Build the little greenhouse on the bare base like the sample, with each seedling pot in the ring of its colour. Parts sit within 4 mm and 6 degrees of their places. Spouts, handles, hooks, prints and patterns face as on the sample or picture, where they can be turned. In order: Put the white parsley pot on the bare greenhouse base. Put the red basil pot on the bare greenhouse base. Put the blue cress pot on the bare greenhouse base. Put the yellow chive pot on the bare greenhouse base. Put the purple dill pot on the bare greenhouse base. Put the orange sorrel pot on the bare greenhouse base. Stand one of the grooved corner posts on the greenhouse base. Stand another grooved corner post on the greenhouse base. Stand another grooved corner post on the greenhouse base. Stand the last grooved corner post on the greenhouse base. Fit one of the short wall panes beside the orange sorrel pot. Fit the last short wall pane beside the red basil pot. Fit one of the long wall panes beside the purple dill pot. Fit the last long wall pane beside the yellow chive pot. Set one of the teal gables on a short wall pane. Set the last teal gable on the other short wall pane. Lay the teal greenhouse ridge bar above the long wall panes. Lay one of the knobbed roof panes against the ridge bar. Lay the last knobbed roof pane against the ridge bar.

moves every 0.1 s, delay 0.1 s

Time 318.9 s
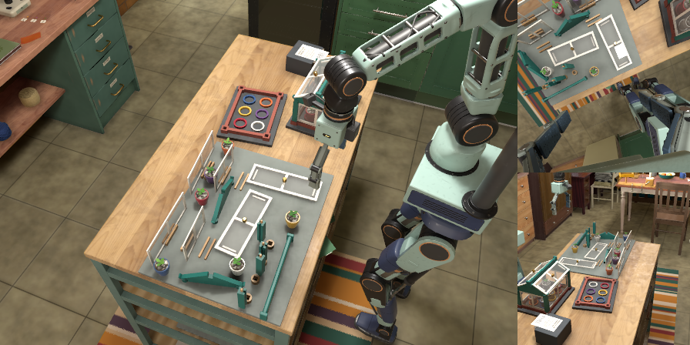C552 R538714425500600500551500586138e617619456

hold
R500497500
R500492500e500492500
R500487500e499485500
R500487500e499485500
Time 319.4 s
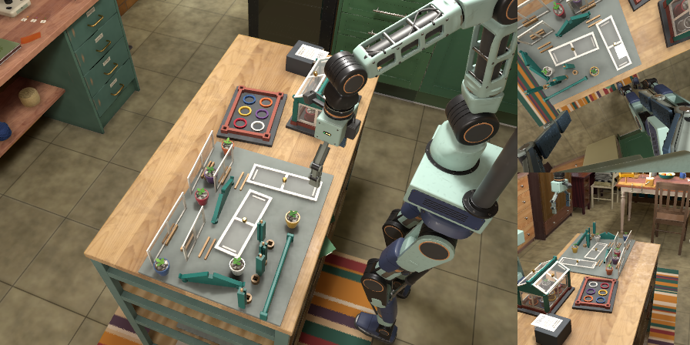C552 R538712425500600500551500586138e617618456

R500493500e500492500
R500499500
hold
hold
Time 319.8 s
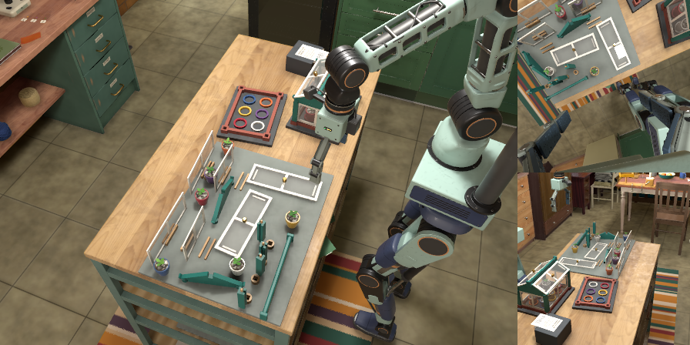C552 R538709425500600500551500586138e616613456

hold
B500501501
B500506505
B500513512
B500520518
B499527523
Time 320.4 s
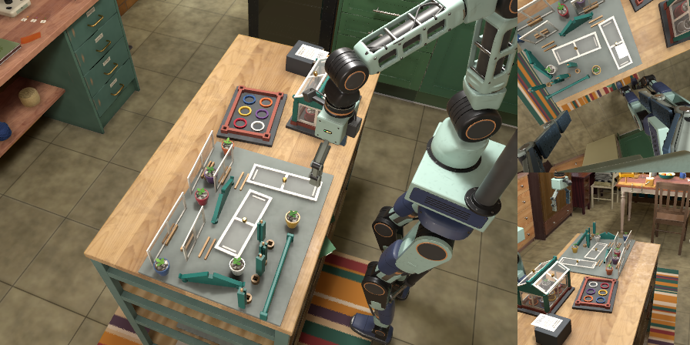C552 R538709421500600500549501587138e615614454

B499530526
B499531528
B499531528
B500529526
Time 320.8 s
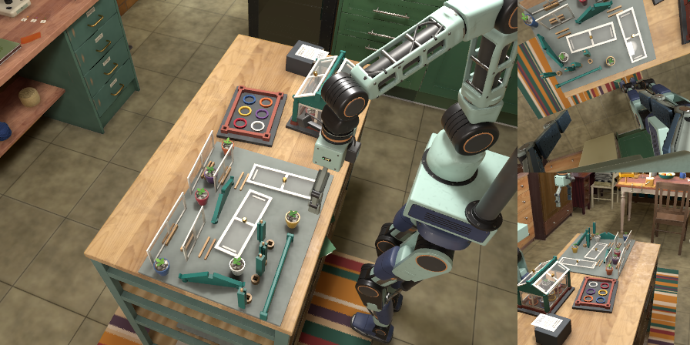C552 R535709402500600500542500591138e610614441

B500525522
B500519517
B499511510
B500504504
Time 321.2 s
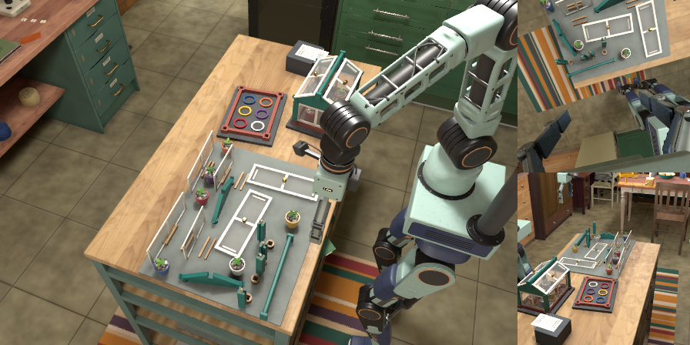C552 R533709385500600500536500593138e605614429

hold
hold
hold
hold
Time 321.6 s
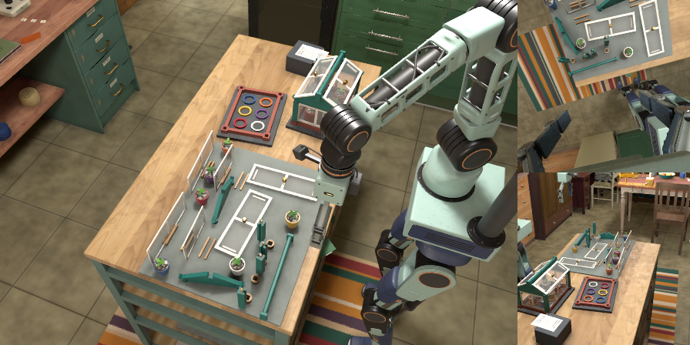C552 R533709384500600500535500594138e605614428

R497498500500499500500
R492498501500496501460
R481508503499492502460
R471519504498487503460
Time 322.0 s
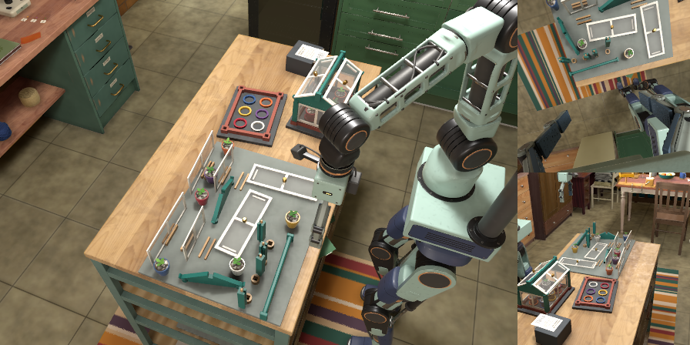C552 R532709384499600500533500594136e604614428

R463526505498484504460
R460529505499482505460
R460530506499482506460
R460530506499482506473
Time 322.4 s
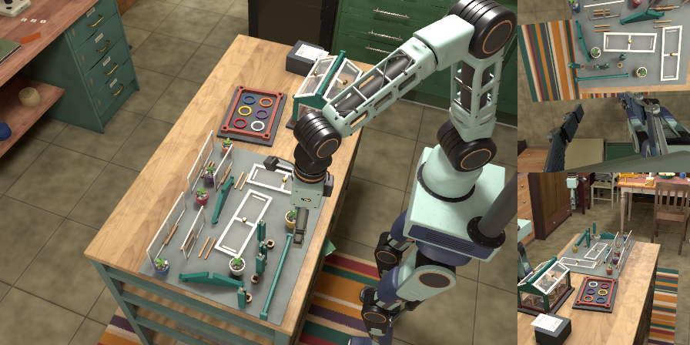C552 R514721386494600497506504600078e589618427

R461530505499482506500
R459531505500481506500
R460531505500482506500
R461533505500482507500
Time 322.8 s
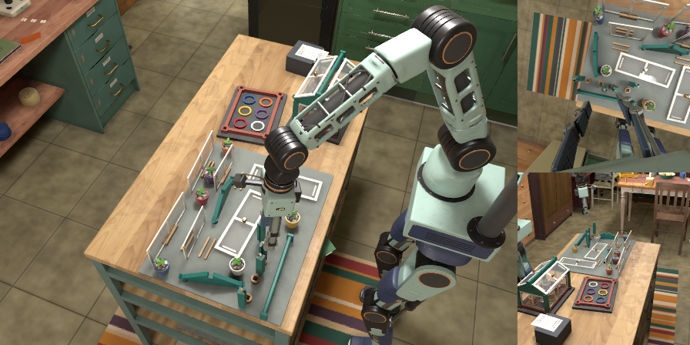C552 R499732388488599494482504598058e578624427

R466538505500485506500
R473542503500488505500
R483541502500492504500
R492535500
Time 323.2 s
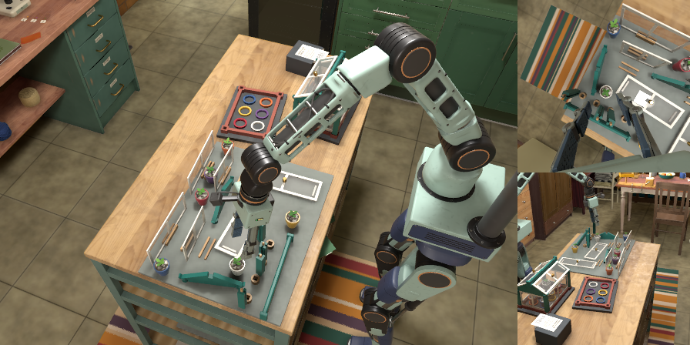C552 R484749390483598490459502591058e563634429

R498521500500499501500
R500511500
hold
R501501500
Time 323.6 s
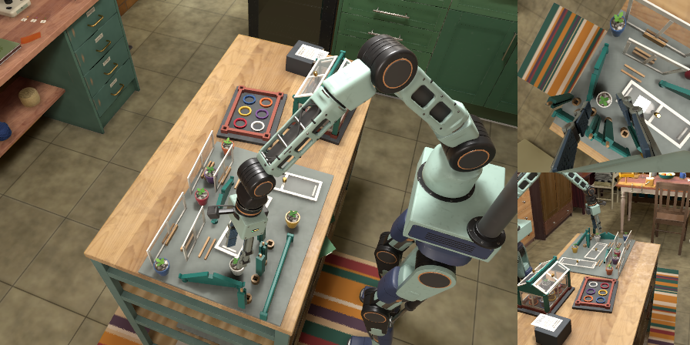C552 R482760390482598490456501590058e558639428

hold
hold
hold
R500506500
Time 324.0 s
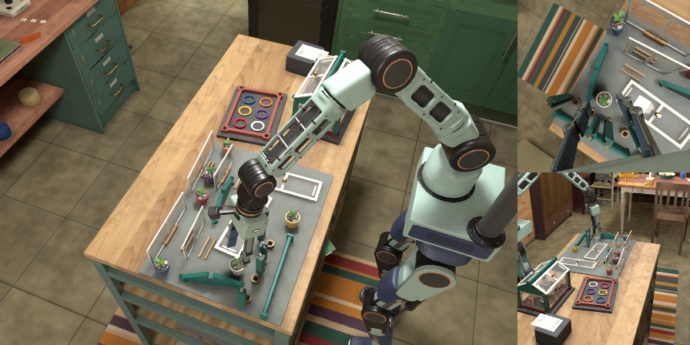C552 R482760390481598490456501590058e558639428

R500513499501500500500
R500520498
R499523497
R500522499500501501500
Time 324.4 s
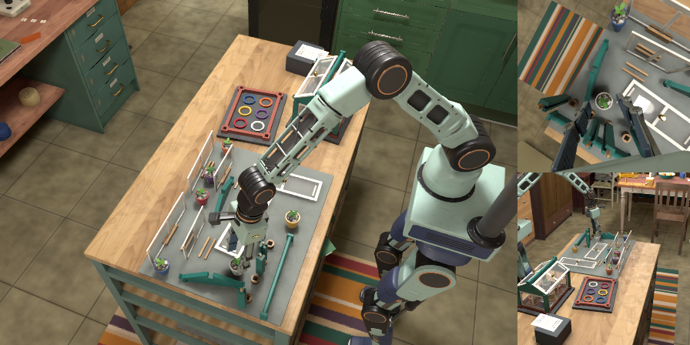C552 R482766390482598491456500590058e556641427

R500519500
R500512500500500500500
R500506500
R500502500
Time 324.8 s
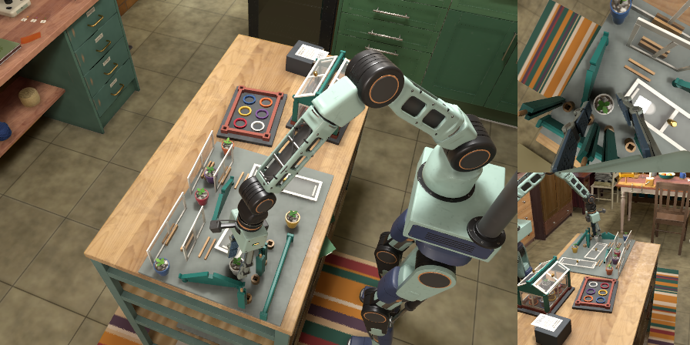C552 R482773389481598491457500590058e553645425

hold
R500500499500500500482
hold
hold
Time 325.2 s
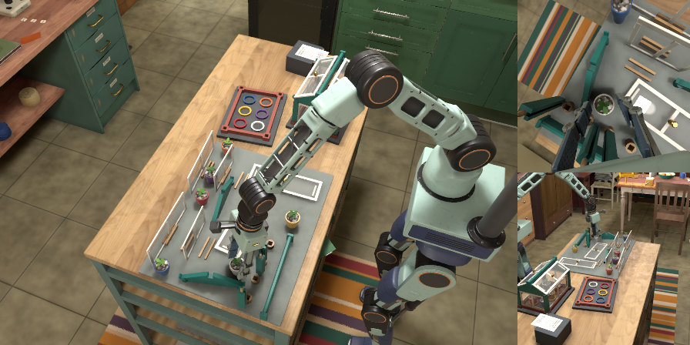C552 R482774389481598491457500590053e552645425

hold
hold
hold
R500492500
R500482501
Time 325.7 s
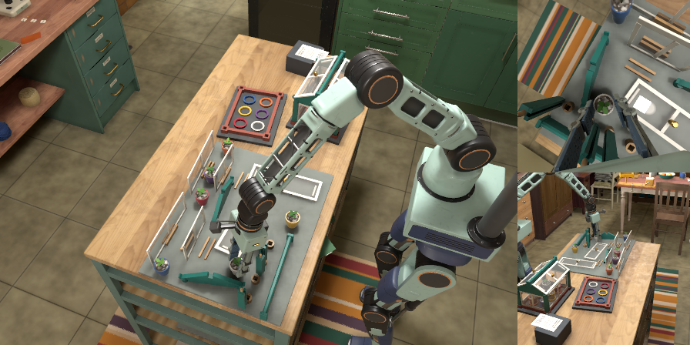C552 R482774389481598491457500590042e552645425

R501469507
R502461515500501500500
R503463528500503500500
R504471540500504500500
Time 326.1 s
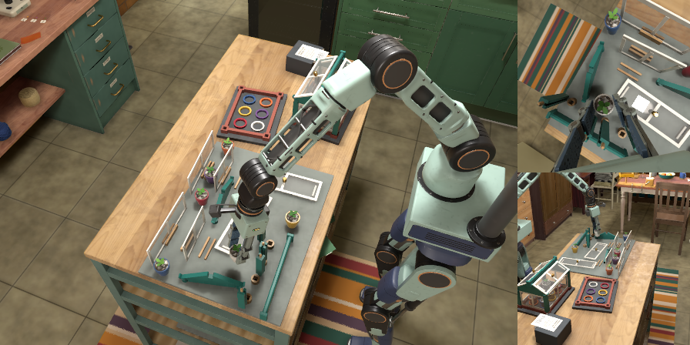C552 R482759394480598491458500591042e558638428

R505480548500504499500
R506488551500504499500
R505494553500505499500
R505497554500505500500
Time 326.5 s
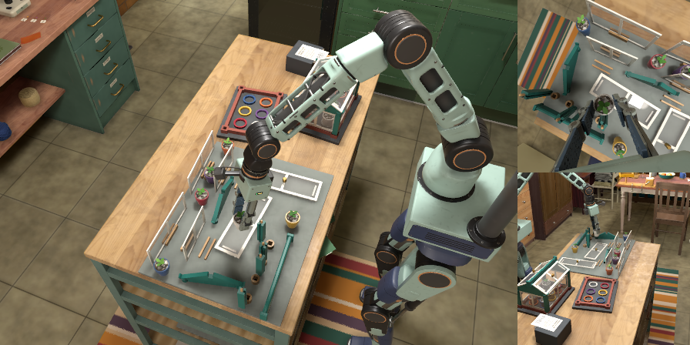C552 R484752415480598492464500593042e566631438

R506501553501505500500
R506502553501505500500
R506504554500505499500
R505506553500504499500
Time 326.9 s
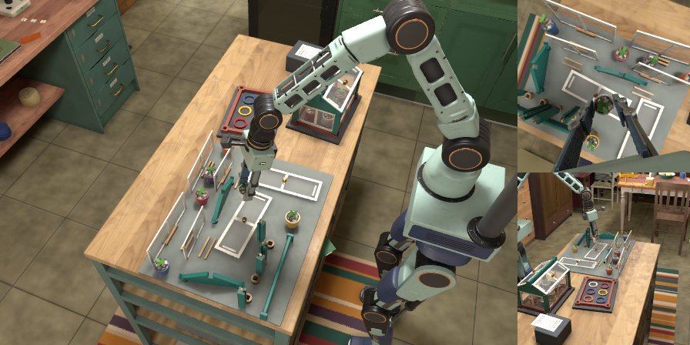C552 R487752439480598494471500596042e570630448

R505507553501504500500
R505507554501505500500
R506507554501505500500
R506508553500505500500
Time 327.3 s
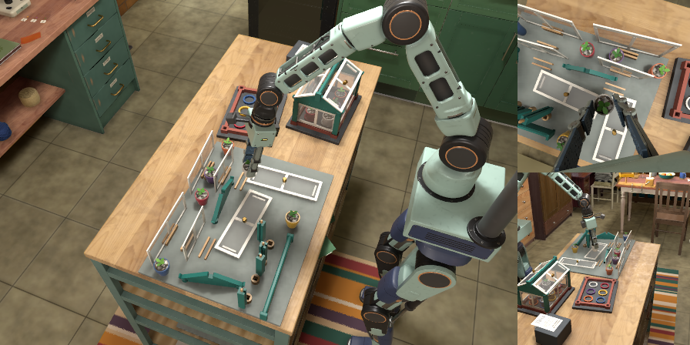C552 R489755463480598496478500597042e571631458

R505508552500505500500
R505507552501505500500
R506508552501505500500
R506508552500505501500
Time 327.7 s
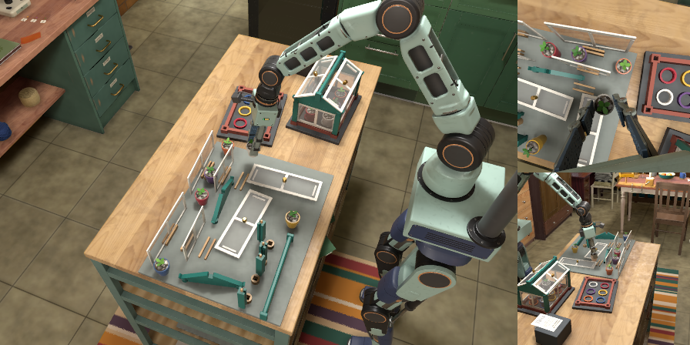C552 R491759486480598497485500599042e572635468

R506508552500505501500
R506508553501505500500
R505508553501505500500
R505509550500504500500
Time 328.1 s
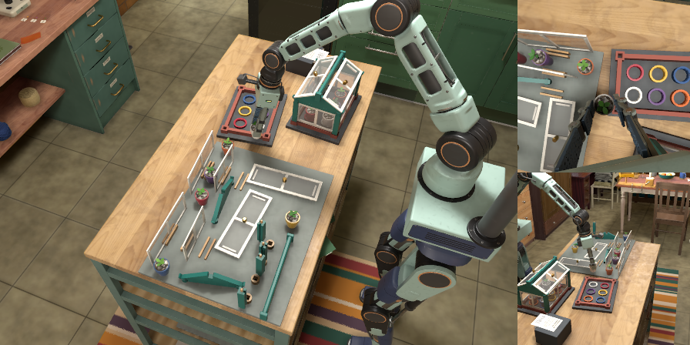C552 R494762510480598499492500600042e572641479

R505509543500504501500
R504510532501503501500
R502508518
R500507506
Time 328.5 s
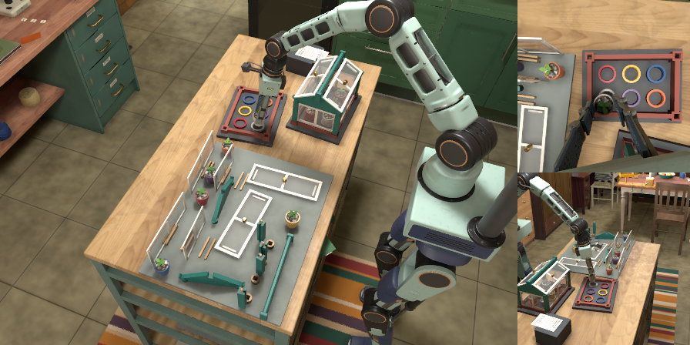C552 R496767527479598500497500600042e573649488

hold
hold
hold
hold
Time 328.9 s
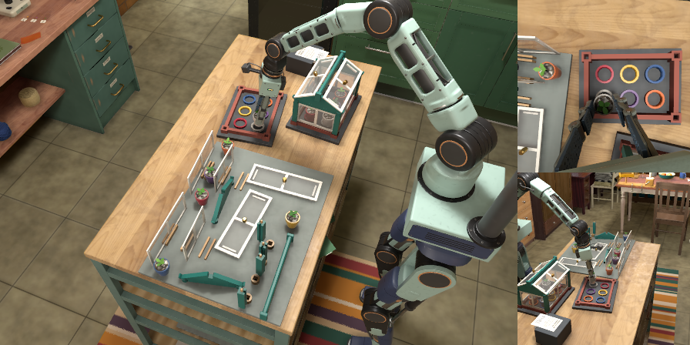C552 R495768527479598500497499600042e572650489

R498503500
R497507500
R497509500
R498509500
R499507500500500501500
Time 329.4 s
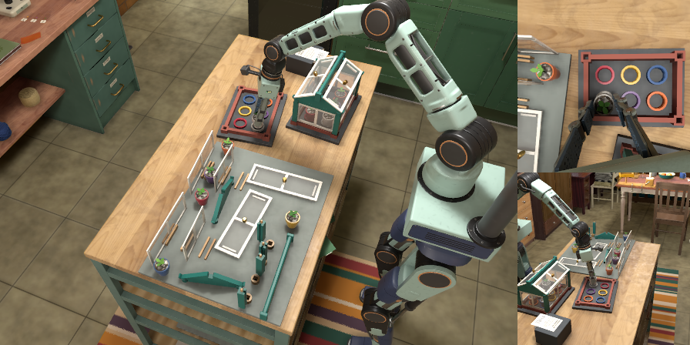C552 R494770527479598500497499600042e571652489

R500505500
hold
hold
R500501500499500499509
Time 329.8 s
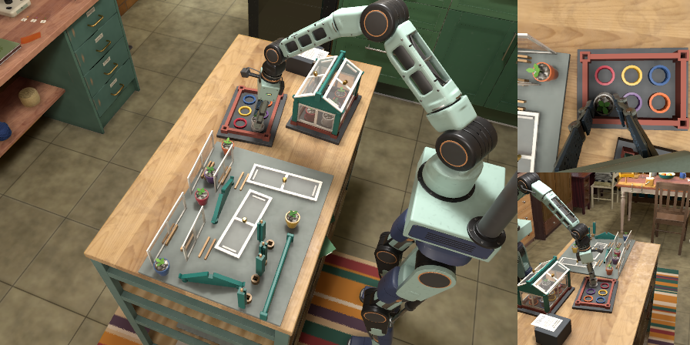C552 R494772527478598500497499600042e571653490

hold
R500501500500500500500
R500499500
hold
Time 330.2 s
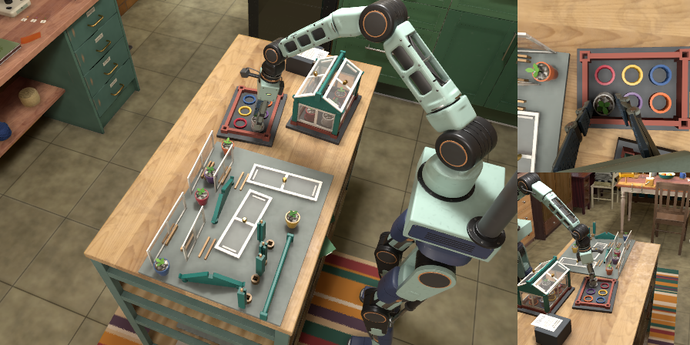C552 R494773527479598499497500600051e571654490

hold
hold
hold
R500493500
R500483500
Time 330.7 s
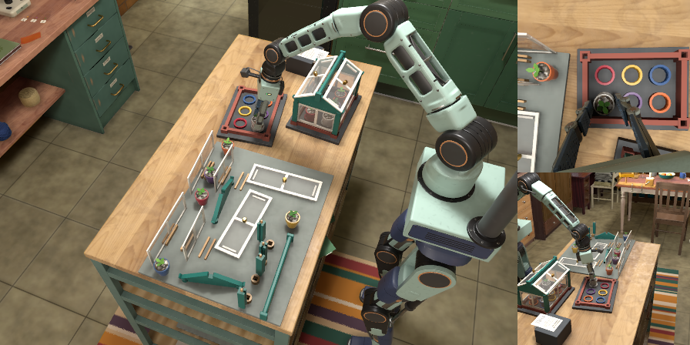C552 R494772527479598500497500600051e571653490

R500471500
R500463499500500500507
R497459494
R493459487500501499500
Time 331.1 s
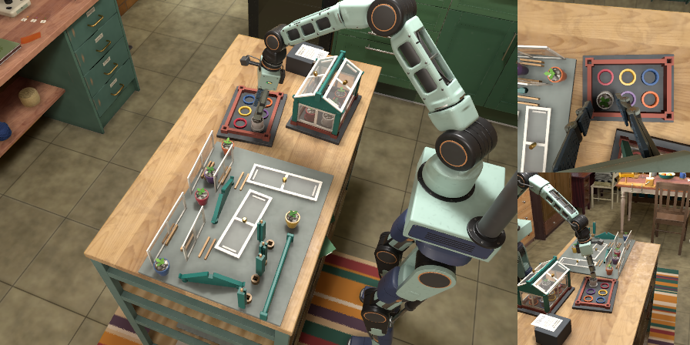C552 R494759527478598500497500600054e574648488

R486466475500501497500
R481475466499502497500
R477484459499502497500
R477491457500502496500
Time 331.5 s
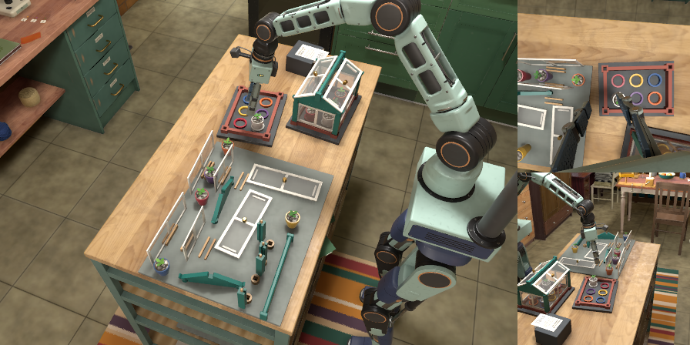C552 R488745515481598500500500600058e573641479

R476496456500502496500
R476499456499502496500
R477501457499502497500e482508485
R476503456500502497500
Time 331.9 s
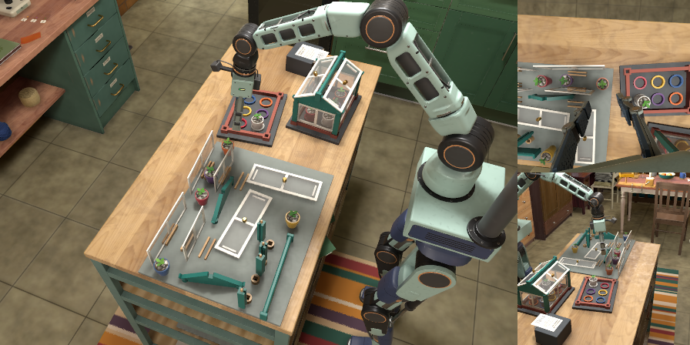C552 R477743495487599500503501600058e565642470

R476504455500502497500
R476506455500502497500
R477507457500502497500
R477509457499502497500
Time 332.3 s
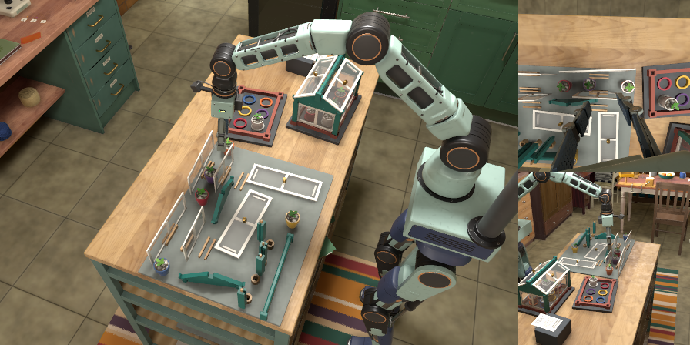C552 R467745475492600500506500600058e556647461

R477511458499502497500
R477513459500502497500
R478518460500502497500
R481524463500502497500
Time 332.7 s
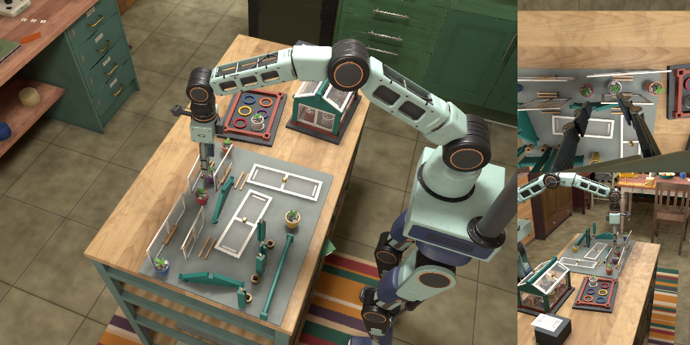C552 R457750457498600500509500600058e545658452

R487526477
R493524489
R497517496
R499509498
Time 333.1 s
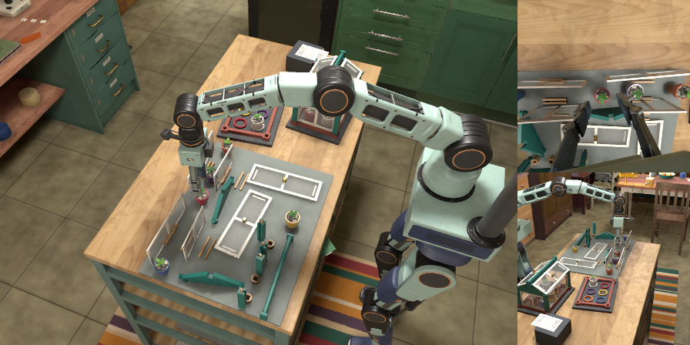C552 R452761448500600500511500599058e538671445

R500503500
hold
hold
hold
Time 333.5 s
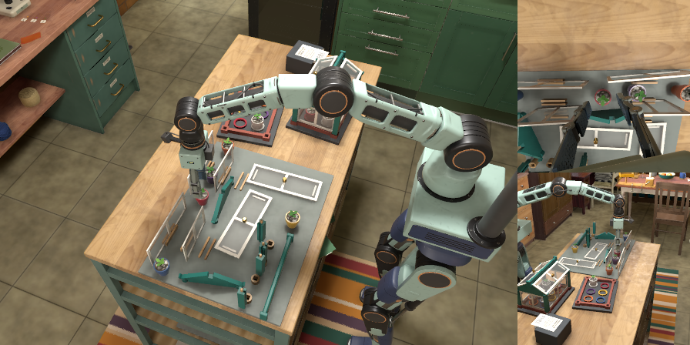C552 R452763448500600500511500599059e538672445

R500507499
R499516499
R499523500
R500524500
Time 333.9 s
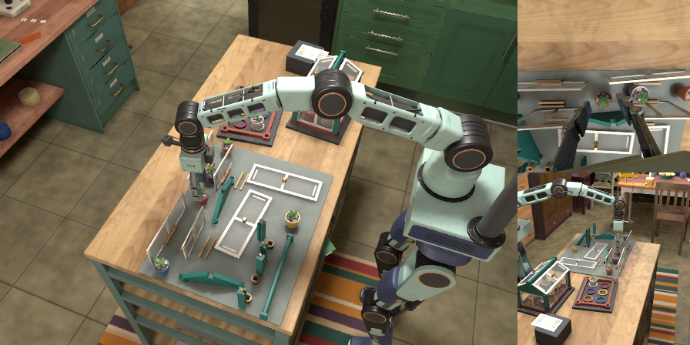C552 R452767447500600500511500599058e537673445

R500517500
R500510500
hold
hold
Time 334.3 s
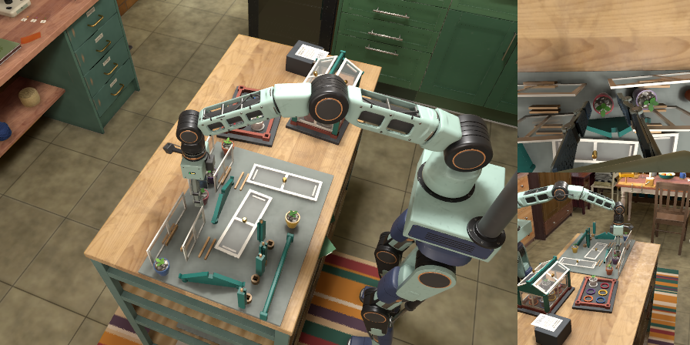C552 R452774447500600500511500599059e536677445

R500500499499500500482
R500500499
hold
hold
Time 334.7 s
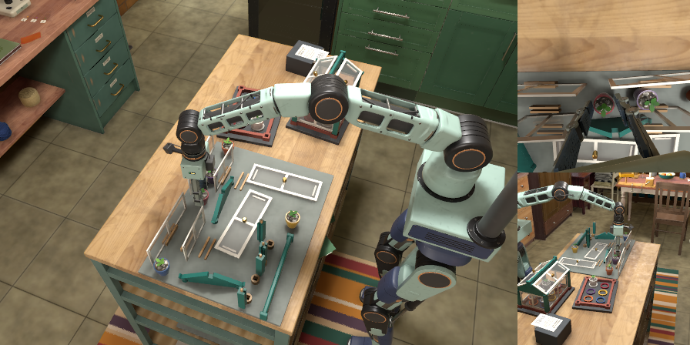C552 R452774447500600499511501599043e536677446

hold
hold
R500492501
R500482501
R501468503
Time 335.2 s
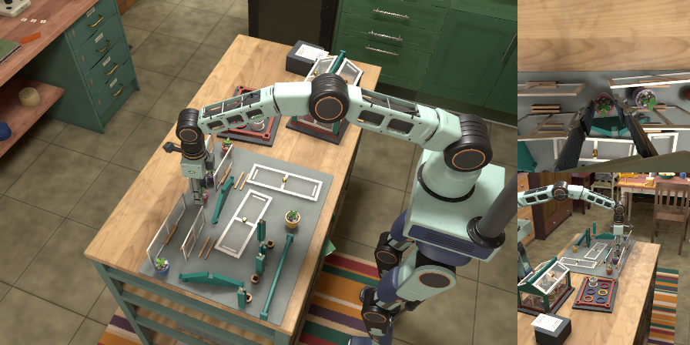C552 R452771447500600499511501599042e536677446

R503459506
R505454514
R507456522500501500500
R511464533500502500500
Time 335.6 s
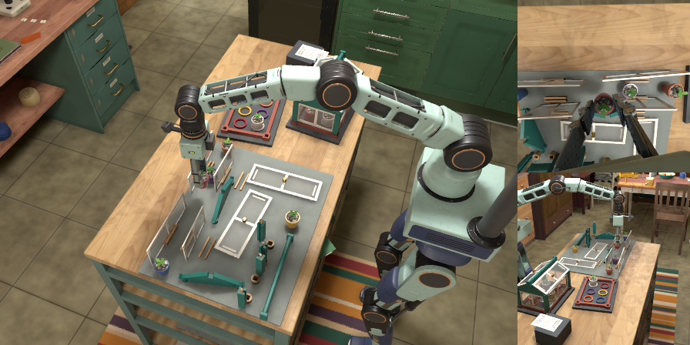C552 R453753452499600499511501599042e539668447

R514476541500502499500
R515486547500502499500
R515495549500502500500
R516502549500502500500
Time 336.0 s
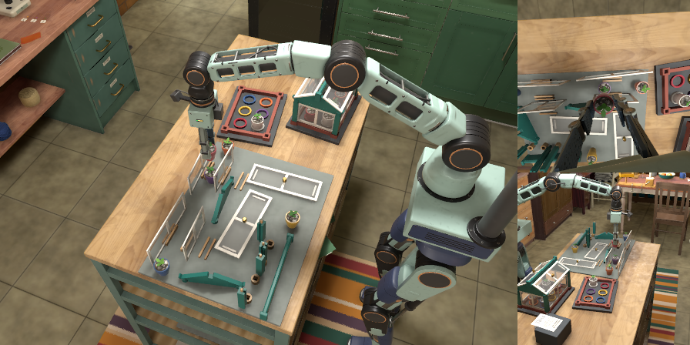C552 R459744470499600499514501599042e544661455

R516507549501502499500
R516511549501502499500
R515512548500502500500
R516513549500503500500
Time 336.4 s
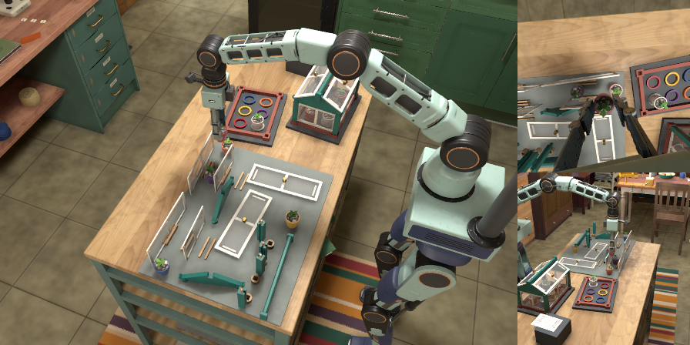C552 R466748492500600500517500599042e548660465

R515514548
R515516546501502500500
R515517546501502500500
R515519545500502500500
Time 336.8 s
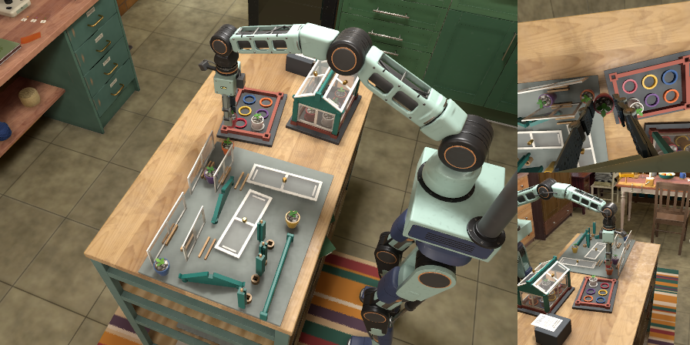C552 R473754513500600500520500598042e550666475

R514522544500502500500
R510524532501502500500
R507523521
R502516509
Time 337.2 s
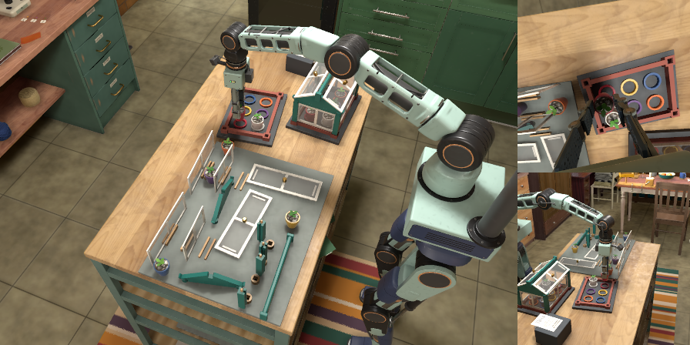C552 R478764529500600500523500597042e551676484

R501508503
R500503500
hold
hold
R499504500500500501500
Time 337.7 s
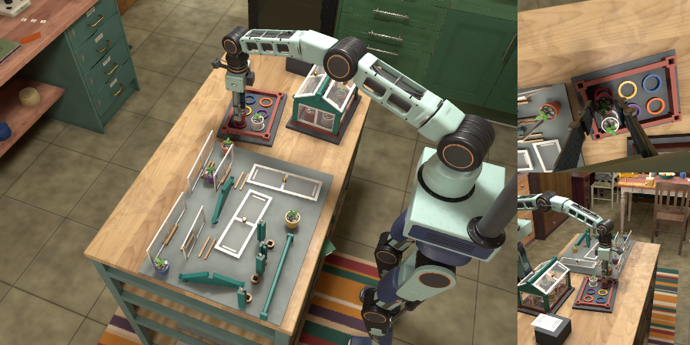C552 R478768531500600500523500597042e551679485

R499507500
R500509500
R499509500
R499508500
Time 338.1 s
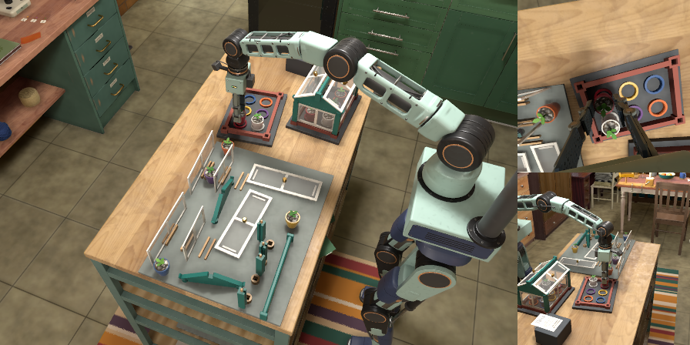C552 R478770531499600500523500597042e551680486

R500505500
R501502500
R500502500
hold
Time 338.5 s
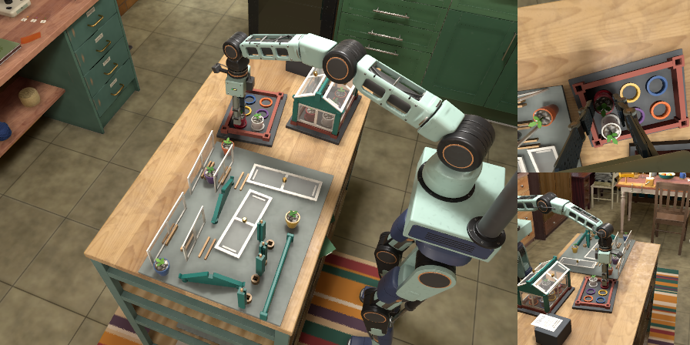C552 R478772531499600500523500597042e551681486

hold
R500501500500500500509
hold
R500500500
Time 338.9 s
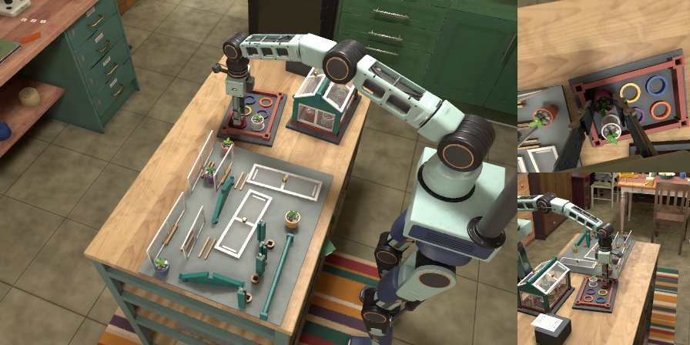C552 R478772531499600500523500597045e551681486

hold
hold
hold
R500492500
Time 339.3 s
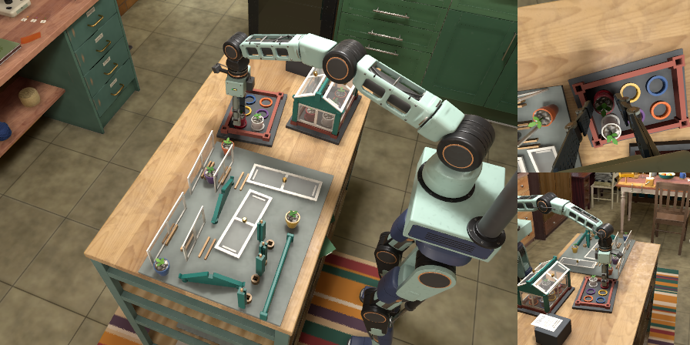C552 R478772531499600500523500597052e551681486

R500482500
R500470500
R500462499500500500507
R498460491500500500500
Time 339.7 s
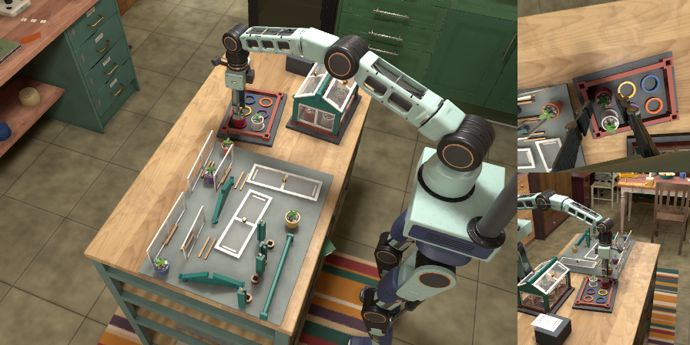C552 R478763531499600500523500597052e552677485

R494462482500500501500
R489470470501500502500
R486480459501500503500e505468482
R484487453501499504500
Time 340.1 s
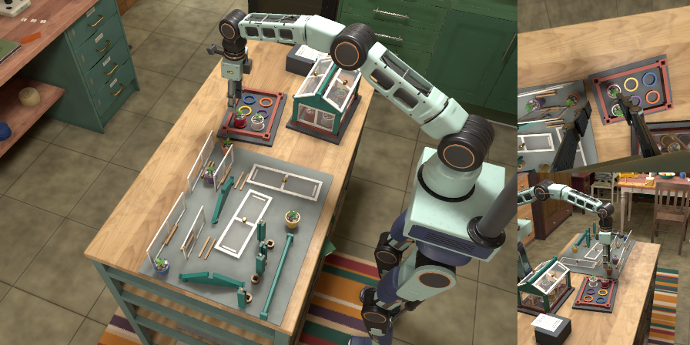C552 R474748521496600501523499597059e553666480

R484491452500499504500
R484496452500500504500
R483499451500500504500
R484500452501499504500
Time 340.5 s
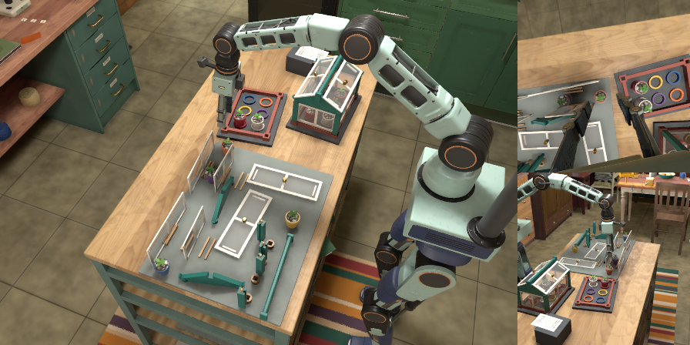C552 R467745500490599502523500597059e555654471

R484501452501499504500
R484503452500499504500
R483504451500500504500
R484504453500500504500
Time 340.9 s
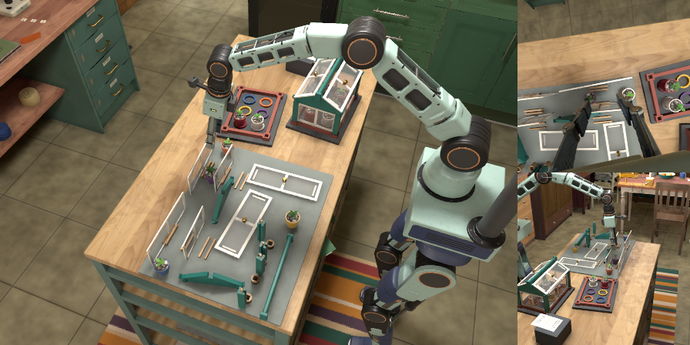C552 R461746478484599503522500598059e554649461

R484504451500499504500
R484505452501499504500
R483506451501500504500
R483506451500500504500
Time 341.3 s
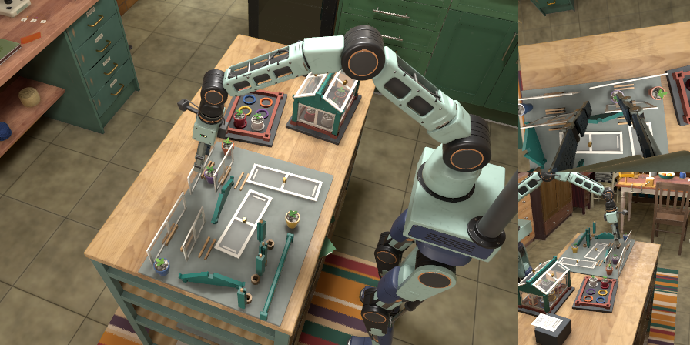C552 R453748457478597505521500598059e551648450

R484505453500499504500
R484505453501499504500
R483505451501500504500
R483506450501500504500
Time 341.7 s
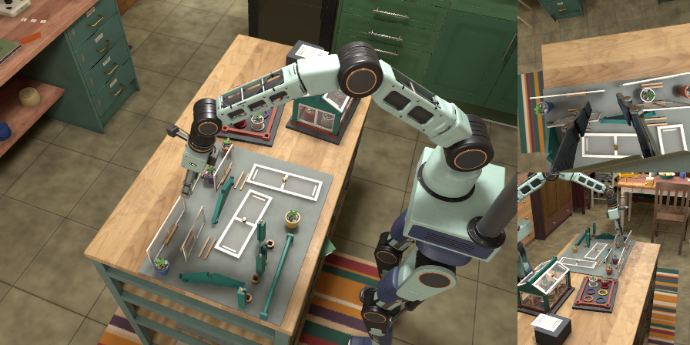C552 R446750435473596505520500598059e548651439

R484505453501499505500
R484505452500499505500
R484505452500499504500
R484507453501500504500
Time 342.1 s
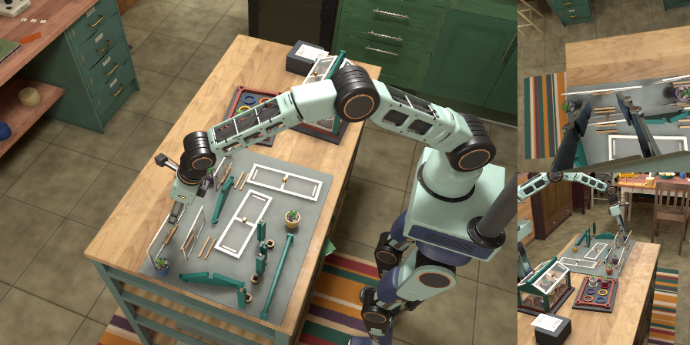C552 R439753414467594506520501598059e544657426

R484507452501500504500
R485507454501499504500
R486508458501499504500
R491514474500500503500
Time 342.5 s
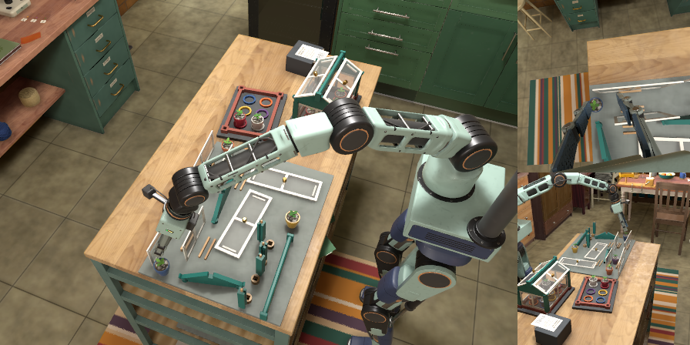C552 R433756393462592507519500598059e541667414

R496519489
R498515499
R499509500
R500504500
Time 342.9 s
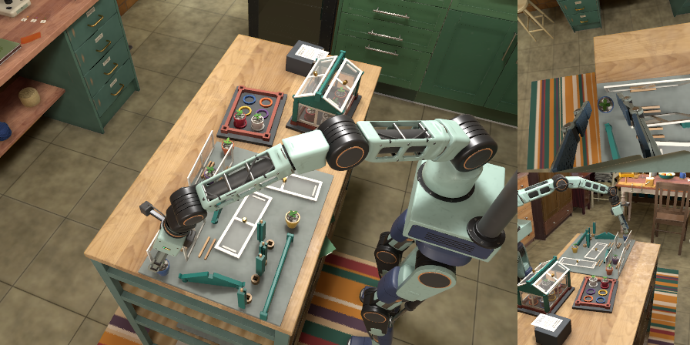C552 R431762388460591507519500598059e539675409

hold
hold
hold
R501508500
R501517499
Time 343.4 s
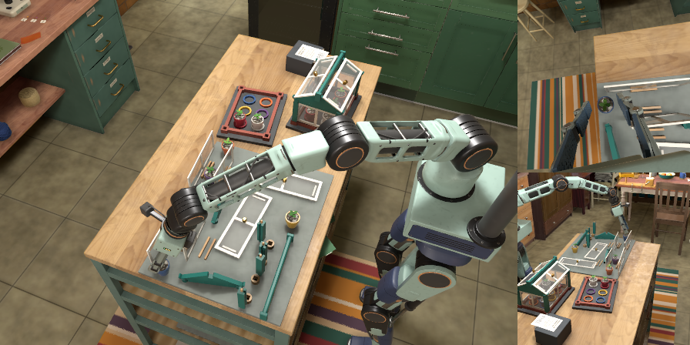C552 R431763388460591507519501598059e539676409

R501524499
R500523499500499501500
R501517499
R501510499
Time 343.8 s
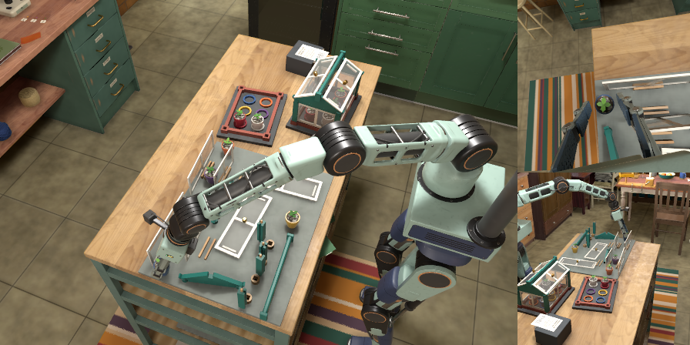C552 R431772388460591507519501598059e538679408

R500503500
hold
R500500500500500500482
R500500500
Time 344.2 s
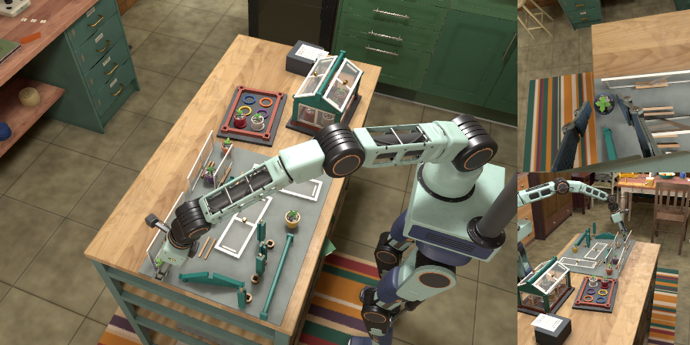C552 R431774388459591507518501598059e538680408

hold
hold
hold
hold
R500492500
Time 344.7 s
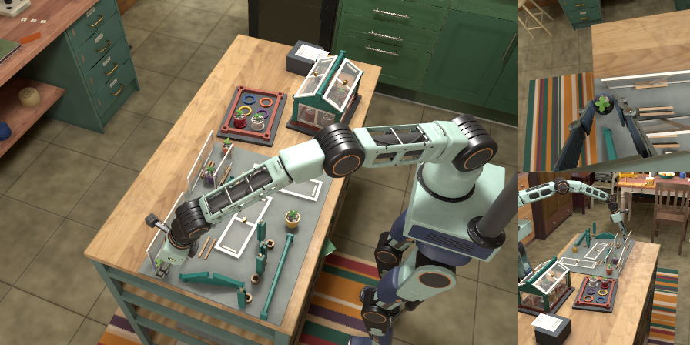C552 R431774388460591507518501598042e538680408

R500483500
R500474500
R501469502
R503462509
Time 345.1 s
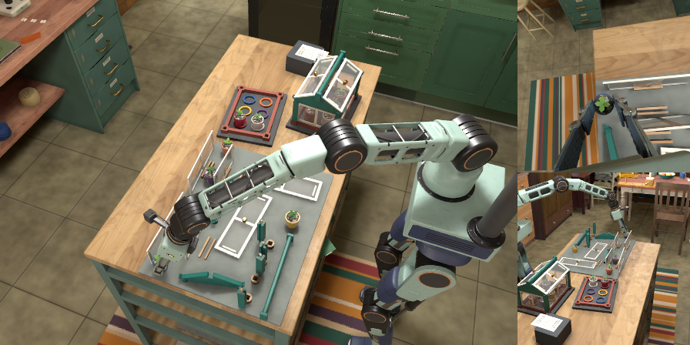C552 R431768388459591507518501598042e539677409

R506458518
R510462530
R513471540500501500500
R515480547
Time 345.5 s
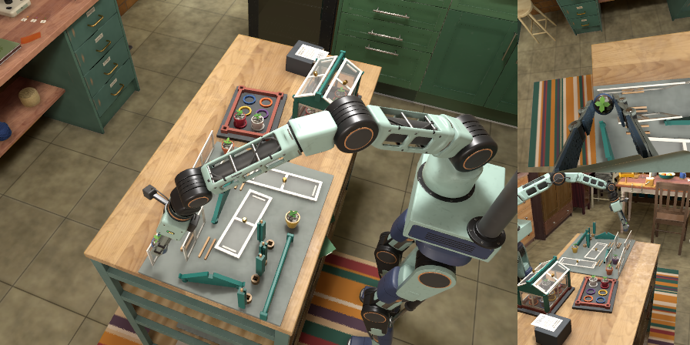C552 R434751395459591507518501598042e543663414

R516486549
R517491551e513474531
R517494551500501499500
R516497550
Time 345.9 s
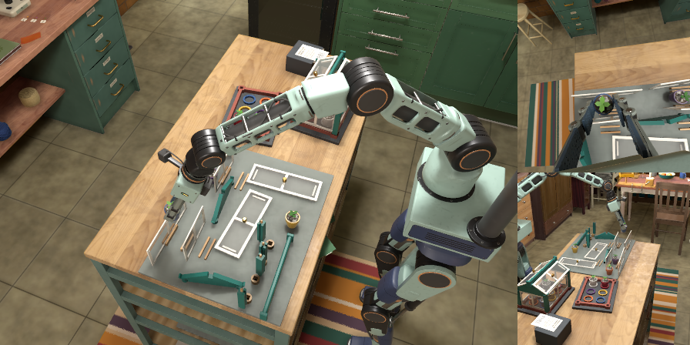C552 R441744417459591507519501598042e550648426

R516499550
R517501550
R517503552
R516503551
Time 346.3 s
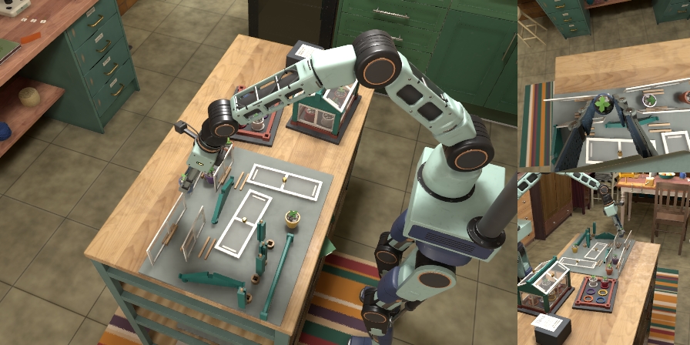C552 R448744439459591507520501598042e555641438

R517504551501501499500
R517503552
R517504550
R516504550
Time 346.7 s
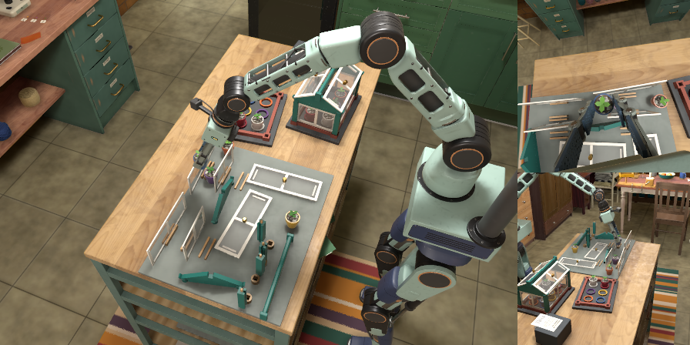C552 R455745462460591508520500598042e560639450

R516504550500501500500
R517504551
R517504551
R517504552
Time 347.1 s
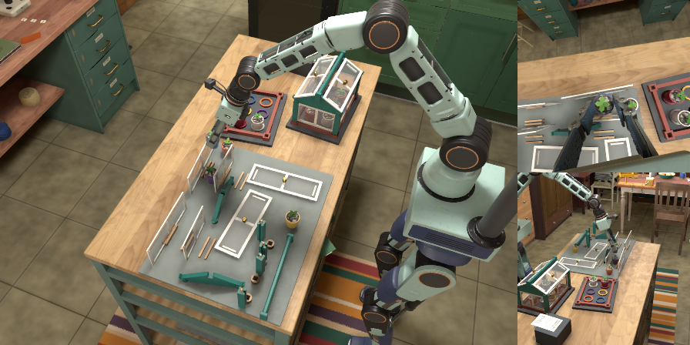C552 R462747484460591509521500598042e564639462

R516504550
R517504550500501500500
R516504550
R517506551
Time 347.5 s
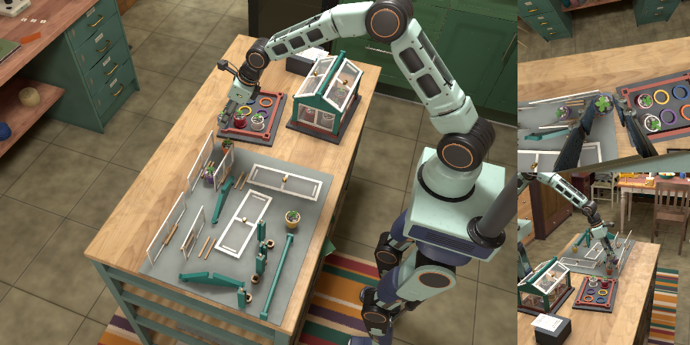C552 R469749507460591509522500598042e569641474

R517506551
R517507550
R516508549
R516510550501501500500
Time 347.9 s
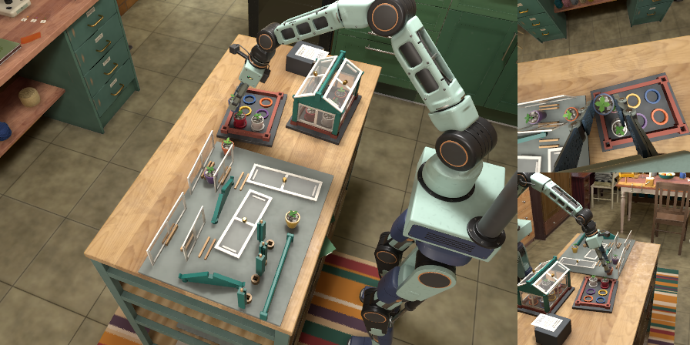C552 R477752529460591509522500598042e573647487

R516512551
R516515548
R515519544500501501500
R510523533
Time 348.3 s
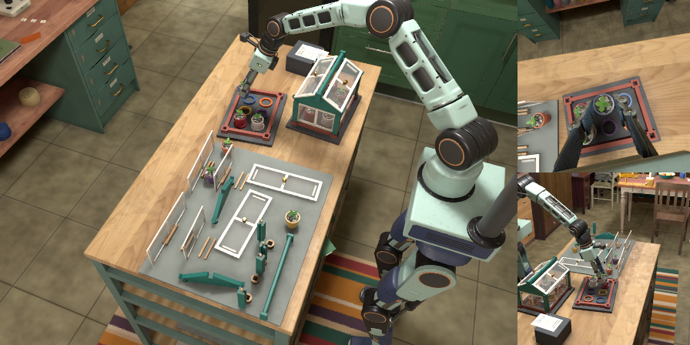C552 R484758554460591509523500597042e577660500

R507526521
R503519509
R501510502
R500503500
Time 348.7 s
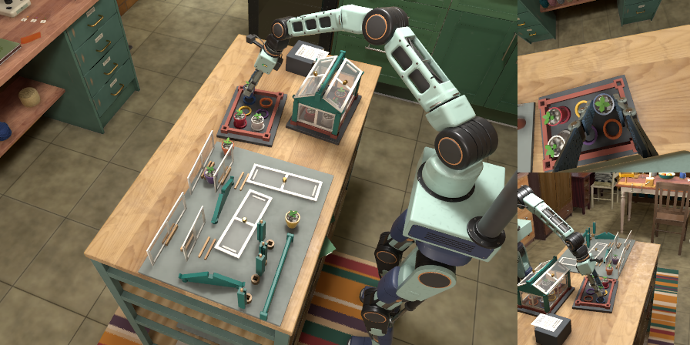C552 R487767562460591509523500597042e577667504

hold
hold
hold
R500503499
R501507499500500499500
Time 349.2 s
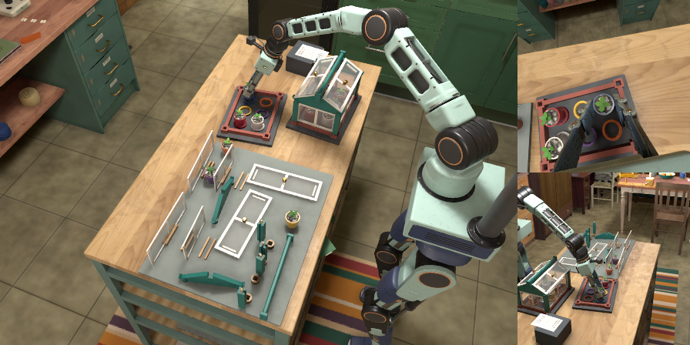C552 R487768562460591510523500597042e577667504

R501510500
R500509500
R500507500
R500505500
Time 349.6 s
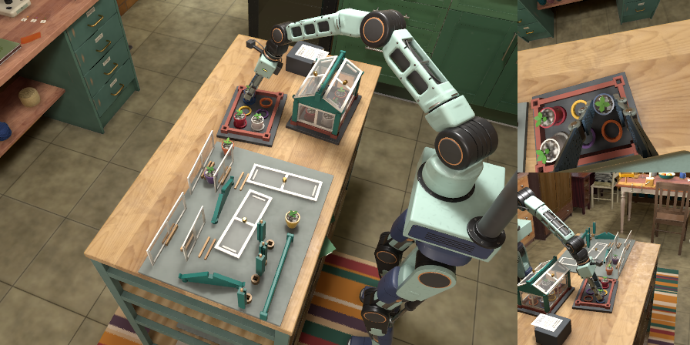C552 R487772562461591510523500597042e576669505

hold
hold
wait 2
R500501500500500500509
R500500500
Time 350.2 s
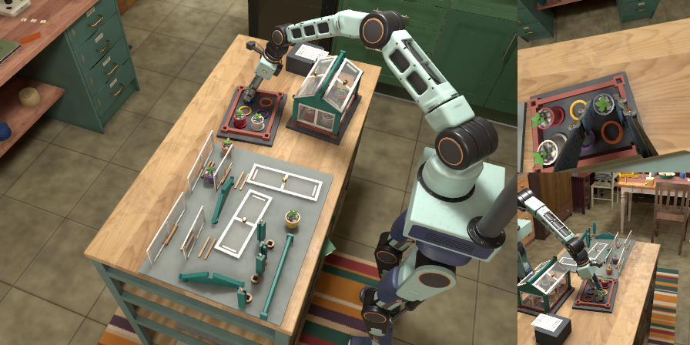C552 R487773562460591510523500597042e576670505

hold
hold
hold
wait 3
R500492500
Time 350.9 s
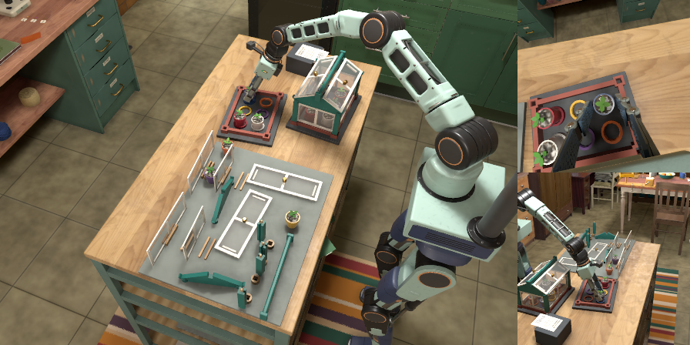C552 R487773562460591510523500597051e576670505

R500482500
R500470500
R501464498500500500507
R503473487500501499500e508477492
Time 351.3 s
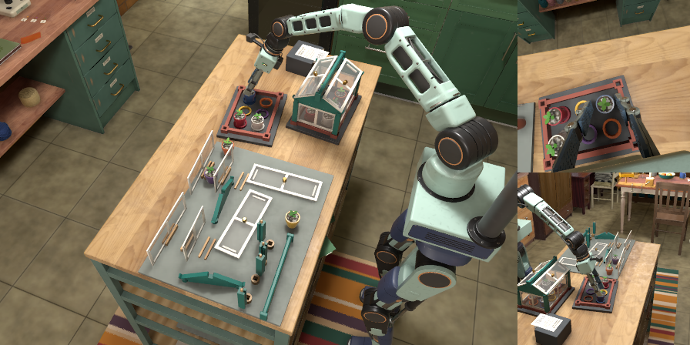C552 R487763562460591510523500597051e577666504

R506486475499502499500e507474489
R509495462499503498500e505469482
R511497453499504498500e504466476
R512499450498504498500e502468474
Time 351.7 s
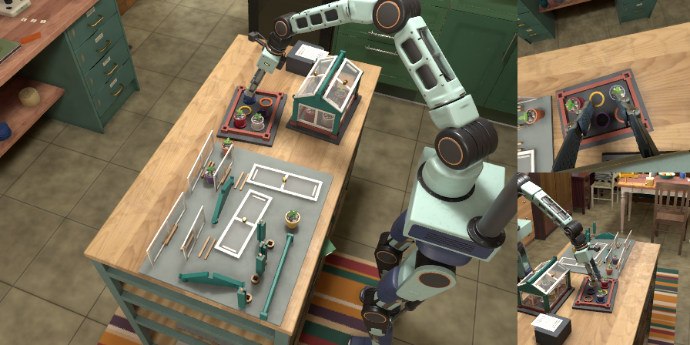C552 R490757549462592511527500596054e580654498

R512500450498504497500e501471473
R512500448498504497500e500474471
R513500448498504497500e499476470
R513500450498504497500
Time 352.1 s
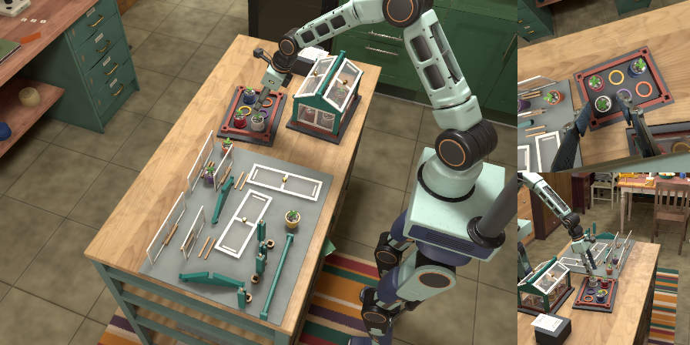C552 R496757526466593511533501594058e581640485

R512501450498504497500
R512501449498504497500
R512500449498504498500
R512501450499504498500
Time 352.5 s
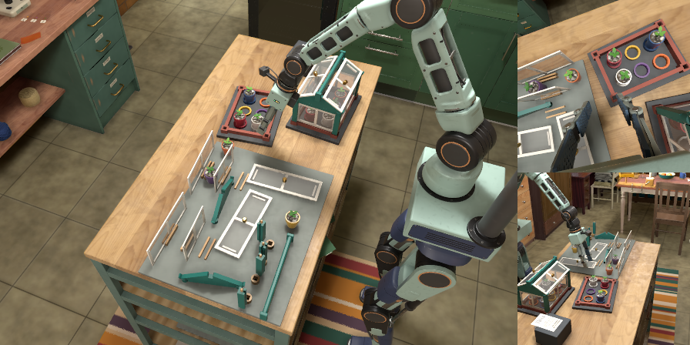C552 R502757501470595511540502592058e580629468

R512501450499504497500
R512501450498504497500
R512501450498504497500
R512501450499504497500
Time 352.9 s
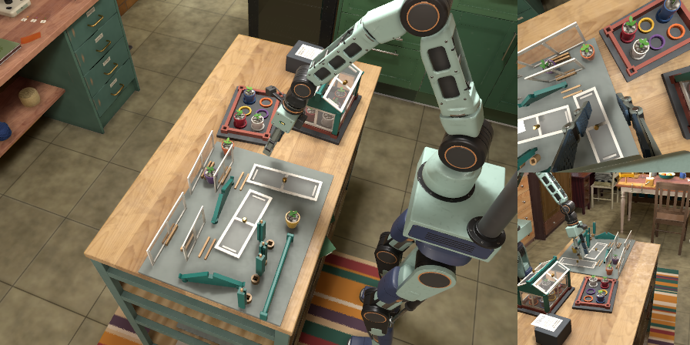C552 R507758482473596511546502589058e580625457

R512500449499504498500
R512501448499505498500
R512501450499505497500
R512502450499504497500
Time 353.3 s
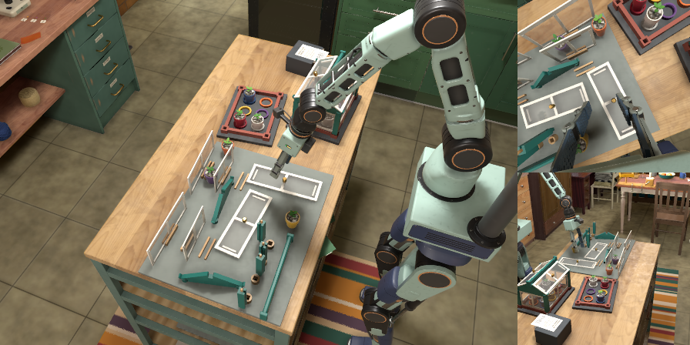C552 R513758459477597512552502586058e582621442

R512502450499504498500
R513502449499504498500
R512502451499504498500
R509505461499503498500
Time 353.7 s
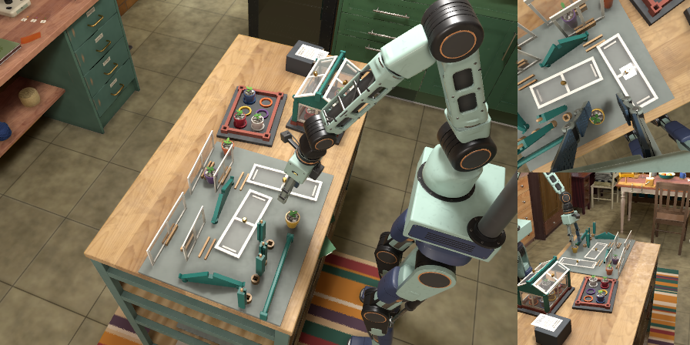C552 R519759437481597512557501582058e584620429

R507508473499502498500
R503509487
R501507496
R500504500
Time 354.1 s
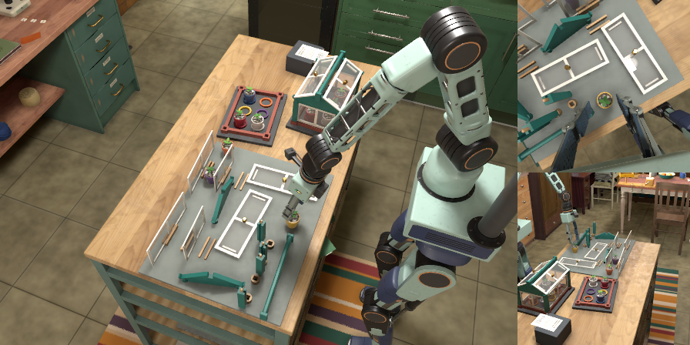C552 R521762427483598512559500581058e583621423

R500501500
hold
R500500500500501500500
hold
hold
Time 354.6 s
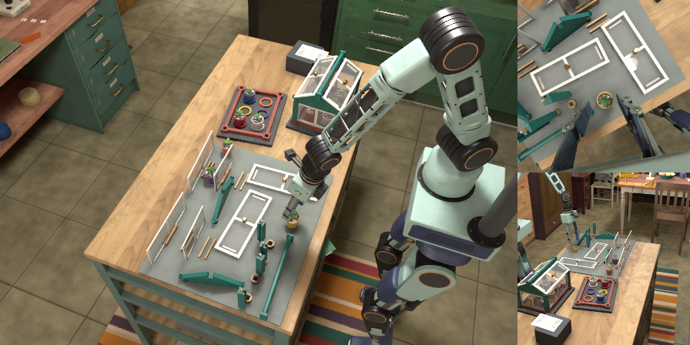C552 R521762427483598512560500580058e582622423

R500508500
R500516501
R500522501
R500523500
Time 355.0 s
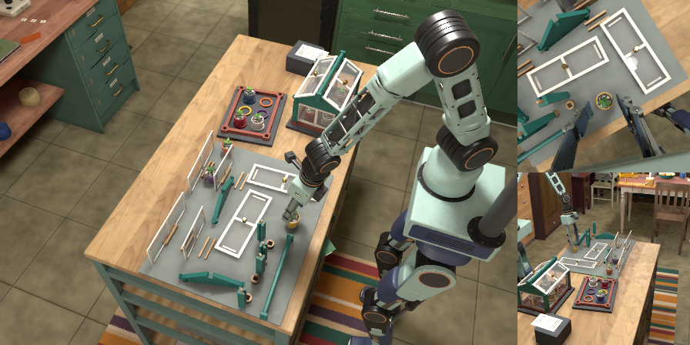C552 R521766427483598512560500580058e579623422

R500517499
R500510500
hold
hold
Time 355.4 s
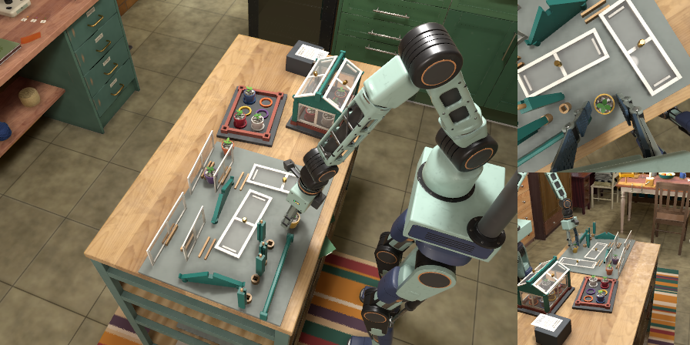C552 R521774427483598512560500580058e573627419

hold
R500500500500501500482
hold
hold
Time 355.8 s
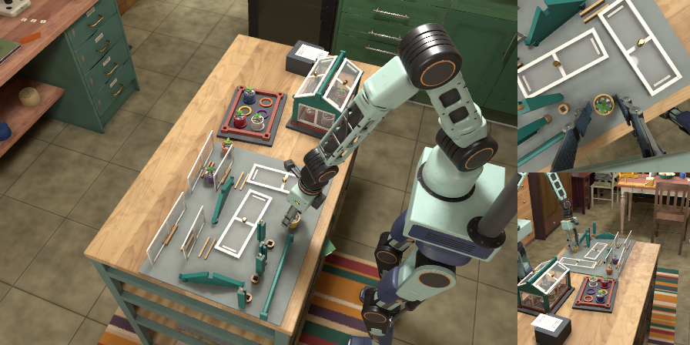C552 R521774427483598512561500580048e573627419

hold
hold
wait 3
R500492501
R499485504
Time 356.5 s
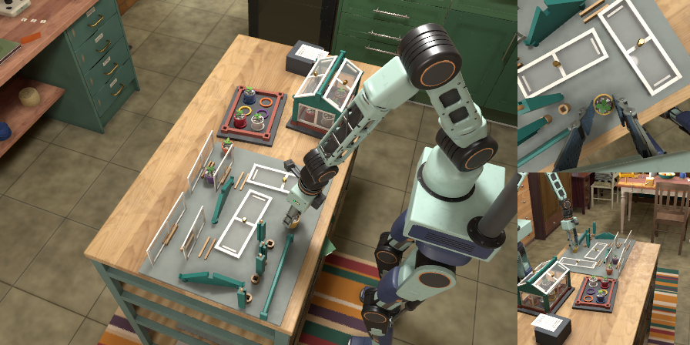C552 R521774427483598512561500580042e573627419

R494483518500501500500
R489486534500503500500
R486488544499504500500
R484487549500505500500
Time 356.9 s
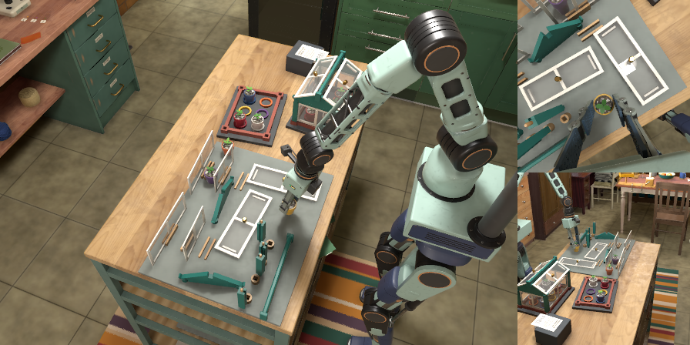C552 R518767438484598513563500578042e576624425

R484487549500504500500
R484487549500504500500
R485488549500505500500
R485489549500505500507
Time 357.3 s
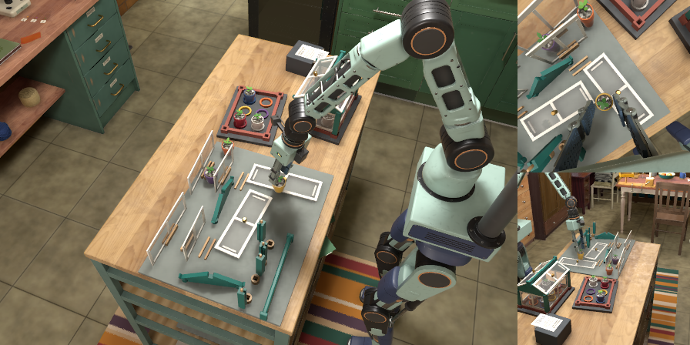C552 R510761459485598513568501573043e576624438

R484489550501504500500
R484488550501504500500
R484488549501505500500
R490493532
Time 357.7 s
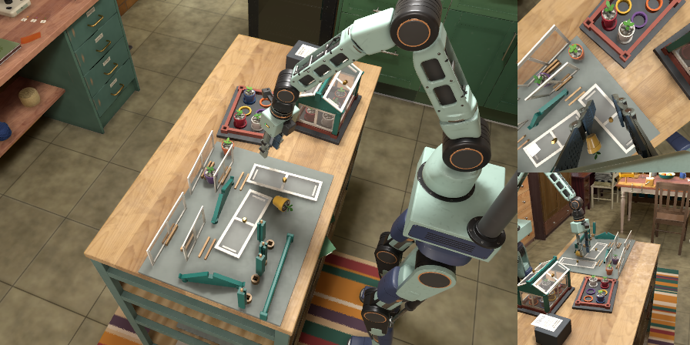C552 R503756481486598514573500569040e574627447

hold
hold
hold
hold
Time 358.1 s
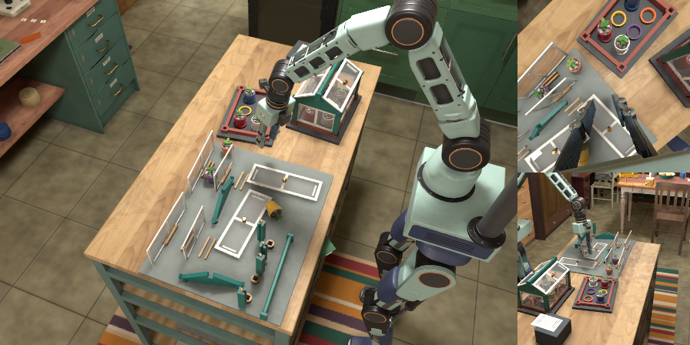C552 R502755486486598515574500567040e572628451

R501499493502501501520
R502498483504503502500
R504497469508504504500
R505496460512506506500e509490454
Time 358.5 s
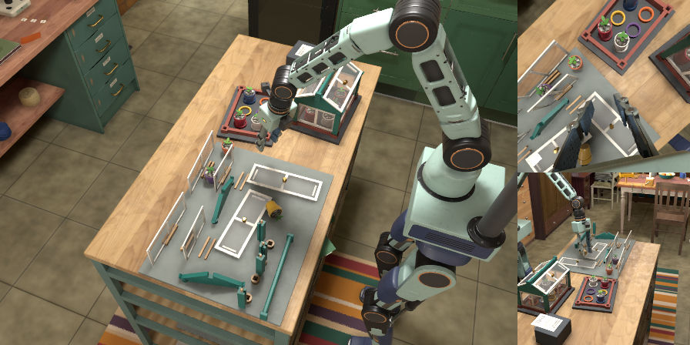C552 R502754482485597520576499565053e573627447

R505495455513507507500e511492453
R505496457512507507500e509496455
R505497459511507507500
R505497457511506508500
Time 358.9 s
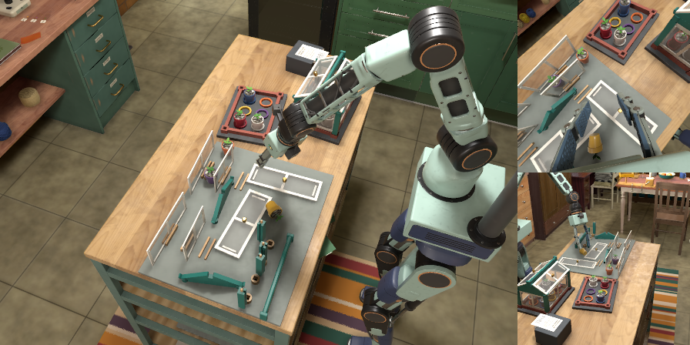C552 R505752461477588540583496556060e578624422

R506499455512506508500
R506502453512507509500
R505508454512506509500
R504518460510505508500
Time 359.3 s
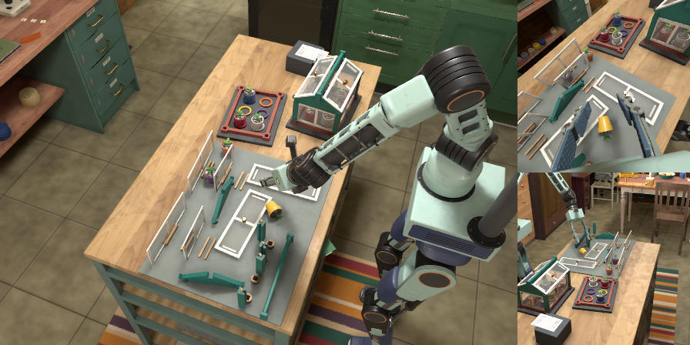C552 R508753443471578556587498548060e581628403

R503526470507504506500
R502529485504502503500
R501525496
R501516499
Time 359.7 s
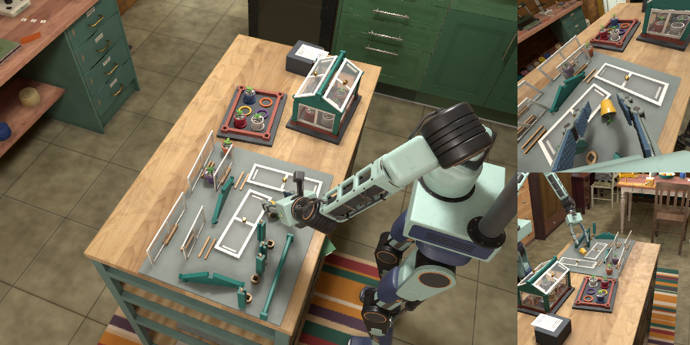C552 R509764433469569565590500544060e580641382

R500508499
hold
hold
hold
hold
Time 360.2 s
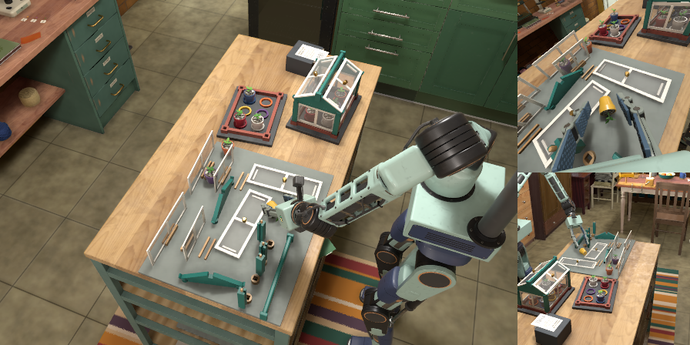C552 R509767433468570564590500544060e578644380

hold
R501506500500499501500
R501512500500497501500
R501515499501497500500
R501516499501498500500e497515489
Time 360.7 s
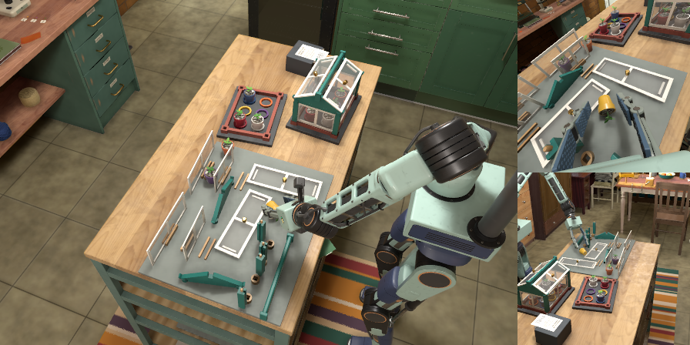C552 R509770433466570563588501547060e578649376

R500516500e496514491
R500515500e496513492
R500511500e497509494
R500506500e498505497
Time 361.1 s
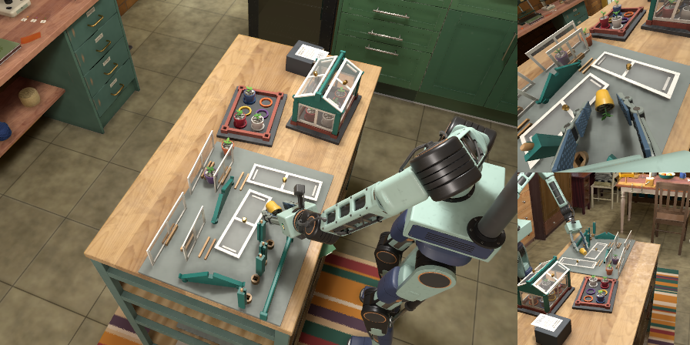C552 R509777432466569564588500547060e577654372

R500503500e499502499
hold
hold
R500499500500500500480
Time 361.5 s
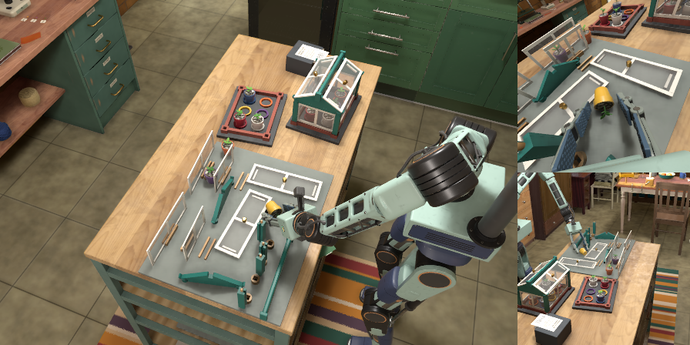C552 R509778432465569564588500547060e576655372

hold
hold
hold
hold
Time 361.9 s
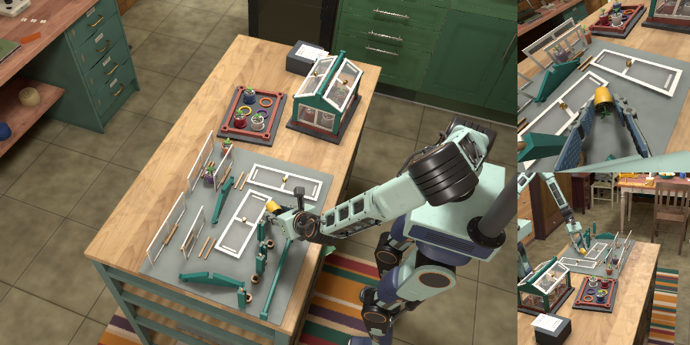C552 R509778432465569564588500547042e576655372

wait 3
R500493500
R500485501500499500500
R499483509501496496500
R497485517503494491500
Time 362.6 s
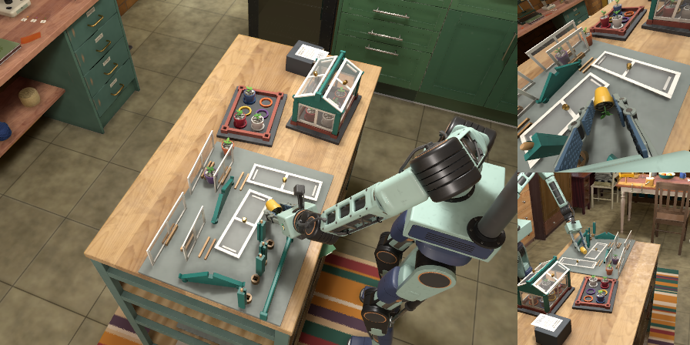C552 R509775432465569563588500548042e578652373

R494488523505492488500
R493491526505490487500
R493492527505489486500
R494492527505490486500
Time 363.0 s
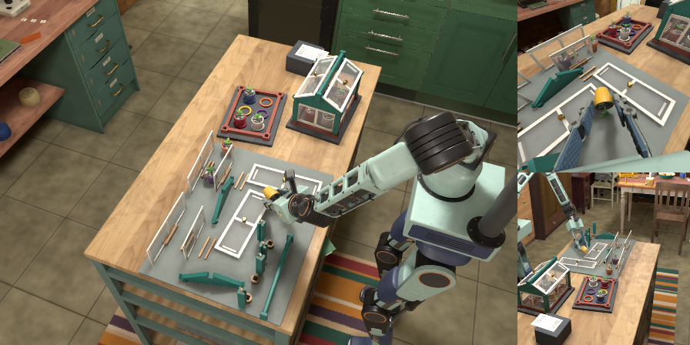C552 R507769443469571563578480559042e572644386

R494492527505490486500
R494492526504489486500
R494492527504489486500
R493493527504489486500
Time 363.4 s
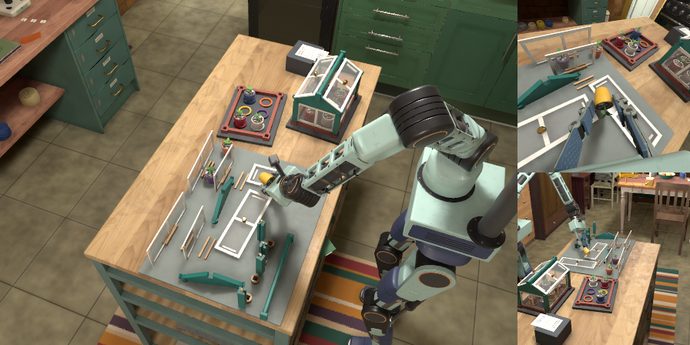C552 R504766454474572564563463568042e568641395

R493493527504489485500
R494492527504489486500
R493492527503489486500
R494493527503489486500
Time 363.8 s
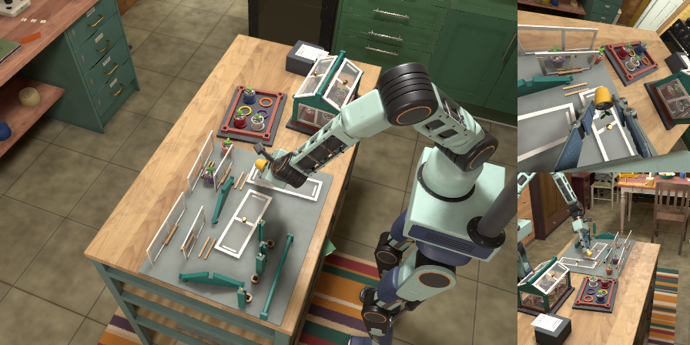C552 R501763466479574564542447574042e564639407

R493493527503489486500
R494492527503488485500
R494492527502489486500
R493493527502489486500
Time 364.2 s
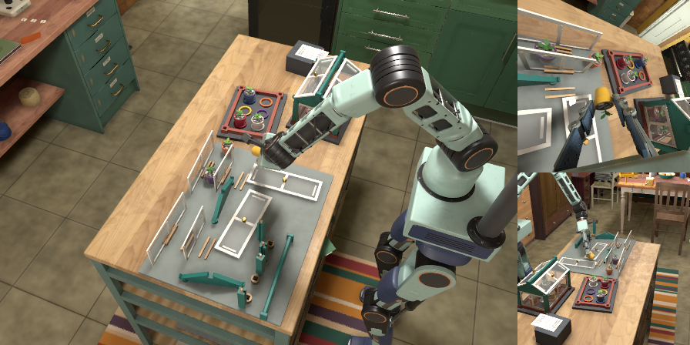C552 R499759478485575565516437576042e561638418

R494493527502489486500
R494493527502488486500
R494493527502488486500
R493493527501488485500
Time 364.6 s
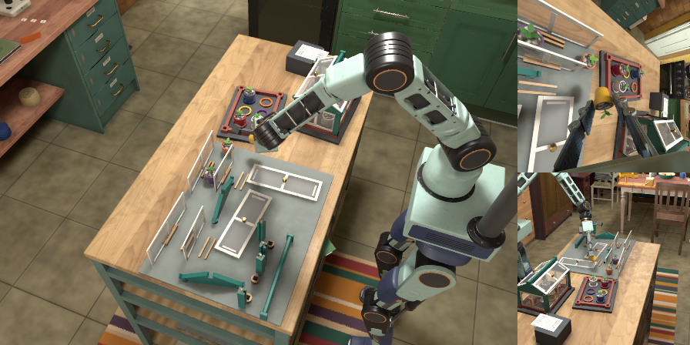C552 R496756490490576565489434575042e559638429

R493492527501489485500
R494492527501489486500
R494493526501488486500
R494493527501488486500
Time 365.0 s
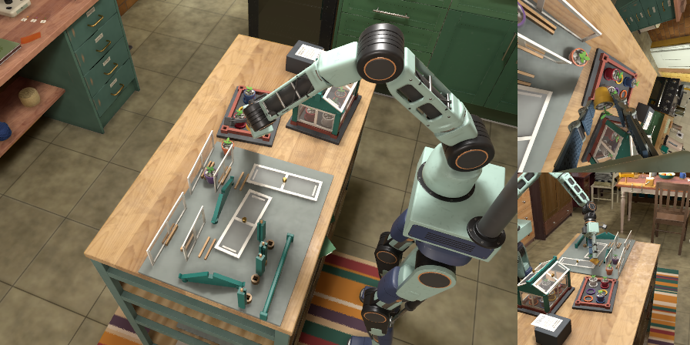C552 R492753503497576565459440568042e556640440

R493493527500488486500
R493494527500488486500
R494494528500488486500
R494495527500488486500
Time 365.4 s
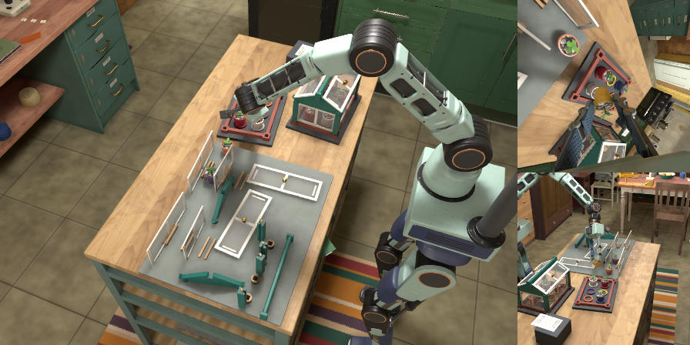C552 R490750514501576565437450560042e555643447

R494496527500489486500
R493498527500489486500
R493500527499488486500
R494503526499488486500
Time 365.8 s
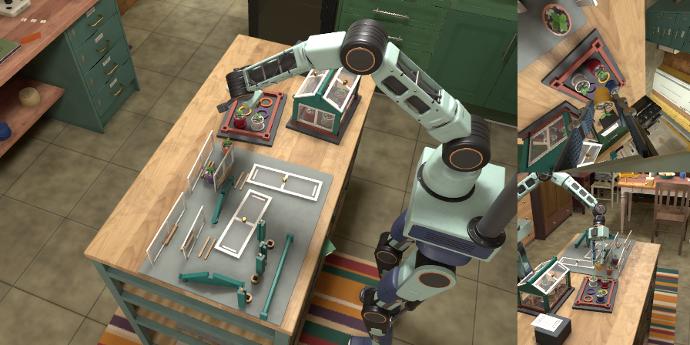C552 R487748526507576565419466548042e552649456

R494507527499489486500
R493513527499489486500
R494523526498489487500
R495533523498490488500
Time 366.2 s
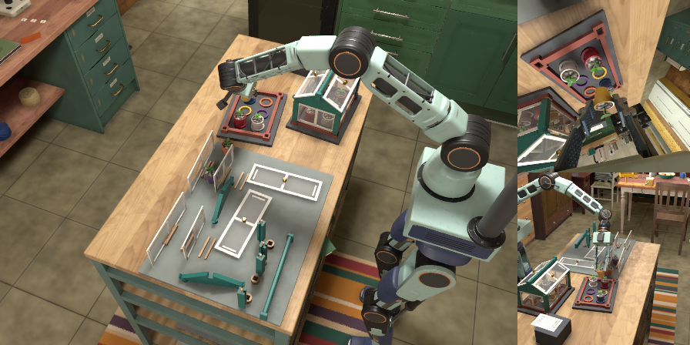C552 R484752538512575565407487533042e548659464

R496535514500493492500
R498531506500496497500
R499519502
R500510501
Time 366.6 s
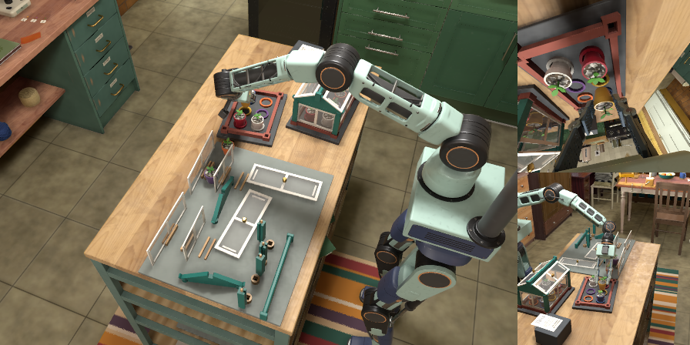C552 R482766544515575565403500523042e544674469

hold
hold
hold
R500500500500500499500
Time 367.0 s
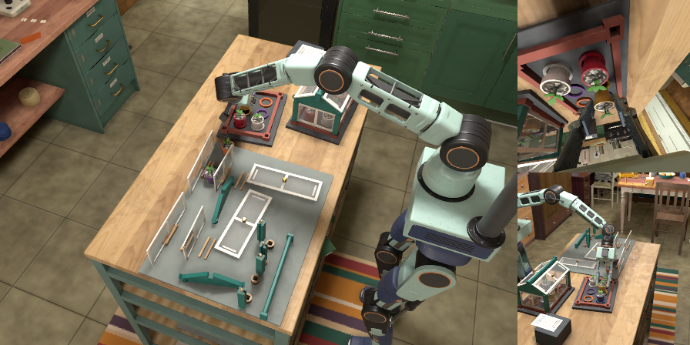C552 R482769545515575565403499523042e543675469

hold
hold
R500503499
R499507498
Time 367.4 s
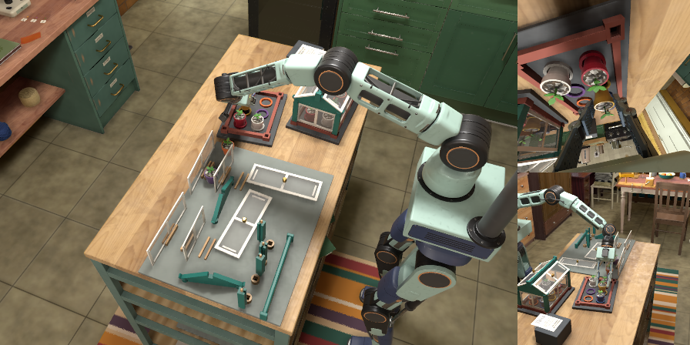C552 R482769545515575565403500523042e543676469

R498510498
R499509499501500500500
R500507499
R500505499
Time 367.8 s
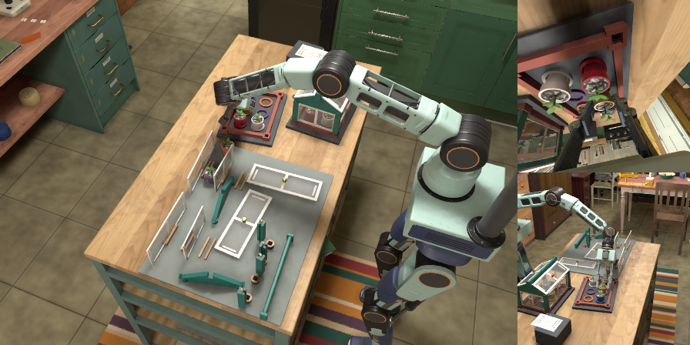C552 R481772544515574565403500523042e542678469

R500503500
hold
hold
R500501501499500499509
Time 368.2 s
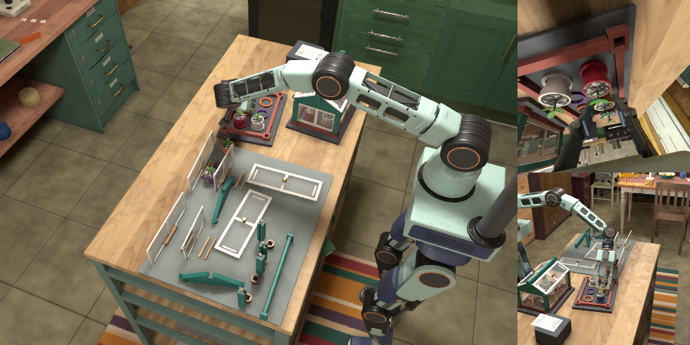C552 R482773544515574566403500523042e542679468

hold
R500500500500500500500
hold
hold
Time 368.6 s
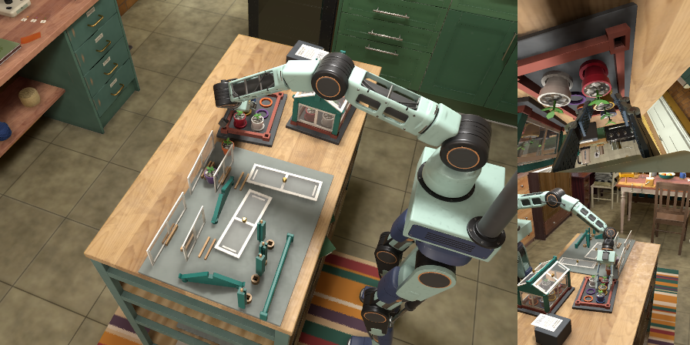C552 R482773544516574565403501523052e542680469

hold
R500492500
R500482500
R500469500
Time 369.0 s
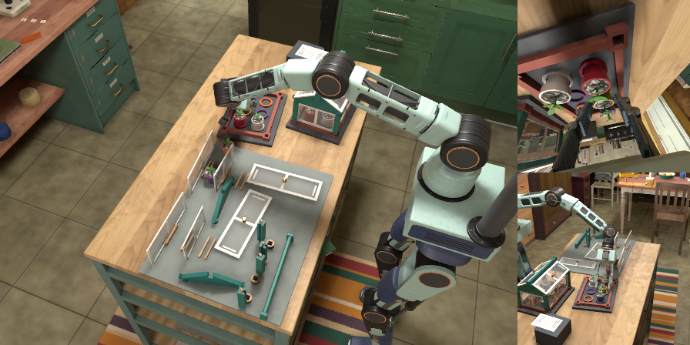C552 R481771544516574565403500523052e542678469

R500461500500501500507
R498457495499503502500
R496459489498505505500
R495468482497509508500
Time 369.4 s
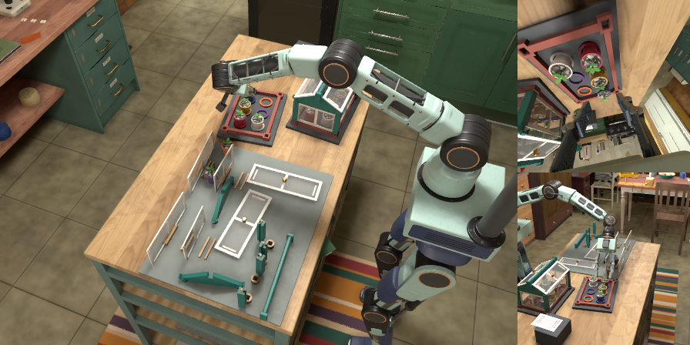C552 R481754542515575564403498526059e545669467

R493478476496512510500
R490487473495513511500
R490492472495514512500
R491497473495514511500
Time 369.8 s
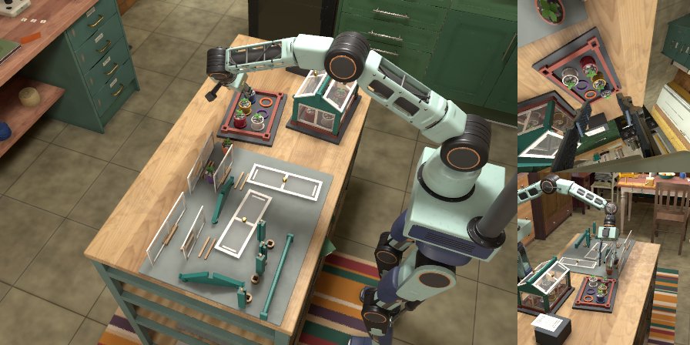C552 R477745532514581556411485543059e547662465

R491499473494514510500
R491501473494514510500e501499500
R491502472494515510500
R491503473494515510500
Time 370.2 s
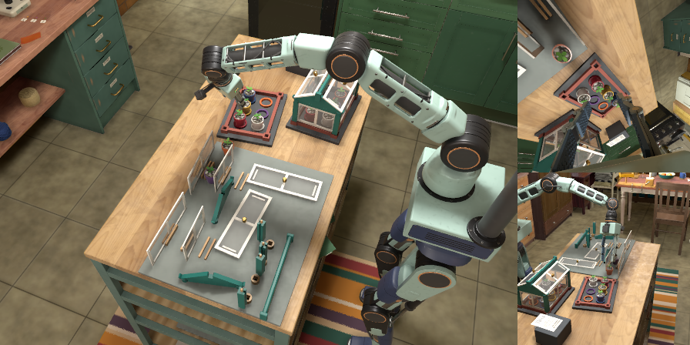C552 R474745519511588546425477562059e547661463

R491504473494515509500
R491505473494515508500
R491506472494516508500
R491506473494515507500
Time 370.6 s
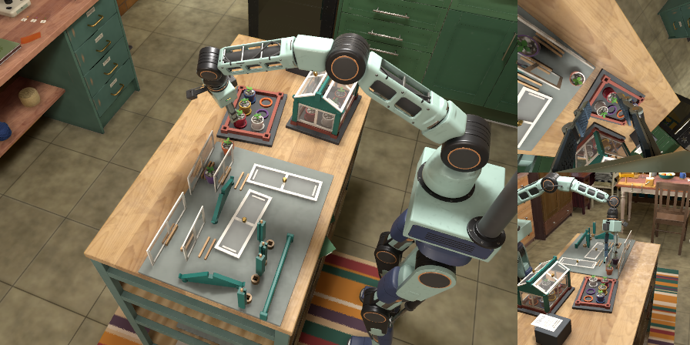C552 R470747507509593536446474580059e546661461

R491505473493515507500
R491505473493516507500
R491505473493516507500
R491505473493516506500
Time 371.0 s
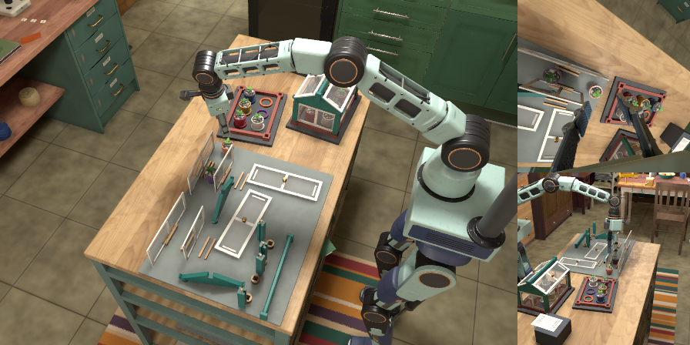C552 R465749494505597523472479594059e545662459

R491505472493517505500
R491506472493516505500
R491506473493516505500
R491505474493516504500
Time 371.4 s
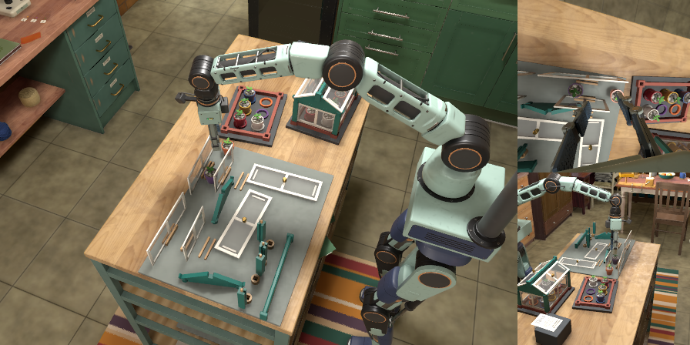C552 R462751483503599513495487599059e544663458

R491506472493517503500
R491507472493516503500
R492509476493514502500
R496517486495509501500
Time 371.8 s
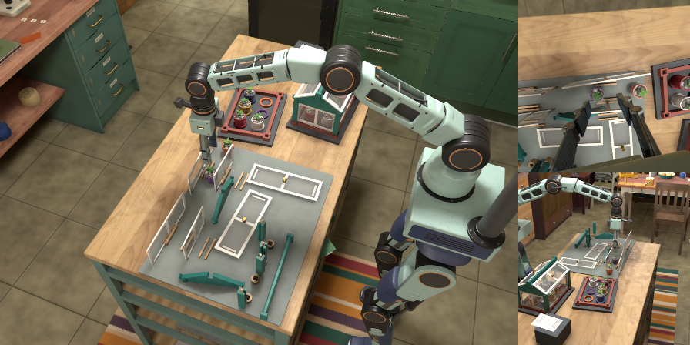C552 R458754471500600503520497598059e543664456

R498524494
R499518499
R500510500
hold
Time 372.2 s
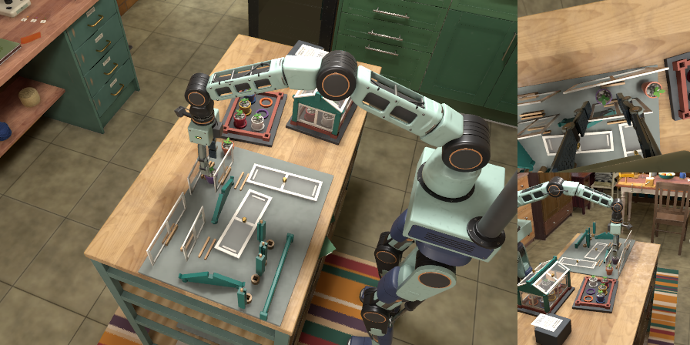C552 R457762468500600500525500597059e541668456

hold
hold
R501505500
R501511500
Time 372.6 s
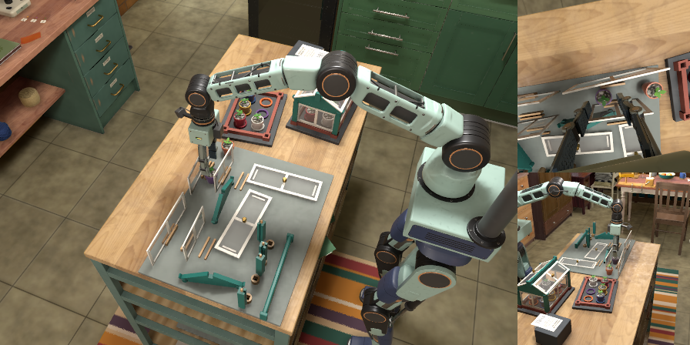C552 R457763469500600500525501597059e541669456

R501517500
R500520500
R500520499
R500516499
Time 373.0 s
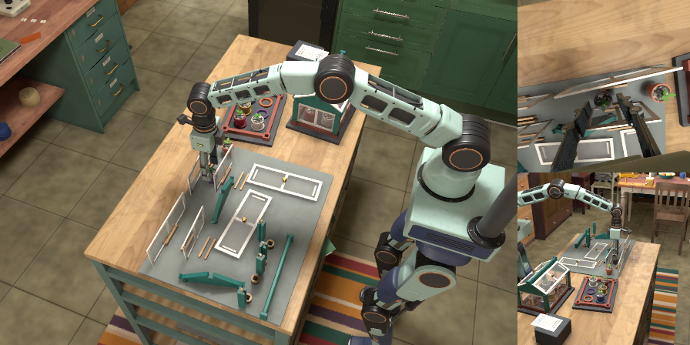C552 R458770468500600500525500597059e540671456

R500510500
R500506500
hold
R500500500
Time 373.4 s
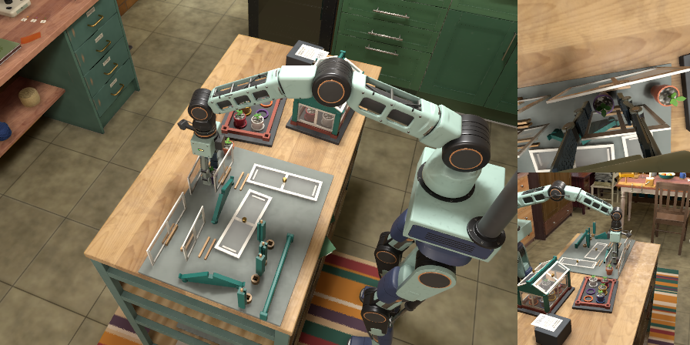C552 R458774468500600500525500597059e539674456

R500500500500500501482
hold
hold
hold
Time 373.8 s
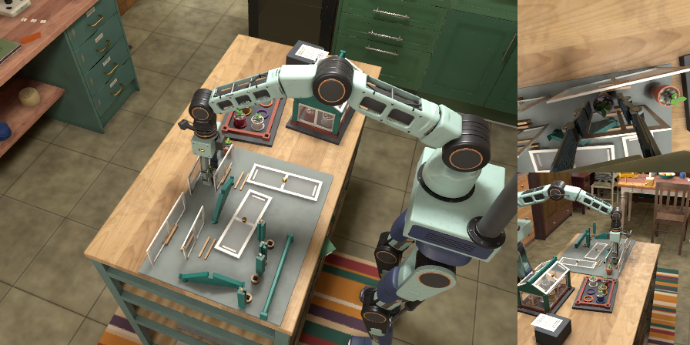C552 R457774468499600500525501597059e539673457

hold
hold
hold
hold
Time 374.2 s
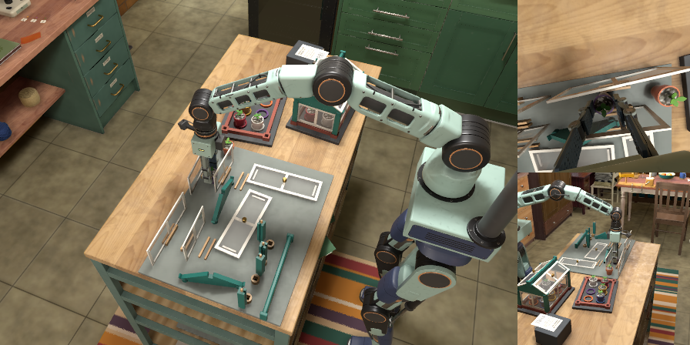C552 R457774468499600500525501597042e539673457

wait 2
R500492500
R500483500
R500475500
R500471500
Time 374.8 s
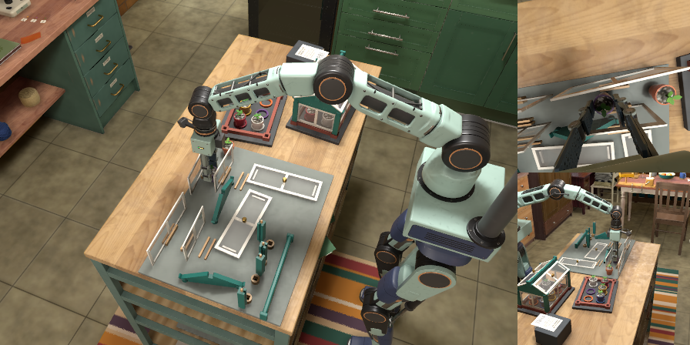C552 R458770468499600500525501597042e541670456

R500470500
R500469500
R501470501500501499500
R502469504
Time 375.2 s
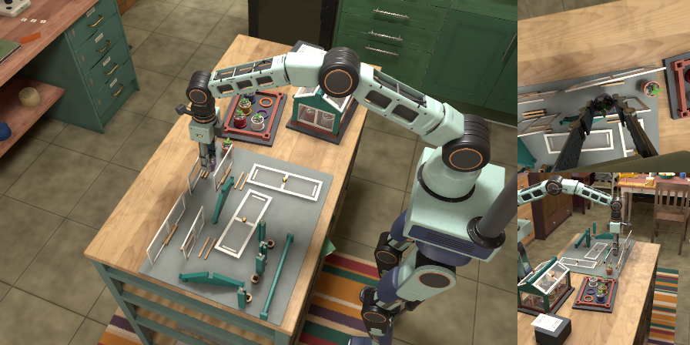C552 R458758468499600500525501597042e542665456

R507471514500504500500
R514475526500508500500
R521483536500511500500
R524490542500512500500
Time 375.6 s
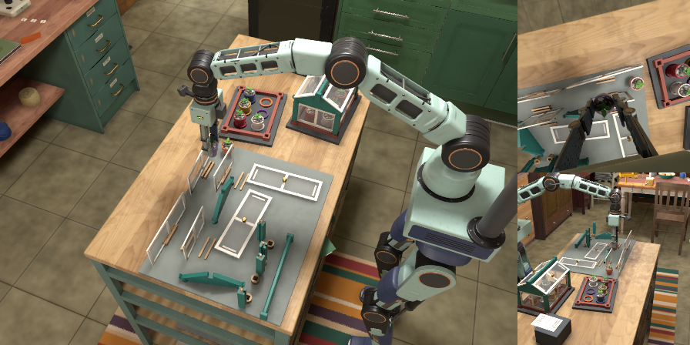C552 R461745474499600500532500595042e546659458

R525495545500513499500
R524498545500513499500
R525501547500514499500
R526502546500514500500
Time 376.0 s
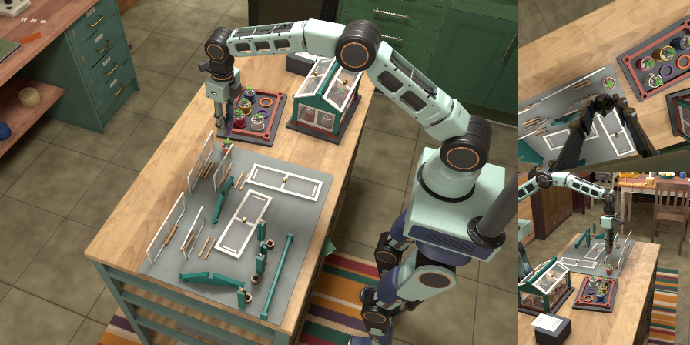C552 R471743494499600500549500587042e553654465

R525504545500513500500
R525506546501514500500
R524509546500514500500
R525511545500513499500
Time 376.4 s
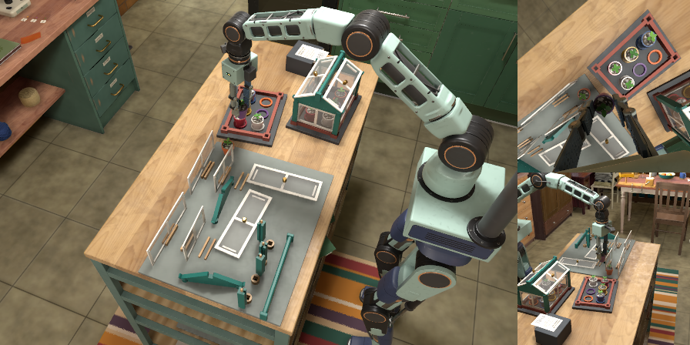C552 R482744514499600500567501575042e557653474

R524515544501512499500e509510523
R523519541501512500500e508511523
R520526537500511500500e504516518
R516533530500509500500e501520517
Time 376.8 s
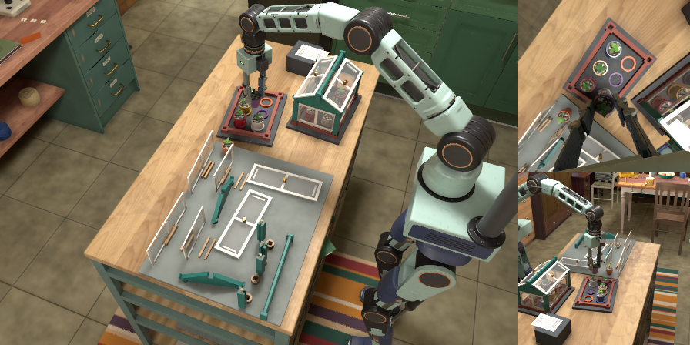C552 R493751533500600500580500560042e561657484

R511535519501506500500
R505530509
R501519502
R500510500500500500500
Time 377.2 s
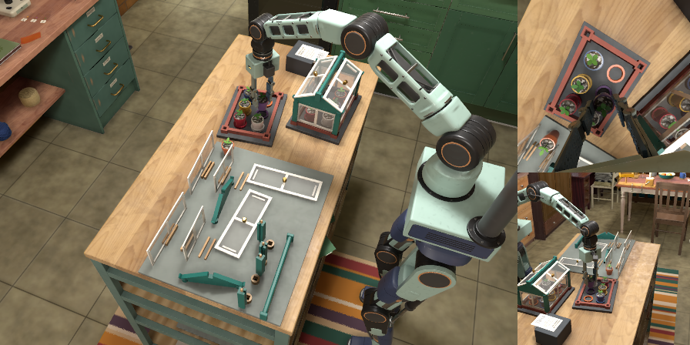C552 R498765543500600500585500552042e561665489

R500503500
hold
hold
R500500500
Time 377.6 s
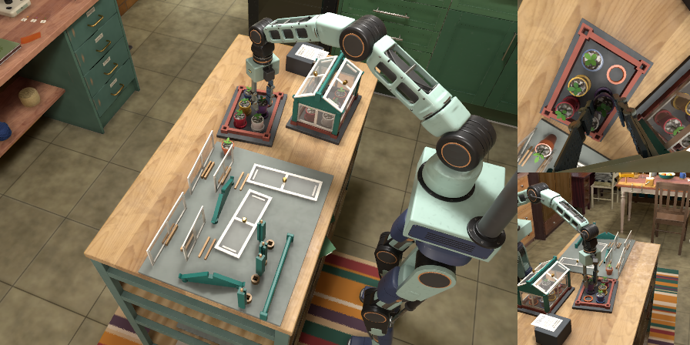C552 R498768543500600500585500552042e560666490

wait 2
R500503500
R499507500
R499509500
R500509499
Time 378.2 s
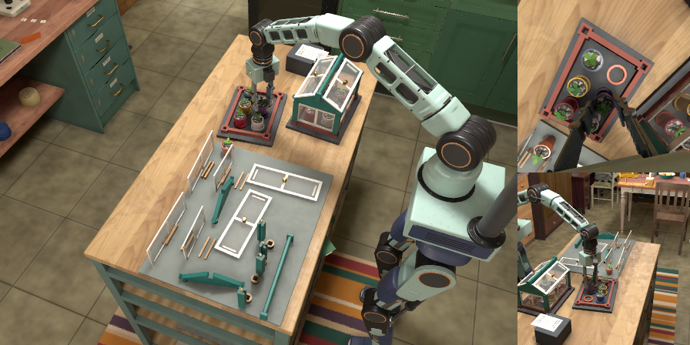C552 R497770543500600500585500552042e560668490

R501507499500500501500
R500504500
R500502500
R500501500
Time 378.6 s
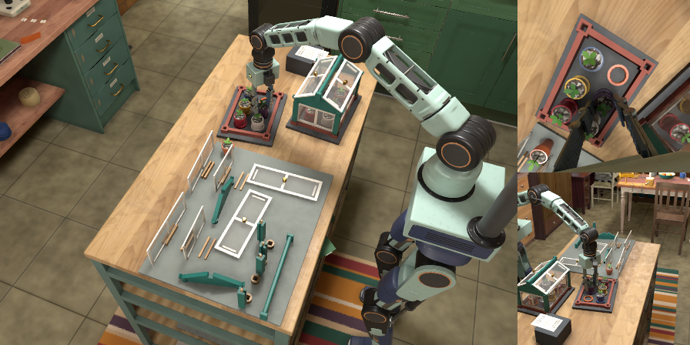C552 R497772543499600500585501552042e560668490

hold
hold
R500500500500500500509
hold
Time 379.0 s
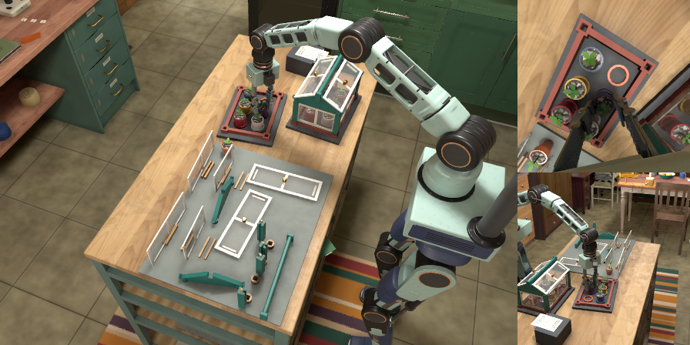C552 R497773543499600500585501552042e560668490

hold
hold
hold
hold
R500491500
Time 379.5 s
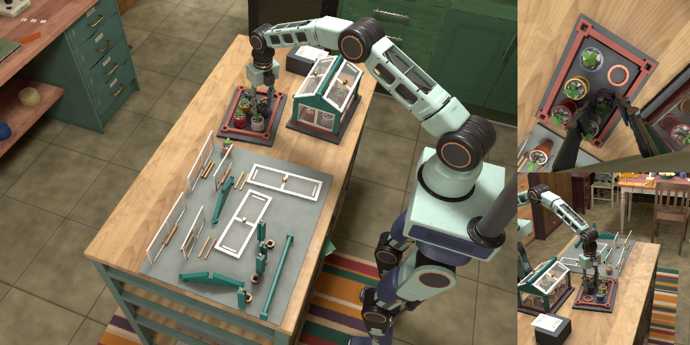C552 R497773543499600500585501552051e560668490

R500481500
R500469500
R499461498500500500507
R494459491
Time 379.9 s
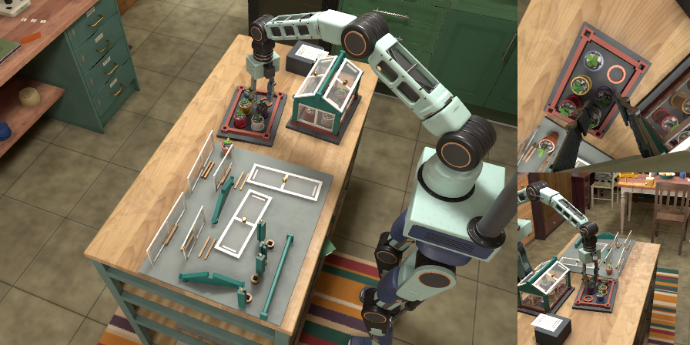C552 R497763543499600500585501552051e561664489

R488463482500499499500
R480473470500497499500
R475484461500496500500
R472493457500496500500
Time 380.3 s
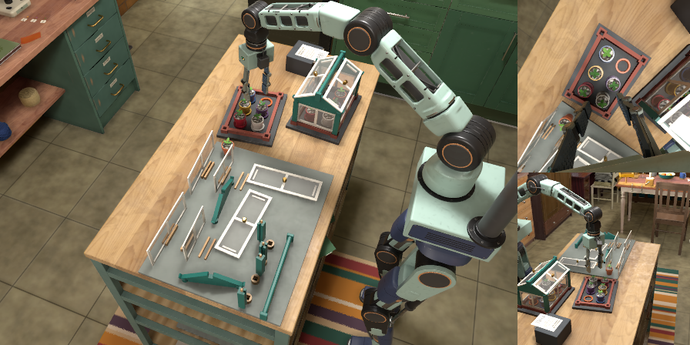C552 R491748533499600500584501555058e561657483

R471498455500497500500
R470503454499497500500
R470507455499496500500
R473515459500496500500
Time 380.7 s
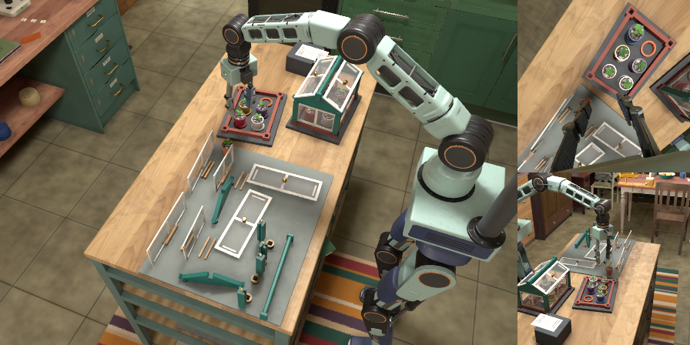C552 R478748513499600500581501559058e555656474

R476523463500497500500
R483528474
R491528488
R498520496
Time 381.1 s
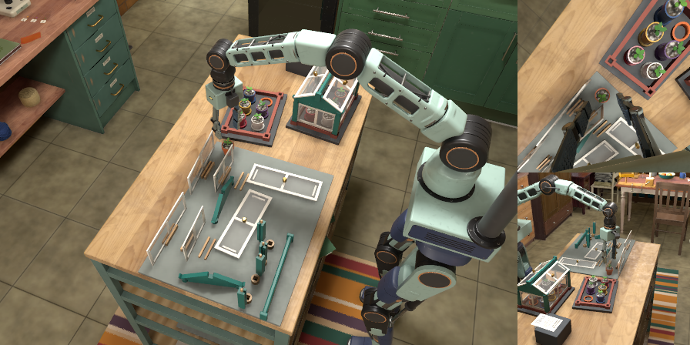C552 R469758499500600500578500562058e548662468

R500510499500499501500
R500504500
hold
hold
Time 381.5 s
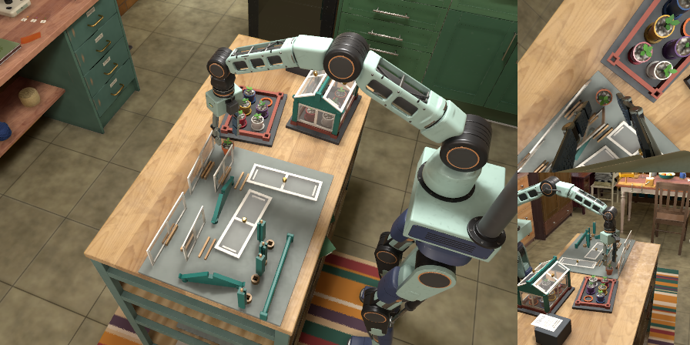C552 R469763498499600500578501563058e547664467

hold
R500507500
R500516500
R501523500
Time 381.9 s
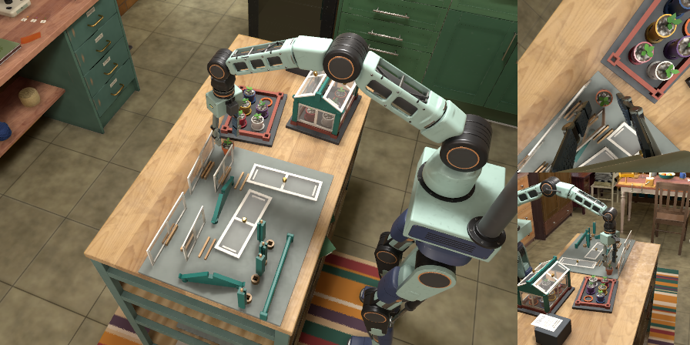C552 R469765498499600500578501563058e547665468

R500523500
R500516500
R500509500
R500503500500500500500
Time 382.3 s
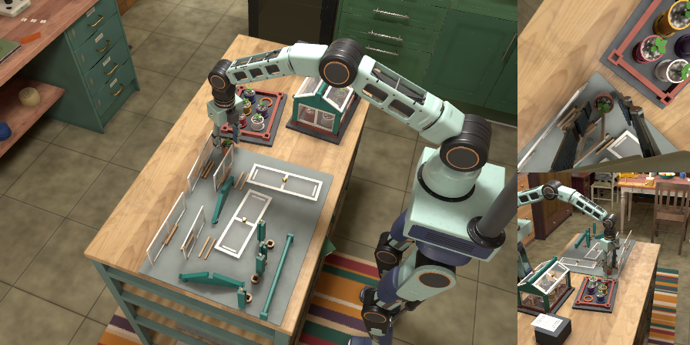C552 R469774498499600500578501563058e545669468

R500501500
hold
R500500500500500500482
hold
hold
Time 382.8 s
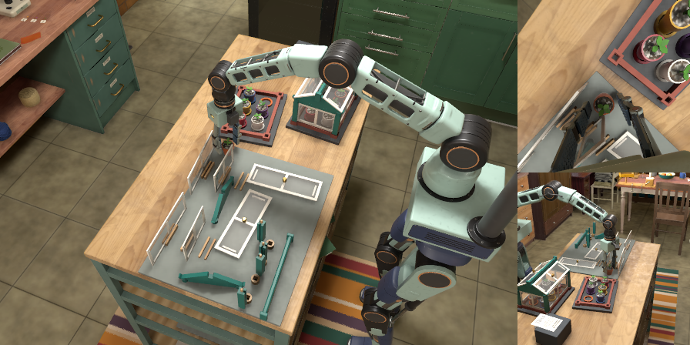C552 R469774498499600500578501563058e545670468

hold
hold
hold
R500492500
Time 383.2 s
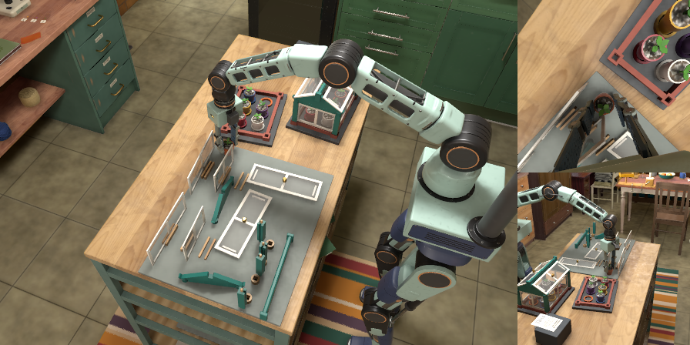C552 R469774498499600500578501563042e545670468

R501482501
R503469506
R507461513499501500500
R513461525499502500500
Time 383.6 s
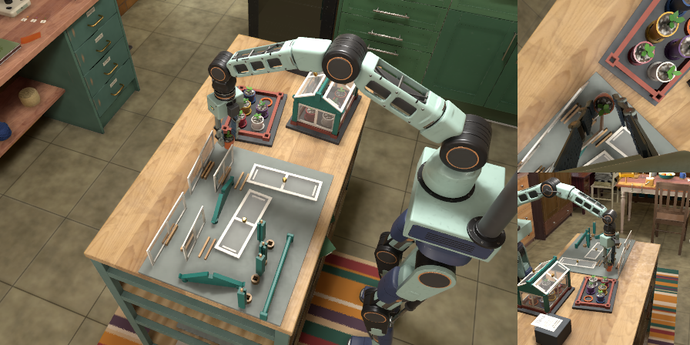C552 R470764500499600500578501562042e547666468

R519469534500502499500
R522477541500502499500
R524484543500503500500
R525490545500503500500
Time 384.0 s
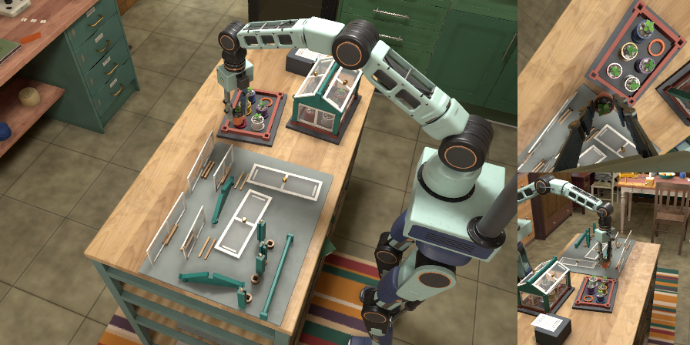C552 R478751516499600500580501560042e553660474

R525493546500503500500
R525497546500503500500
R525499546500503499500
R525504546501503499500
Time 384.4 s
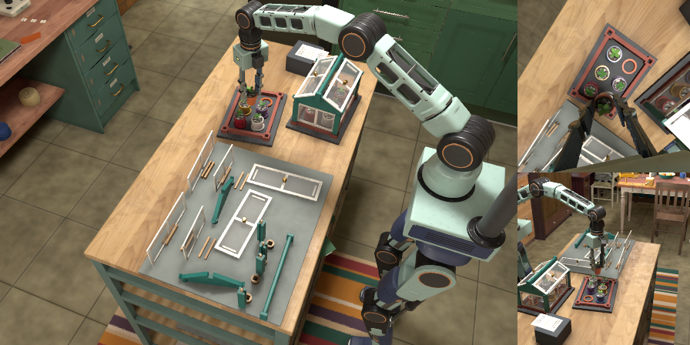C552 R491749539499600499583501555042e559663486

R524511544501502500500
R521522539500502500500
R517532532500502500500
R510536520
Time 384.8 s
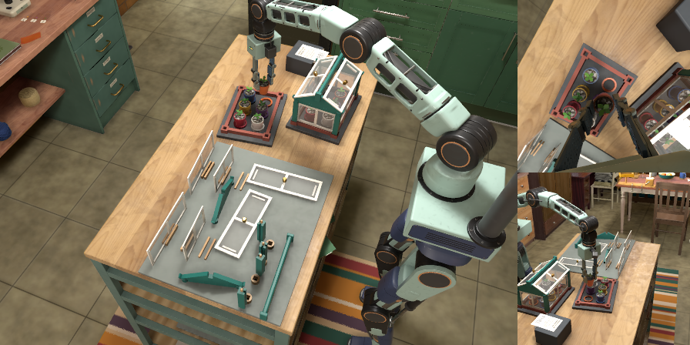C552 R499756555500600499585501553042e561671493

R504531509501501500500
R501520502
R500510500
hold
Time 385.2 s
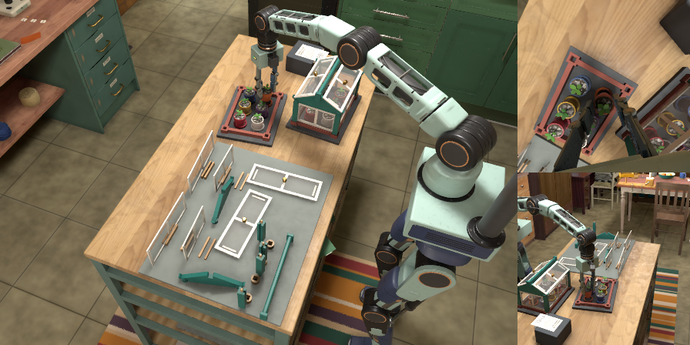C552 R501767559500600500585500552042e562679497

hold
hold
R500500500
R500501500
R500503500
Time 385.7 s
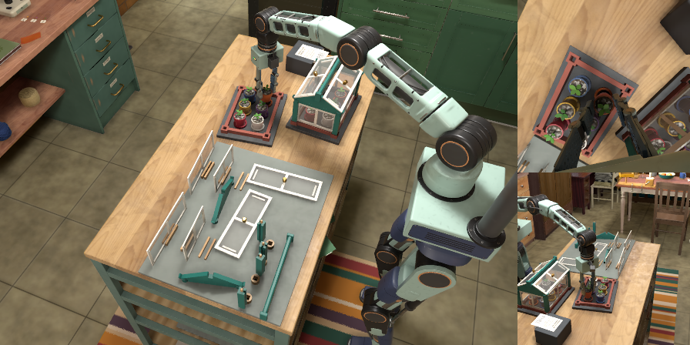C552 R501768559500600500585500552042e562679497

R499506500
R499509500
R499509500
R500507500
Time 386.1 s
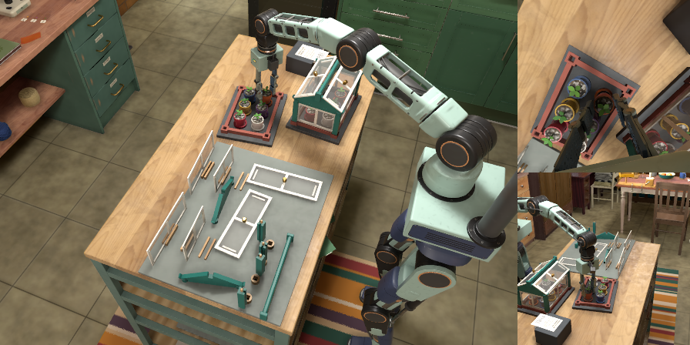C552 R501770559500600500585500552042e561681497

R500505500
hold
hold
R500501500500500501509
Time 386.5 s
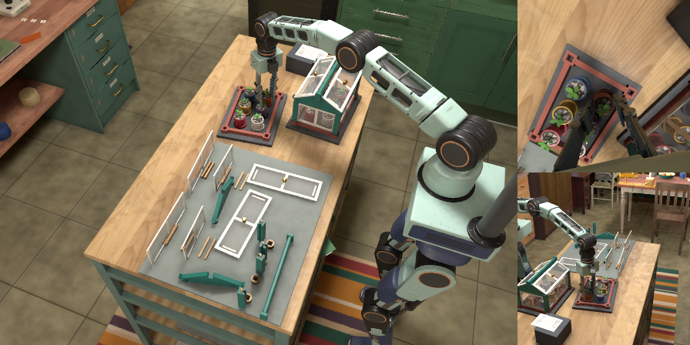C552 R501772559500600500585500552042e561682498

hold
R500500500
hold
hold
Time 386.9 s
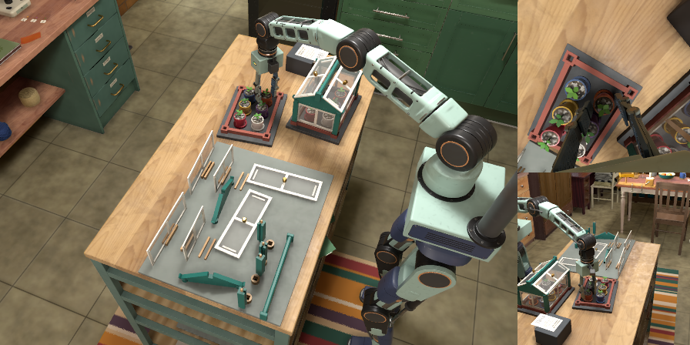C552 R501773559499600500585501552051e561681498

hold
hold
hold
R500492500
R500482500
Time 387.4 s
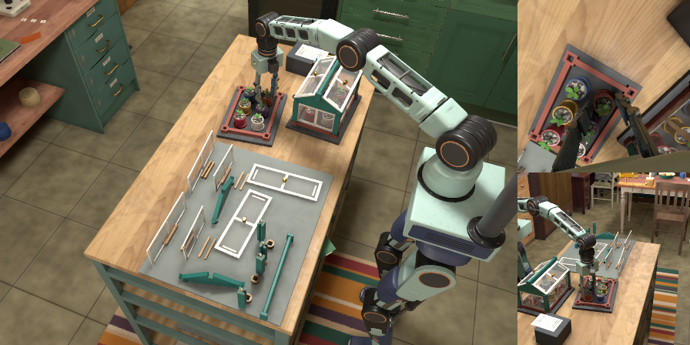C552 R501772559499600500585501552051e561681498

R500470500
R500461499500500500485
R500459491500501499500
R499460480500503499500
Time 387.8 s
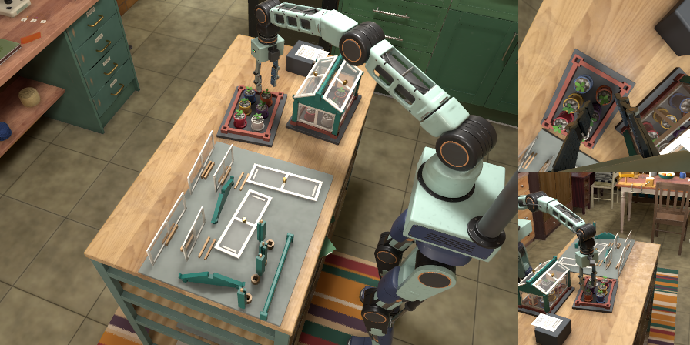C552 R501758558499600500586501552046e562675497

R498468467500506500500
R499476457500508500500
R499484452499509499500e508459471
R499488449499509499500e508464472
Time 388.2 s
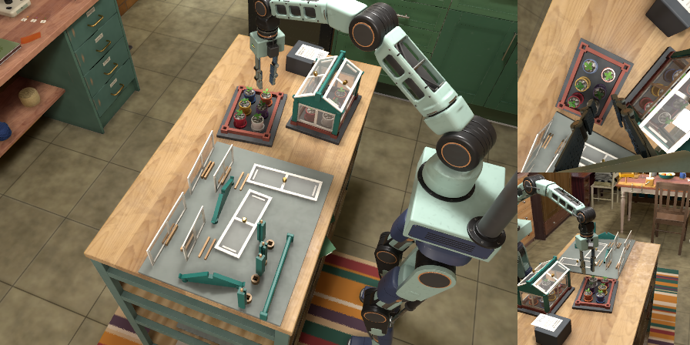C552 R500745542499600501590501543036e564657487

R499492448499510500500
R498495446500510500500
R498497447500509499500
R498498449499509499500
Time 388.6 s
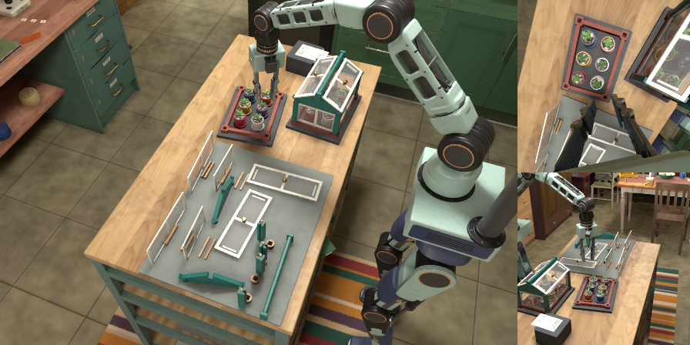C552 R500742519499600501596501530036e568641473

R498499448499510500500
R499500448499510500500
R499501447499509500500
R498502449500509499500
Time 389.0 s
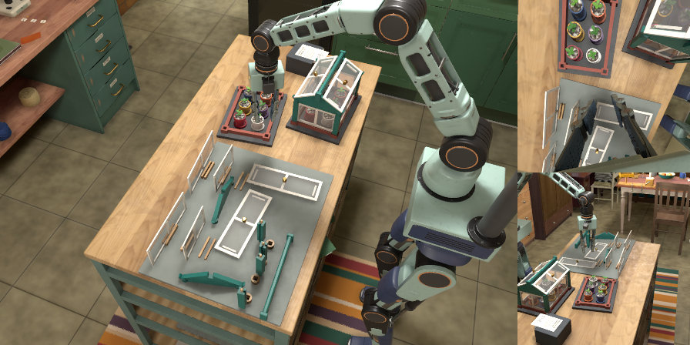C552 R500742496499600500599501515036e570633461

R498502448500510499500
R498502448499510500500
R499501448499509500500
R499501448499509500500
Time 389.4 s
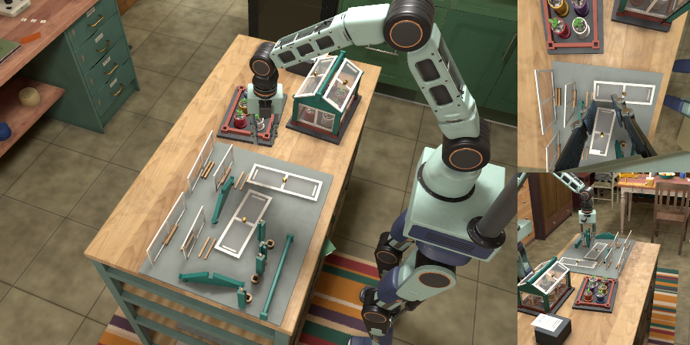C552 R499743473499600500600501500036e571629450

R498502447499510500500
R498502447500510500500
R498502449500509500500
R499502449499509499500
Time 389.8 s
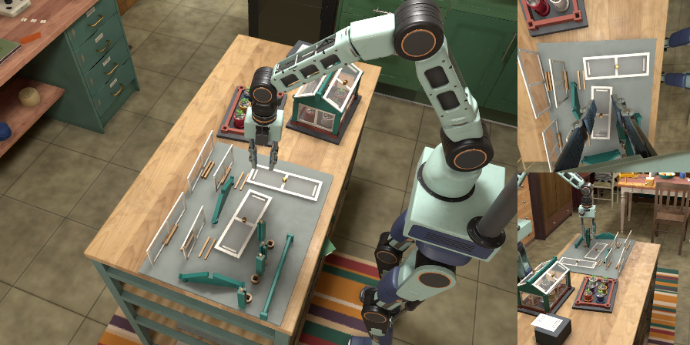C552 R499743450499600501599501485036e572627439

R498502447499510499500
R498502448500510500500
R499502448500509500500
R499502447499509500500
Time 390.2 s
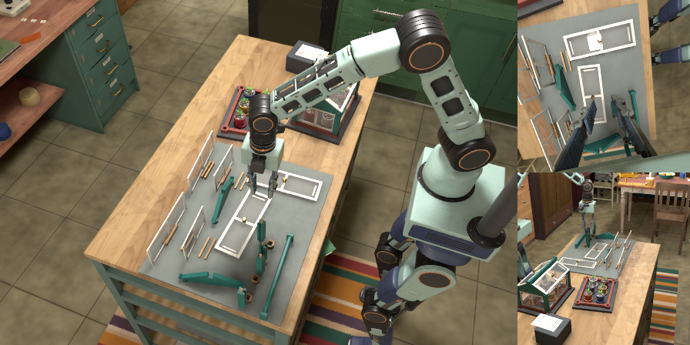C552 R498744427500600500596500471036e572627430

R498502449499509500500
R498503448499510500500
R498503448500510500500
R499504448500509500500e495508480
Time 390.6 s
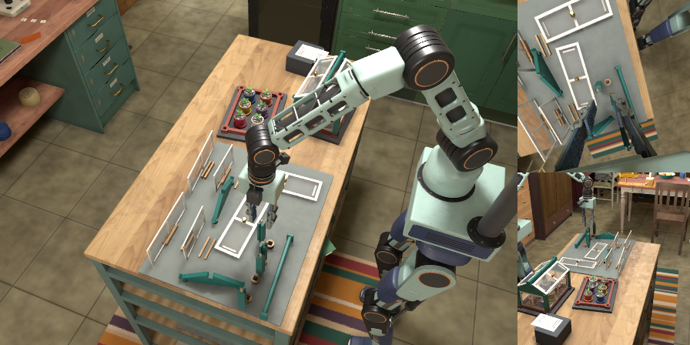C552 R498745403500600500590500457036e571629420

R499505459500507501500
R499506470499506501500
R499507484
R499506495
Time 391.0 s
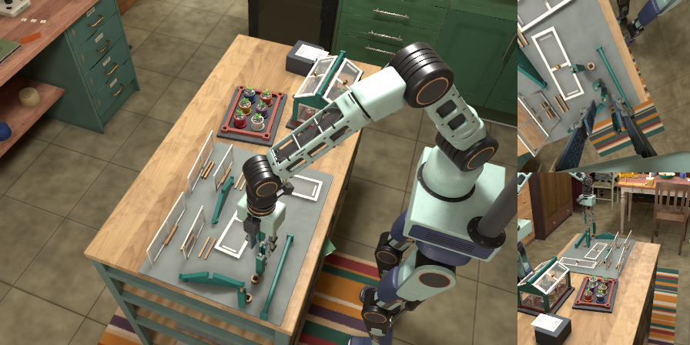C552 R497748387500600500585500448036e569632412

R500504500
hold
hold
hold
R500504501
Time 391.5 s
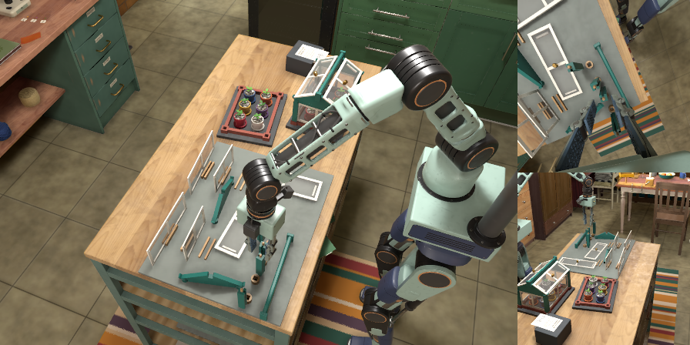C552 R497749386500600500585500448036e568633411

R501510501500499500500
R501517501
R500520501500499500500
R500519500
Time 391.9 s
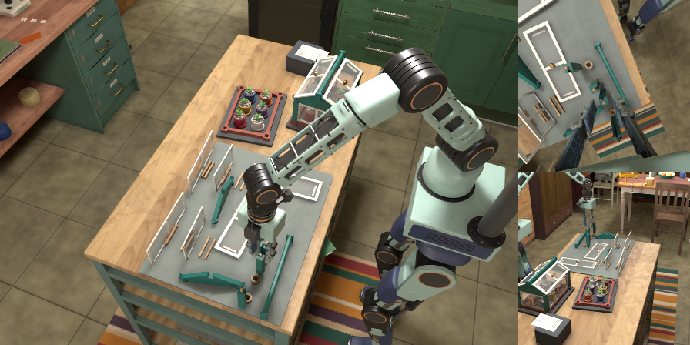C552 R497755387500600500586500449036e567635411

R501515500
R500510500
R500506500
hold
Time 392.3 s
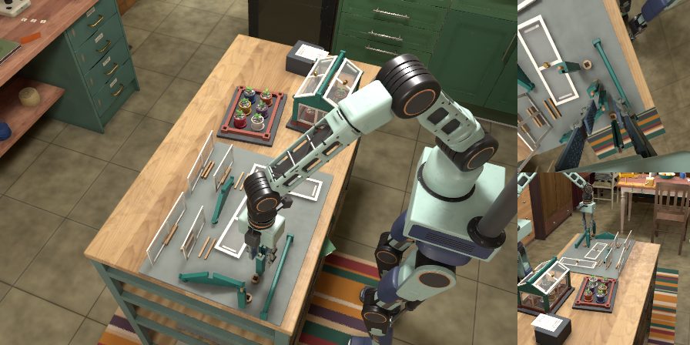C552 R498760387500600500586500449036e564637410

hold
R500500500500500500464
hold
hold
hold
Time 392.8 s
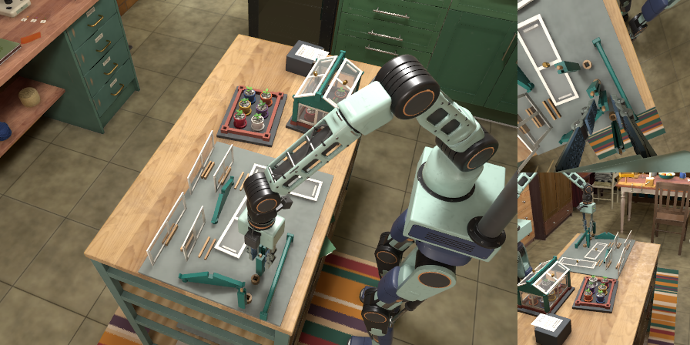C552 R497761387500600500586500449030e564638409

hold
hold
hold
hold
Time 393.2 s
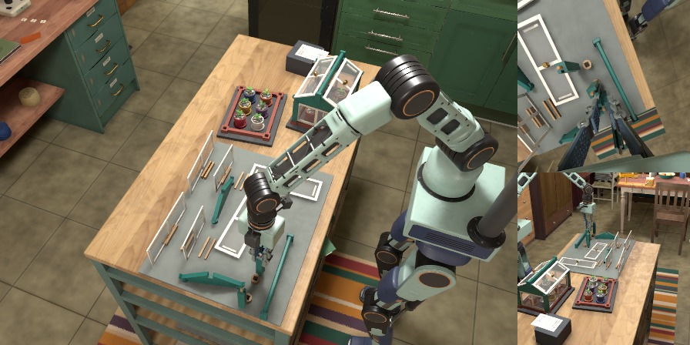C552 R497761387500600500586500449017e564638409

R500491500
R500482500
R500475500
R500472500
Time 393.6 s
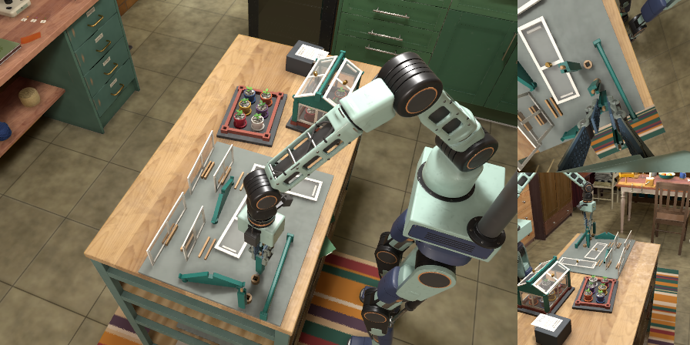C552 R497757387500600499586500449017e565636410

R500469500
R500468500
R500468500
R500468503
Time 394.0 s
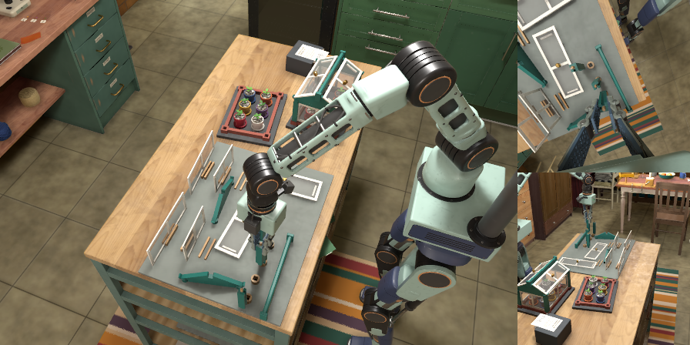C552 R498744387499600499586500449017e570631412

R500464512500499500500
R501463523500498500500
R502470537500497500500
R502482548500497499500
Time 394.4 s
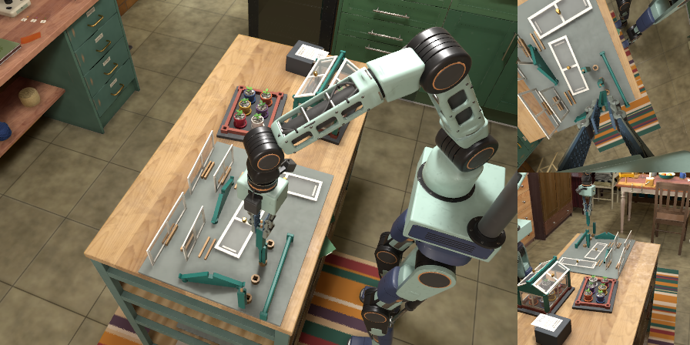C552 R498728392499600499587500451017e576626416

R502493553500497499500
R501499553501497500500
R502504552501496500500
R502507552500496500500
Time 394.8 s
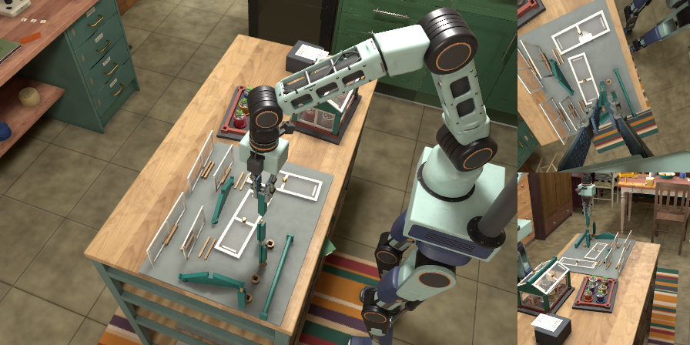C552 R498724414500600499589500455017e580622425

R502510554500497500500
R502511553501497500500
R502512551501496500500
R502514551501496500500
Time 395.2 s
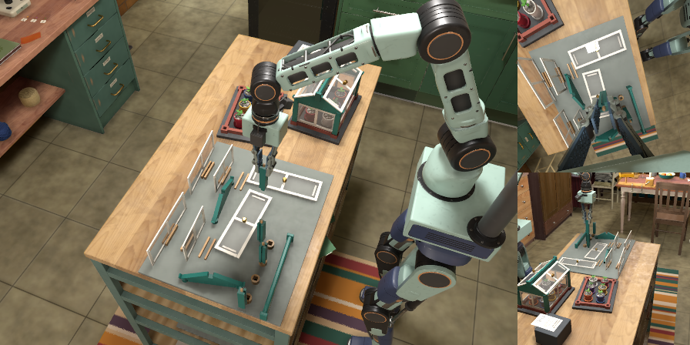C552 R499727437499600499592500460017e580622432

R502515551501497500500
R502515552501497500500
R502515552500497500500
R502514550500497500500
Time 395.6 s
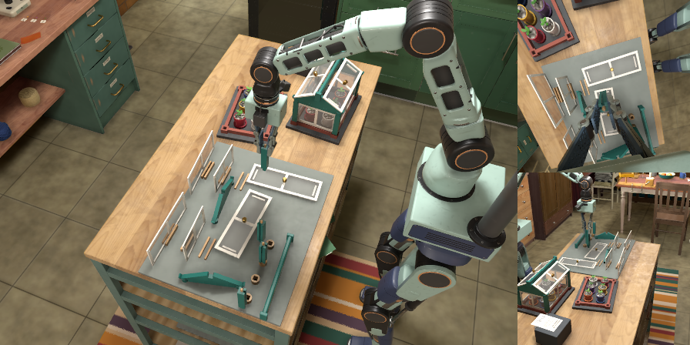C552 R500734460500600500594500465017e576625439

R502514550500497500500
R502515552501496500500
R502515552501496501500
R502515550501497501500
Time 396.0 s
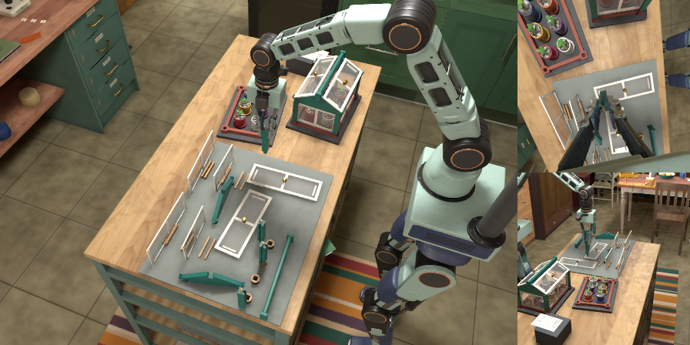C552 R501740483500600500595500470017e570630449

R502516551500497500500
R502516550500497500500
R501515541501497501500
R501514531501498501500
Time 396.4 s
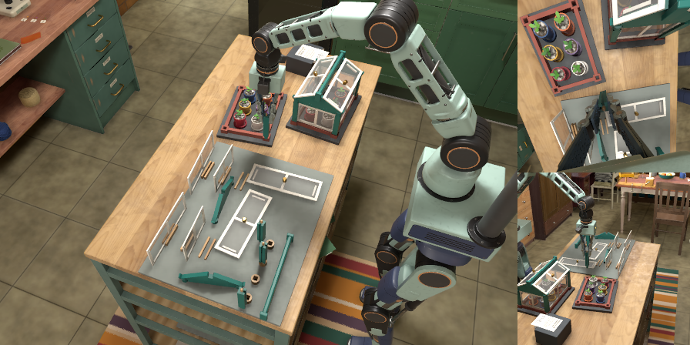C552 R501747505500600499597499475017e565637461

R501511516
R500508505
hold
hold
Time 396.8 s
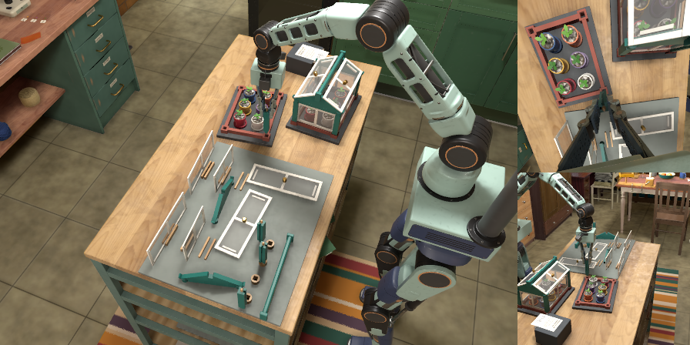C552 R502752514500600500597500477017e563641466

hold
hold
hold
R500503500
R500506500
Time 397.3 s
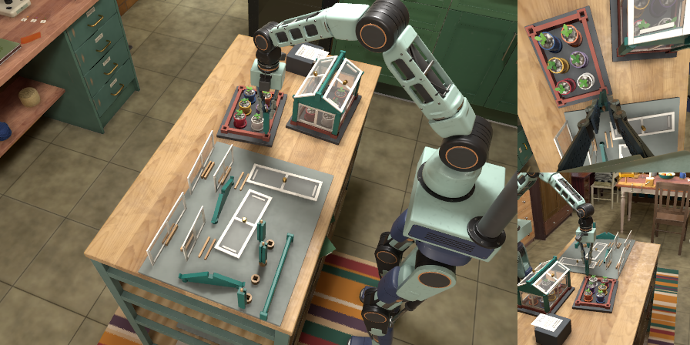C552 R502753514499600500597501476017e563641466

R500508500
R500507500
R500508500
R500509500
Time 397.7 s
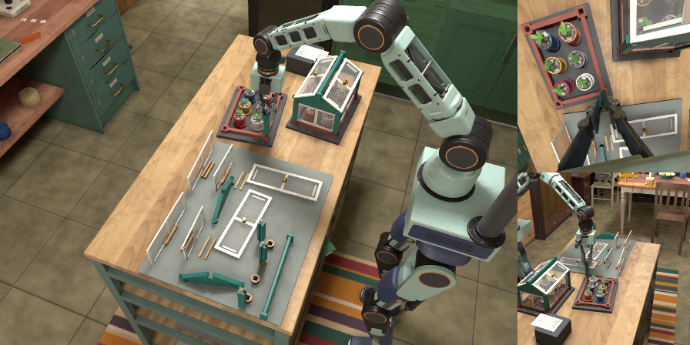C552 R502756514500600500597500476017e562643466

R500511500
R500514500
R499514500
R499511500
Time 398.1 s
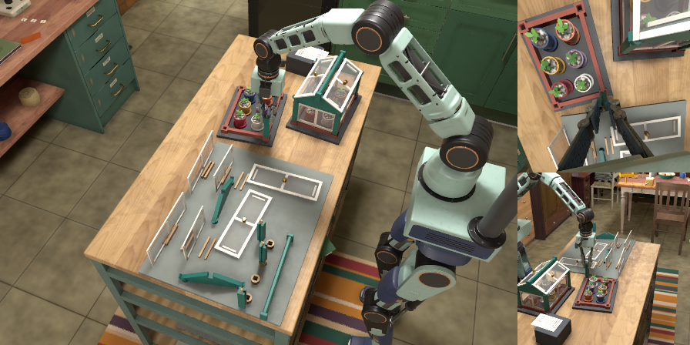C552 R502759514499600500597501476017e561644467

hold
hold
R500505500
R500501500500500499513
R500500500
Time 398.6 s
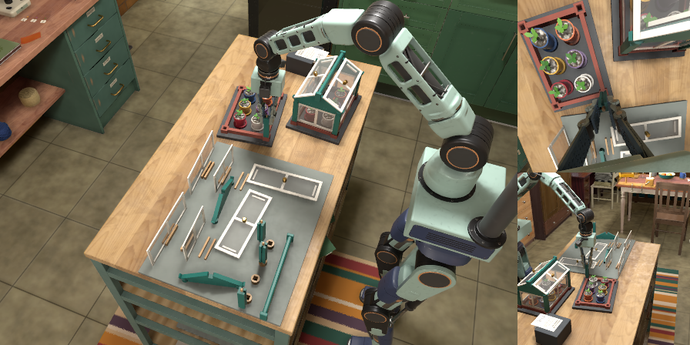C552 R502759514499600500597501476017e561644467

hold
hold
hold
hold
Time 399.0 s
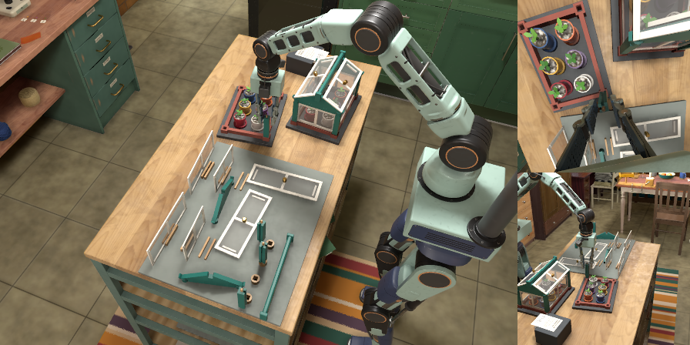C552 R502759514500600500597500476030e561644467

R499492499
R500483500
R500472500
R500467498500500500506
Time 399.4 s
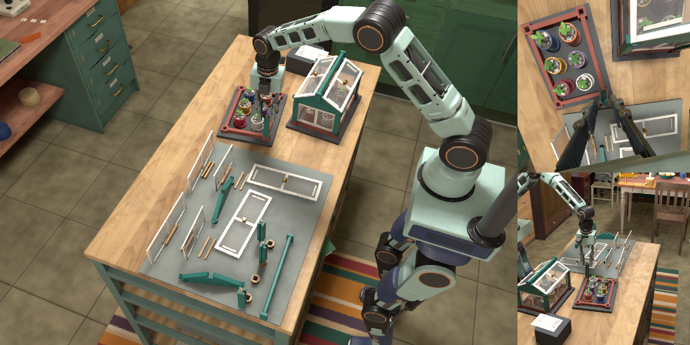C552 R502754514500600500597500476030e562643466

R499475488502500499500e509487490
R499489475503501498500
R498497461505503497500
R497499453507503497500
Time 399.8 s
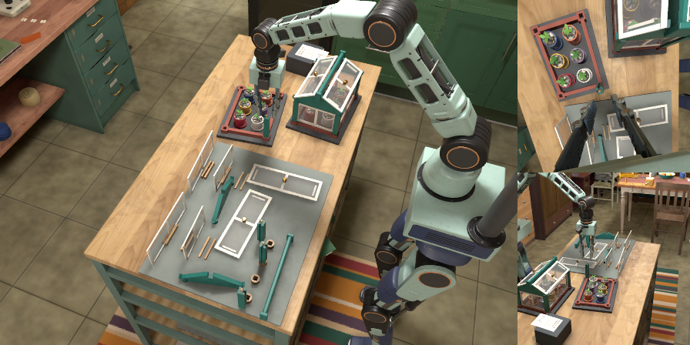C552 R501745506502600504597499475036e565637461

R497499448507503496500
R498499449507504496500
R498500450507504497500
R497501448507503497500
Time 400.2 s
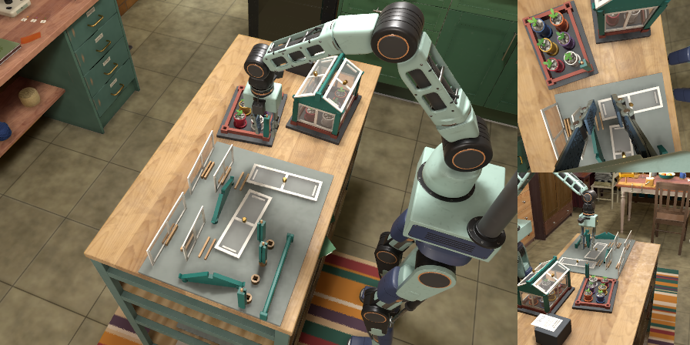C552 R500745481507599516595498469036e565632441

R497501448507503496500
R498501448507503496500
R498501449507504497500
R498501450507504498500
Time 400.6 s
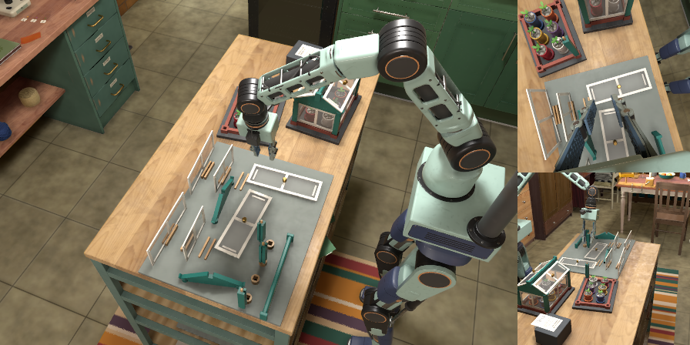C552 R499745461512596525594497465036e564632430

R497501448507503497500
R497501449507503497500
R497501449507503497500
R498502448507503498500
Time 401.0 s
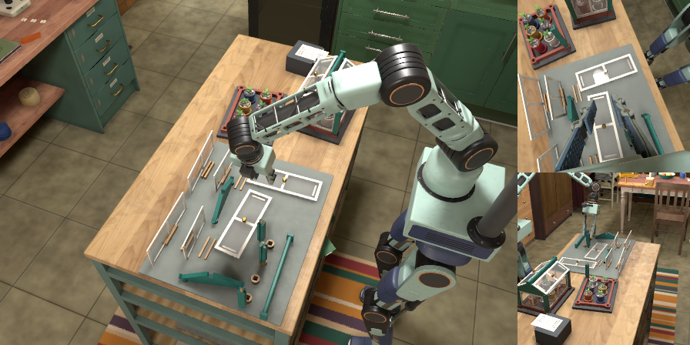C552 R498745438518592535591498460036e563636416

R498503450507503498500
R498503452507503498500
R498505461506502498500
R499507473504502499500
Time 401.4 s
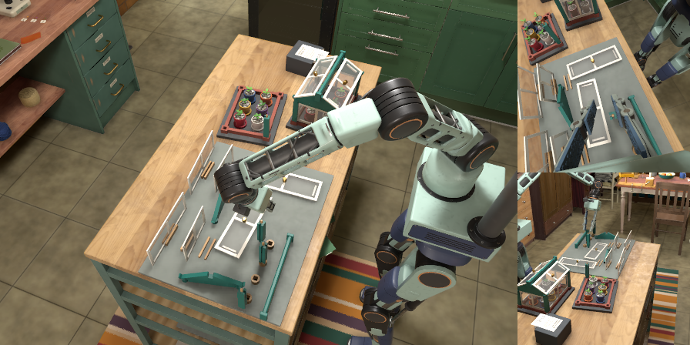C552 R498746417522587544590500456036e560645402

R499508486
R499506496
R500504501
hold
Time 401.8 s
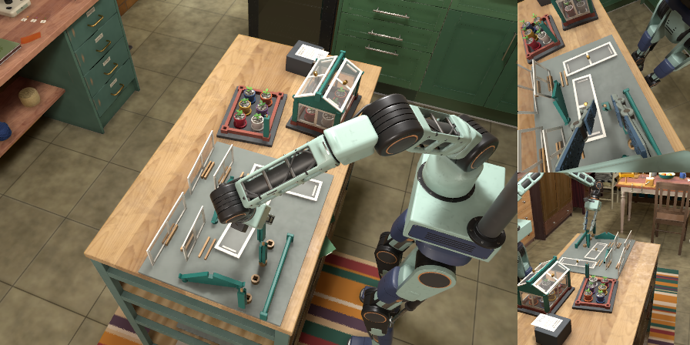C552 R497749411523586546589501454036e558650397

hold
hold
R499505500
R499511500500501500500
R499516500500502499500
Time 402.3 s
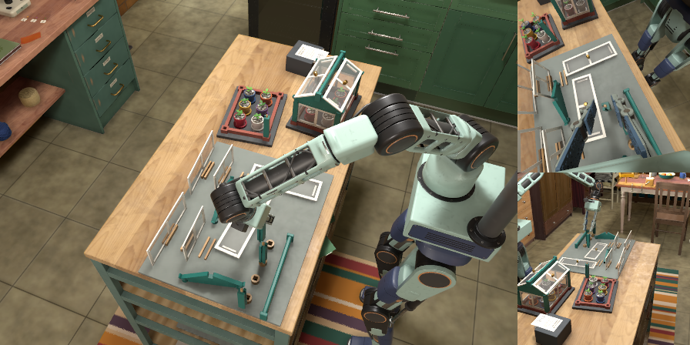C552 R497750411523586546589500454036e557651398

R500519500500502500500
R500519500
R500516499
R500511500
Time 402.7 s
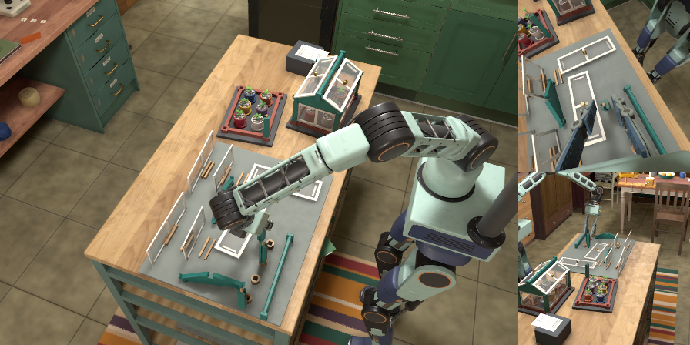C552 R497758412524586545588500452036e555655397

R500506500
hold
hold
R500500500500500500464
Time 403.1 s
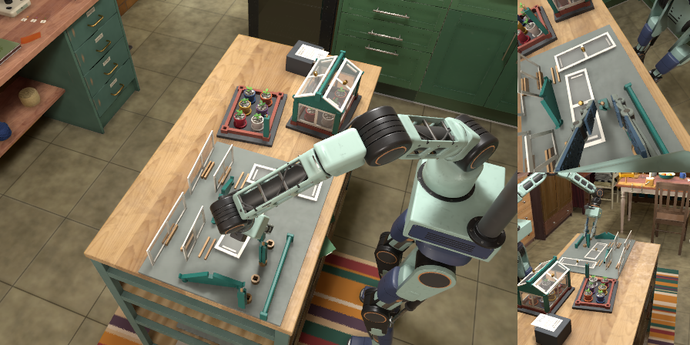C552 R497761411524586545588500452036e554656396

hold
hold
hold
hold
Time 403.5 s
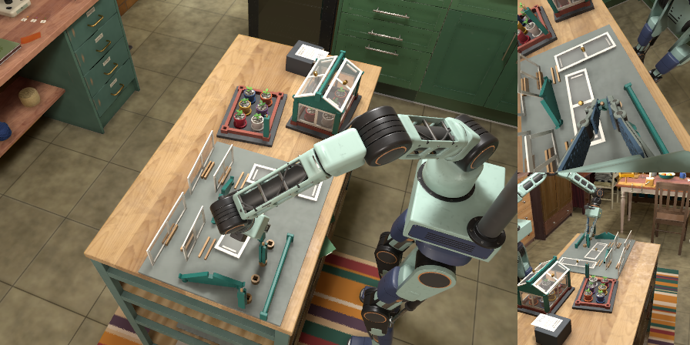C552 R497761411524586545588500452018e554656396

hold
hold
hold
R500492500
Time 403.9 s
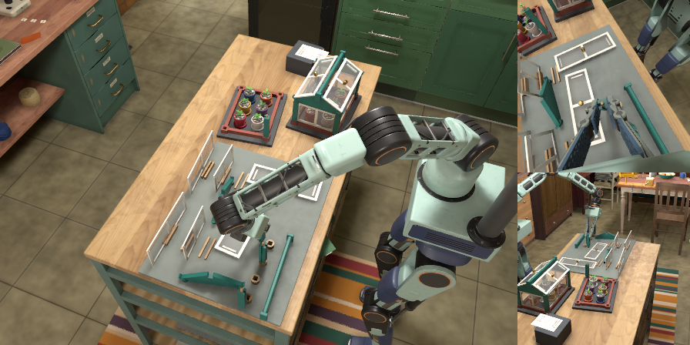C552 R497761411524586545588500452017e554656396

R500484501
R500479505499498500500
R499479513498496499500
R497484528496492499500
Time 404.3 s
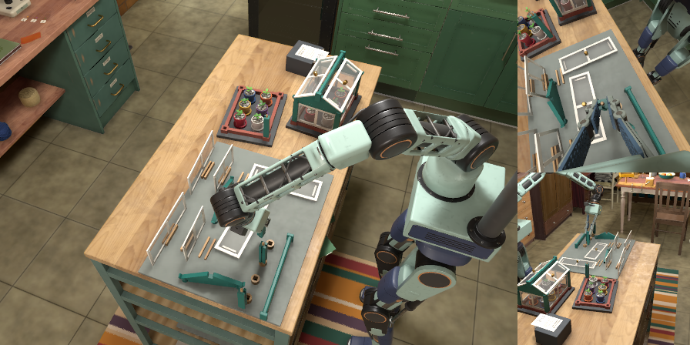C552 R497754413523586545589500454017e556653397

R496490543495488499500
R495492550494485500500
R495492551494484500500
R495492552495483500500
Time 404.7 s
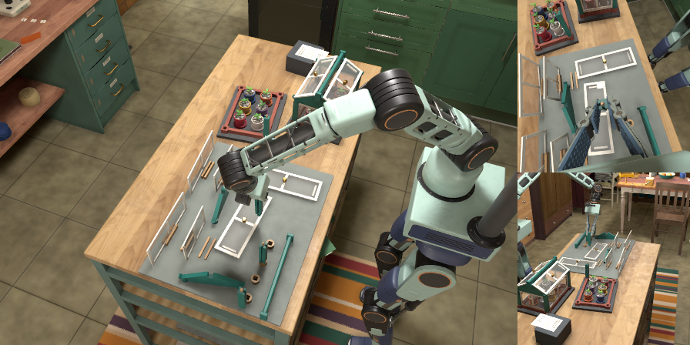C552 R495750432516590541596496472017e559644407

R494493551495484501500
R494494552495484501500e508484534
R495494552496483501500e508486534
R495493553497483501500
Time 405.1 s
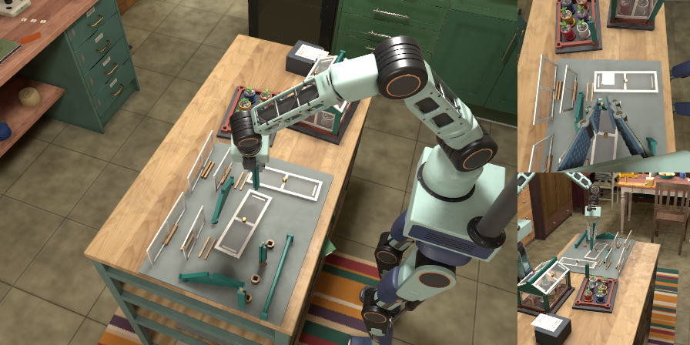C552 R492747455505593537600496497017e562636421

R495493552497483501500
R495494551497483501500
R495494552498483502500
R495493551498483502500
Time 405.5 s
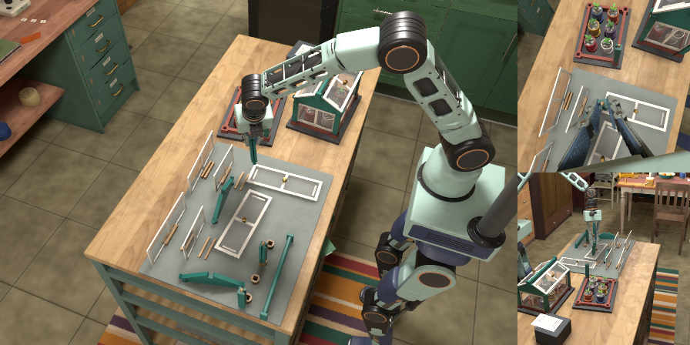C552 R490744478495595532597497523017e565632435

R495493552499483502500
R494494551499483502500
R494494552500482503500
R495494552500482503500
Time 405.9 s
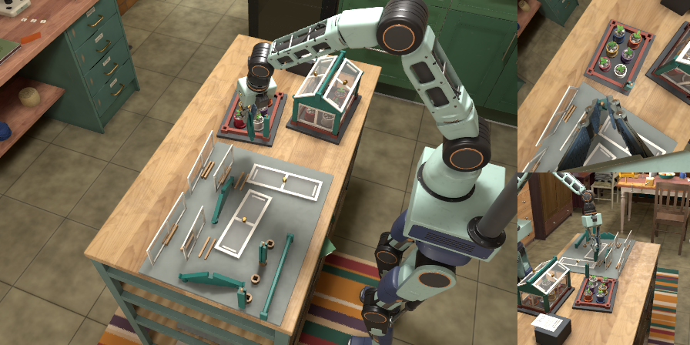C552 R487741501484595528588501548017e568631450

R496494552501483503500
R495494553501483503500
R494495552501483504500
R495496552502483504500
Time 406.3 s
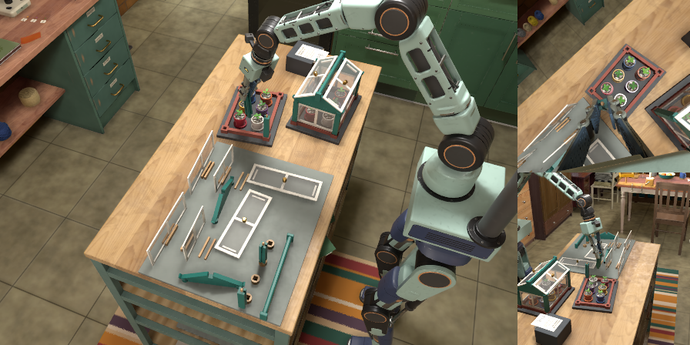C552 R485739524473594523572504569017e572634466

R495497552503483504500
R495499552504483504500
R495501553504483505500
R495504553504483505500
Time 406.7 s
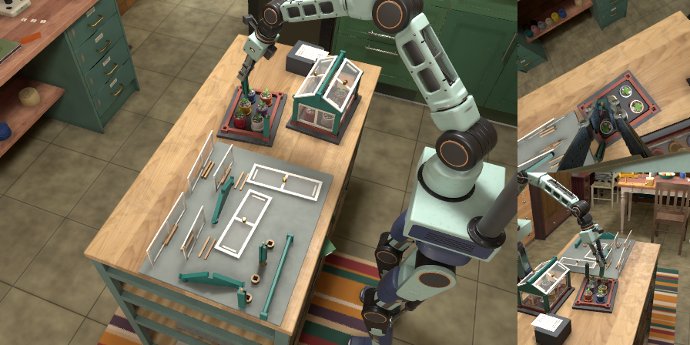C552 R482738547463591518552504585017e575643484

R495507550504484505500
R494515549505485505500
R495522545505486505500
R497527531504491504500
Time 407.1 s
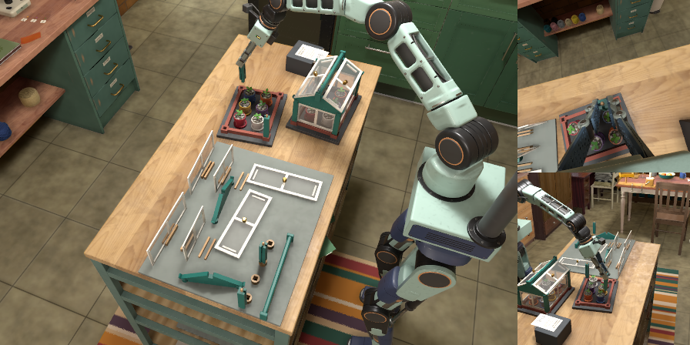C552 R480742569453588513530502595017e577660501

R499527516502496502500
R499519505502498501500
R499510500
R500503499
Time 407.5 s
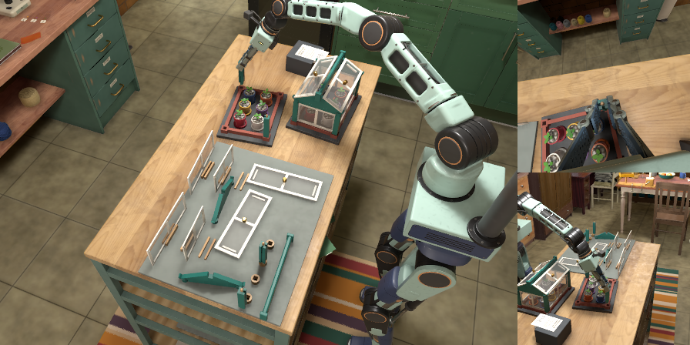C552 R479752576450586512523500597017e576674507

R500501499
hold
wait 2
R500504500499500500500
R499507500
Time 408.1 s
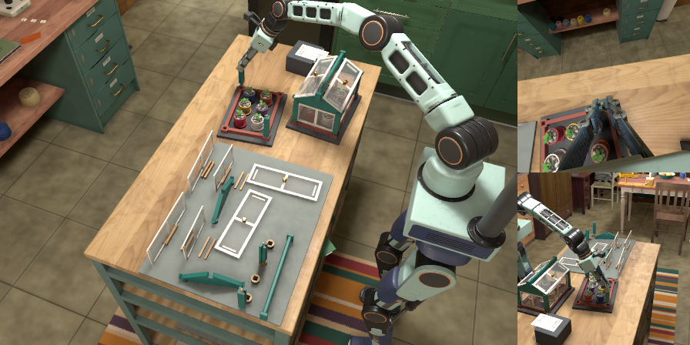C552 R480753575450586512523500597017e576675507

R499508499
R500507500
R501508500
R500510500
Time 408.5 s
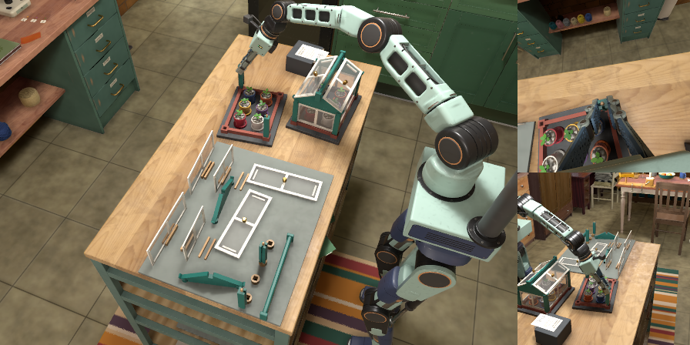C552 R479756575450586511523500597017e576676508

R500512500
R500516500
R500517500
R500514499
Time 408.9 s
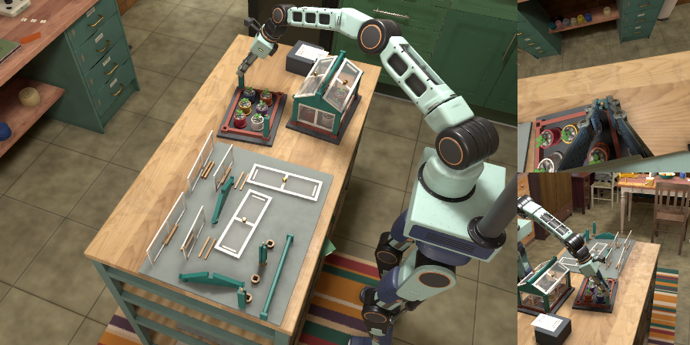C552 R479759575449585512523500597017e576678508

R501513499
hold
hold
R501507499
R501502499499500499513
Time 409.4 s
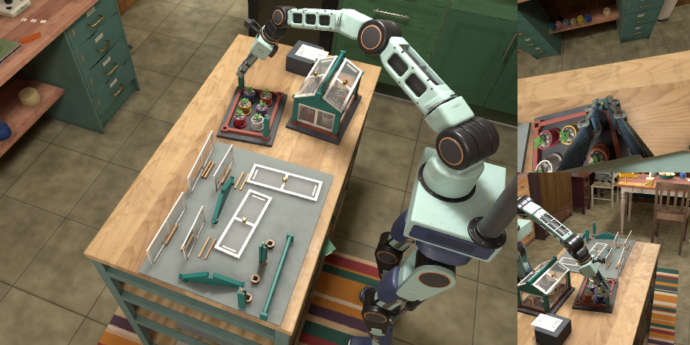C552 R479759575449585512523500597017e576678508

R501500499
hold
hold
hold
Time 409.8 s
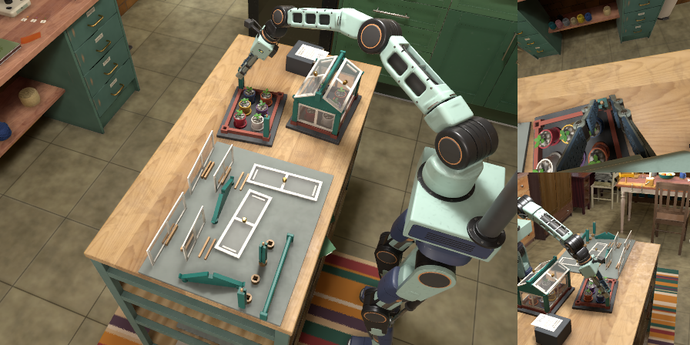C552 R480760575449585511523501597030e576677508

hold
R500492500
R500482500
R500470500
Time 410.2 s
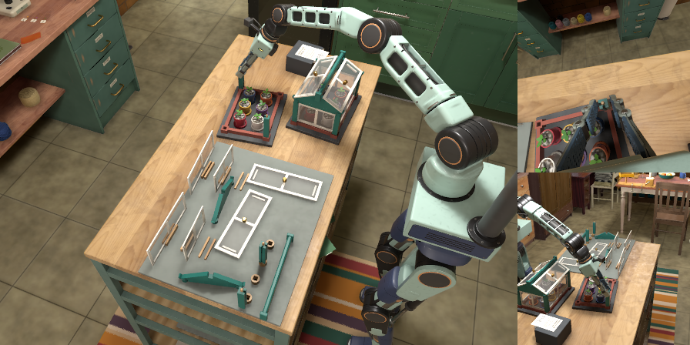C552 R479757575449585511523501597030e576677508

R500463498500500500506
R500473486500500499500
R500488472
R500496459499500498500e510464486
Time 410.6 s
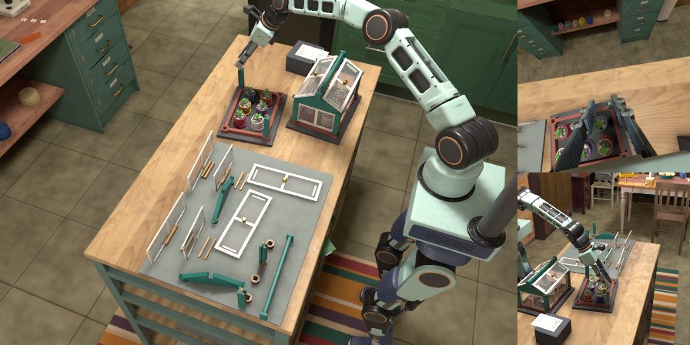C552 R479745571450586512523500597036e577669505

R502497451499500497500
R502499447499500497500
R501500447499500497500
R501501447499500497500
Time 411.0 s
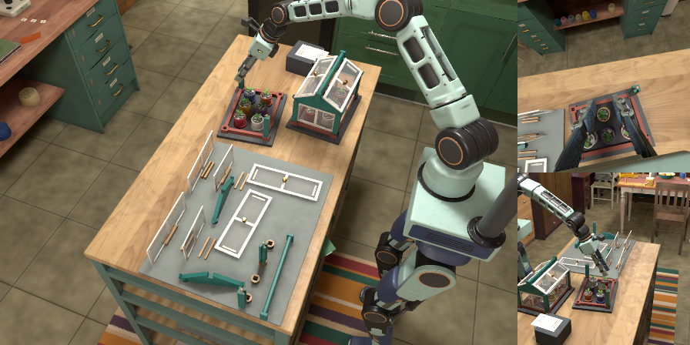C552 R480744549453587511524500597036e581652497

R501500448499500497500
R502500447498500497500
R502500447498500497500
R501501447499500497500
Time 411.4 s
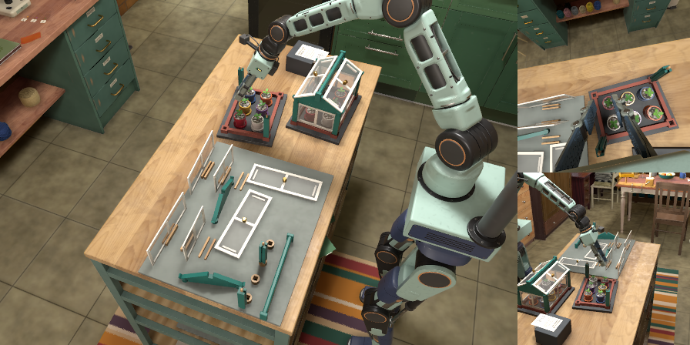C552 R481744526456589510524501597036e580640485

R501501448499500497500
R501501446499500497500
R501500448499500497500
R501501446499500497500
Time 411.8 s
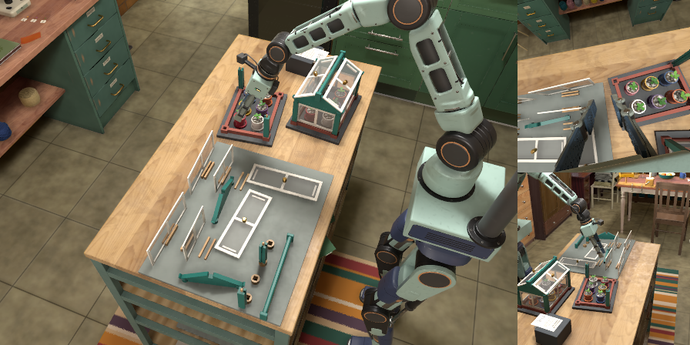C552 R482744503460591510525501597036e579632472

R501501448499500497500
R501500448499500497500
R502500448499500497500
R502501446499500497500
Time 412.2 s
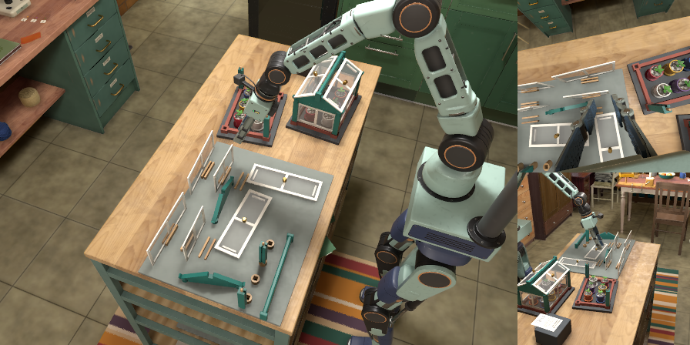C552 R483744480463593509525501597036e577628459

R501501447
R501501448499500498500
R501500447499501497500
R501500447499501497500
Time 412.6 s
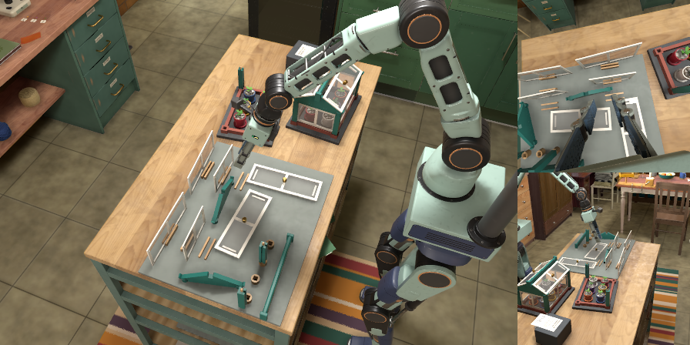C552 R483745456466594508525501597036e576625447

R501501447499500497500
R502501448499500497500
R501501447499500497500
R501501446
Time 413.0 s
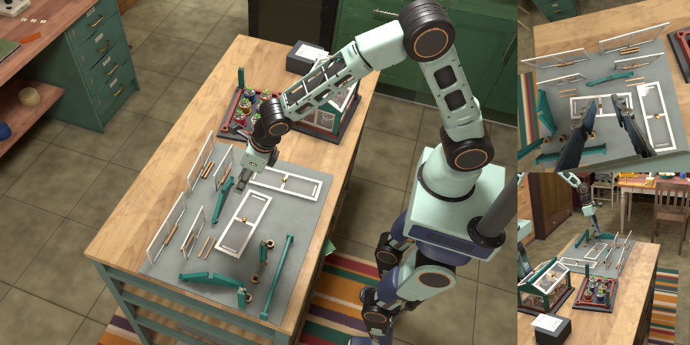C552 R484745433471595507526501596036e575625436

R501500447499500498500e495504482
R501500448499500497500e494506483
R502501448499500497500e493507481
R502501446499500498500
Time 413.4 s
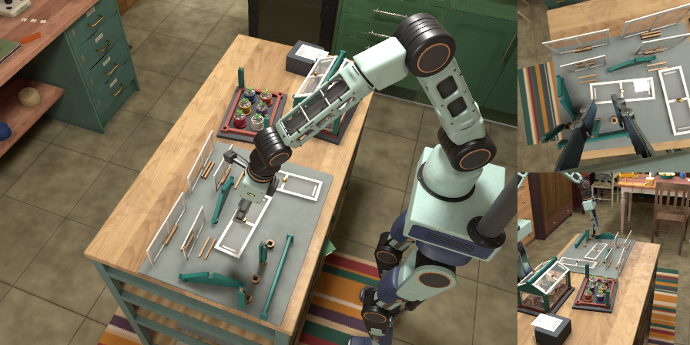C552 R485745410474596507527500596036e572627427

R501501447499500498500
R501502448499500498500
R501502448499501498500
R501501448499501498500
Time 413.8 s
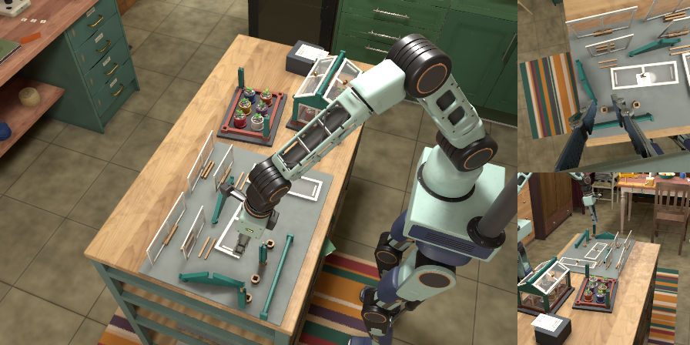C552 R486746386478597506527500596036e569631417

R501502449499500497500
R501504458
R501506469499500499500
R501507483
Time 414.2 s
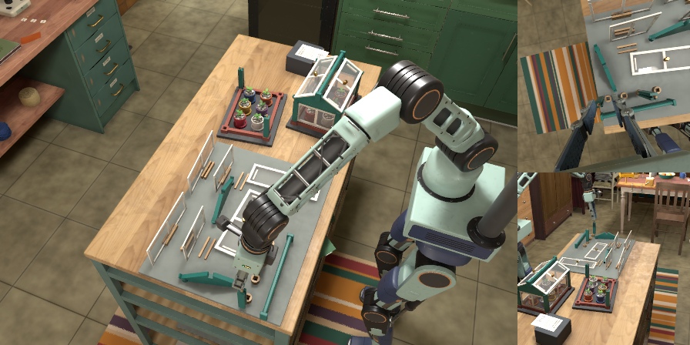C552 R486747366481598506528500596036e565638407

R500506495
hold
R500501500
R500500500
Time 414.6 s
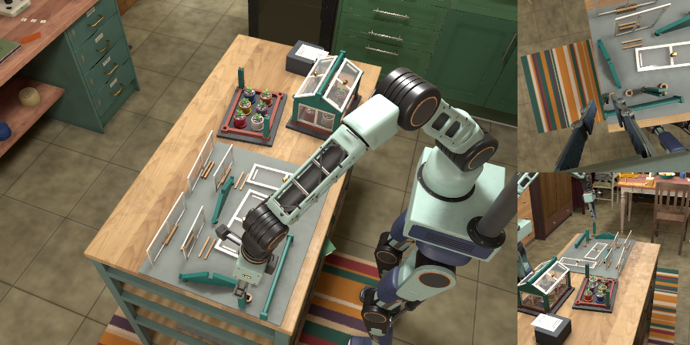C552 R487749363481598505528501596036e563640404

hold
hold
R500505500
R500511500500501500500
R500516500500502500500
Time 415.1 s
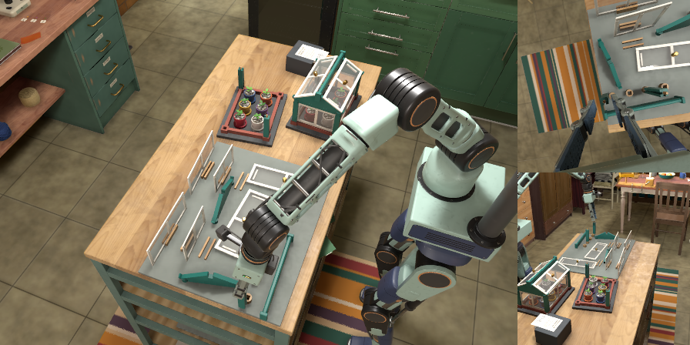C552 R487751363481598505528501596036e563640404

R500519500500502500500
R500519500
R499516500
R500510500
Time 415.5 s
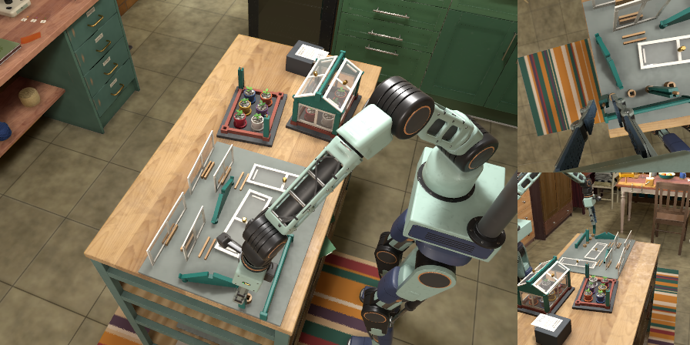C552 R486758363481598505530501595036e561643402

R501505500
hold
hold
R499500500500500500464
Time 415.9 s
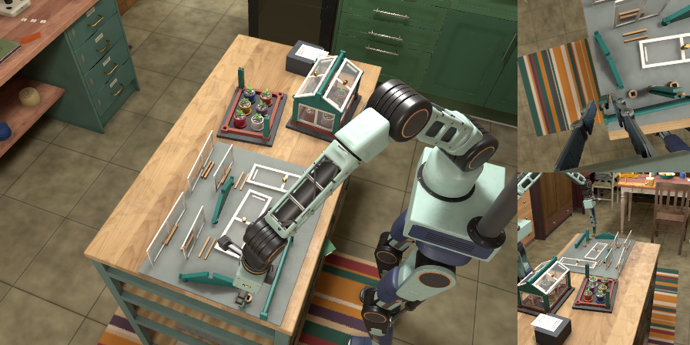C552 R487761363481598505530501595036e560645402

hold
R500500500
hold
hold
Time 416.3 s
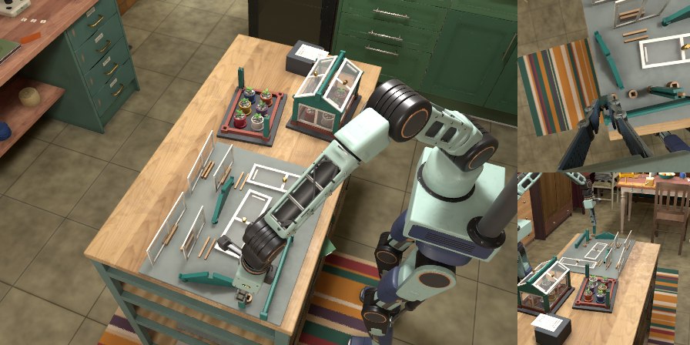C552 R486761363482598505530500595018e560645402

hold
hold
hold
R500492500
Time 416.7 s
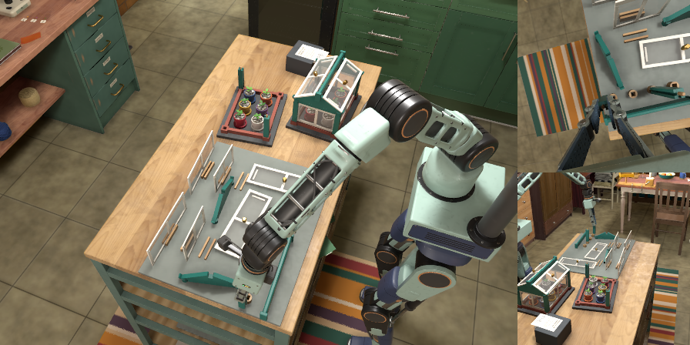C552 R486761363481598505530500595017e560645402

R500484501
R500479505
R499480513
R496483528
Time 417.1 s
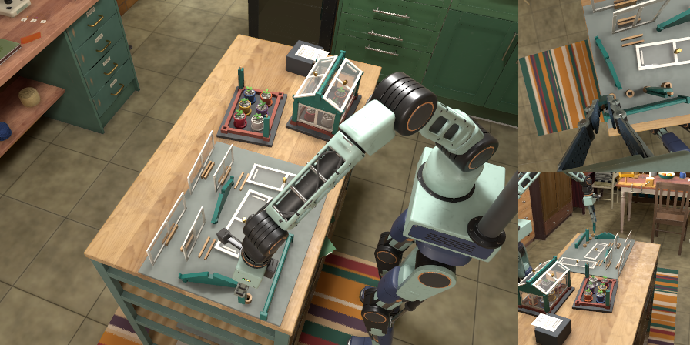C552 R486753364481598505530501595017e562642403

R495488542
R494490549
R493491550500499500500
R493491551
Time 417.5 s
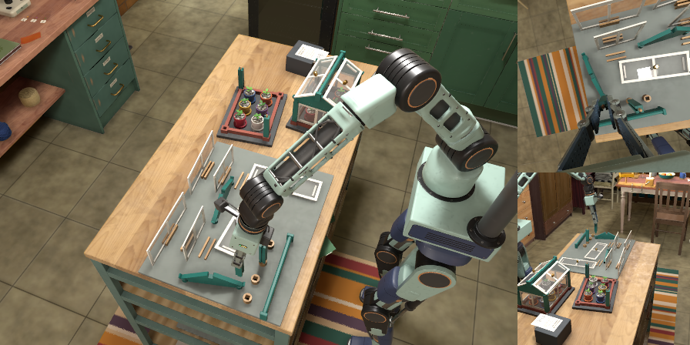C552 R484748383481598505530501596017e564636412

R494491552
R494491551
R494492552501499499500
R493492552
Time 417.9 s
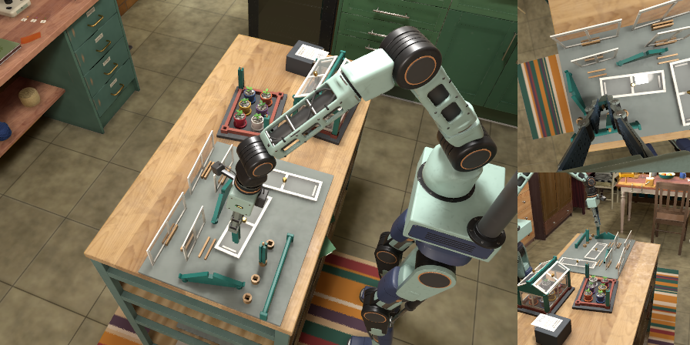C552 R481744408482598505528501596017e566631426

R493492552
R494491552
R494491551500499501500
R493491552
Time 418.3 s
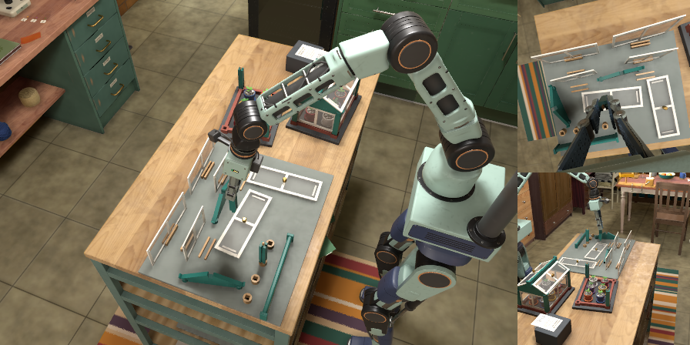C552 R478741428482598505528500596017e567630434

R493492552
R494493551501499500500
R494492551501499500500
R494492551
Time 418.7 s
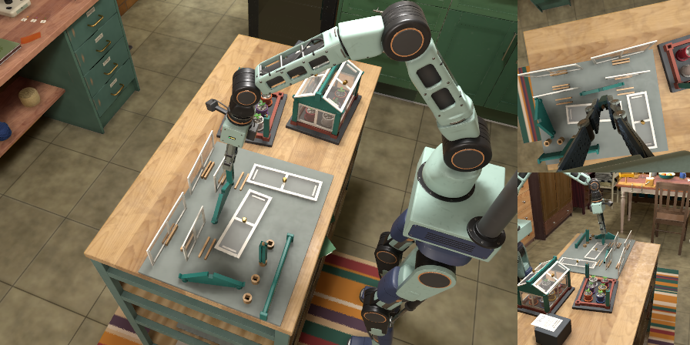C552 R475737451481598505526500597017e568631444

R494493551e497508526
R494494552500499500500e496510527
R493494552
R493496551
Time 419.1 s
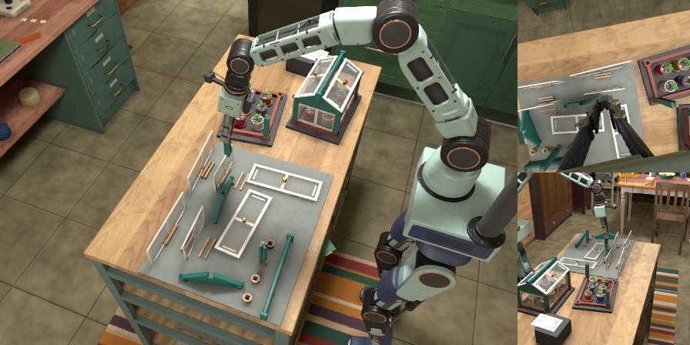C552 R472734474481598504525501597017e566634455

R494498551501499500500
R494500552
R493503551
R493508551
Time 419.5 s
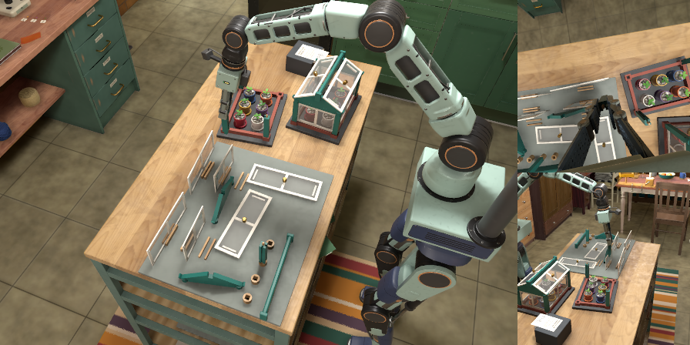C552 R469733497482598504524500597017e563641465

R494514550
R495523545501499501500
R495531537
R496533523
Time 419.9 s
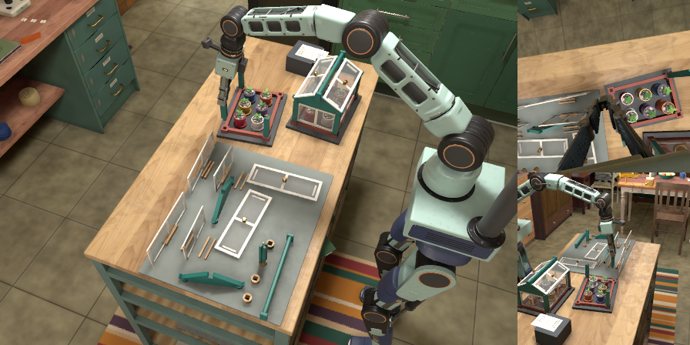C552 R466741518481598504523500597017e558654476

R498531511
R500520503
R500510500
hold
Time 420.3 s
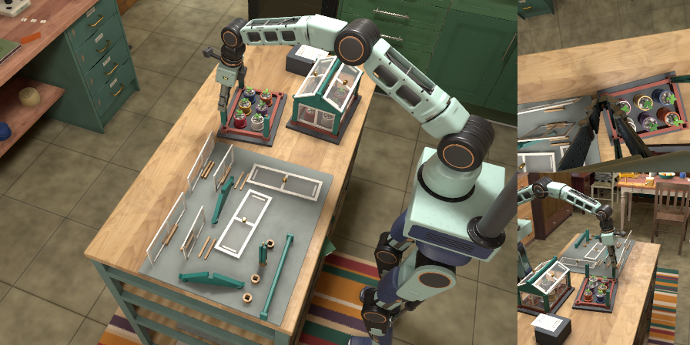C552 R466752522481598505523500597017e555662480

hold
hold
R500500500
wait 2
R500503500499500500500
R500506500
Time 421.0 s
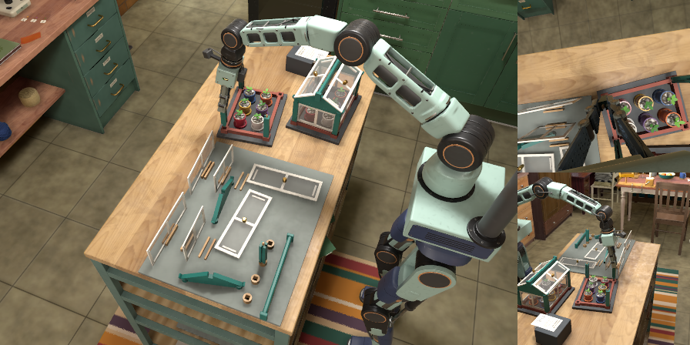C552 R465753522481598505523500597017e555663480

R500508500
R500507499
R501508500
R500510500
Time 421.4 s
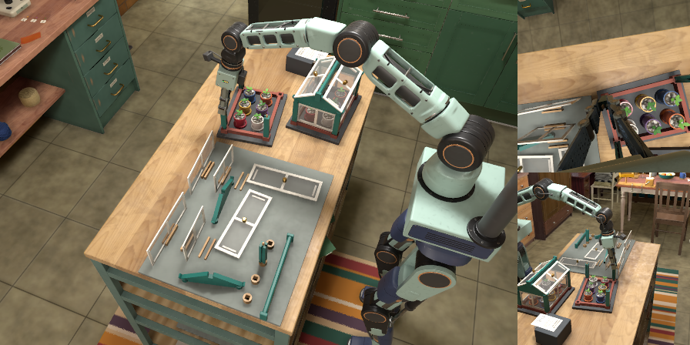C552 R465756522481598504523501597017e554664481

R500513500
R500516500
R500516500
R500514500
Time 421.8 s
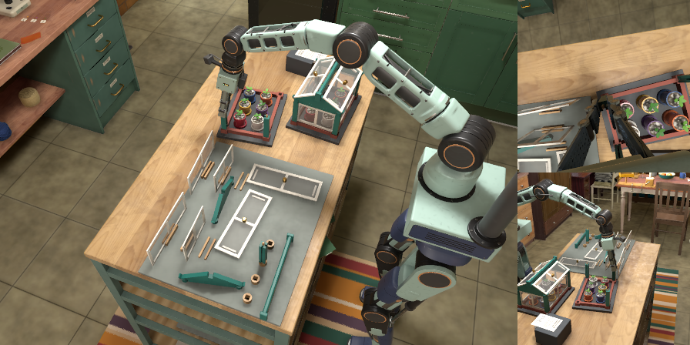C552 R466759522481598504523500597017e554665481

hold
hold
R500507500
R500502500500500499513
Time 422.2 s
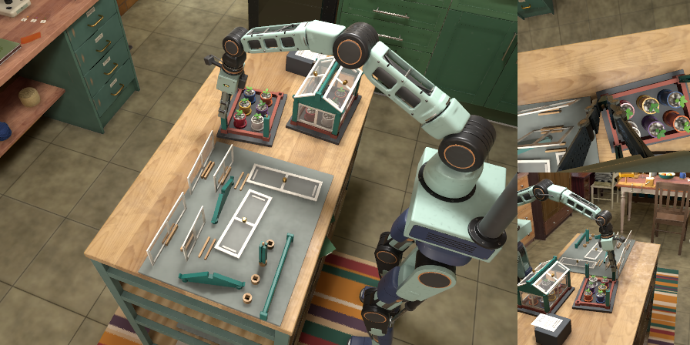C552 R465759522480598504523500597017e554665481

R500500500
hold
hold
hold
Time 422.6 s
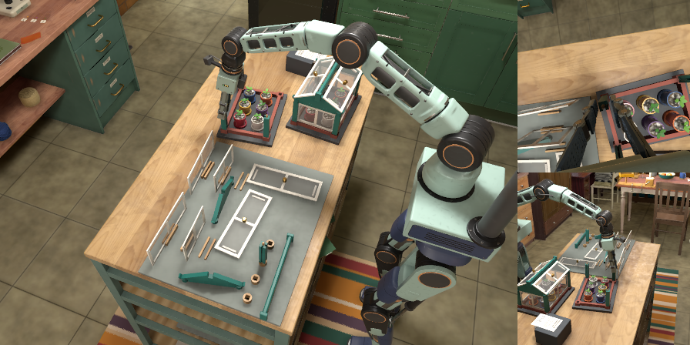C552 R465759522481598504523500597030e554665481

hold
R501492500
R501482500
R500470500
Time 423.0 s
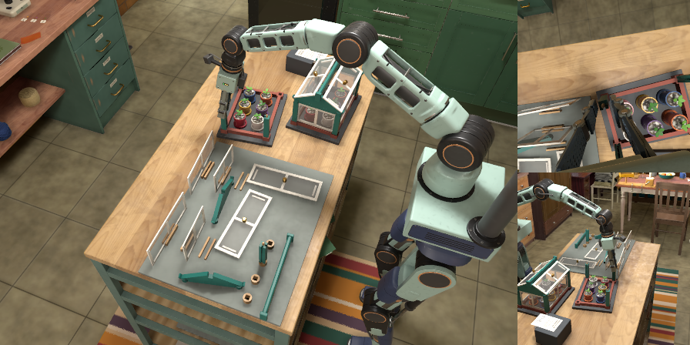C552 R466756522481598505523500597030e554664481

R500465498500500500506
R504474484499500499500
R508490469
R510498458500501498500
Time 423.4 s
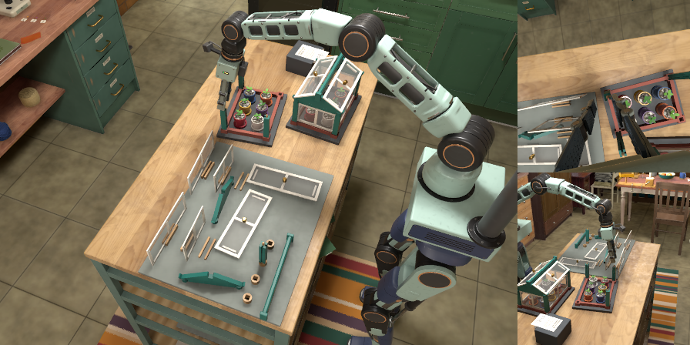C552 R467745517481598504523501597036e556658478

R512499452499502497500
R513499449
R513499450499501498500
R513499448499502497500
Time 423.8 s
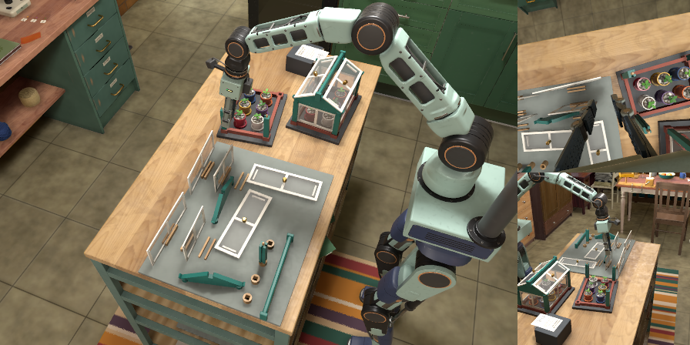C552 R472744496484599503525501597036e560645468

R513500449499502497500
R513501450499501497500
R513501449498501497500
R513500449498501498500
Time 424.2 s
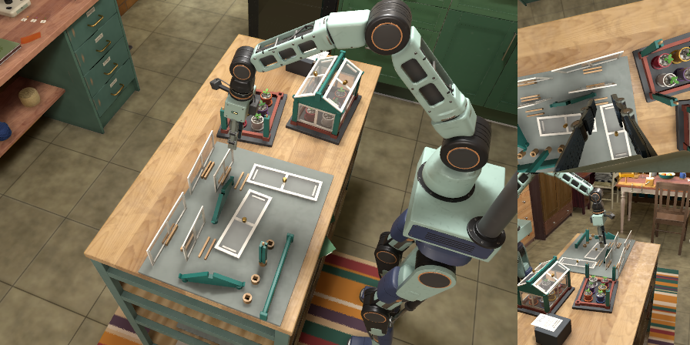C552 R478744474488599503528501596036e564637457

R513500450499501498500
R513500449499502497500
R513501448499502497500
R513501448499501497500
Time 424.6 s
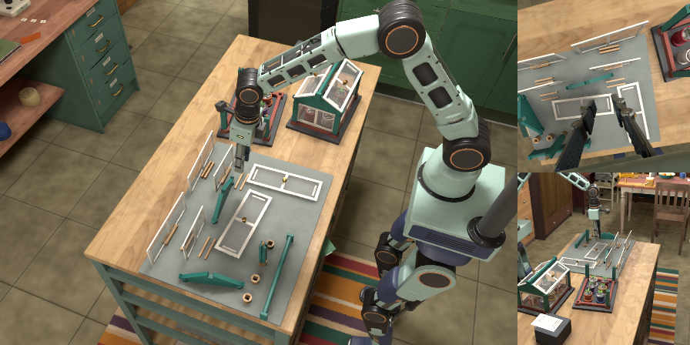C552 R484745451491600502530501595036e567632447

R513501449499501497500
R513501450499502498500
R513501449499502498500
R513501450499501497500
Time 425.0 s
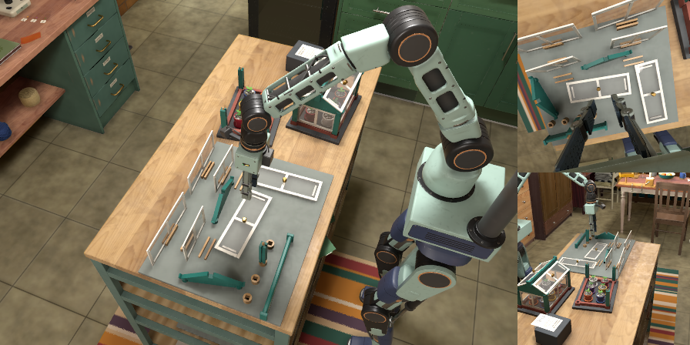C552 R490745429494600501533501595036e568629438

R512501450499501497500e499500486
R513502449499501498500
R512502452499501498500
R511504458499501498500
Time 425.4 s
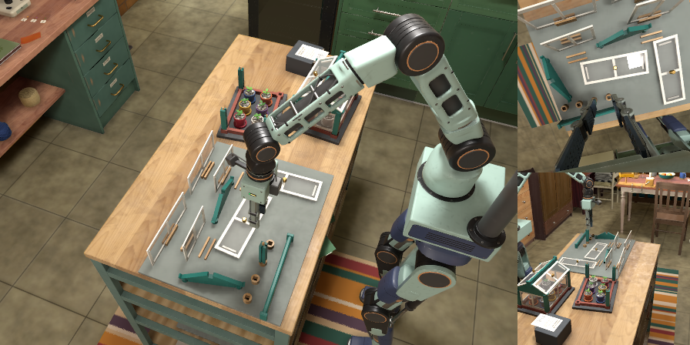C552 R496746407498600501534500594036e569629430

R508506468499501498500
R504507484
R501506495
hold
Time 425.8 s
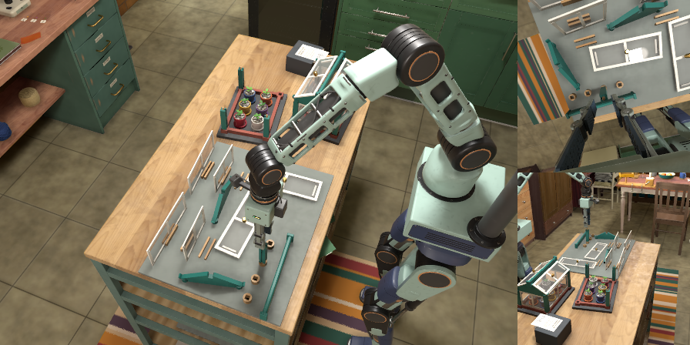C552 R499748395500600500535500594036e567631424

R500501501
hold
hold
R499505500
R499511500
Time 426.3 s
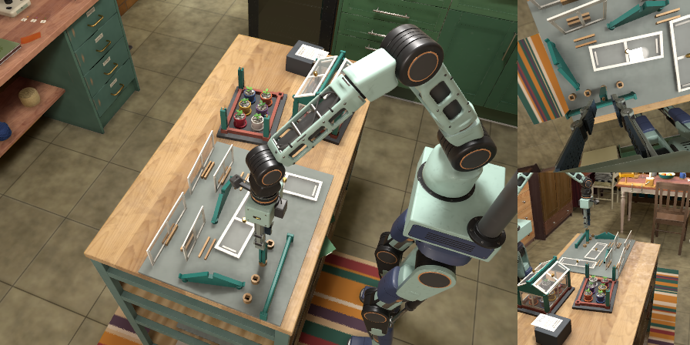C552 R499749395500600500535500594036e567631425

R500517500500499500500
R500519501
R500518500
R500515500
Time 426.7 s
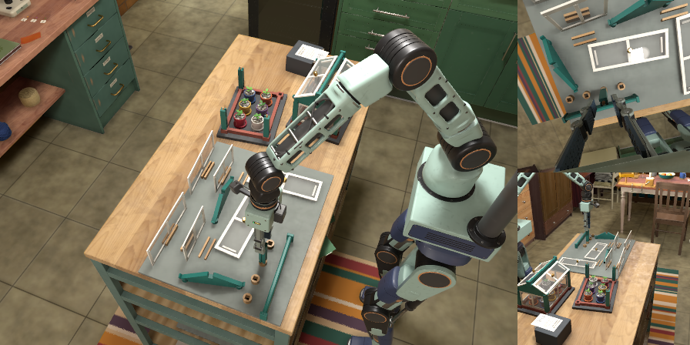C552 R499755396500600500534500594036e564633424

R500510500
R501506500
hold
hold
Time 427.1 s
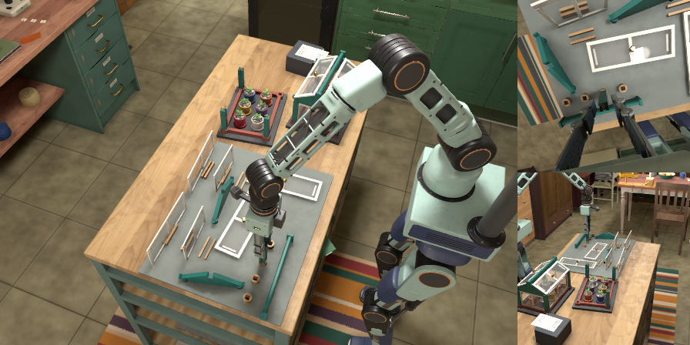C552 R499760395500600500534500594036e562635423

R499499500500500500464
hold
R500500500
hold
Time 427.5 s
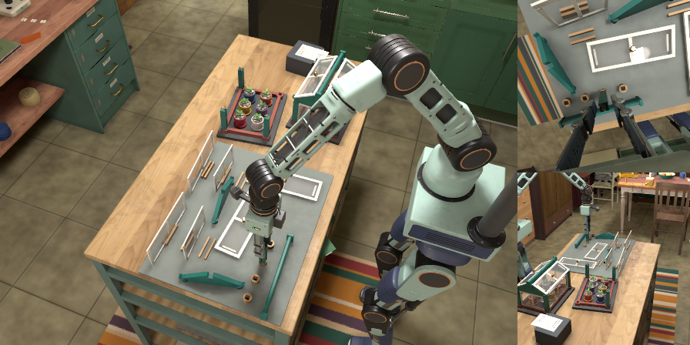C552 R499760395500600500534500594031e562635423

hold
hold
hold
hold
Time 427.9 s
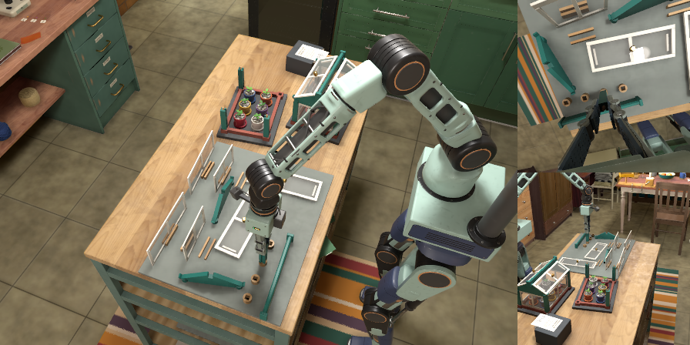C552 R499760395500600500534500594017e562635423

R500492500
R500484501
R501480506500501500500
R501479513500503500500
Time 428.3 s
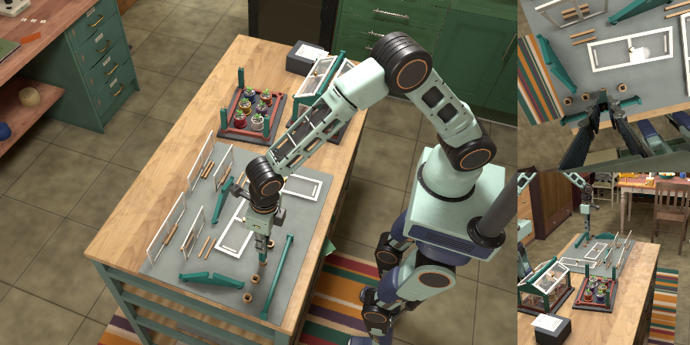C552 R499757396500600500534500594017e563634424

R503483527500507500500
R504488541500510500500
R505491549500512499500
R505492553500513499500
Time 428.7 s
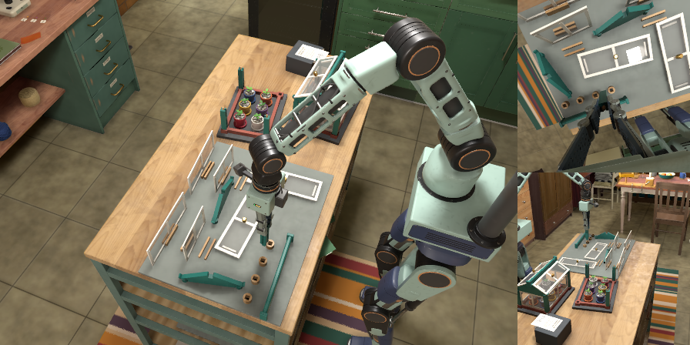C552 R500749407499600500543501590017e569629429

R505492553500513500500
R505491551500512500500
R505492552501512500500
R505492551501512500500
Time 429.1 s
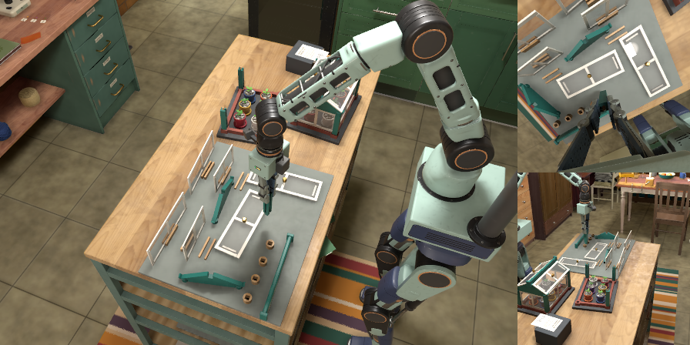C552 R502746430500600499560501580017e574625437

R505492551500513499500
R505492552500513499500
R505493551501512500500
R505492552501512500500
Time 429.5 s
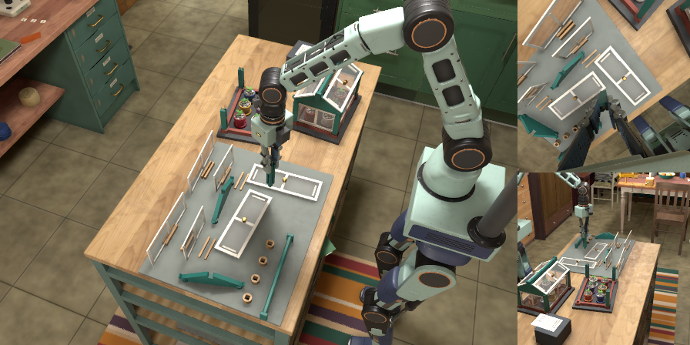C552 R504742453500600499574501567017e577624443

R505492552500513500500
R504493552500513500500
R505493551501512500500
R505492552501513500500
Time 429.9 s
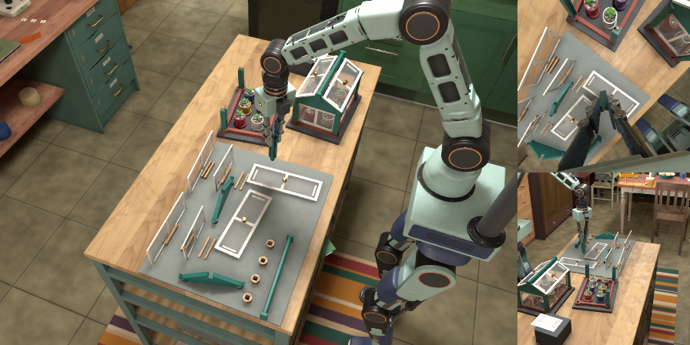C552 R506739476500600499586501551017e577625450

R505492552501513500500
R505493552501512500500
R505493552500512500500
R505493552500513500500
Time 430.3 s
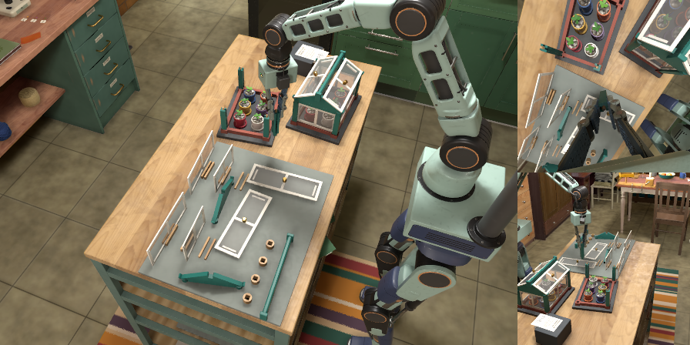C552 R508735499500600500594500534017e576628457

R505494552501513500500
R505495552501513500500
R505496552501513500500
R505499553501513500500
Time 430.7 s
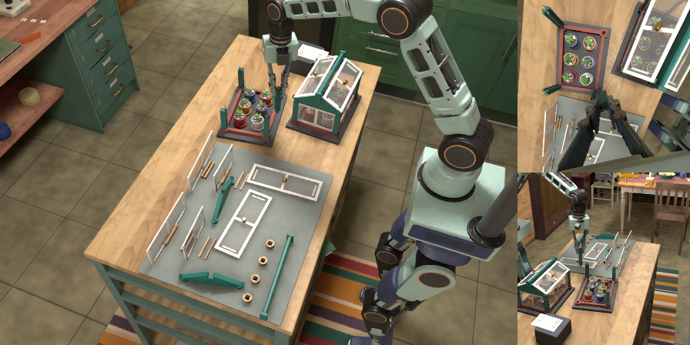C552 R510732522500600499599500515017e573634467

R505501552500512500500
R504504551500512501500
R505509551501512501500
R505514549501512500500
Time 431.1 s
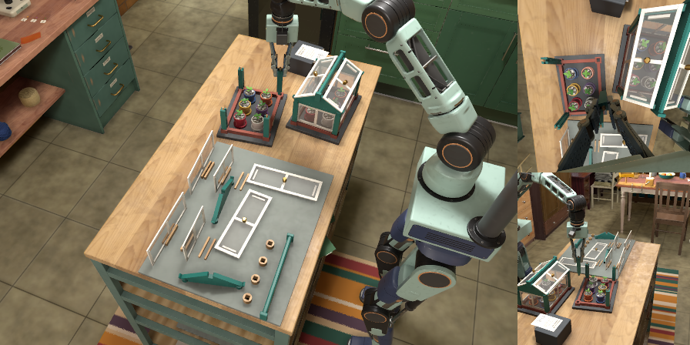C552 R512733545500600499600500496017e569646481

R504523545501511500500
R503532538501509500500
R502534524501506501500
R500530511
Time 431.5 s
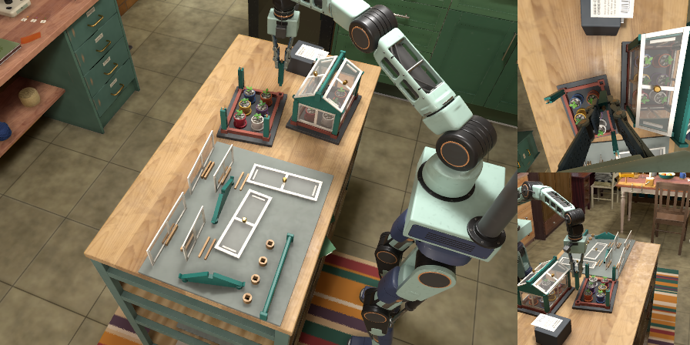C552 R514743564501600499598499479017e566665495

R500519503501501500500
R500510501
R500504500
hold
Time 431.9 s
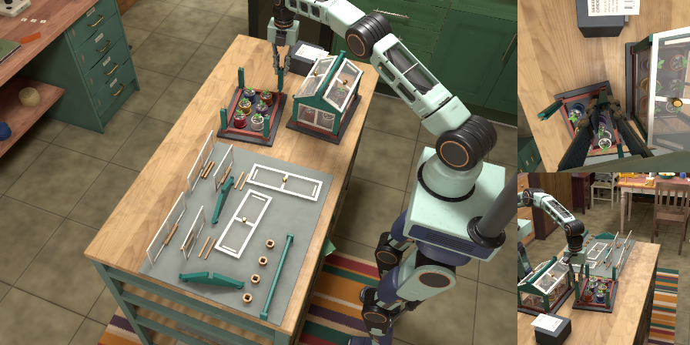C552 R514752567500600500597500477017e566670497

hold
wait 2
R500503500
R499507500
R499508500
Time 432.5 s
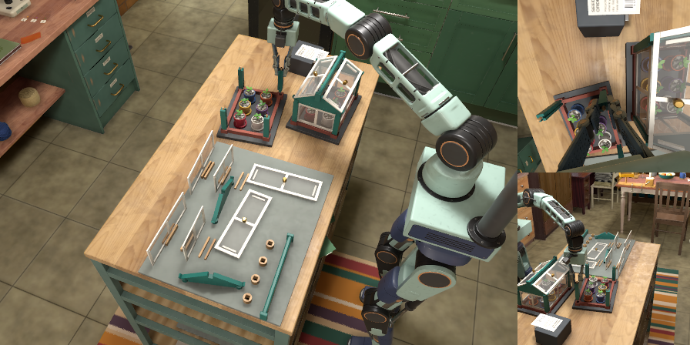C552 R514753567500600500597500477017e566670497

R500507500
R500508500
R500510500
R500512500
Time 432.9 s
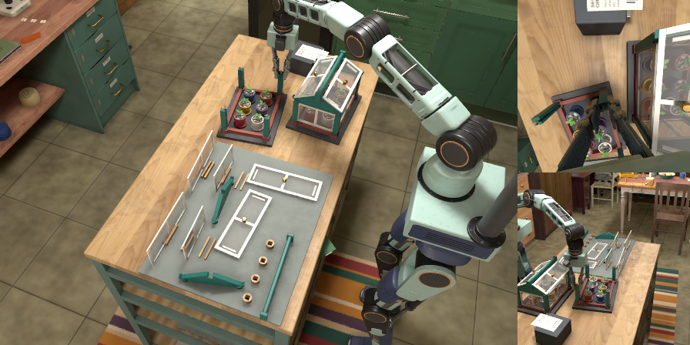C552 R514756567500600500597500477017e565672497

R500516500
R499516500
R499513500
hold
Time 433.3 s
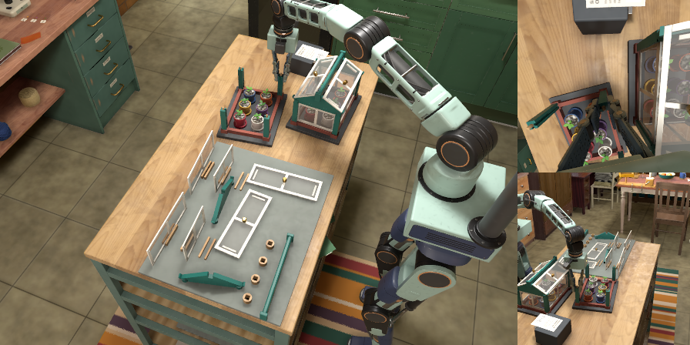C552 R514759567500600500597500477017e565673498

hold
R499507499
R499502499500500500513
R499500499
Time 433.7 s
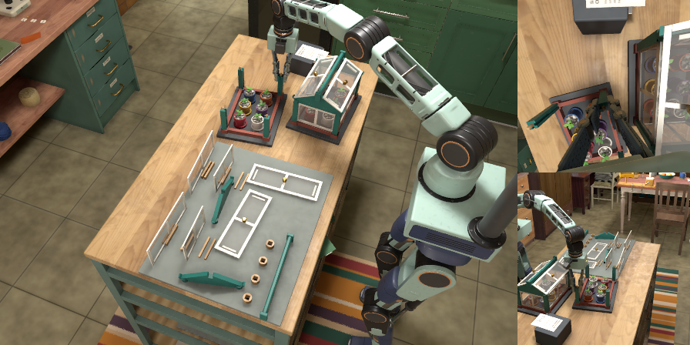C552 R514759567500600500597500477017e565672498

hold
hold
hold
hold
R500492501
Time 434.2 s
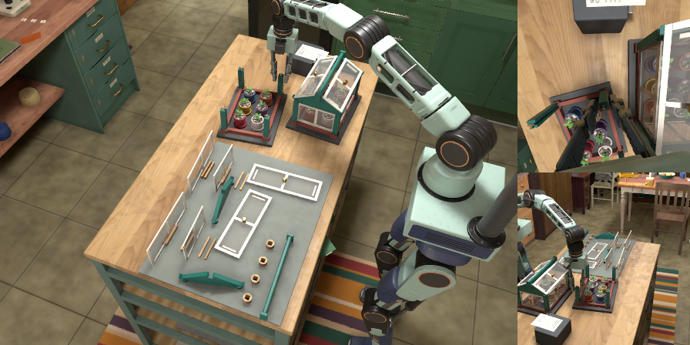C552 R514759567500600500597500477030e565672497

R500483501
R501472500
R500467498499500500486
R494476488
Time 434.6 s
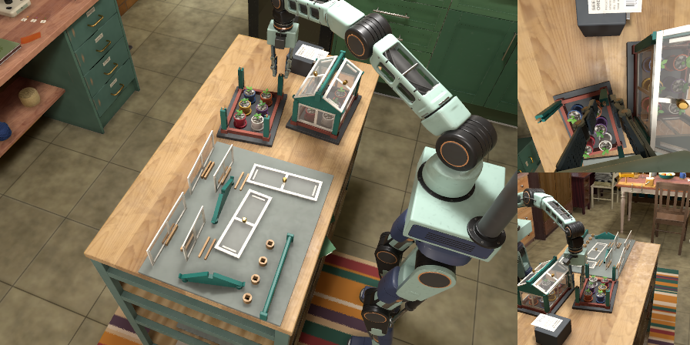C552 R514752567500600501597500477030e566669497

R487491476498501501500
R481499463497501501500
R479501457497502501500
R476502453497502501500
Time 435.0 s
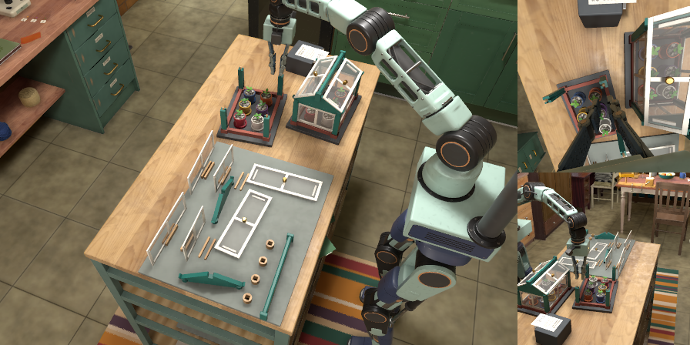C552 R508745555498600497597501476016e564660489

R476503452497502501500
R477503454496501501500
R477503454496501501500
R477503454496502501500
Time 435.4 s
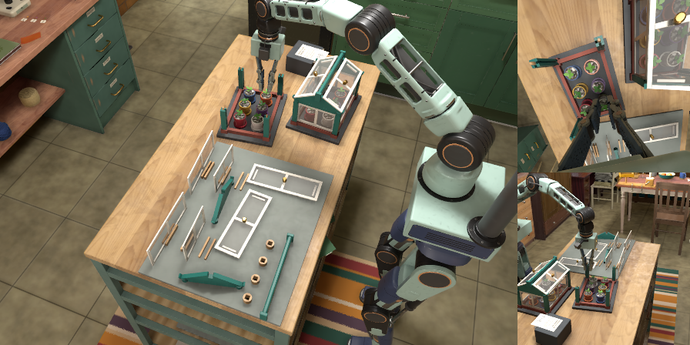C552 R499747537497600493596501473016e561655481

R477503453496502501500
R477503453496502501500
R477503454496502501500
R476504454496502501500
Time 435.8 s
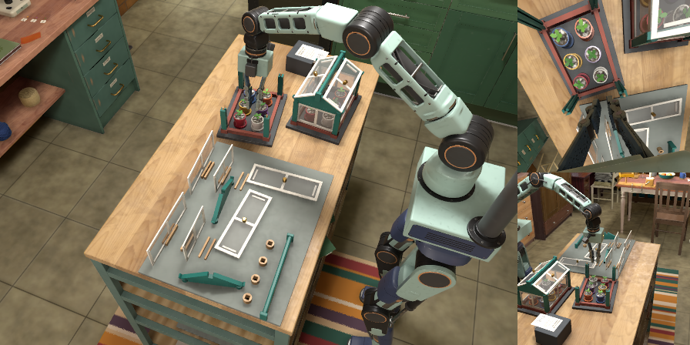C552 R489748516495599488595501470016e558651473

R476504454497502501500
R478504455497502501500
R477503454496501502500
R477504453496501502500
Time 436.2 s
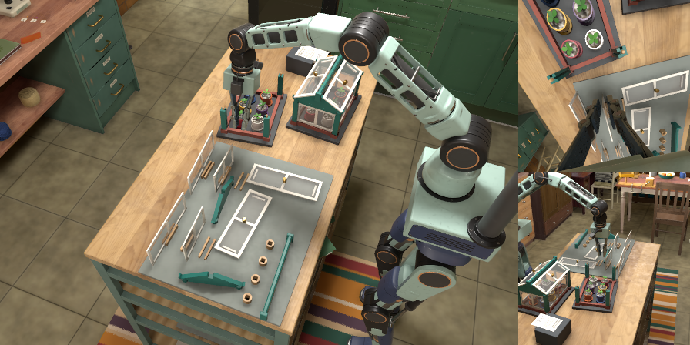C552 R479750496494598483594501467016e554651465

R478505456497502501500
R481507463497502501500
R486508473
R493508487498500500500
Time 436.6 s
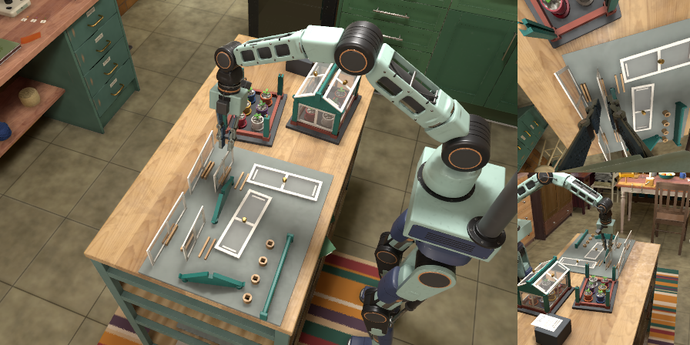C552 R470752477491597479594501465016e551652459

R498506495499500500500
hold
hold
hold
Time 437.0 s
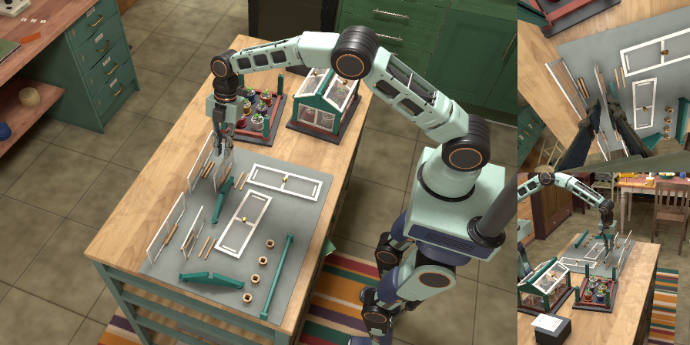C552 R468755473491597477594500465016e549654457

hold
hold
R500506501
R500513501500501500500
R500517500
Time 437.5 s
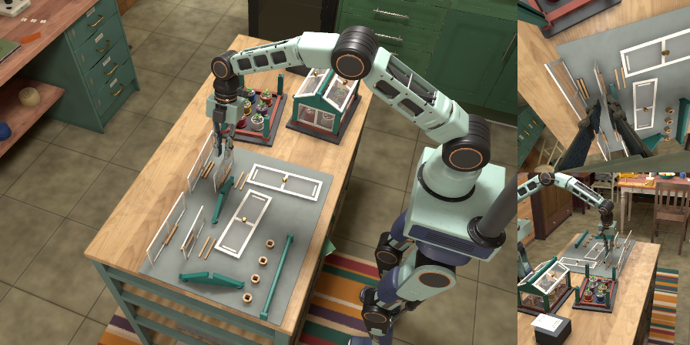C552 R468756473491597477594500465016e549654458

R500518500
R500513500
R500507500
hold
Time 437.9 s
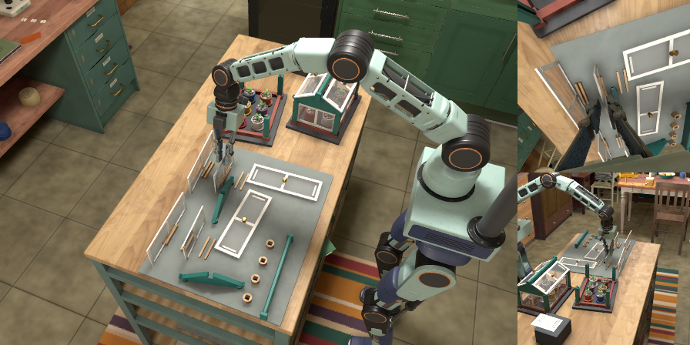C552 R468762473491597477593500464016e547657458

R500501500
R500500500500500500484
hold
R500500500
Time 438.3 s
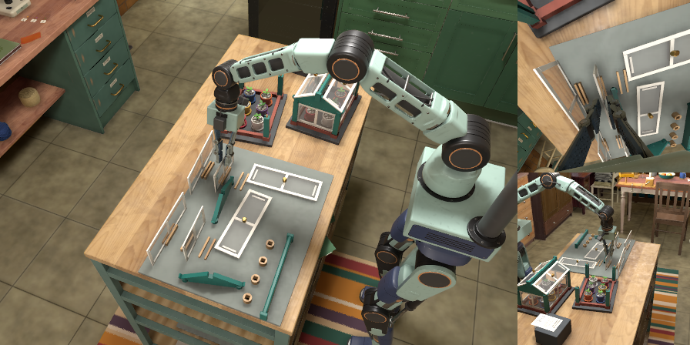C552 R468763473491597477593500464014e547657458

hold
hold
hold
hold
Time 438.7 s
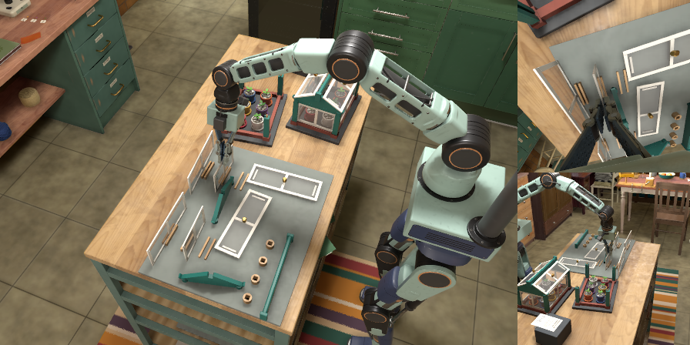C552 R468763473491597477593500464003e547657458

hold
R500492500
R500482500
R500472501
R501466504500502500500
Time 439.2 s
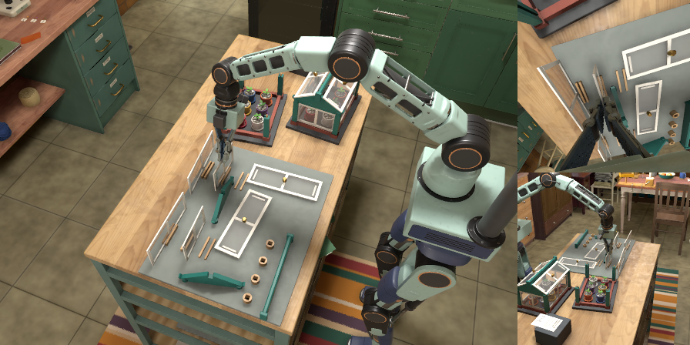C552 R468759473491597477593500464003e548656458

R504459513500506499500
R507456523501509499500
R511462533501513499500
R512470540501517498500
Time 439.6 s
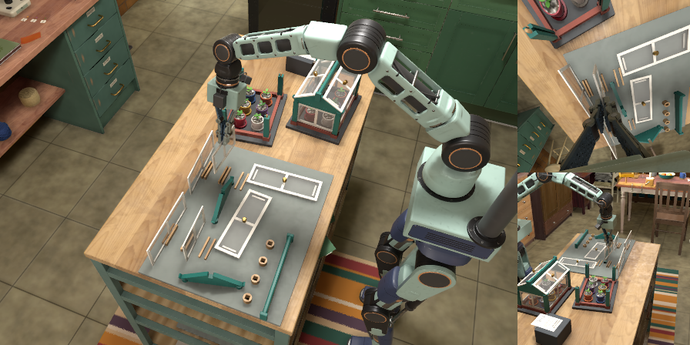C552 R470742479490597479590500457003e553649458

R513479544501518498500
R513484543502518498500
R513488544502519499500
R513490544502519499500
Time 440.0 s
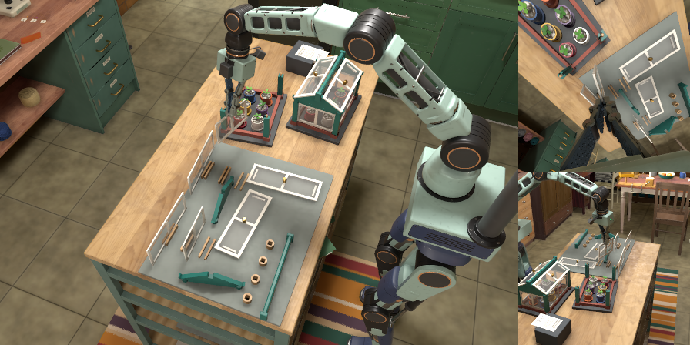C552 R475732497487598484576499434003e557646462

R513494544501518499500
R513496544501518500500
R513496544501519500500
R514497544501519500500
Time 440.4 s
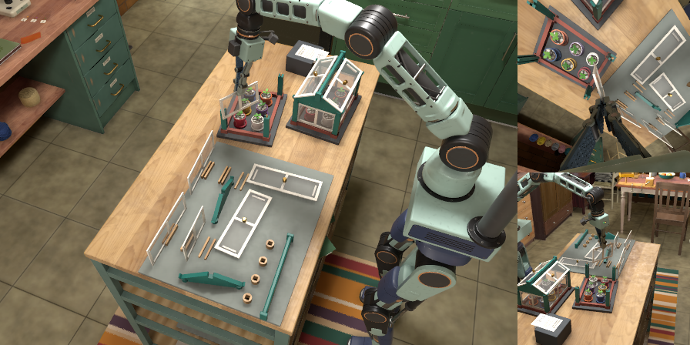C552 R481729517484598489554499416003e558648469

R514498544501519501500
R513498544501519501500
R513498544501518501500
R513499544501518501500
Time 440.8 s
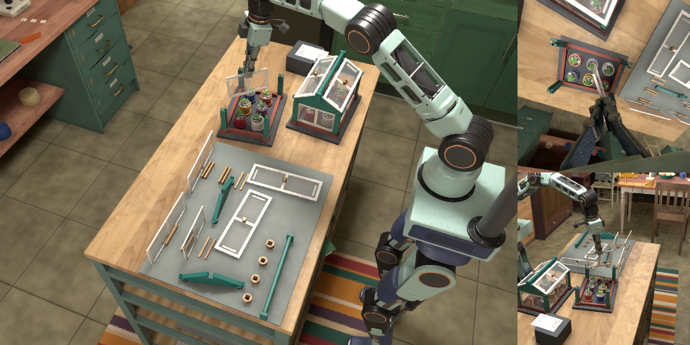C552 R487727536482598495527500404003e560652477

R513499545501519502500
R513500544500519502500
R513501543500518502500
R513503543500518503500
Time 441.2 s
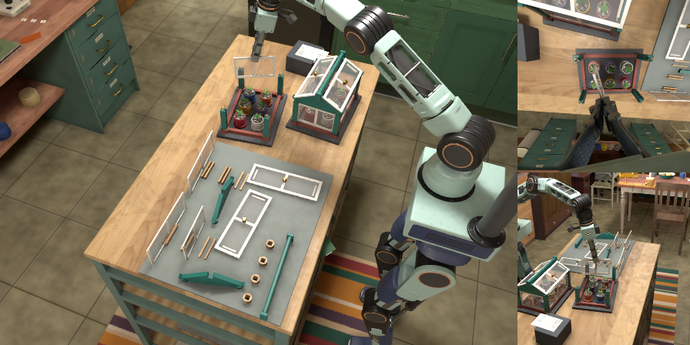C552 R492727556479598501499501400003e562660487

R511507534500514502500
R507510522500509502500
R502509510
R500506503501501500500
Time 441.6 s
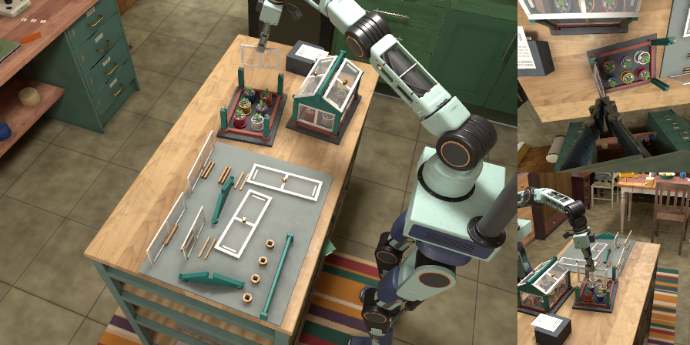C552 R497730570477597505478499402003e565670496

hold
R500501500
hold
hold
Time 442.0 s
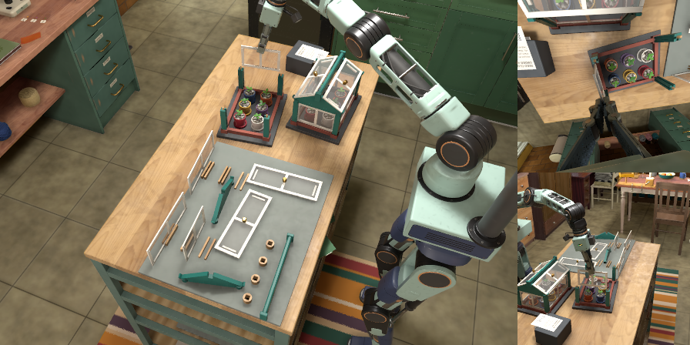C552 R497732571477597506477500403003e565670496

hold
R500501499
R500503500
R500505500
R500506500
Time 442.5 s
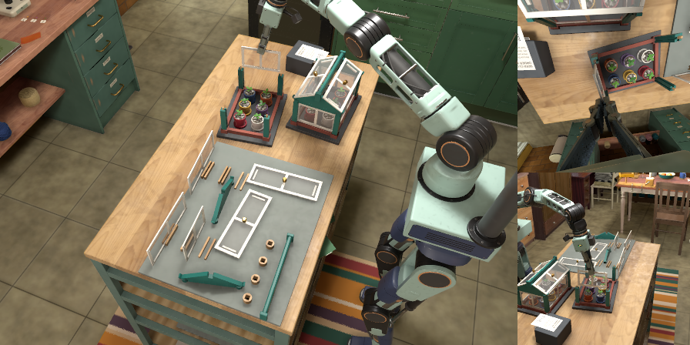C552 R497733571477597506477500403003e565670496

R500505500
R500505500
R500506500
R500506500
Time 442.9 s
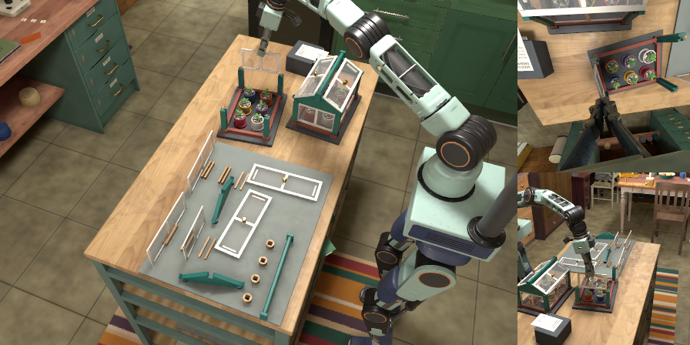C552 R497735571477597506477500403003e564670496

R500505500
R500505500
R500505500500501500500
R500504500
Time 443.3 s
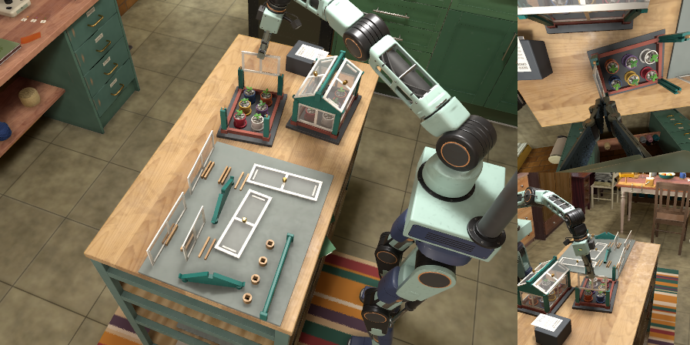C552 R497738571477597506477500403003e564670496

hold
hold
R500505500
R500512500
R500520500
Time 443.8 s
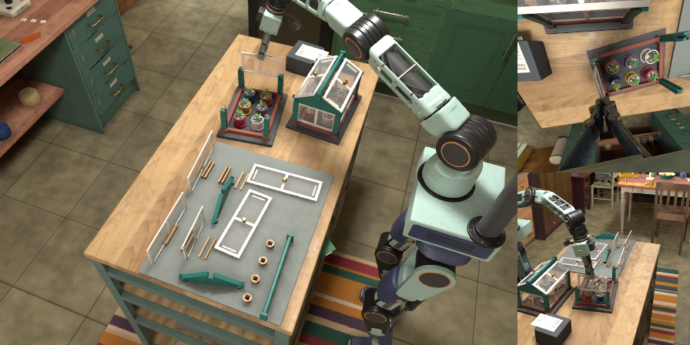C552 R497739571477597506476500403003e564670495

R500524500
R501525500
R500525500
R500523500
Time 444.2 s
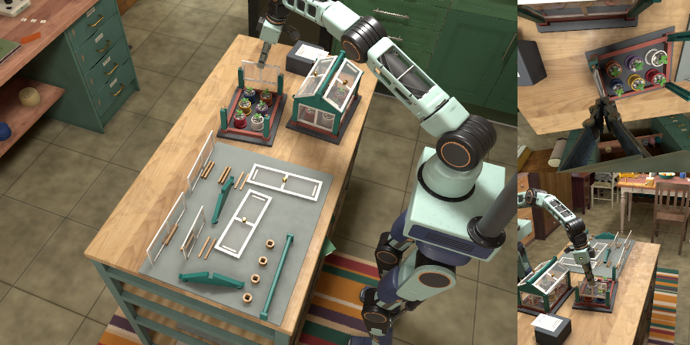C552 R497749571477597506476500403003e563672495

R500519500
R500512500
R500506500
hold
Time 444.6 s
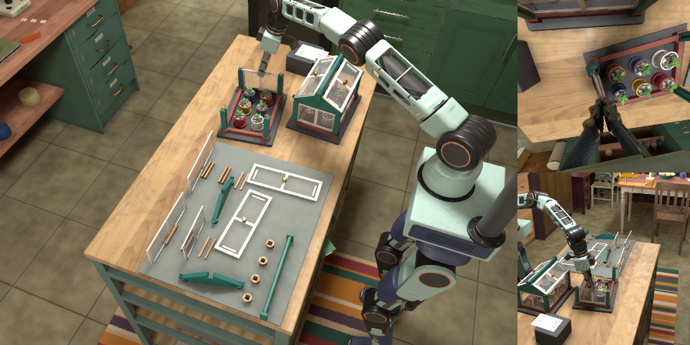C552 R497757571477597506476500403003e562674495

R500502500500500500500
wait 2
R500501500500500500511
hold
R500500500
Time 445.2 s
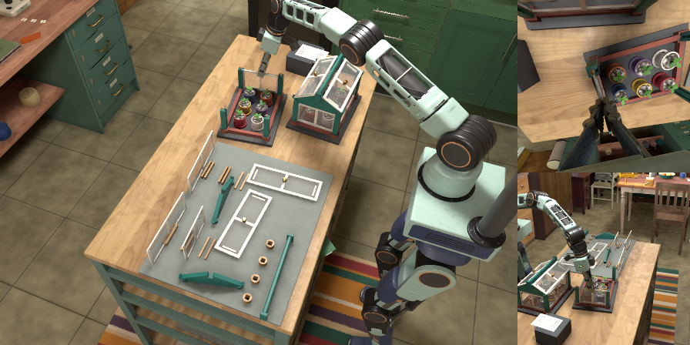C552 R497758571476597506476500403005e562674495

hold
hold
hold
hold
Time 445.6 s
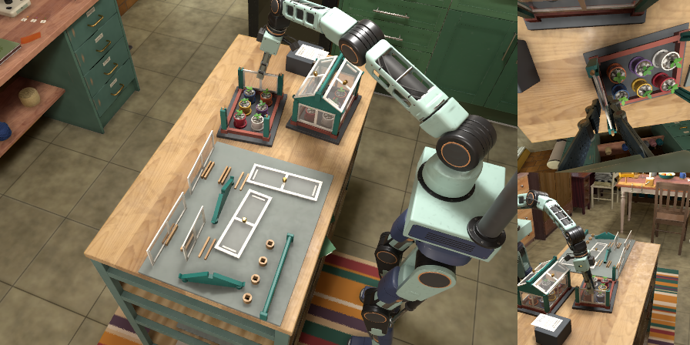C552 R497758571476597506476500403017e562674495

hold
R499491500
R499482499
R498478494500498500500
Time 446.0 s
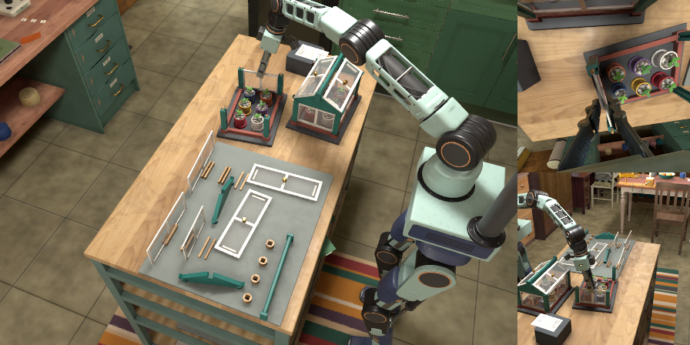C552 R497755571476597506476500403017e562673495

R496480485501496499500
R491487470501492498500
R487494457501488497500
R485499450502487497500
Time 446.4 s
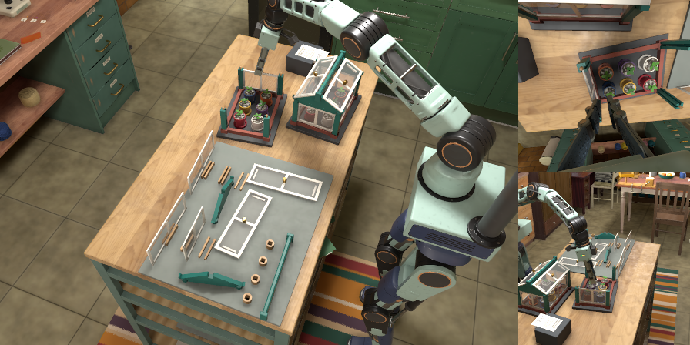C552 R494748562477597505485502401017e561665490

R484500449502487497500
R484500448501486497500
R484501449501485497500
R485501449501486497500
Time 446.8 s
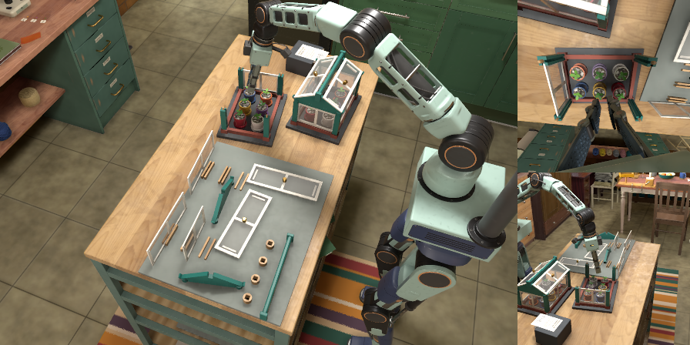C552 R487748539480598504507505400017e557654476

R485501449501486497500
R484501448501486498500
R484501449501486498500
R485501448500486497500
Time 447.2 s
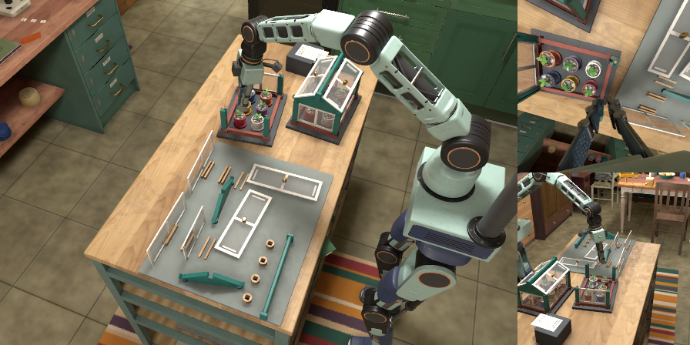C552 R481749516483599502528507404017e555648464

R485501449500486497500
R485502449500486498500
R484501449500486498500
R484501448500486498500
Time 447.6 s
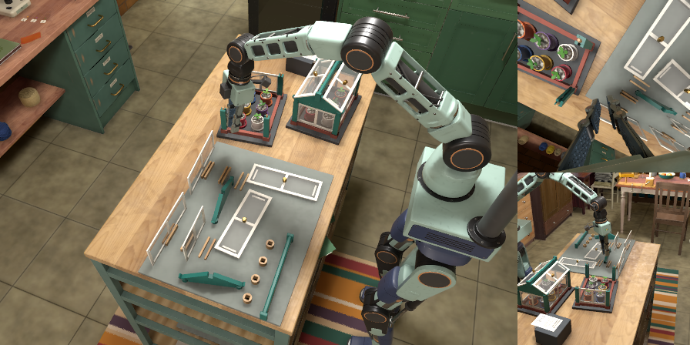C552 R474749493487599500548506413017e554646454

R484502448500486498500
R484502449500486498500
R484501449500486499500
R484501448500486499500
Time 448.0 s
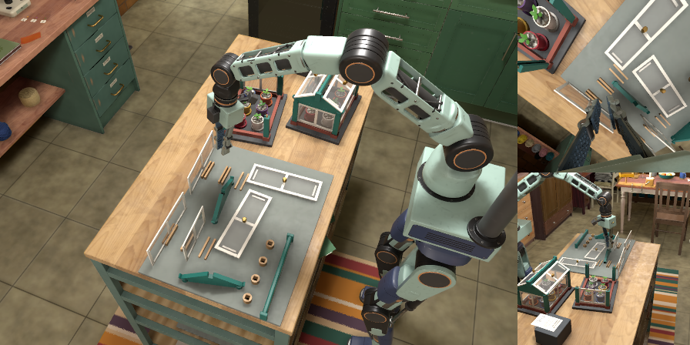C552 R467750471490599498566505425017e551647445

R484501448500486498500
R485502448500486498500
R485503449500486499500
R484502448499486499500
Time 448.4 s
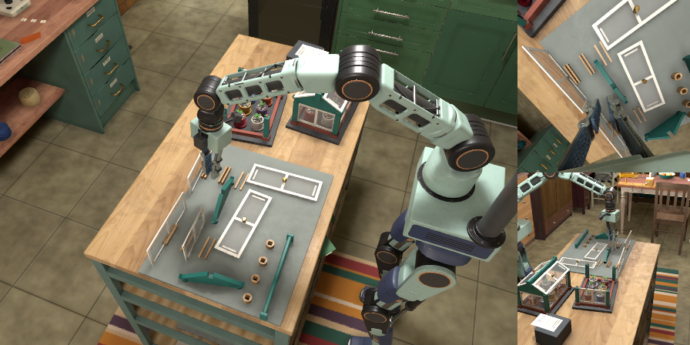C552 R461750447493600496581503441017e547651436

R484502449499486499500
R484503449499485499500
R485503449499486499500
R487505457499489499500
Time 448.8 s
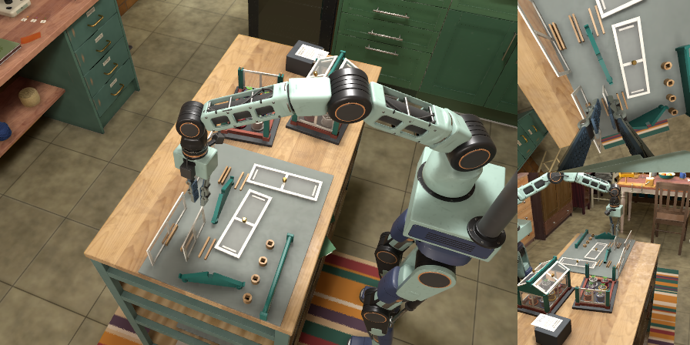C552 R454751425496600494592501460017e543659428

R490507468499491500500
R494507484499495500500
R498506495
hold
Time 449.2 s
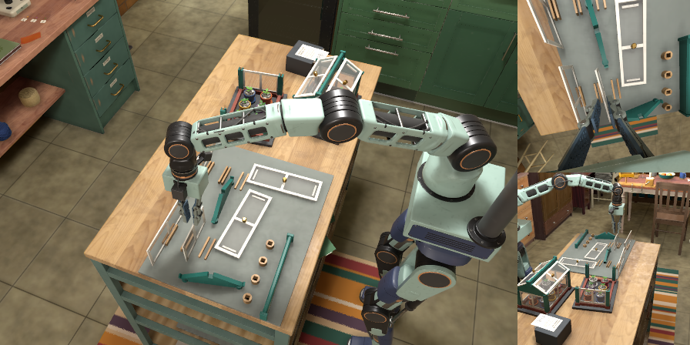C552 R450754413498600493596500471017e538669423

hold
R500500500
hold
hold
hold
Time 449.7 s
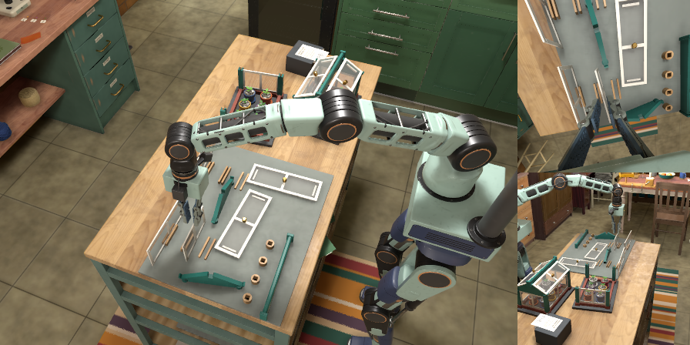C552 R451755413498600493596500471017e538669423

R499506499
R499512499
R499517499
R500517500
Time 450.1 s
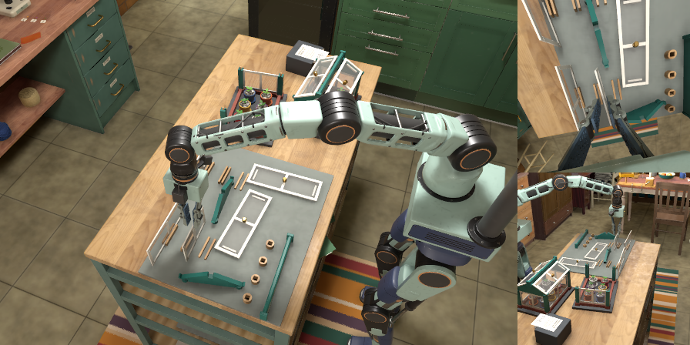C552 R450758413498600493596500470017e538671423

R500512500
R500507500
hold
hold
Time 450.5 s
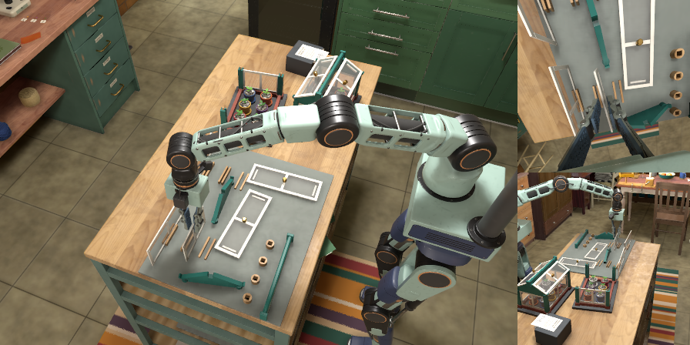C552 R450763413498600493596500470017e537673423

hold
R500500500500501500483
hold
hold
hold
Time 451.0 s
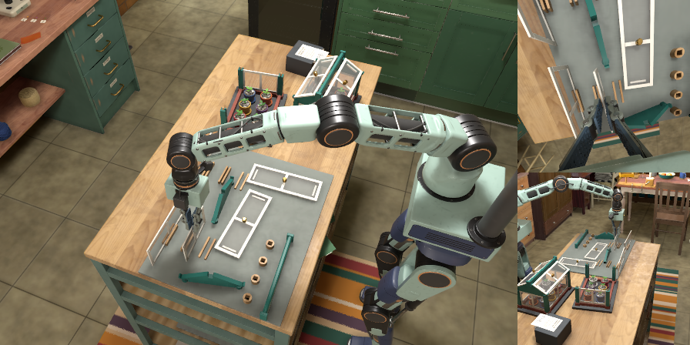C552 R450763413498600493595500470004e537673423

hold
hold
hold
hold
R500492500
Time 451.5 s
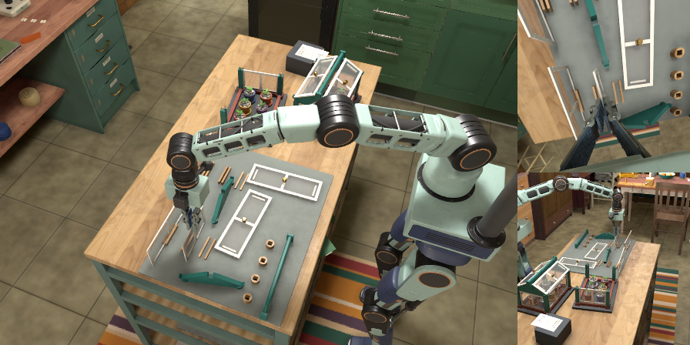C552 R450763413498600493595500470003e537673423

R500482500
R501471501500499500500
R502464504500498500500
R504458514501494500500
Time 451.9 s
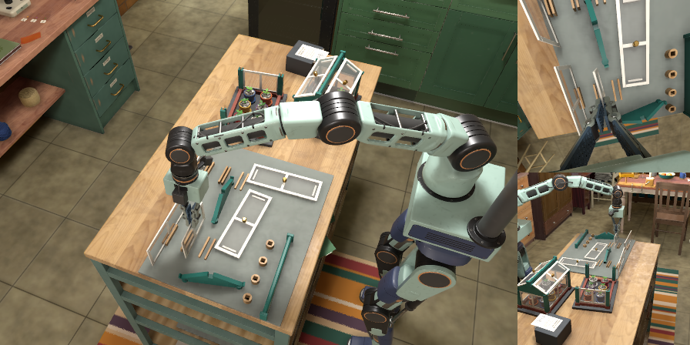C552 R450756413498600493595500470003e538670423

R507457525501489500500
R511463534500485500500
R513472539500482500500
R514480541501481500500
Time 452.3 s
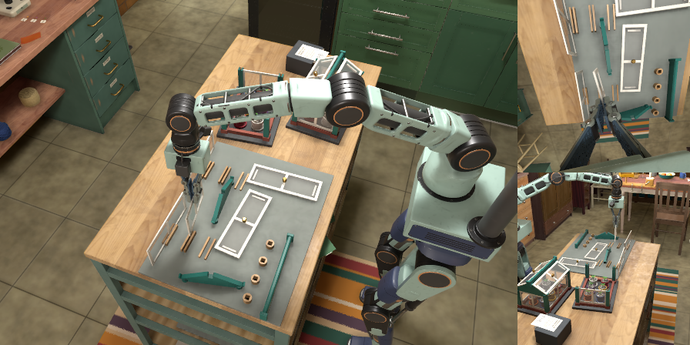C552 R453738423498600493599501485003e542660428

R513486542501481499500
R513490541501482499500
R513492543501481500500
R514493543501481500500
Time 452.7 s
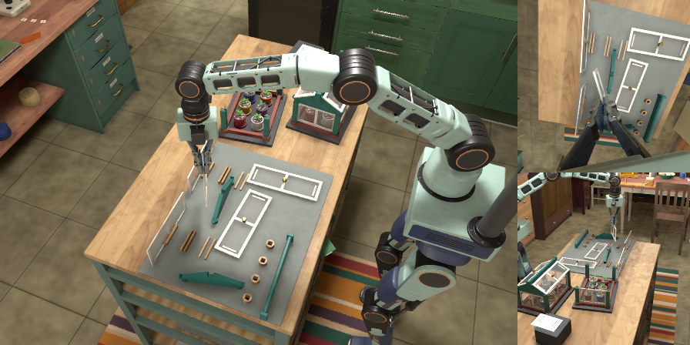C552 R459732441500600494599501514003e546653437

R514496542501481499500
R514498542501481499500
R514499542500481500500
R514498542500481500500
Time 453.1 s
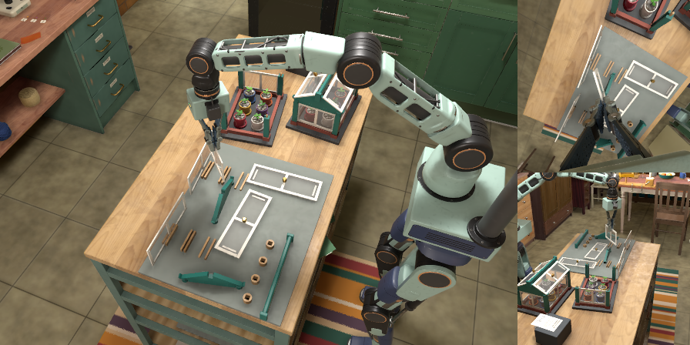C552 R465730460502600496591500542003e550649446

R513498542500481499500
R513499542500481499500
R513499543500481500500
R513498542501481500500
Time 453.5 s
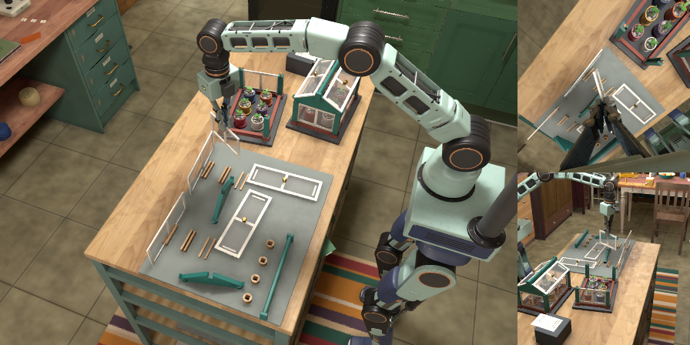C552 R471729479503600496575500566003e552649456

R514499543501481500500
R514500541500481499500
R513500542500481499500
R513500543500481499500
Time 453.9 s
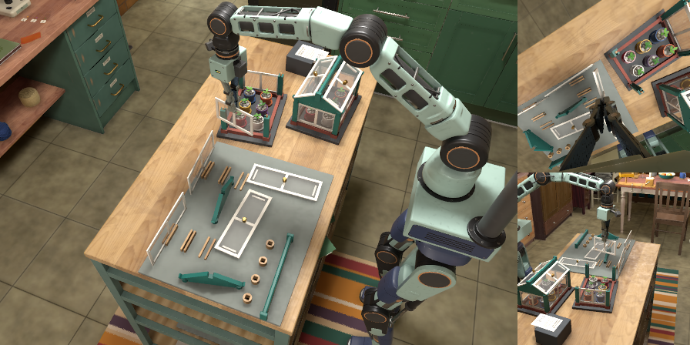C552 R477728500505600497549500587003e554652467

R513500541500482499500
R511503534500485500500
R508507525500489500500
R505507513500494500500
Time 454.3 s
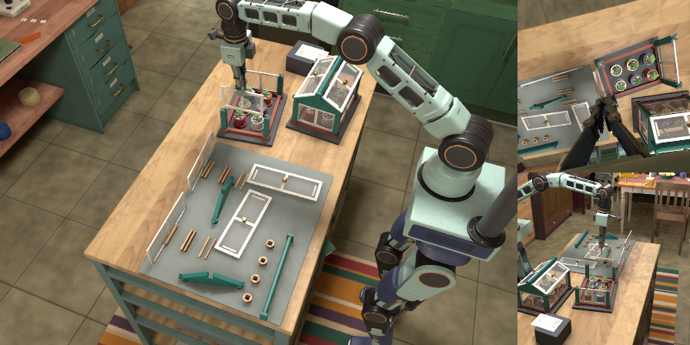C552 R482729515506600498529500596003e555656474

R501506504
R500503500
hold
R500500500500499500500
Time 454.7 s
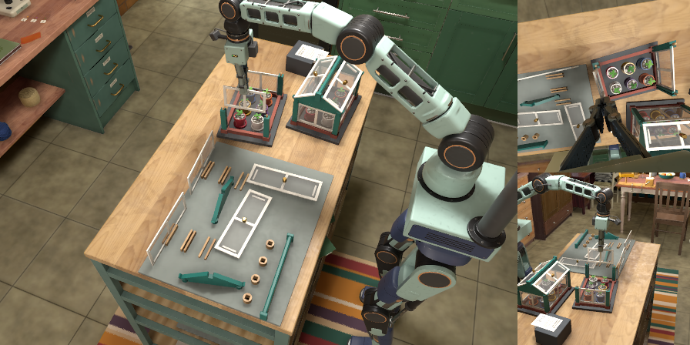C552 R483732518506600498523500597003e555658476

hold
hold
hold
R500501500
R500503500
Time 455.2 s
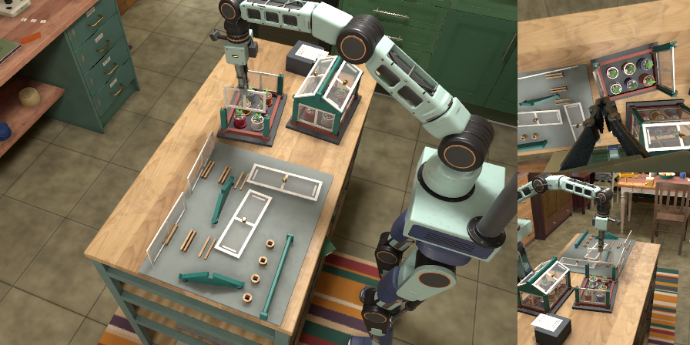C552 R483732518506600498523500597003e555658476

R500505500
R500506500499500500500
R500506500
R500505500
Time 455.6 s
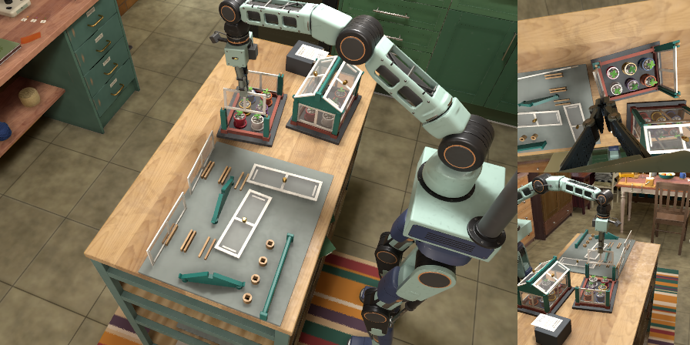C552 R483734518506600498523501597003e555658476

R500505499
R500505499
R500505500
R500505501
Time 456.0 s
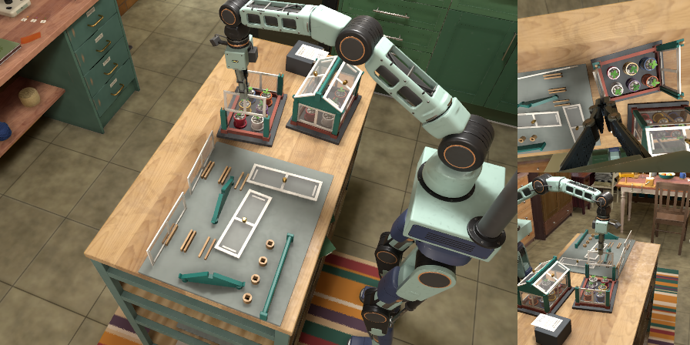C552 R483736518506600497523501597003e555659476

R500505500
R500504500
hold
hold
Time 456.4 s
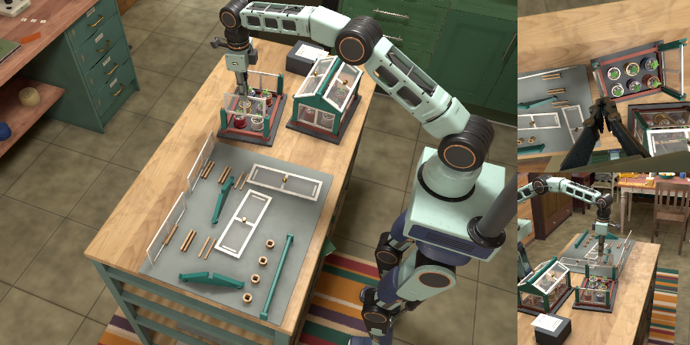C552 R483738518506600497523501597003e555659477

hold
R500505500
R500512500
R500519500
R500523500
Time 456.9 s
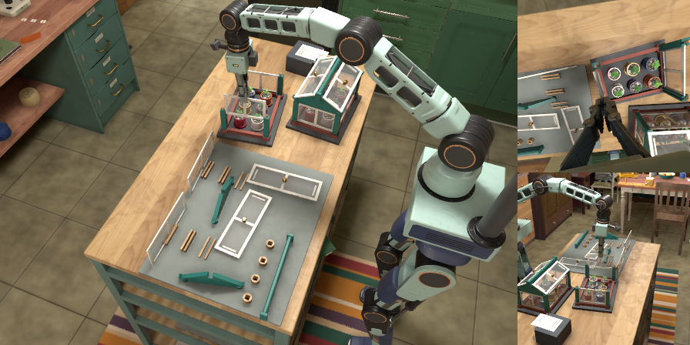C552 R483741518506600497523501597003e554660477

R501527500
R500526500
R500523500
R500519500
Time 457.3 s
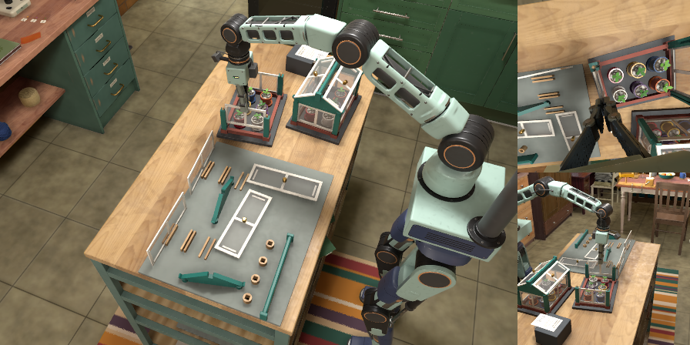C552 R483752518506600497523501597003e553662478

R500512500
R500506500
hold
R500501500
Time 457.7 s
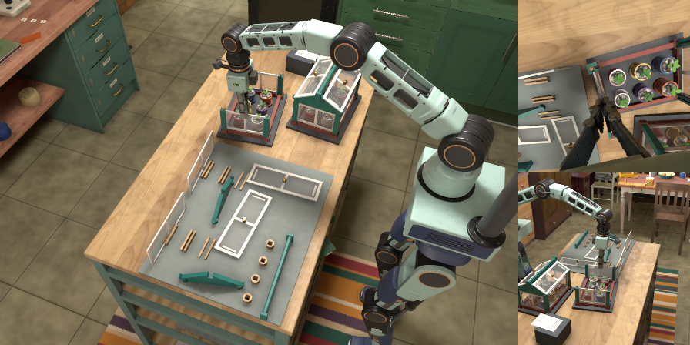C552 R483758518506600497523501597003e552665478

hold
hold
R500501500500500500511
hold
hold
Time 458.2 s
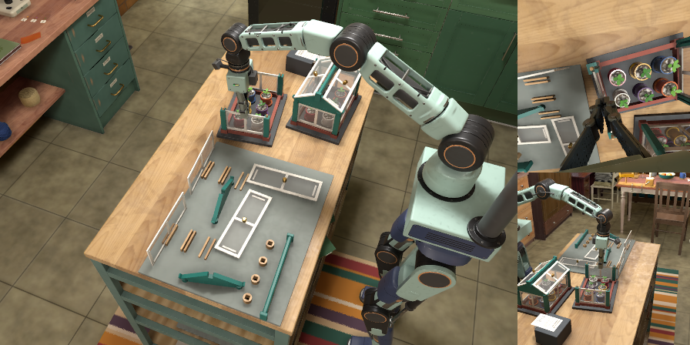C552 R483758518506600497523501597003e552665478

R500499500
hold
hold
hold
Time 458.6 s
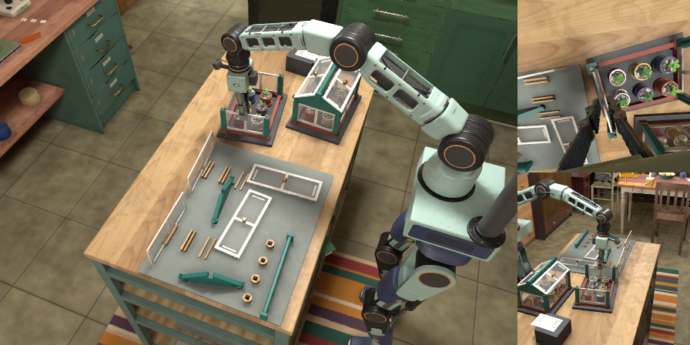C552 R483758518506600497523501597017e552665478

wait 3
R500493500
R500484500
R500473499500499500500
R498466497500498500505
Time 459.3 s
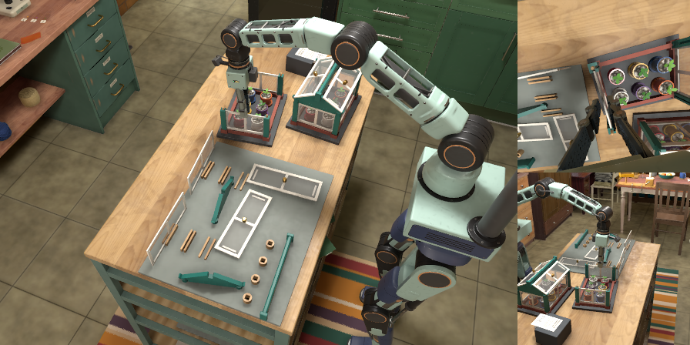C552 R483753518506600498522501597017e553663478

R494467490500494500500
R490475482501489501500
R487487476501485501500
R486495473501483501500
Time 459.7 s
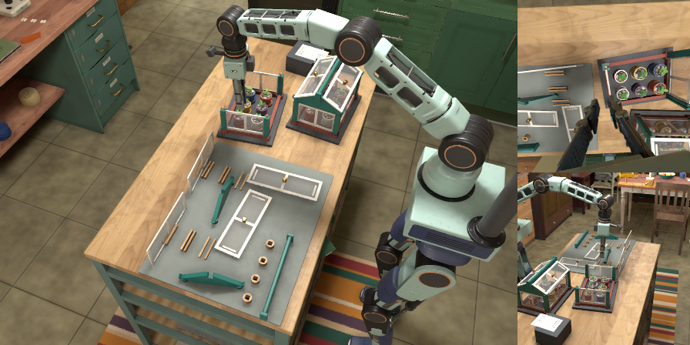C552 R480740512505600499510500599022e554658475

R485503473501483500500
R485505473501483500500
R485507472501483501500
R486508473502483501500
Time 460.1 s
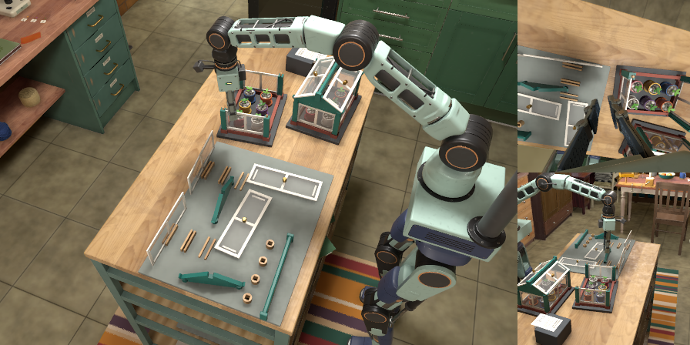C552 R474741500504600502484499599022e552657469

R485508474502483501500
R485508474501484500500
R488506479501487500500
R492504484501490500500
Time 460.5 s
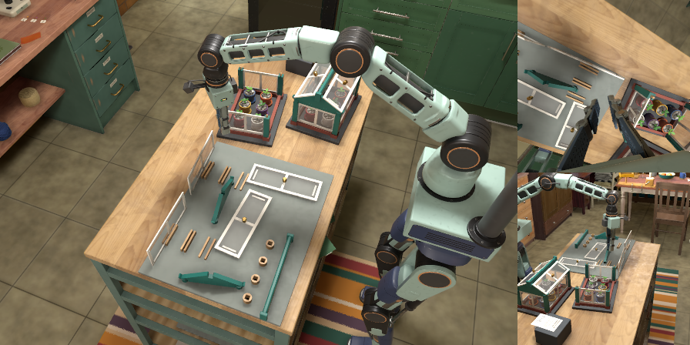C552 R467745489503600505460496592022e549657463

R496502491500494500500
R497502495500497500500
hold
hold
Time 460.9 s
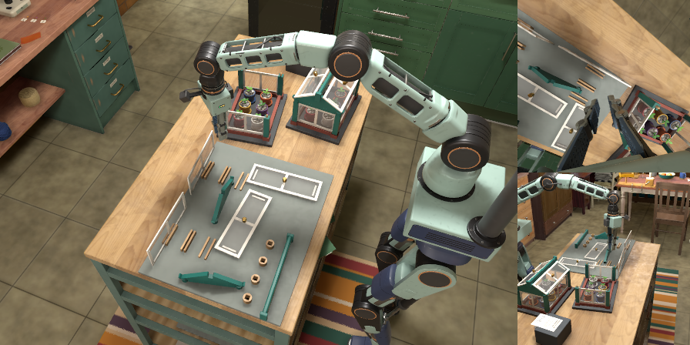C552 R465746485503600507453495588022e548658461

hold
B500501500
B500506500
R500500499 B500512500
B501518500
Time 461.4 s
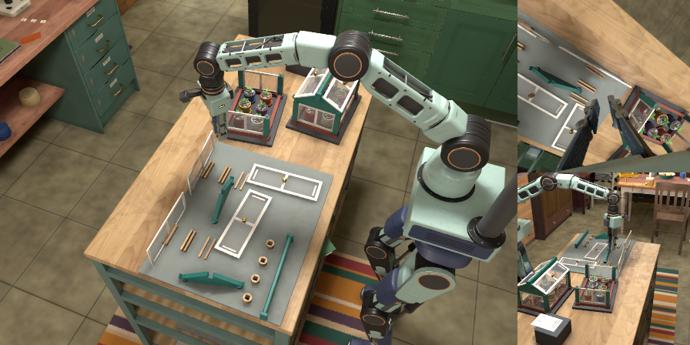C552 R465746485502600506453495588022e547658460

B501523500
B501527500
B501531500
B501533500
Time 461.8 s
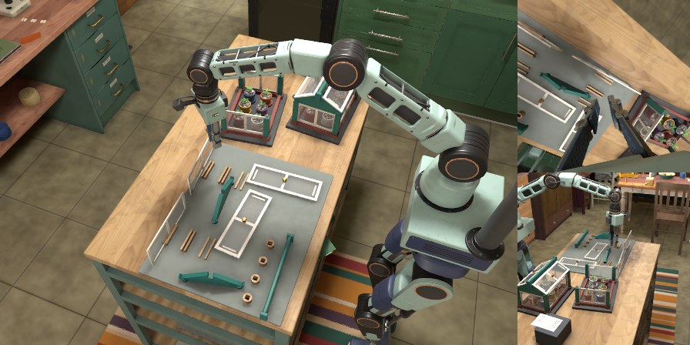C552 R461746475502600506453495588022e543658451

B501535500
B501535500
B501534500
B501531500
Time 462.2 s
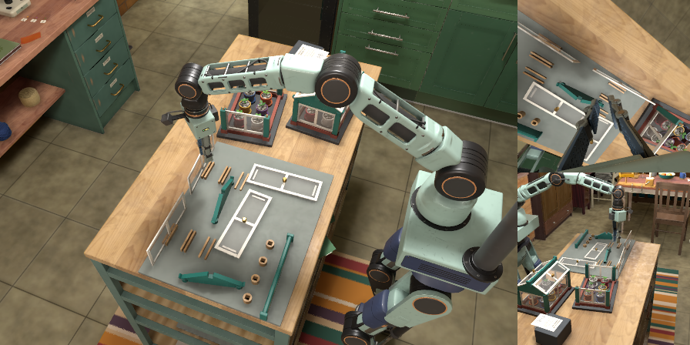C552 R456746461502600507453495588022e538658437

B501527500
B500523500
B500519500
B500513500
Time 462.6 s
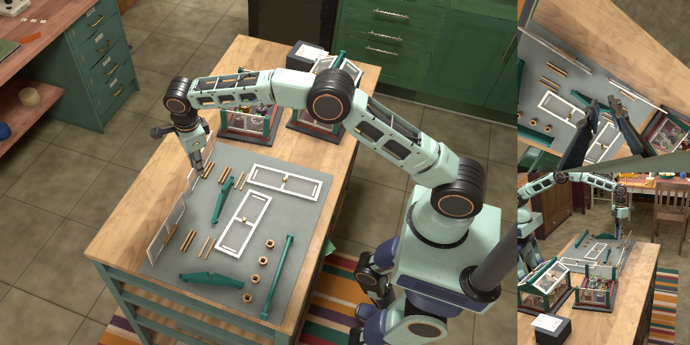C552 R451746450503600507453495588022e533658426

B501507500
hold
hold
hold
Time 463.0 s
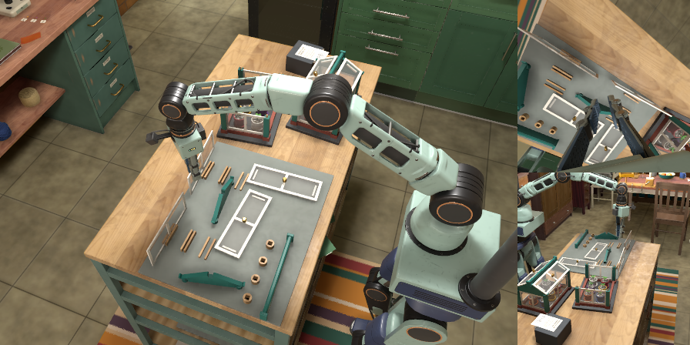C552 R449746446503600507453495588022e531658422

hold
hold
R498499496500497500500
R495498491501494500500
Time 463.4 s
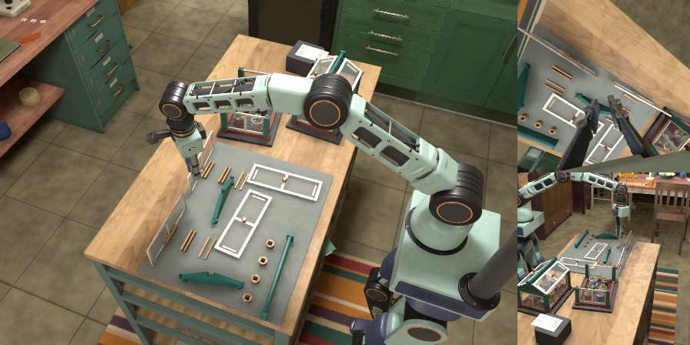C552 R449746446502600507452495588022e531658422

R490496483501490500500
R487495478502485499500
R485494476502483499500
R484494474502483500500
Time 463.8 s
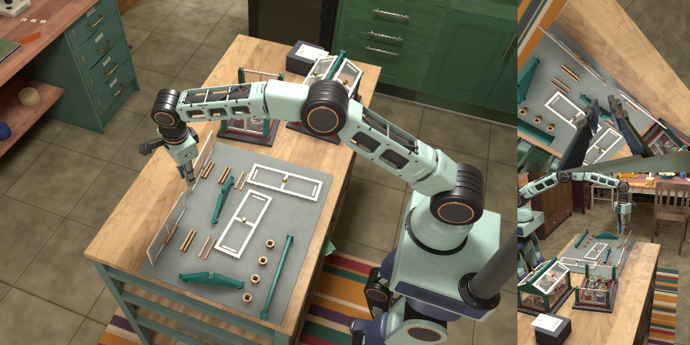C552 R445744438502600509437494578022e530659419

R484494473502482500500
R485495473502482499500
R485498473502482498500
R484502473502483499500
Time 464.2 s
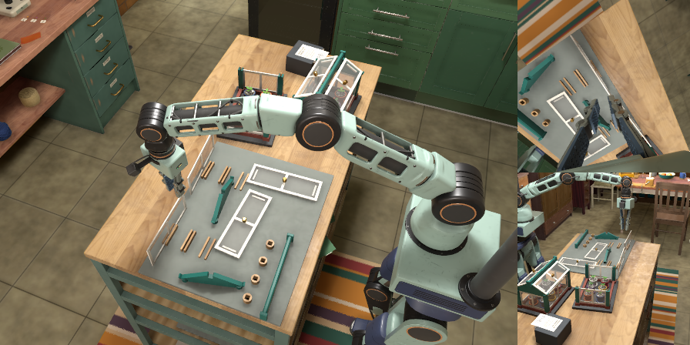C552 R438742426500599512418493558022e526663412

R484510474502483499500
R487518477502485499500
R491525486501490499500
R496526494500496500500
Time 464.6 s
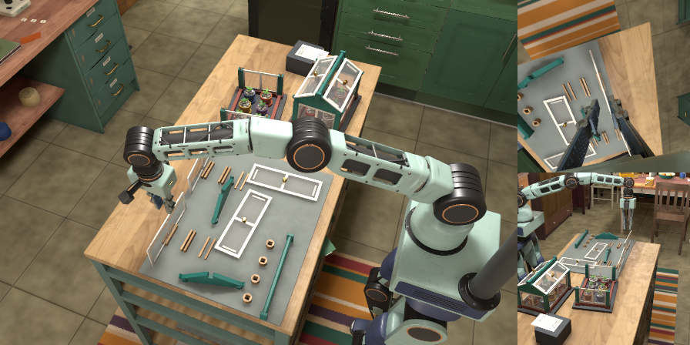C552 R432747416499599515407493536022e521672405

R499519499
R499509500
R500504500
hold
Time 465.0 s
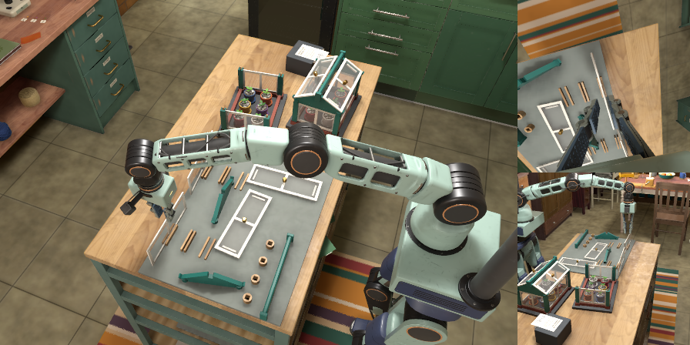C552 R431754415499599515406493535022e520676404

hold
hold
hold
R500506500
R500512500501500500500
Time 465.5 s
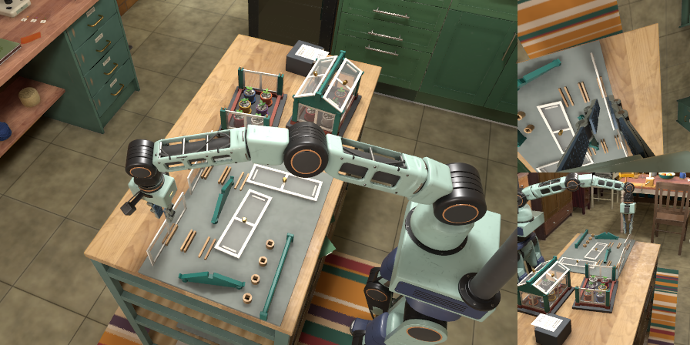C552 R431754415498599515407493535022e520675405

R499516500
R499515501
R500511502
R500507501
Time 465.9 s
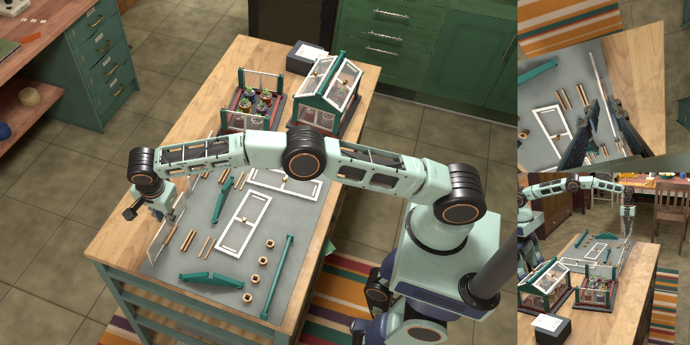C552 R431760415499599516407493535022e519678404

R500503500
hold
hold
R500500500500500500478
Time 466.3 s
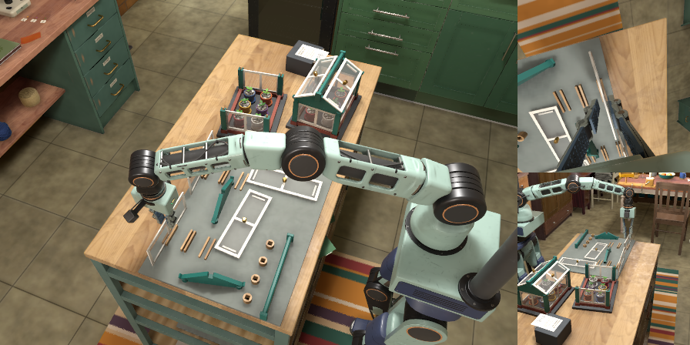C552 R431762416498599516407493535022e519678405

hold
hold
hold
hold
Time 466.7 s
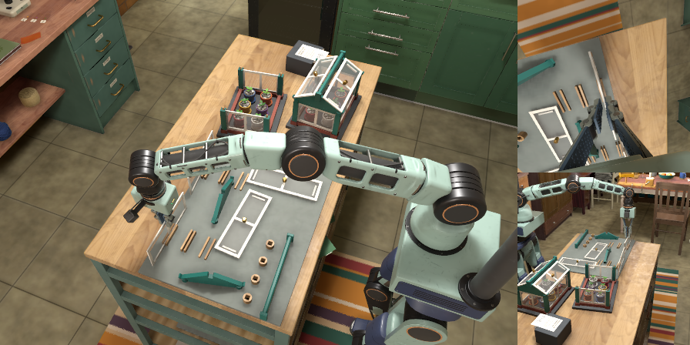C552 R431762416499599516407493535004e519679405

hold
hold
hold
R500492500
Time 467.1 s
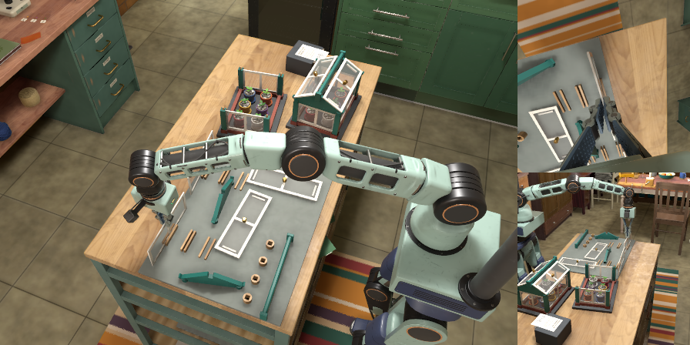C552 R431762416499599516407493535003e519679405

R500483500
R501474501
R502468503
R507462511
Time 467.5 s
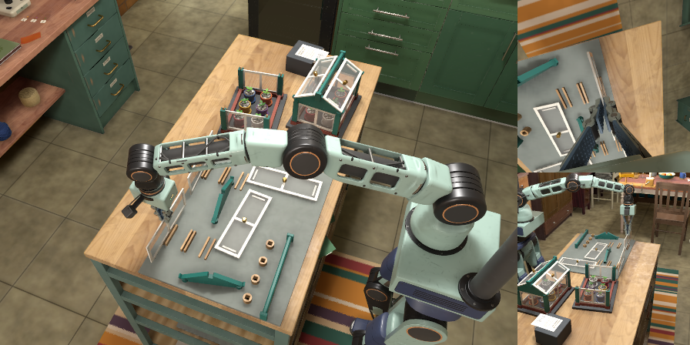C552 R431756416498599516407493535003e520676404

R513460520500499500500
R519464529
R522472535499499499500
R524478540
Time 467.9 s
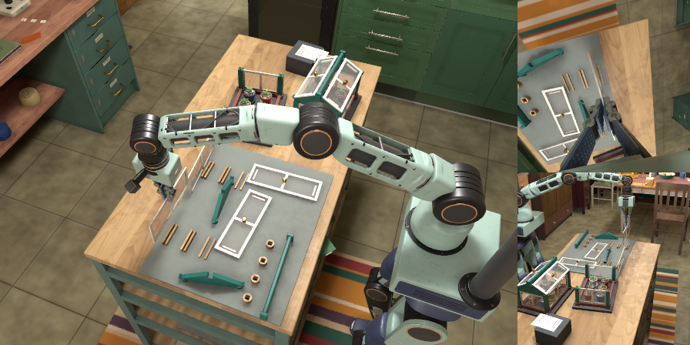C552 R436739424498599516406492534003e525663409

R525484541500499499500
R527487542500498499500
R528490543
R527492543500499499500
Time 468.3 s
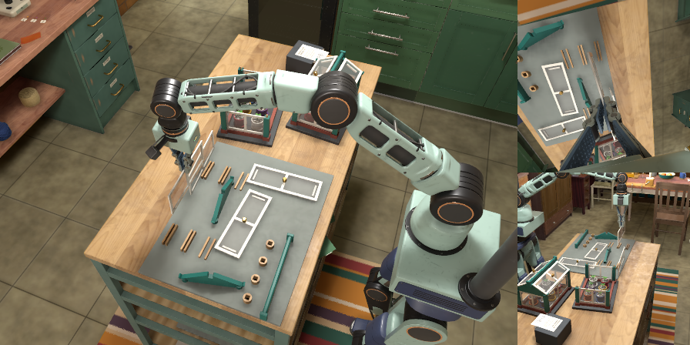C552 R447732442498599515405494532003e535651419

R526494542
R527496543500499499500
R528497544500498499500
R527498544
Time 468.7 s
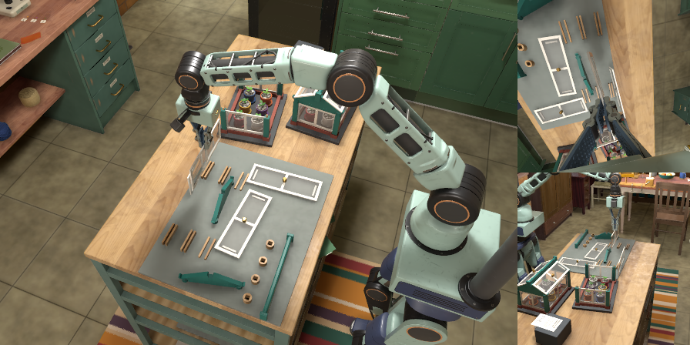C552 R459729461499599515405495530003e543645427

R526498542501499499500
R527498542501499499500
R528499544500499499500
R527499544500499499500
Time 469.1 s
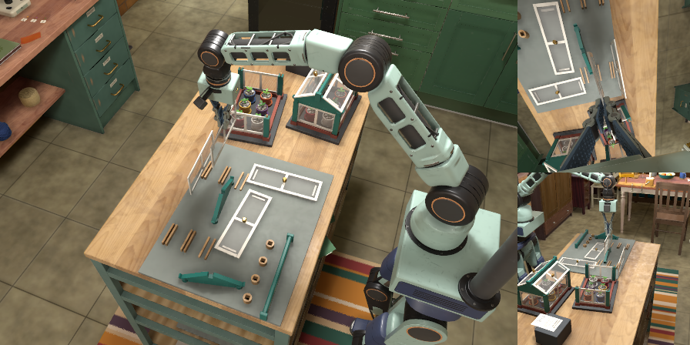C552 R471728480500599515404496528003e550642435

R527499544500499499500
R527499543
R527499542500499500500
R528499544501498500500
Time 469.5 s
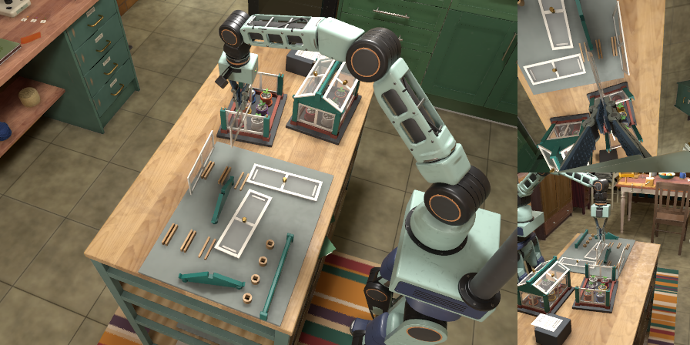C552 R483728499501599514404497527003e555644443

R528499544
R526499543500499499500
R526500542500499499500
R527500543501499499500
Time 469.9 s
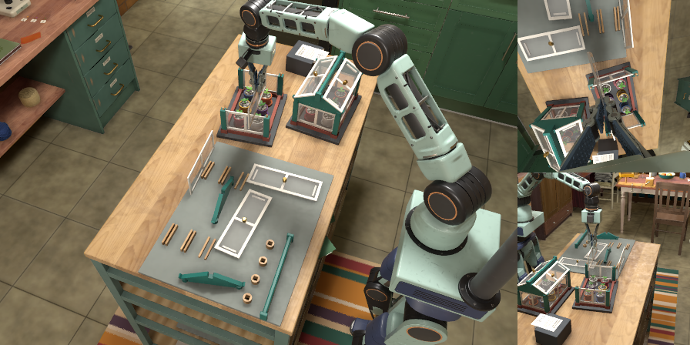C552 R495727519501599514403497524003e560648452

R527500542501498500500
R521504534
R514507523
R507507511501500499500
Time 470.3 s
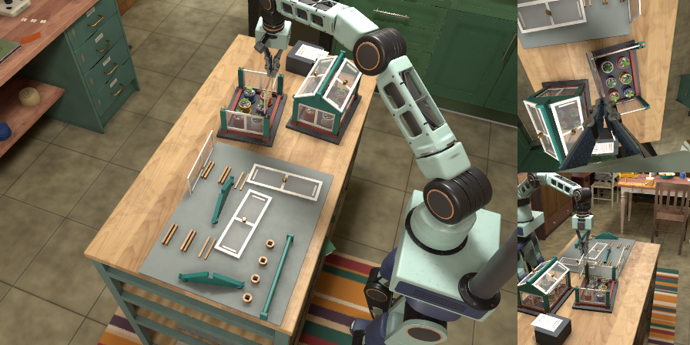C552 R506728537500599514403497522003e563655460

R502505503
R499503500
hold
R500500500499500500500
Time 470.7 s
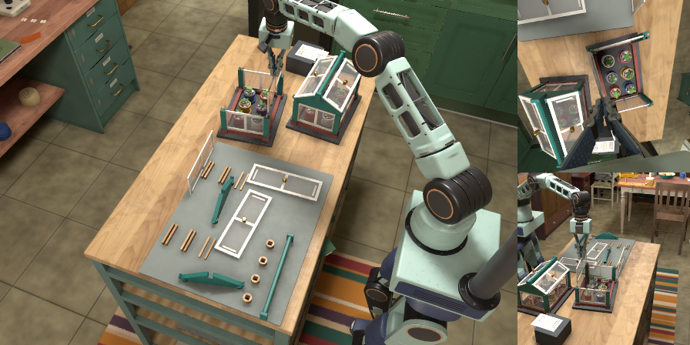C552 R508731540501599515403498522003e563658462

hold
hold
hold
R500501499
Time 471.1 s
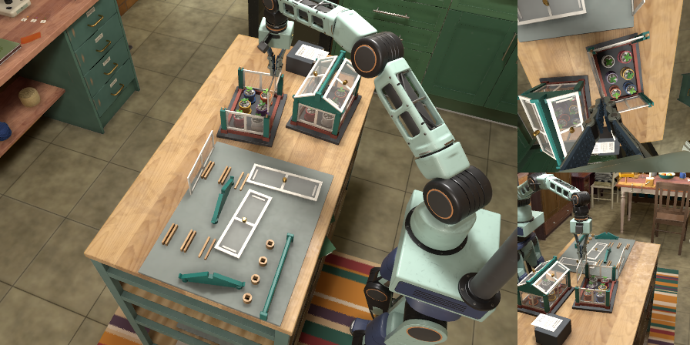C552 R508731540501599514403498522003e563658462

R500503500500500501500
R500505500
R501505500500500501500
R500505500
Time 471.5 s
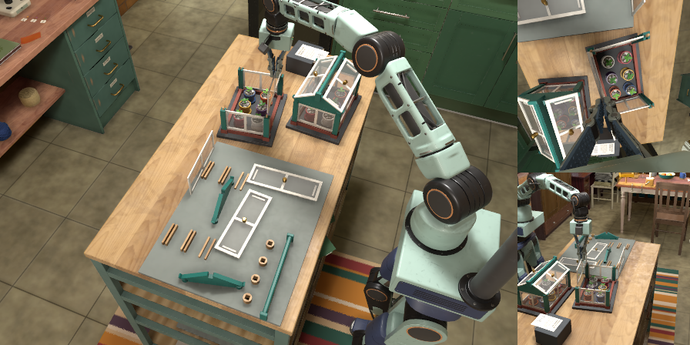C552 R508732539500599514403497522003e564658462

R500504500
R500505500
R500505500
R501505500
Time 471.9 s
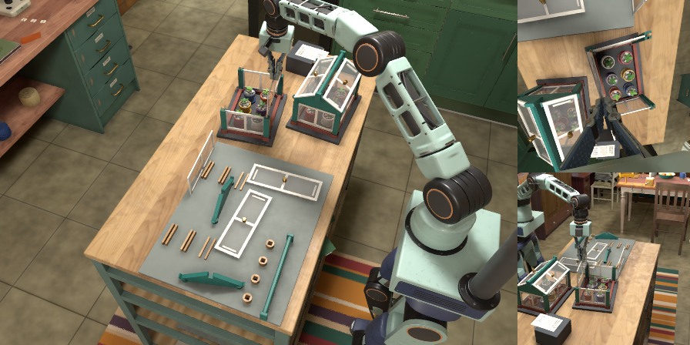C552 R508734540500599514403497522003e564658462

R500505500
R500504500
R500504500
R500503500
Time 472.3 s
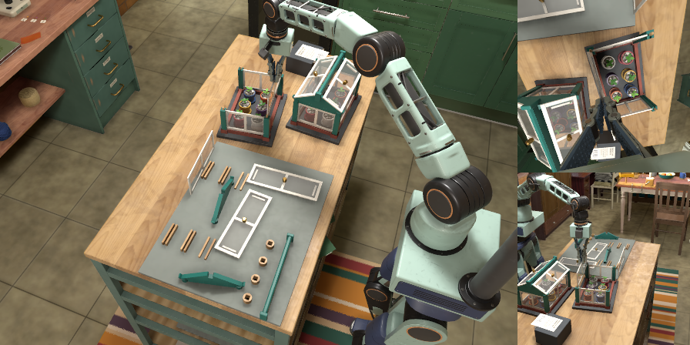C552 R508737539500599514403497522003e564658463

R500502500
hold
hold
R500506500
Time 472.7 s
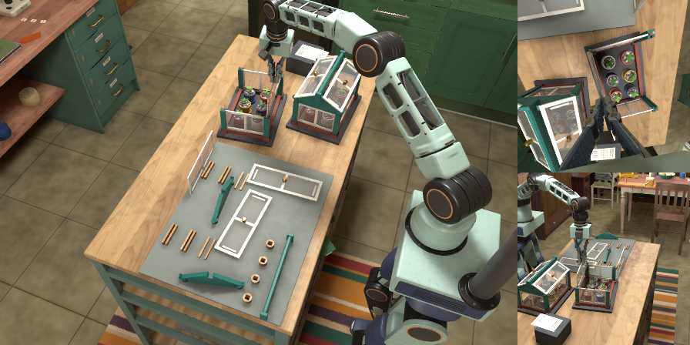C552 R508737540500599514403497522003e564658463

R500512500
R500519500
R500523500
R500526499
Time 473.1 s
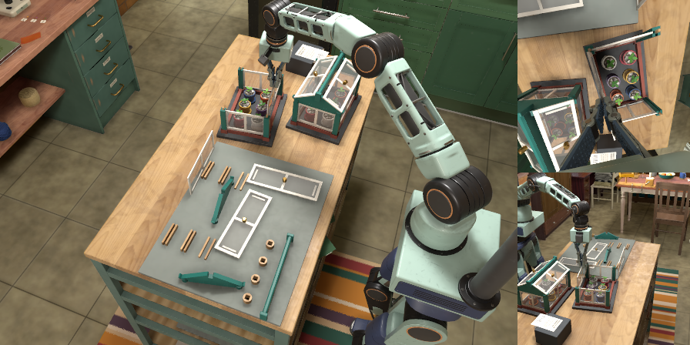C552 R508744540500599514403497522003e564659463

R500526500
R500523500
R500518500
R500512500
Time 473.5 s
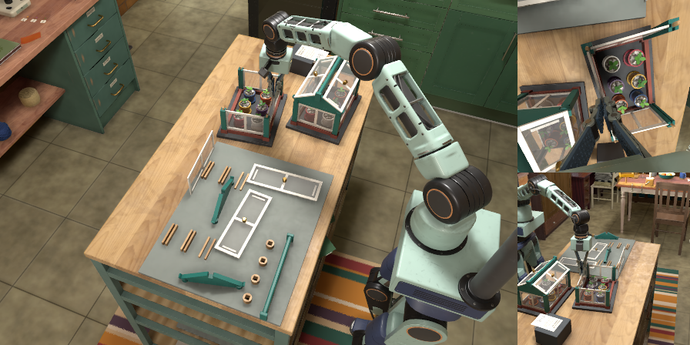C552 R508755540500599514403497522003e563663465

R500506500
R500502499
hold
hold
R500501500499500500511
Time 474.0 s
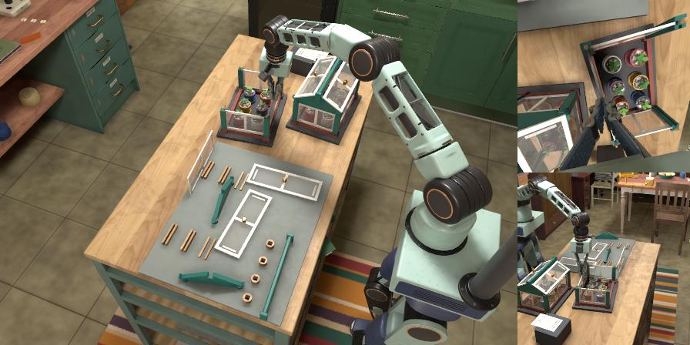C552 R508757540500599515403497522003e563663465

R500500500
hold
hold
hold
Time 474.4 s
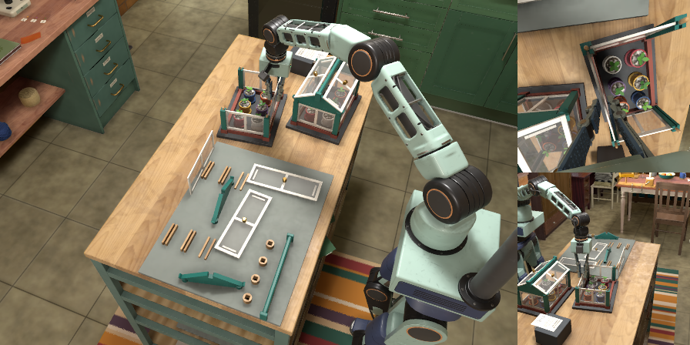C552 R508757539500599514403497522017e563664465

hold
R500492500
R500482499
R497468498
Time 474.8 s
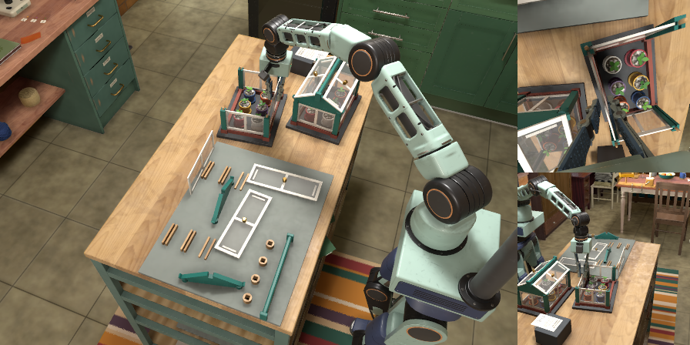C552 R508755539500599514403497522017e563663465

R494461494501500500500
R484464484502501499500
R475474473503501498500
R467487467503501498500
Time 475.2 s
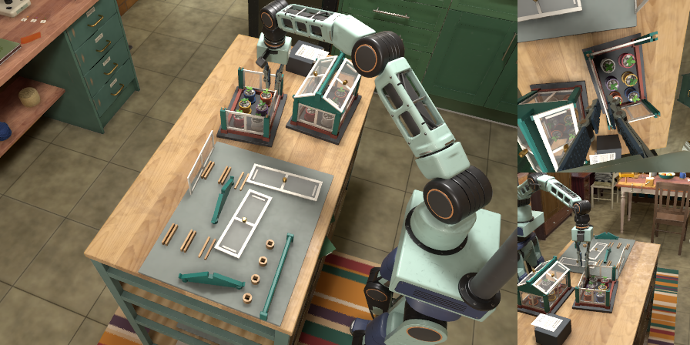C552 R503739534500599516403497523017e561655458

R464496464504501498500
R464503462504501498500
R464506462504501498500
R464509463504501498500
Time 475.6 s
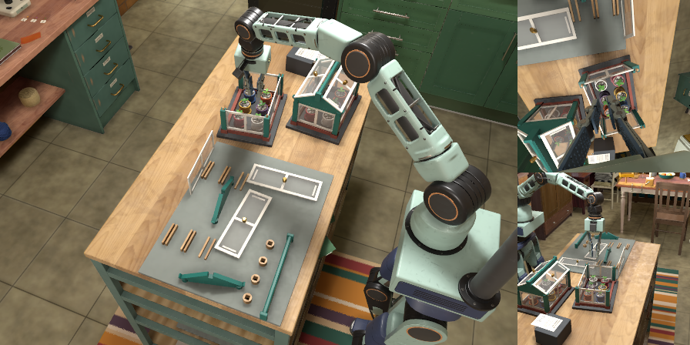C552 R489738520503598521403498524017e554653451

R464512463504501498500
R465512464504501499500
R464512463503501499500
R464513463504501498500
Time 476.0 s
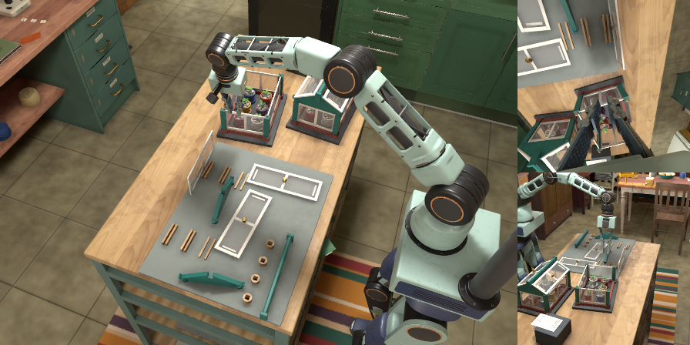C552 R474742504506596527403499526017e543655442

R464514463504501498500
R464514463504501499500
R467514466504501499500
R472514471503500499500
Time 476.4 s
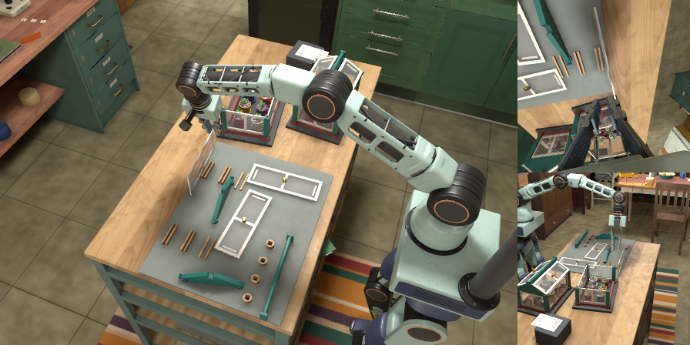C552 R458748487509594533404500528017e532666432

R478514477502500499500
R488511488
R497508498
R500503501
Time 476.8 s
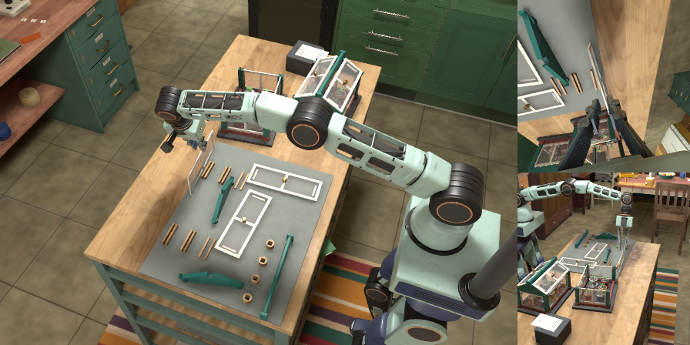C552 R449754477511593536404501528017e524678426

hold
hold
hold
hold
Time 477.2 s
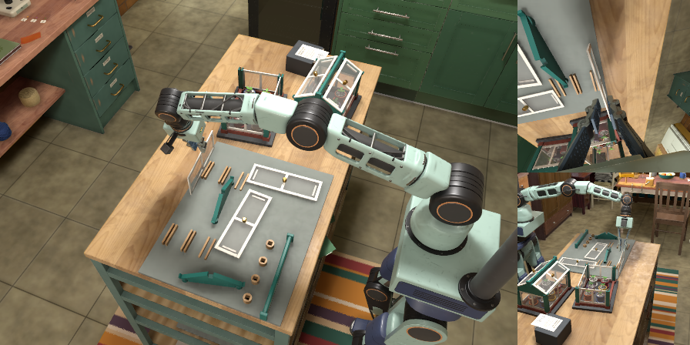C552 R449754477511593536404500528017e524678426

R500507500
R500513500500500501500
R500518500
R500516500
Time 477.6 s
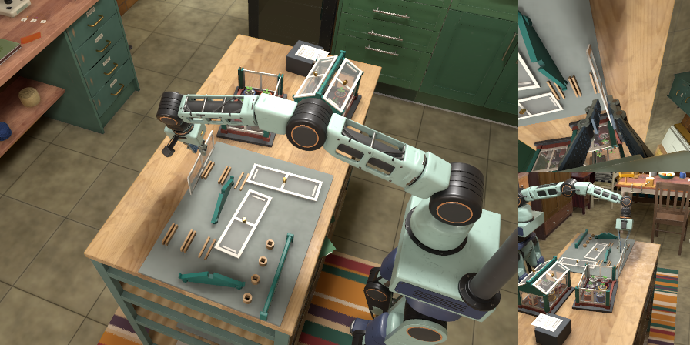C552 R449759477510593536404500528017e524679426

R500514500
R500507500
R500502500
hold
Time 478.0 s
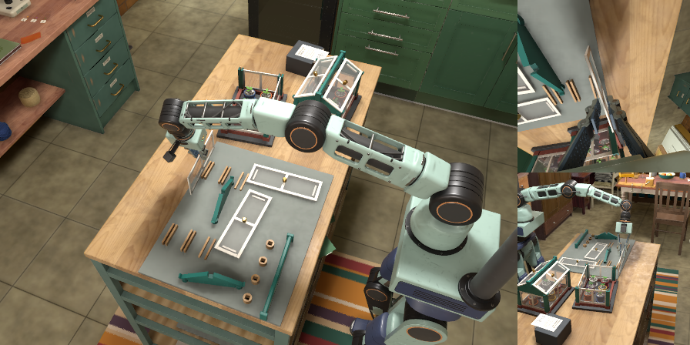C552 R449763477510593536404500528017e524680426

hold
R500501500500500500483
hold
R500500500
hold
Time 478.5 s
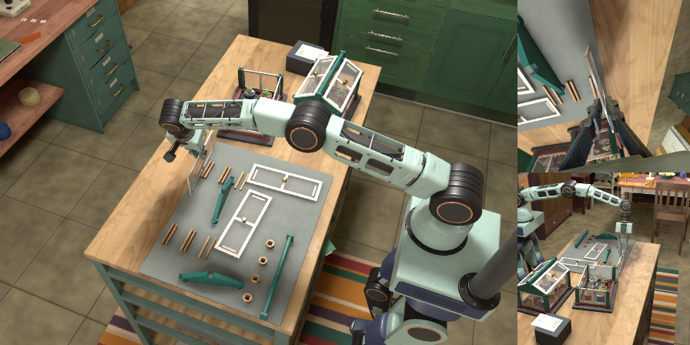C552 R449763477510593536404500528006e524680426

hold
hold
hold
hold
R500493500
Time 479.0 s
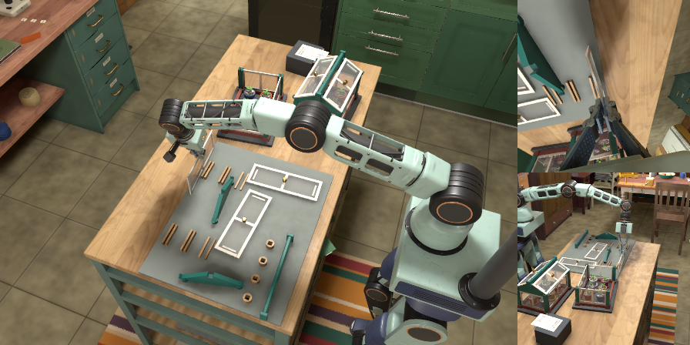C552 R449763477510593536404500528003e524680426

R500485500
R500476500
R500470501
R502462503500499501500
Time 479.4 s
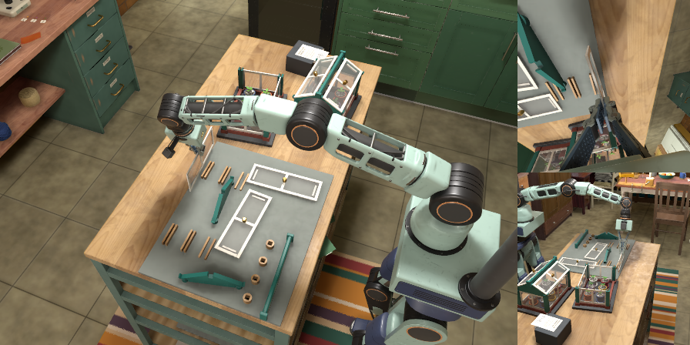C552 R448757477510593536404499528003e524678426

R502456506
R503453508501499502500
R503456510501499502500
R503462509501499502500
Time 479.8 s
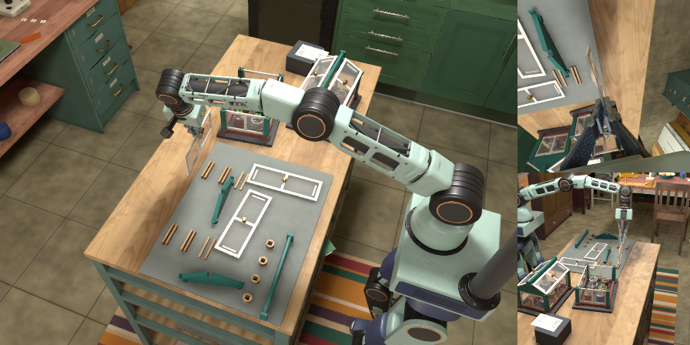C552 R449739480507593536404497526003e527669426

R502473507500499502500
R501484504
R500492502
hold
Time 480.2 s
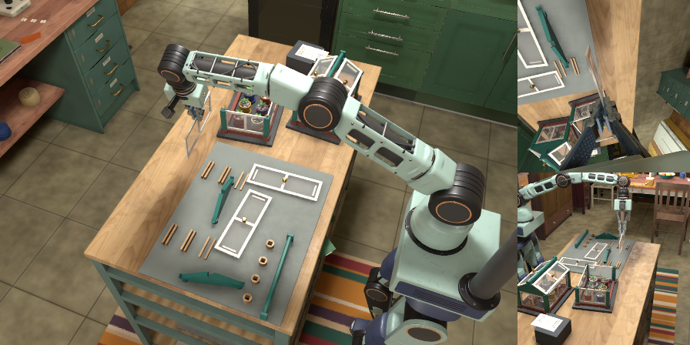C552 R450726483504593537403494525003e530665427

R500500500
hold
hold
B500499500
B500495500
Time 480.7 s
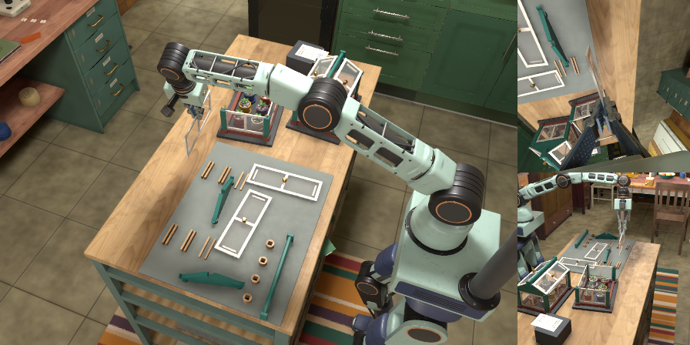C552 R450726483504593537403495525003e530665427

B500491500
B500486500
B500481500
B500477500
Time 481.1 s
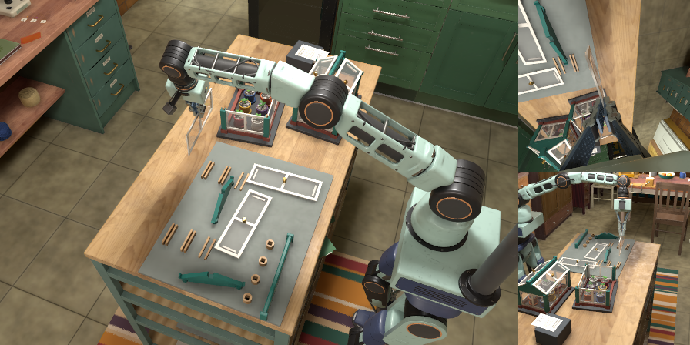C552 R451726486504593537403495525003e531665431

B500474500
B500471500
B500468500
B500465500
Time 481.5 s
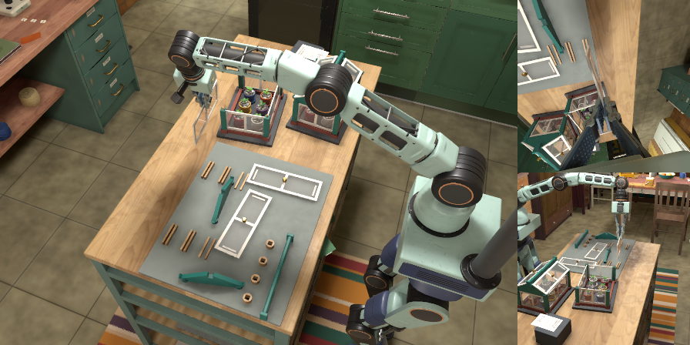C552 R455726497504593537403495525003e535665441

B500464500
B500463500
B500463500
B500464501
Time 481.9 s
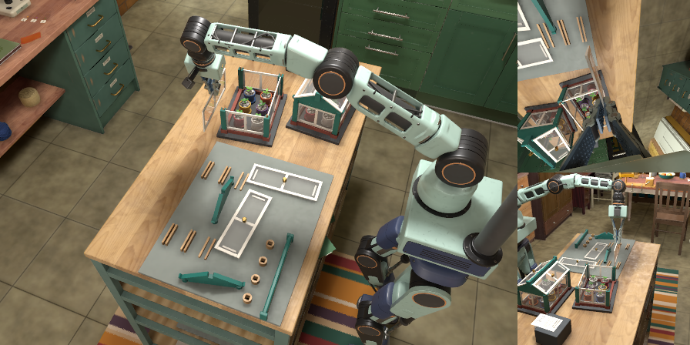C552 R461726511504593537403495525003e541665456

B500465501
B500467500
B500469500
B500472500
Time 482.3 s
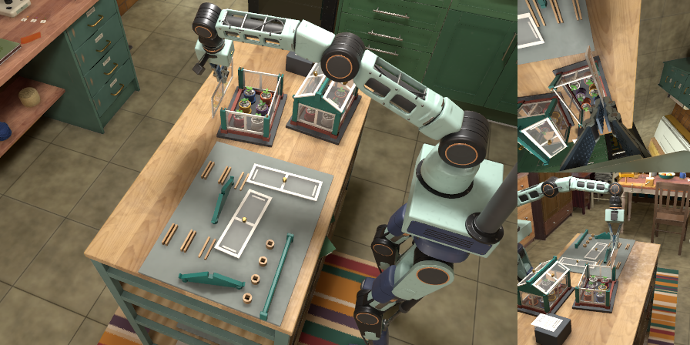C552 R467726528504593537403495525003e547665473

B500474500
B500478500
B500483500
B500488500
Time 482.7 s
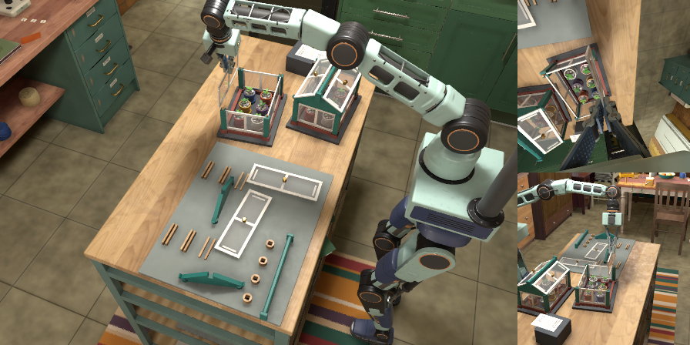C552 R471726537504593537403495525003e550665481

B500492500
hold
hold
hold
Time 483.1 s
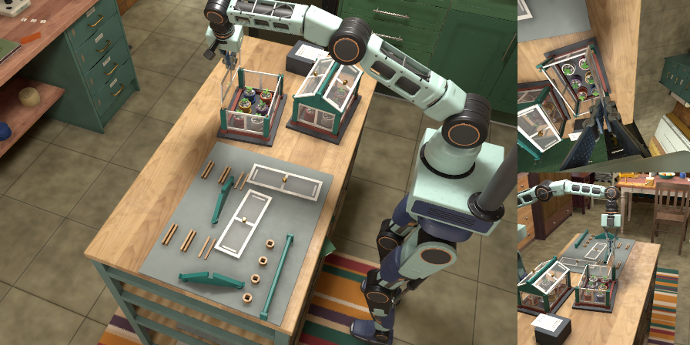C552 R472726540504593537403495525003e551665484

hold
hold
hold
hold
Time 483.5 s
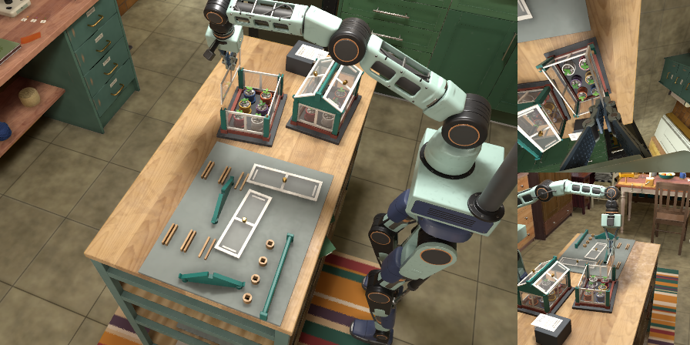C552 R472726540504593537403495525003e551665484

R501499505500500501500
R503499511501499503500
R505502516501498504500
R506506517501498504500
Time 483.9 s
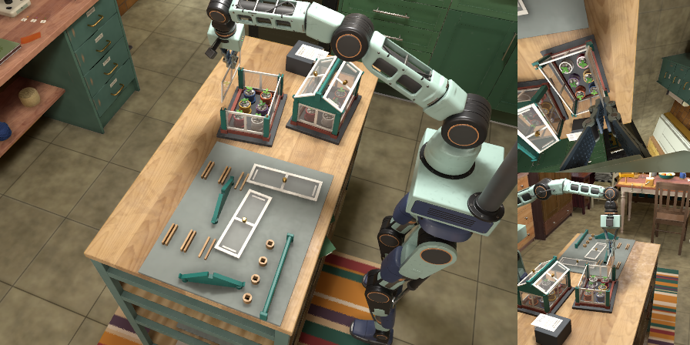C552 R473726543502593538403492524003e553663485

R503512511
R501515504501500501500
R499511500
R500505499
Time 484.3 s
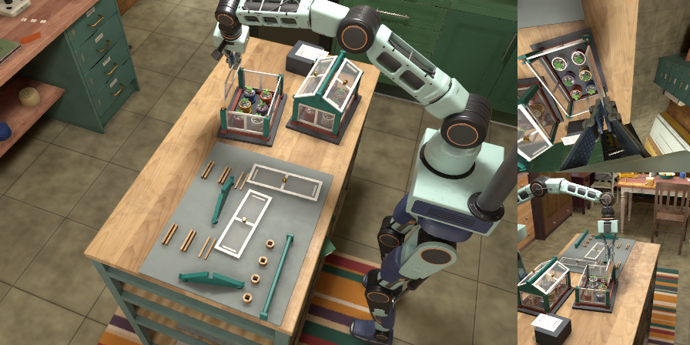C552 R474731547498592539403489523003e556659487

R500502500
hold
hold
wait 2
R499500500499500498500
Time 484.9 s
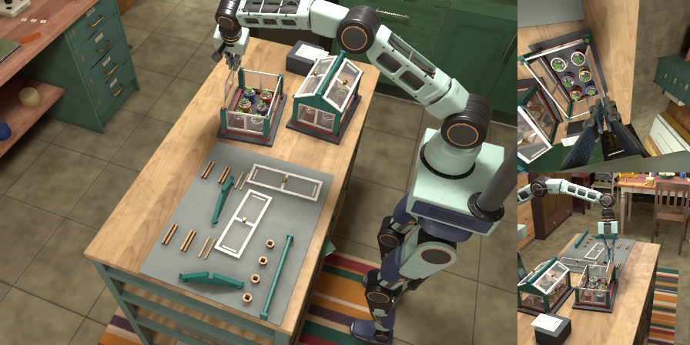C552 R474732547498592539403488523003e556659487

R498500500499500497500
R496502499499500496500
R497502499499500496500
R498504500500500497500
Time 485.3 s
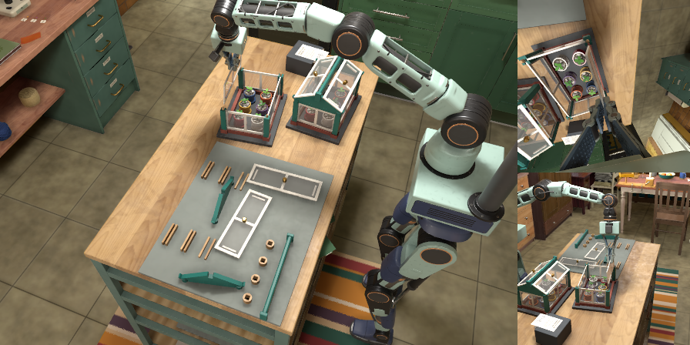C552 R473732547502593537403493523003e553665488

R499504500
hold
hold
hold
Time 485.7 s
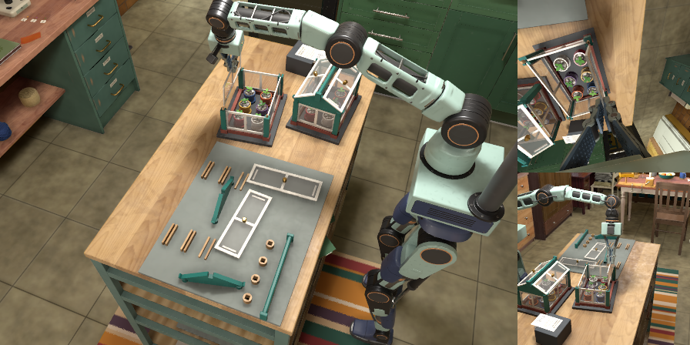C552 R472734547504593537403495523003e551670488

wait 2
R500501500
R500503500
R500504500
R499504501
R500504500499500500500
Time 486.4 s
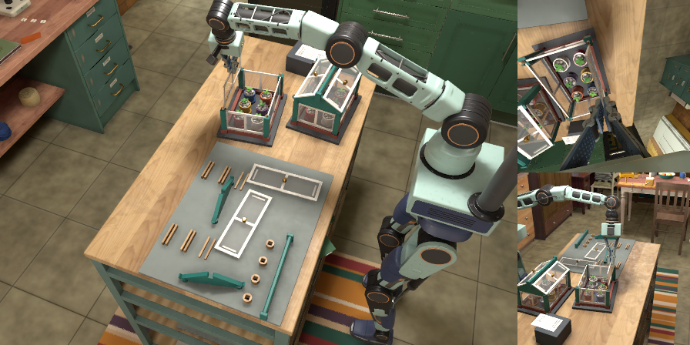C552 R472735547504593537403495523003e551670488

R500505500
R500504500
R500504500500500499500
R500504500
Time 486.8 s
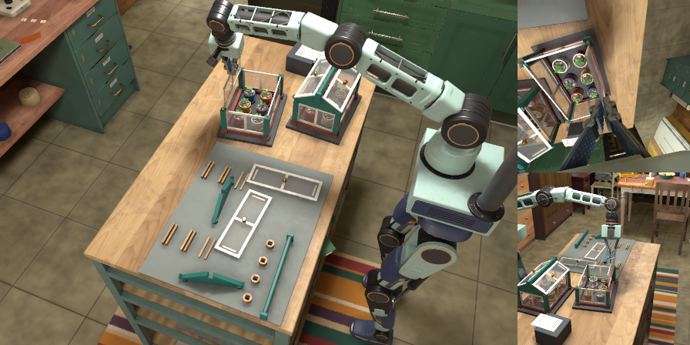C552 R472737547504593536403496523003e550671488

R500504500
R500503500
hold
hold
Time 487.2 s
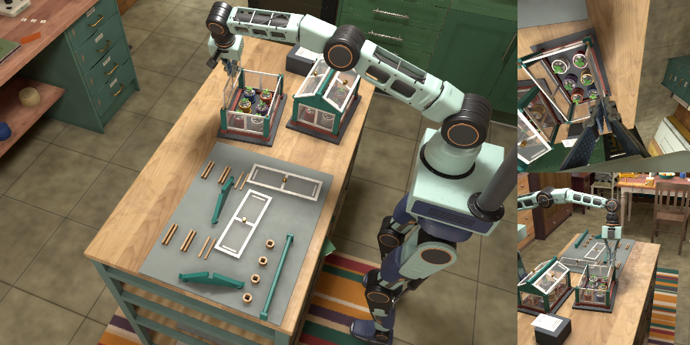C552 R472739547505593537403496523003e550673488

hold
R500505500
R500512500
R499519500500500499500
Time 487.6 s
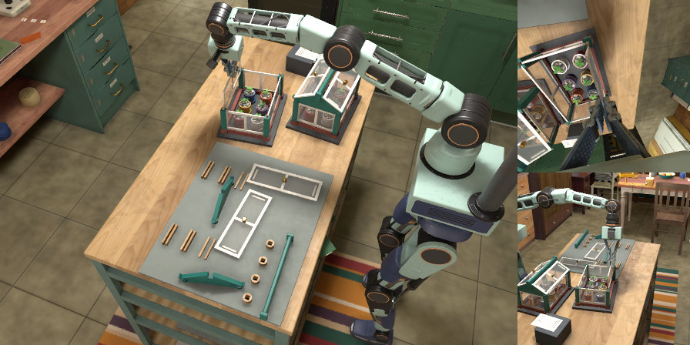C552 R472739547505593537403496523003e550673488

R499523500
R499526500500500499500
R500526500500500499500
R499522500500500499500
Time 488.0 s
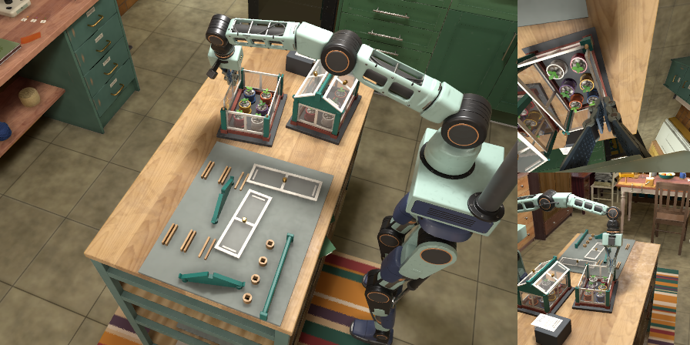C552 R472751547507593536403498523003e548679489

R500518500
R500512500
R500506500
R500502500
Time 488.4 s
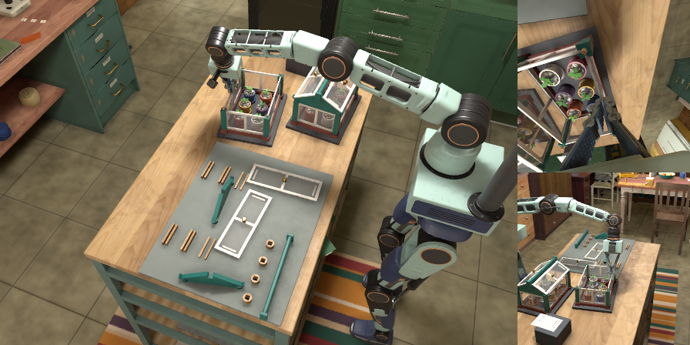C552 R472758547507593536403499523003e547682489

hold
hold
R500500500
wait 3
R500500500500500500511
hold
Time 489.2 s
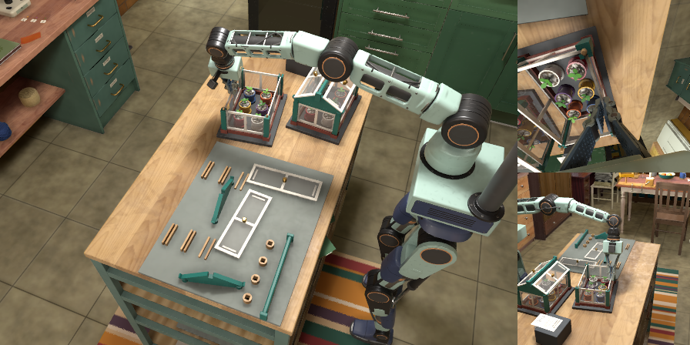C552 R472758547507593536403499523003e547682489

hold
hold
hold
hold
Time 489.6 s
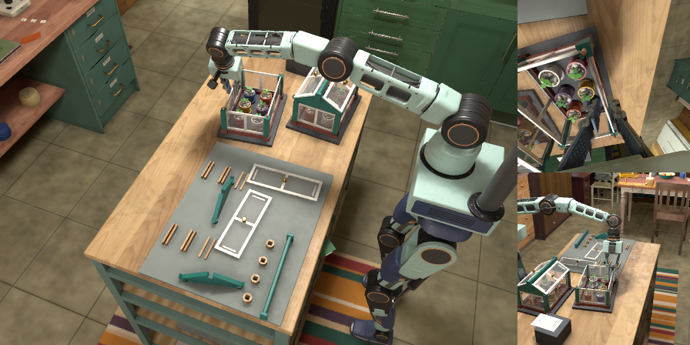C552 R472758547507593536403499523017e547682489

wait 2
R500493500
R500484499
R500471498
R500464495499500500513
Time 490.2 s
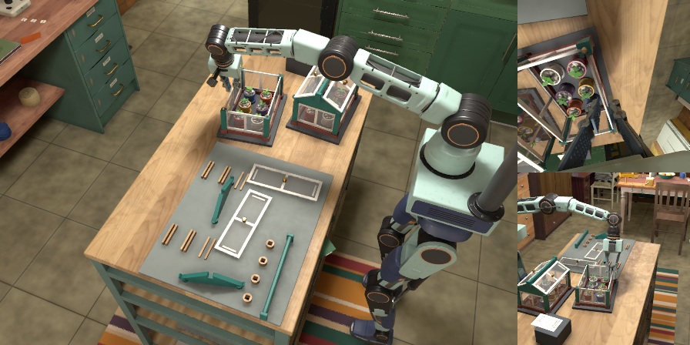C552 R471754547507593537403498523017e547680489

R499464484498500500500
R499472472497500500500
R498483460496501501500
R499493454495501501500
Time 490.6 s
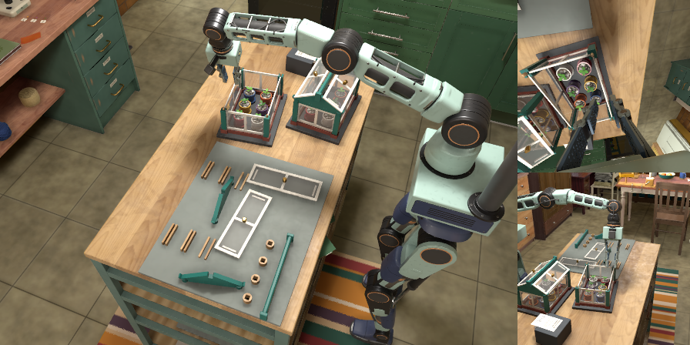C552 R471740540507594534403499523030e549673486

R498500450494501501500
R498505450494501501500
R498508449494500501500
R498510450494500501500
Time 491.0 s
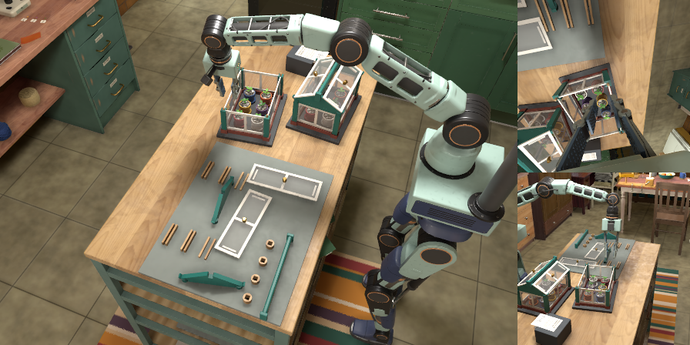C552 R470739519505596526403499524030e551661479

R498511451495501501500
R498513452495501501500
R498514451494501501500
R499514452494501501500
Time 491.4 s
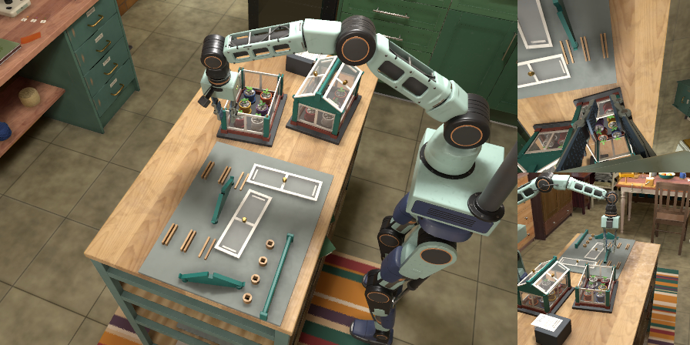C552 R470744497504598519403499525030e552656472

R498513453494500502500
R498514451494500502500
R498514452494501501500
R498515451494501501500
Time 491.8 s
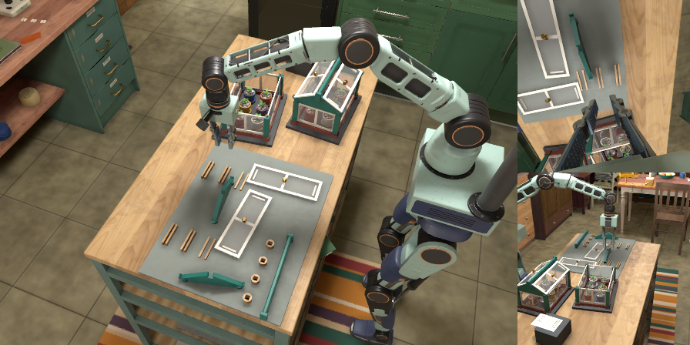C552 R469750476502599511403499526030e552655467

R498515452495501501500
R498515453495500501500
R498514463496500501500
R499513475497500501500
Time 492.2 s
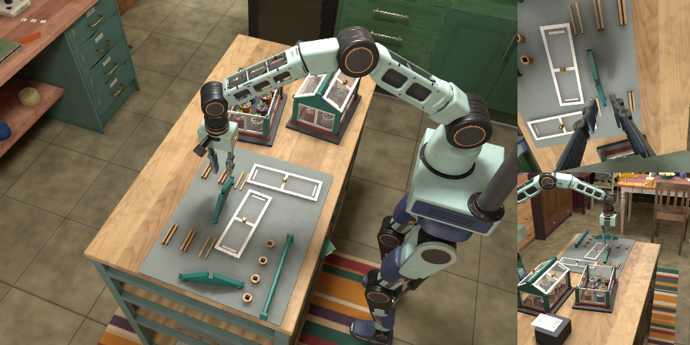C552 R468757454500600503404500527030e550656461

R500510487
R500507496499500500500
R500503500
hold
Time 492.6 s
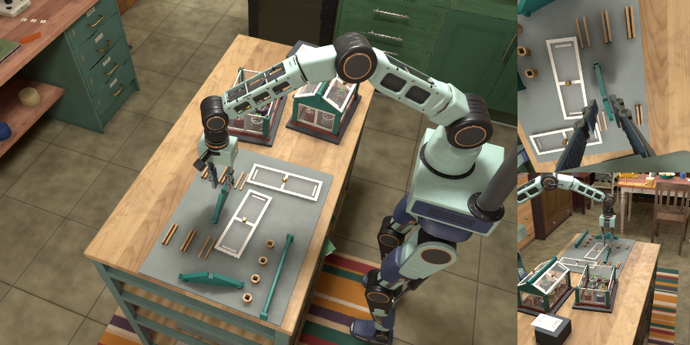C552 R468761447500600500404500527030e549658459

hold
R499508500499500500500
R499517500
R499523501
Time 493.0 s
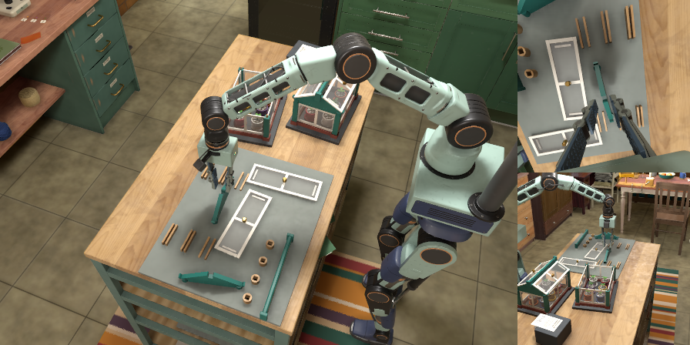C552 R468763447500600499404500527030e548659459

R500523500
R500517500
R500510500
hold
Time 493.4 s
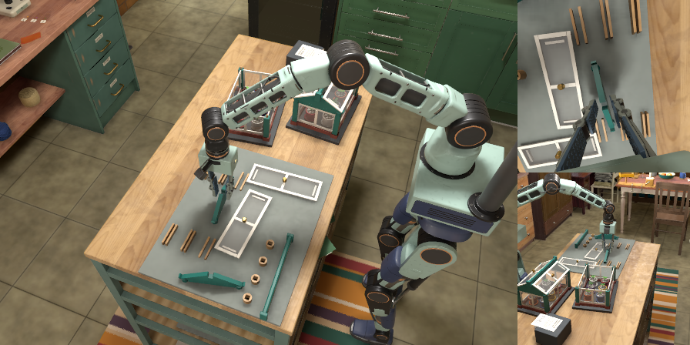C552 R468772447500600499404500527030e546663459

hold
R500500500500501500470
hold
hold
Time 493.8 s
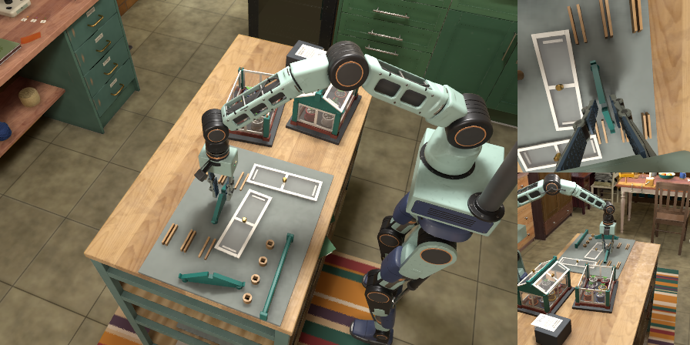C552 R468773447500600499404500528029e546664459

hold
hold
hold
hold
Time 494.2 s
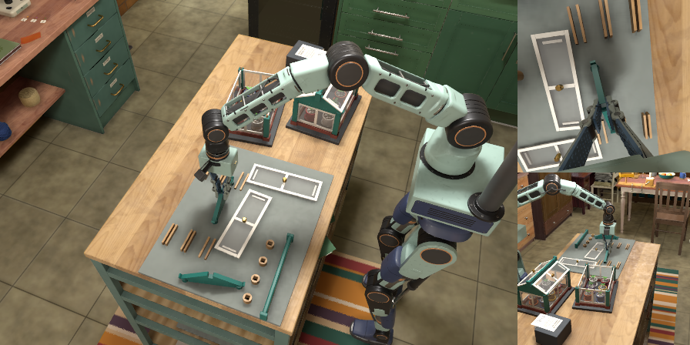C552 R468773447500600499404500528012e546664459

hold
R500491500
R500482500
R500471501
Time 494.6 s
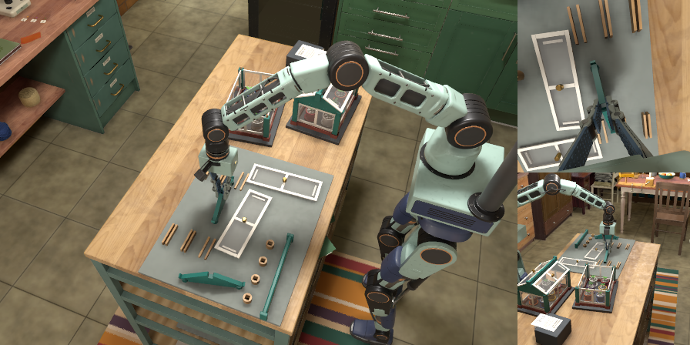C552 R468772447500600499404500528011e546663459

R501464504500502500500
R503458511500507500500
R505456518500511500500
R506461526500516499500
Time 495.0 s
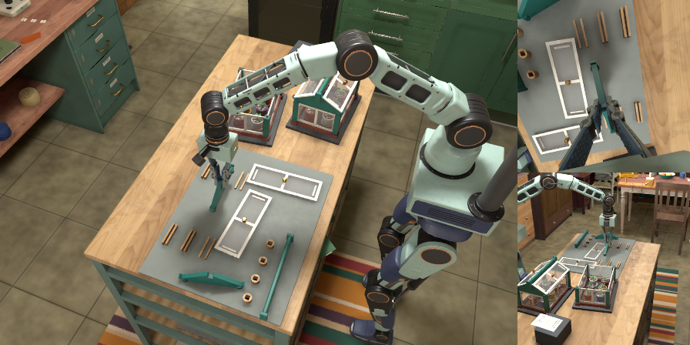C552 R468757449499600499405500532011e550656460

R507472530500518499500
R506481531500518500500
R507486530500519500500
R507490530500519499500
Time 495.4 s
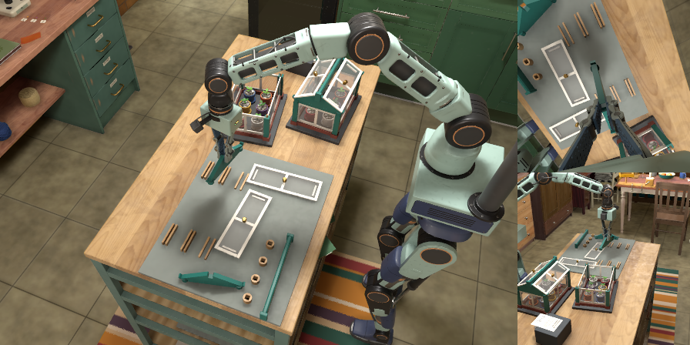C552 R471742463499600499419500559011e557647465

R507492531500519499500
R507494531500519500500
R507495530500519500500
R507496530501519500500
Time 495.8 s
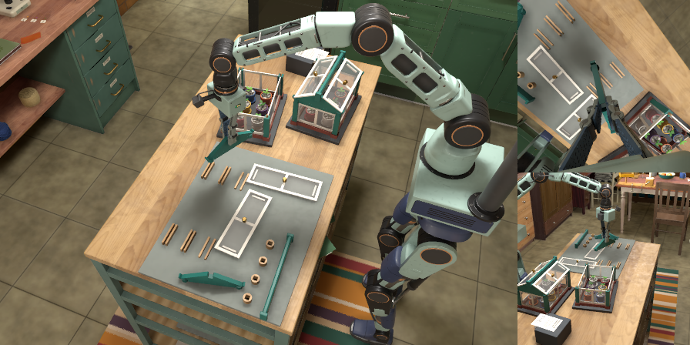C552 R474739475500600499437501578011e559646468

R506498530501518500500
R506498530500518500500
R507498531500519500500
R507498531500519500500
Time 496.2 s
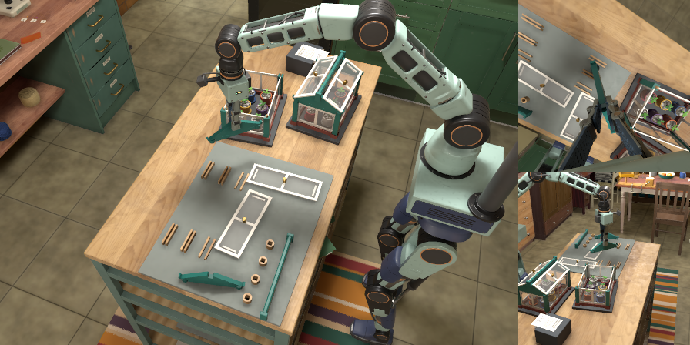C552 R477738489499600499461500592011e560645472

R507498530500518500500
R507498530500519500500
R507499531500520500500
R507500531501519500500
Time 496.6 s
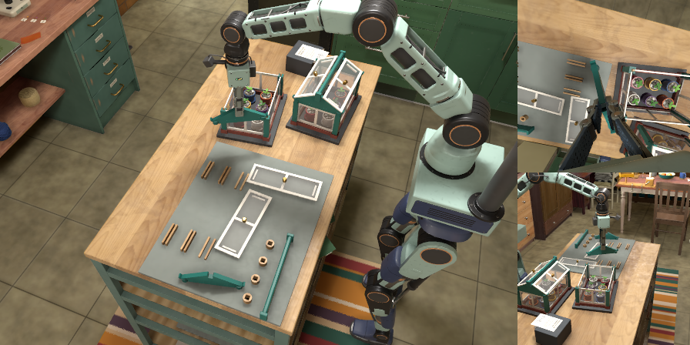C552 R480737502499600499490501600011e562645477

R507500530500518500500
R506501525500515500500
R504504520500512500500
R502506510501507500500
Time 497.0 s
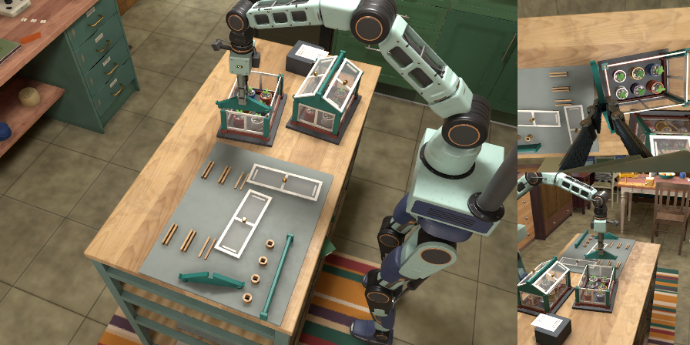C552 R483737515499600499517501599011e562647481

R501506503
R500503500
hold
hold
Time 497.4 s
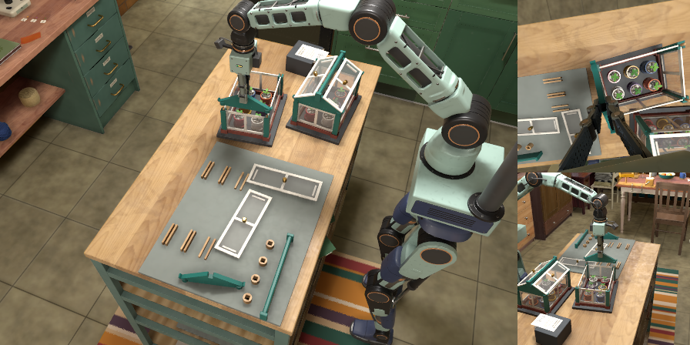C552 R483739518499600500523500597011e561648482

R500500499
hold
hold
R500500500499500500500
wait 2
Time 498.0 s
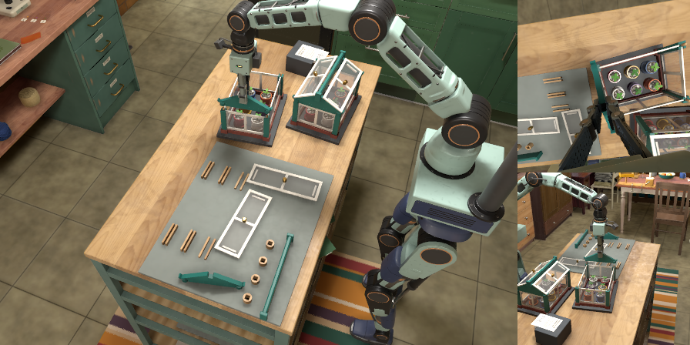C552 R483740518499600500523501597011e561648482

R500503500
R500507500
R500509500500501501500
R500507500
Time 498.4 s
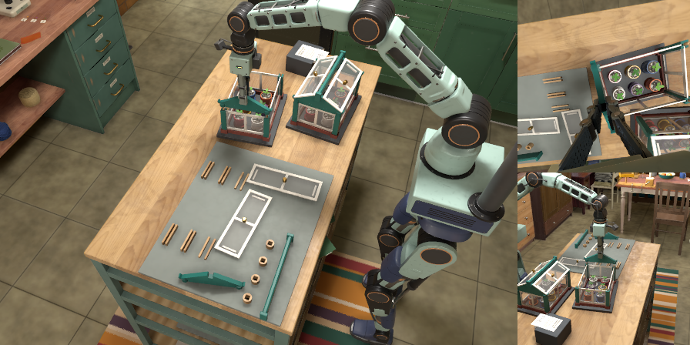C552 R483741518499600499523501597011e561649482

R501506500500500500500
R500507500
R499509500
R500511500
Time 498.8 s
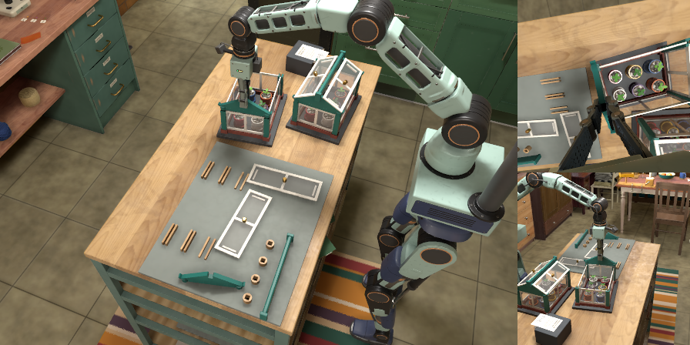C552 R483744518499600499524501597011e560649482

R500512500
R500511500
hold
hold
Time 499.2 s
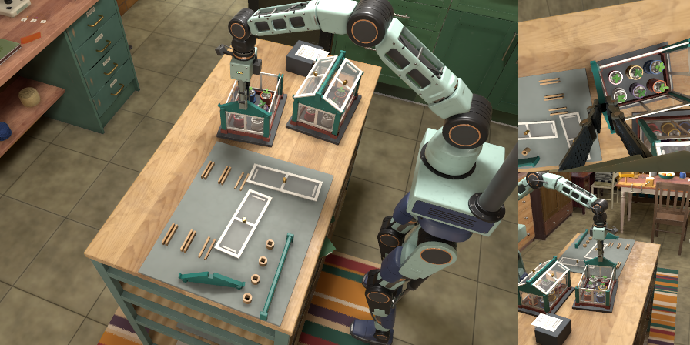C552 R483746518498600500524501597011e560650483

R501506500
R501502500500500500515
R501501499
R500499500
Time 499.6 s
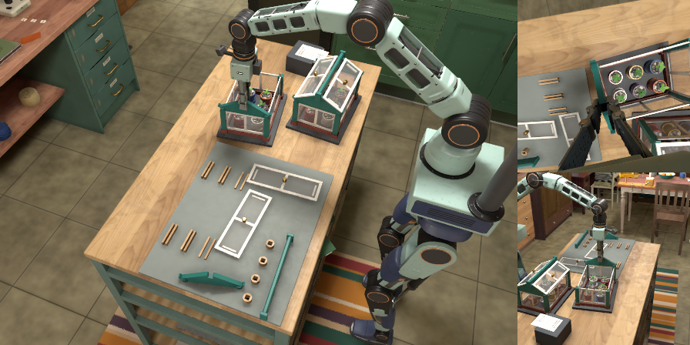C552 R483746518498600500524501597018e560649483

hold
hold
hold
R500492500
R500483499
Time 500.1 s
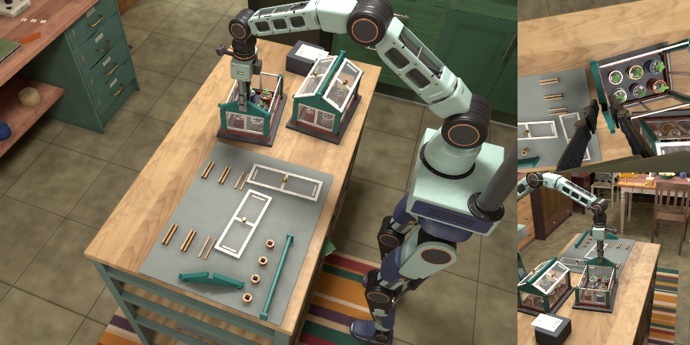C552 R483746518498600500524501597027e560649482

R499475497
R498473492500500500504
R497483478500499500500
R495495463500499501500
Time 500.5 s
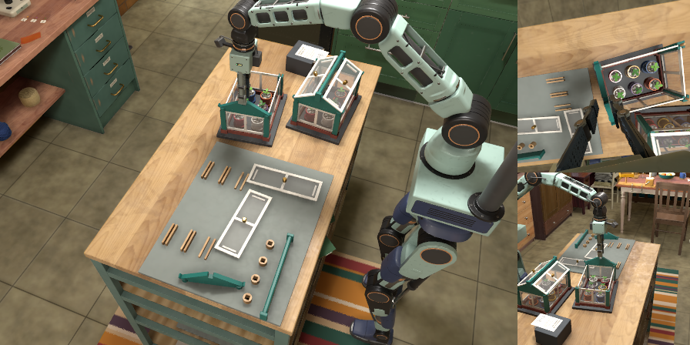C552 R483735515498600500523501597030e563645479

R493503454500499501500
R492504449500499502500
R493505448500499502500
R493505447500499502500
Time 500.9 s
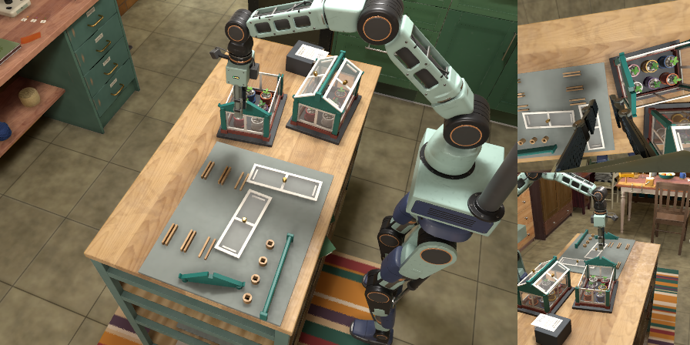C552 R480736498496600500522501598031e564641472

R493505449500499501500
R493505449500499501500
R492505448500498502500
R492505449
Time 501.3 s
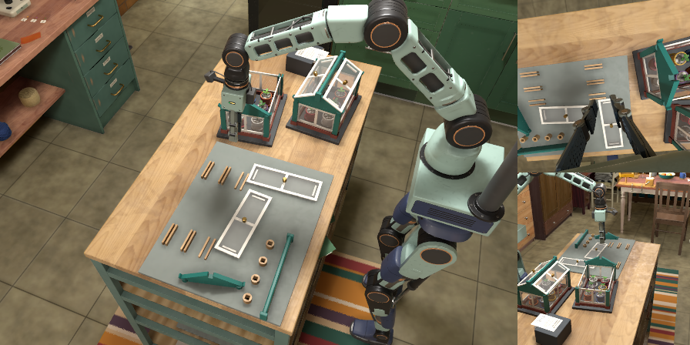C552 R478738474494600500520501598031e564639462

R493506450500499502500
R493506450500499502500
R493505448500499502500
R492505449500499502500
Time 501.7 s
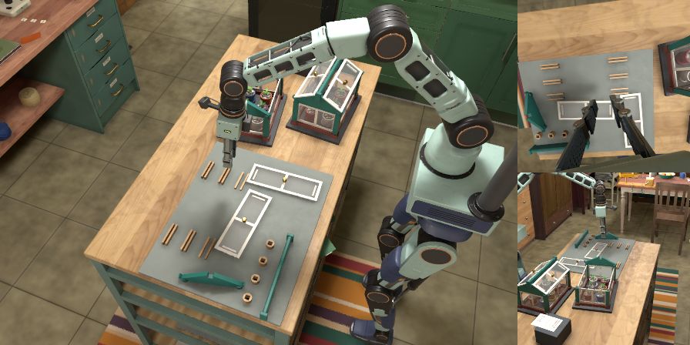C552 R475740452491600501518501598031e563639452

R493506448500499502500
R493506450500499502500
R493507449500498502500
R492508449
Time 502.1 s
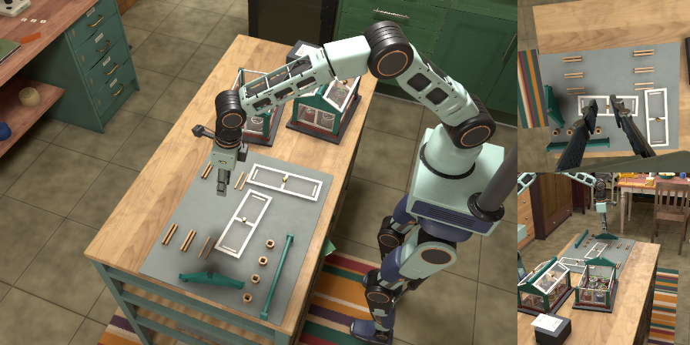C552 R471743429488599501517501599031e561642442

R492509449500499502500
R493510449500499502500
R493512449500499502500
R492514450500499502500
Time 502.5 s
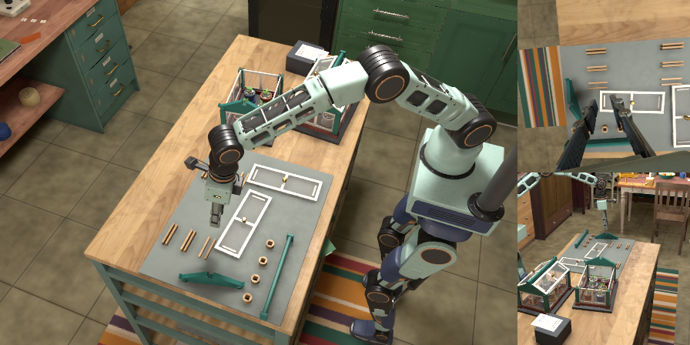C552 R468747406486599501515501599031e557649431

R493518452500499502500
R494521456500499502500
R495524468499499502500
R497524481499499502500
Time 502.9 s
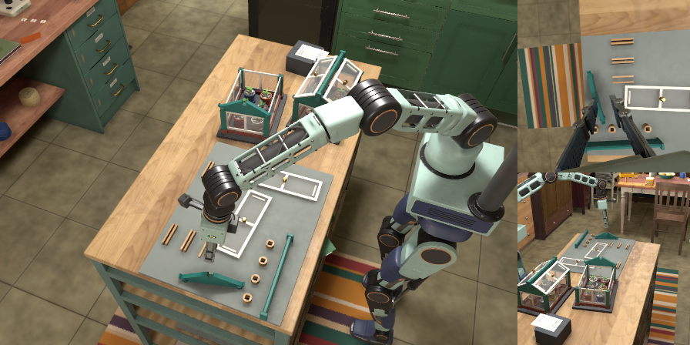C552 R466754385484599502514500599031e554662419

R499517492
R500509497
R500504500
hold
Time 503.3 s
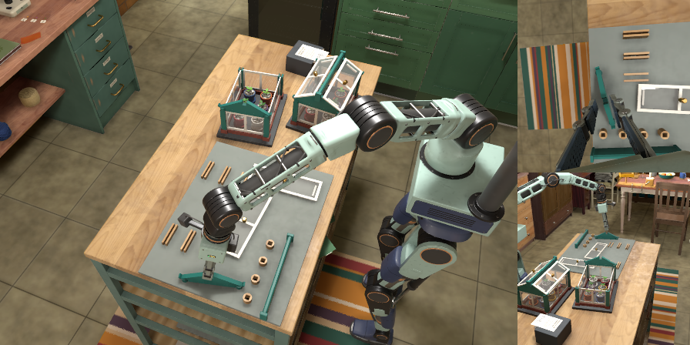C552 R465762380482598501513501599031e553668416

hold
hold
R500507501
R500515501501500500500
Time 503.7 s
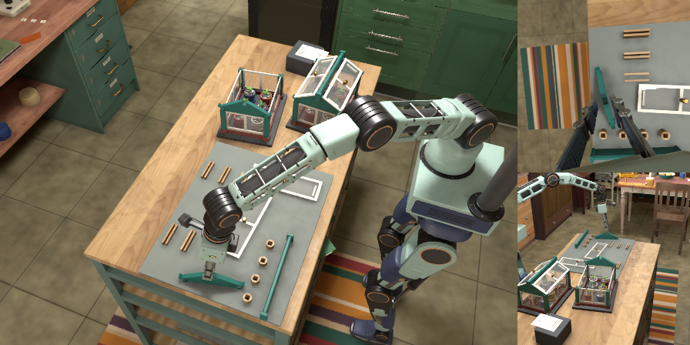C552 R465763380482598501513501599031e553667416

R500520500
R500520499
R500515500
R500509500
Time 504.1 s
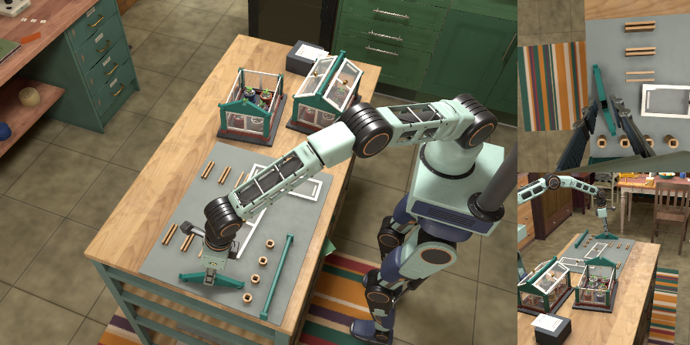C552 R465771380482598502513500599031e552671415

hold
hold
R500500500
R500500500500499500470
hold
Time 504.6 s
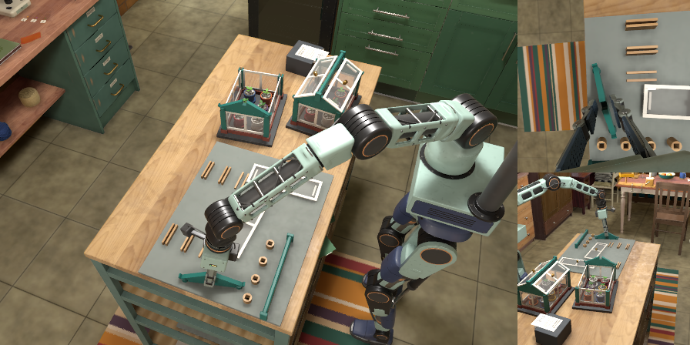C552 R465772380482598502513501599031e551673415

hold
hold
hold
hold
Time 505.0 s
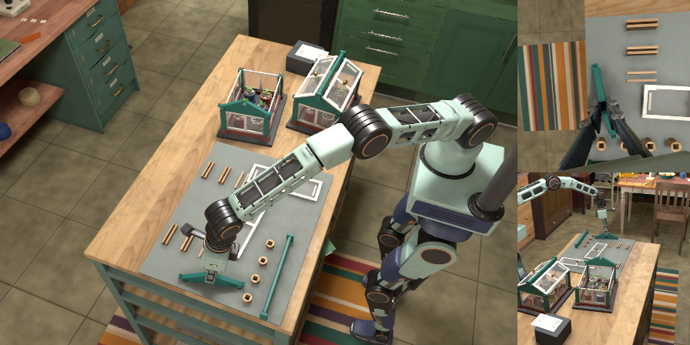C552 R465773380482598502512500599012e551672415

hold
hold
R500492500
R500485502
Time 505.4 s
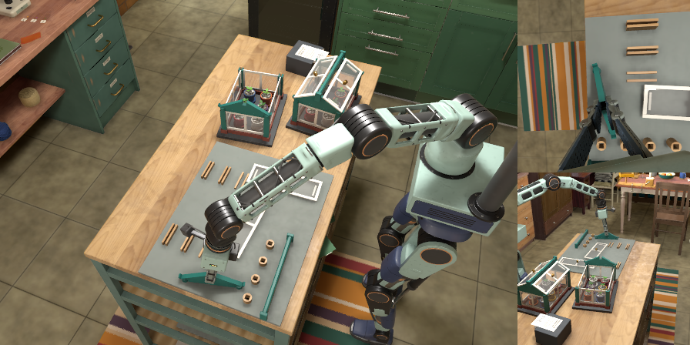C552 R465773380482598502512500599011e551672415

R502481512
R505482524500501500500
R507482537
R508483545500501499500
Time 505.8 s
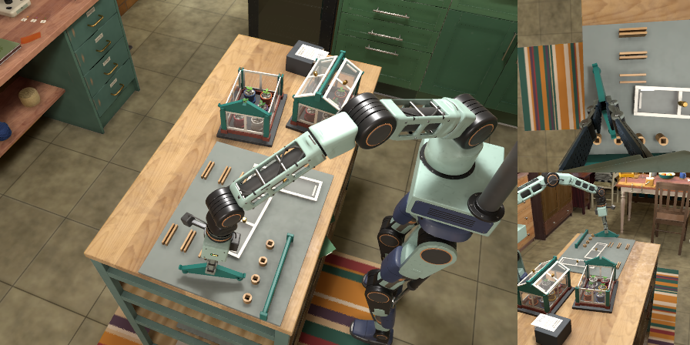C552 R466766385482598502513501599011e553665418

R508484550
R508486548
R509486549501501500500
R509486549
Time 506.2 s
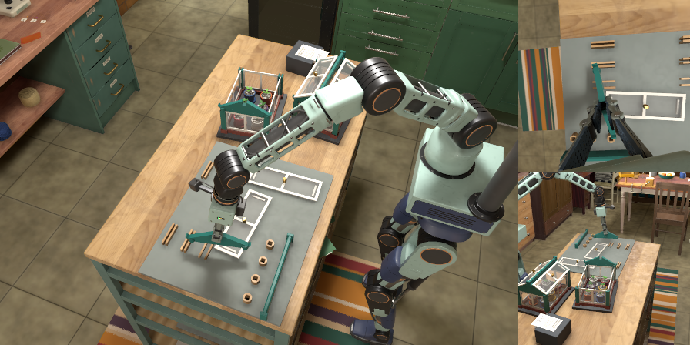C552 R469759406482598501513501599011e557651429

R508485549500501499500
R508485550500501499500
R509486549
R509486549500501500500
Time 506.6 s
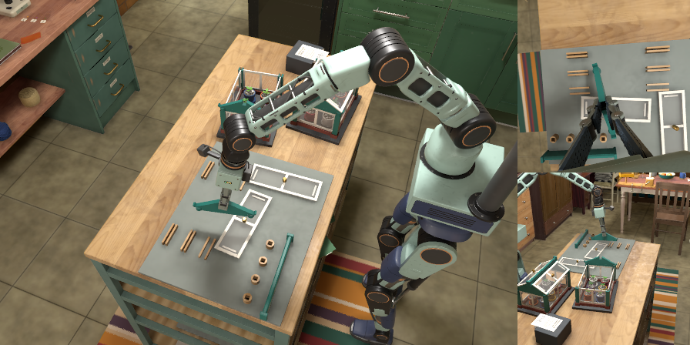C552 R473752428482598502515501599011e561642441

R508486550
R508487549501501499500
R509487549501501499500
R509486548
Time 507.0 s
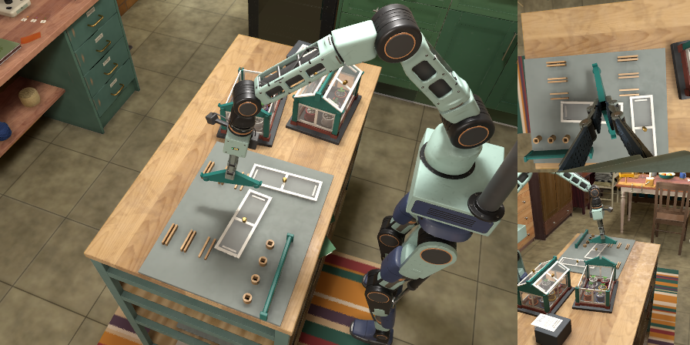C552 R476746450482598502516501599011e566636451

R509486549500501500500
R508486550
R508487549500501500500
R508486549
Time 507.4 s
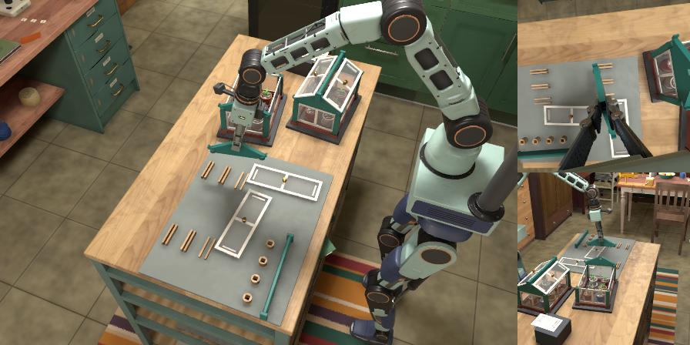C552 R480740471482598502517501598011e571632461

R508486548500501500500
R508486550501501500500
R509486550501501499500
R509486549
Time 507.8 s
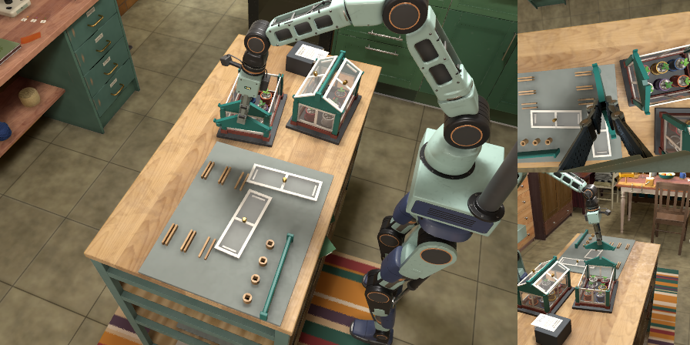C552 R484734493482598502518501598011e574631469

R509487550500501500500
R508488549
R508488549501501500500
R508488549501502500500
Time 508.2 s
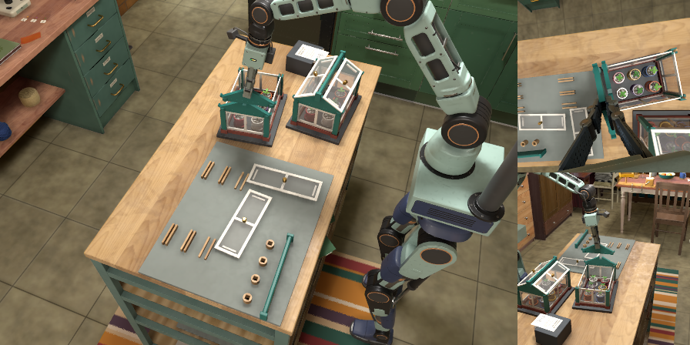C552 R487728515483598502519501598011e575633478

R509490550
R509492551
R509495550500501500500
R508497550
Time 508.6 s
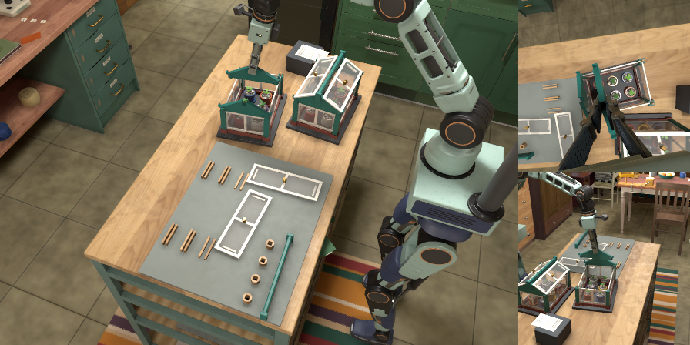C552 R491723537483598503521501598011e575637488

R508501551
R509507551501501501500
R508518546
R506528538
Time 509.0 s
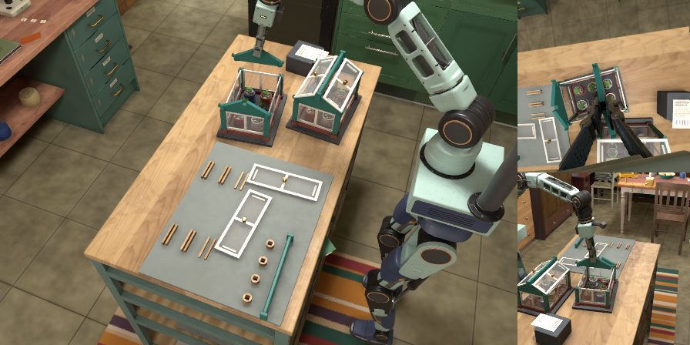C552 R495724560483598503522501598011e573648500

R503532523500501500500
R502529511
R500519503
R500510500
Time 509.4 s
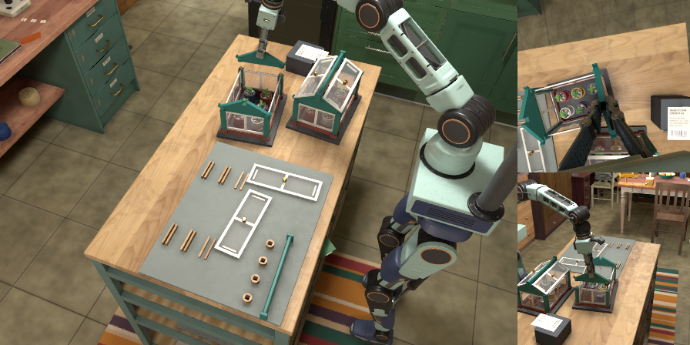C552 R497738571483598503523501597011e571658508

R500503500
hold
hold
hold
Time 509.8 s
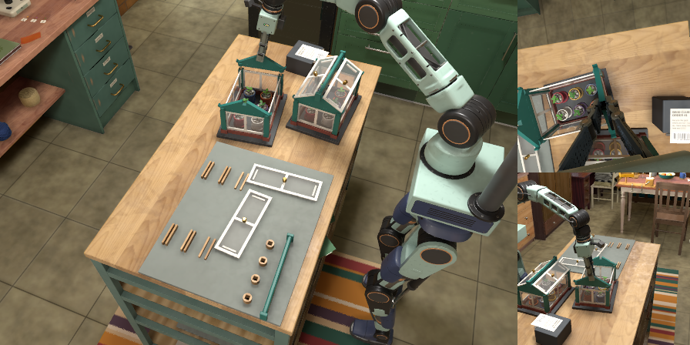C552 R497739571482598503523501597011e571658508

hold
R500503500
R500506500501500500500
R499507501
R499506500
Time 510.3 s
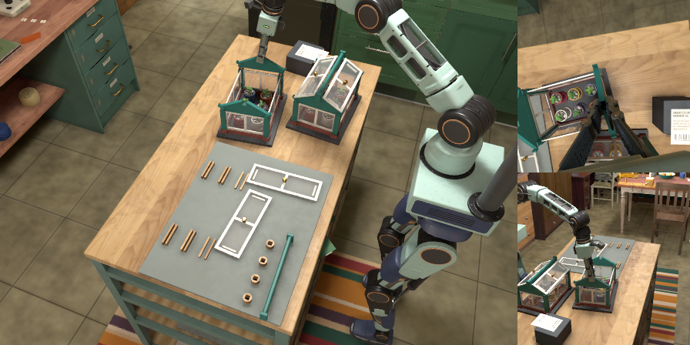C552 R496741571482598504523500597011e571658508

R500507500
R500507499
R501510499
R500513500
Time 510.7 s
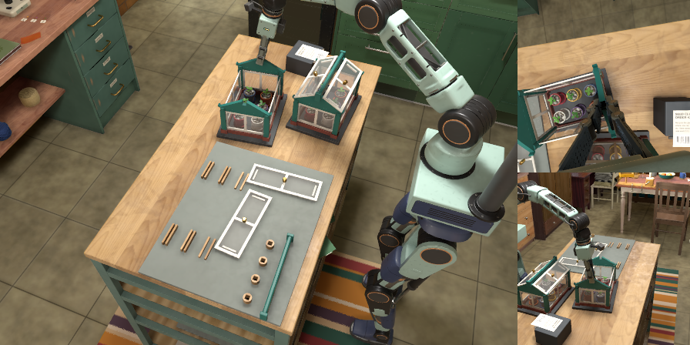C552 R496743571482598504523500597012e571659508

R500512500
R500513500
R500514500
R500514500499500500500
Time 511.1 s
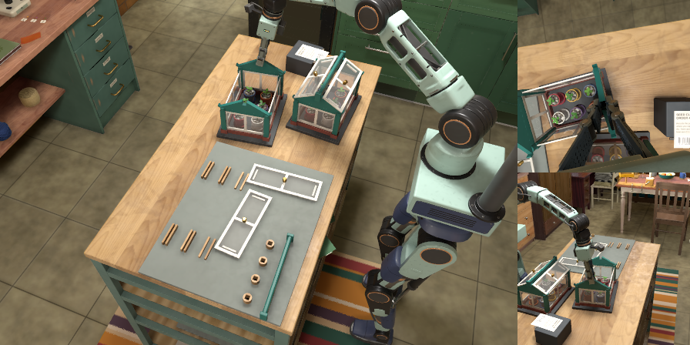C552 R496744571482598505523500597011e571659509

hold
hold
R500507500
R500502500499500499515
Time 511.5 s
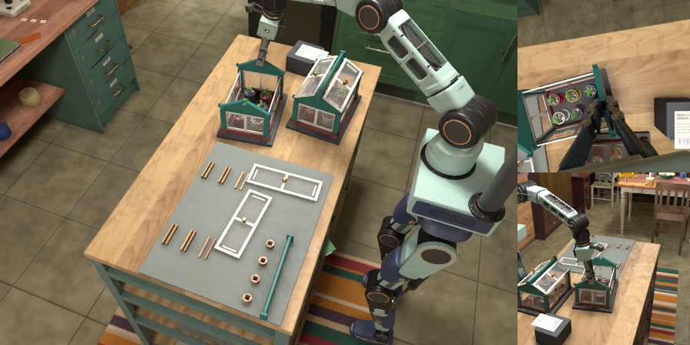C552 R496744571481598505523500597011e571659509

R500500500
hold
hold
hold
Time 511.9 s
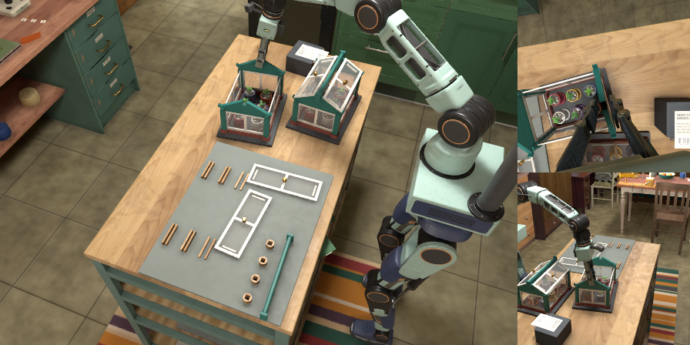C552 R496744571482598504523500597027e571659509

hold
R500492500
R500483499
R500476496501499500500
R500476489501497500504
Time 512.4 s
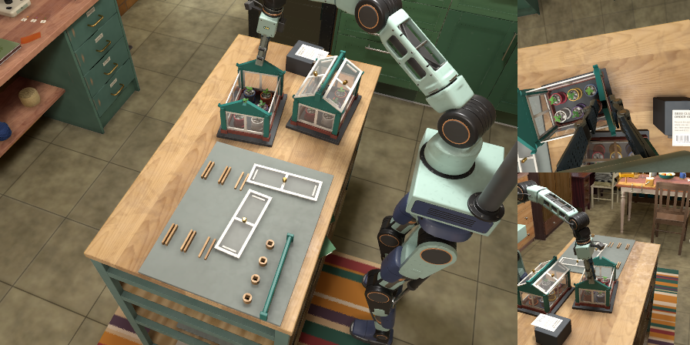C552 R496741571482598504523500597027e571658508

R501486475500494499500
R502497460501491498500
R503503451502489498500
R503503448501488498500
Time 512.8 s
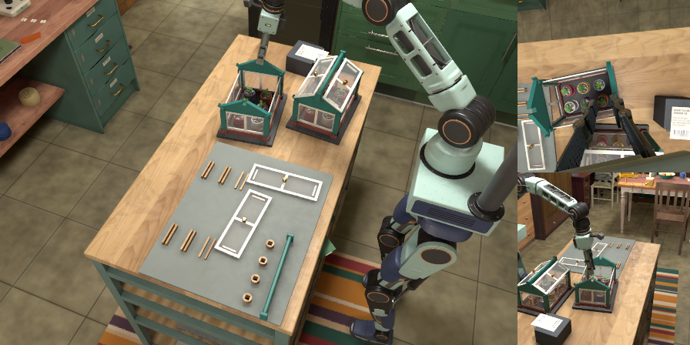C552 R497734561483598504515499599031e574648502

R504504448501488498500
R503505448501489498500
R503505447501488497500
R503504448501488497500
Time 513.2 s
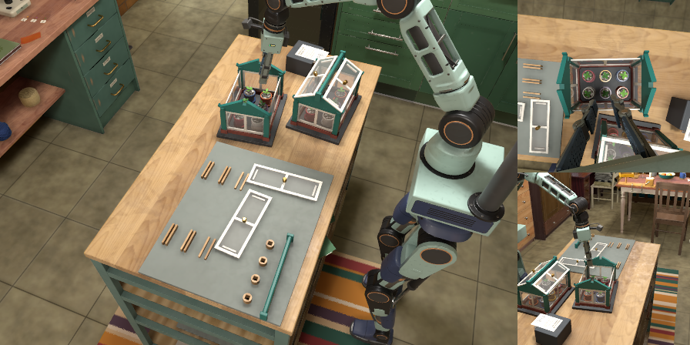C552 R499736538484599504497496600031e578636490

R503505449501488498500
R503505448500488498500
R503505449500489498500
R503505448500489498500
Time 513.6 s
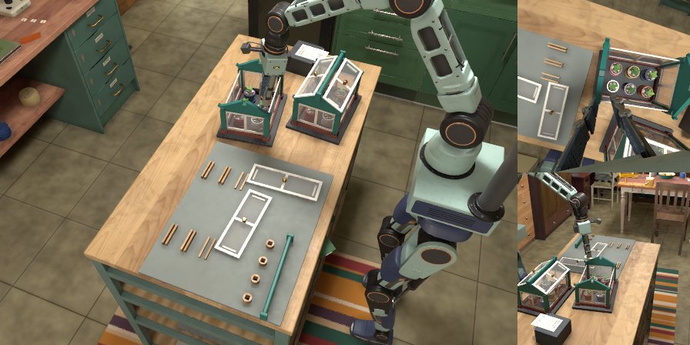C552 R500738515487599503479494598031e581630480

R503505447501488498500
R504505447501487497500
R503505448500488498500
R503505448500488498500
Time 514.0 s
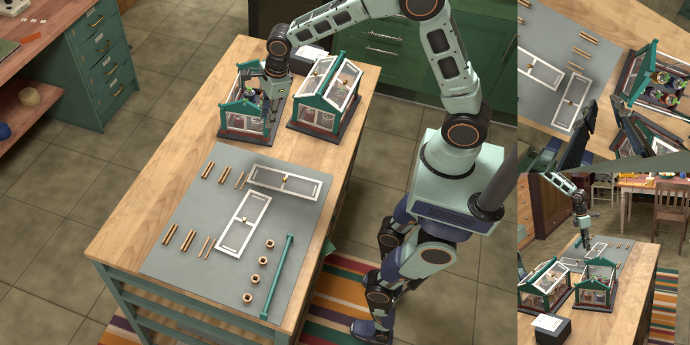C552 R502741492489599503461493592031e582626472

R503505448500488498500
R503505449500488498500
R503506447500488498500
R503505448500489498500
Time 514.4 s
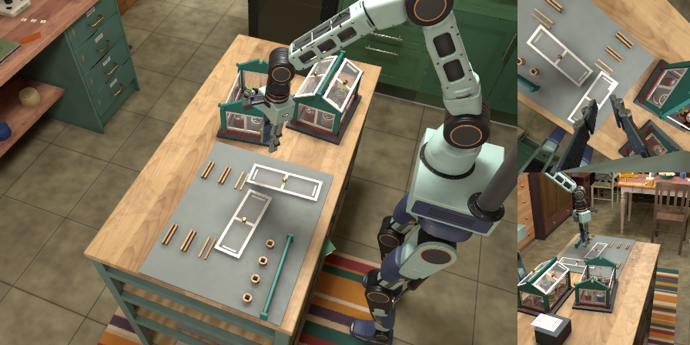C552 R504743469492600502445494583031e582625464

R503505449500489498500
R503505448500488498500
R503506449500488499500
R503506447500488499500
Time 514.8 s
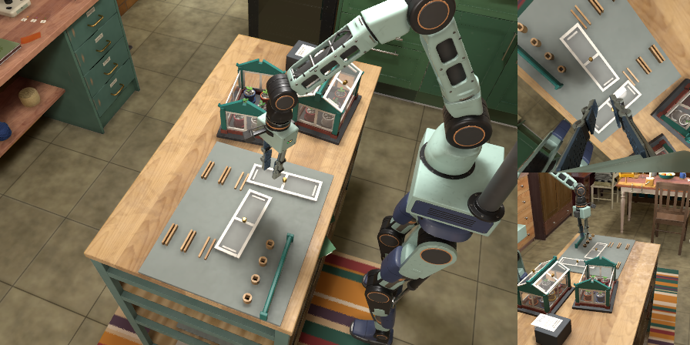C552 R505745446494600501431495572031e580625457

R503506447500488498500
R503507448499488498500
R503509449499488499500
R503510449500488499500
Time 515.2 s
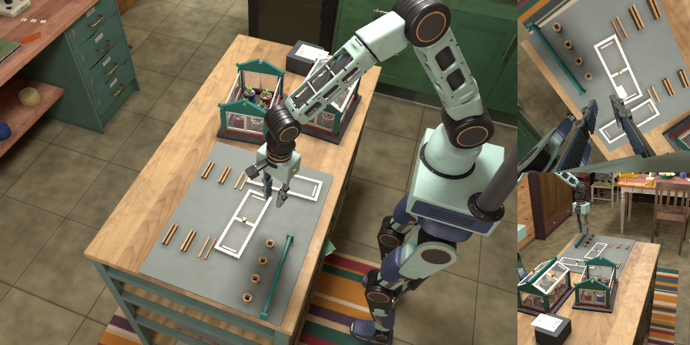C552 R506748423497600501419497558031e576628450

R503511449500489499500e487512477
R503513450499489499500e487514477
R503517452499489499500e485517478
R503521454499489499500e484520478
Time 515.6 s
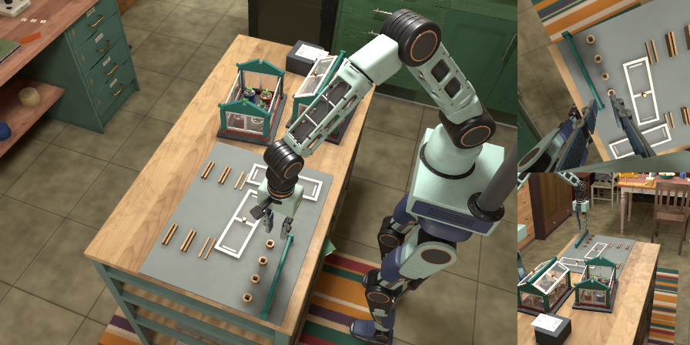C552 R508754398499600500409499541031e568636438

R502524466499492499500e485519482
R501524481499496500500
R500517492499498500500
R500509498
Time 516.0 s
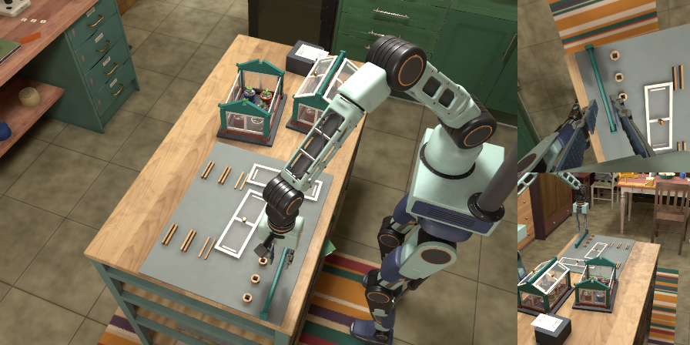C552 R509763385500600500405500532031e563642432

hold
R500501501
hold
hold
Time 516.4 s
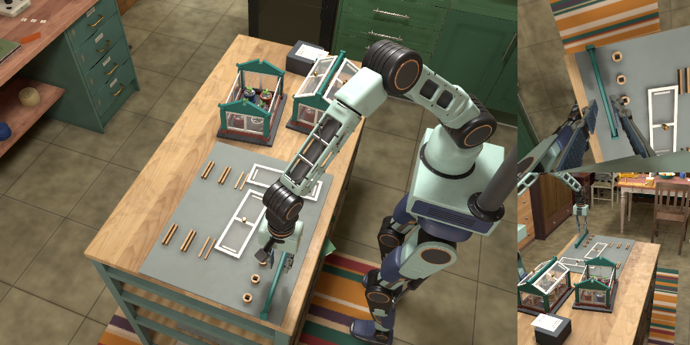C552 R509766384500600499405501531031e562643431

hold
R500505500
R500511500
R500518500500500501500
R500521500
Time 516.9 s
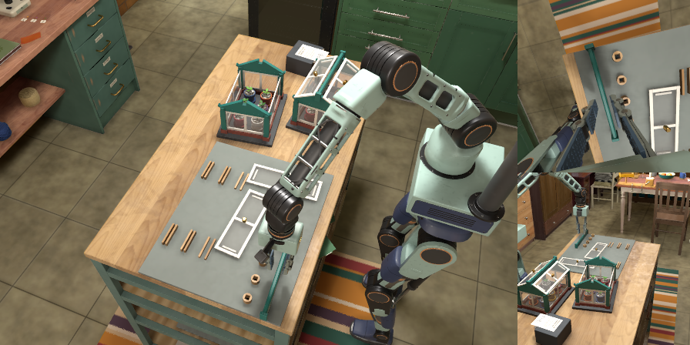C552 R509768384500600499405501531031e561644431

R500520500
R499515500
R500510500
R500506500
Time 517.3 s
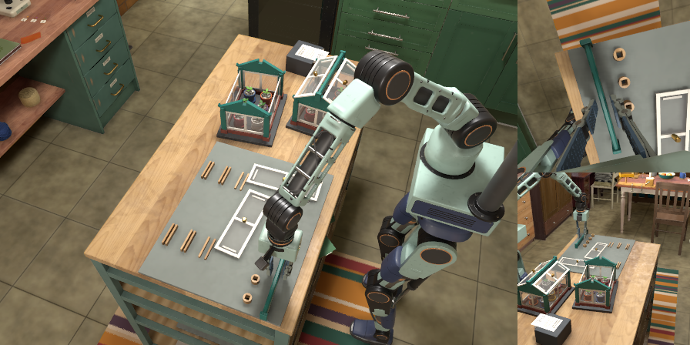C552 R509776385500600499405500531031e559648429

hold
hold
R500500500500500500470
hold
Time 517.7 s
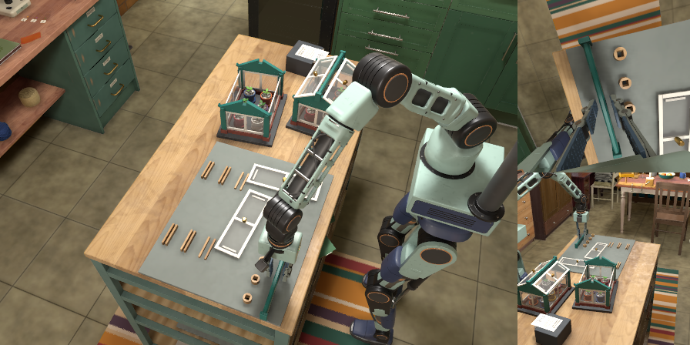C552 R509778385499600499405500531031e558649429

hold
hold
hold
hold
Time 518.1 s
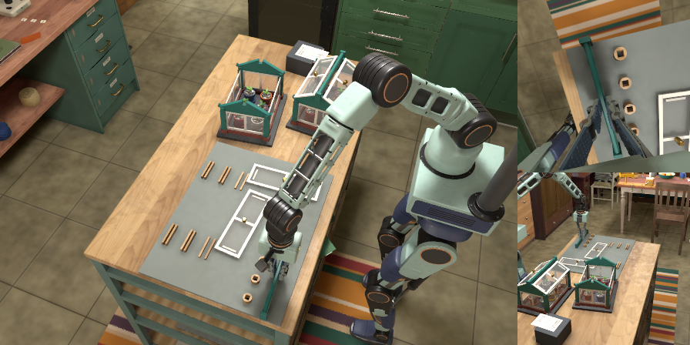C552 R509778385499600499405500531012e558649429

hold
hold
R500491500
R500481501
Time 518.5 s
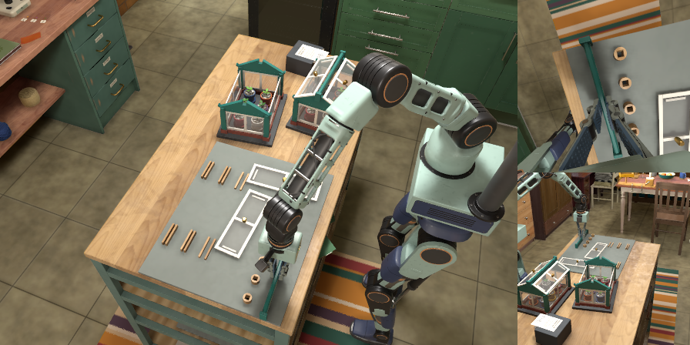C552 R509778385499600499405500531011e558649429

R500468507
R499459515
R497458527
R496463536
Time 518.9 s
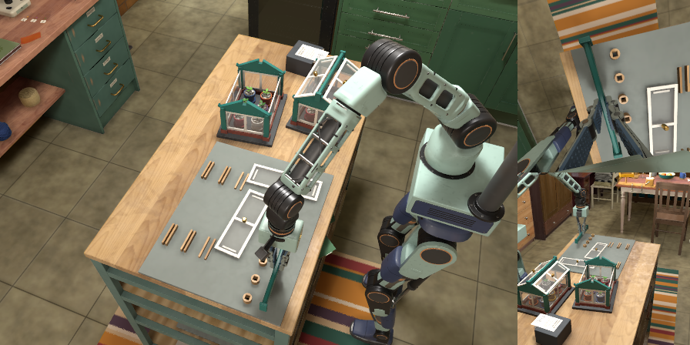C552 R509765388499600499405499531011e563642433

R495470543500499499500
R494475548
R494480551
R494483551501499500500
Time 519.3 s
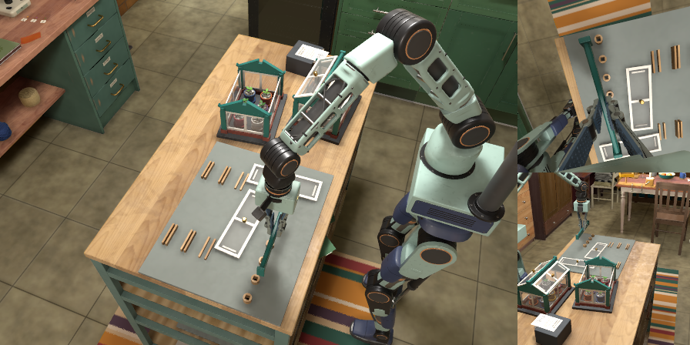C552 R507751406499600499405500530011e570633445

R494486552
R495488553
R494490553500499500500
R494492552
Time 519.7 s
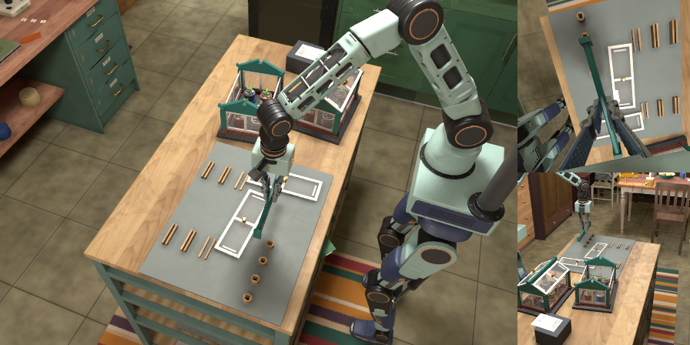C552 R504744429499600499404500529011e575629456

R494492553
R494493554501499500500
R494493554
R494494553
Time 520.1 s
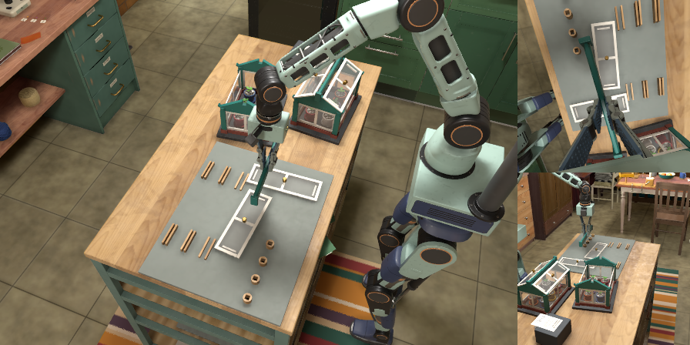C552 R501741453499600499404499527011e577628465

R494494554500499500500
R494494554
R494494554
R494494554501499500500
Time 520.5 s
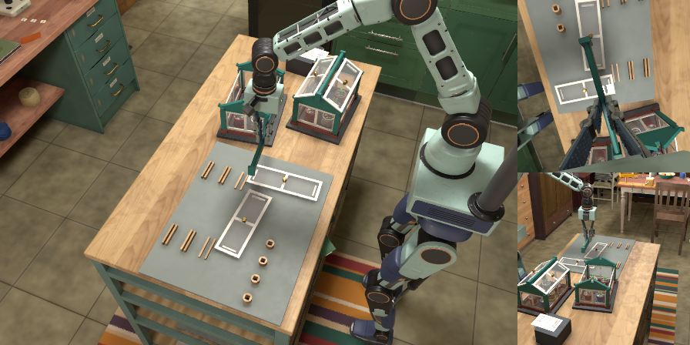C552 R498738476499600499403500526011e578630474

R494494552
R494494553
R493494554
R494494553
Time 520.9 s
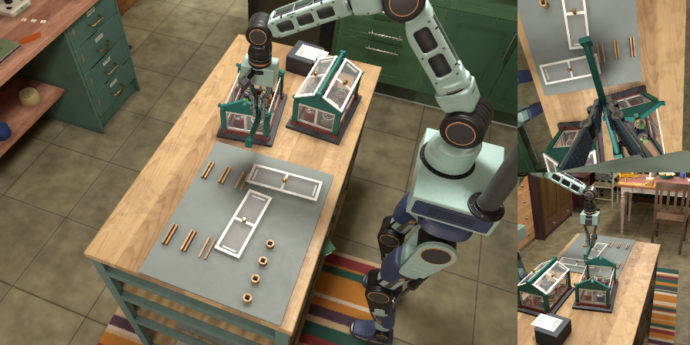C552 R495735500500600499403500525011e576634483

R494494553501499500500
R494494553
R494495554
R494496552500499501500
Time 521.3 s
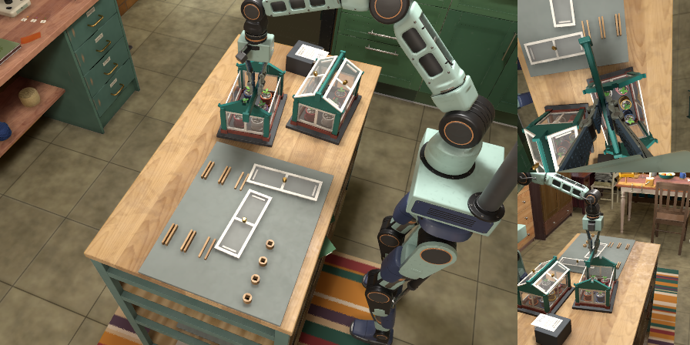C552 R492733523500600499403500524011e572643493

R495499545
R496502535
R497504518
R499505505
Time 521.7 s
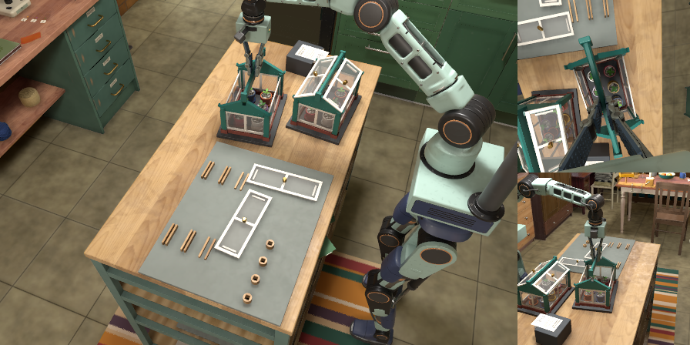C552 R490732543499600499403500523011e567655502

hold
hold
hold
hold
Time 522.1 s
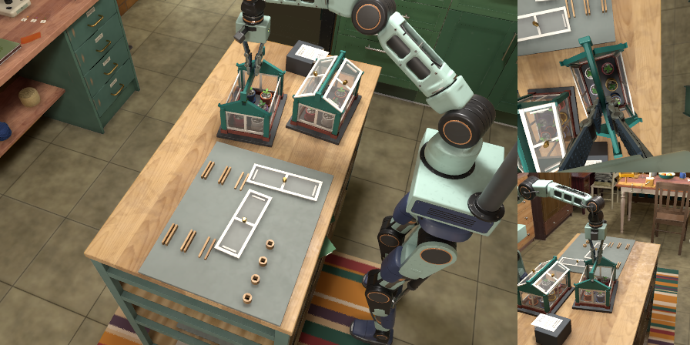C552 R490734544499600499403499523011e567656502

hold
R499501499502500499500
R499502499504500499500
R499502498504500499500
R500501499
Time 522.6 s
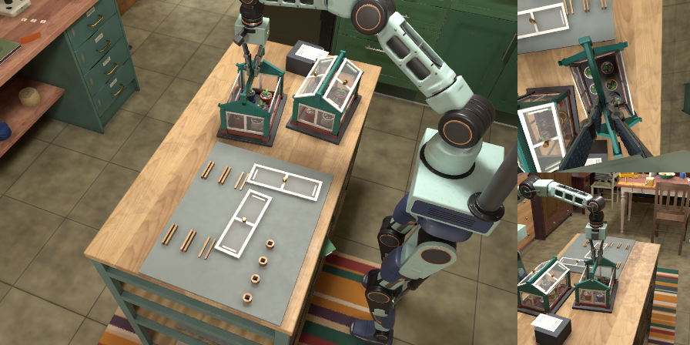C552 R490734544500600503403500523011e567656501

R500504500501500500500
R500506500
R500506501
R501504503
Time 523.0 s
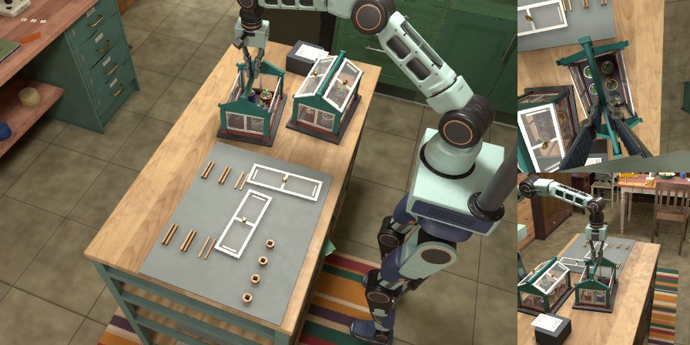C552 R490736544501600505403499523011e567655500

R501503503499500500500
R500503502497500501500
R500504501497500501500
R500505500497500501500
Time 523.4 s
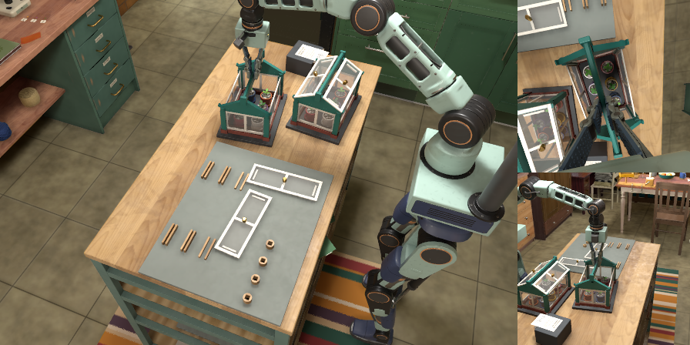C552 R490738545500600502403499523011e566657502

R500506499
R500507499
hold
hold
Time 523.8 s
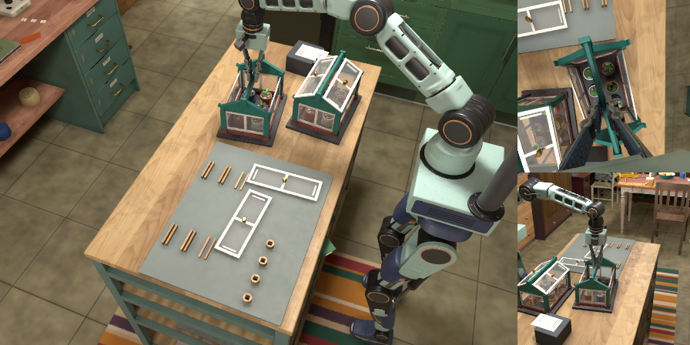C552 R490740545499600500403499523011e567658503

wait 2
R500501500500500500515
hold
R500500500
hold
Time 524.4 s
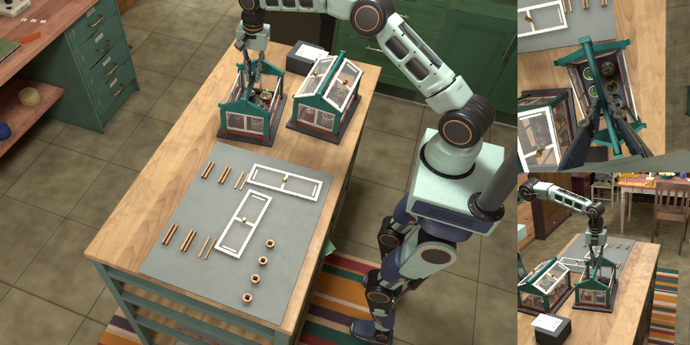C552 R490741545499600500403499523022e567658503

hold
hold
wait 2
R500492500
R500482500
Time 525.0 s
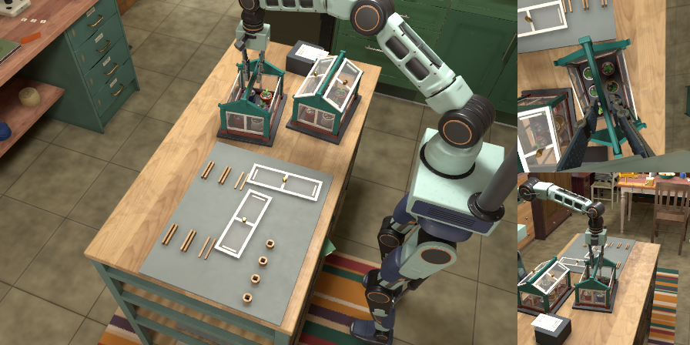C552 R490740545499600500403499523026e567658503

R500471498
R502467494498500500506
R506472483495500501500
R510484472492501502500
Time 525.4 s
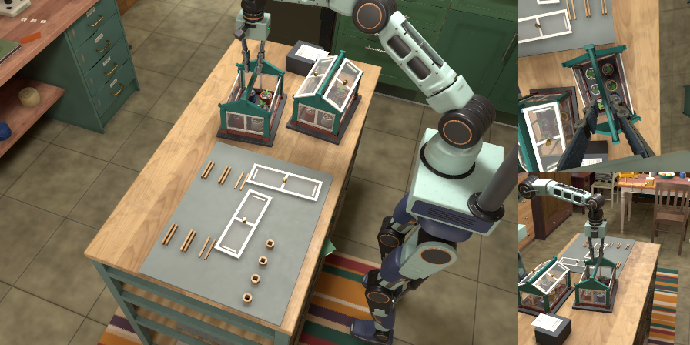C552 R490729543499600499403499523028e568655502

R514495460490502503500
R516503453488502504500
R517509451486501504500
R517512452486501504500
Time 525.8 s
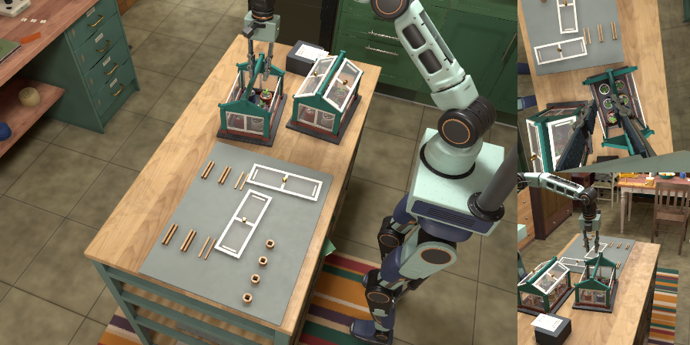C552 R496726527494599485403498526032e578642499

R516515453487502503500
R517516452487502503500
R517516451486501504500
R517517453486501504500
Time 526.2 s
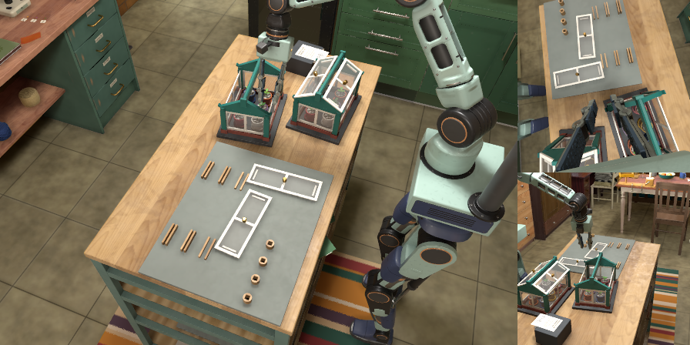C552 R503732506488593466404498528032e588635498

R516519454487501503500
R515521455488501503500
R514525457488501503500
R514530460489501503500
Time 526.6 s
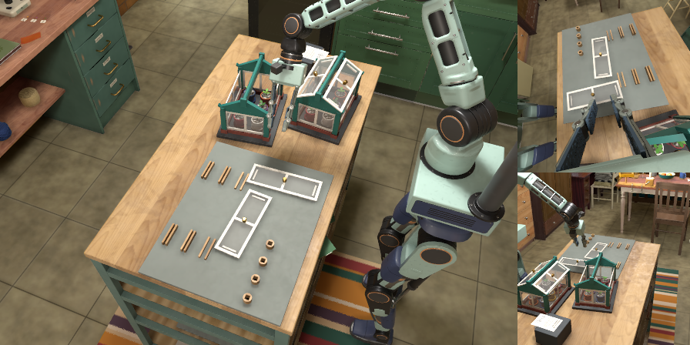C552 R511740485482584449405498530032e593633500

R512536466490501502500
R509539474492501501500
R506538484495500501500
R503532492
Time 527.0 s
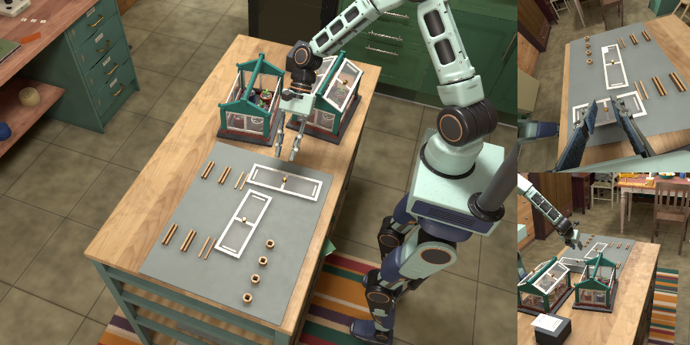C552 R516756470479575438405500532032e593641509

R501521497
R500510500
R500504501
hold
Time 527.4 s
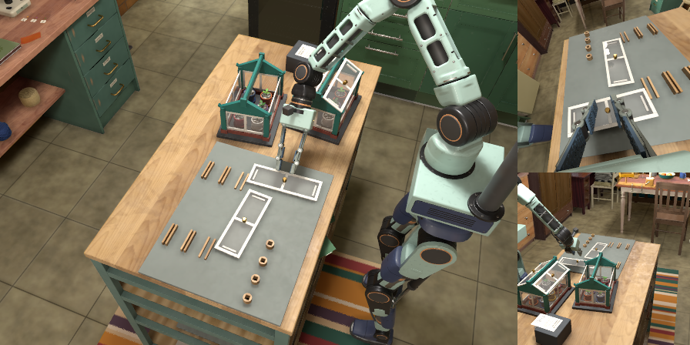C552 R517766468479574436405500532032e590648514

hold
hold
R500508501e496503500
R500516501
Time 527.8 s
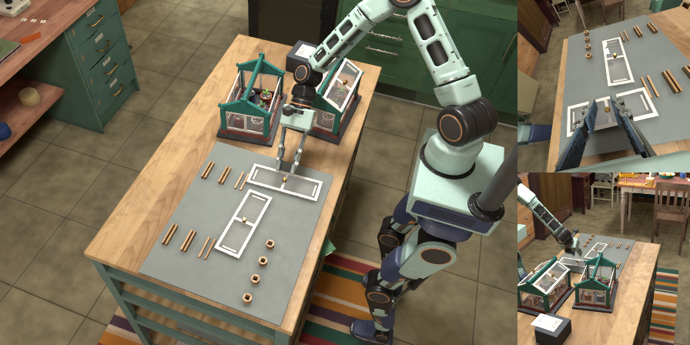C552 R517766468479574436405500532032e589648514

R500521501
R501522501
R500517501
R500509500
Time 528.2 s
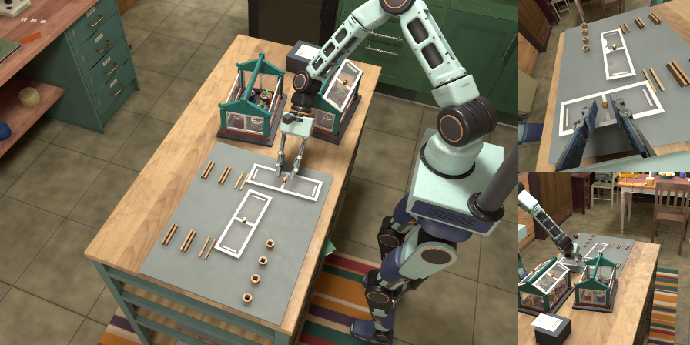C552 R517775469479574436405500532032e586654517

R500504500
hold
hold
R500500500501500500468
hold
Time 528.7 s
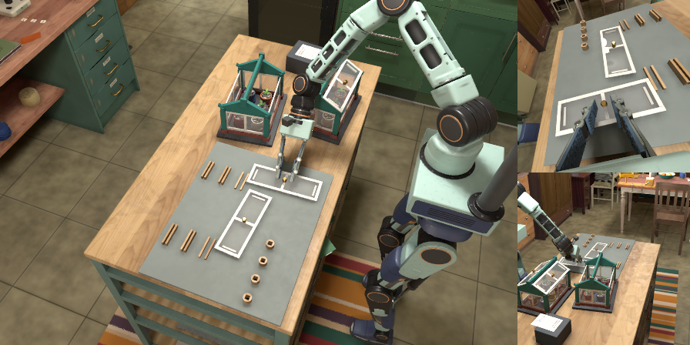C552 R517777469479574436405500532032e585656518

hold
hold
hold
hold
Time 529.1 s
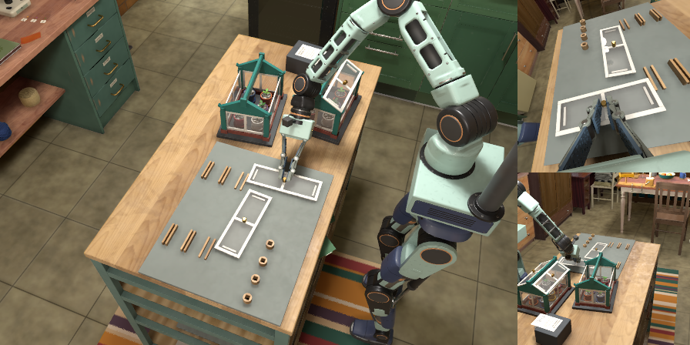C552 R517777469479575437405500532013e585655518

hold
hold
R500492500
R500482500
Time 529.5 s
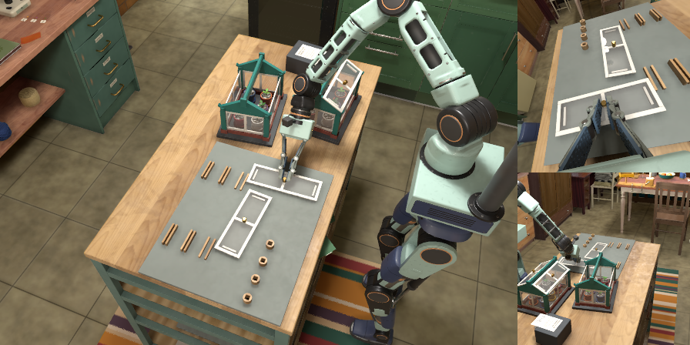C552 R517777469479575437405500532013e585655518

R500470501
R499460502500501500500
R498452505500502499500
R497450507500503497500
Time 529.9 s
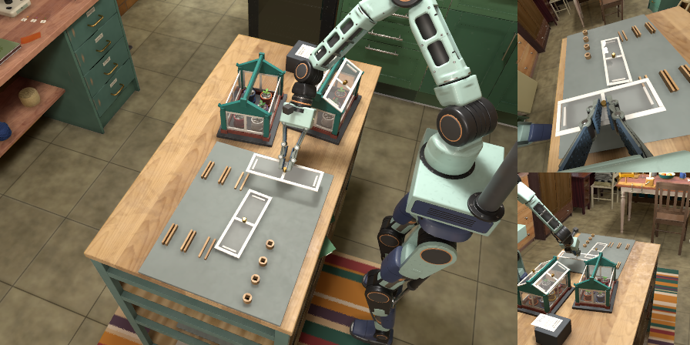C552 R517762469478575438406500533013e590646513

R495451510501504496500
R492451514502506495500
R489453519502508494500
R487458524503511493500
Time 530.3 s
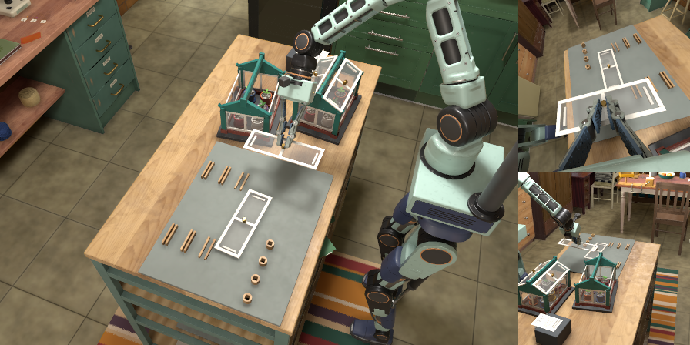C552 R514740475478578442409505541013e596633502

R485464528504513492500
R484469530504514491500
R483476531504515491500
R483482532504516492500
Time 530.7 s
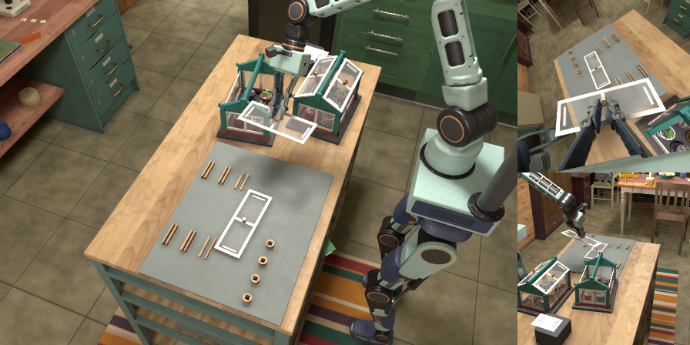C552 R506724489478585452422514561013e596627493

R483487532505516493500
R484490532505516493500
R484494532505516494500
R483496532505516495500
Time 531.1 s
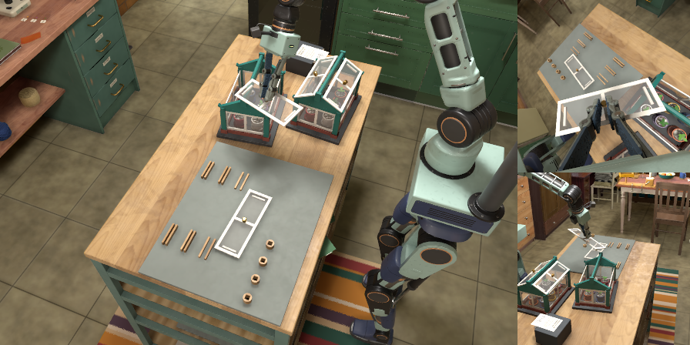C552 R500719501478590462438517577013e592629492

R483496532505517495500
R484496531505517495500
R484497531505517496500
R483498532505517497500
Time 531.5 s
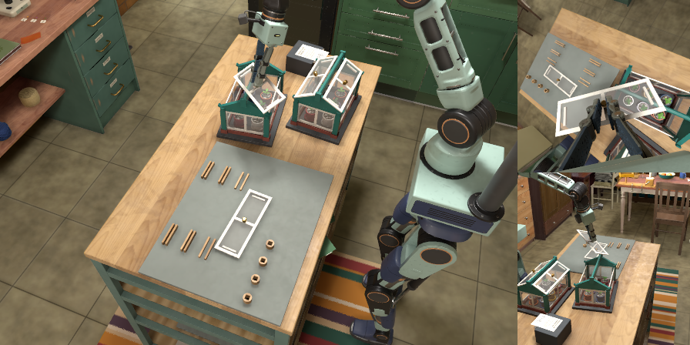C552 R493718515477594475461515591013e586633493

R484500531505517497500
R483501532505517497500
R483502531505517498500
R484505531505517499500
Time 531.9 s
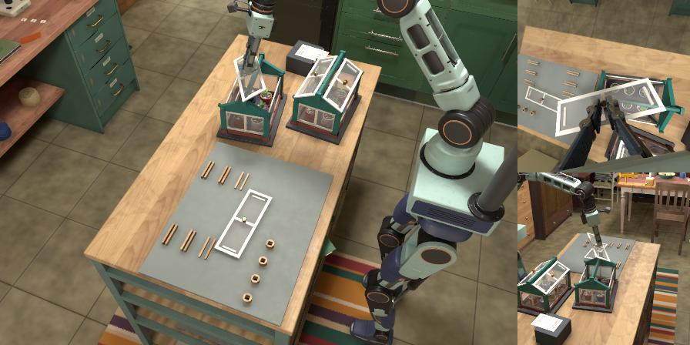C552 R485718529477596487486510599013e578639494

R484508532505518500500
R484513532505517500500
R485523529504516500500
R487532524504514501500
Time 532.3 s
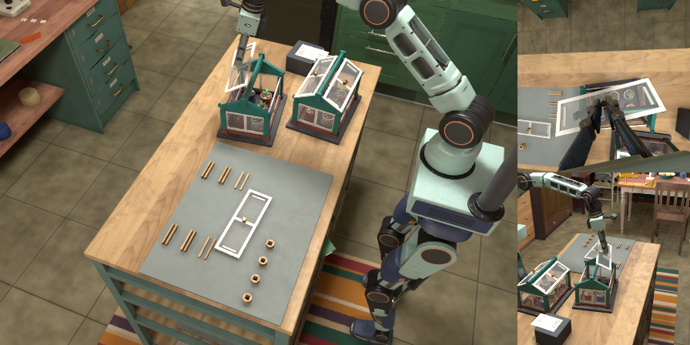C552 R478722543476597500513503599013e570647496

R492534515503508501500
R497528505
R500519500
R501510499500500500500
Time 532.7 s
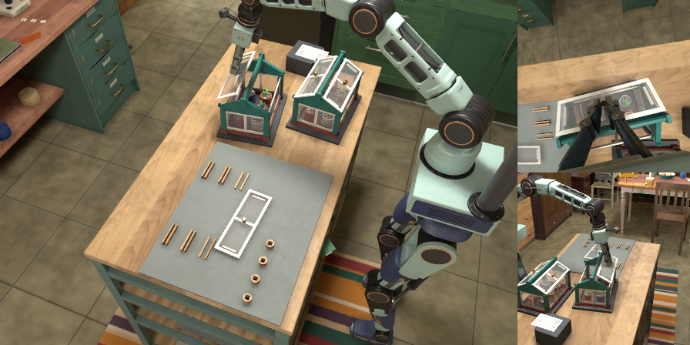C552 R475736548476597505523500597013e565655498

R500503500
hold
hold
hold
hold
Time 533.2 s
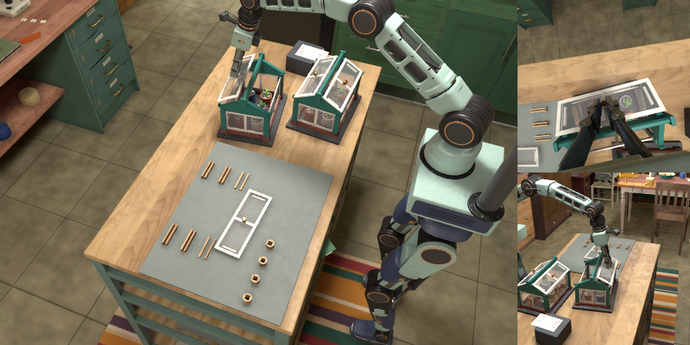C552 R475738548476597505523500597013e565655498

R503504499
R505507499
R505508499
R503507499500500499500
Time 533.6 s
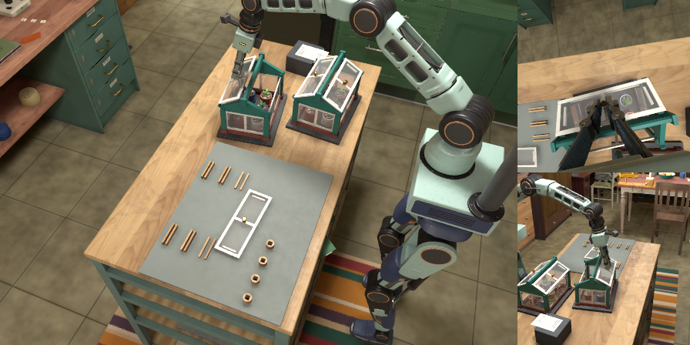C552 R476740548476597505523500597013e565654498

R502507499
R501506499
R501503500
hold
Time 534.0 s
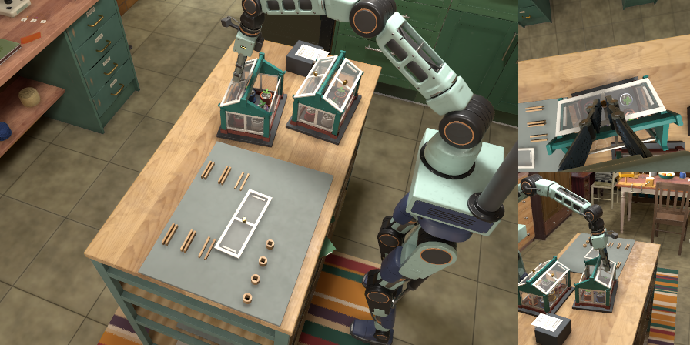C552 R477742547477597505523500597013e565654498

hold
R501501500500500500515
R500500500
hold
hold
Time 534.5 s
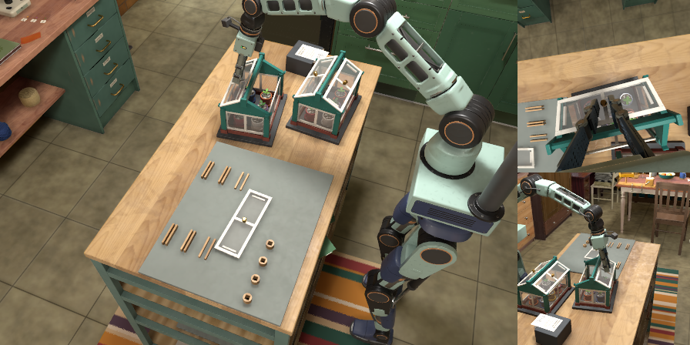C552 R477742547477597505523500597028e565654498

hold
R500492500
R500483500
R500469497
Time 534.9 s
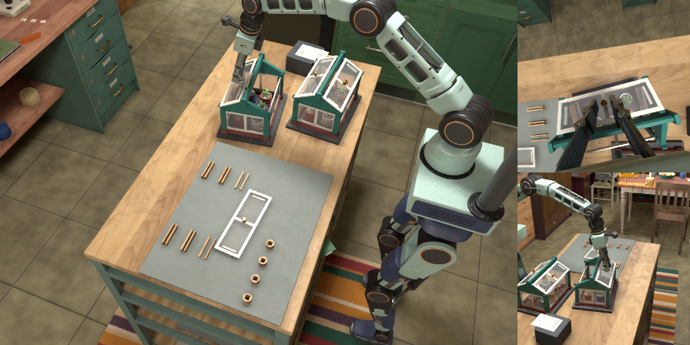C552 R477740547477597505523500597028e565654497

R500461493500501499504
R501464481499501498500
R501474468499502497500
R502486457498502495500
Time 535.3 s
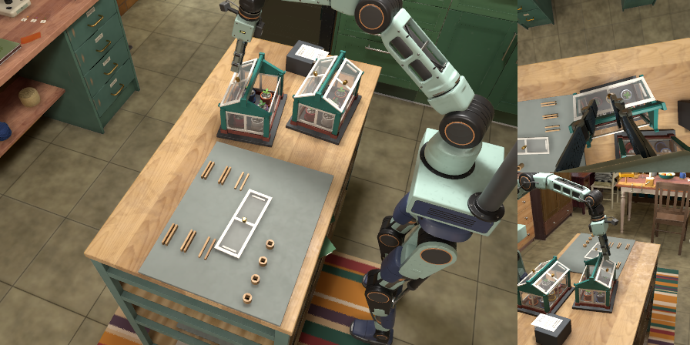C552 R477725542479598505524500597032e567649494

R503496452498502494500
R503505451497502495500
R503510450497502495500
R502514451497502494500
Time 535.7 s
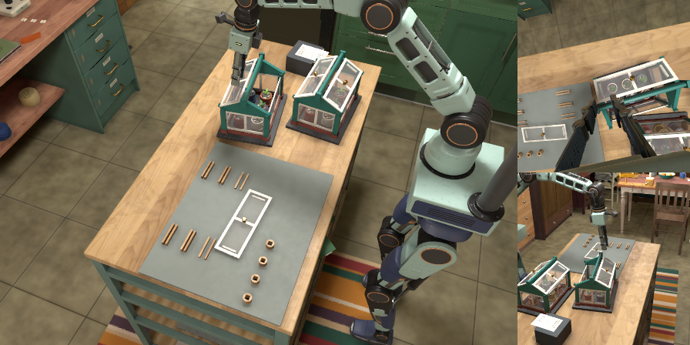C552 R479724521486599502528502596032e568642484

R502516451498502494500
R502517452498502495500
R503517453498502495500
R502519454497502495500
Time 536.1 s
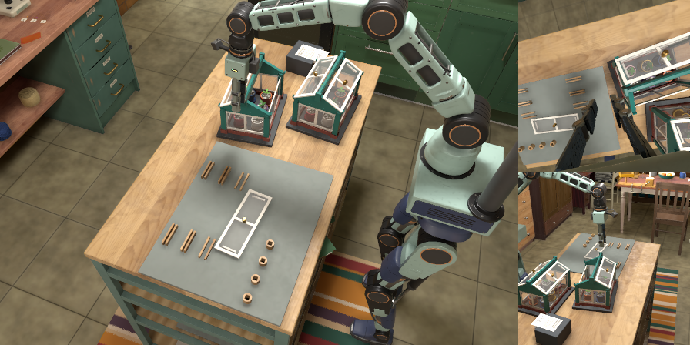C552 R480731499494600500531502595032e566640475

R502521454497502495500
R502520454498502495500
R503520454498502495500
R503521453498502495500
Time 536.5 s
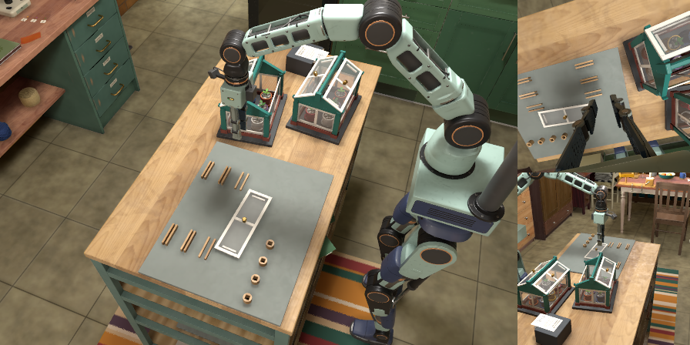C552 R481740478502600497534502594032e562641468

R502521455498502495500
R502521453498502495500
R502520454498502495500
R503521454498502495500
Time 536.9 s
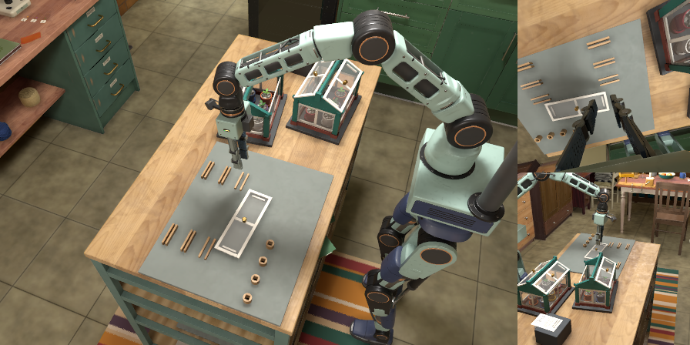C552 R482750458510599494537502593032e557646460

R502521455498502495500
R502522455498502495500
R503522456498502496500
R502520464499502497500
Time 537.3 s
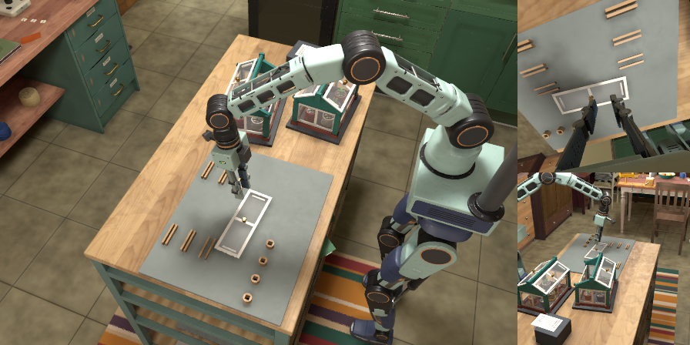C552 R484760436518598491541501591032e551655450

R501516474499502498500
R501512487
R500507496
R500503500
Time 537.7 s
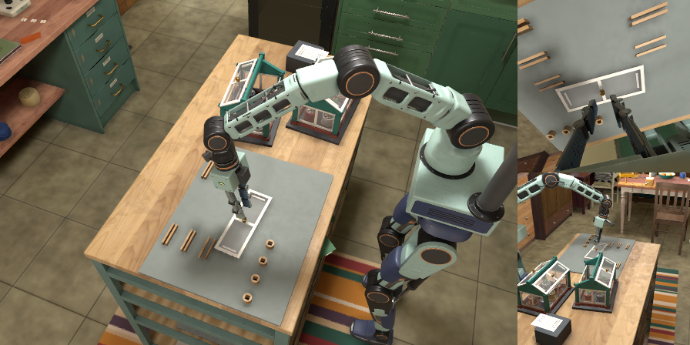C552 R484766429520598490542500591032e549659447

hold
hold
hold
R500507500500499499500
R500515499
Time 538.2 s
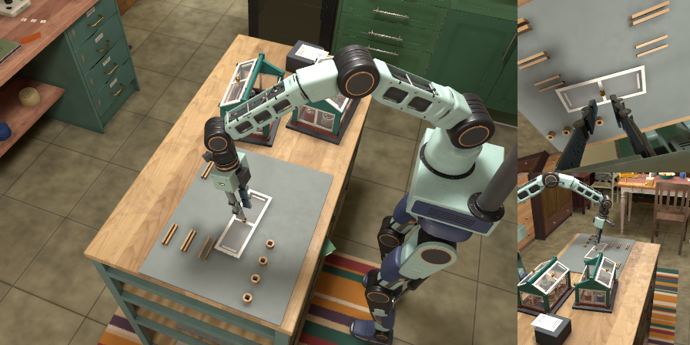C552 R484766429519598490542501591032e548659447

R499522499
R500522499
R500516500
R500509500500500501500
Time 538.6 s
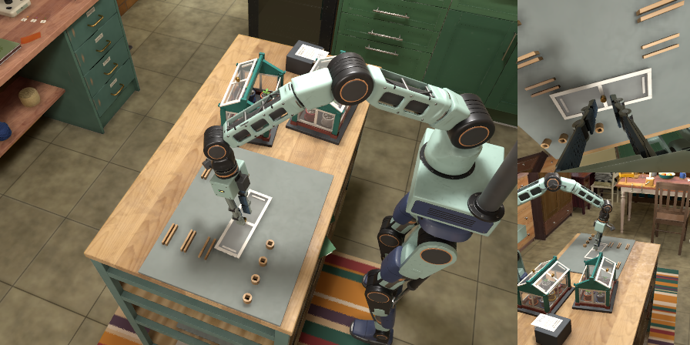C552 R484774428521597490541500591032e546664447

hold
hold
hold
R500500500500500500468
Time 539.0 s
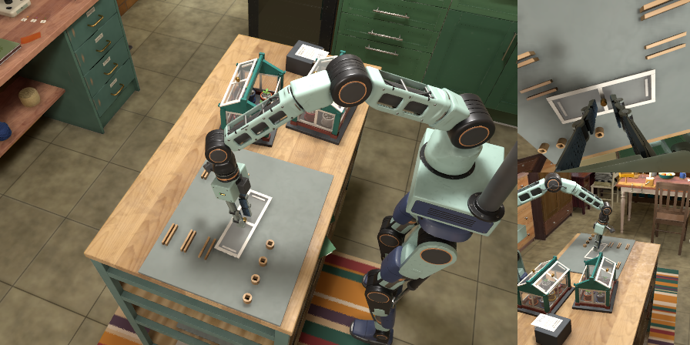C552 R484777428520598490541501591032e546665447

hold
hold
hold
hold
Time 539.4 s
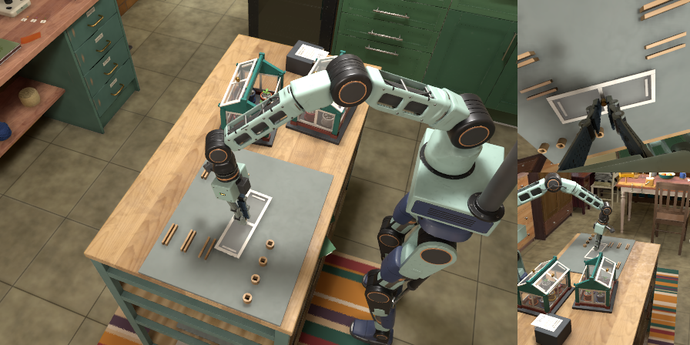C552 R484777428520598490541501591013e546665447

hold
hold
hold
R500493500
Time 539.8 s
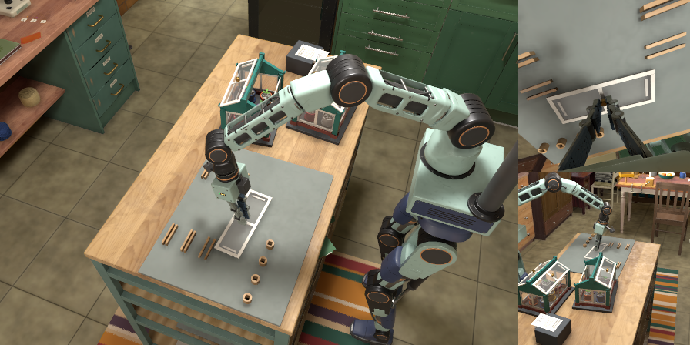C552 R484777428520598490541501591013e546665447

R500483501
R500471504
R502462509501500501500
R504459519501499502500
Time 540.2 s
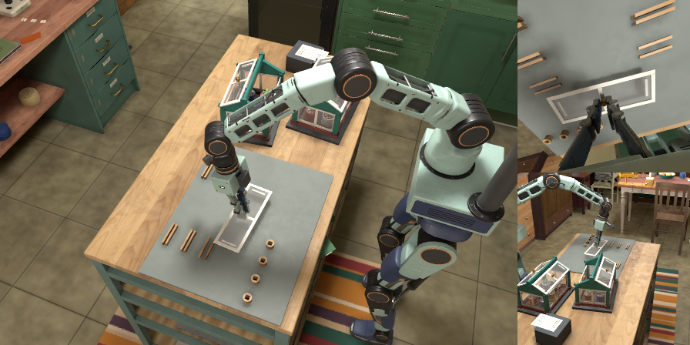C552 R484768429519598490541501591013e547661447

R506460528501498503500
R507465536501498504500
R508471540501498504500
R509475543501498504500
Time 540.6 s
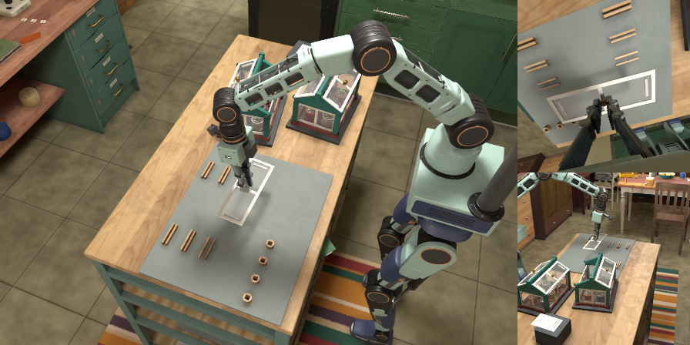C552 R487751443514599492539502592013e556647452

R509478545502498505500
R509481546502498505500
R509483548502498505500
R509486548502498505500
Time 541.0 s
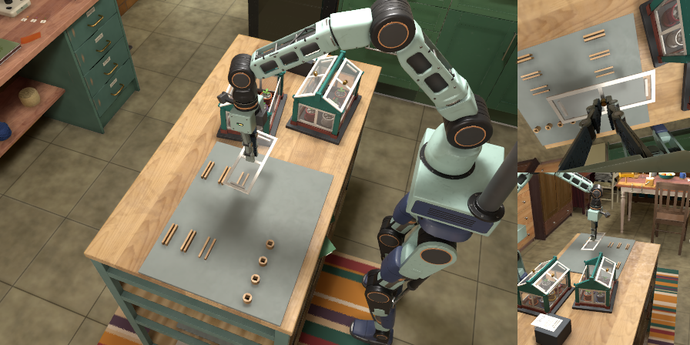C552 R491742463506600495536503593013e565637460

R509488548503498505500
R510489547503498505500
R510489547502498506500
R510490550502497506500
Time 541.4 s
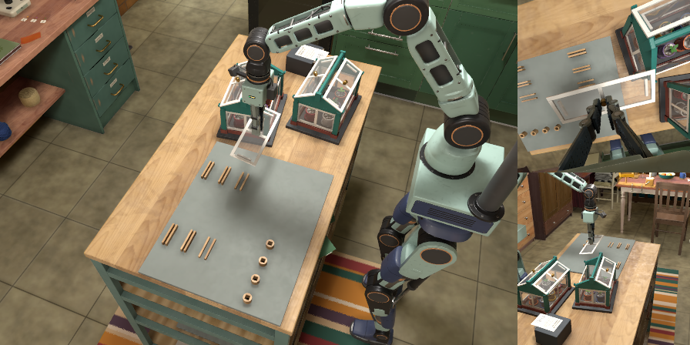C552 R495737484498600498533503594013e573631466

R510491550503497505500
R509492549503498505500
R509491548503498506500
R510492550502498506500
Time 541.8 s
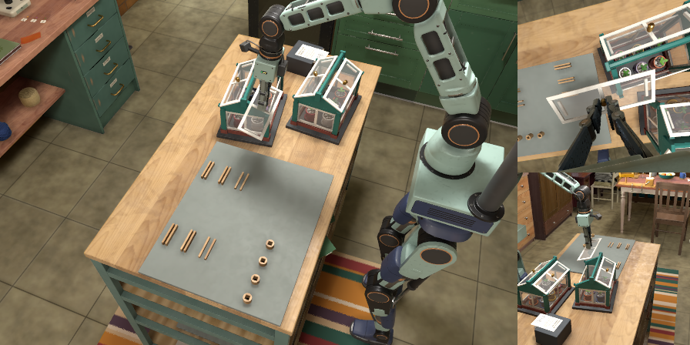C552 R499733506489599501529502596013e580628473

R510493549502498506500
R510495551503498506500
R510497548503498505500
R509502544503498505500
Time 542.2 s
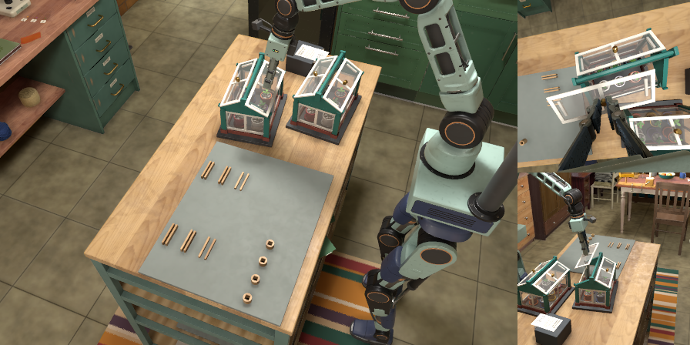C552 R503730528480598504525501597013e585627481

R507508536502499504500
R503515520501499503500
R501518506
R500515500501500500500
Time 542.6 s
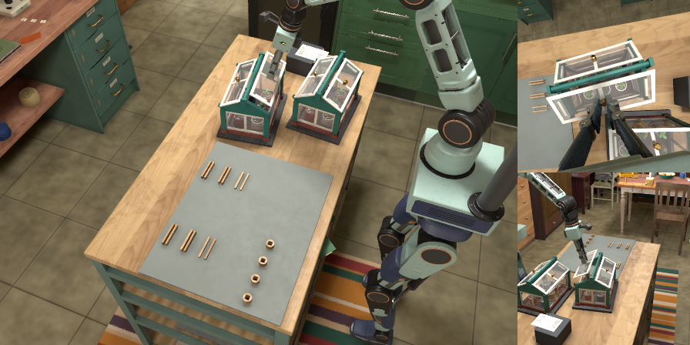C552 R506735541475597505523501597013e587630488

R500508500
R500503500
hold
hold
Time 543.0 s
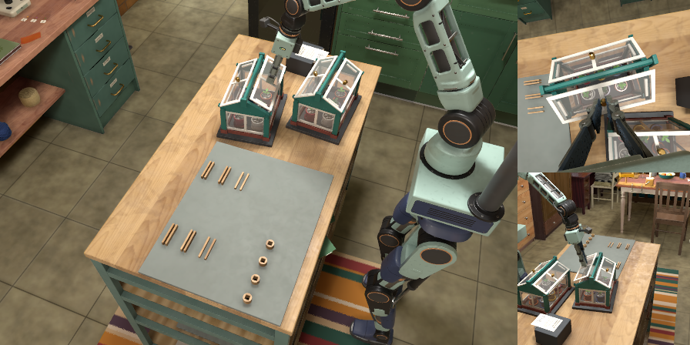C552 R506738541475597506523500597013e585631489

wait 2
R499504500
R498508501
R497509501500500501500
R497508501
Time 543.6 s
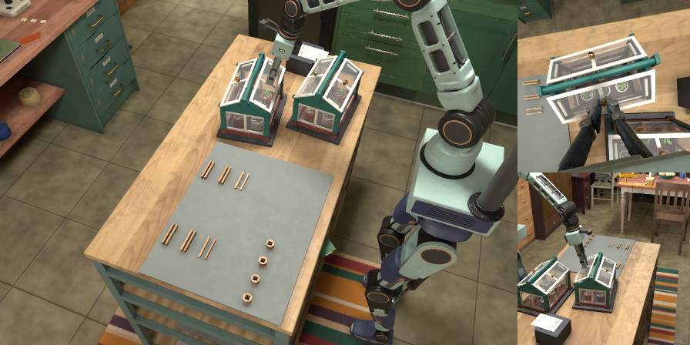C552 R505740541475597506523500597013e585632490

R498506500
R498504500
R499502500
hold
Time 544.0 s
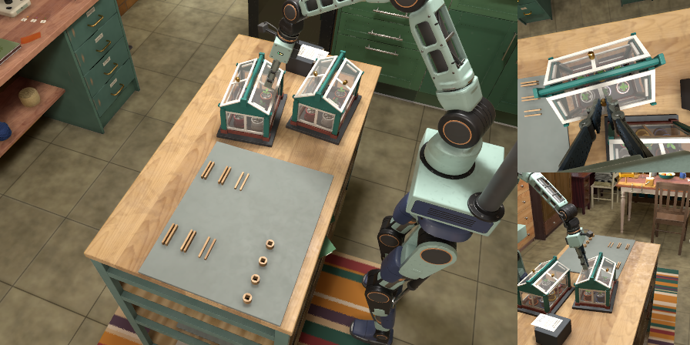C552 R504743541474596506523500597013e584633491

hold
R500501500500500500515
hold
hold
hold
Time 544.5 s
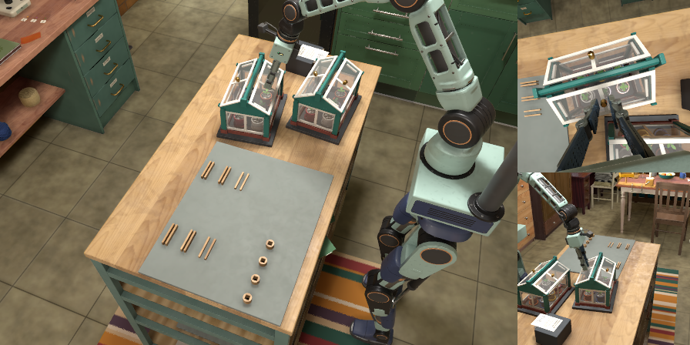C552 R504743541474596506523500597028e583633491

hold
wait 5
R500493500
R501484500
R504472499
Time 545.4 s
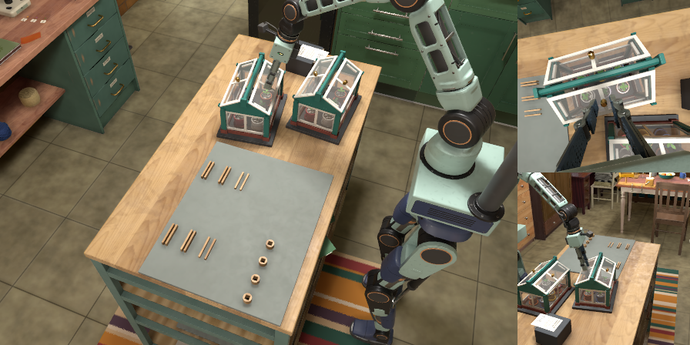C552 R504742541474596506523500597028e584632491

R507462498
R513458495
R518460493
R517467494
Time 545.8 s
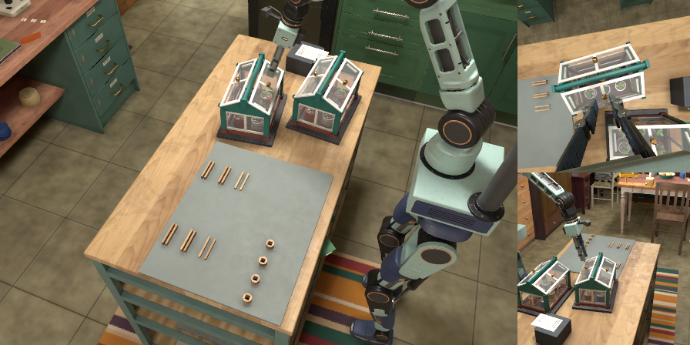C552 R507727540474596506523500597028e590627486

R513478495
R507488497
R503493498
hold
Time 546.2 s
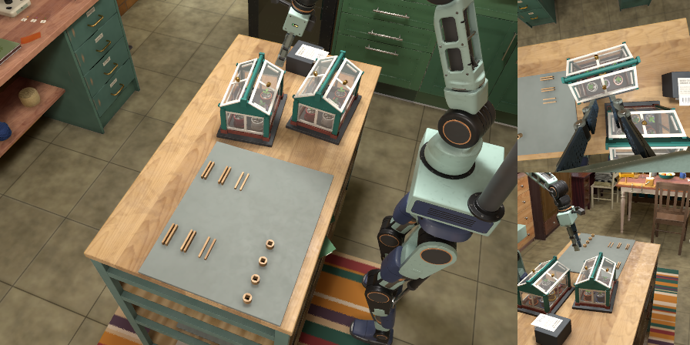C552 R513716538474596506523500597028e596622481

R500500500
hold
hold
hold
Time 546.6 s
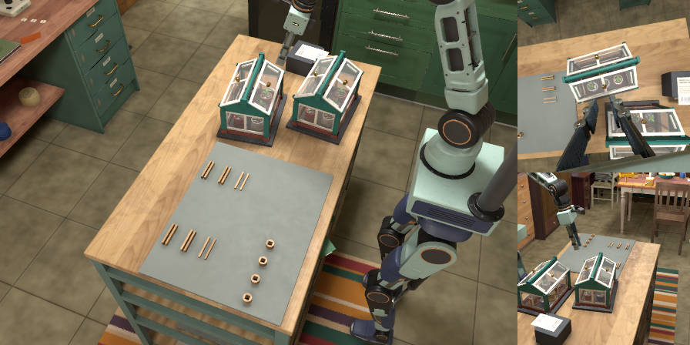C552 R513715538474596506523500597028e597622481

hold
hold
hold
hold
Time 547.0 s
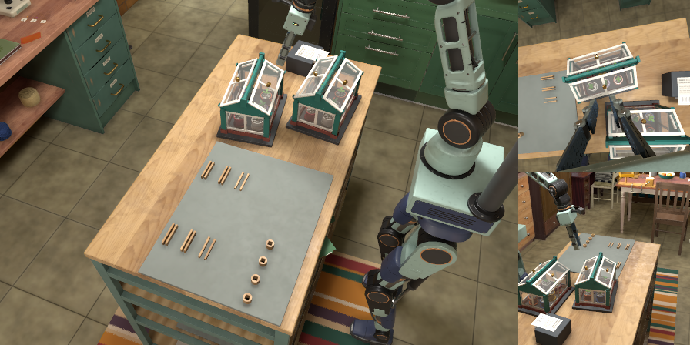C552 R513715538474596506523500597028e597622481

done
